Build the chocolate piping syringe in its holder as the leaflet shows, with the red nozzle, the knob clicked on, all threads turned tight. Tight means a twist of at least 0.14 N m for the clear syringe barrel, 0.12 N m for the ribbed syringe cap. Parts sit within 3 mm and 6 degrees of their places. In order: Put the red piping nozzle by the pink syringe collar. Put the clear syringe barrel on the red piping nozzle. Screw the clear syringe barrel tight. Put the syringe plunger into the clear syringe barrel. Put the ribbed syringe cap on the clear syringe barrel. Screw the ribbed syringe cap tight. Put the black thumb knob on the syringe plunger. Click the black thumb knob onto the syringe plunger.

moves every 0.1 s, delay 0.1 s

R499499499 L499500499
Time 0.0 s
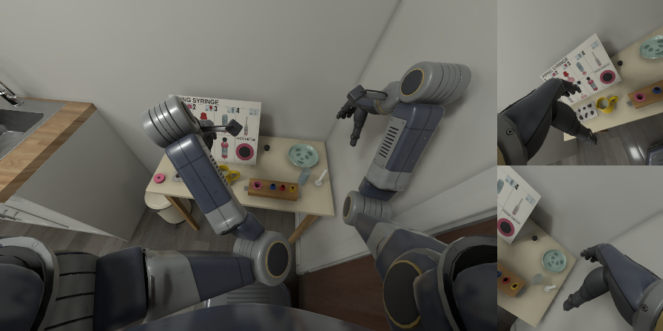C555 R576595351500600500500500600096t515488623i521606624m504606625r487607622l472604602e576612291 L473602335500600500500500400096t515512623i521394624m504394625r487393622l472396602e507600264

B500503504
B500511515
B500521531
B500531545
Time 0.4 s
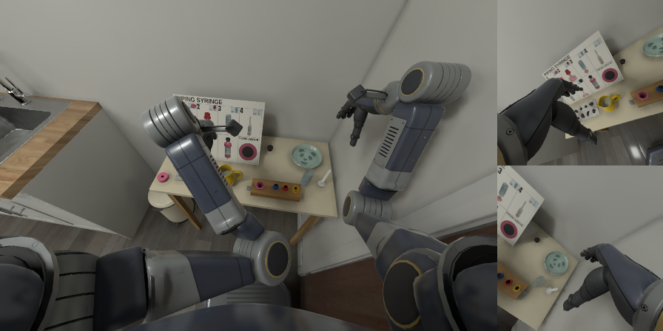C555 R575595351499600500500500600096t515488623i521606624m504606625r487607622l472604602e573612291 L471602335499600500500500400096t515512623i521394624m504394625r487393622l472396602e505600264

L492500499 B500539557
B499546565
B499549570
B498550571
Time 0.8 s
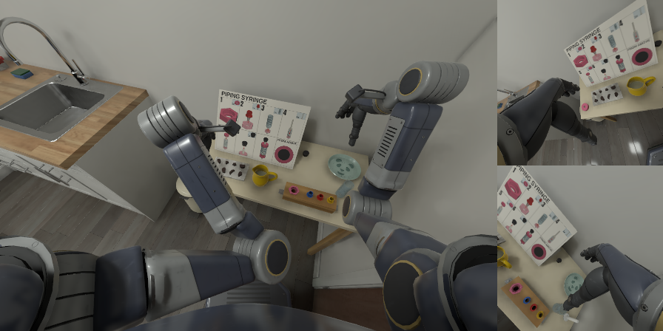C555 R575595351500600500500500600096t515488623i521606624m504606625r487607622l472604602e576611290 L472603334500600500500500400096t515512623i521394624m504394625r487393622l472396602e507599263

B498548569
B498544564
B499537555
B500529544
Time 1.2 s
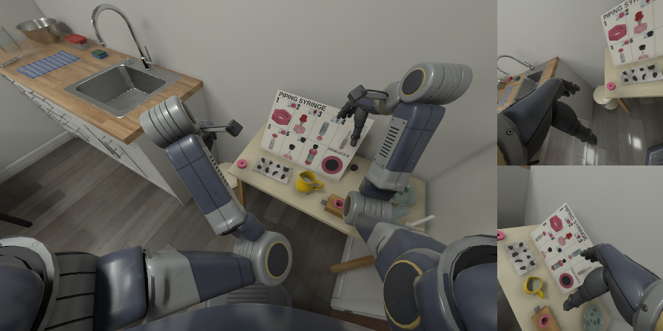C555 R576595351500600500500500600096t515488623i521606624m504606625r487607622l472604602e577612291 L473602334500600500500500400096t515512623i521394624m504394625r487393622l472396602e509600263

B500520530
B500510515
hold
hold
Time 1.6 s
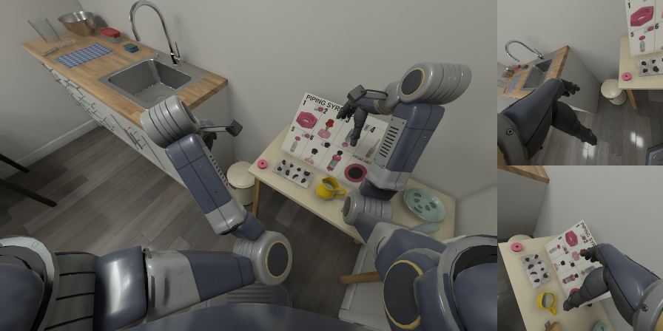C555 R576595351500600500500500600096t515488623i521606624m504606625r487607622l472604602e577612291 L473603335500600500500500400096t515512623i521394624m504394625r487393622l472396602e509600264

hold
hold
hold
hold
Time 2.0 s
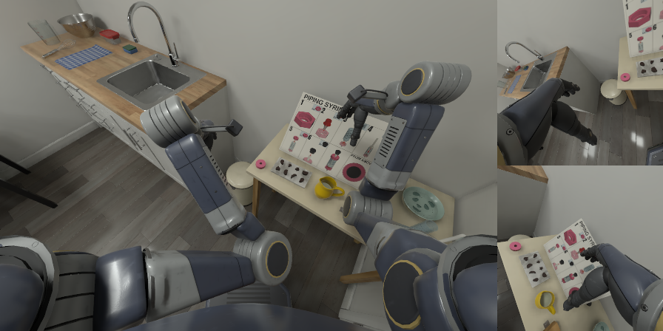C555 R575595351500600500500500600096t515488623i521606624m504606625r487607622l472604602e576612291 L472602335500600500500500400096t515512623i521394624m504394625r487393622l472396602e507600264

hold
hold
hold
R499499499
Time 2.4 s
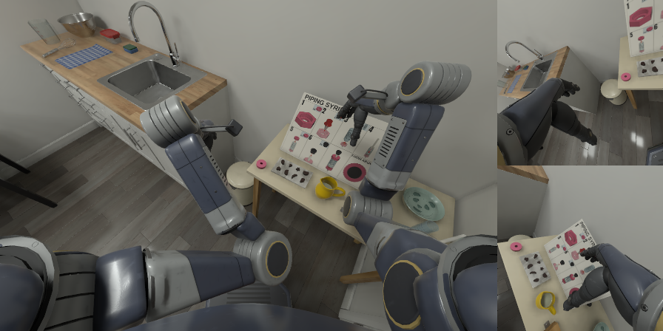C555 R576595351500600500500500600096t515488623i521606624m504606625r487607622l472604602e576612291 L473602335500600500500500400096t515512623i521394624m504394625r487393622l472396602e507600264

Ri501500500r500487501l500497502 L498500499
Ri502500500m501500500r500460494l502476507
Ri502500500m502500500r502439468l506444494
Rm502500500r503450451l507440465
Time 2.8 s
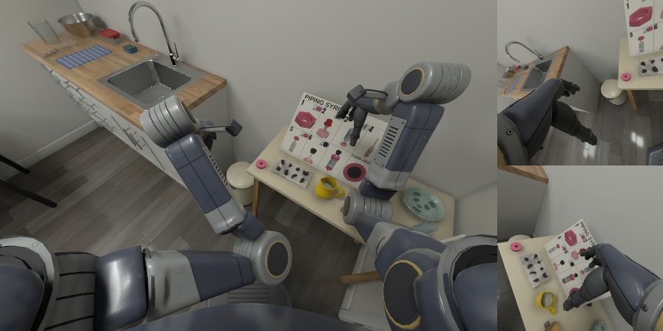C555 R576595351500600500500500600096t515488623i523605624m505606625r487563613l474575609e576612291 L472603335500600500500500400096t515512623i521394624m504394625r487393622l472396602e507600264

Rr502476457l504463454
Rr501495479l501492467
Rl500501486
Rt500501501i501497501m500498500r500501494l501501494
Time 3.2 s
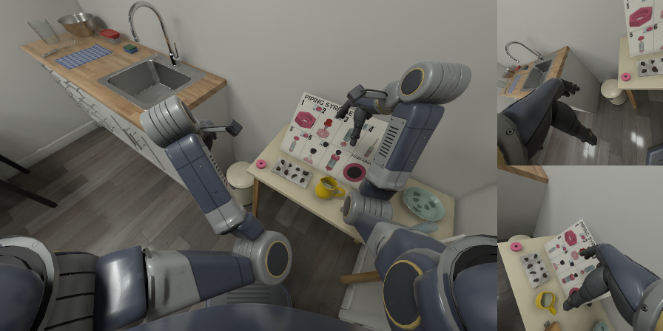C555 R576595351500600500500500600096t515488623i523606624m506606625r490539571l478539563e576612291 L472603335500600500500500400096t515512623i521394624m504394625r487393622l472396602e507600264

R503504494500501500500t500510501i500487501m500490500r500501495
R510512488500503500500t500512501i500486501m500488500
R521521479500505500500t500515501i500489500m500488500
R529530471500507500500t500513500i500490500m500488500
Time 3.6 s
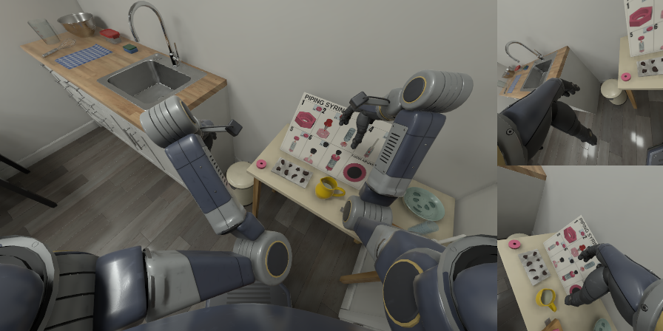C555 R579599348500600500503500600081t515498624i523592626m506596625r490540566l479539559e576614288 L472603335500600500500500400096t515512623i521394624m504394625r487393622l472396602e507600264

R534535466500509500500t500513500i500489500m500488500
R536537465500510500500t500512500i500489500m500488500
R536538465500512499500t500505500i500496500m500494500
R536538464500514499500t500503500i500496500m500495500
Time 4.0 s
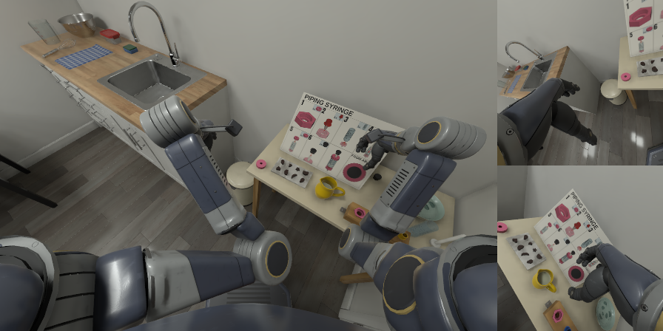C555 R596617332500600500519500598050t515514624i523579626m506580625r490540566l479539559e572627267 L472602335500600500500500400096t515512623i521394624m504394625r487393622l472396602e507600264

R536538464500515500500t500503500m500496500
R536538465500516500500i500497500m500498500r500500499
R536538465500516499500t500499500i500499500m500499500r500500499
R536538464500515499500t500501500m500499500r500501500
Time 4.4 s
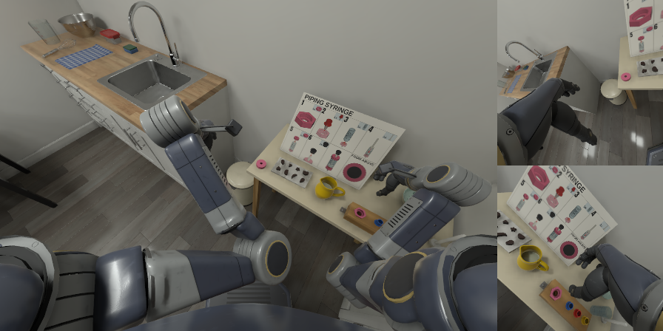C555 R610631319499600500539500592045t515517624i523577626m506577625r490540566l479539559e565632255 L472603335500600500500500400096t515512623i521394624m504394625r487393622l472396602e507600264

R535537465500513500500r500500501
R534536467500511500500t500501500
R531535470500509499500
R527534473499508499500
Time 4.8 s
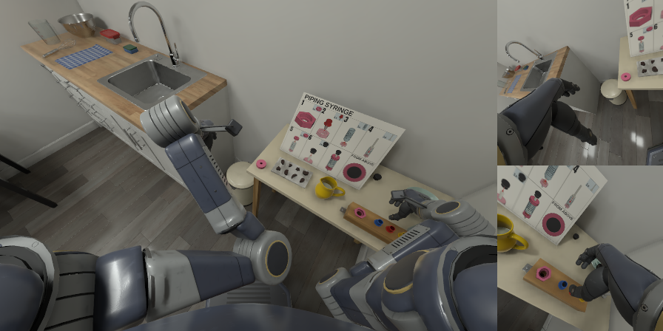C555 R626648304499600501555500583044t515517624i523577626m506576625r490540567l479539559e557633247 L472603335500600500500500400096t515512623i521394624m504394625r487393622l472396602e507600264

R519530480499506499500r500500499
R511524488500504499500
R504514494500503500500
R501504497
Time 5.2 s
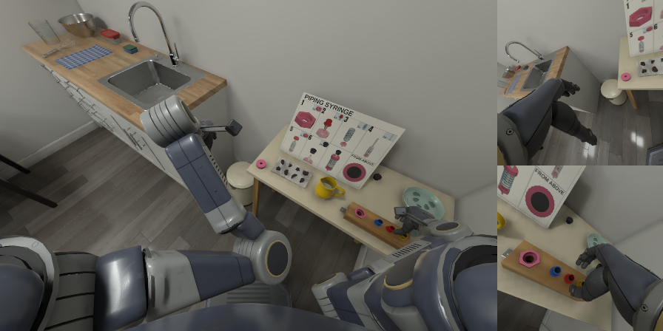C555 R634661297499600500562500578044t515517624i523577626m506576625r490540566l479539559e553634245 L472603335500600500500500400096t515512623i521394624m504394625r487393622l472396602e507600264

hold
R499499499
Rt500502500i500498500m500498500
R499502500t500505500i500494500m500495500
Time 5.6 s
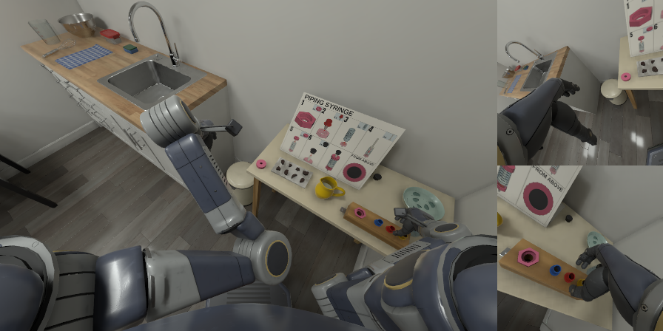C555 R634661297499600500563501578044t515517624i523577626m506576625r490540566l479539559e553634245 L472603335500600500500500400096t515512623i521394624m504394625r487393622l472396602e507600264

R499507500
R498511500t500505500i500494500m500495500
R498512500501500499500t500504500i500494500m500495500
R499511500t500504500i500494500m500495500
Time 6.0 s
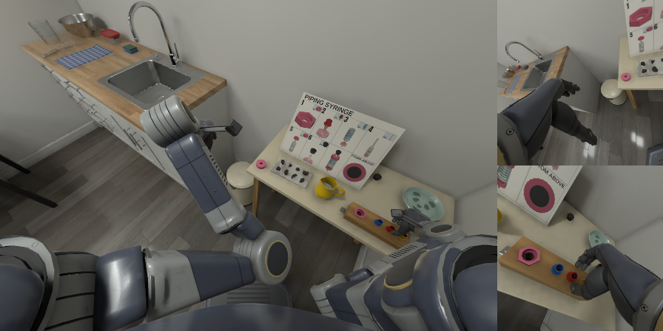C555 R634665297500600500563500578032t515522624i523569626m506570625r490540566l479539559e553634244 L472603335500600500500500400096t515512623i521394624m504394625r487393622l472396602e507600264

R499510500t500504500i500494500m500495500
R499506500t500505500i500494500m500495500
R499502500t500505500i500494500m500495500
R499500499500501500500t499505500i500494500m500495500
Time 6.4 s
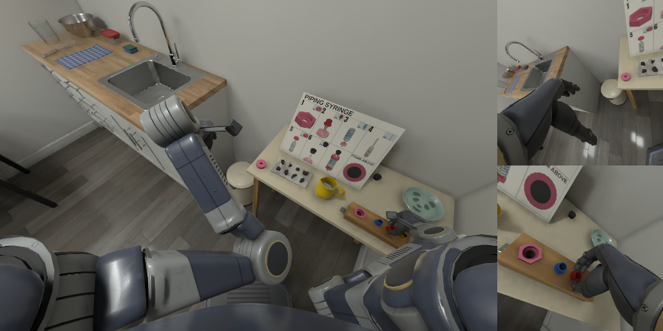C555 R634668297500600501563499578019t516528625i523561626m506563625r490540566l479539559e551634243 L472603335500600500500500400096t515512623i521394624m504394625r487393622l472396602e507600264

R499499499t499505500i500494500m500495500
Rt500505500i500493500m500499500
Rt500504499i500497499m500498499
Rt501510496i499496497m500495497r500501498l500500498
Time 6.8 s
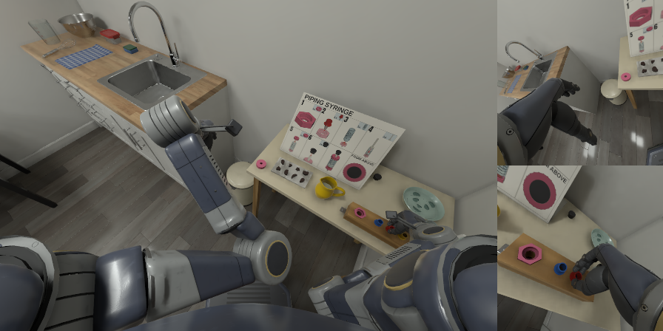C555 R634668298500600500563500577013t515531625i524557627m506561626r490540566l479539559e551634243 L472603335500600500500500400096t515512623i521394624m504394625r487393622l472396602e507600264

Rt501512496i498495497m500494497r500500497
Rt501510497i499496498m500495498r500500497l501500497
Rr500500497
Rr500500497l501501498
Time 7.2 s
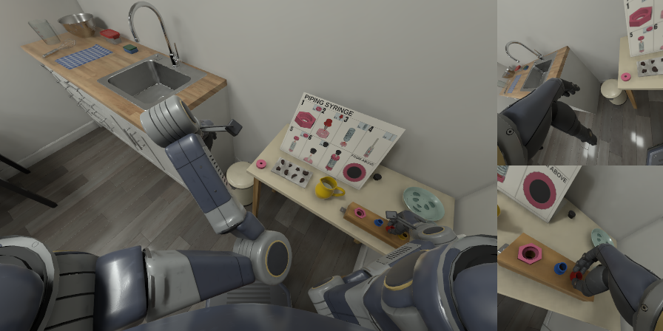C555 R634668297500600500563500577012t515531624i524557625m506561625r490540562l479539556e551634243 L472603335500600500500500400096t515512623i521394624m504394625r487393622l472396602e507600264

R499498499r500500497l500500498
hold
Rr500500497l500500498
R499499499
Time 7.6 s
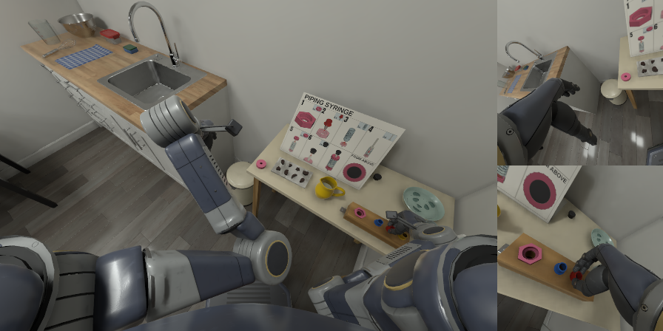C555 R634668297500600500563500577012t515531624i524557625m506561625r490540560l479539554e551634243 L472603335500600500500500400096t515512623i521394624m504394625r487393622l472396602e507600264

hold
R499496499r500501498l500501498
R499485499
R498473500
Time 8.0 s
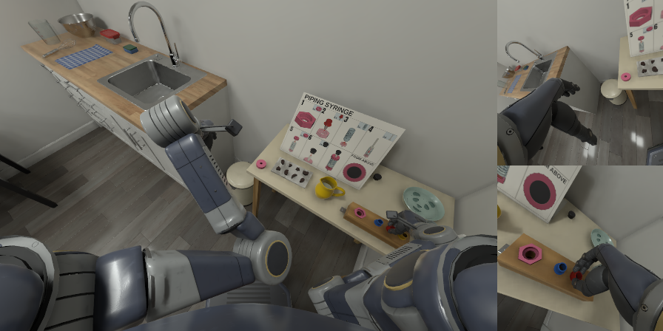C555 R634666297500600500563500577012t515531624i524557625m506561625r491541557l479541551e552634244 L472603335500600500500500400096t515512623i521394624m504394625r487393622l472396602e507600264

R493462503t502509497r499501499l500501499
R484461509
R471472519
R461488527t501511497i498494498m500494498r500502500
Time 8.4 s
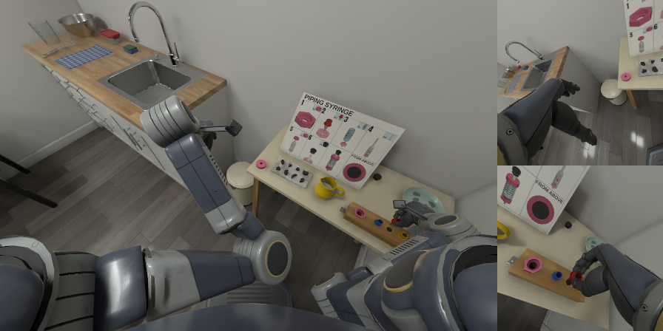C555 R629652300501600501564499577012t516532624i524557625m506561625r490541556l478542551e553634245 L472603335500600500500500400096t515512623i521394624m504394625r487393622l472396602e507600264

R458504529t501513497
R463514525t501513496m500493497
R475519515i499493498
R488519507t500510497i499494498m500495497r500500499
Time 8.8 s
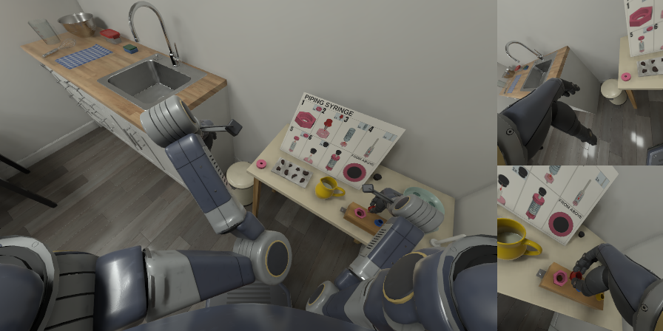C555 R613655312500600500563500577012t516532624i523557625m506560625r490543556l478542551e549633239 L472603335500600500500500400096t515512623i521394624m504394625r487393622l472396602e507600264

R496511502t500509498i499495498m500495498
hold
hold
R500504500
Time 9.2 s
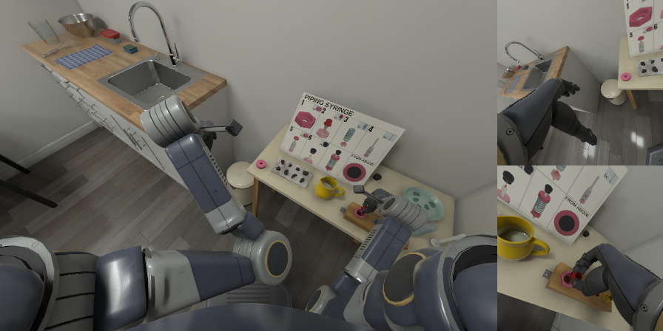C555 R611659313500600500563500577012t516531624i524557625m506560625r490543556l478542550e547633237 L472603335500600500500500400096t515512623i521394624m504394625r487393622l472396602e507600264

R500510500
R500513500
R499514500
R499513499
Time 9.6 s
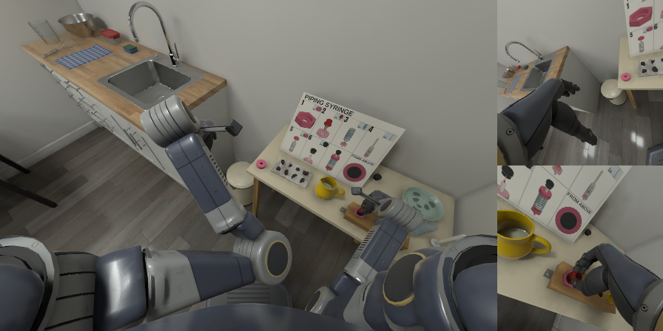C555 R612664314500600500563500577012t516531624i524557625m506560625r490543556l478542550e547633237 L472603335500600500500500400096t515512623i521394624m504394625r487393622l472396602e507600264

R499511499
R499508499
R499507499
hold
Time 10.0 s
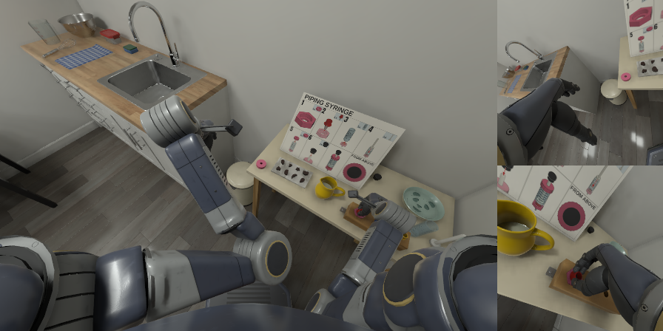C555 R612669314500600500563500577012t516531624i524556625m506560625r490543556l478542550e546633235 L472603335500600500500500400096t515512623i521394624m504394625r487393622l472396602e507600264

hold
hold
Rt500508498i500498500m500497499
Rt500503500i500499500m500499500
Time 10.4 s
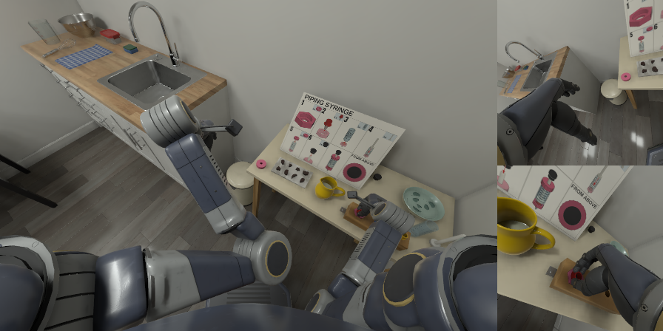C555 R612669314500600500563500577012t516531624i524557625m506560625r490543556l478542550e546633235 L472603335500600500500500400096t515512623i521394624m504394625r487393622l472396602e507600264

R499499499500499500500t500499500i500501500m500501500
R499497499t500498500i500502500m500502500
R500491499t500497500i500503500m500503500
R502485499t500496500i500504500m500504500
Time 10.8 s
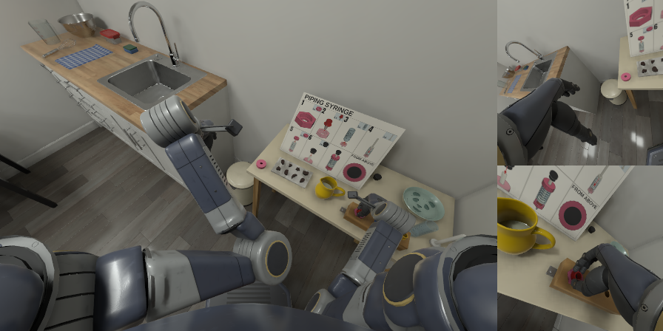C555 R612669314500600500563500578016t516529625i524558626m506562625r490543556l478542550e546633235 L472603335500600500500500400096t515512623i521394624m504394625r487393622l472396602e507600264

R509482496500498500500t500489500i500514500m500511500r500498504l501498502
R519482492500496500500t500482500i500522500m500518500l500498505
R533482488500495499500t500482500i500522500m500519500r500498507l500499504
R544481484500494500500l500499506
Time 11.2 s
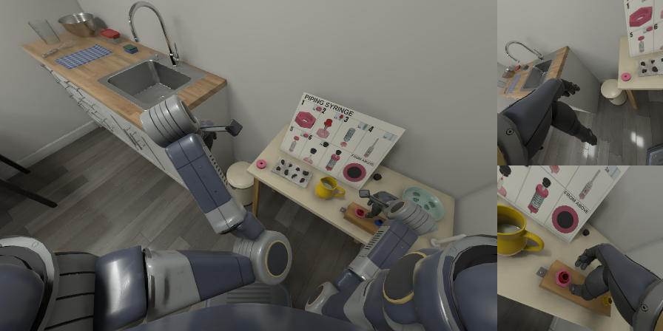C555 R618661312500600500560500580046t516515625i524576626m506577626r490541559l478540554e549633239 L472603335500600500500500400096t515512623i521394624m504394625r487393622l472396602e507600264

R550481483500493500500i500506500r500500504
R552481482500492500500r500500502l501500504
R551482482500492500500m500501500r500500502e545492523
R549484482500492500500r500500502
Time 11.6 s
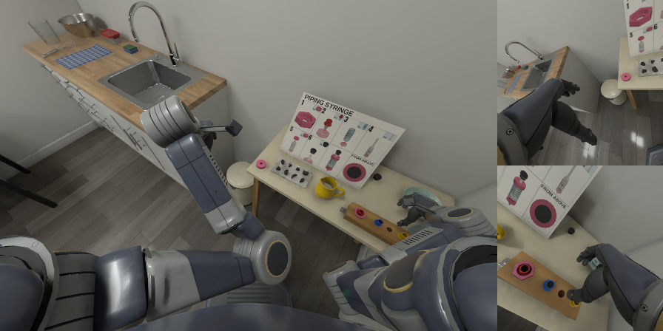C555 R643652304500600500549500587064t516507625i524586626m506586625r490540565l479539559e567632254 L472603335500600500500500400096t515512623i521394624m504394625r487393622l472396602e507600264

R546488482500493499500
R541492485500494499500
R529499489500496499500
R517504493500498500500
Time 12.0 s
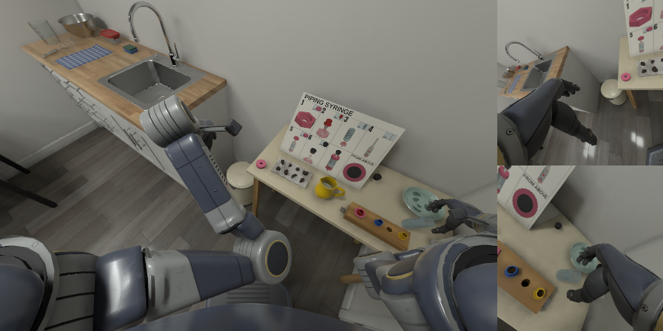C555 R659649298500600500541500591064t515507625i524586626m506586625r490540566l479539560e580627258 L472602335500600500500500400096t515512623i521394624m504394625r487393622l472396602e507600264

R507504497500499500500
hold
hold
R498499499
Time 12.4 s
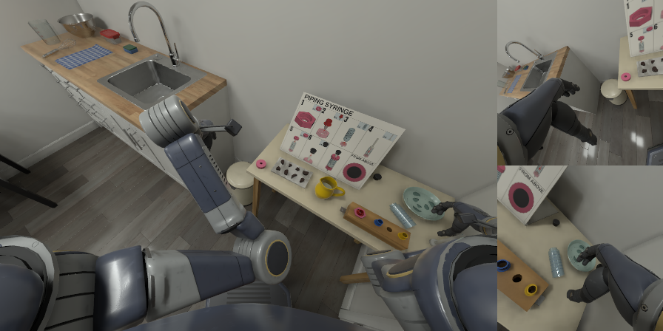C555 R662651297500600500540500592064t515507625i524586626m506586625r490541566l479539560e584625258 L472602335500600500500500400096t515512623i521394624m504394625r487393622l472396602e507600265

Ri500499500m500497500
R498493498501504501500t500503500i500496500m500495500
R497485497502510504500m500495500
R493488494504518507500i500496500
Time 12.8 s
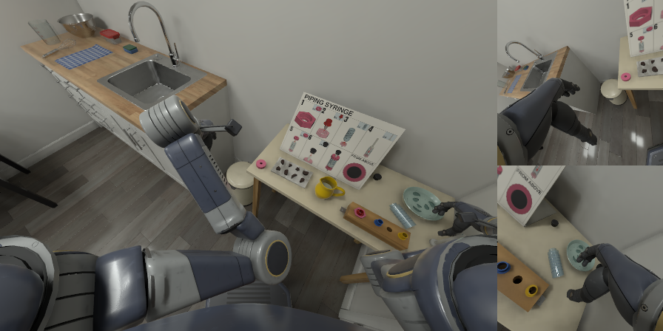C555 R661648297497600502546500589059t516509625i524583626m506582625r490541566l479539560e584625258 L472602335500600500500500400096t515512623i521394624m504394625r487393622l472396602e507600264

R489497490507526510500t499503500
R485511487509531511500m500499500
R482522487511533510500t500503500
R487526492513534509500i499498499m500498499
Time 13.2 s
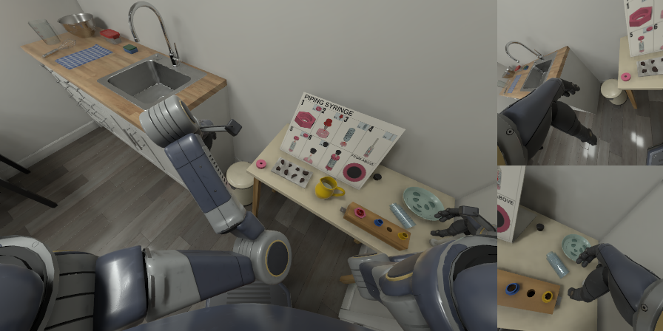C555 R655652293487597518580499561054t515511625i524581626m506581625r490541566l479539560e572630256 L472602335500600500500500400096t515512623i521394624m504394625r487393622l472396602e507600264

R496524500514534508500t500500499i500499500m500500499
R506523509513531506500t500504500i500498500m500498500
R512523515513529504500t500501500i500501500m500501501
R511521513510523502500
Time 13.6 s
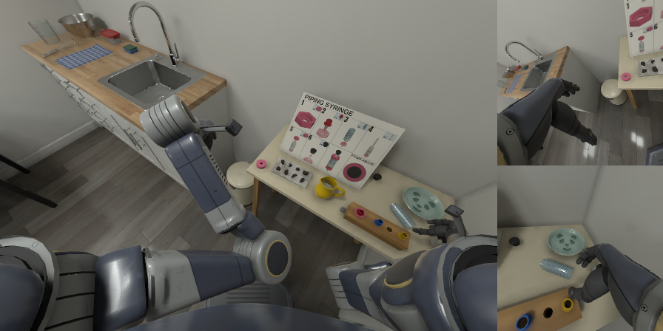C555 R657661296491591540597500523050t515514625i524579626m506579625r490541566l479539560e563632253 L472602335500600500500500400096t515512623i521394624m504394625r487393622l472396602e507600265

R505518507507515500500m500501500
R501511502504508499500
hold
R499499499500501500500
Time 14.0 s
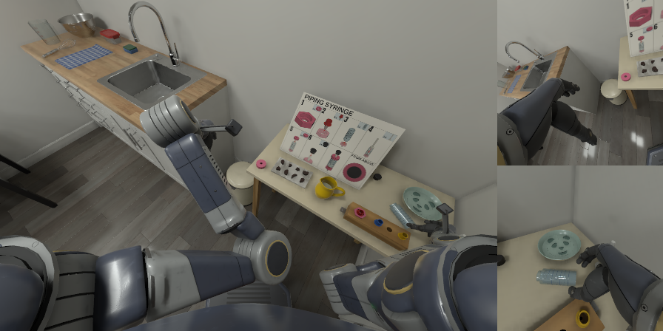C555 R660668299499587550600499503051t515514625i524580625m506580625r490541566l479539560e559633251 L472602335500600500500500400096t515512623i521394624m504394625r487393622l472396602e507600264

hold
hold
R500504503
R500510506
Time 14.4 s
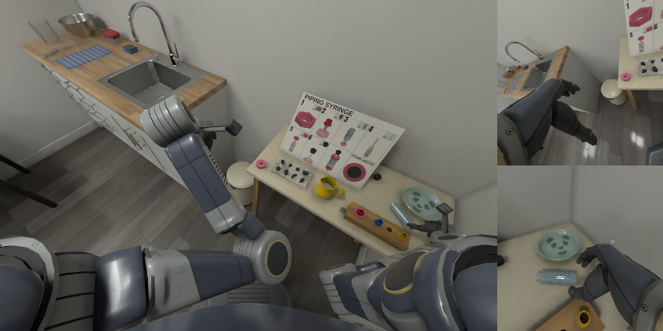C555 R660668300499587549600500502052t515514625i524580625m506580625r490541566l479539560e559633251 L472602335500600500500500400096t515512623i521394624m504394625r487393622l472396602e507600264

R500512507
R500512507
R500512507
R499512506
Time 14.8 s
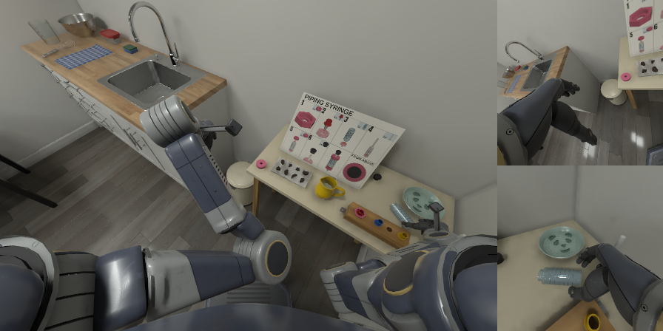C555 R660674303499587549600500502052t515514625i524580625m506580625r490541566l479539560e560633252 L472602335500600500500500400096t515512623i521394624m504394625r487393622l472396602e507600264

R499510506
R499509505
hold
R499501500
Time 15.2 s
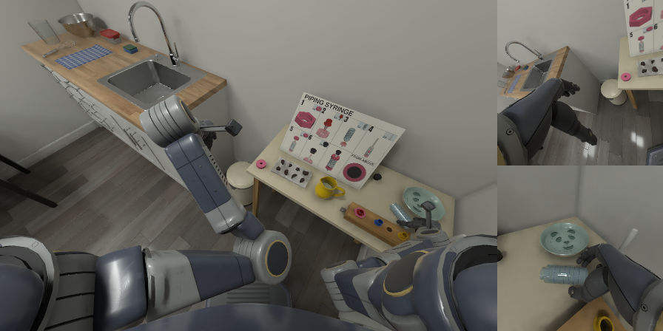C555 R660678306499587549600500502052t515514625i524580625m506580625r490541566l479539560e560633252 L472602335500600500500500400096t515512623i521394624m504394625r487393622l472396602e507600264

hold
hold
Rt500504500i500496500m500496500
Rt500505500i500495500m500495500
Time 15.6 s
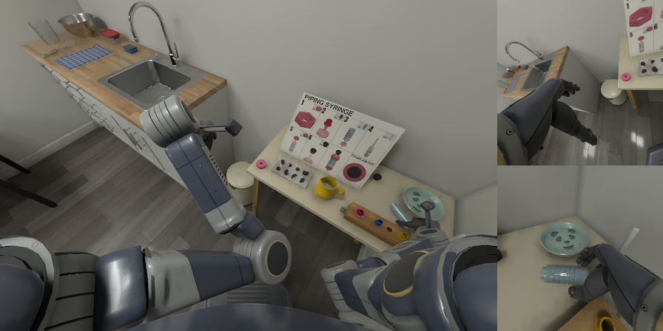C555 R660678306499587549600500502051t515514625i524580625m506580625r490541566l479539560e560633252 L472602335500600500500500400096t515512623i521394624m504394625r487393622l472396602e507600264

Rt500505500i500495500m500495500
Rt500505500i500495500m500495500
Rt500504500i500495500m500495500
Rt500500499i500495500m500499500
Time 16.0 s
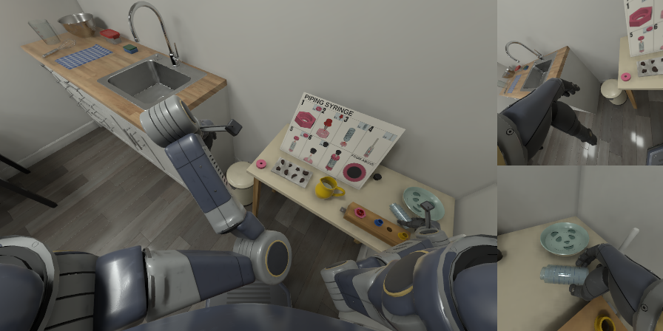C555 R660678306499587549600500502039t515519625i524573625m506574626r490541566l479539560e560633252 L472602335500600500500500400096t515512623i521394624m504394625r487393622l472396602e507600264

Ri500495500m500501500
Ri500495500
Rt500501500i500499500m500499500
Rt500510499i500497499m500495499r500500499l500500499
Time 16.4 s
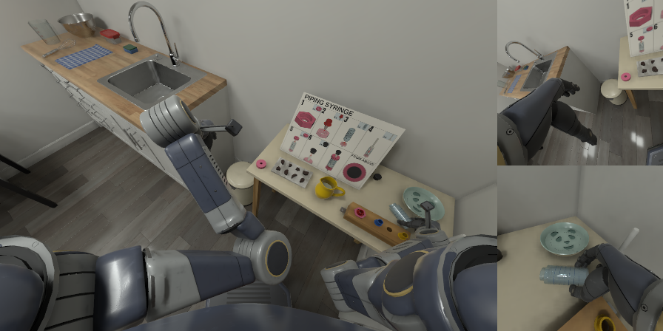C555 R660678306499587549600500502040t515517624i524569626m506575626r490541566l479539560e560633252 L472602335500600500500500400096t515512623i521394624m504394625r487393622l472396602e507600264

Rt501519497i499494498m500491497r500500497l500500497
Rt502523495i499490497m500489496
Rr500500497l501500497
Ri499489497m499489497r500500497l501501498
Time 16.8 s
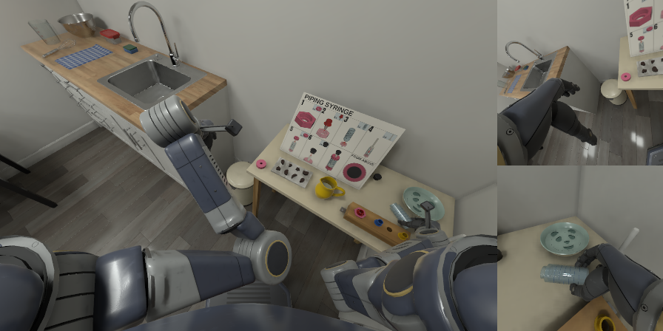C555 R660678306499587549600500502035t515520624i524569625m507572625r490540563l479539557e560633252 L472602335500600500500500400096t515512623i521394624m504394625r487393622l472396602e507600264

Rl501501498
Rr500500497l500500498
hold
R499498499t501522495i498490498m500490497r500501497l500500498
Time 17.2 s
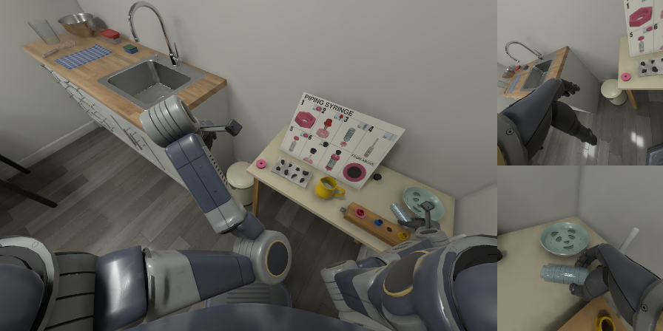C555 R660678306499587549600500502035t516520624i524568625m506572625r490540559l479540554e560633252 L472602335500600500500500400096t515512623i521394624m504394625r487393622l472396602e507600264

R499492496
R499486492
R500484490i499489497r499501498l500501498
R499483491
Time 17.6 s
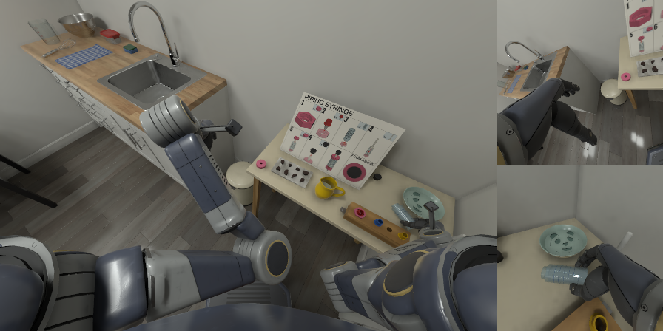C555 R660674303499587549600500502035t516520624i523568625m506572625r490541557l479540552e560633252 L472602335500600500500500400096t515512623i521394624m504394625r487393622l472396602e507600264

R499480494
R500475497
R500466499
R498459501499498500500
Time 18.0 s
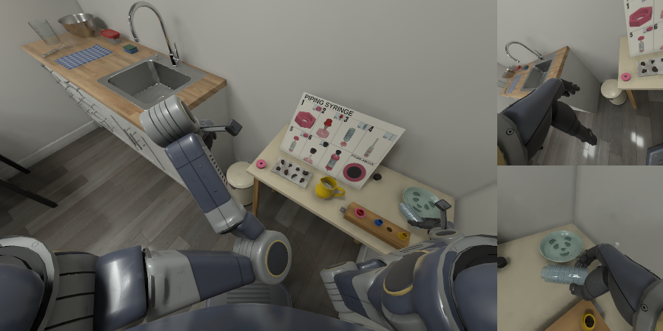C555 R660663302499587549600500502035t516520624i524568625m506572625r490542556l478541551e560633252 L472602335500600500500500400096t515512623i521394624m504394625r487393622l472396602e507600264

R491460503494494499500
R483466504489490497500
R477473507483485494500
R473479509478481492500
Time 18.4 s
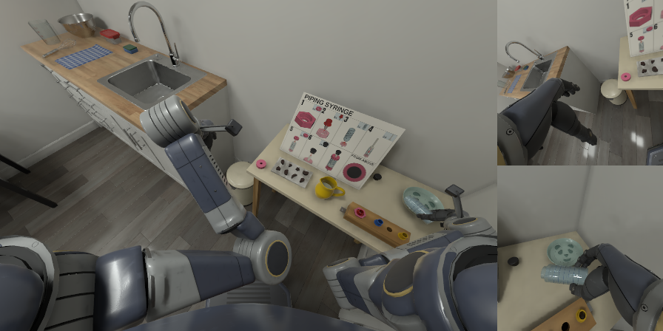C555 R654649304498594534599496517035t516520624i524568625m506572625r490542556l478541551e562632254 L472602335500600500500500400096t515512623i521394624m504394625r487393622l472396602e507600264

R471484509476478490500
R470487509476477487500
R469490509477477485500
R469492509479477483500
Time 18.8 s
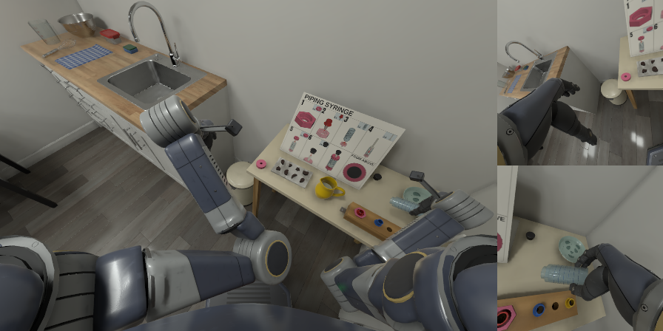C555 R642643306511599500586491550035t516520624i524568625m506572625r490542556l478541551e560633252 L472602335500600500500500400096t515512623i521394624m504394625r487393622l472396602e507600264

R469494507481477481500
R468495507483477479500
R468496506485477477500t500522495m500491498r500501500l500501500
R468497505487477476500
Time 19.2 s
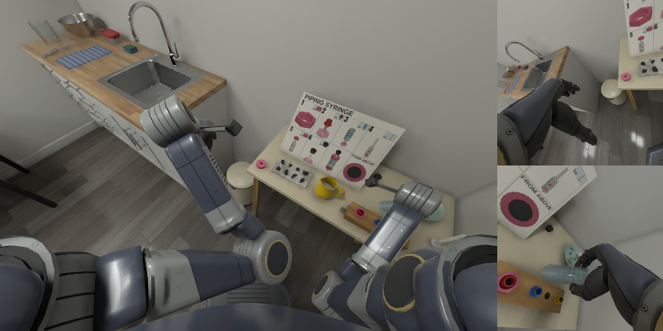C555 R630641309545588484559485579035t516520624i524568625m506572625r490542556l478541551e551634241 L472602335500600500500500400096t515512623i521394624m504394625r487393622l472396602e507600264

R469498504489477475500
R469499504492478475500
R469500504495480476500
R470503504497482478500e481485462
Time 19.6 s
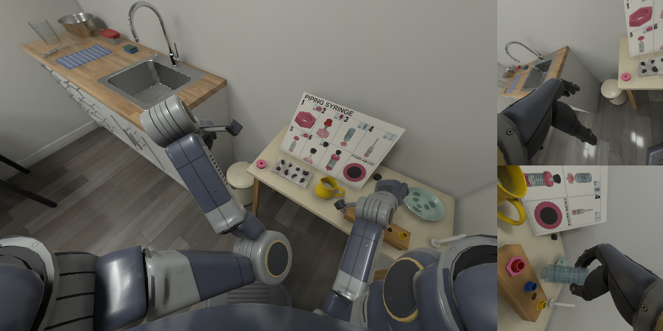C555 R618640312577563493524481595035t515521624i524568625m506572625r490543556l478542551e542629221 L472602335500600500500500400096t515512623i521394624m504394625r487393622l472396602e507600264

R476507503498486484500e484487473
R483512502499491490500
R491516501500496495500
R497518500
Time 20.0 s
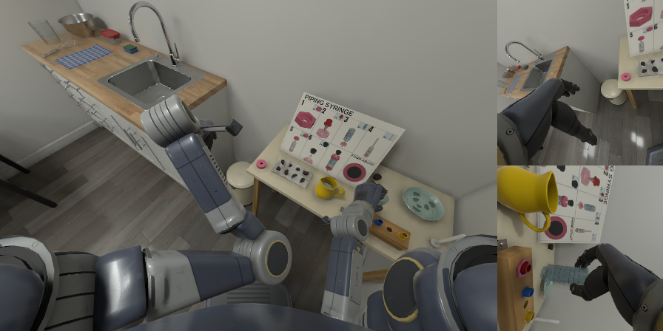C555 R611643314587549505506481598035t515521624i524568625m506572625r490543556l478542551e537626214 L472603335500600500500500400096t515512623i521394624m504394625r487393622l472396602e508600265

R500511498e503500498
hold
R499500499
R499499499
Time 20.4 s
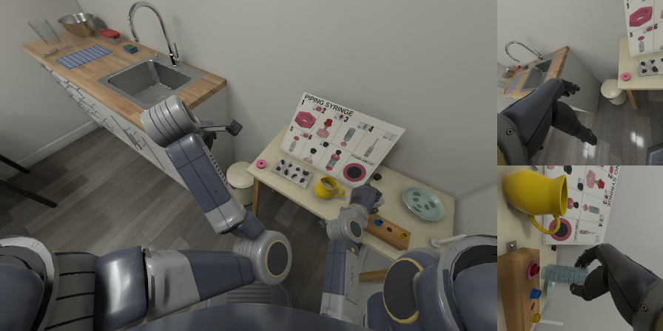C555 R610647314587549505506480598035t515521624i524568625m506572625r490543556l478542551e537625213 L472603335500600500500500400096t515512623i521394624m504394625r487393622l472396602e507600264

hold
R500501499502500500500
R500504499503500501500
R500506498
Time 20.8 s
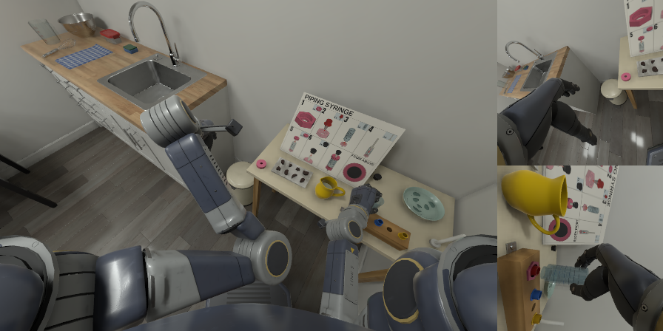C555 R610648314587549505506479598035t515521624i524568625m506572625r490543556l478542551e537625213 L472603335500600500500500400096t515512623i521394624m504394625r487393622l472396602e507600264

R499506498502500500500
R499506499e502500499
R499506500
R500507499
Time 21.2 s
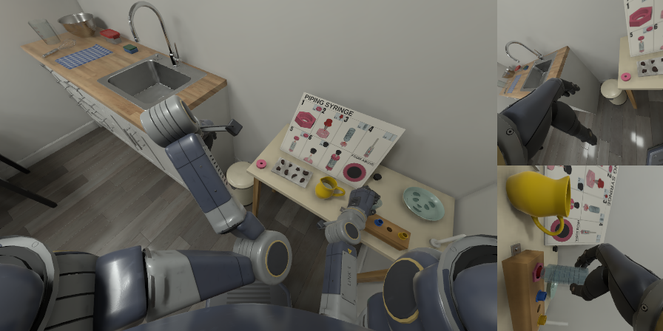C555 R610651314587549506506477597035t515521624i524568625m506572625r490543556l478542551e537625212 L472602335500600500500500400096t515512623i521394624m504394625r487393622l472396602e507600265

R500506499
R499503499
R499501499
Rt503521495m500490497
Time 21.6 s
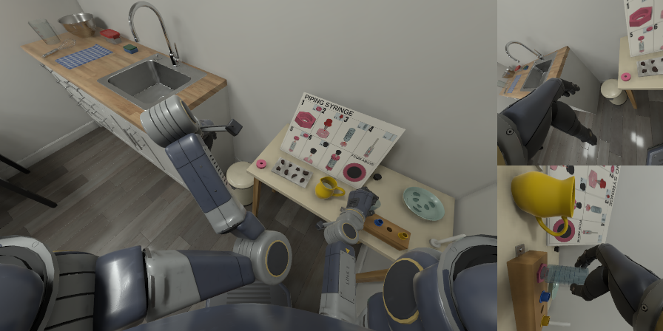C555 R611653314587549507506477597035t514521624i524568625m506572625r490543556l478542551e537625212 L472602335500600500500500400096t515512623i521394624m504394625r487393622l472396602e507600265

hold
hold
R499501500500505500500
R499501501500511500500
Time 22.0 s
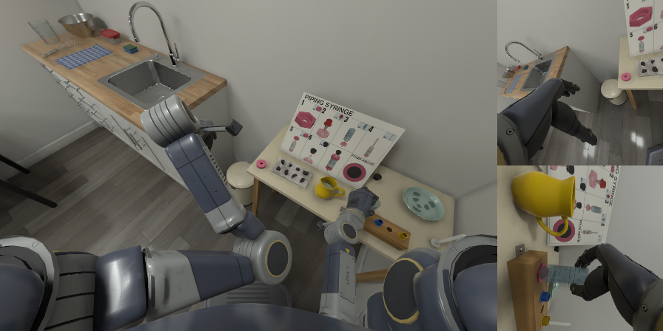C555 R611653314587549504509476597035t514521624i524568625m506572625r490543556l478542551e537625213 L472603335500600500500500400096t515512623i521394624m504394625r487393622l472396602e508600265

R500501502500517500500
R500501503499520501500
R500501502499518501500
R500501501500513500500
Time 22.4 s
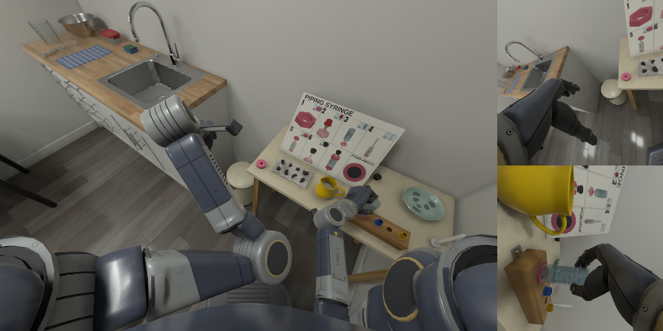C555 R611653314585549482533477592035t514520624i524568625m506572625r490543556l478542551e543630223 L472603335500600500500500400096t515512623i521394624m504394625r487393622l472396602e508600265

R499501500500507500500
hold
hold
hold
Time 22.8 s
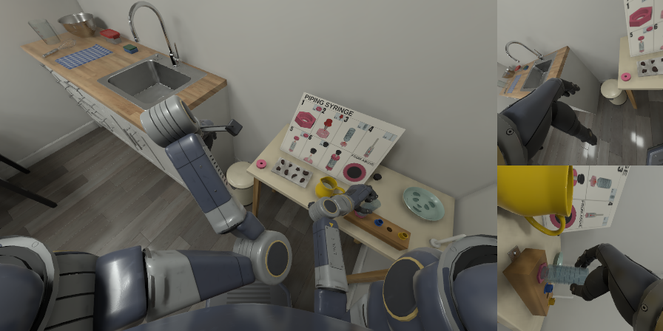C555 R611653314584549477538477589035t514521624i524568625m506572625r490543556l478542551e545631225 L472602335500600500500500400096t515512623i521394624m504394625r487393622l472396602e507600265

Rt503516497i499492498m500492498
R499500499t501506499i500497499m500497499
R499500499500499500500t500499500i500501500m500501500
Rt500498500i500502500m500502500
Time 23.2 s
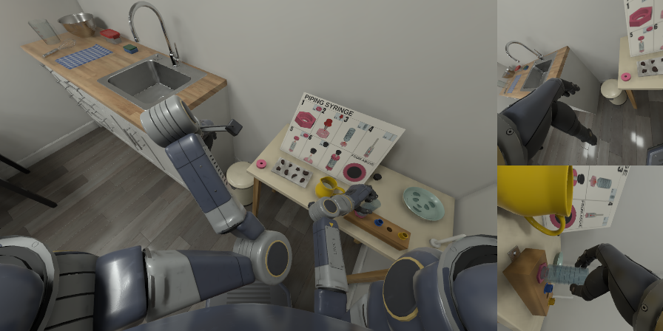C555 R611653314584549477538477589036t514520624i524569625m506573625r490543556l478542551e545631225 L472603335500600500500500400096t515512623i521394624m504394625r487393622l472396602e507600264

R499499499500499500500t500497500i500503500m500503500
R499497499t500496500i500504500m500504500
R499488499t501494500i500509500m500506500r500499502l501498502
R499478498500499501500t501496500i500508500r500498506l500499503
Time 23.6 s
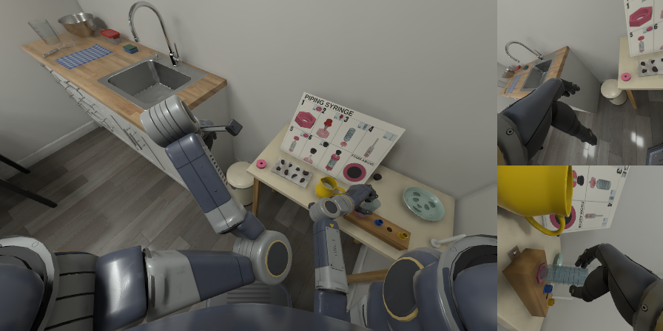C555 R611652314584549478537477590044t514516624i524573625m507577626r490543556l478542551e544631224 L472602335500600500500500400096t515512623i521394624m504394625r487393622l472396602e507600264

R500475498501497503500r500500505l500499504
R500477498501494505500r500499503l500499503
R500484497501488509500r500500502l501498504
R501490496501484513500t500501500r500500502
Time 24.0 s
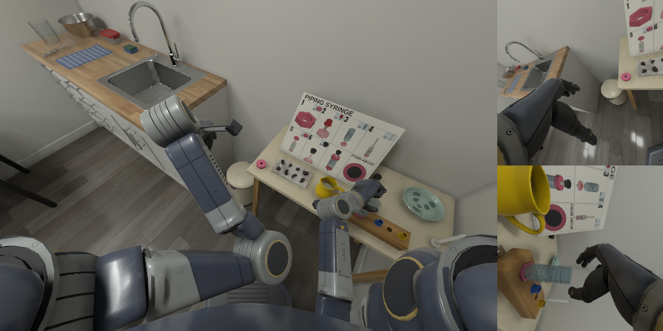C555 R611643314583554484532478592052t515513624i524580625m507581626r490541562l478540556e543630223 L472602335500600500500500400096t515512623i521394624m504394625r487393622l472396602e507600264

R502492496501483515500r500500502l501499503
R502494496501483514500r500500502
R501495497500483513500r500500502
R501496498499484514500r500500502
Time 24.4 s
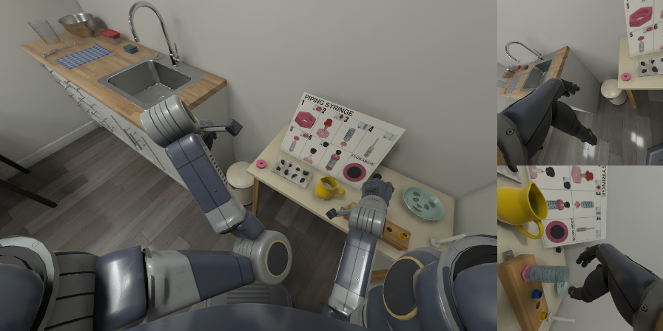C555 R612641313569572506510483598052t515513624i524580625m507581626r490541565l479539559e539628219 L472602335500600500500500400096t515512623i521394624m504394625r487393622l472396602e507600265

R501496499498483515500r500499501
R501497499496480516500
R501496499495479516500
R502497500493476518500
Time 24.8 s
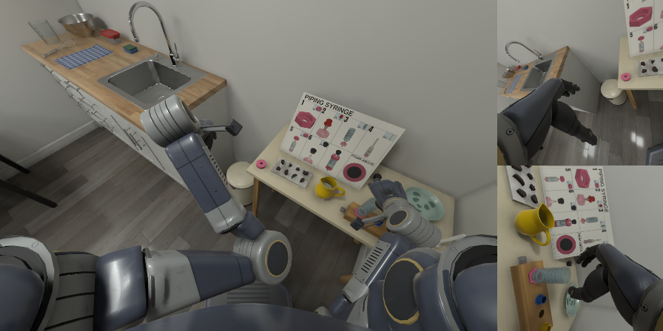C555 R612640313551585517489487599052t515513624i524580625m507581626r490540566l479539559e543631227 L472602335500600500500500400096t515512623i521394624m504394625r487393622l472396602e507600265

R503498500490473520500
R503499500487472520500
R502500500485472518500
R501500500487478513500
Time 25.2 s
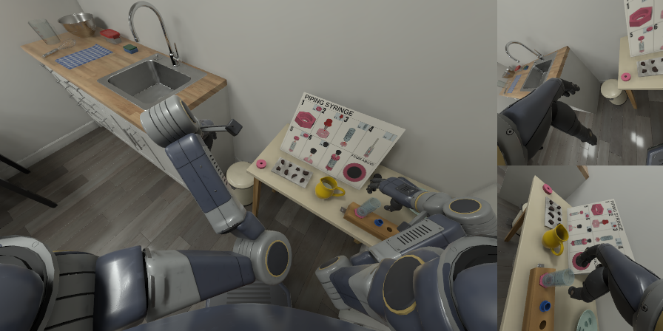C555 R612640313518597516454494589052t515513624i524580625m507581626r490540566l479539559e558633254 L472602335500600500500500400096t515512623i521394624m504394625r487393622l472396602e507600264

R501499500491486508500e529491512
R499501500493491505500e529496490
R499502498494492505500e530496482
R500508498495493504500e521496486
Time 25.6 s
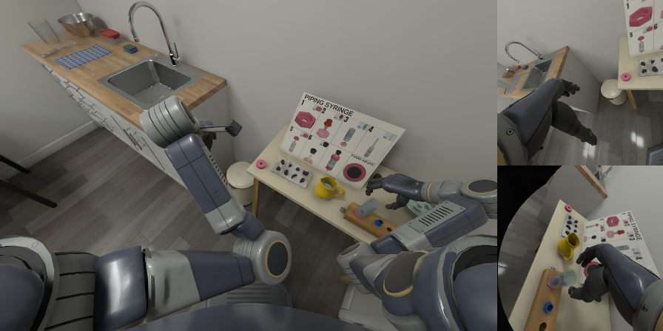C555 R612641313504600505437499577052t515513624i524580625m507581626r490540566l479539559e572629262 L472603335500600500500500400096t515512623i521394624m504394625r487393622l472396602e507600264

R500515499496495503500e509498494
R498519500498497502500
R498520500
R499514499
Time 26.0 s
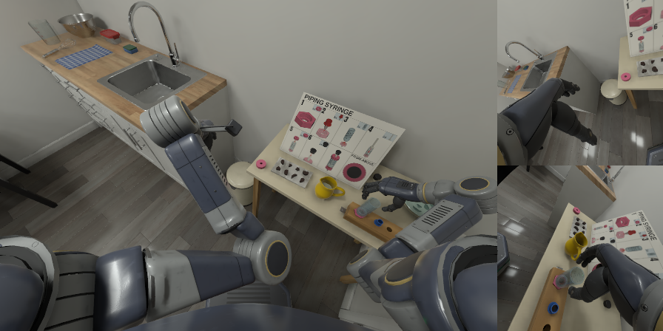C555 R612648313499600500431500573052t515513624i524580625m507581626r490540566l479539559e577628258 L472603335500600500500500400096t515512623i521394624m504394625r487393622l472396602e507600264

R499505499
R499500499
hold
Rt500502500i500499500m500498500
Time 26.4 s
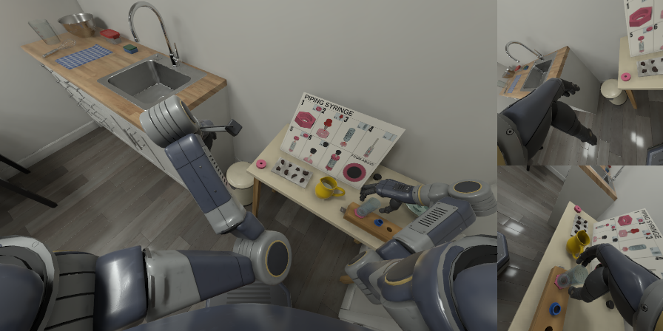C555 R612650313500600500432500573052t515513624i524580625m507581626r490540566l479539559e576629257 L472603335500600500500500400096t515512623i521394624m504394625r487393622l472396602e507600264

R499499499500499500500t500510500i500490500m500490500
Rt500506499i500497500m500497499
Rt500501500m500499500
Rt500503500i500495500m500495500
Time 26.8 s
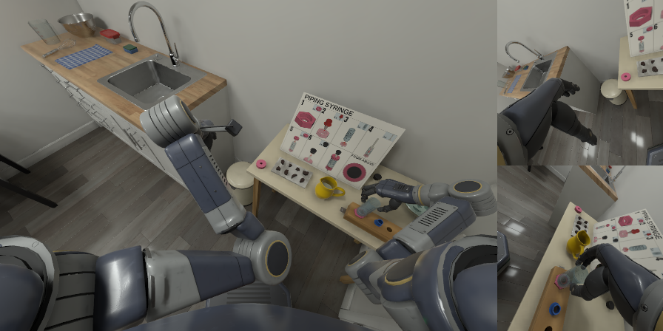C555 R612650313499600500431500572041t515520624i524576625m507576625r490540566l479539559e576629257 L472603335500600500500500400096t515512623i521394624m504394625r487393622l472396602e507600264

R499500499500506499500t500503500i500495500m500495500
R499501499500515499500t500504500i500495500m500495500
R499501499500528500500t500505499m500498499
R499500499500540500500t502519496i499492498m499491497r500501498l500501498
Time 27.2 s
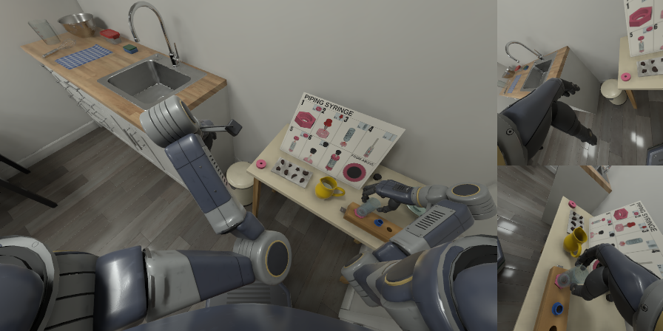C555 R612651313500600500449500586035t514521624i524571625m507571625r490540566l479539559e571630255 L472603335500600500500500400096t515512623i521394624m504394625r487393622l472396602e507600264

R499500499500548500500t504532490i498485496m499485495r500500497l501500497
R499500499500552500500t505535487i498483495m499483494r500500497l501500497
R499500499500553500500t505535487i498482495m500483494r500500497l501500497
R499500500500552499500t504533488r500500497
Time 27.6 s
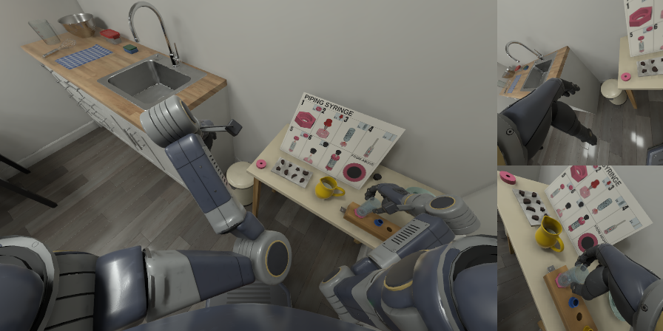C555 R612651313500600500512501599031t515524624i524570625m506570625r490540563l479539556e559633248 L472603335500600500500500400096t515512623i521394624m504394625r487393622l472396602e507600264

R499500500500549499500t504531489i497483495m500484494r500500497l500500498
R499500500500546499500t504528491i497486496m499486495r500500497l500500498
R499500500500545500500t503523493i497488497m499488496l500501498
R499500500500545500500t503520495i498490498m500490497r500501497l500501498
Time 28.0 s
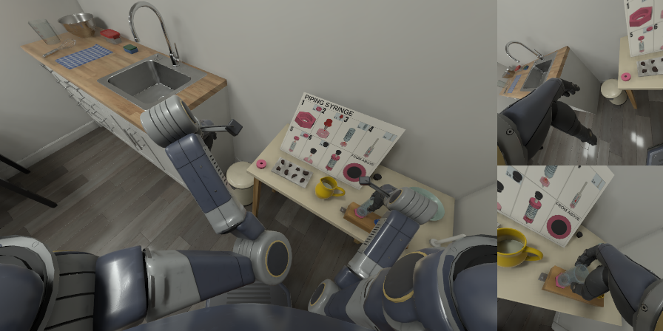C555 R612651313500600500574500567031t515523624i524570625m506570625r490540559l479539553e551633240 L472603335500600500500500400096t515512623i521394624m504394625r487393622l472396602e507600264

R499500499500546500500t503518495i499491498m500491497
R499500499500545499500t503517496m500492498l500501499
R499500500500537499500r499501499
R499499500500526500500t502520495i498489498m500490497l500501499
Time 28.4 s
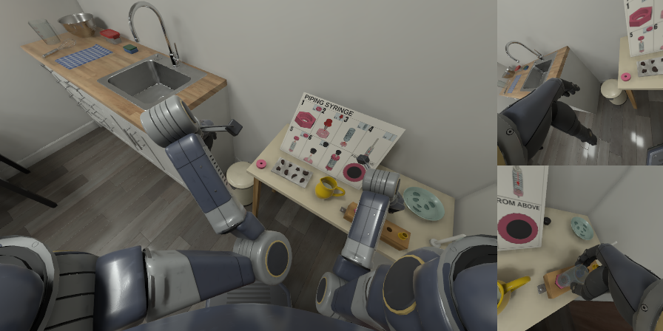C555 R612651313501600500600499502032t515523624i524570625m506570625r490541557l479541551e556633247 L472603335500600500500500400096t515512623i521394624m504394625r487393622l472396602e507600264

R499499499500515501500t503523494i498488497m500489496r499502499l500501499
hold
Rt503522494
hold
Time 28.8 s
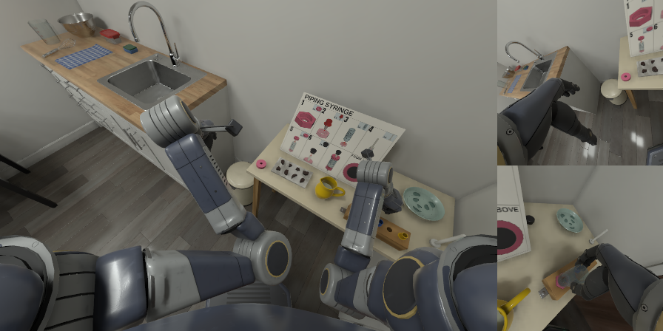C555 R612651313500600500599500489032t515523624i524570625m506570625r490543556l478542551e558633250 L472603335500600500500500400096t515512623i521394624m504394625r487393622l472396602e507600264

Rt502520495i498490497m500491497
Rt501509498i499495499m500496499
R499499499500501500500t500499500i500501500m500501500
Rt500498500i500502500m500502500
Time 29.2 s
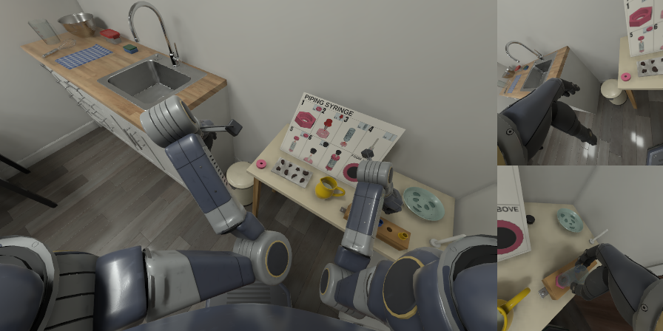C555 R612651313500600500599500488034t515522624i524571625m506571625r490543556l478542551e558633250 L472603335500600500500500400096t515512623i521394624m504394625r487393622l472396602e507600264

Rt500498500i500503500m500503500
R499499499500494500500t500497500i500504500m500504500
R499499499500484500500t500495500i500505500m500505500r500499502l500499501
R499499499500470500500m500504500r500498506l501498505
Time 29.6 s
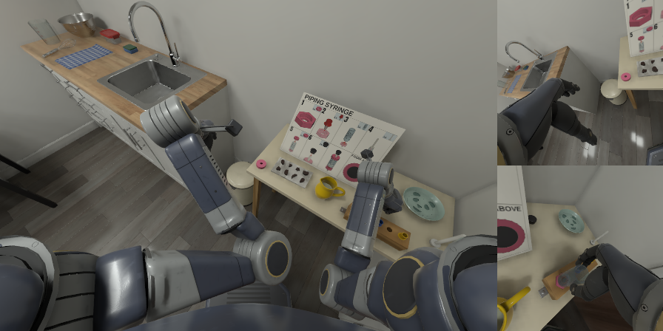C555 R612651313500600500600500499042t515518624i524575625m506575625r490543556l478541551e557633248 L472603335500600500500500400096t515512623i521394624m504394625r487393622l472396602e507600264

R499499499500459500500r500499505l500499504
R499499498500453500500r500499503l500500504
R499499499500451500500r500500502l501499504
R499499499501450500500r500500502l501499504
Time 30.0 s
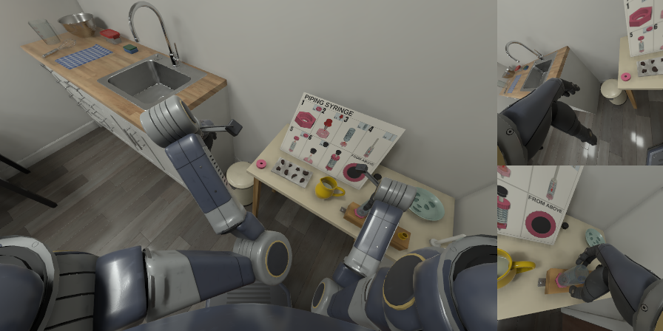C555 R612651313499600499585501553047t514516624i524577625m506577625r490541561l478540556e552634241 L472602335500600500500500400096t515512623i521394624m504394625r487393622l472396602e507600264

R500499499501450500500r500500502l501499503
R500499499501449499500r500500502
R499499500501446500500r500500502
R499499500500444500500r500500502e537496524
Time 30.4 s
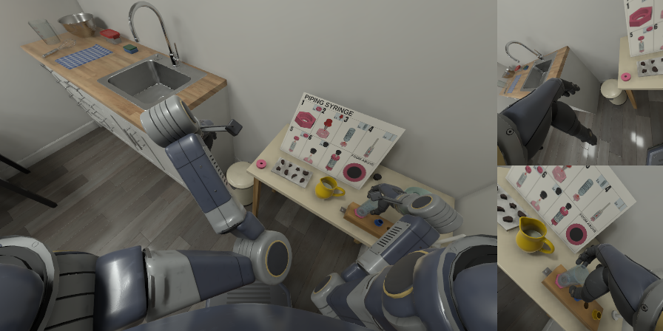C555 R612651313500600500525500597047t515515624i524577625m506578625r490541564l479539559e553634244 L472603335500600500500500400096t515512623i521394624m504394625r487393622l472396602e507600264

R499498499500443500500
R499499498500444500500r500499501
R498499499501445500500
R499498499501453500500e538486515
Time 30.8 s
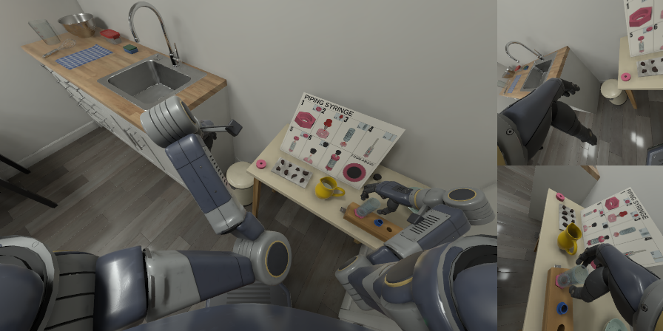C555 R612651313500600500445500583047t515515624i524577625m506578625r490540566l479539559e570631254 L472603335500600500500500400096t515512623i521394624m504394625r487393622l472396602e507600264

R499498500500464500500e536487502
R499499499500470500500e538486490
R499499499500470500500e542481486
R499499499500466500500e546473489
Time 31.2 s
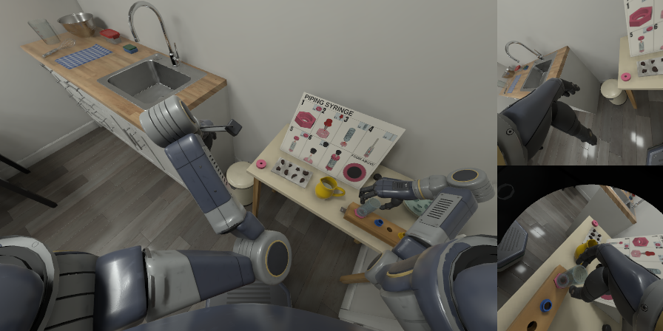C555 R612650314500600500407500536047t515515624i524577625m506578625r490540566l479539559e591622254 L472602335500600500500500400096t515512623i521394624m504394625r487393622l472396602e507600264

R499500499500462500500e546467495
R498500499500456500500e545460504
R498500499500450500500e543453513
R498499498500449500500e535452520
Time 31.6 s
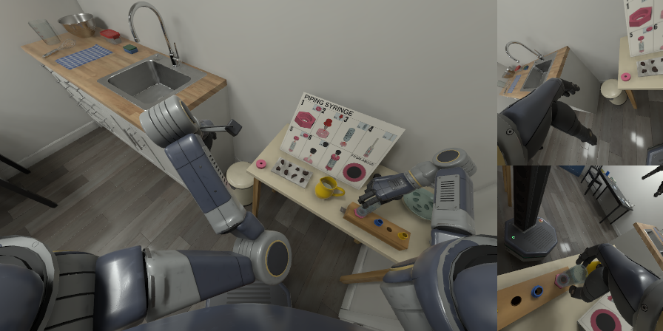C555 R612651314500600500402500481047t515515624i524577625m506578625r490540566l479539559e605611253 L472603335500600500500500400096t515512623i521394624m504394625r487393622l472396602e507600264

R499499498500451500500e524458524
R499499499500461501500e514468521
R498499499500473501500e508477515
R498499499500485500500
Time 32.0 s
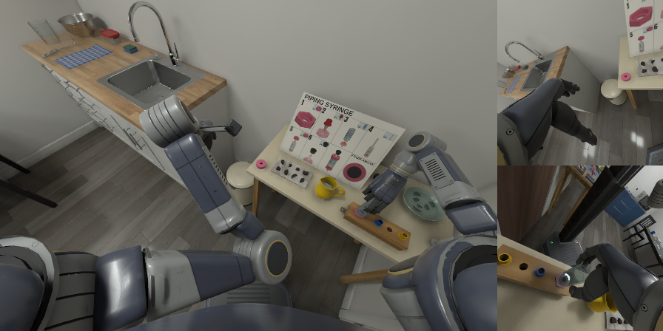C555 R612650313500600500433500426047t515515624i524577625m506578625r490540566l479539559e617593261 L472602335500600500500500400096t515512623i521394624m504394625r487393622l472396602e507600264

Re502493504
hold
hold
R499500499500500500500t500502500i500498500m500498500
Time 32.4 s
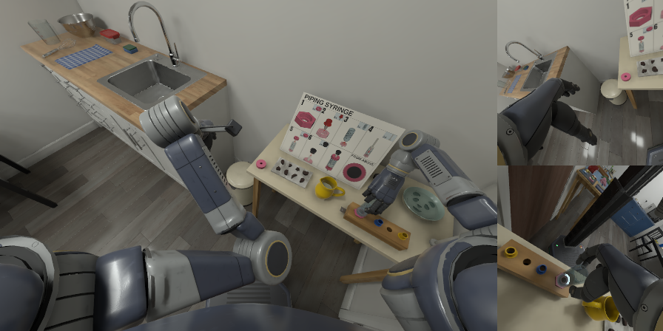C555 R612650313500600500440500420047t515515624i524577625m506578625r490540566l479539559e618589263 L472602335500600500500500400096t515512623i521394624m504394625r487393622l472396602e507600264

Rt500505500i500495500m500495500e502494502
R499499499500499500500
R499499499500501500500t500504500i500495500m500495500e502494501
R499500499500510500500t500504500i500495500m500495500e503495497
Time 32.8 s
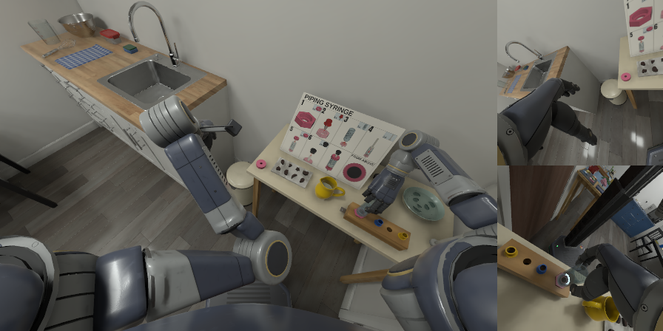C555 R612651313500600500440500420037t515520624i524573625m506572625r490540566l479539559e619587264 L472603335500600500500500400096t515512623i521394624m504394625r487393622l472396602e507600264

R499501499500521500500
R499501499501535500500t501506499m500497499e501509480
R499501499501546500500t503520496i498491498m500491497r500501498l500501498
R499500498500554500500t504532489i498485495m500486494r500500497l501500497e498518459
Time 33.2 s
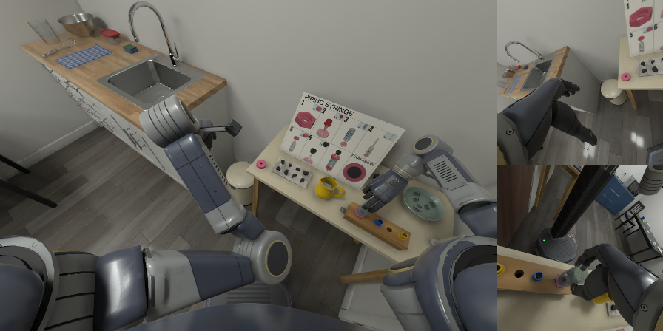C555 R612651313500600500410500457034t514522624i524571626m506570625r490540565l479539559e620590255 L472603335500600500500500400096t515512623i521394624m504394625r487393622l472396602e507600264

R499500498500557500500t505535488i498483495m500484494r500500497l501500497
R499500499500558500500i498481495m499483494r500500497l501500498
R499499499500557500500t505533489i497482495r500500497l501500498e481525448
R498500498500555500500t505530490i497483496m500485495r500500497l500500498
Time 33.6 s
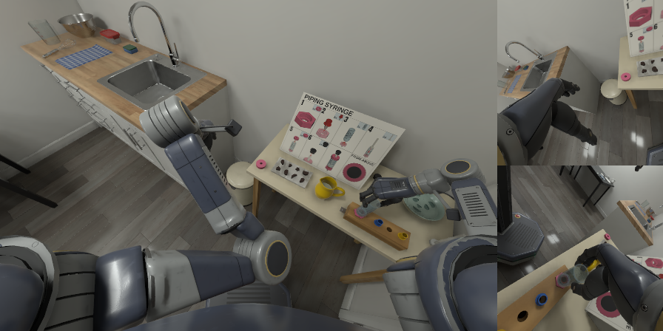C555 R612651313500600500405500531031t514523624i525570625m506569625r490540562l479539556e617598239 L472603335500600500500500400096t515512623i521394624m504394625r487393622l472396602e507600264

R498500499501550500500t505526492i497486496m500488496r500500497l500500498
R498499500501538500500t505521494i498489497m500491497l500500498e456541483
R498499500500526500500t504517496i498491498m500492498r500501497l500501498e452546503
R499500499500520500500t503515497i499492498m501494498e455538512
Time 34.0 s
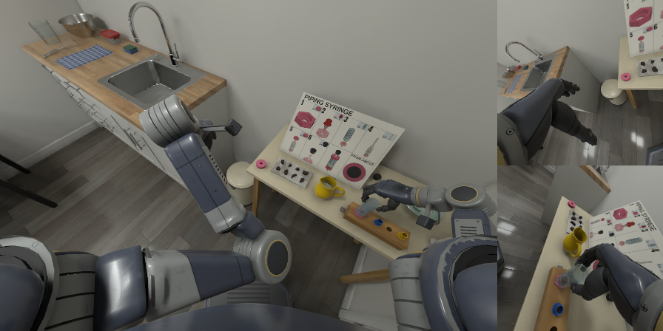C555 R612651314500600500446499584032t515522624i524570625m505569625r490540558l479540553e598616225 L472602335500600500500500400096t515512623i521394624m504394625r487393622l472396602e507600265

R499500499500518499500t502514497l500501499e461529513
R498500499499524499500r500501499l500501499e454529515
R498499499500537500500t502518496i499491498m500492498e436532524
R498499500500548500500t502522495i498489498m499491497r500501499l500501499e422528531
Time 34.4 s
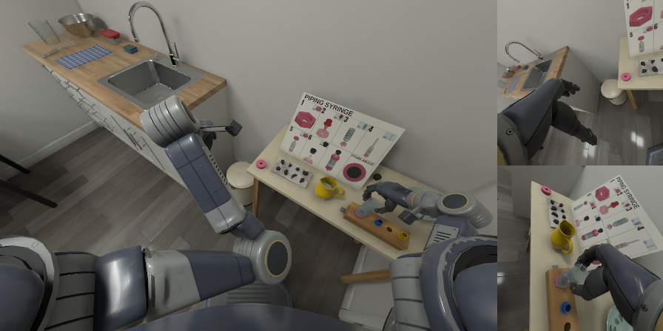C555 R612651314500600501484499599033t515522624i524570625m506569625r490541557l478541551e576629232 L472603335500600500500500400096t515512623i521394624m504394625r487393622l472396602e507600265

R498499500499554500500t503522494i498488497r500501499e425517529
R498500498499556500500i498489497
R498501497499554499500t503520495r499501499
R499501497499551499500
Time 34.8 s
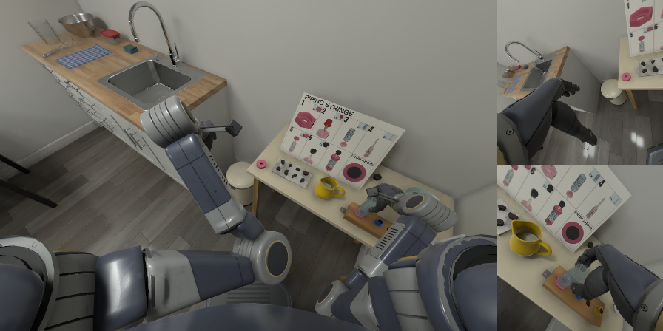C555 R613651313499600500561500579032t514522624i524570625m505569625r490542556l478542551e552633240 L472603335500600500500500400096t515512623i521394624m504394625r487393622l472396602e508600264

R499500498499547499500
R499500499499545500500
R499500500500545500500
R499500500500542499500t503521494i499488497
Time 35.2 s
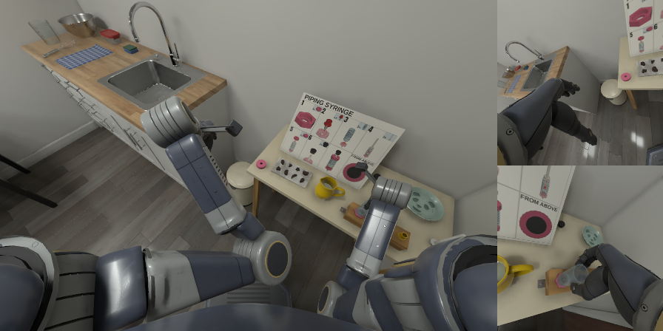C555 R612652313500600500597500523032t514522624i524570625m505569625r489543556l478542551e559633241 L472603335500600500500500400096t515512623i521394624m504394625r487393622l472396602e507600264

R498500500500533499500
R498499500500522500500
R499499499500510501500
hold
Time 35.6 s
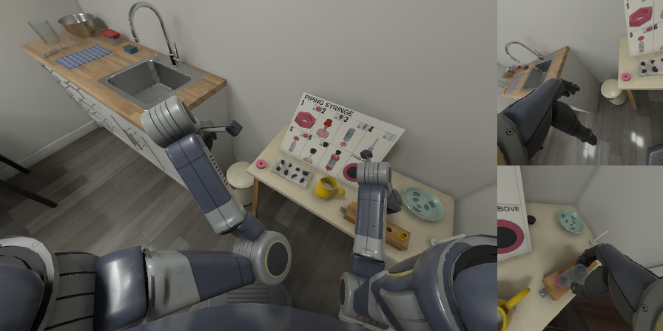C555 R612651313501600500599499488032t514522624i524570625m505569625r489543556l478542551e568632245 L472603335500600500500500400096t515512623i521394624m504394625r487393622l472396602e507600264

hold
hold
hold
R499499500500501500500t502514497i499492498m500494498
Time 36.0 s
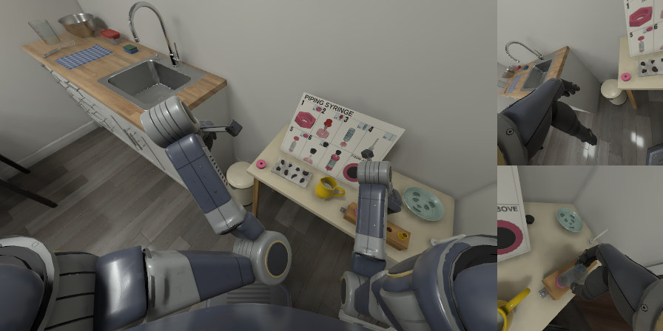C555 R612651313500600500599500488032t514522624i524570625m505569625r489543556l478542551e569632246 L472603335500600500500500400096t515512623i521394624m504394625r487393622l472396602e507600264

Rt500503500i500498500m500498500
R499499499500501500500t500499500i500501500m500501500
R498499499500499500500t500498500i500503500m500502500
R499499499500491500500t500497500i500504500m500504500
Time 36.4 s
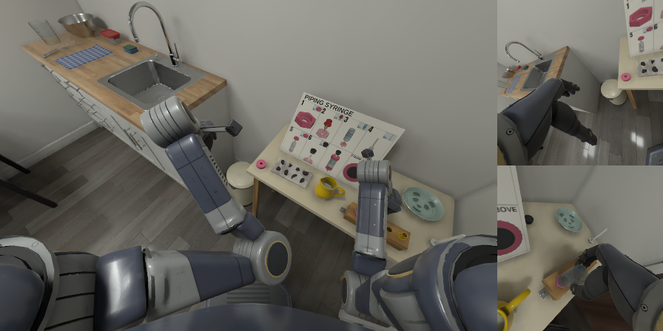C555 R612651313500600500599500487035t514520624i525571626m505570626r489543556l478542551e569632246 L472603335500600500500500400096t515512623i521394624m504394625r487393622l472396602e507600264

R499499499500481500500t501496500i500506500m500507500r500500501l500500501
R499500499500469500500t501496500m500507500r500499504l500499504
R499499499500459500500i499503500m501504500r501497505l500499503
R499498498501455500500t500499500r500498506l501498505
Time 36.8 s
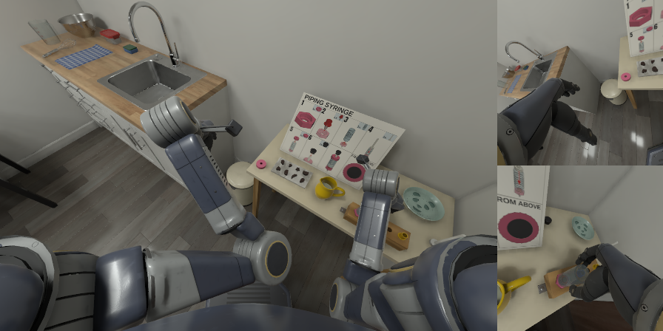C555 R612652313499600499597501522046t515516624i525577626m505577625r490542558l478541553e562633242 L472603335500600500500500400096t515512623i521394624m504394625r487393622l472396602e507600264

R499499498501454500500r500500504l501500503
R499500499500453499500r500500504l500500503
R500499499500452499500l500500502
R500499499500449500500r500500502
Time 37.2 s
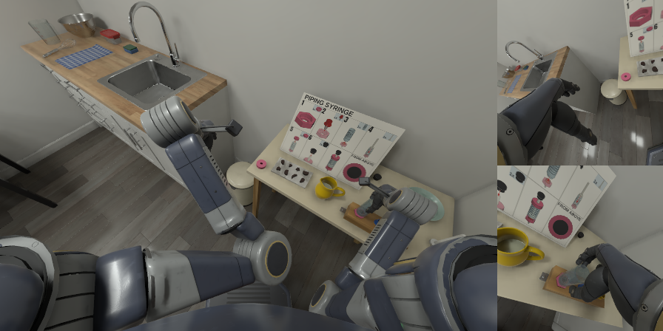C555 R612652313500600499561501579047t515515624i524578626m506578625r490540564l478540557e551633240 L472603335500600500500500400096t515512623i521394624m504394625r487393622l472396602e507600264

R499499499501446500500r500500502
R499499499501445500500r500500501l501500501
R499499499500445500500
R499499499500444500500e560484502
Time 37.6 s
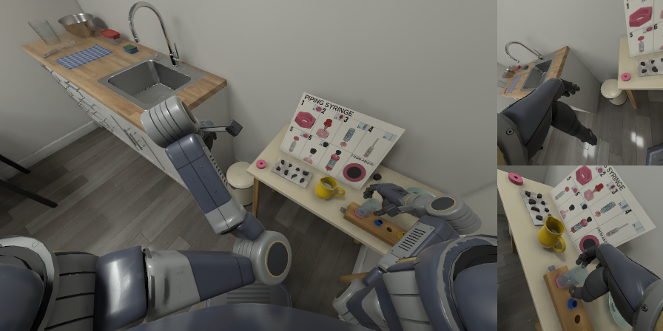C555 R612651313501600500476500597047t515515624i524578626m506578625r490540566l479540559e571631241 L472603335500600500500500400096t515512623i521394624m504394625r487393622l472396602e507600264

R498499499500444501500l500499501e562478503
R499499498500445501500
R499499499500445500500
R498498500500445500500e551463517
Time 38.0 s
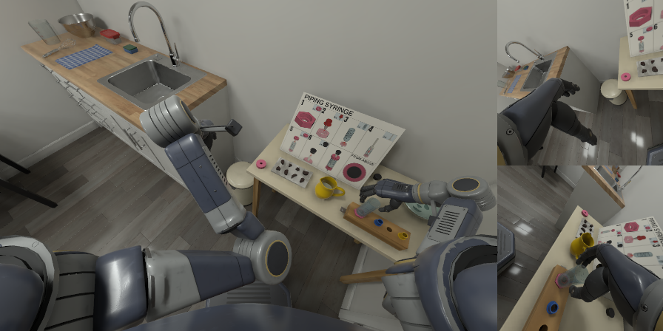C555 R612651313500600500412500547047t515516624i524578626m506578625r490540566l478539560e595621245 L472602335500600500500500400096t515512623i521394624m504394625r487393622l472396602e507600265

R498498500500445500500e554452515
R499499498500446500500e548447519
R499500498500446501500e538446527
R499499498500449501500e527449529
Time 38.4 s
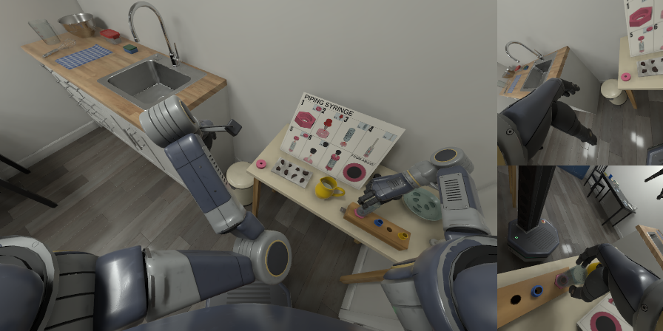C555 R612651313500600500406500467047t515516624i524578626m506578625r490540566l478539560e615599254 L472602335500600500500500400096t515512623i521394624m504394625r487393622l472396602e507600264

R499499499501454500500e518454530
R499499499501465500500e510466524
R499499498500476500500e505477517
R499499498500488500500
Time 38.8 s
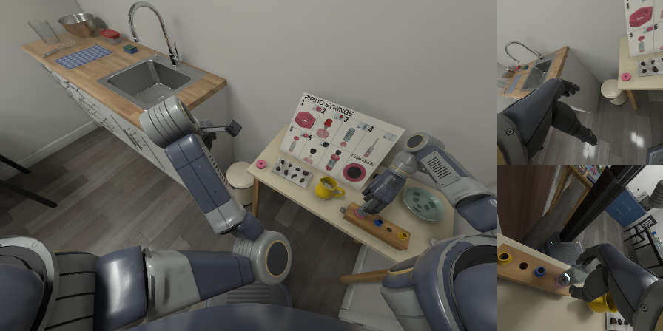C555 R612651313500600500436500423047t515516624i524578626m506578625r490540566l478539560e621584263 L472603335500600500500500400096t515512623i521394624m504394625r487393622l472396602e507600264

R499499499500496500500
hold
hold
R499500499
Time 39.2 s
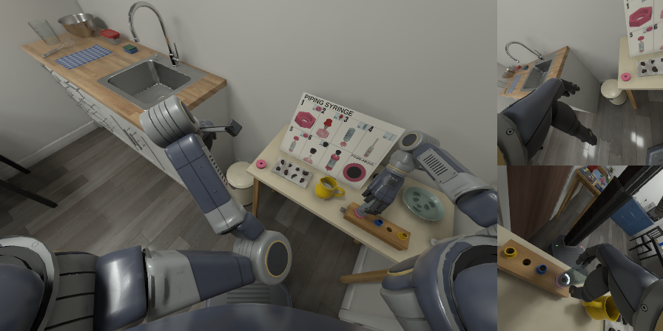C555 R612651313500600500439500421047t515516624i524578626m506578625r490540566l478539560e621583264 L472603335500600500500500400096t515512623i521394624m504394625r487393622l472396602e507600264

L499497499
R499500499e499495502 L499493499e500494500
Re498492503 L499489499e500489499
Re496491504 L498486499e500486499
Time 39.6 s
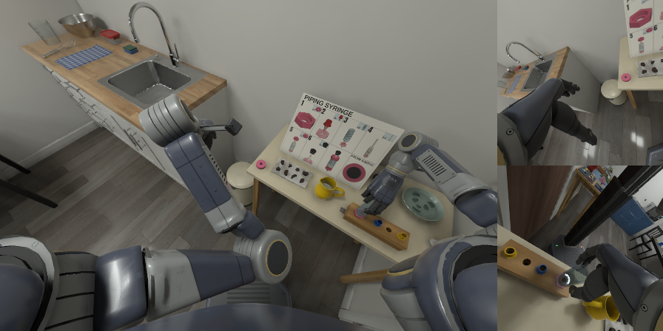C555 R612653313500600500439500421047t515516624i524578626m506578625r490540566l478539560e621584264 L472602335500600500500500400096t515512623i521394624m504394625r487393622l472396602e507600264

Re496491504 L498484498e500484500
Re495490504 L499482498e500482500
Re495490505 L499482499e500482499
Re495490505 L499483499e499483500
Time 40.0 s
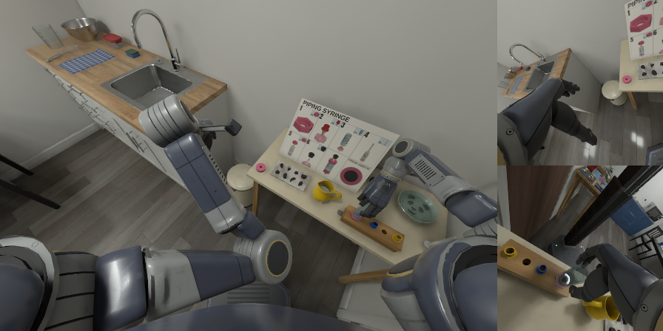C555 R612660313500600500439500421047t515516624i524578626m506578625r490540566l478539560e619587266 L472602335500600500500500400096t515512623i521394624m504394625r487393622l472396602e507600264

R499499499e496491504 L499486499e499486500
Re497493503 L499489499e500489500
R499498499 L499493499e500493500
R499498499
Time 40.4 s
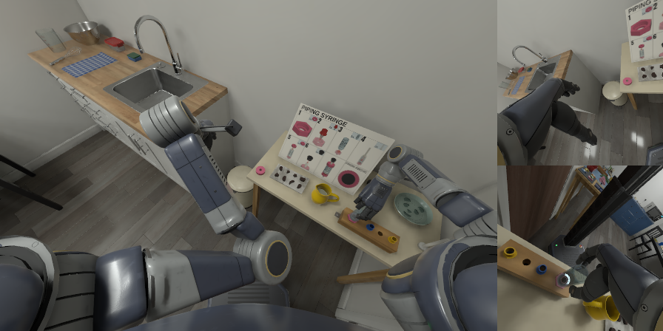C555 R612666313500600500439500421047t515516624i524578626m506578625r490540566l478539560e617589267 L472603335500600500500500400096t515512623i521394624m504394625r487393622l472396602e507600264

hold
hold
hold
Rt500505500i500495500m500495500
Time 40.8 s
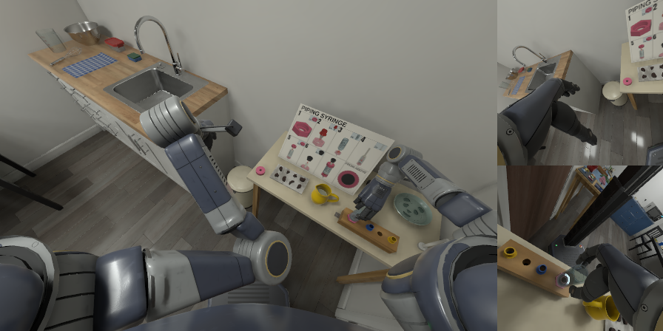C555 R612666313500600500439500421047t515516624i524578626m506578625r490540566l478539560e617589267 L472603335500600500500500400096t515512623i521394624m504394625r487393622l472396602e507600264

R499499499500499500500
Rt500505500i500495500m500495500
R499499499500501500500t500504500i500495500m500495500
R499500499500509500500t500504500i500495500m500495500
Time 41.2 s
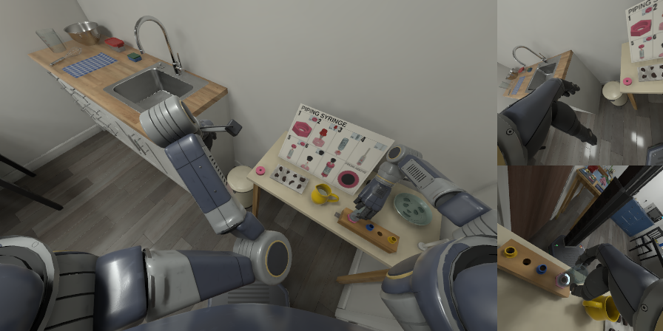C555 R612666313500600500439500420037t515520624i524572626m506572626r490540566l478539560e617589267 L472603335500600500500500400096t515512623i521394624m504394625r487393622l472396602e507600264

R499501498500520500500t501500500i500499500m500499500
R499501498501534500500t502514497i499494498m500494497r500500499l500500499
R499501499501545500500t503527492i498487496m499488495r500500497l501500497e503512469
R499500499500552500500t504534488i498483495m499485494
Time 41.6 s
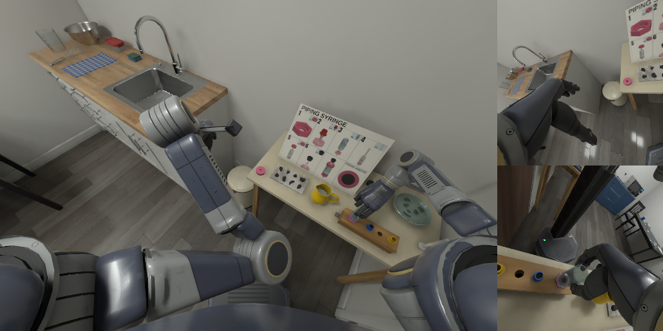C555 R612667313500600500410500457032t515522624i524570625m506570625r490540565l479539558e618593258 L472603335500600500500500400096t515512623i521394624m504394625r487393622l472396602e507600264

R499499499500555500500t504534488m499485494r500500497l501501497
R499499499500556500500t504534488i498482495m500483494r500500497l501501497e491519447
R498499499500555500500t504533488m500484494
R498500499500554500500t504530490i498484496m500485495r500500497l500500498e480520448
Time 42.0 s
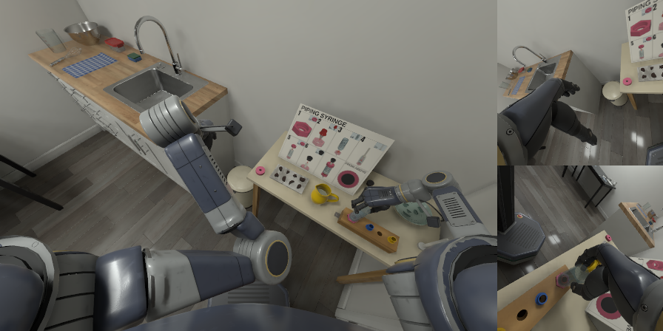C555 R612667313500600500407500537031t514523624i524570625m506569625r490540561l479540555e614601236 L472603335500600500500500400096t515512623i521394624m504394625r487393622l472396602e507600264

R498499499500550500500t504527492i498486497m500487496l500500498
R499499499500535500500t503523494i498488497m500489497r500501497l500500498
R497498503501519500500t503520495i498489497m500490497l500501498e506484484
R498499501501513500500t503517496i498491498m500492497r500501498e530452490
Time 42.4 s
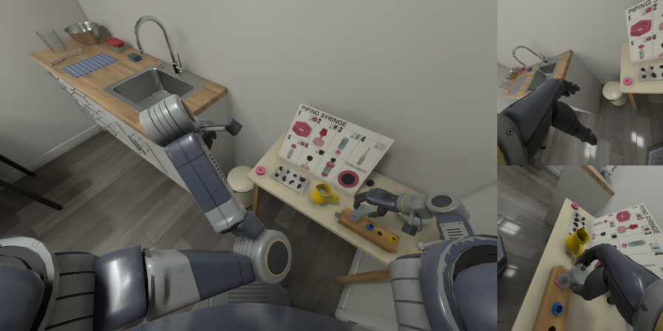C555 R612666314500600500440500580032t514522624i524569625m506569625r490541558l479540552e610603222 L472602335500600500500500400096t515512623i521394624m504394625r487393622l472396602e507599265

R500500497500512500500t503515497i498493499m500493498r500501498l500501499e524458492 L499500499
R500500497500512500500t503514497l500501499e511477494
R499500498500515500500t503519496i499491498m500492498r499501499e510478496
R499500499500522500500i499490497r499502499e514467499
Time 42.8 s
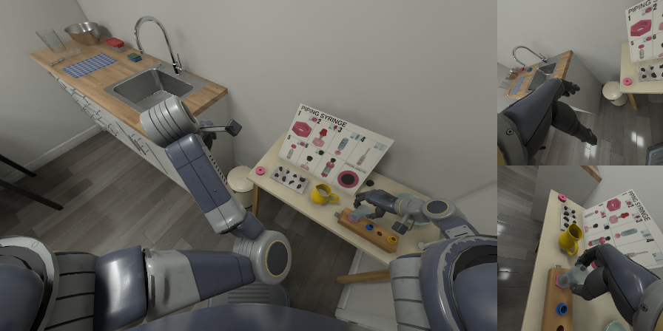C555 R612667313500600500454500589033t515522624i524570626m506569625r490542556l478541551e616591220 L472603335500600500500500400096t515512623i521394624m504394625r487393622l472396602e507600265

R499500499500527499500t503520495m500491497e517459506
R499500499500526500500
R498500499501522501500e502492499
R498500499500521500500t503521495i498490498m499491497e495509492
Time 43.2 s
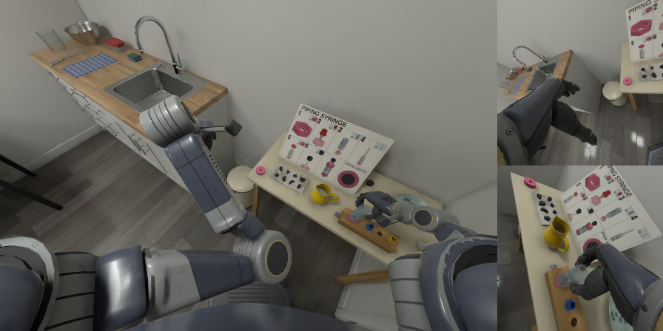C555 R612667313500600500488500599032t515522624i524570625m507569625r490543556l478542551e622576221 L472603335500600500500500400096t515512623i521394624m504394625r487393622l472396602e507600265

R498500499500521500500t503522494i498489498m499490497e495511494
R499500499500523500500e498507500
R499500499500525500500e498509502
R499500500500532500500e494520502
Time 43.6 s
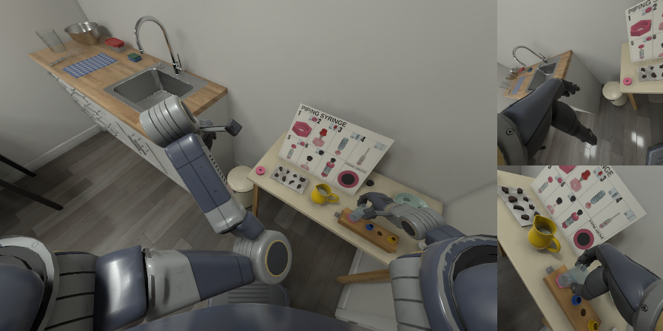C555 R612667313500600500525500597032t515523624i524570626m506570625r490543556l478542551e621580219 L472602335500600500500500400096t515512623i521394624m504394625r487393622l472396602e507600265

R500500499499539500500t503520495i499489497m500491497e490530505
R500500499499546500500t503519495e495527520
R500500500500553500500e500524538
R500500500500556499500i498490497e492535543
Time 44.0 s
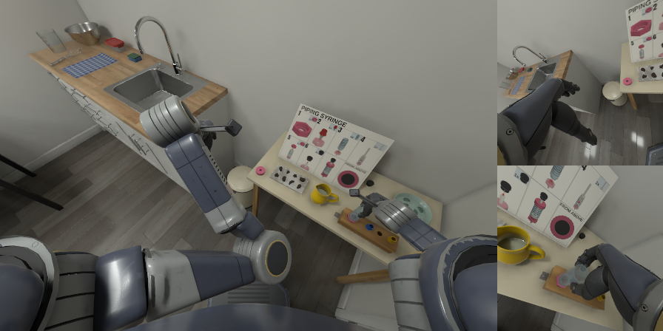C555 R612667314499600500579500562032t515522624i524570625m506569625r490543556l478542551e619591227 L472602335500600500500500400096t515512623i521394624m504394625r487393622l472396602e507600265

R500500500499557499500t503520495e481545542
R499500499499558500500t503521494i498489497
R499500498499558500500t503523494m500490497e471539543
R498500497499555500500t503524493i499488497
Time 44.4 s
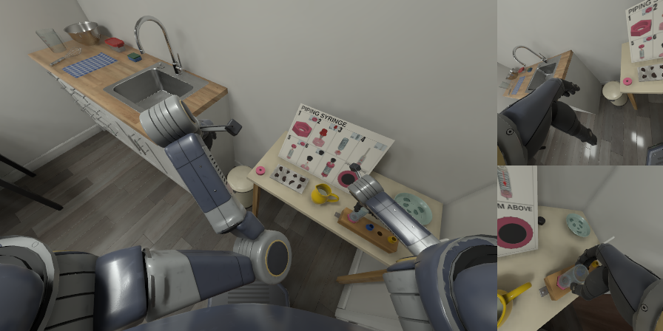C555 R612667314500600501598500482032t515522624i524570625m506569625r490543556l478542551e609608244 L472602335500600500500500400096t515512623i521394624m504394625r487393622l472396602e507600264

R498500496499551500500e478519538
R498500496499540501500e485510529
R498500498499527501500e497498521
R498500498500515500500t503522494i498488497e505492513
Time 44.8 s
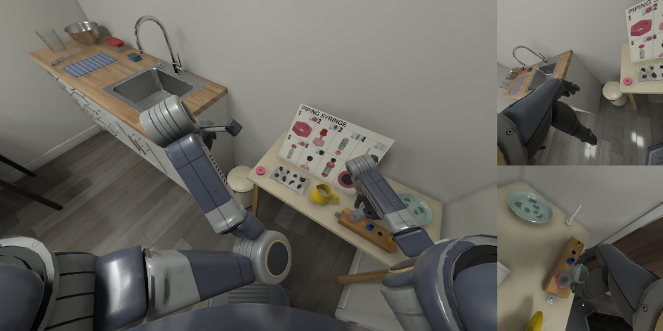C555 R612667313500600500574500432032t515523624i524570625m506570625r490543556l478542551e603614254 L472603335500600500500500400096t515512623i521394624m504394625r487393622l472396602e507600264

R499499499500506500500
R499499499
hold
Rt502519495i498490498m500491497
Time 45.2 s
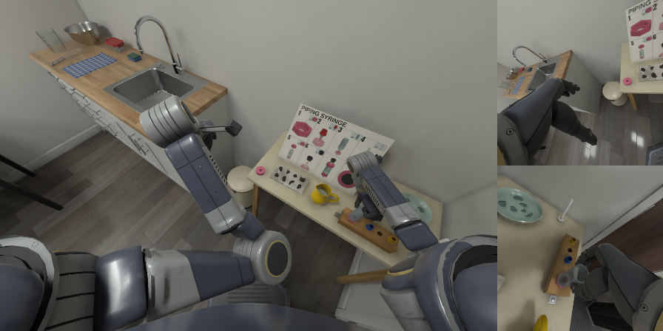C555 R612667313500600500567500426032t515523624i524570625m506570625r490543556l478542551e604612258 L472602335500600500500500400096t515512623i521394624m504394625r487393622l472396602e507600264

Rt501509498i499495499m500496499
Rt500499500i501500500m500501500
R499499499500501500500t500498500i500502500m500502500
Rt500498500i500503500m500503500
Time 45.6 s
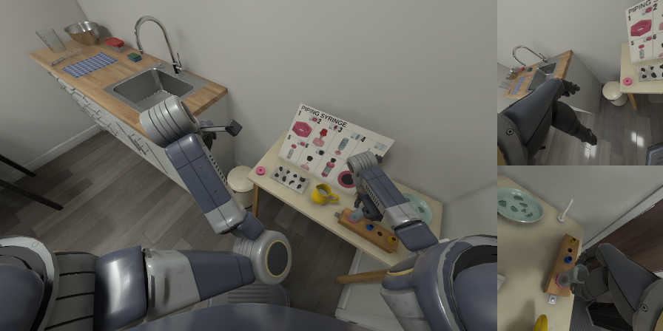C555 R612667313500600500567500426036t515520624i525571625m506571625r490543556l478542551e604612258 L472603335500600500500500400096t515512623i521394624m504394625r487393622l472396602e507600264

R499499499500494500500t500497500i500504500m500504500
R499499499500484500500t500495500i500505500m500506500r500499502l500499501e507495491
R499499499501470500500r500498506l501498505
R500498499501459500500t500498500r500499504l500499504e518486474
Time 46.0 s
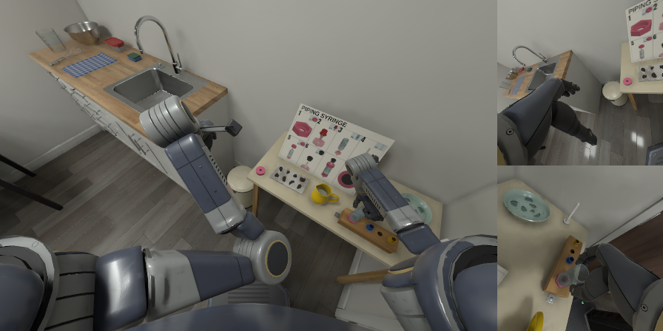C555 R612667313500600500583500444046t515516624i524577625m506577625r490542558l478541553e607610253 L472603335500600500500500400096t515512623i521394624m504394625r487393622l472396602e507600264

R500498499500451500500r500497504l501498504
R499499499500447500500r500498504l501498503e525470465
R499499499500445500500l501499503
R499499499500445500500e524455464
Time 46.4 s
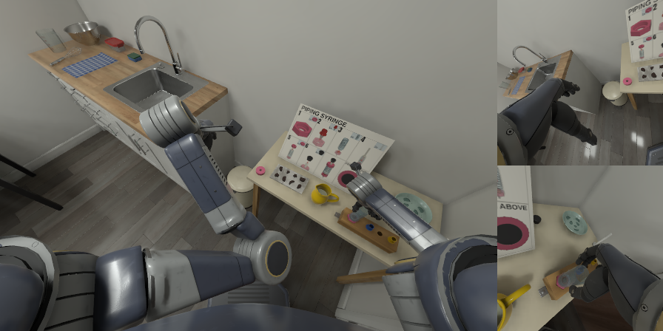C555 R612667314500600500600500508047t515516624i524577625m506578625r490539563l479538557e614602243 L472602335500600500500500400096t515512623i521394624m504394625r487393622l472396602e507600264

R498499499501445500500r500500502l500500501e522448469
R498499499501445500500i499500500l500500501
R499499499500445500500r500501501e516441490
R500498499500445501500r500501501l500501501
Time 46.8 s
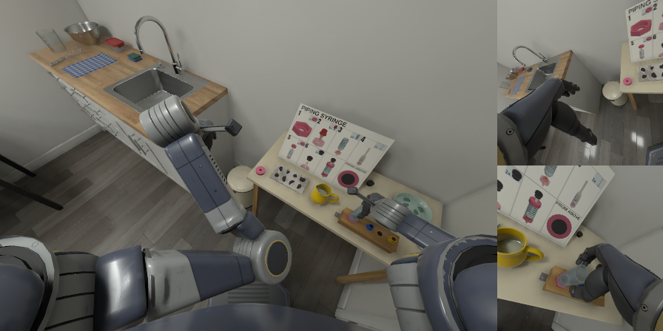C555 R611667313501600499553500585047t515516624i524577625m506578625r490539565l478538559e625575230 L472602335500600500500500400096t515512623i521394624m504394625r487393622l472396602e507600265

R500498500501445501500
R500498502501444501500
R501497503501445500500e502463547
R501497503501446500500e499486538
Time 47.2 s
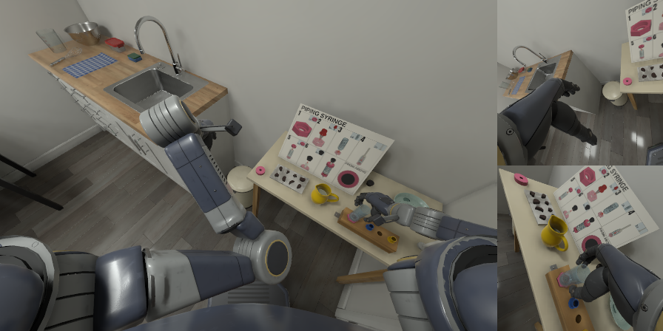C555 R612667313501600500473500596047t515516624i523577625m506578625r490540566l478539560e628553244 L472603335500600500500500400096t515512623i521394624m504394625r487393622l472396602e507600264

R499498501500445501500e499506527
R498498500500445501500e499520520
R499498499500445500500e498530518 Le502501502
R499499499500445500500e496536520
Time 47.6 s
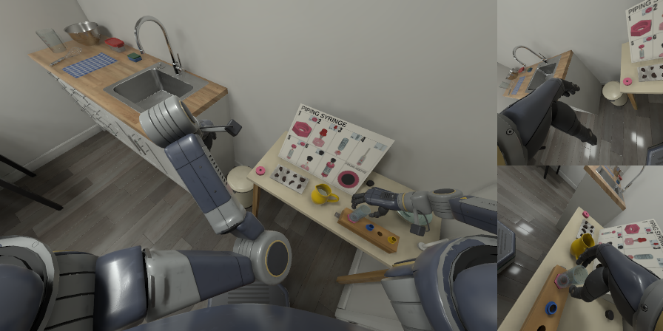C555 R612666313500600501411500545047t515516624i523577625m506578625r490540566l478539560e627559253 L472602335500600500500500400096t515512623i521394624m504394625r487393622l472396602e507599265

R499499500499448500500e493535524
R498500499499452500500
R498499500500461500500
R498498501500473500500
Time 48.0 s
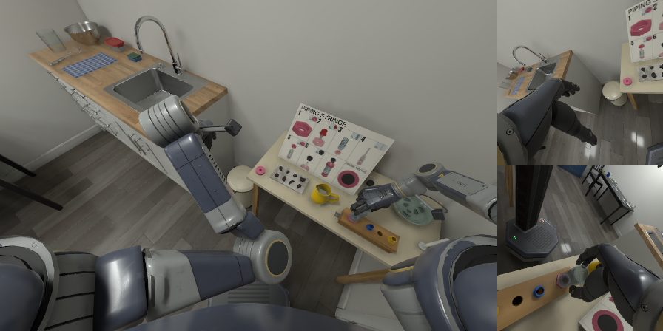C555 R612666313500600500403500476047t515516624i523577625m506578625r490540566l478539560e624568264 L472602335500600500500500400096t515512623i521394624m504394625r487393622l472396602e507599264

R498499499500485500500
hold
R499499499
hold
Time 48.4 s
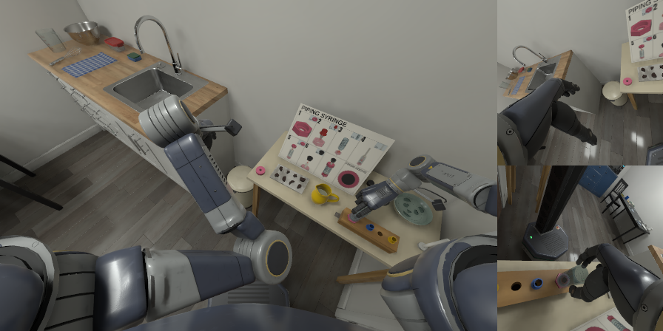C555 R612666313500600500407500463047t515516624i523577625m506578625r490540566l478539560e623568268 L472602335500600500500500400096t515512623i521394624m504394625r487393622l472396602e507599264

hold
hold
hold
R498499499
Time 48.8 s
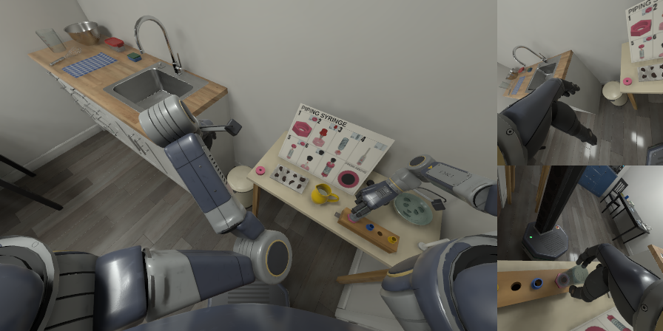C555 R612666313500600500407500464047t515516624i523577625m506578625r490540566l478539560e623569268 L472602335500600500500500400096t515512623i521394624m504394625r487393622l472396602e507599264

R498499499
hold
hold
Rt500505500i500495500m500495500e500506499
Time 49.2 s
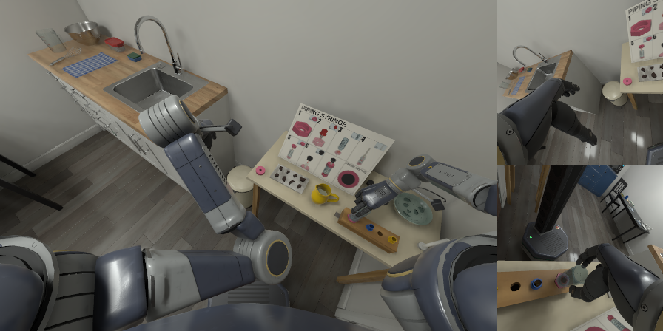C555 R612666313500600500407500464047t515516624i523577625m506578625r490540566l478539560e623569268 L472602335500600500500500400096t515512623i521394624m504394625r487393622l472396602e507599264

R499499499500499500500
Rt500505500i500495500m500495500e499506499
R498499499500501500500t500504500i500495500m500495500
R499500499500509500500t500504500m500495500
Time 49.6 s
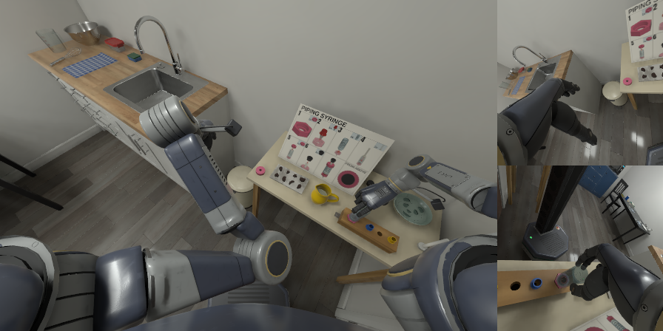C555 R612667313500600500407500463037t515520624i523572625m506573625r490540566l478539560e623571267 L472603335500600500500500400096t515512623i521394624m504394625r487393622l472396602e507600264

R499501499500520500500t501506499i500497499m500497499
R499501499500533500500t502520495i499491498m500492497r500500497l501500498
R499501499500544500500t504533489i498485495m500487494
R499500498500551500500t504535487i498483495m500485494r500500497l501500497
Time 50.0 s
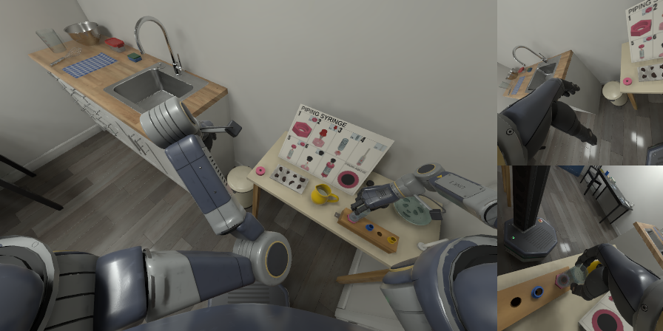C555 R612667313500600500400500509032t514523624i524570625m506569625r490540564l479539558e626571255 L472603335500600500500500400096t515512623i521394624m504394625r487393622l472396602e507600264

R498500498500554500500t504535487i498481495m499484494r500500497
R498500499500555500500l501500498
R498500499501555500500t505533489i498483496r500500497l501500498
R498500499501554499500t505529491i498485496m500487496l500500498
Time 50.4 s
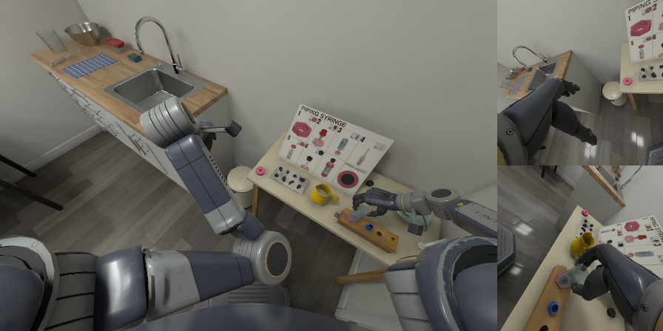C555 R612668314500600500438500579031t514523624i524570625m505569624r490540561l479539555e627567237 L472603335500600500500500400096t515512623i521394624m504394625r487393622l472396602e507600264

R497500500500551500500t504523493i498488497m501490497r500501497l500500498
R498500500500542500500t504519496i498490498m501492498l500500498
R498500500501533500500t504516496i498492498m500493498r500501497l500501498
R498500500501529500500t504514497m500494498e500491517
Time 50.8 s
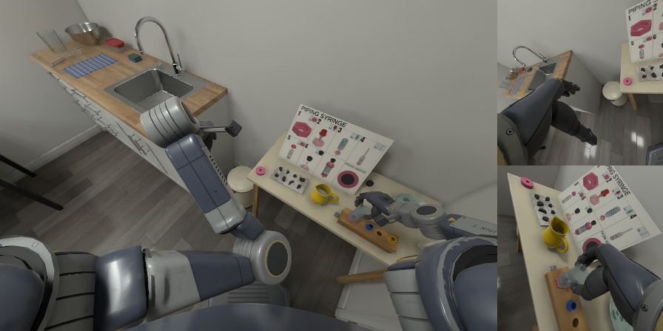C555 R612667314499600501498499600032t514522624i524570625m506569625r490541558l479540553e628555243 L472603335500600500500500400096t515512623i521394624m504394625r487393622l472396602e507600264

R498500499500534500500i499493498r500501498l500501499e500501513
R499500499499542499500t503518496i499491498m500493498l500501499e501518505
R499500499499548499500t503525493i498487497m500490497r499502499e500538494
R499501498499553500500t503527492i498486496m500489496l500501499
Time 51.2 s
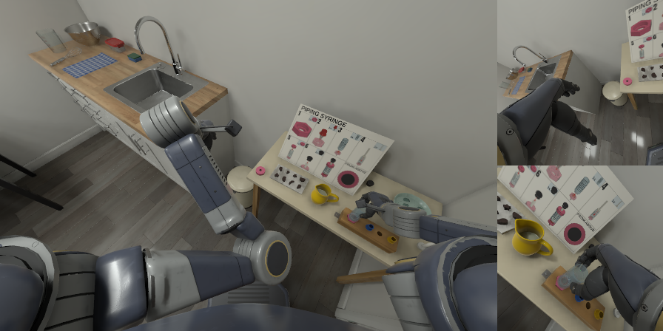C555 R612667314500600501548499588032t515522624i524570625m506569625r490542556l478541551e628557245 L472603335500600500500500400096t515512623i521394624m504394625r487393622l472396602e507600264

R499501498499555500500t503528492i498485496m500488496
R498500499499555500500t503527492e490546524
R498500500499556499500
R498500500499555499500t503524493i498487497m499489497e483542529
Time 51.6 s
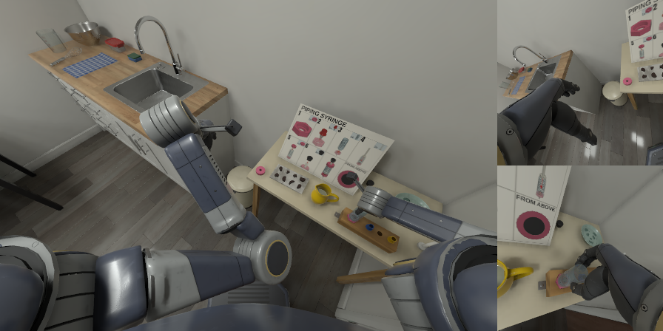C555 R612667314499600501597500525032t515523624i524570625m507569625r490543556l478542551e626576248 L472602335500600500500500400096t515512623i521394624m504394625r487393622l472396602e507600265

R497501499499552500500t503523494m499490497e483531529
R497501499500548500500t503522494i498488497e484523527
R497500499500538500500t503521495m500491497
R498500499499526500500t503520495
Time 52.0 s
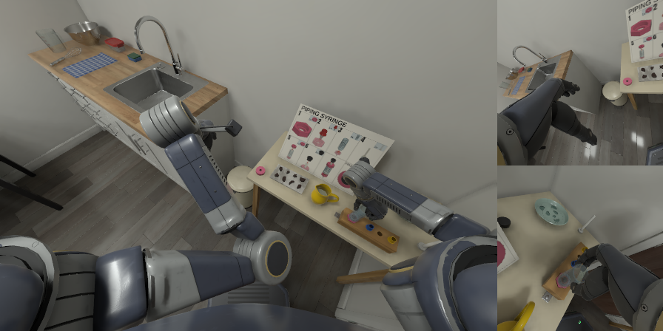C555 R612667313500600500588500452032t515523624i524570625m506569625r490543556l478542551e619591259 L472603335500600500500500400096t515512623i521394624m504394625r487393622l472396602e507600264

R499500500500514500500i498489497
Rt503515497i499491498m500494498
Rt503516496
Rt503519496i499489498m500492498
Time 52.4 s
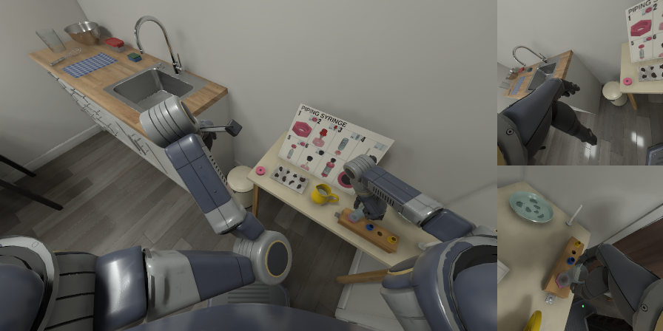C555 R612667313500600500578500437032t515522624i524570625m506569625r490543556l478542551e616594262 L472603335500600500500500400096t515512623i521394624m504394625r487393622l472396602e507600264

Rt502518496i498490498m500493498
Rt501507499i499496499m500497499
R499500500500501501500t500499500i500501500m500501500
Rt500498500i500502500m500502500
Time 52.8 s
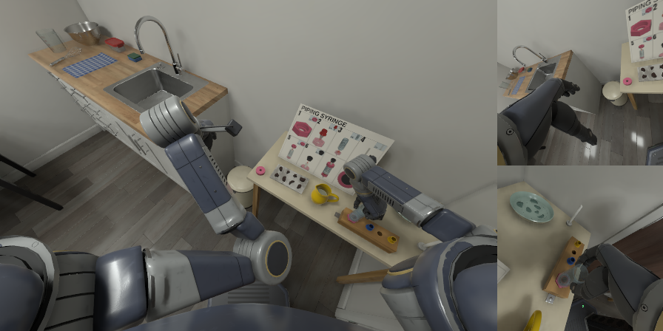C555 R612667313500600500578500437034t515521624i524571625m506570625r490543556l478542551e616594262 L472603335500600500500500400096t515512623i521394624m504394625r487393622l472396602e507600264

R499500499500500500500t500497500i500503500m500503500
R499499499500492500500t500496500i500504500m500504500e504494499
R499499499500482500500t500495500i500505500m500506500r500499504l500499503
R500498498500469500500
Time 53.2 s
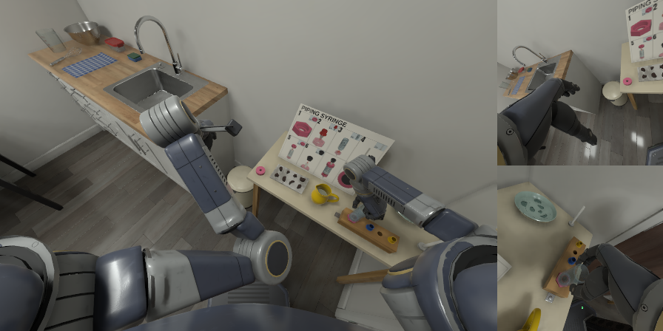C555 R612667313500600500583500444041t515518624i524575626m506574625r490543556l478542551e617593261 L472603335500600500500500400096t515512623i521394624m504394625r487393622l472396602e507599264

R499498499501458500500t500498500r500498507l501498506e515476484
R499499499501450500500r500500504l501499503
R499499499500446499500r500501503l500500503e516464478
R499499499500445500500r500500502l500500502e515458475
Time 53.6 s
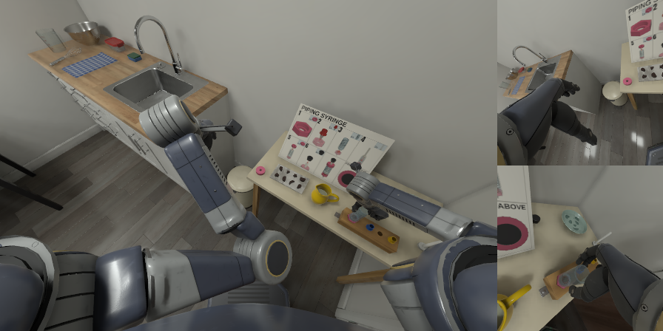C555 R612667314500600500599500516047t515515624i524578625m506578625r490542563l478540557e624580252 L472602335500600500500500400096t515512623i521394624m504394625r487393622l472396602e507599264

R499499499500445500500r500500502e512455477
R499499499501444500500
R499498499501444501500r500499501l501500501e504459481
R499498499501445501500
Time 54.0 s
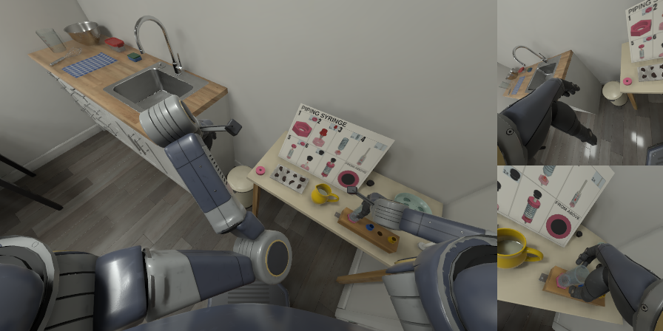C555 R612667314500600500554500584048t515515624i524578625m506578625r490541565l478540558e628561243 L472602335500600500500500400096t515512623i521394624m504394625r487393622l472396602e507599265

R500499500501445500500r500499501
R500499500500444500500l500499501
R500498500500444500500
R500498501501444501500
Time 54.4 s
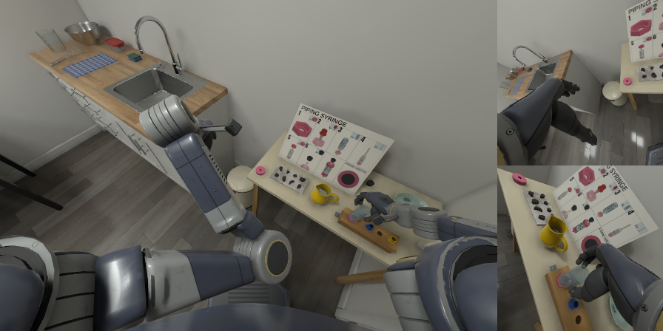C555 R611667313501600499473501596048t515515624i524578625m506578625r490540566l478539560e628555242 L472602335500600500500500400096t515512623i521394624m504394625r487393622l472396602e507599265

R500499501501444501500e500518514 Le500499500
R499498501500444501500e499528516
R499499500500445500500e497531521
R499499499500448500500e495525532
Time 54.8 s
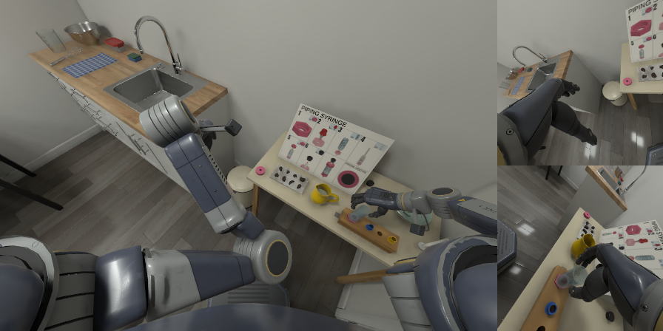C555 R612667313500600500415500553048t515515624i524578625m506578625r490540566l478539560e628562246 L472602335500600500500500400096t515512623i521394624m504394625r487393622l472396602e507599264

R498499499499452500500
R498499499499462500500
R498499500499474500500
R498499499500487500500
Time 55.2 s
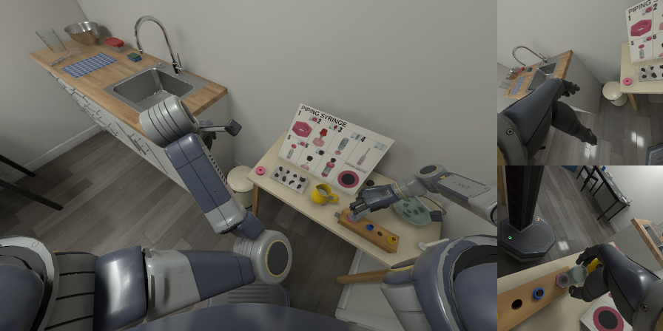C555 R612667313500600500401500488048t515515624i524578625m506578625r490540566l478539560e625569262 L472603335500600500500500400096t515512623i521394624m504394625r487393622l472396602e507599264

R499499498500496500500
hold
R499499499500500500500
Rt500503500i500497500m500498500
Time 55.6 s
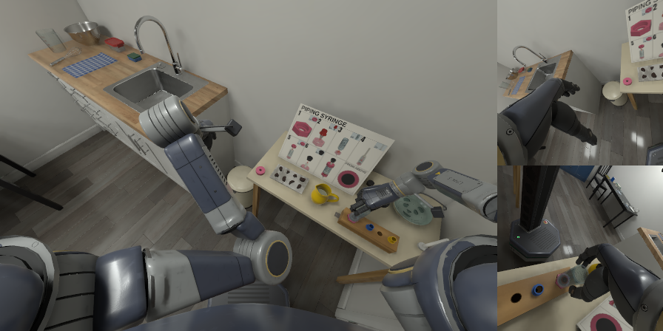C555 R612667313500600500401500484048t515515624i524578625m506578625r490540566l478539560e624569263 L472602335500600500500500400096t515512623i521394624m504394625r487393622l472396602e507599264

Rt500505500i500495500m500495500
Rt500505500i500495500
R499499499500499500500t500505500i500495500m500495500
Rt500504500i500495500m500495500
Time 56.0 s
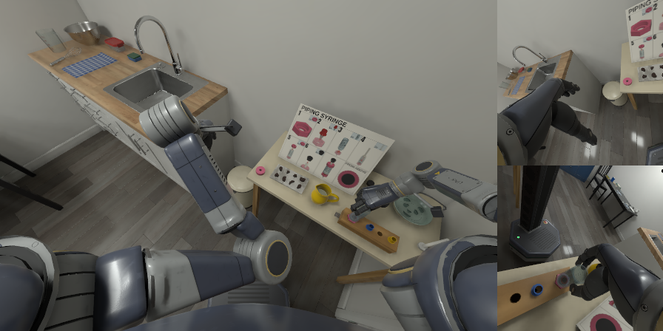C555 R612667313500600500401500484038t515520624i524573625m506573625r490540566l478539560e624569263 L472602335500600500500500400096t515512623i521394624m504394625r487393622l472396602e507599264

R499499499500507500500t500504500
R498500499500518500500t501510498i499495499m500496499l501500499
R499501499500532500500t502524493i498489497m500491496r500500497l501501497
R499500499501543500500t504534488i498485495m500487494
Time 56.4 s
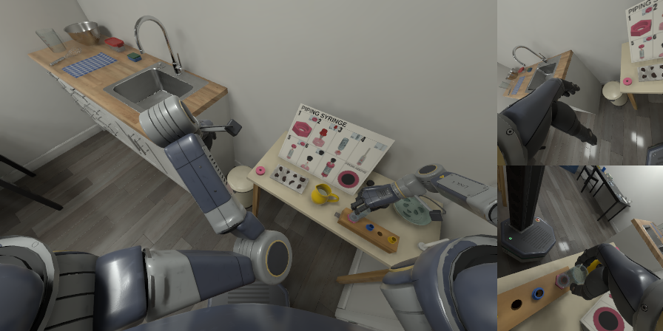C555 R612667313500600499400500501033t515521624i524570626m506570625r490540566l479539559e625569260 L472602335500600500500500400096t515512623i521394624m504394625r487393622l472396602e507599264

R499500499501550500500t504531490r500500497l501500497
R498500499500554500500t504531490i498483496m500486496r500500497l501500498
R498499499500556500500t504530491i498484496l500500498
R498499499500556500500t504528491i498485496m499487496r500500497l500500498
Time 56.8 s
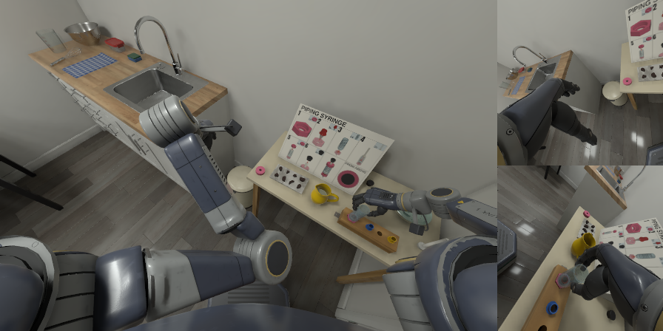C555 R612667314500600500437500577031t514523624i524570625m506569625r490540561l479539555e627564239 L472602335500600500500500400096t515512623i521394624m504394625r487393622l472396602e507599265

R498500500500554500500t504525493i498487497m499489496l500500498
R498500500501551500500t503520495i498490498m500492497r500501497l500501498
R498500500501545500500t503517496i498492498m500493498l500501498e500484525
R499500500500540499500t503514497i499493498m500495498r500501498e500496520
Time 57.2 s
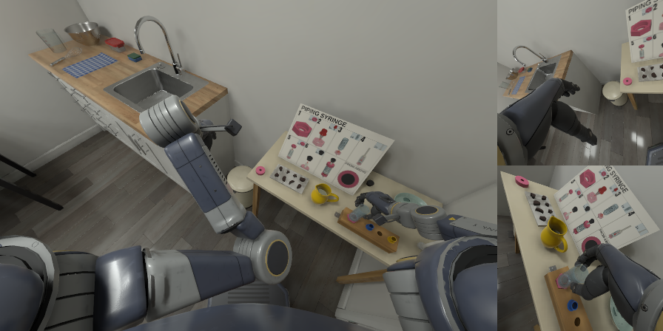C555 R612667314499600501507499600032t514523624i524570626m506569625r490541558l478540553e628554243 L472602335500600500500500400096t515512623i521394624m504394625r487393622l472396602e507599265

R499501500500542499500t503513497r500501498l500501498e501516508
R499502499500549499500t503515497i499492498m500494498e500534501
R499502498499552500500t503520495i498489497m500491497r500501499l500501499
R498501499499551500500t503526493i498486497m500489497r500501499
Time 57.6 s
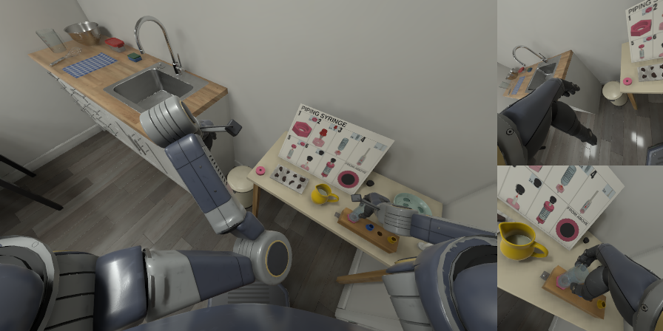C555 R612667314500600501563499577032t515522624i524570625m506570625r490542556l478541551e628561245 L472603335500600500500500400096t515512623i521394624m504394625r487393622l472396602e507600264

R497501500499545500500t504527492m500488496
R498501500499538500500e492532518
R498501500499533500500t506524493m500489496
R498501500500531500500t507523494i498488497m500489497
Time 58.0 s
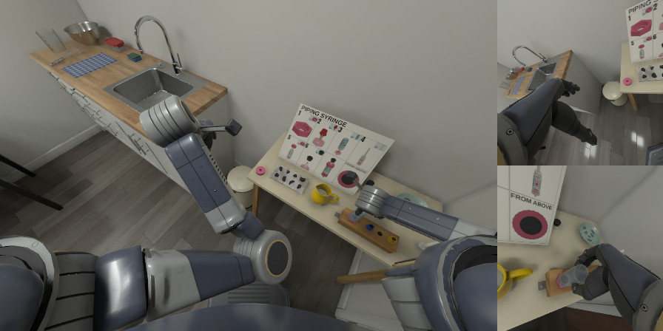C555 R612667313500600500598500519031t511523624i525569625m506570625r490543556l478542551e625579251 L472602335500600500500500400096t515512623i521394624m504394625r487393622l472396602e507599264

R498501500500528500500t508521495i497490497m499491497e491521516
R498501500499523500500t510518496i497491498
R498501499499514500500t511516497i497492498m499492498
R498501500500506500500t513515497
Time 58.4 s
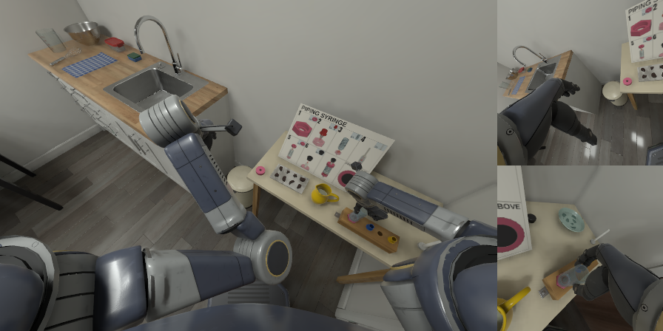C555 R612667313500600500599500488031t509523624i525570625m506570625r490543556l478542551e622585255 L472602335500600500500500400096t515512623i521394624m504394625r487393622l472396602e507599264

hold
hold
R498501500500508501500
R498501500500515501500t514515497
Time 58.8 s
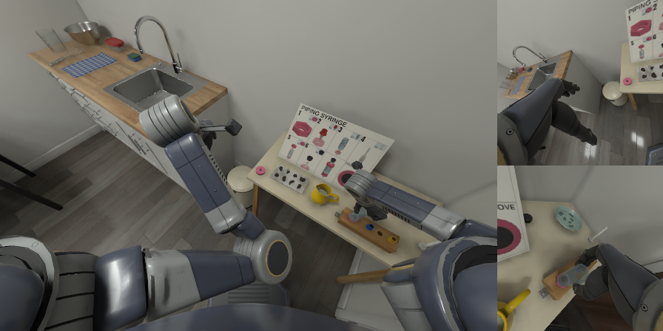C555 R612667313500600500599500484031t509523624i525570625m506570625r490543556l478542551e622586256 L472602335500600500500500400096t515512623i521394624m504394625r487393622l472396602e507599265

R498501501500517500500
R498500501500516500500
R498500500500510500500
Rt512517496i497490497m499490496
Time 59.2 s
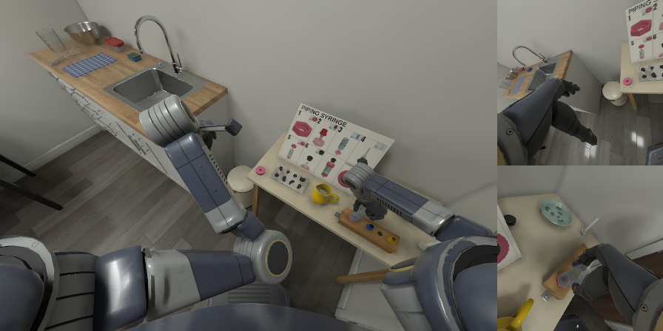C555 R612667313500600500593500463032t511523624i525570625m506571626r490543556l478542551e619591258 L472602335500600500500500400096t515512623i521394624m504394625r487393622l472396602e507599264

Rt513518496
hold
Rt510515497i498492498m500492498
Rt504505500i499497500m500497500
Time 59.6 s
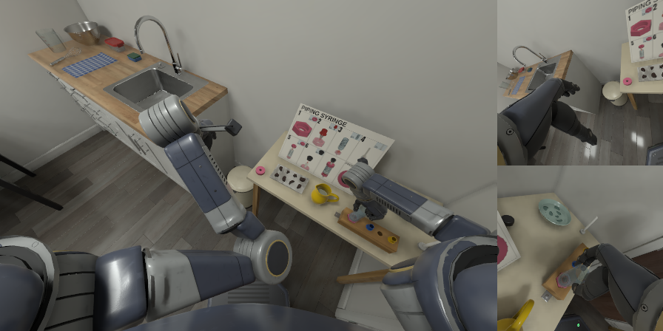C555 R612667313500600500593500463032t511523624i525570625m506571625r490543556l478542551e619591258 L472602335500600500500500400096t515512623i521394624m504394625r487393622l472396602e507599264

Rt500499500i500501500m500501500
Rt500498500i500502500m500502500
R498500499500500500500t501497500i500503500m500503500
R499499499500499500500t501496500i500504500m500504500
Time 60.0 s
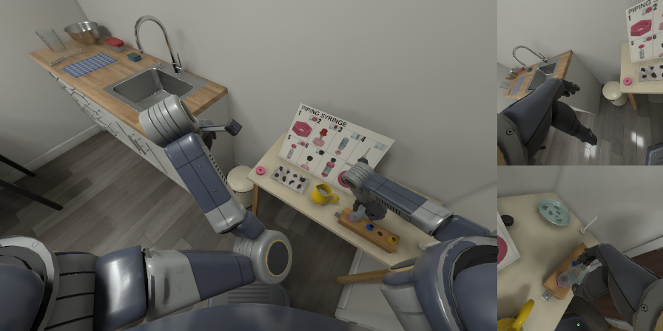C555 R612668313500600500593500462037t511521624i525573625m506574626r490543556l478542551e619591258 L472602335500600500500500400096t515512623i521394624m504394625r487393622l472396602e507599264

R499497500t502495500i499506500m500505500r500500503l500499504e501496502
R500487500t502496500m500503500r500499503l500499503e504491501
R500477499t503498500i499502500r500498507l501498506e506488498
R506472497r500499504l501499503e507487494
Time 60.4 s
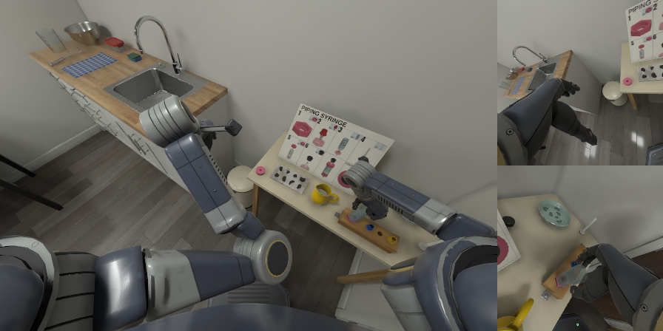C555 R612663313500600500593500463047t513516624i524578625m506578626r490541560l478540554e620588258 L472602335500600500500500400096t515512623i521394624m504394625r487393622l472396602e507599264

R513473493500501500500l500500503e508485489
R530480487500503500500r500500502l500500502e509485479
R546488481500504500500e510482470
R556495477500504500500r500500502e508484467
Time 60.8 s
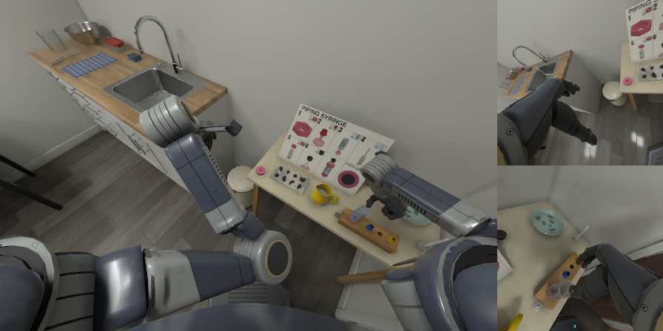C555 R625654308500600500592500460047t515516624i524578625m506578626r490541563l478540558e625581249 L472602335500600500500500400096t515512623i521394624m504394625r487393622l472396602e507599264

R559499475500505500500r500500502l501500501e505487468
R559501475500506500500e502491474
R558501476500506499500e501492481
R557502476500506499500r500499501l500500501e500495485
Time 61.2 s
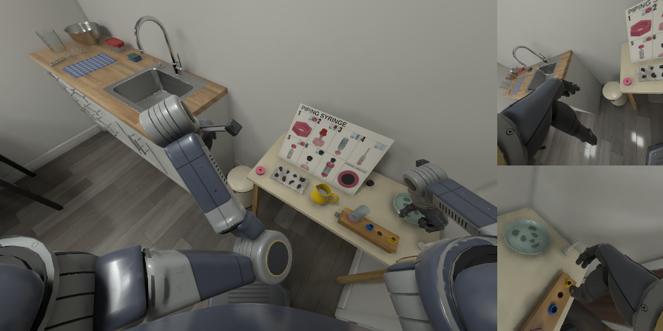C555 R650655298499600500588500452047t515516624i524578625m506578626r490541565l479540559e625576238 L472602335500600500500500400096t515512623i521394624m504394625r487393622l472396602e507599265

R556502476500505499500e500498491
R552505478500504499500e499500494
R546508481501504500500e499503500
R533511486501503500500
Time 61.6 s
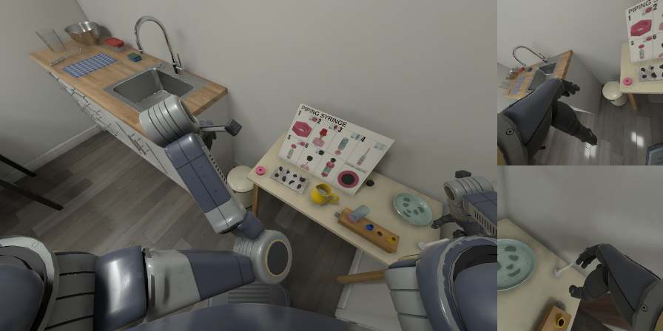C555 R671657290500600500585500447047t515516624i524578625m506578626r490540566l479539560e625576235 L472602335500600500500500400096t515512623i521394624m504394625r487393622l472396602e507600265

R519511491500502499500
R507507496
hold
hold
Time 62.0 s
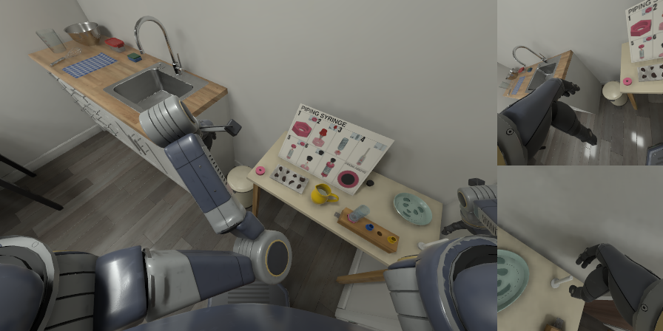C555 R679661287500600500583500445047t515516624i524578625m506578626r490540566l479539560e625578236 L472603335500600500500500400096t515512623i521394624m504394625r487393622l472396602e507600264

hold
R499504499t500504500i500496500m500495500
R499508499t500505500i500495500
R499511499i500495500m500494500
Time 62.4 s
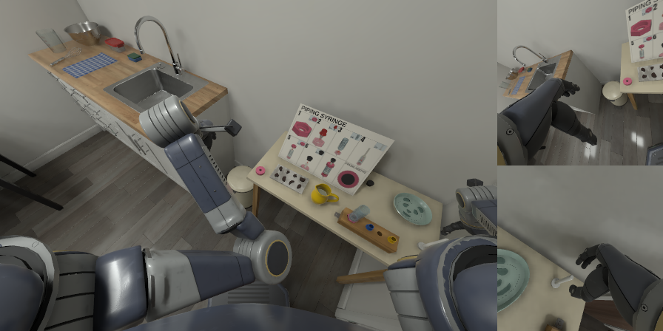C555 R679663287500600500583500445043t515518624i524576625m506575626r490540566l479539560e625579237 L472603335500600500500500400096t515512623i521394624m504394625r487393622l472396602e507600265

R499512499t500504500i500495500m500494500
R498512499t500503500i500495500m500494500
R499512499t500503500i500495500m500494500
R499512499t500504500i500495500m500494500
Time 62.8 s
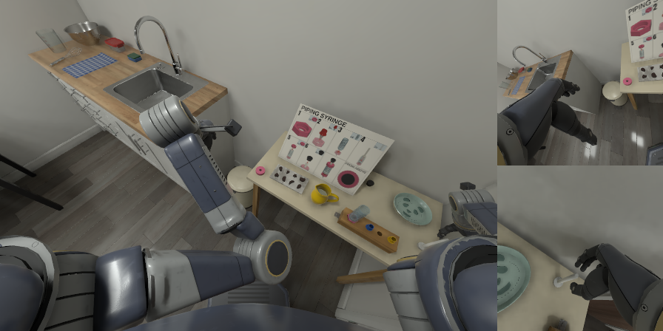C555 R679668287500600500583500445031t515522624i524569625m506568626r490540566l479539560e624582238 L472603335500600500500500400096t515512623i521394624m504394625r487393622l472396602e507600264

R499512499t500504500i500495500m500494500
R499510499t500504500i500495500m500494500e499504506
R498508498t500504500i500494500m500494500
R499504499t500504500i500494500m501494500
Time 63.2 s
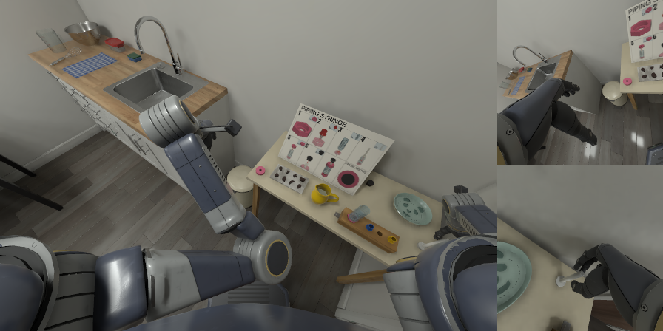C555 R679673287500600500583500445020t515527624i524563626m506560626r490540566l479539560e623585240 L472602335500600500500500400096t515512623i521394624m504394625r487393622l472396602e507599264

R499501499500501500500t500504500i500494500m501494500
Rt500504500i500494500m500494500
R499498499500501500500t500505500i500494500m500495499
Rt500505500i500494499
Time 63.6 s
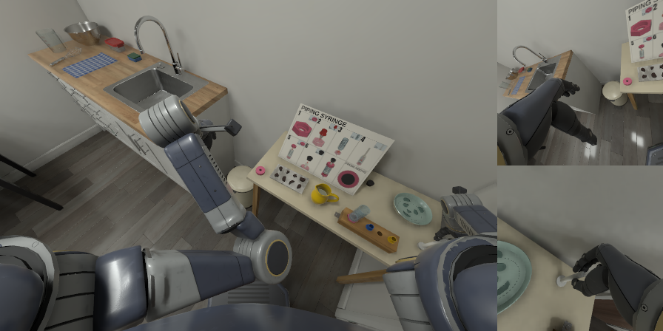C555 R679674287500600500583500444008t515531624i524556626m506553626r490540566l479539560e623585241 L472602335500600500500500400096t515512623i521394624m504394625r487393622l472396602e507599265

Rt500501499i499498499
Rt500504499i499498499m499497499r500501499l500500499
Rr500500497l500500497
Rt501506499
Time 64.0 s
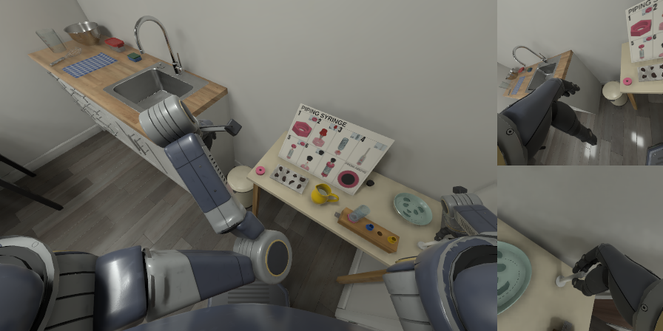C555 R679674287500600500583500444005t515532624i524554626m506551625r490540565l479540559e623585241 L472602335500600500500500400096t515512623i521394624m504394625r487393622l472396602e507599265

Ri499497499r500500497
Rl500500498
hold
Rt500504499r499501498
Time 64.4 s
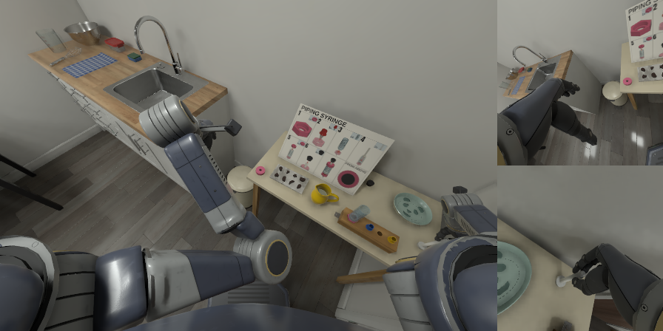C555 R679674287500600500583500444004t515533624i524554626m506551626r490540562l478540556e623585241 L472602335500600500500500400096t515512623i521394624m504394625r487393622l472396602e507599265

hold
hold
R499489499
R497477499500499500500
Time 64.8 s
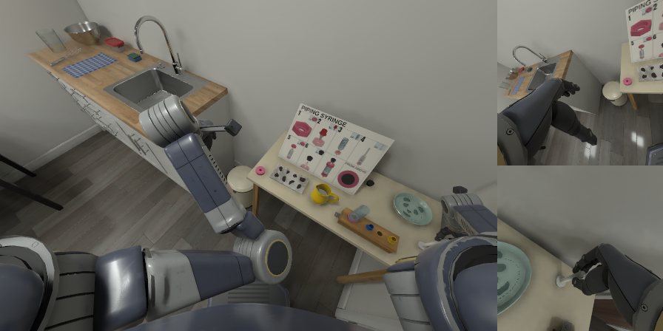C555 R679674287500600500583500444004t515533624i524554626m506551626r490541561l478540555e623585241 L472602335500600500500500400096t515512623i521394624m504394625r487393622l472396602e507599265

R491464501500497500500e506480487
R484455505501496500500e506476484
R473454509501495500500e505475486
R462459513500495500500e504479493
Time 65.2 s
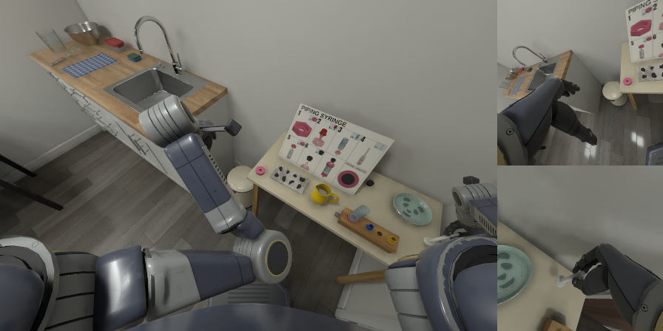C555 R672655289500600500586500448004t515533624i524554626m506551626r490541561l478540555e625575233 L472602335500600500500500400096t515512623i521394624m504394625r487393622l472396602e507599265

R455467517500494500500e503484498
R451474519500493500500e502490501
R448478519500492501500e502493507
R447480520500492501500e502495513
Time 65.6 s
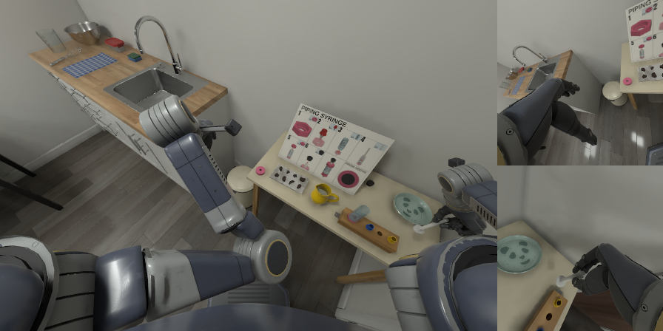C555 R652643297500600500591500458004t515533624i524554626m506551626r490541561l478540555e626569233 L472602335500600500500500400096t515512623i521394624m504394625r487393622l472396602e507599265

R447481520500492500500e502497519
R447482520500492500500e502497524
R448483519500493501500e501499527
R451485518500494501500e500499530
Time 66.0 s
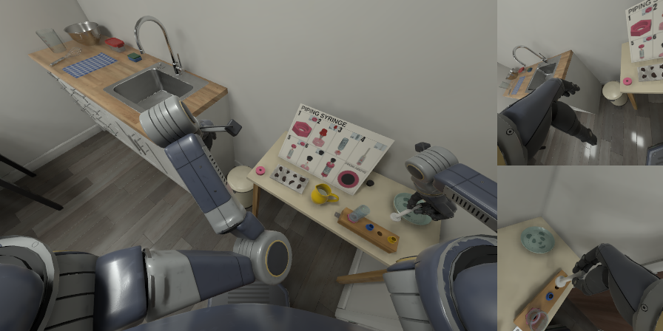C555 R630635306501600500595499468004t515533624i524554626m506551626r490541561l478540555e627568242 L472603335500600500500500400096t515512623i521394624m504394625r487393622l472396602e507600264

R455491517500495501500e499494534
R460497514500496500500e498487536
R472505509500497500500e497485530
R485510505500498500500e498494517
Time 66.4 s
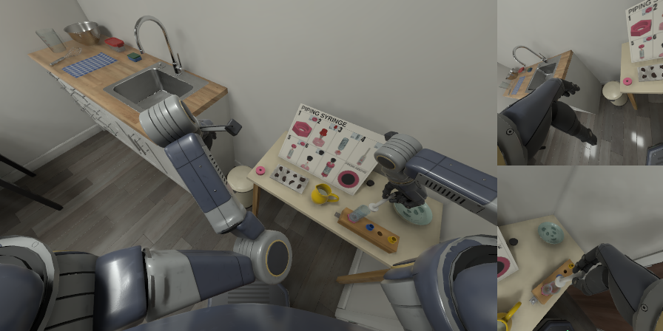C555 R614634312501600500597499474004t515533624i524554626m506551626r490541561l478540555e627563256 L472602335500600500500500400096t515512623i521394624m504394625r487393622l472396602e507599264

R493507501500499501500
R498502499
hold
hold
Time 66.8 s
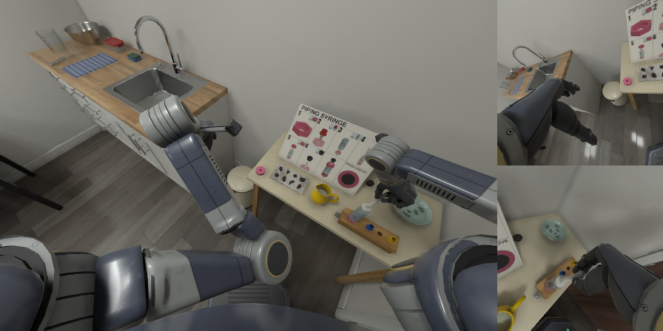C555 R612636313500600500597500475004t515533624i524554626m506551626r490541561l478540555e626564258 L472602335500600500500500400096t515512623i521394624m504394625r487393622l472396602e507599264

R499501499
R499503498499500500500
R499505498
R499507498
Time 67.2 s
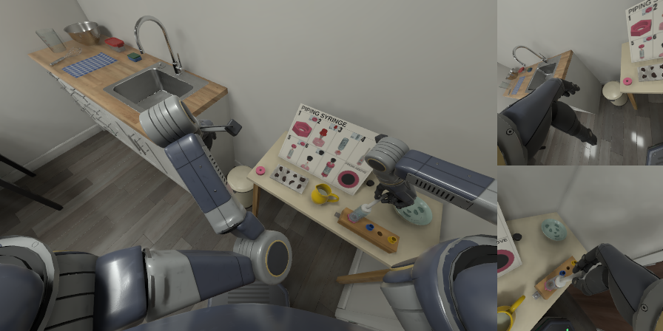C555 R612637313500600499597500475004t515533624i524554626m506551626r490541561l478540555e626564258 L472602335500600500500500400096t515512623i521394624m504394625r487393622l472396602e507599264

R499508499
R499510499
R499516499
R499523499e498512503
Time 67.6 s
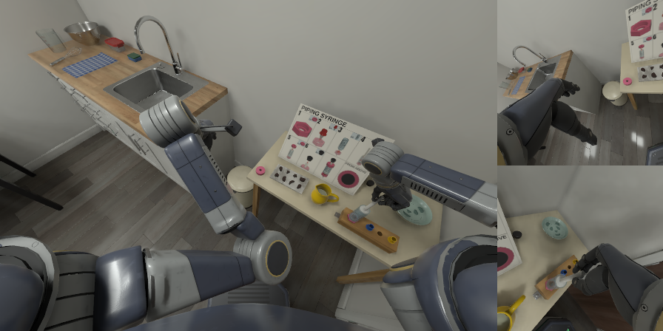C555 R612643313500600499597500475004t515533624i524554626m506551626r490541561l478540555e626568259 L472602335500600500500500400096t515512623i521394624m504394625r487393622l472396602e507599264

R499527499e497512505
R499527499e497512505
R499523499
R499518498
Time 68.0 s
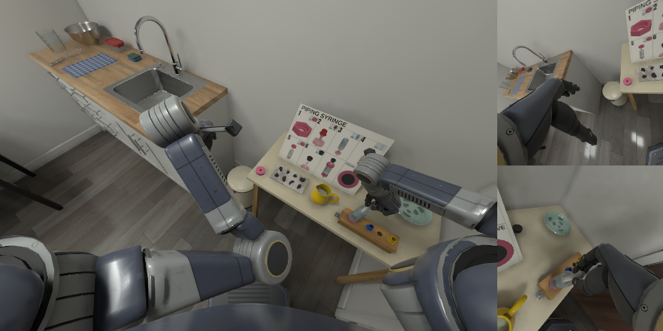C555 R612654313500600499597500475004t515533624i524554626m506551626r490541561l478540555e625572260 L472603335500600500500500400096t515512623i521394624m504394625r487393622l472396602e507599264

R499514498
R499510499
R499504499
R499500499
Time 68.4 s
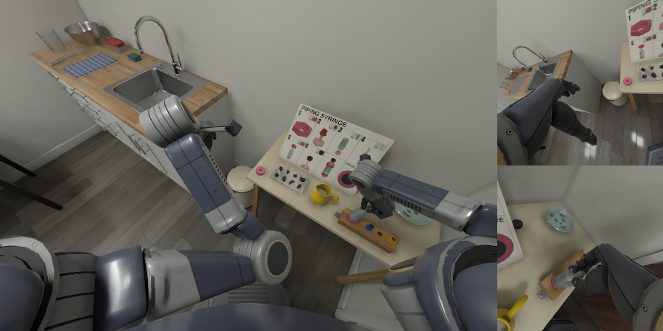C555 R612660313500600499597500475004t515533624i524554626m506551625r490541561l478540555e624576261 L472602335500600500500500400096t515512623i521394624m504394625r487393622l472396602e507600264

hold
hold
Rt500502500i500498500m500499500
R499499499500499500500t500499500i500499500m500499500
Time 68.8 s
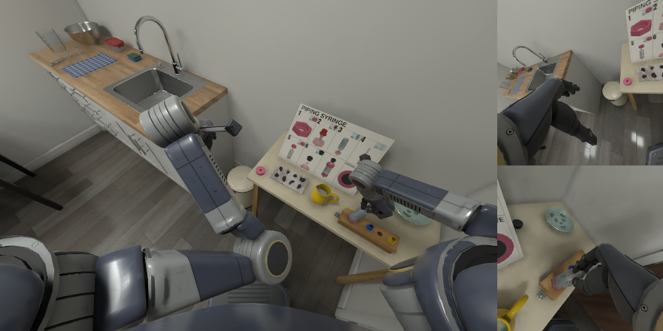C555 R612660313500600499597500475005t515533625i524554626m506551626r490541561l478540555e624576261 L472602335500600500500500400096t515512623i521394624m504394625r487393622l472396602e507599264

Rt500499500i500502500m500502500
R499497499t500497500i500503500m500503500
R499488499t500497500i500505500m500505500
R499478499500499500500t500493500i500510500m500512500r500500501l500500501e503487499
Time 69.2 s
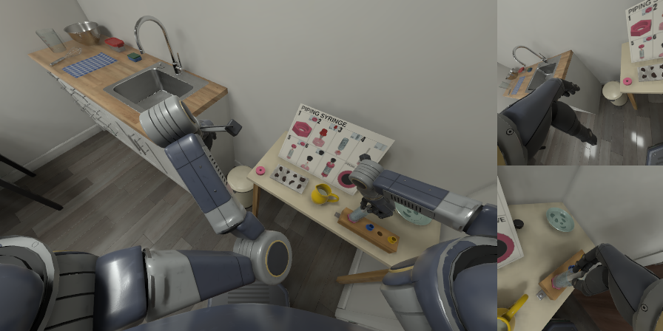C555 R612658313500600499597500476010t515530625i524557626m506554626r490541561l478540555e624575260 L472603335500600500500500400096t515512623i521394624m504394625r487393622l472396602e507600264

R497468500500498499500t500486500i500517500m500520500r500500502l500500502e504482499
R492464503500496500500t500480500i500523500m500525500r500500503l501499503e502481503
R481472511500493500500t500475500i500525500m500526500e499488512
R470485520500490500500t500483499i500518499m500518499r500500502l501500502e493497526
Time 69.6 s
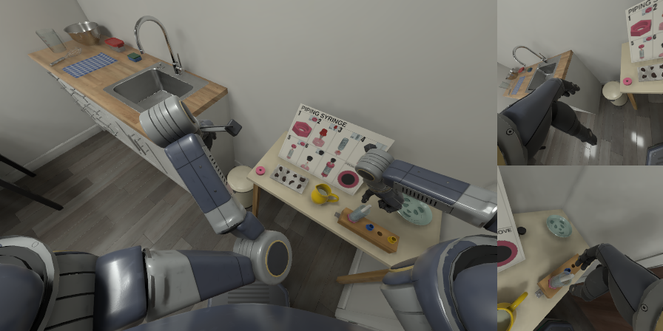C555 R610646314500600499598500480049t515514625i524577626m506577626r490541563l478539558e625569260 L472602335500600500500500400096t515512623i521394624m504394625r487393622l472396602e507600264

R460500527500486500500t500493499r500500502e487505537
R454510532500483500500e482510542
R451516532500479500500e479511541
R452517532501476500500r500499501e476511538
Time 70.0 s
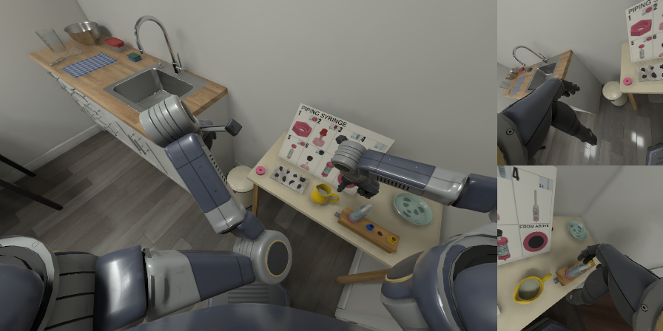C555 R590648328501600499600500507073t515502624i524591625m506591625r490541565l479539559e618571279 L472602335500600500500500400096t515512623i521394624m504394625r487393622l472396602e507599264

R452519531501474500500e476509534
R452519531501473500500e474509532
R452519531501473501500e473506530
R453519531500473501500
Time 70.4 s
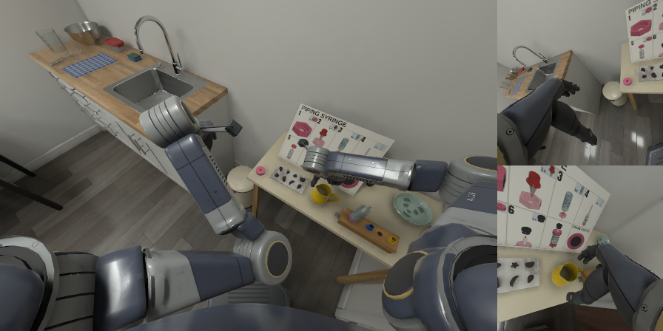C555 R572655341501600499591500541073t515502624i524591625m506591625r490540566l479539559e609574290 L472602335500600500500500400096t515512623i521394624m504394625r487393622l472396602e507599264

R453518532500473500500
R453518532501474500500e471507522
R453518532501474501500e469506521
R452519532501473501500e469507518
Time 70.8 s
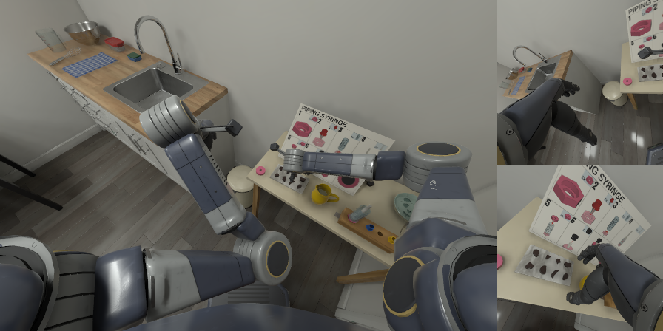C555 R552664355501600499568500573073t515502624i524591625m506591625r490540566l479539559e597577301 L472602335500600500500500400096t515512623i521394624m504394625r487393622l472396602e507600264

R453519532501473501500e468508516
R454519531501474500500e467509514
R457520529501477501500e465512512
R460521528501479501500e465512509
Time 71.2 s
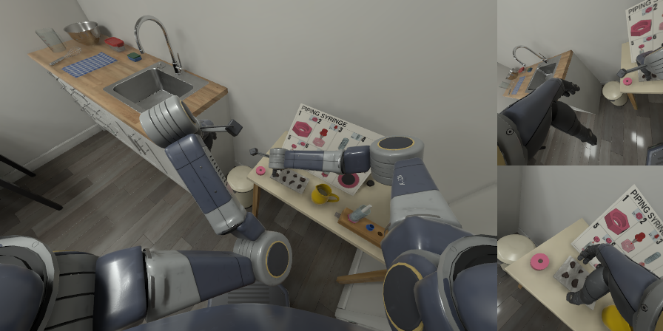C555 R532673369501600499534500594073t515502624i524591625m506591625r490540566l479539559e583580309 L472602335500600500500500400096t515512623i521394624m504394625r487393622l472396602e508599264

R466523524501483501500e465514506
R472524519501487501500
R482522512501490500500
R492519506501493500500
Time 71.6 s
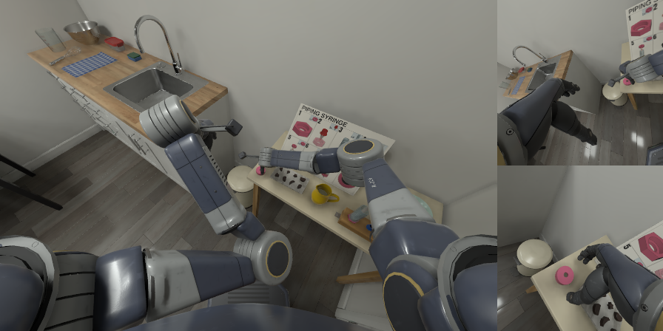C555 R517684379501600500509500600073t515502624i524591625m506591625r490540566l479539559e565588311 L473602334500600500500500400096t515512623i521394624m504394625r487393622l472396602e508599264

R498511502
R500503500
hold
hold
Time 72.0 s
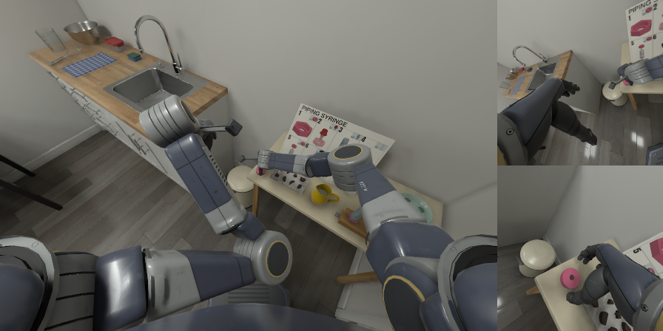C555 R517687380500600500506500600073t515502624i524591625m506591625r490540566l479539559e563590310 L472602334500600500500500400096t515512623i521394624m504394625r487393622l472396602e508599264

hold
hold
R500504499t500506500i500494500m500495500
R500510499
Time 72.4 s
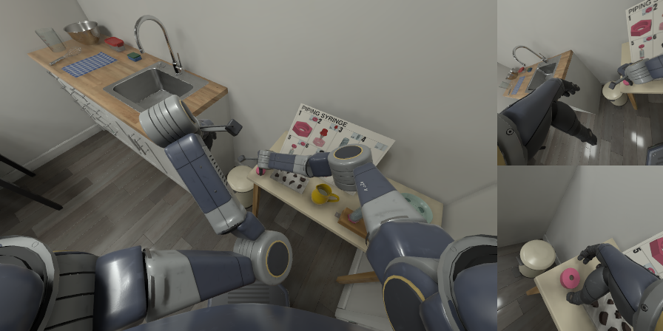C555 R517687380500600500507500600073t515503624i524591625m506591625r490540566l479539559e563590310 L472602334500600500500500400096t515512623i521394624m504394625r487393622l472396602e508599264

R500514498t500506500i500494500m500495500
R500514499t500505500i500494500m500495500
R500512499t500505500i500494500m500495500
R500510499t500505500i500494500m500495500
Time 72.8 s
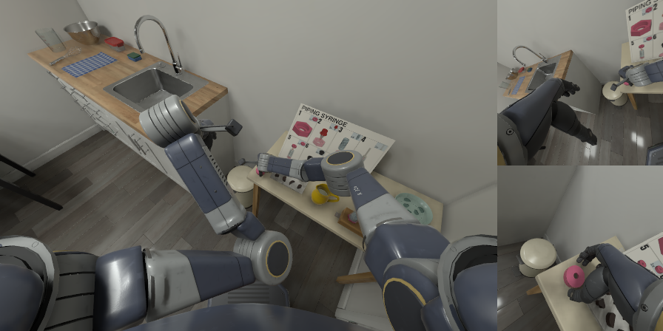C555 R517694380500600500507500600056t515511624i524581625m506583625r490540566l479539559e559595308 L472602334500600500500500400096t515512623i521394624m504394625r487393622l472396602e508599264

R500506498t500504500i500495500m500495500
Rt500504500i500495500m501495500
R500498499500501500500t500504500i500495500m501495500
Rt500504500i500495500m500495500
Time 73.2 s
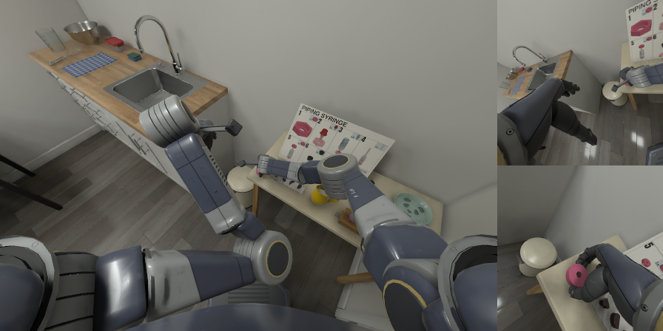C555 R517696380500600500507500600046t515515624i524575625m507577625r490540566l479539559e558596308 L472602334500600500500500400096t515512623i521394624m504394625r487393622l472396602e508599264

Rt500499500i500501500m500496500
R499499499t500501500i499500500m499500500
Rt501509499i499496499m500498499r500500499
Rt501518498i499492499m500494499r500500497l500500497
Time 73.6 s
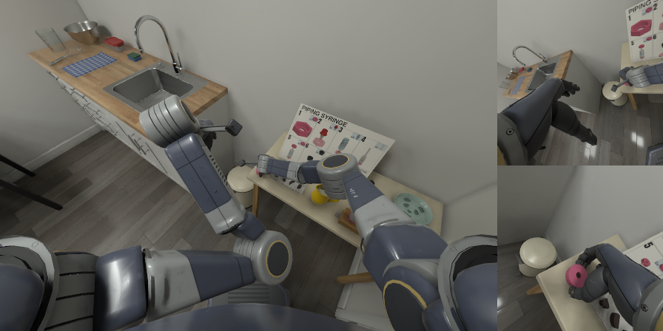C555 R517696380500600500507500600046t515514624i524575625m506575625r490540566l479539559e558596308 L472602334500600500500500400096t515512623i521394624m504394625r487393622l472396602e508599264

Rt502521496i499490498m500491497l501500497
Ri499490498r500500497
R501499498t501520496i499488498m500489497r500500497l501501498
Rl500500498
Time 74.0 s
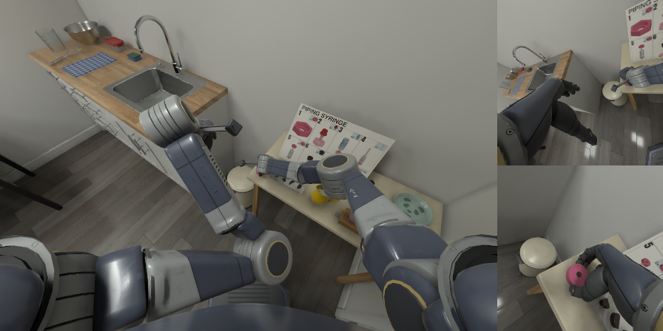C555 R517696380500600500507500600042t515517624i524574625m506575625r490540562l479539556e558596308 L472602334500600500500500400096t515512623i521394624m504394625r487393622l472396602e508599264

Rr500500497l500500498
Rr500501497l500500498
hold
Rr500501497l500501498
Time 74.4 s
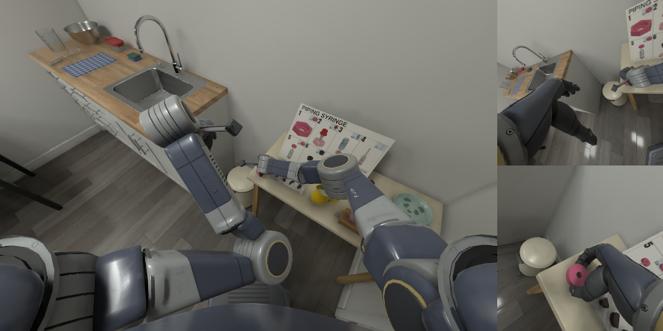C555 R517696380500600500507500600042t514517624i524574625m507574625r490540559l479540554e558596308 L472602334500600500500500400096t515512623i521394624m504394625r487393622l472396602e508599264

R500494498500501500500e500494503
R500483498500502500500
R504470496500504500500r500501499l500501499
R512458490500506500500
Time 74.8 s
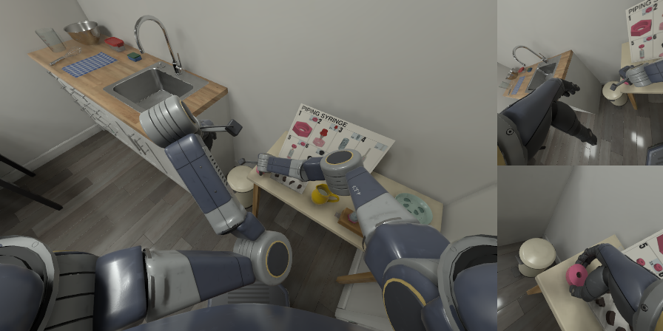C555 R518689379500600500511500599042t514517624i524574625m507574625r490541557l478541552e563591310 L473602334500600500500500400096t515512623i521394624m504394625r487393622l472396602e508599264

R522453484500508500500e541471504
R532457477500511500500r500502499e543472499
R539465471499513500500e545477492
R544473467499515500500e544483486
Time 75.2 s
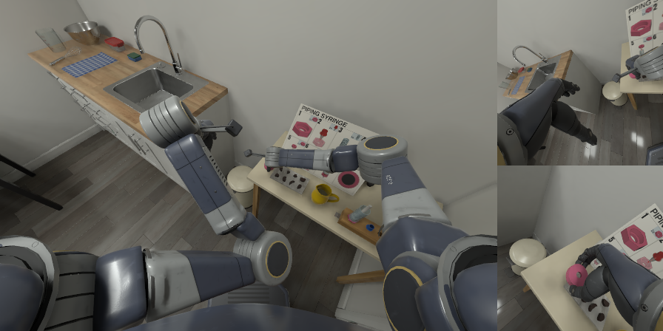C555 R530671370500600501526500597042t514517624i524574625m507574625r490543556l478541551e582580309 L472602334500600500500500400096t515512623i521394624m504394625r487393622l472396602e508599264

R547479466499517500500e541487482
R548482465500519500500e537490480
R548484465499520500500e535490478
R548483465499521499500e533491476
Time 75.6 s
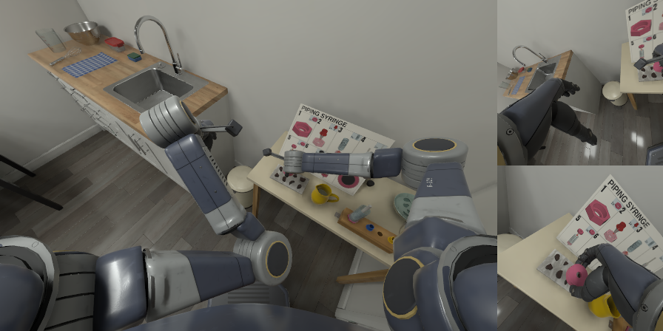C555 R551663356499600501551500586042t514517624i524574625m507574625r490543556l478541551e599575300 L472603335500600500500500400096t515512623i521394624m504394625r487393622l472396602e507600264

R548483465499521499500e531491474
R547483465499521500500e529490472
R547484465499521500500e528488470
R548484465499521499500e526489468
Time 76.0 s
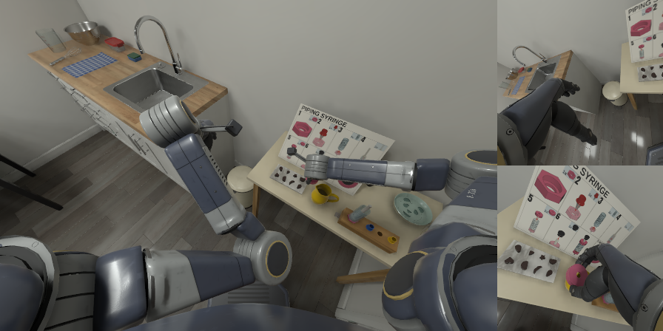C555 R569657343499600500573500569042t514517624i524574625m507574625r490543556l478541551e609571291 L472603335500600500500500400096t515512623i521394624m504394625r487393622l472396602e507600264

R548483465500520499500e525488464
R547482465500519500500e523485461
R546484466499517500500e521483459
R545485467499514500500e517482458
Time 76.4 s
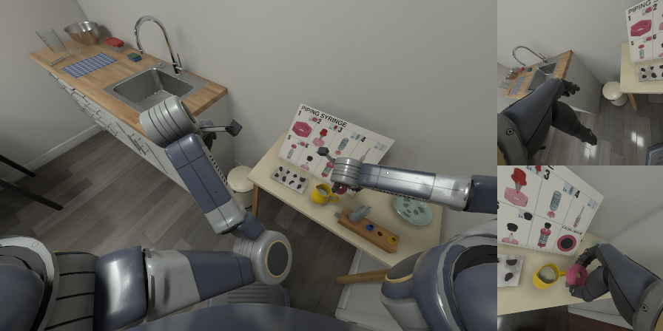C555 R593649327500600500591500542042t514517624i524574625m507574625r490543556l478541551e623564270 L472603335500600500500500400096t515512623i521394624m504394625r487393622l472396602e507600264

R543489469500512500500e514484457
R539495471500510500500e510488461
R530502477500507499500e506494471
R518509485499505499500e502502486
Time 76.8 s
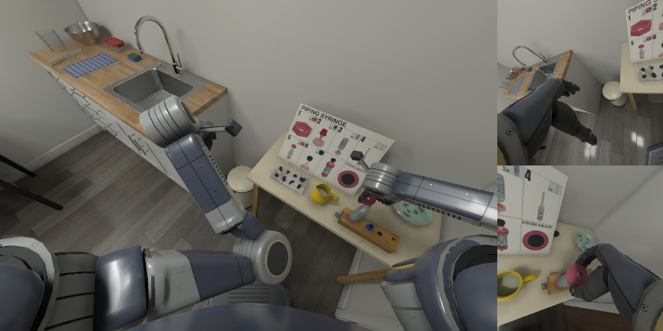C555 R609646316499600501596500529042t514517624i524574625m507574625r490543556l478541551e627559257 L472603335500600500500500400096t515512623i521394624m504394625r487393622l472396602e507600264

R508510493499504500500e501506495
R502505498t503521496e500504500
R500501499500500499500e500501501
Re500499502
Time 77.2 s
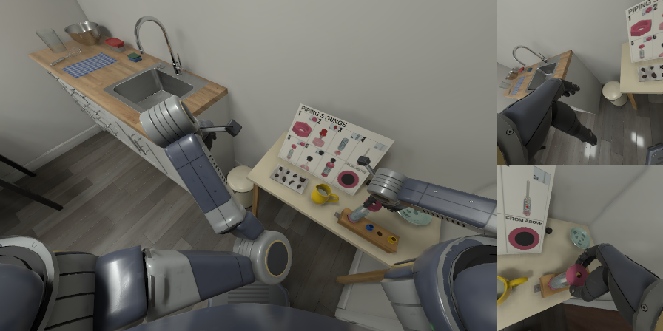C555 R612650313500600500597500525042t515517624i524574625m507574625r490543556l478541551e627560252 L472603335500600500500500400096t515512623i521394624m504394625r487393622l472396602e507600264

hold
hold
R498501499501500500500
R498503499
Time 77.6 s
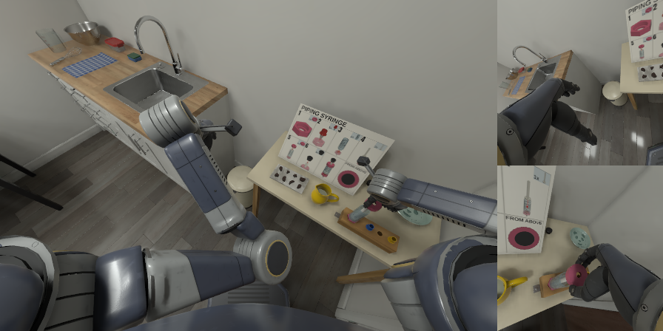C555 R612650313500600500597500525042t515517624i524574625m507574625r490543556l478541551e627560253 L472602335500600500500500400096t515512623i521394624m504394625r487393622l472396602e507599264

R498507499501500500500
R498509499501500500500
R499511499
R500512499
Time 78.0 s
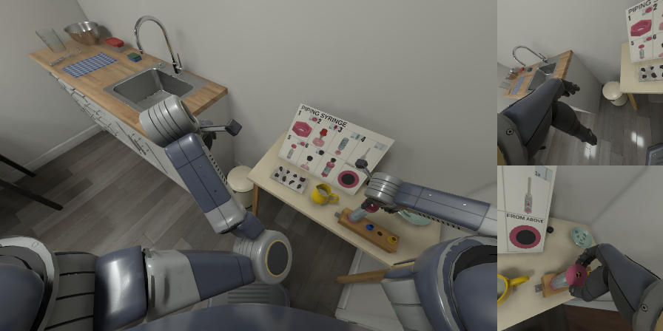C555 R612654313500600501597500525042t515517624i524574625m507574625r490543556l478541551e627563253 L472602335500600500500500400096t515512623i521394624m504394625r487393622l472396602e507599264

R499514499500497500500t501521496m500491498
R499514499500492500500
R499511499501484500500
R499506499501477500500e502498480
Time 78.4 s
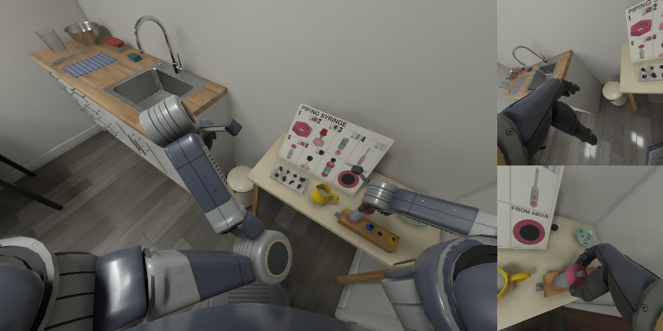C555 R612659313500600501594500533042t515517624i524574625m507575625r490543556l478541551e627565252 L472602335500600500500500400096t515512623i521394624m504394625r487393622l472396602e507599264

R499503498500476500500e502495479
R499502498500479500500
R499502499500487500500
R499503499500495500500
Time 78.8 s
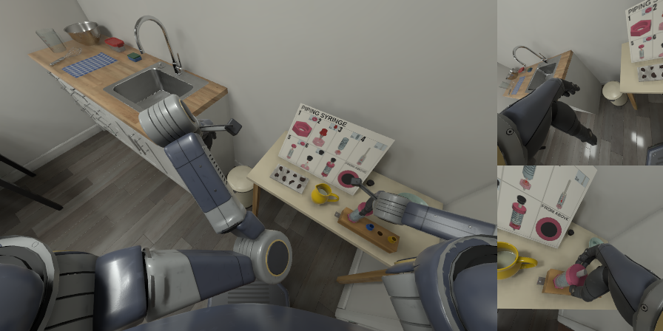C555 R612661313499600501578500563042t515517624i524574625m507575625r490543556l478541551e628562245 L472602335500600500500500400096t515512623i521394624m504394625r487393622l472396602e507599265

hold
hold
hold
hold
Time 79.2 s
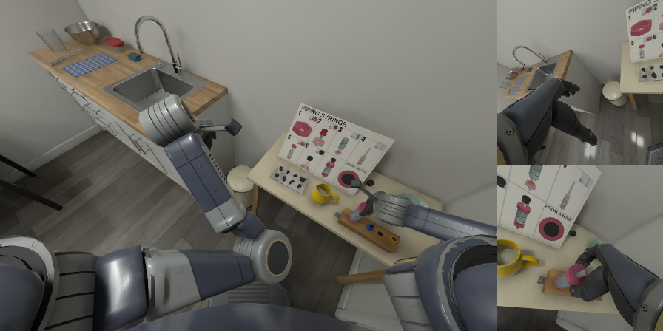C555 R612662313499600501577500564042t515517624i524574625m507575625r490543556l478541551e628563244 L472602335500600500500500400096t515512623i521394624m504394625r487393622l472396602e507599265

R499501499500508500500
R499501499500519500500
R499501499500531500500e497523516
R500501499500542500500
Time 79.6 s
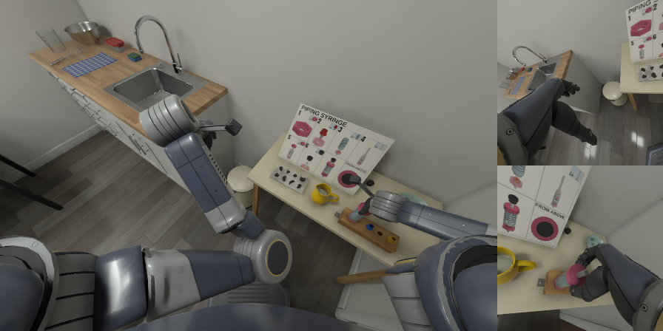C555 R612662313500600502591500542042t514517624i524574625m507575625r490543556l478541551e627569248 L472602335500600500500500400096t515512623i521394624m504394625r487393622l472396602e507599265

R499501499500549500500e490536526
R499501498500553500500
R499501498500554500500e484535526
R498501498499554500500
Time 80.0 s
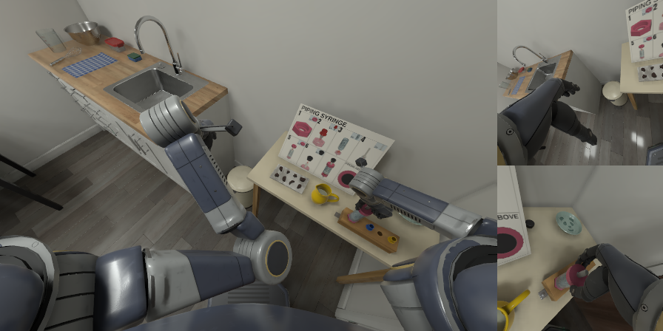C555 R613662313501600502595500469042t514517624i524573625m507575625r490543556l478541551e622584258 L472602335500600500500500400096t515512623i521394624m504394625r487393622l472396602e507600264

R498501498499550500500
R498501498499544500500e486521515
R498501498500534500500
R498501498500523500500t504521496m499490497
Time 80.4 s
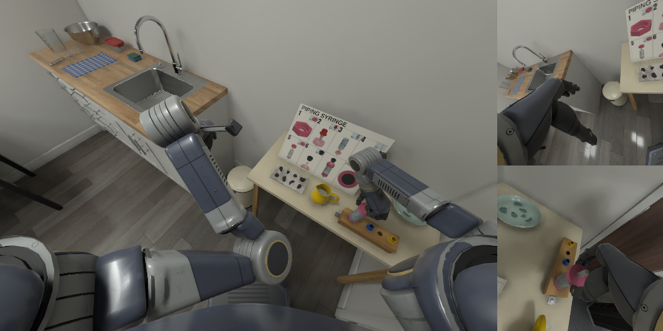C555 R613662313502600501558500419042t513517624i524573625m507575625r490543556l478541551e617593264 L472602335500600500500500400096t515512623i521394624m504394625r487393622l472396602e507599264

R498501498500512500500
hold
hold
Rt502516497i499492498m500493498
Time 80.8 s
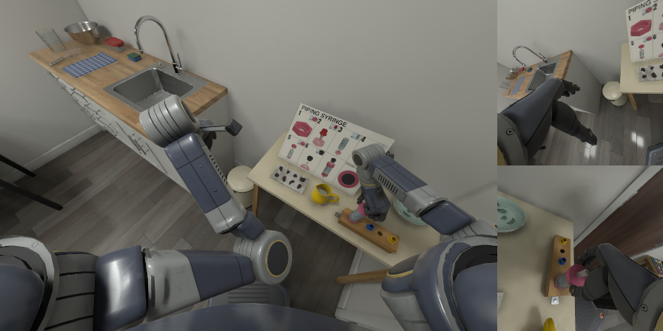C555 R612662313502600501550500413042t515517624i524573625m506574625r490543556l478541551e616594265 L472602335500600500500500400096t515512623i521394624m504394625r487393622l472396602e507599264

R499500499500501501500t501505500i499497500m500498500
Rt500499500i500501500m500501500
R498499499500500500500t500498500i500502500m500502500
R498499499500491500500t500497500i500503500m500503500
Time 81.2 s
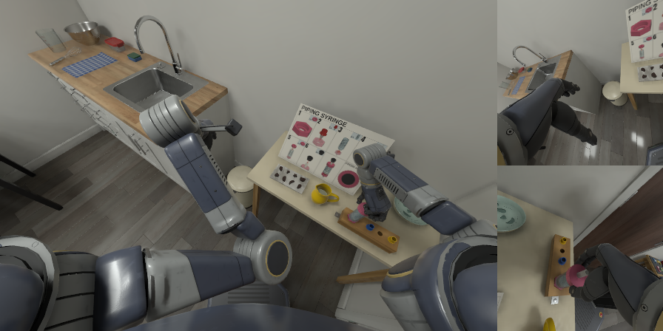C555 R612662313501600501549500413045t514515624i524575625m506575625r490543556l478541551e616594265 L472602335500600500500500400096t515512623i521394624m504394625r487393622l472396602e507599264

R498500499500480500500t500496500i500504500m500504500e506490497
R499499499500466500500t500495500i500507500m500506500r500498504l500499501
R499498498500456500500t501497500l501498505e514479487
R499498498500449500500t501499500r500498507l500499504
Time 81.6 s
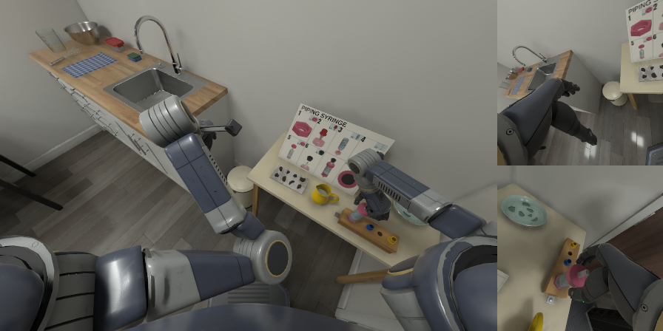C555 R612662313500600501584500445056t514510624i524582625m506582625r490542559l478540553e620588261 L472602335500600500500500400096t515512623i521394624m504394625r487393622l472396602e507599264

R500499499500445500500r500500504l500499503e516468479
R499499499500444500500r500500504l500500502
R499499499500444500500e513461474
R498499499500444500500l501500502e511457473
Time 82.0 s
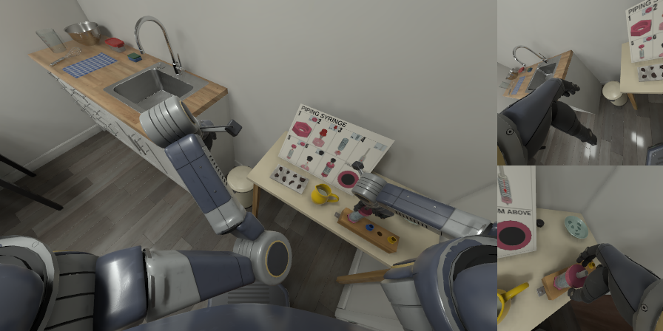C555 R612662313500600501597500525057t515510624i524583625m506583625r490541564l478540557e626574250 L472603335500600500500500400096t515512623i521394624m504394625r487393622l472396602e507600264

R499498500501445500500r500500502e507456474
R499498500501445500500l500500502
R499499500500444500500r500499501e500463485
R500499500500444500500
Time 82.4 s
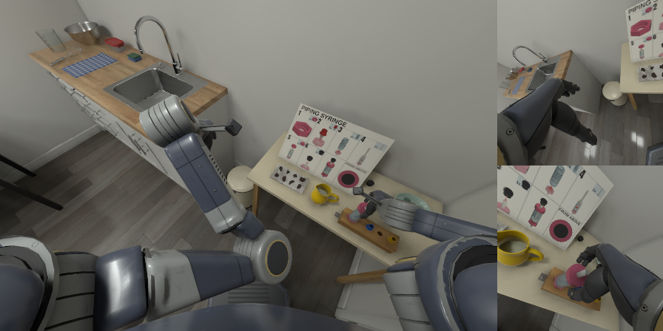C555 R612662313500600500555500584057t515510624i524583625m506583625r490541566l479539558e628560242 L472602335500600500500500400096t515512623i521394624m504394625r487393622l472396602e507599265

R500498500501444501500
R500498501501444501500
R501498501501444500500
R500498501501444500500e501510515
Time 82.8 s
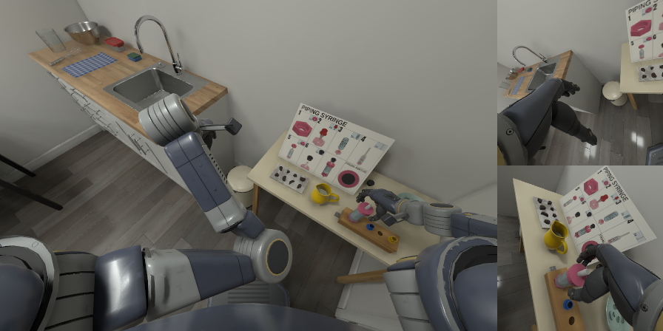C555 R612662313500600500473500596057t515510624i524583625m506583625r490540566l478540559e627550241 L472602335500600500500500400096t515512623i521394624m504394625r487393622l472396602e507599265

R499498501500444501500l501499501e502525514
R498499501500444501500e501535516 Le499499498
R499499499500445500500e498533523
R499500498500448500500e495525533
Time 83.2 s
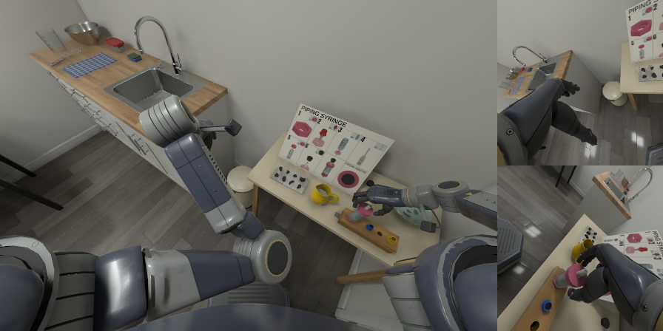C555 R612662313500600500406500534057t515510624i524583625m506583625r490540566l479539560e627562249 L472603335500600500500500400096t515512623i521394624m504394625r487393622l472396602e507600264

R499499499499453500500
R498499500499464500500
R498498500500477500500
R498498499500489500500
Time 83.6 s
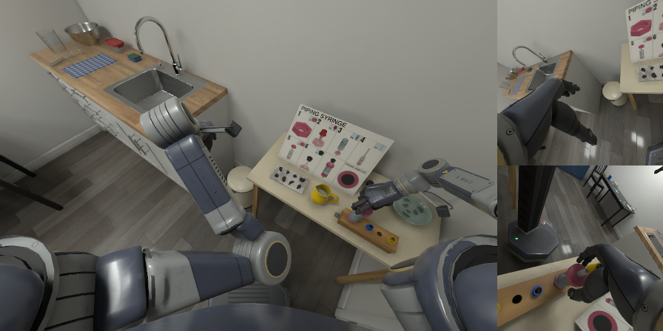C555 R612663313500600500401500483057t515510624i524583625m506583625r490540566l479539560e625566261 L472603335500600500500500400096t515512623i521394624m504394625r487393622l472396602e507600264

hold
hold
R499499499500500500500
hold
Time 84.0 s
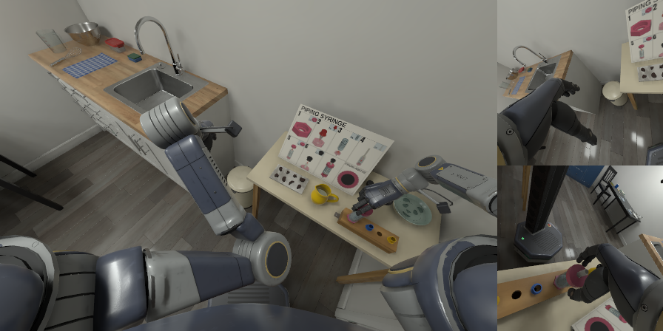C555 R612662313500600500403500477057t515510624i524583625m506583625r490540566l479539560e625566264 L472603335500600500500500400096t515512623i521394624m504394625r487393622l472396602e507600264

Rt500504500i500495500m500496500
Rt500505500m500495500
Rt500505500i500495500
R499499499500499500500t500504500i500495500m500495500
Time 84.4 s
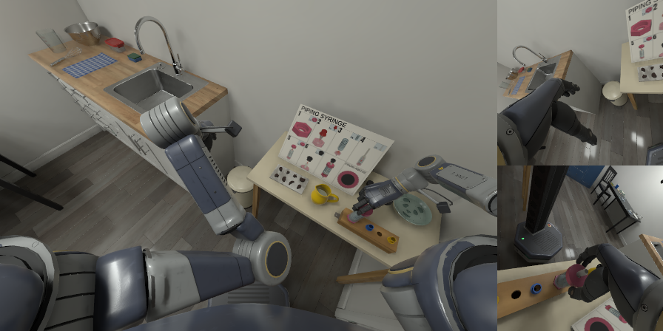C555 R612663313500600499403500477050t515514624i524579625m506579625r490540566l479539560e625566263 L472603335500600500500500400096t515512623i521394624m504394625r487393622l472396602e507600264

R499499499500500500500t500504500i500495500m500495500
R499500499500509500500t500504500
R499501499500521500500t500507499l500500499
R499501499501535499500t502522496i499491499m500492498r500500498l500500498
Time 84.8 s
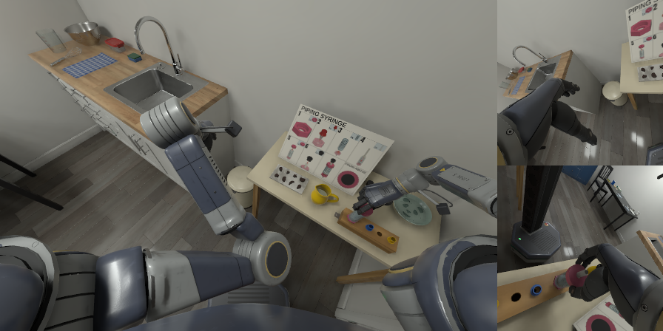C555 R612663313500600499400500491044t515516624i524575625m506575625r490540566l479539560e626566260 L472603335500600500500500400096t515512623i521394624m504394625r487393622l472396602e507600264

R500501499501546499500t503534490i498484496m499485495r500500497l501500497
R500500499500552500500t503533490i498483496
R499500499500556500500t503531491i498482496m500483495r500500497l501500497
R499500499501557500500t503528493i498483497m500485496r500500497
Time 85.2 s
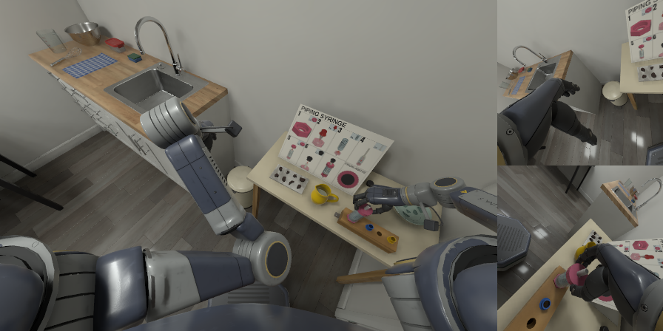C555 R612663313500600499415500552041t515519624i524575625m506575625r491540563l480539557e628564246 L472603335500600500500500400096t515512623i521394624m504394625r487393622l472396602e507600264

R499500500501556500500t503524494i498486497m500487496l500500497
R499500500500555500500t503519496i498489498m500490497r499500497
R499500500500552500500t503514498i498492499m500493499l500500498
R499500501501546500500t503511498i499494499m500495499r500501497l500501498e499479529
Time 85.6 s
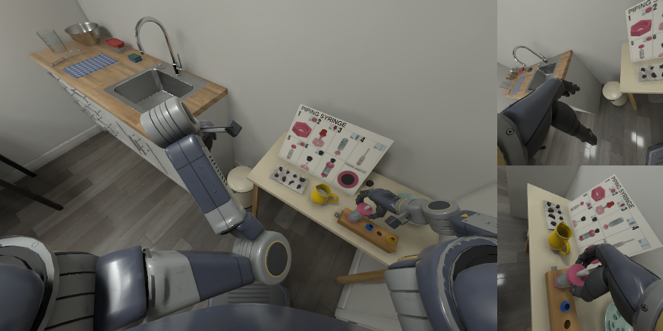C555 R612663314499600500482500598042t515518624i524574625m506574625r490540559l479539554e628555238 L472603335500600500500500400096t515512623i521394624m504394625r487393622l472396602e507600265

R499500500501540499500t502510499r500501498e499494522
R500500499500542499500l500501499e501510510
R500500499500548499500t502516498i499492499m500494499r500501499l500501499e503534495
R499500499499552500500t503522496i498490499m500491498e501551495
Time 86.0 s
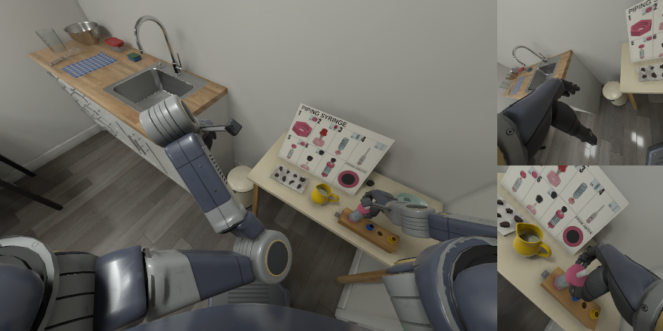C555 R612662313500600501554499584042t515516624i524574625m506574625r490541557l479540552e628555244 L472602335500600500500500400096t515512623i521394624m504394625r487393622l472396602e507599264

R499500499499555500500i498490498r500501499l500501499
R499501500499556500500t502520496r499501499e493549525
R498501500499557500500t501517497i499491498m500493498r499502499l500501500e489545532
R498500500499557500500t501516497
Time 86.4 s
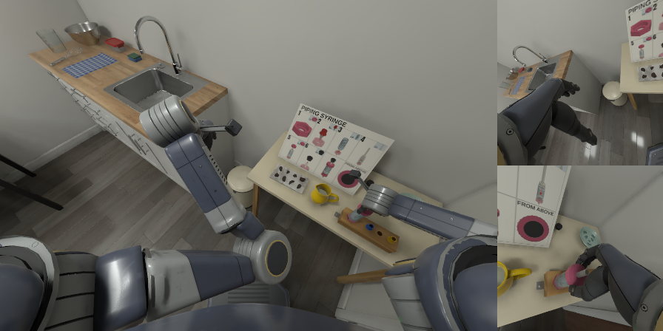C555 R612662313499600501596500527042t516517624i524574625m506574625r490542556l478541551e627571248 L472602335500600500500500400096t515512623i521394624m504394625r487393622l472396602e507600265

R498500500499557500500i499492499e484535532
R499500500500556500500e484526531
R499500500500552499500
R498500499500544500500e486520516
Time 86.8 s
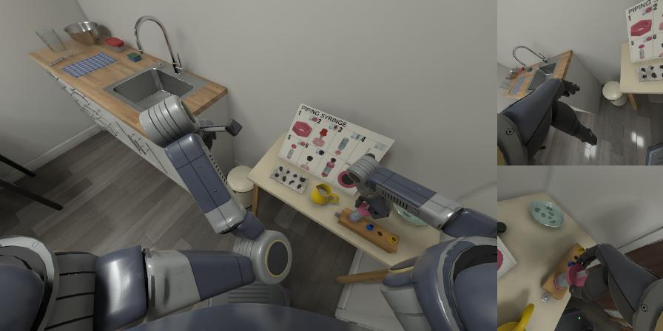C555 R612662313500600501584500446042t515517624i524574626m506574625r490543556l478542551e621586260 L472602335500600500500500400096t515512623i521394624m504394625r487393622l472396602e507600264

R498500499500531500500
R499500499500519500500t502515498
hold
hold
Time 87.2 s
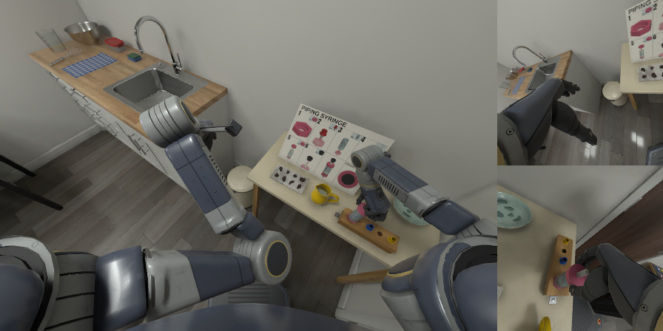C555 R612663313500600500555500416042t515517625i524574626m506574625r490543556l478542551e616593265 L472603335500600500500500400096t515512623i521394624m504394625r487393622l472396602e507600264

R499500500500500500500t501512499i499494499m500495499
R499500500500501500500t500504500i500498500m500498500
Rt500499500i500501500m500501500
R499499499500499500500t500498500i500502500m500502500
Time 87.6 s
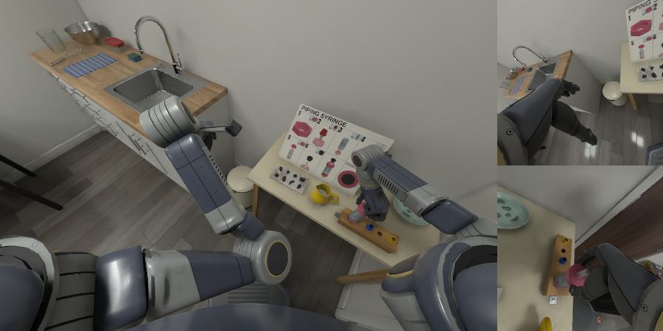C555 R612663313500600500554500416044t515516625i524575626m506575626r490543556l478542551e616593265 L472603335500600500500500400096t515512623i521394624m504394625r487393622l472396602e507600264

R499499499500490500500t500497500i500503500m500503500
R500499500501479500500t500496500i500504500m500504500
R500499499501466500500t500495500i500506500m500506500r500499502l500500502e510485492
R499499499500455500500t500497500r500498506l501498505
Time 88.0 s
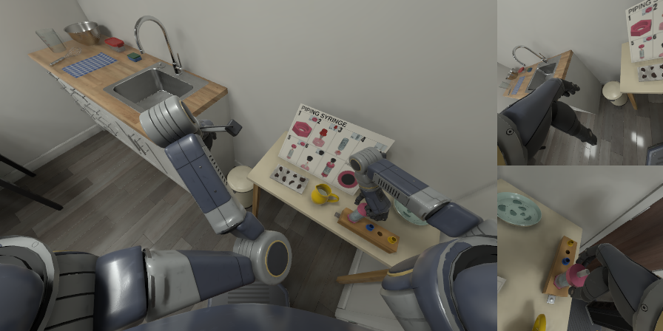C555 R612663313500600500571500430051t515513625i524579626m506579626r490543556l478542551e617591263 L472603335500600500500500400096t515512623i521394624m504394625r487393622l472396602e507600264

R499499499500448499500r500499504l500499503e516472483
R499499499501445500500l501498505
R499499499500444500500r500498504e516461475
R499498499500444500500l501499504
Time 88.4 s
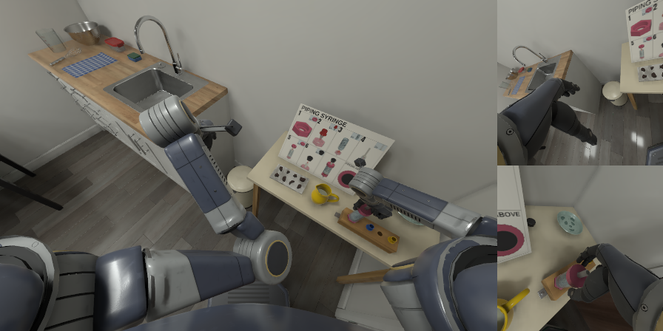C555 R612662313500600500599500512057t515510625i524583626m506582626r490541562l479539557e625576254 L472602335500600500500500400096t515512623i521394624m504394625r487393622l472396602e507600264

R499498499500444500500e509458473
R498499499501444500500r500500502e506456475
R499499499501444500500
R499499500500444500500r500501501
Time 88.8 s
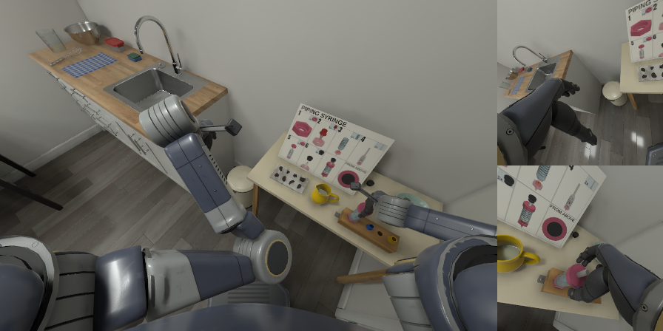C555 R612662313500600500565500576057t515510625i524583626m506582626r490539565l479539559e628561245 L472602335500600500500500400096t515512623i521394624m504394625r487393622l472396602e507599265

R500498500500444501500
R500498500501444501500
R501498500501444501500
R501499501501444500500e501507509
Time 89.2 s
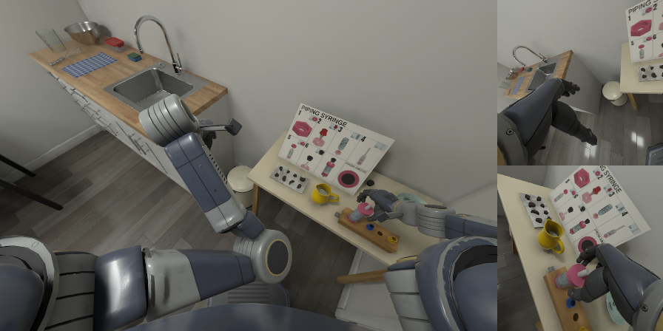C555 R612662313500600499476501597057t515510625i524583626m506582626r490540566l479539559e627550241 L472602335500600500500500400096t515512623i521394624m504394625r487393622l472396602e507599265

R500498502501444500500e502518515
R499498501500444501500e502528515
R499499500500444501500e499534521
R499500499500445500500
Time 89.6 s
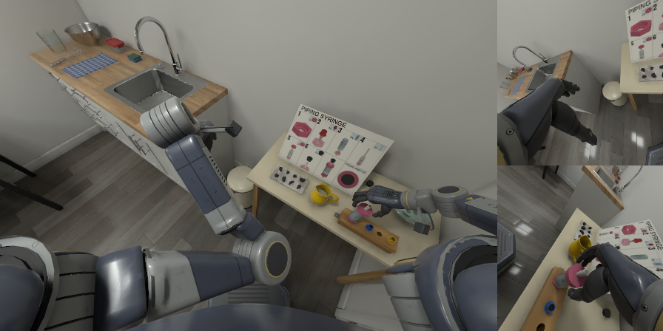C555 R612662313500600500411500546057t515510625i524583626m506582626r490540566l479539559e628561248 L472603335500600500500500400096t515512623i521394624m504394625r487393622l472396602e507600265

R499498499500448500500e494520538
R498498500499452500500
R498499500499464500500
R498499500500476500500
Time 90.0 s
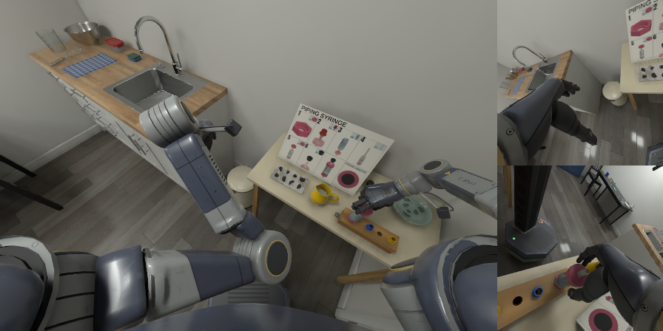C555 R612662313500600500402500479057t515510625i524583626m506582626r490540566l479539559e625566263 L472603335500600500500500400096t515512623i521394624m504394625r487393622l472396602e507600264

R499499499500488500500
hold
hold
R498499499
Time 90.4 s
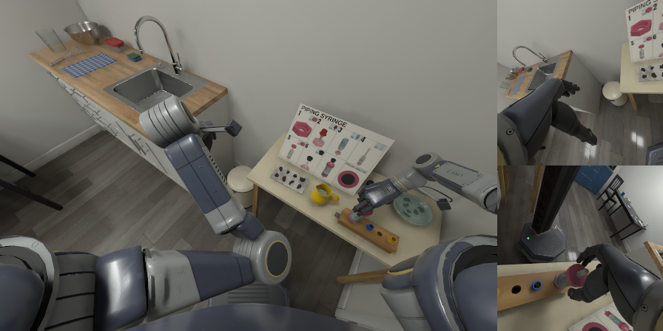C555 R612662313500600500405500468057t515510625i524583626m506582626r490540566l479539559e624566266 L472603335500600500500500400096t515512623i521394624m504394625r487393622l472396602e507600264

hold
Rt500504500i500496500m500495500
Rt500510500i500490500
R499499499500499500500i500496500m500494500
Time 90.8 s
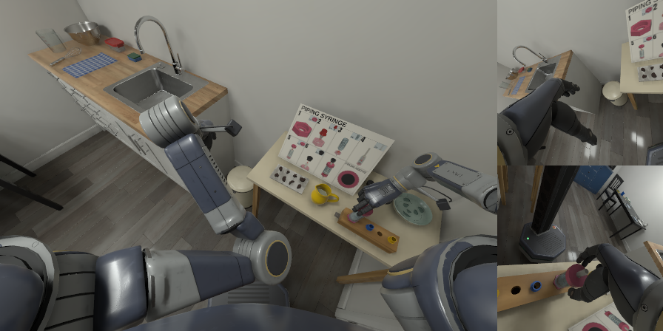C555 R612662313500600500405500469053t515512625i524581626m506580626r490540566l479539559e624566266 L472603335500600500500500400096t515512623i521394624m504394625r487393622l472396602e507600264

Rt500504500i500495500m500495500
R499499499500501500500t501505499i499495499m500497499
R499500499500509500500t501519496i499487498m500491497r500500498l500500498
R499501499500520500500t503533490i498483496m500486495r500500497
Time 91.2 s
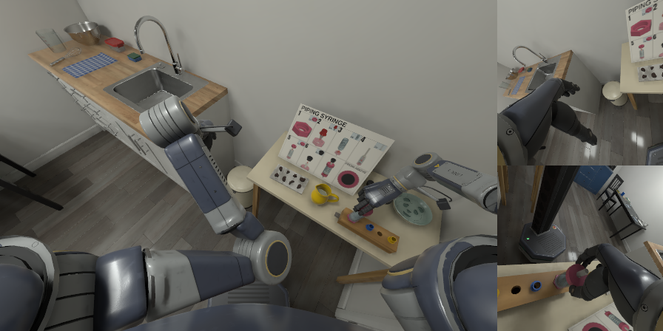C555 R612662313500600500405500470044t515517625i524575626m506576625r490540566l479539559e624566266 L472603335500600500500500400096t515512623i521394624m504394625r487393622l472396602e507600264

R499500499500532500500m500486495r500500497l501500497
R499500498501542499500t503530492i498483496m499485496r500500497
R499500499501550499500t502525494i498485497m499487497r500500497l501501497
R499500499500553500500t502522495i498487497m500489497r500500497
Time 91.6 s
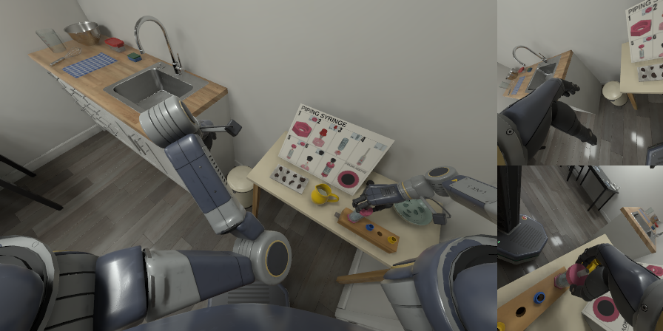C555 R612663313500600500405501532041t515518624i524574625m506575625r490540561l479539556e627565249 L472603335500600500500500400096t515512623i521394624m504394625r487393622l472396602e507600264

R499500500500554500500t502517496i499490498m500492498r500500497l500500498
R499500500500555500500t501513498i499492499m500494499r500501497l500500498
R499500500501555500500t501511498i499493499m500495499l500500498
R499500500501553500500t502512498r500501498l500501498
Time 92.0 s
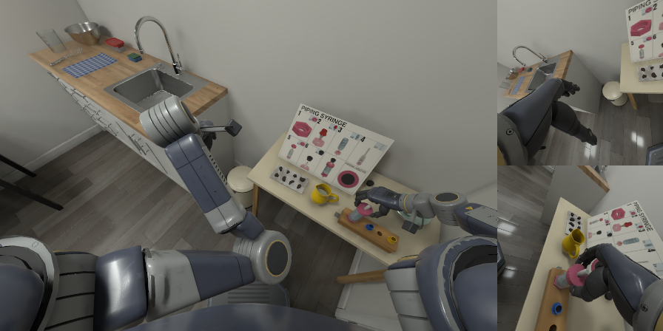C555 R612663313499600500458500591042t514517624i524574625m506575625r490541558l479540553e628557236 L472603335500600500500500400096t515512623i521394624m504394625r487393622l472396602e507600265

R499500500500546500500t502515498i499492499m500494499r500501498
R499499500500540499500t503519497i499491499m500492499l500501499e499481528
R500499501500541499500t503520496i499490498m500491498r499501499l500501499e499496523
R500500500500547499500t503518497m500492498r499502499e501516511
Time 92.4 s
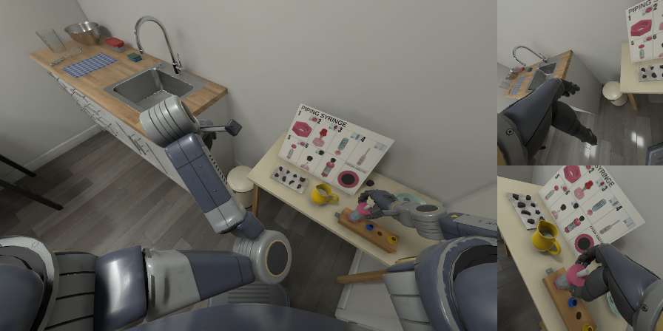C555 R612663314499600500515500599042t514518624i524574626m506575626r490541556l478541551e627549243 L472603335500600500500500400096t515512623i521394624m504394625r487393622l472396602e507600264

R500500499500551499500t502516497i498491498e502541495
R500500498499553500500t502515497i498492498m499494498
R499500498499554500500t502514498i499492499
R498500500499554500500t502515498
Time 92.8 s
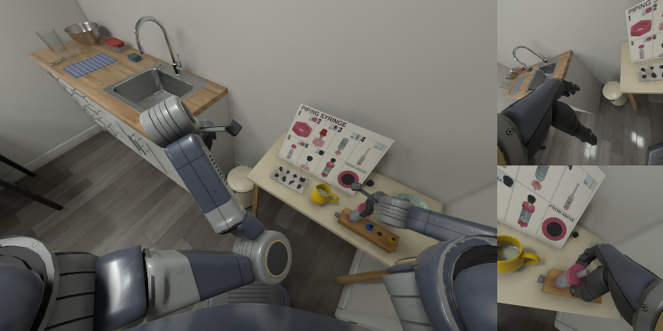C555 R612663313499600501580500560042t515517624i524574625m506575625r490543556l478542551e628562244 L472603335500600500500500400096t515512623i521394624m504394625r487393622l472396602e507600265

R498500501499555500500t502518496i499491498m500493498e489545529
R498500501499555499500t502518497
R498500500499555499500t502517497e484533532
R499500499500555500500t502518497e484525529
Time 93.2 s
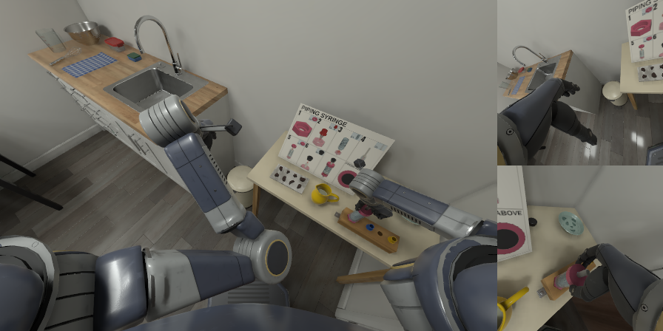C555 R612663313500600500599500483042t515518624i524574625m506575625r490543556l478542551e624581254 L472602335500600500500500400096t515512623i521394624m504394625r487393622l472396602e507599264

R499500500500551500500i499490498m500492498
R498500499500546500500t502519496e485521516
R498500499500536500500
R499500499500525500500
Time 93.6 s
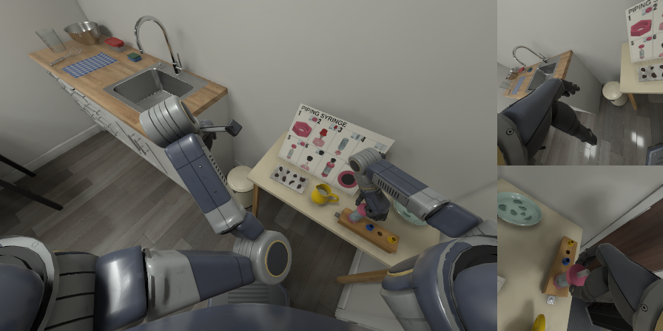C555 R612663313500600500558500418042t515518624i524574625m506575625r490543556l478542551e616593264 L472603335500600500500500400096t515512623i521394624m504394625r487393622l472396602e507600264

R499499499500513500500
hold
hold
hold
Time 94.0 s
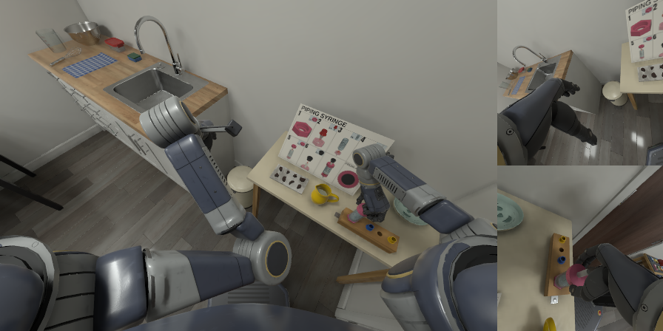C555 R612663313500600500548500412042t515518624i524574625m506575625r490543556l478542551e615594265 L472603335500600500500500400096t515512623i521394624m504394625r487393622l472396602e507600264

hold
hold
R499500500
hold
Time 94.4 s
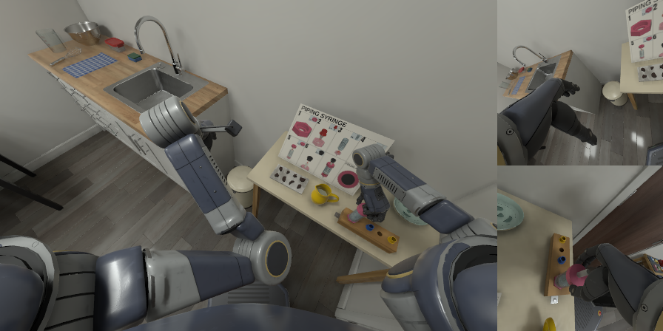C555 R612663313500600500548500412042t515518624i524574625m506575625r490543556l478542551e615594265 L472603335500600500500500400096t515512623i521394624m504394625r487393622l472396602e507600264

hold
R499499499501501500500t501515498i499491499m500493499
Rt501506499i499496499m500497499
R499499500500501500500t500499500i500501500m500501500
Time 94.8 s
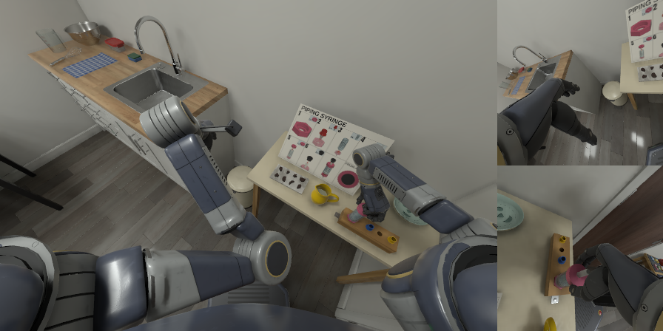C555 R612663313500600500547500412042t515517624i524574625m506575625r490543556l478542551e615595265 L472603335500600500500500400096t515512623i521394624m504394625r487393622l472396602e507600264

R499499500500499500500t500498500i500502500m500502500
R499499499500491500500t500497500i500503500m500503500
R499499499500480500500t500496500i500504500m500504500e506491497
R499499499500466500500t500495500i500506500m500505500r500498504l500499503
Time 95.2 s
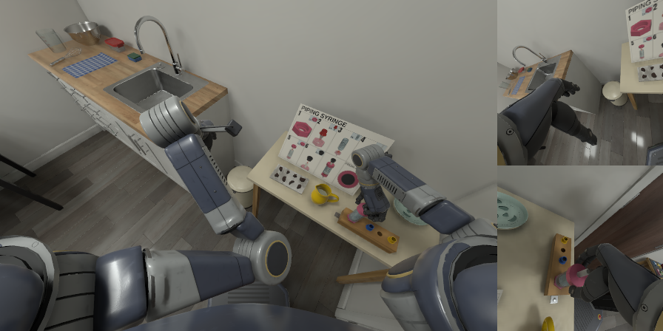C555 R612663313500600500555500417048t515515624i524577625m506578625r490543556l478542551e615594265 L472603335500600500500500400096t515512623i521394624m504394625r487393622l472396602e507600264

R499499499501455500500m500504500r500499504e514480488
R499499499501449500500t500498500i499503500r500498507l501498506
R499498498500446500500l501500503e517469480
R499498499500445500500r500500504l500500503
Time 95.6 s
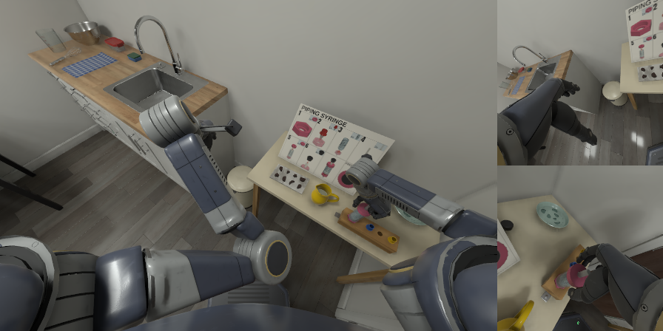C555 R612663313500600500598500481057t515510624i524582625m506582625r490541562l478540556e623582257 L472602335500600500500500400096t515512623i521394624m504394625r487393622l472396602e507600264

R499499499500445500500r500500502l500500502e514461475
R499499499500445500500r500500502
R499499499501444500500e508456474
R498499500501444500500r500500502l501500501
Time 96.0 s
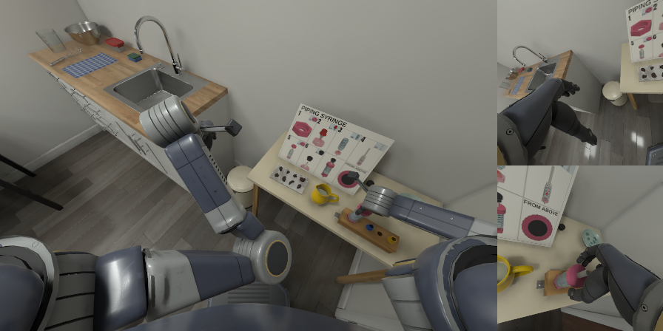C555 R612663314500600500580500560057t515510624i523583625m506582625r490541565l478540558e628565246 L472602335500600500500500400096t515512623i521394624m504394625r487393622l472396602e507600264

R499498500501444500500
R500498500501445501500l501499501
R500499500500445501500
R500499501501444500500
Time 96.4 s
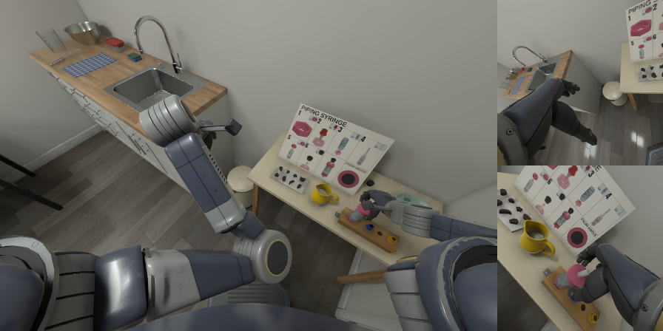C555 R611663313500600499508501600057t515510624i523583625m506583625r490540566l479539560e628551241 L472602335500600500500500400096t515512623i521394624m504394625r487393622l472396602e507599265

R500498501501444500500e500500506
R501498501500445500500
R500498501500444501500e502522515
R499498501501444501500e500533514
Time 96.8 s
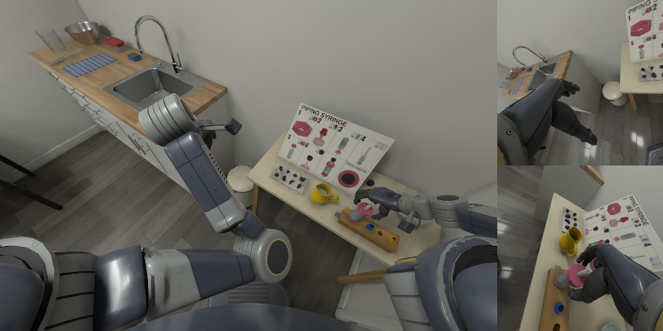C555 R612662313501600500439501579057t515510624i523583625m506582625r490540566l479539560e628551244 L472602335500600500500500400096t515512623i521394624m504394625r487393622l472396602e507599265

R499500498500446500500e498531523
R499499498499448500500e496527534
R499498499499453500500
R498499500499465500500
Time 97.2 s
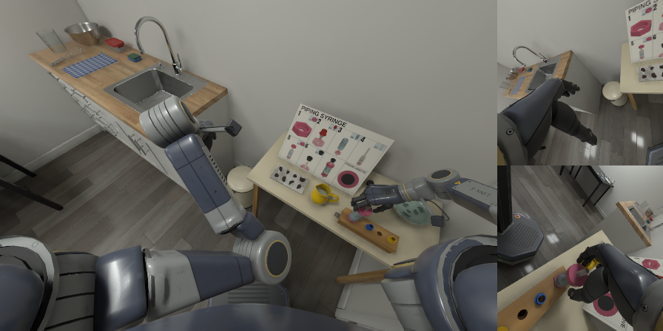C555 R612662313500600500401500511057t515510624i523583625m506583625r490540566l479539560e627564253 L472602335500600500500500400096t515512623i521394624m504394625r487393622l472396602e507599265

R498498500500477500500
R498499499500488500500
R498499498
hold
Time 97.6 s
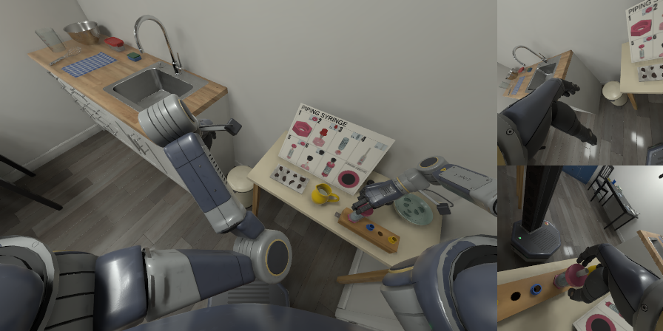C555 R612662313500600500402500481057t515510624i523583625m506583625r490540566l479539560e625565262 L472602335500600500500500400096t515512623i521394624m504394625r487393622l472396602e507599264

hold
R499499500500500500500t500505500i500496500m500496500
Ri500495500m500495500
R499499499500499500500t500505500i500495500m500495500
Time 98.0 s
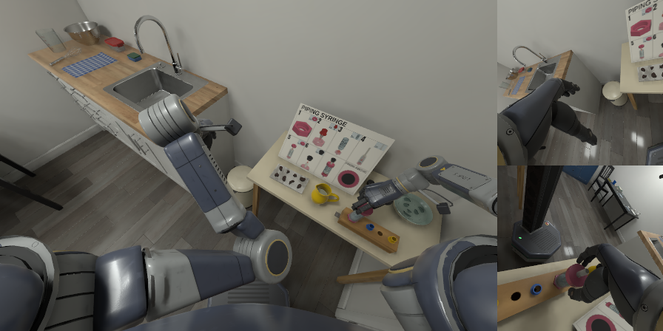C555 R612662313500600500402500481053t515513624i523581625m506581625r490540566l479539560e625565263 L472602335500600500500500400096t515512623i521394624m504394625r487393622l472396602e507599265

R499499499500501500500t500504500i500495500m500495500
R499500499500510500500t500504500i500495500m500495500
R499501499500521500500t500499500
R499501498500535500500t501513498i499495499m500495498r500500498l500500499
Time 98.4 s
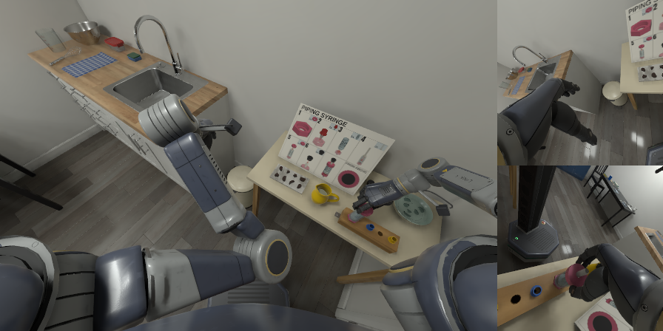C555 R612662313500600499400500496045t515515624i524575625m506575625r490540566l479539560e626565259 L472602335500600500500500400096t515512623i521394624m504394625r487393622l472396602e507599265

R499500498500546500500t503527494i499489498m500490497r500500497l500500497
R499500499501553500500t504538489i498484496m500485495l501500497
R499499499501556500500t504534490r500500497
R498499499500557500500t504532491i498483496r500500497l501501497
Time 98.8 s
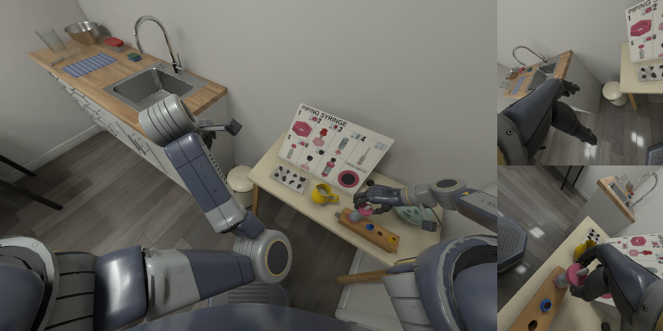C555 R612663314500600500424500565041t514519624i524575625m506574625r490540563l479539557e628562241 L472602335500600500500500400096t515512623i521394624m504394625r487393622l472396602e507599265

R498499499500557500500t503528493i499485497m499486496
R497499500500554500500t503524494i499487497m499489497r500500497l500500498
R497499501501551500500t503519496i499490498m500491498r500501497l500500498
R499499500501543500500t502515498i499492499m500493499l500500498e499484525
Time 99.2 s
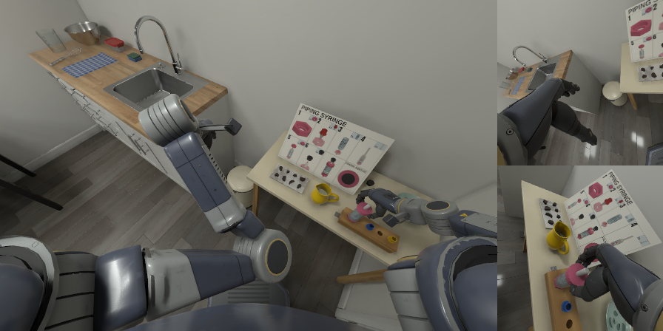C555 R612663314499600500486500599041t514518624i524574625m506574625r490540560l479540554e628553239 L472602335500600500500500400096t515512623i521394624m504394625r487393622l472396602e507599265

R500499499500536499500t502512498i499494499m500495499r500501497l500501498e500498515
R500500499500535499500t502511499e501514505
R499500499500544499500r500501498l500501499e502531498
R499500498500553500500t502514498i499493499l500501499
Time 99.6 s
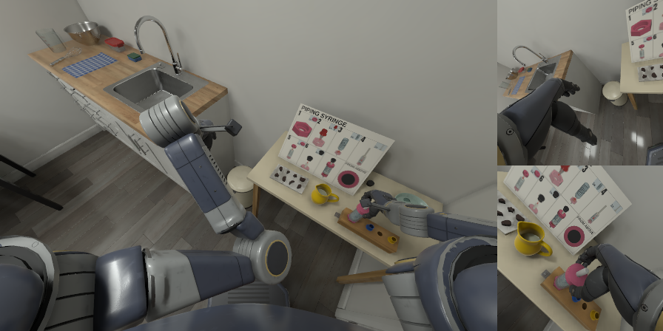C555 R612663314500600501552500585042t515516624i524574625m506574625r490541557l478541552e628555245 L472602335500600500500500400096t515512623i521394624m504394625r487393622l472396602e507600265

R498500498499556500500t503519497i499492499m500493498r500501499e498543517
R498500500499557500500t502520496i499491498r499501499e494543527
R498500501500557499500t502519496
R498500500500557499500t502518497e486542530
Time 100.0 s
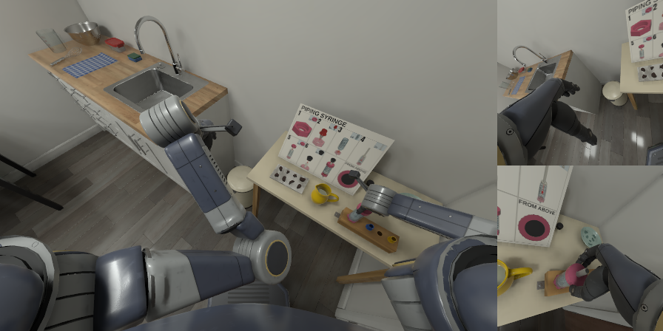C555 R612663313499600500596501527042t515517624i524575625m506574625r490543556l478541551e627569250 L472603335500600500500500400096t515512623i521394624m504394625r487393622l472396602e507600265

R498500499500558500500t503517497i499491499e484536530
R498500499499557500500e484528528
R498500500499553500500
R498500500500546500500e487518517
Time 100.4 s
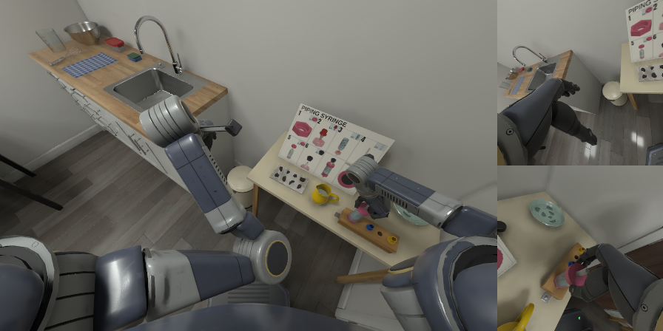C555 R612663313500600500579500438042t515518624i524575626m506574625r489543556l478541551e619587264 L472603335500600500500500400096t515512623i521394624m504394625r487393622l472396602e507600264

R499500499500534500500t501516497
R499500500500522500500i499491498m500493498
R499499500500510500500t501515497i499492498
Rm500494498
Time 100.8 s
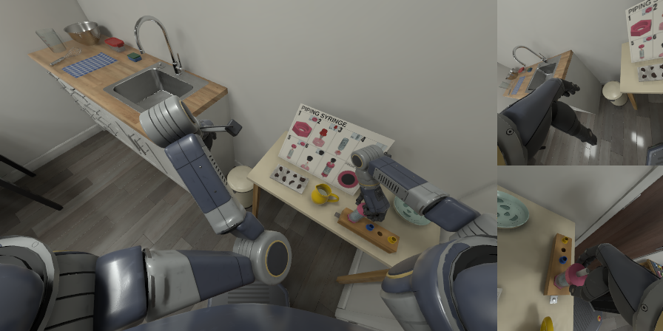C555 R612663313500600500552500414042t515517624i524575625m506574625r489543556l478541551e617591266 L472603335500600500500500400096t515512623i521394624m504394625r487393622l472396602e507600264

Rt502516497m500493498
R499499499t502519497i499490499m500492498
Rt501513498i499493499m500494499
R499499499501501500500t500503500i500498500m500499500
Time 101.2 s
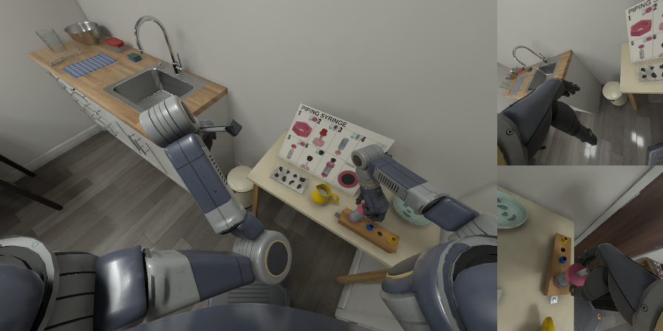C555 R612663313500600500551500414042t515518624i524575625m506574625r489543556l478541551e616591266 L472602335500600500500500400096t515512623i521394624m504394625r487393622l472396602e507600264

Rt500499500i500501500m500501500
R499499499500501500500t500497500i500502500m500502500
R499499499500498500500t500497500i500504500m500503500
R499499499500488500500t500495500i500505500m500506500r500500501l500500501
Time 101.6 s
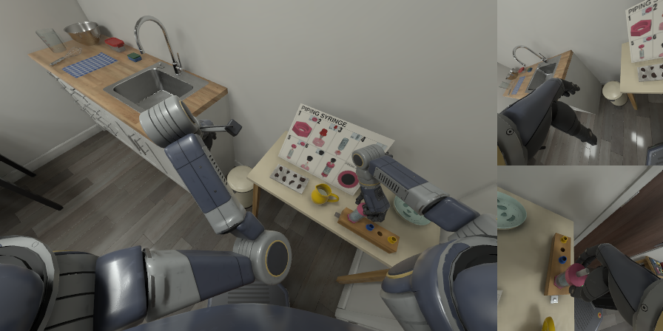C555 R612663313500600500550500414046t515515624i524577625m506576625r489543556l478541551e616591266 L472602335500600500500500400096t515512623i521394624m504394625r487393622l472396602e507600264

R499499499500476499500i500505500m500506500r500500503l500500503
R500499499500464499500r500499503l500499503e510484493
R500499499501454500500r500498506l501498505
R499498499500447500500r500499504l501499503e515472484
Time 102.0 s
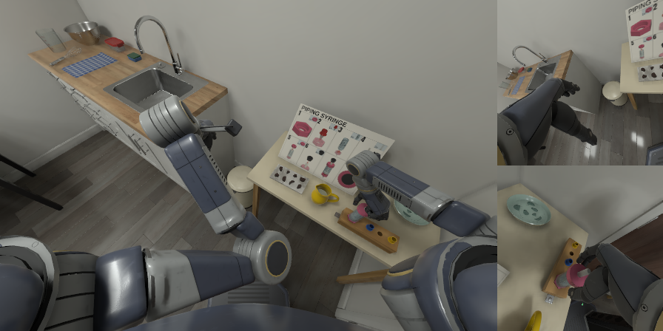C555 R612663313500600500587500450056t515511624i524582625m506582625r490541560l478540554e621585262 L472602335500600500500500400096t515512623i521394624m504394625r487393622l472396602e507600264

R499498499500444500500r500500504
R499499499500444500500r500500502l500500502e514463478
R498499499500444500500r500500502
R499499499500444500500r500500502e509469463
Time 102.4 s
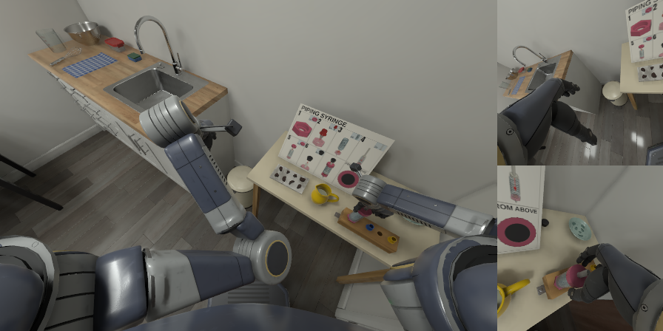C555 R612663313500600500598500522057t515510624i524582625m506582625r490541564l478540557e625574256 L472602335500600500500500400096t515512623i521394624m504394625r487393622l472396602e507600264

R499499499501444500500l501500501
R499498500501444501500r500499501l501500501
R499498500501444501500e500464487
R500499500501444500500r500499501l500499501
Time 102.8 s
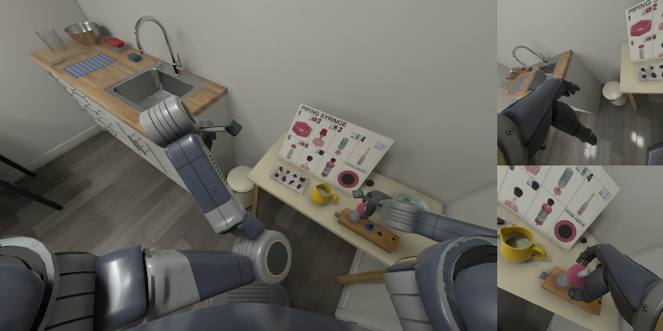C555 R612663314500600500538500592057t515510624i524582625m506582625r490540566l479540559e628556242 L472603335500600500500500400096t515512623i521394624m504394625r487393622l472396602e507600265

R500499500501444500500
R501499501500444500500
R501498501500444500500e501507509
R500498501501444501500
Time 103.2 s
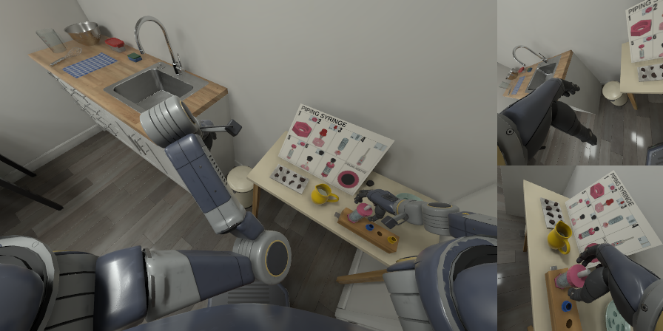C555 R612664313501600500465501594057t515510624i524582625m506582625r490540566l478539560e628552242 L472603335500600500500500400096t515512623i521394624m504394625r487393622l472396602e507600264

R499499500500444501500e501528515
R498499500500444501500e499534521 Le503503505
R499498499499445500500e496528529
R499498499499449500500
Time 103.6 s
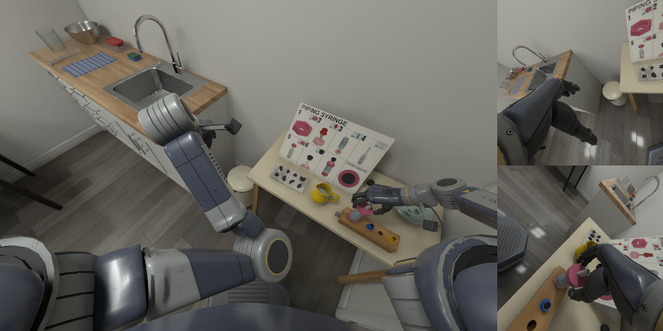C555 R612662313500600500407500536057t515510624i524582625m506582625r490540566l478539560e628561248 L472601335500600500500500400096t515512623i521394624m504394625r487393622l472396602e507599265

R498499499499455501500
R498499500500466501500
R498498500500479500500
R498499499500490500500
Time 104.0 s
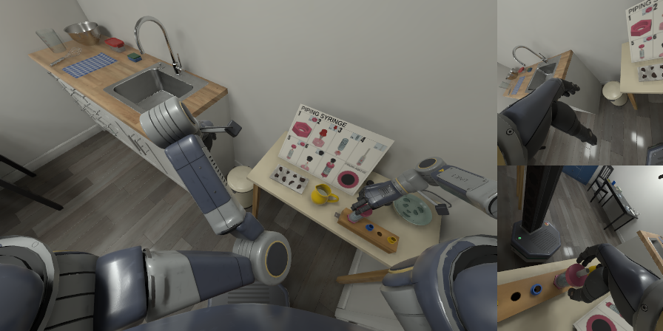C555 R612663313500600500403500475057t515510624i524582625m506582625r490540566l478539560e624567264 L472603335500600500500500400096t515512623i521394624m504394625r487393622l472396602e507600264

hold
hold
hold
hold
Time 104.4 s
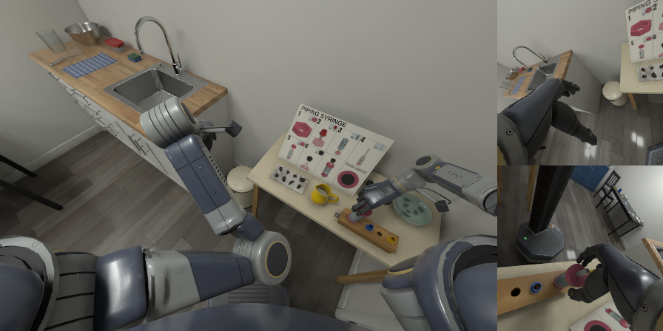C555 R612663313500600500404500472057t515510624i524582625m506582625r490540566l478539560e624567265 L472603335500600500500500400096t515512623i521394624m504394625r487393622l472396602e507600264

hold
R498499499
hold
hold
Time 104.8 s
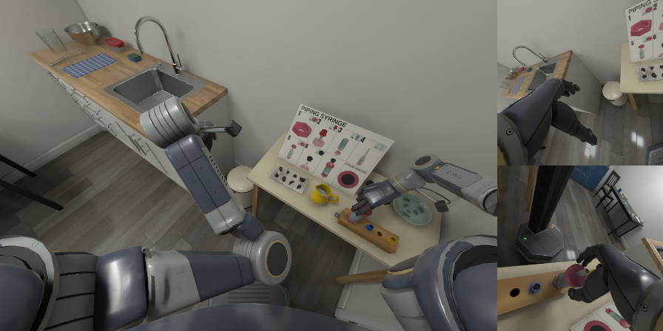C555 R612663313500600500404499473057t515510624i524582625m506582625r490540566l478539560e624567265 L472603335500600500500500400096t515512623i521394624m504394625r487393622l472396602e507600264

Rt500502500i500498500m500498500
Rt500505500i500495500m500495500
R499499499500499499500i500495500
R499499499500500499500t500505500i500495500m500495500
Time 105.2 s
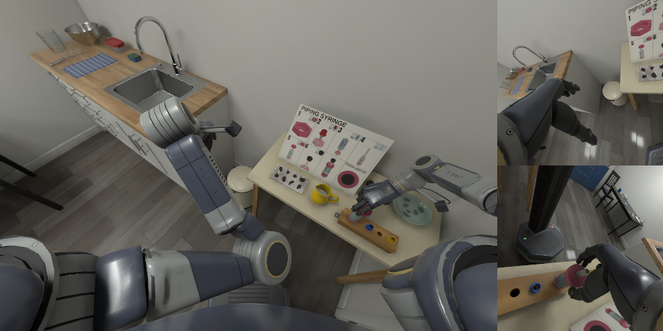C555 R612663313500600500404500473051t515513624i524579625m506579625r490540566l478539560e624567265 L472603335500600500500500400096t515512623i521394624m504394625r487393622l472396602e507600264

R499500499500510500500t500504500i500495500m500495500
R499501499500522500500t500504500
R499501499501535500500t501507499m500497499r500500499
R499500499501546500500t503521496i499491498m500492497r500500497l501501498
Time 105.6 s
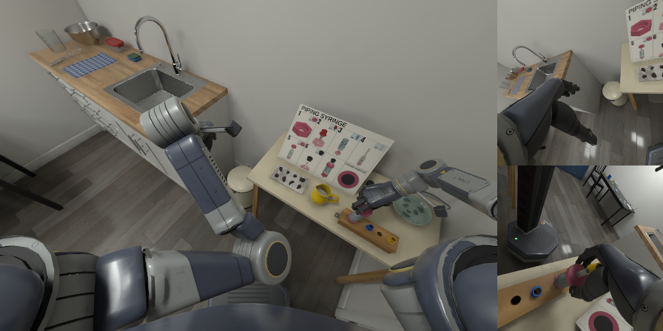C555 R612664313500600499400500494044t514516625i524575626m506575625r490540566l478539560e625567261 L472603335500600500500500400096t515512623i521394624m504394625r487393622l472396602e507600264

R499499498500553500500t504534490i498484496m500486495
R499499498500557500500r500500497l501501497
R498499499500558500500t504531491i498483496m500485495r500500497
R497499499501558500500t505527493i498484497m500486496r500500497l501500498
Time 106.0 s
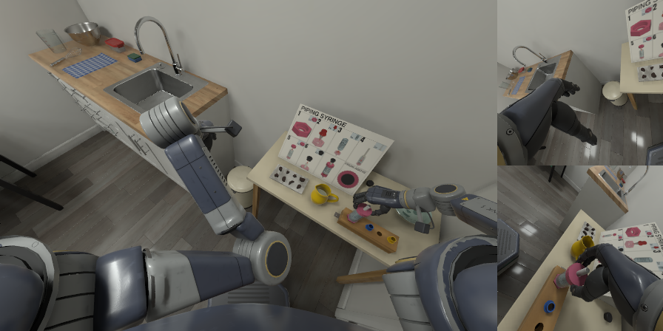C555 R612664314500600499434501575040t514519624i524575625m506574625r490540562l479540556e627562239 L472603335500600500500500400096t515512623i521394624m504394625r487393622l472396602e507600264

R497499500501556500500t504523494i498486497m500489497r500500497l500500498
R498499500501554500500t504519496i498489498m499491498r500500497l500500498
R499499500501548500500t504514498i499491499m499493499l500500498e499479529
R499499500500542500500t503512498i499493499m500495499r500501497l500501498e499494522
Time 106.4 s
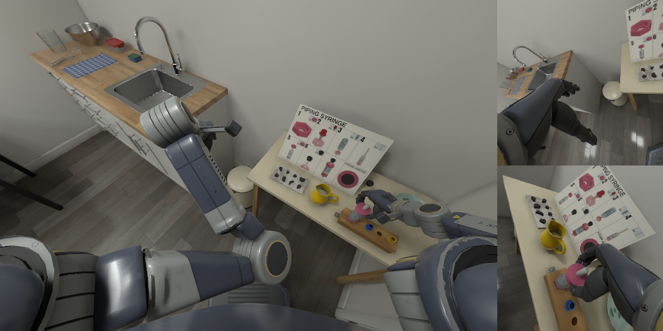C555 R612664314499600501507499600041t515518624i524575625m506573625r490540559l479540554e628551244 L472603335500600500500500400096t515512623i521394624m504394625r487393622l472396602e507600265

R500499500500546499500t502511499i499493499m500496499l500501498e501516508
R500500499500552499500t502511499i499494499e502542493
R499500497499556500500t502513498i499493499r500501499l500501499
R498501497499558500500t502516497i499491498m500494498l500501499
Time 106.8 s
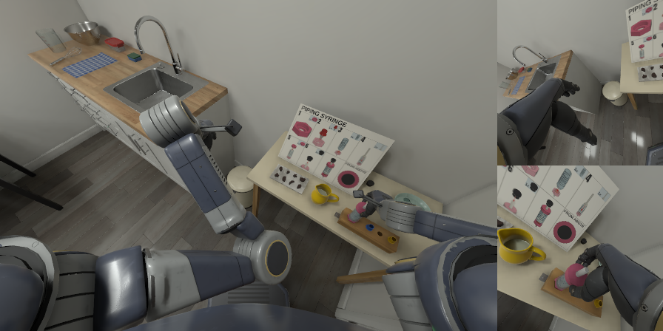C555 R612664314499600501574500568042t515517624i524575626m506573625r490541557l478541552e628564245 L472603335500600500500500400096t515512623i521394624m504394625r487393622l472396602e507600265

R498501499499558499500t502517497r500502499e491551525
R498501499499557500500t502517497
R498501499499556500500t502519496i499490498m500493498e484541529
R498501499499553500500t503520496e484530531
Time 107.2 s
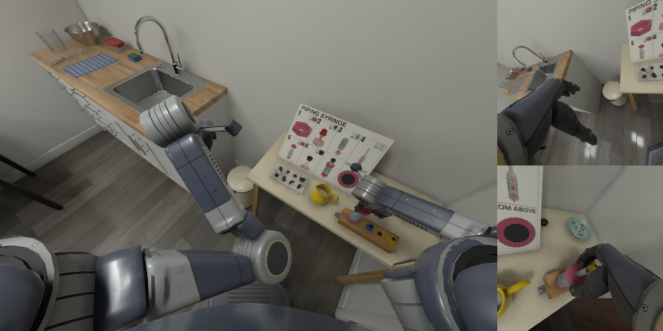C555 R612664313499600501599501489041t515517624i524575625m506573625r490543556l478542551e623583254 L472603335500600500500500400096t515512623i521394624m504394625r487393622l472396602e507600264

R498501499499545499500i499489498m500492498e486521526
R498501499500538500500
R498501499500534500500
R498501499500532500500t506518497i498490498m500492498e490513513
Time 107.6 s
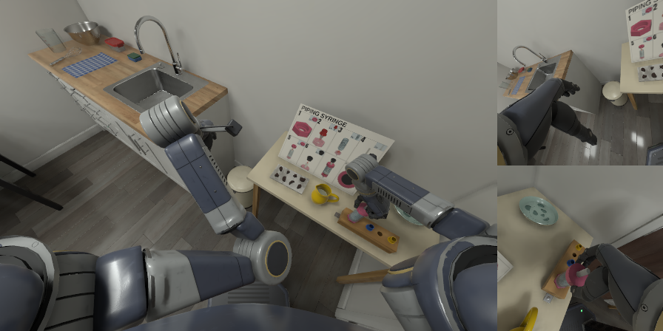C555 R612664313500600500576500435041t512518624i525574625m506574625r490543556l478542551e618592262 L472603335500600500500500400096t515512623i521394624m504394625r487393622l472396602e507600264

R498501500500527500500
R499500500500522500500t509517497m500492498
R498500500500513500500t513516498i498492499
Rt515515498m499492498
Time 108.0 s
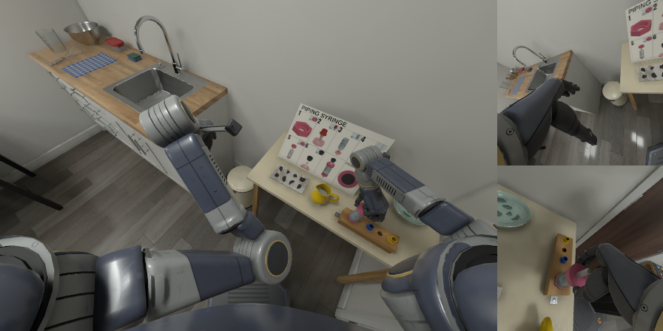C555 R612664313500600500552499415040t507519623i525574625m507574625r490543556l478542551e615595265 L472602335500600500500500400096t515512623i521394624m504394625r487393622l472396602e507600264

R499500500t515514498
Rt515513499i497492499
Rt511509500i498494499m499494499
Rt503503500i499498500m500498500
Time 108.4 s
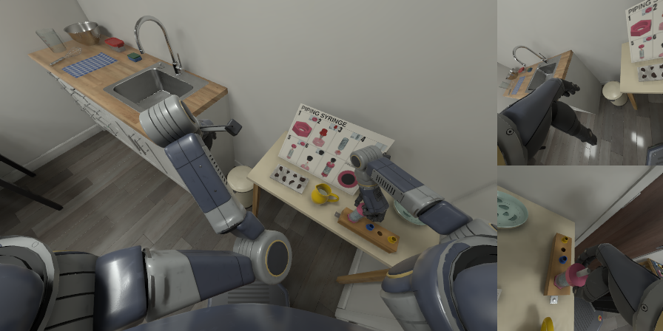C555 R612664313500600500553500415040t508519624i525574625m506574625r490543556l478542551e615595265 L472602335500600500500500400096t515512623i521394624m504394625r487393622l472396602e507600265

Rt499499500i500501500m501501500
Rt500498500i500502500m501502500
R499499500500500500500t501497500i500503500m500503500
R499499499500499500500t501496500i500504500m500504500
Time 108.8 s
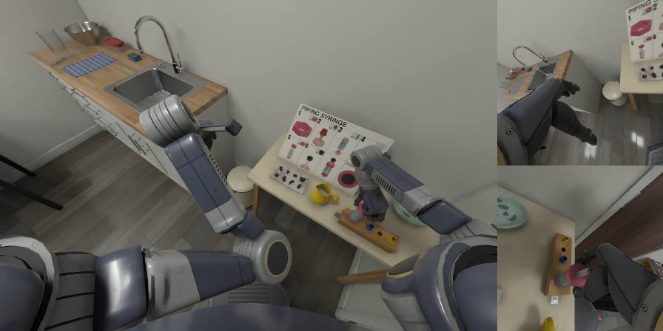C555 R612664313500600500552500414045t507517624i525576626m507577625r490543556l478542551e615595265 L472602335500600500500500400096t515512623i521394624m504394625r487393622l472396602e507600264

R499497499t504494500i499507500m500507500r500500503l501498502
R499488499t505496501i499505500m500505500r500499504l500499503
R499477499t506497501m499502500r500498507l501498506
R499469498r500499504l500500504e508485499
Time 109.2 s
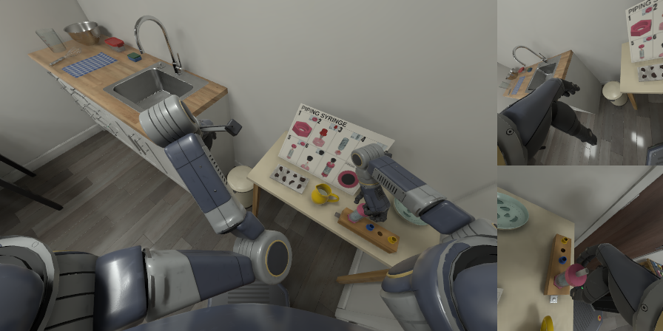C555 R612659313500600500553500415057t512511624i524583626m507583626r490541560l478540555e616593265 L472602335500600500500500400096t515512623i521394624m504394625r487393622l472396602e507600264

R500467499500498500500r500501503l500500502e512474502
R507474502500492500500t501500500r500500502l500500502e513468504
R516486505500485500500r500499503e511469502
R530498510500473501500e510472497
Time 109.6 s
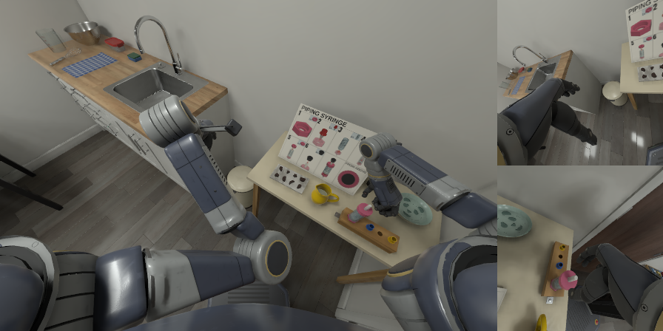C555 R614649314501600500559500420057t514510625i524583626m506583626r490541564l478540558e620584265 L472602335500600500500500400096t515512623i521394624m504394625r487393622l472396602e507600264

R542506516500461501500l501500501e510476490
R546511525500454500500e508485486
R545513533501450499500e505490489
R539514542501448499500l500499501e503492494
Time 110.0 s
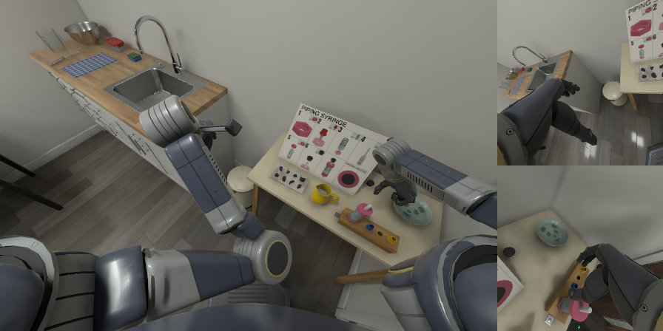C555 R632653323499600500594501466057t514510625i524583626m506583626r490540566l479540559e624575262 L472602335500600500500500400096t515512623i521394624m504394625r487393622l472396602e507600264

R533514548501448499500e501496499
R527514549501449500500e499501505
R522514547501452500500e497503509
R516512538501461500500e495507511
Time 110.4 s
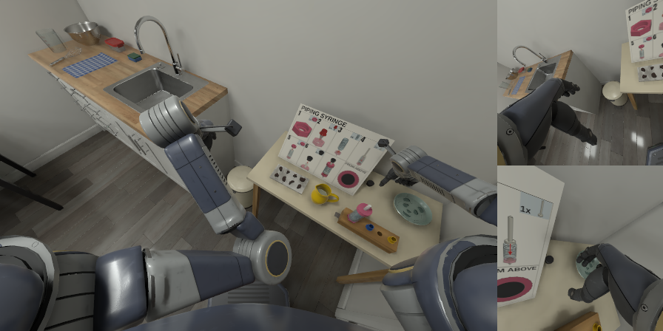C555 R647660346499600499588502548057t514510625i524583626m506583626r490540566l479539560e624573262 L472603335500600500500500400096t515512623i521394624m504394625r487393622l472396602e507600264

R511510527502471499500e495508510
R509509521502476499500
R508509519501478500500
R506511517501480500500
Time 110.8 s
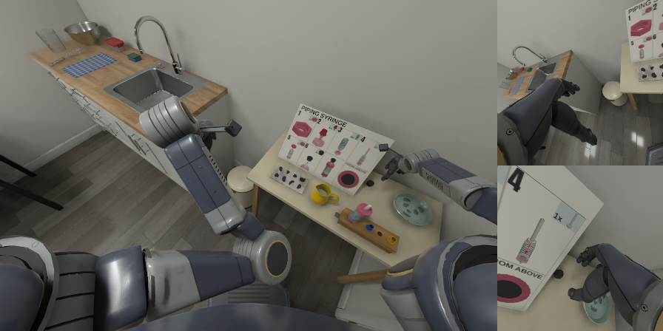C555 R651664355500600499566501576057t514510625i524583626m506583626r490540566l479539560e622575266 L472603335500600500500500400096t515512623i521394624m504394625r487393622l472396602e507600264

R505513513501482499500
R503510506501488499500
hold
hold
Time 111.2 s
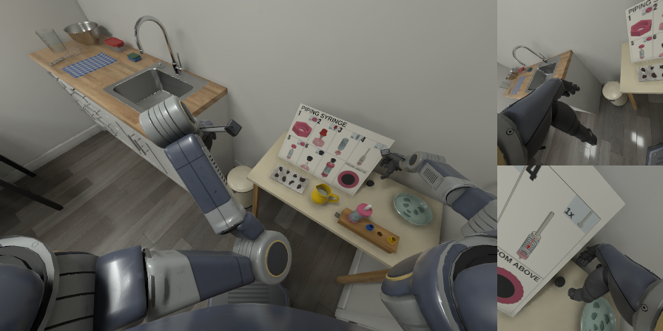C555 R654669360500600500548500588057t514510625i524583626m506583626r490540566l479539560e618584270 L472603335500600500500500400096t515512623i521394624m504394625r487393622l472396602e507600264

hold
hold
hold
R498501499 L499502499
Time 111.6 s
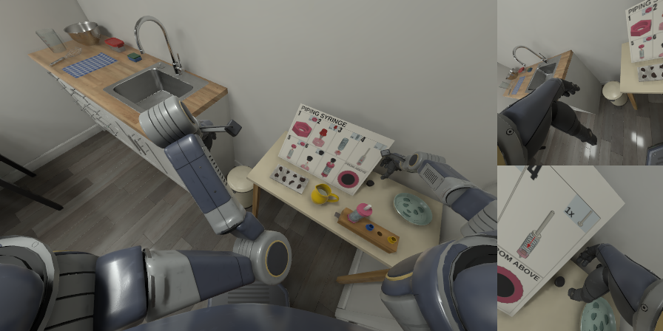C555 R654669360500600500548500588057t514510625i524583626m506583626r490540566l479539560e618584270 L472603335500600500500500400096t515512623i521394624m504394625r487393622l472396602e507600264

R498507499e499507503 L499508499e500508500
R498515499e499516503 L499516499e501516501
R499521499e498523503 L499522499e500522500
R499524499e496526504 L499525499e498524498
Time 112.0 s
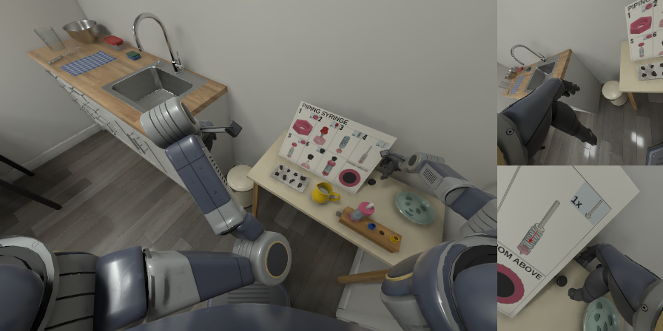C555 R654670360500600500548500588057t514510625i524583626m506583626r490540566l479539560e618584271 L472603335500600500500500400096t515512623i521394624m504394625r487393622l472396602e507600264

R498521499e498523503 L498522499e499522499
R498519499e499521502 L498520498e500520500
R499517498e500520501 L498518498e501519501
R499513498e502517500 L499513499e502515504
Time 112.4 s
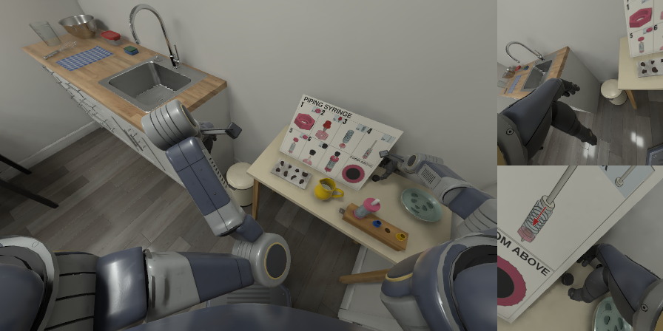C555 R654670360500600500548500588057t514510625i524583626m506583626r490540566l479539560e618583271 L472604335500600500500500400096t515512623i521394624m504394625r487393622l472396602e506600263

Re502509501 L499505499
hold
hold
hold
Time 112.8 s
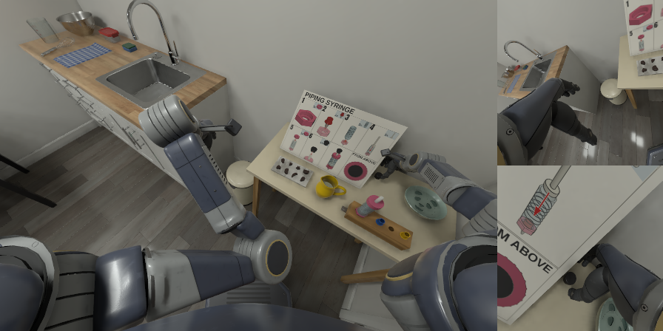C555 R654669360500600500548500588057t514510625i524583626m506583626r490540566l479539560e618583270 L472602335500600500500500400096t515512623i521394624m504394625r487393622l472396602e507599264

hold
R498504499t501505500i500495500m500495500
R498510499
R498513498i500495500m500495500
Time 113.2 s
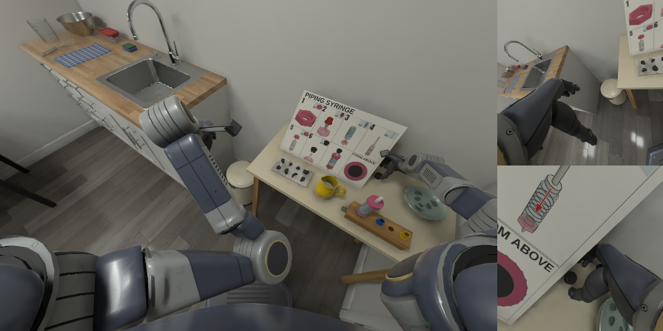C555 R654670360500600500548500588052t515513625i524580626m506580626r490540566l479539560e618584271 L472602335500600500500500400096t515512623i521394624m504394625r487393622l472396602e507600264

R499514498t500504500i500495500m500495500
R499512498t500504500i500494500m500495500
R498510498t500504500i500494500m500494500
R499505499t500504500i500494500m500494500
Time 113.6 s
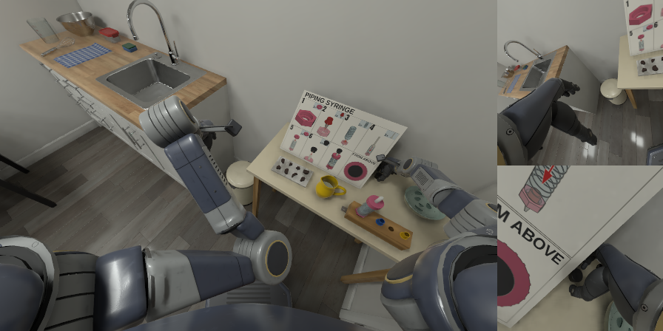C555 R654677360500600500548500588039t515518625i524573626m506573626r490540566l479539560e615589273 L472602335500600500500500400096t515512623i521394624m504394625r487393622l472396602e507600264

R499501499500501500500t500505500i500494500m500494500
Rt500505500i500494500m500494500
R499498499500501500500t500505500i500494500m500494500
Rt500505500i500494500m500494500
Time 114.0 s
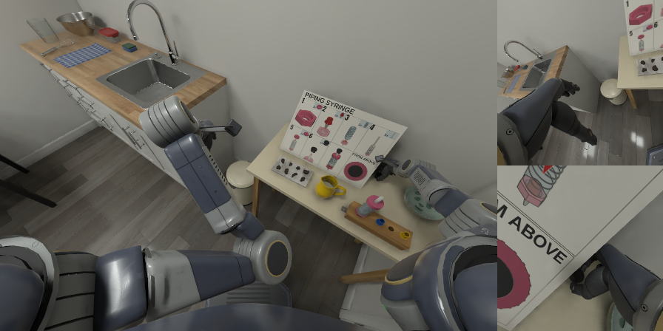C555 R654677360500600500549500587028t515523625i524566626m506566626r490540566l479539560e614590273 L472602335500600500500500400096t515512623i521394624m504394625r487393622l472396602e507600264

Rt500501500i500498500m500499500
R498499498t500508498i499497499m500497498r500500499l500501499
Rt501516496i498494498m500494497r500500497l501500497
Rt502520495i498492497m500492496l501500497
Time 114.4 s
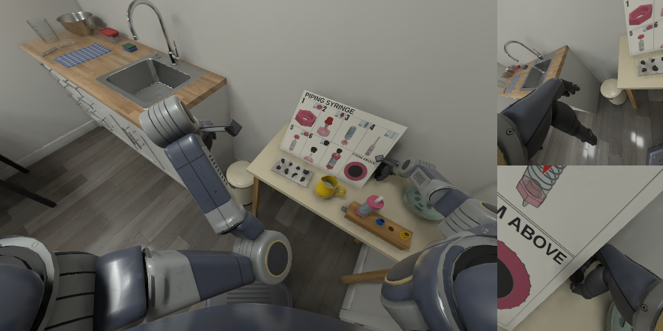C555 R654677360500600500549500587025t515524624i524564626m506565625r490540565l479539559e614590273 L472602335500600500500500400096t515512623i521394624m504394625r487393622l472396602e507600264

Rt502518495i499491497r500500497l501500497
Rt502519495i499490497m500491497r500500497l501500497
hold
R498498498r500500497l500500498
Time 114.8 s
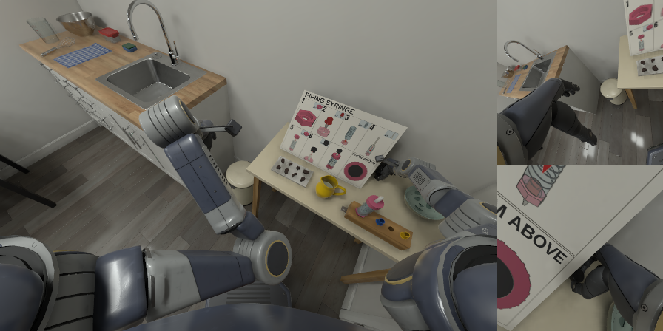C555 R654678360500600500549500587024t515525624i524564626m506564625r491540561l480539555e614590273 L472602335500600500500500400096t515512623i521394624m504394625r487393622l472396602e507600264

hold
Rr500501497l500501498
R499498499
hold
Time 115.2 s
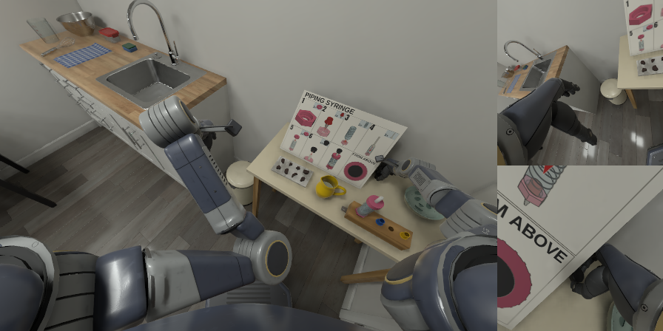C555 R654677360500600500549500587024t515525624i524564626m506564626r491541558l479540553e614590273 L472602335500600500500500400096t515512623i521394624m504394625r487393622l472396602e507600264

R499492499500501500500r499501499l500501499
R498482498500503500500
R497472491500506500500
R495464483500510500500r500501499l500501499e520470477
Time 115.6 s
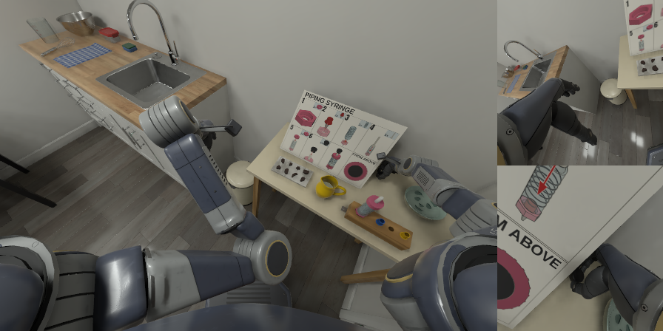C555 R653671359500600500553500585024t515525624i524564626m506564626r490541557l479541552e618584269 L472603335500600500500500400096t515512623i521394624m504394625r487393622l472396602e507600264

R494461474500514500500e519472469
R491461465500519500500e516480462
R487463458500523500500e512486459
R481463457500527500500e508485466
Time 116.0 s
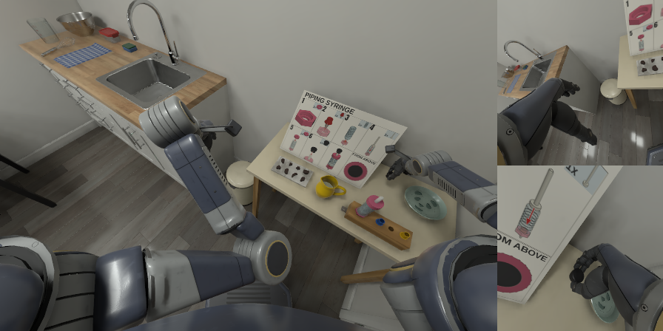C555 R651657347500600500570500571024t515525624i524564626m506564626r490542556l478542551e625575258 L472602335500600500500500400096t515512623i521394624m504394625r487393622l472396602e507599264

R474463459500529501500
R468464464500531501500
R463464467499531501500
R460464470499531501500e501490507
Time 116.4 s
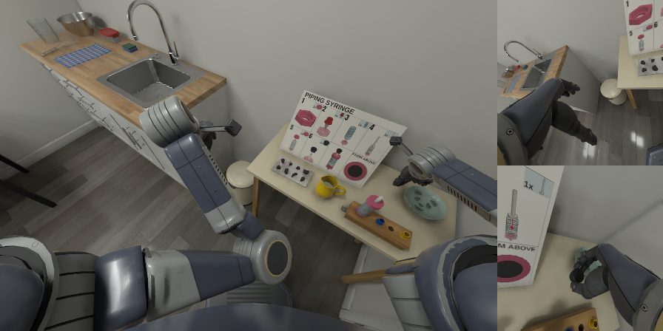C555 R639641331500600501594499535024t515525624i524564626m506564626r490542556l478542551e627570246 L472602335500600500500500400096t515512623i521394624m504394625r487393622l472396602e507600265

R458466472499531501500e501485516
R457469474499529501500e500488520
R458475476499526501500e498488524
R463487479498522501500e498485524
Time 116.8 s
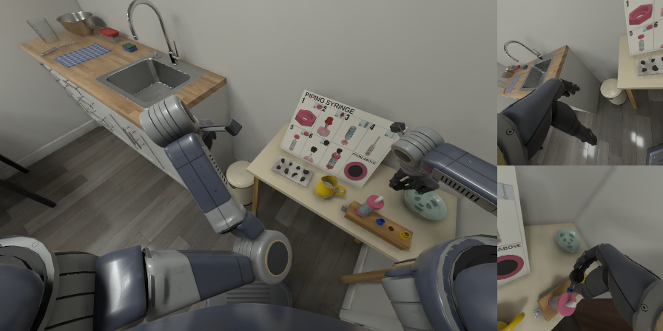C555 R620626318501600502599499487024t515525624i524564626m506564626r490542556l478542551e627563252 L472602335500600500500500400096t515512623i521394624m504394625r487393622l472396602e507600264

R471500483498517501500e497485523
R481511489499513501500e498489518
R490515494499509501500e498494513
R496510498e498497509
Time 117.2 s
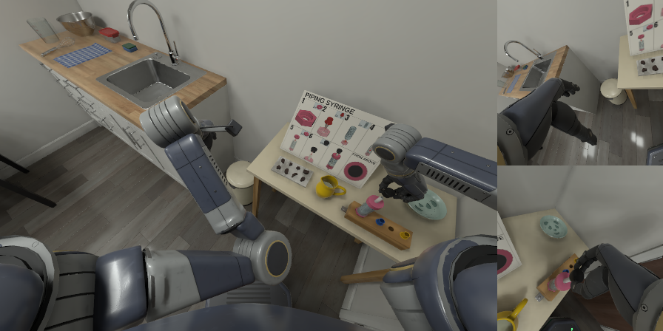C555 R612629313501600500595499467024t515525624i524564626m506564626r490542556l478542551e626558259 L472603335500600500500500400096t515512623i521394624m504394625r487393622l472396602e507600264

R498503499
hold
hold
R499501499
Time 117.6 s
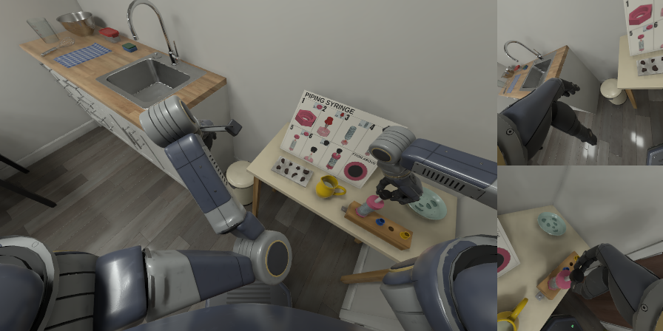C555 R612630313500600500594500467024t515525624i524564626m506564626r490542556l478542551e626558260 L472602335500600500500500400096t515512623i521394624m504394625r487393622l472396602e507600264

R500504499
R500506499
R499506499
R498506499
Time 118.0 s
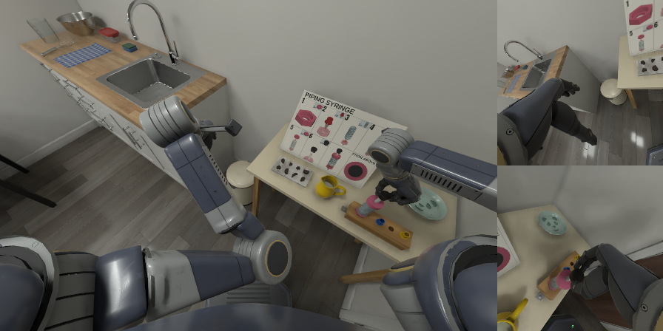C555 R612633313500600500594500467024t515525624i524564626m506564626r490542556l478542551e626559260 L472602335500600500500500400096t515512623i521394624m504394625r487393622l472396602e507600264

R499506499
R499503499
R499500499501500500500
hold
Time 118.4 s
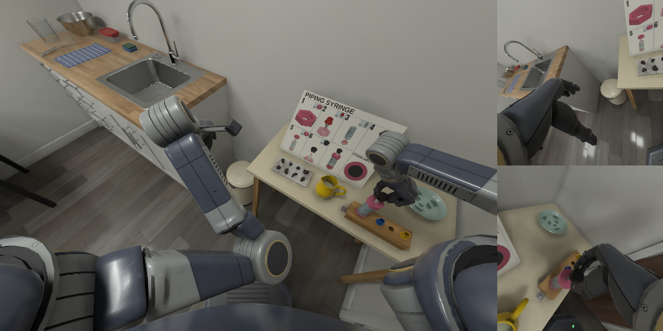C555 R612635313500600500594500467024t515525624i524564626m506564626r490542556l478542551e626560260 L472602335500600500500500400096t515512623i521394624m504394625r487393622l472396602e507600264

hold
hold
R499500499
hold
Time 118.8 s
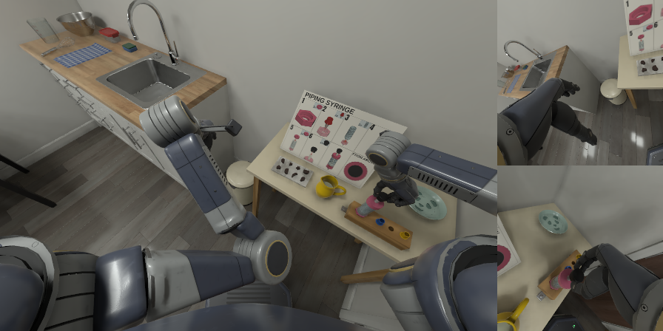C555 R612635313500600500594500467024t515525624i524564626m506564626r490542556l478542551e626560260 L472602335500600500500500400096t515512623i521394624m504394625r487393622l472396602e507600264

hold
Rt501509498i499495499m500495498
Rt500501500i500499500m500499500
R499500500500499500500t500499500i500501500m500502500
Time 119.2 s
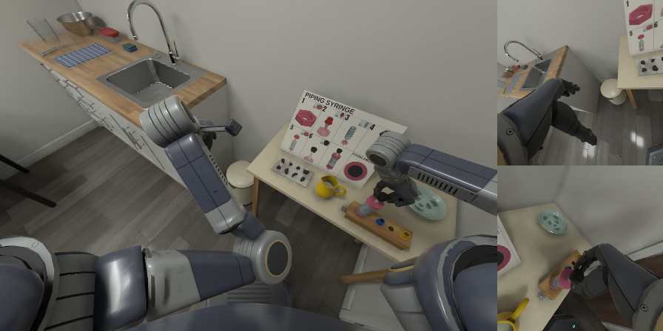C555 R612635313500600500594500467025t515524624i524564626m507565626r490542556l478542551e626560260 L472602335500600500500500400096t515512623i521394624m504394625r487393622l472396602e507600264

Rt500498500i500503500m500503500
R499499499500499500500t500497500i500504500m500504500
R499498499500499500500t500493500i500510500m500509500r500499502l500499501
R500491499t500495500i499508500r500497503l501497503
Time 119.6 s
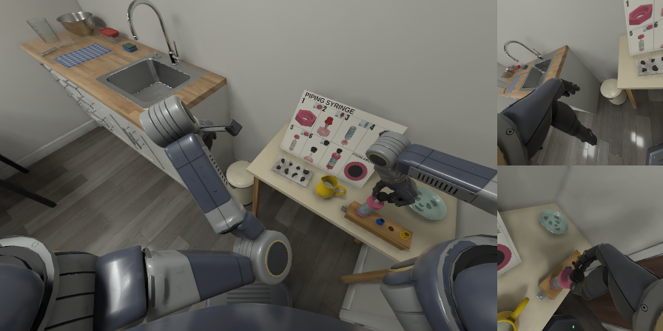C555 R612635313500600500595500468032t515521625i525568626m507568626r490542556l478542551e626560260 L472602335500600500500500400096t515512623i521394624m504394625r487393622l472396602e507600264

R500484498t500499500m500505500r500499506l500498505
R505484496i499501500r500500504l500499503
R511490495r500499503l500500502e502489490
R514497494r500500502l501500502
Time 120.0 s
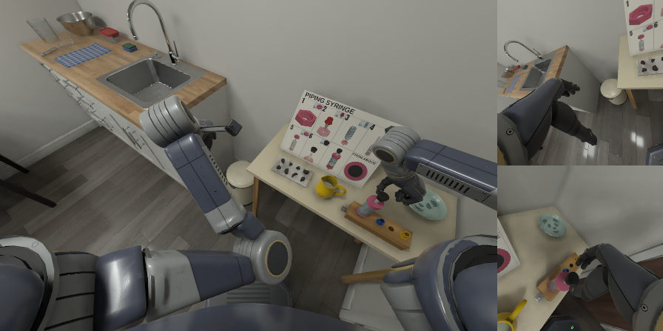C555 R614629312500600500595500469041t515518625i523575626m507575626r490540562l478539555e627558258 L472602335500600500500500400096t515512623i521394624m504394625r487393622l472396602e507600264

R513503495r500500502
R508507497r500500502
R502510498r500500502l500500502
R499511499r500500502
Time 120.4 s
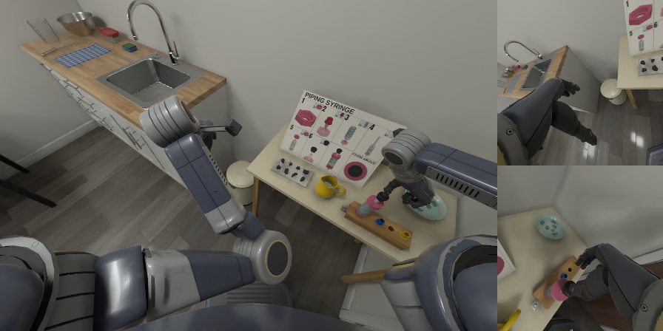C555 R619631311500600500595500468041t515518624i523575626m507575626r490540564l479539557e627556254 L472602335500600500500500400096t515512623i521394624m504394625r487393622l472396602e507600264

R498515498t500501500l500500502
R499515498
R500513498
R500505498
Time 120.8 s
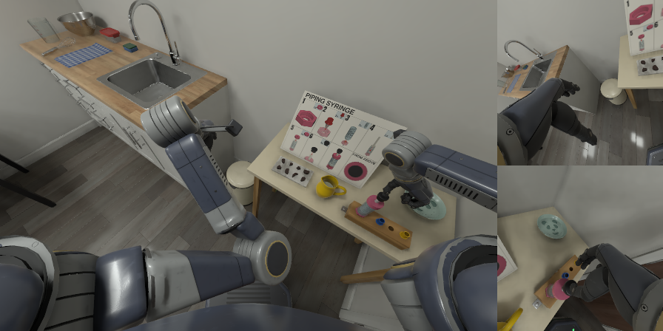C554 R620632312499600502595502469040t515520624i523575626m507575626r490540566l479539559e629558254 L473603335500600500500500400096t515512623i521394624m504394625r487393622l472396602e508600265

R499497498
R494493500t500500501e499495507
R487492503e498495513
R482496503
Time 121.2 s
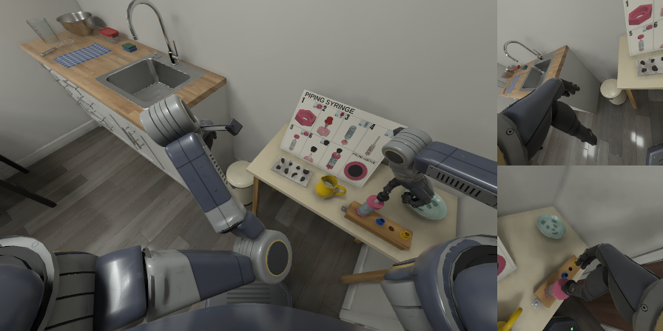C555 R616629312499600500595501468040t515519625i523575626m507575626r490540566l479539559e626556255 L472602335500600500500500400096t515512623i521394624m504394625r487393622l472396602e507599264

R482504503
R489512502
R497514500
R500509499
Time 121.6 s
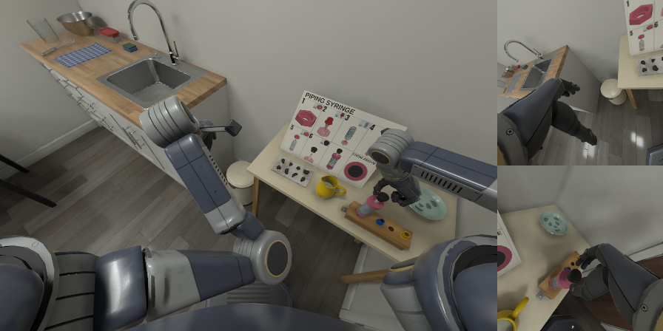C555 R612633313500600500595500468040t515519625i523575626m507575626r490540566l479539559e627559260 L472603335500600500500500400096t515512623i521394624m504394625r487393622l472396602e507600264

R499503499
hold
hold
Rt500505500i500494500m500495500
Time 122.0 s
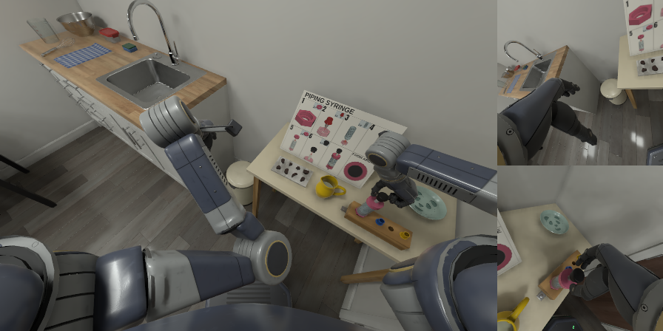C555 R612635313500600500595500468040t515519625i523575626m507575626r490540566l479539559e626561260 L472603335500600500500500400096t515512623i521394624m504394625r487393622l472396602e507600264

R499499499500499500500t500506500m500494500
Rt500506500i500493500m500494500
R500498499500499500500t500506500i500493500m500494500
R499496499t500505500i500493500m500494500
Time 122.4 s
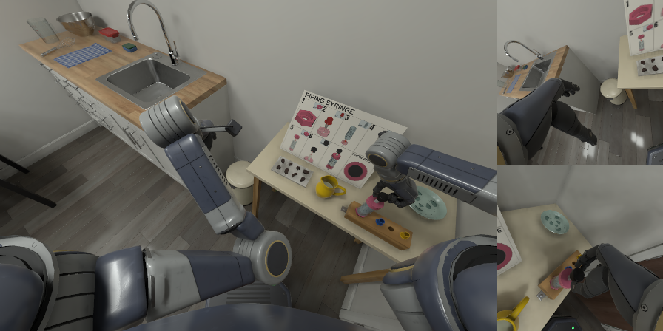C555 R612635313500600500595500470028t515525625i523567626m507568626r490540566l479539559e626560260 L472603335500600500500500400096t515512623i521394624m504394625r487393622l472396602e507600264

R499493499t500502499i500497499m500498499
Rt501509497i500496498m500497498r500500499l500500499
Rt501517495i499494497m499495497r500500497l500500497
Rt502520494i499491497m499492497l501500497
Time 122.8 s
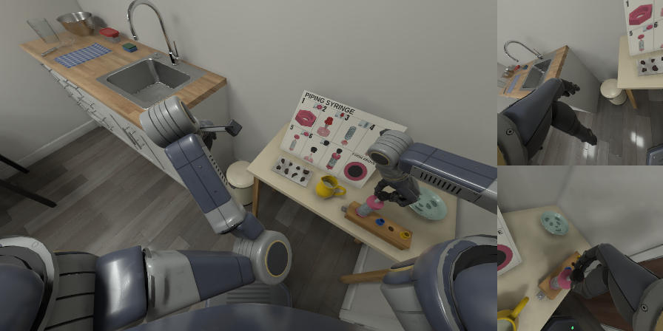C555 R612633313500600500595500470026t515526624i524566625m507567625r490540565l479539559e626559260 L472603335500600500500500400096t515512623i521394624m504394625r487393622l472396602e507600264

Rt502518495r500500497
Rt501513497i499493499m500494498l501500499
R498502499t500504499i499498499m500498499r500500501l499500500
R498504499500499500500t500499500i500501500m500501500l499500501
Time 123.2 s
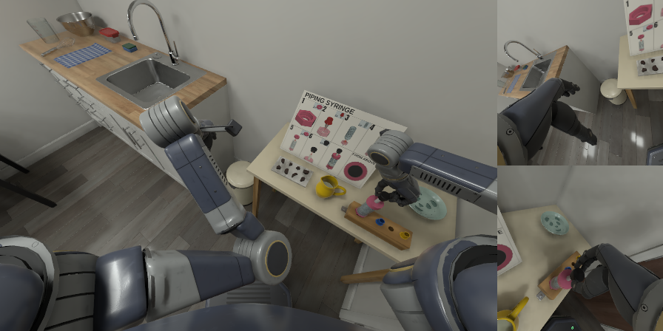C555 R612633313500600500595500470024t515527624i524566626m506567625r490540562l479539556e626559260 L472603335500600500500500400096t515512623i521394624m504394625r487393622l472396602e507600264

R499504499t500498500i500502500m500502500
R500502499501499500500t500497500i500503500m500503500
R499500499501499500500t500496500i500504500m500504500
R499497498500499500500t500488500i500512500m500512500r500500501l501500501
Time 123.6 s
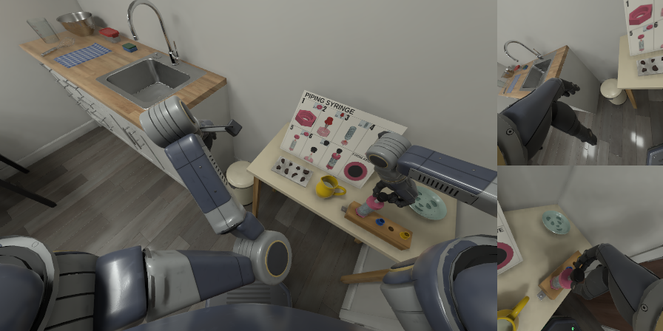C555 R612635313499600501596501471032t515523624i524569625m506570625r490540564l478539557e626560259 L472603335500600500500500400096t515512623i521394624m504394625r487393622l472396602e507600264

R499488499i500512500m500511500r500500502l501500502e501492500
R501479498m500508500e501485496
R508475491e502483486
R517474483e503481474
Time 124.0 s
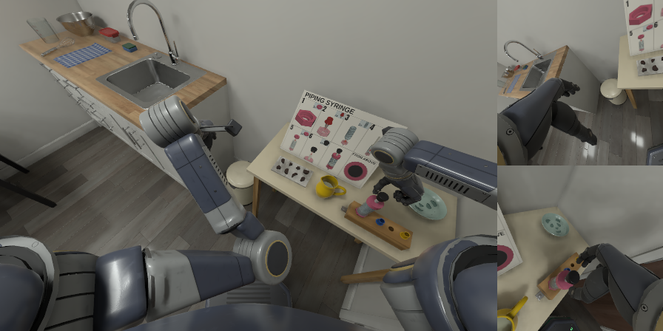C555 R614627312500600500596500472053t515513624i524581625m506581625r490540566l479539559e627555256 L472602335500600500500500400096t515512623i521394624m504394625r487393622l472396602e507599264

R528475474e503479459
R534477469e500480452
R529483473e498484458
R519489482
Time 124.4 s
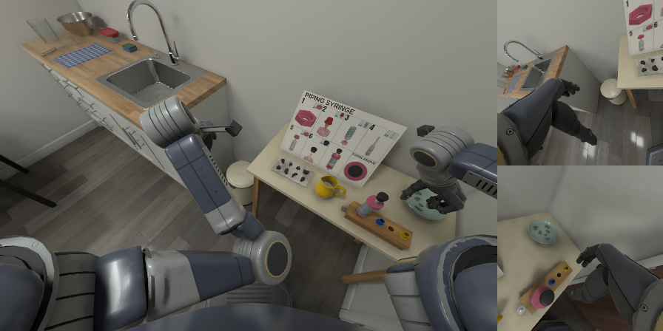C555 R625619302499600500596501472054t515512624i524581625m506581625r490540566l479539559e627548242 L472603335500600500500500400096t515512623i521394624m504394625r487393622l472396602e507600264

R509495491
hold
hold
R499499499
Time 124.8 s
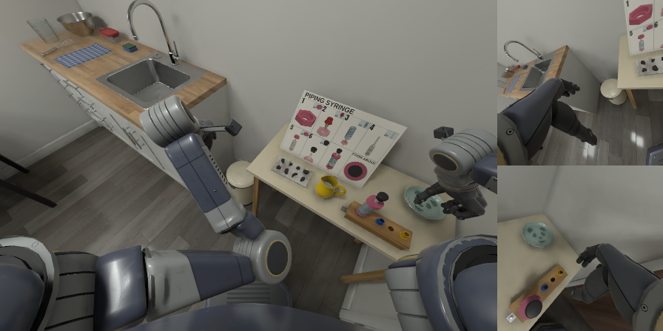C555 R629617299499600500596501472054t515512624i524581625m506581625r490540566l479539559e626546235 L472603335500600500500500400096t515512623i521394624m504394625r487393622l472396602e507600264

hold
hold
hold
hold
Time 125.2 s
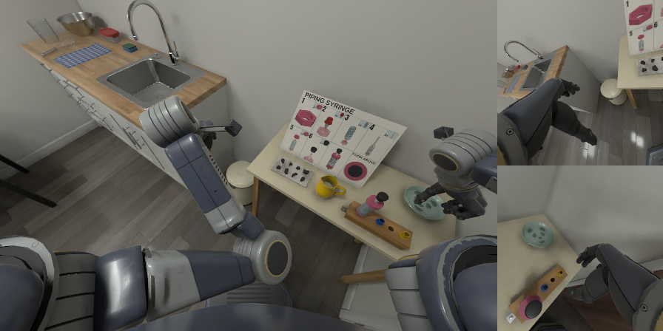C555 R629617299499600500596501472054t515512624i524581625m506581625r490540566l479539559e626546235 L472602335500600500500500400096t515512623i521394624m504394625r487393622l472396602e507600265

hold
hold
hold
hold
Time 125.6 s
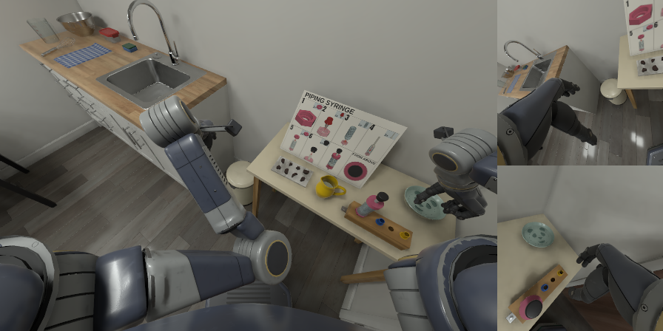C555 R629617299500600500596501472054t515512624i524581625m506581625r490540566l479539559e626546235 L472603335500600500500500400096t515512623i521394624m504394625r487393622l472396602e507600264

hold
hold
hold
hold
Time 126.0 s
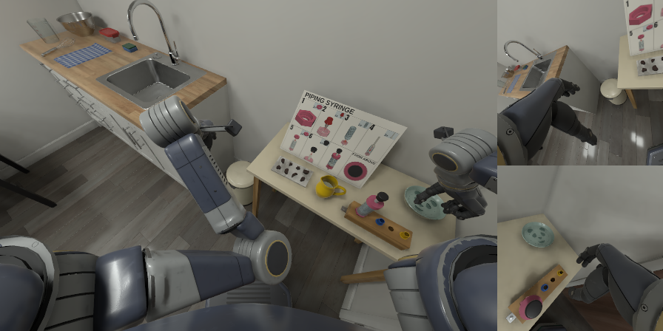C555 R629617299499600500596501472054t515512624i524581625m506581625r490540566l479539559e626546235 L472603335500600500500500400096t515512623i521394624m504394625r487393622l472396602e507600264

done
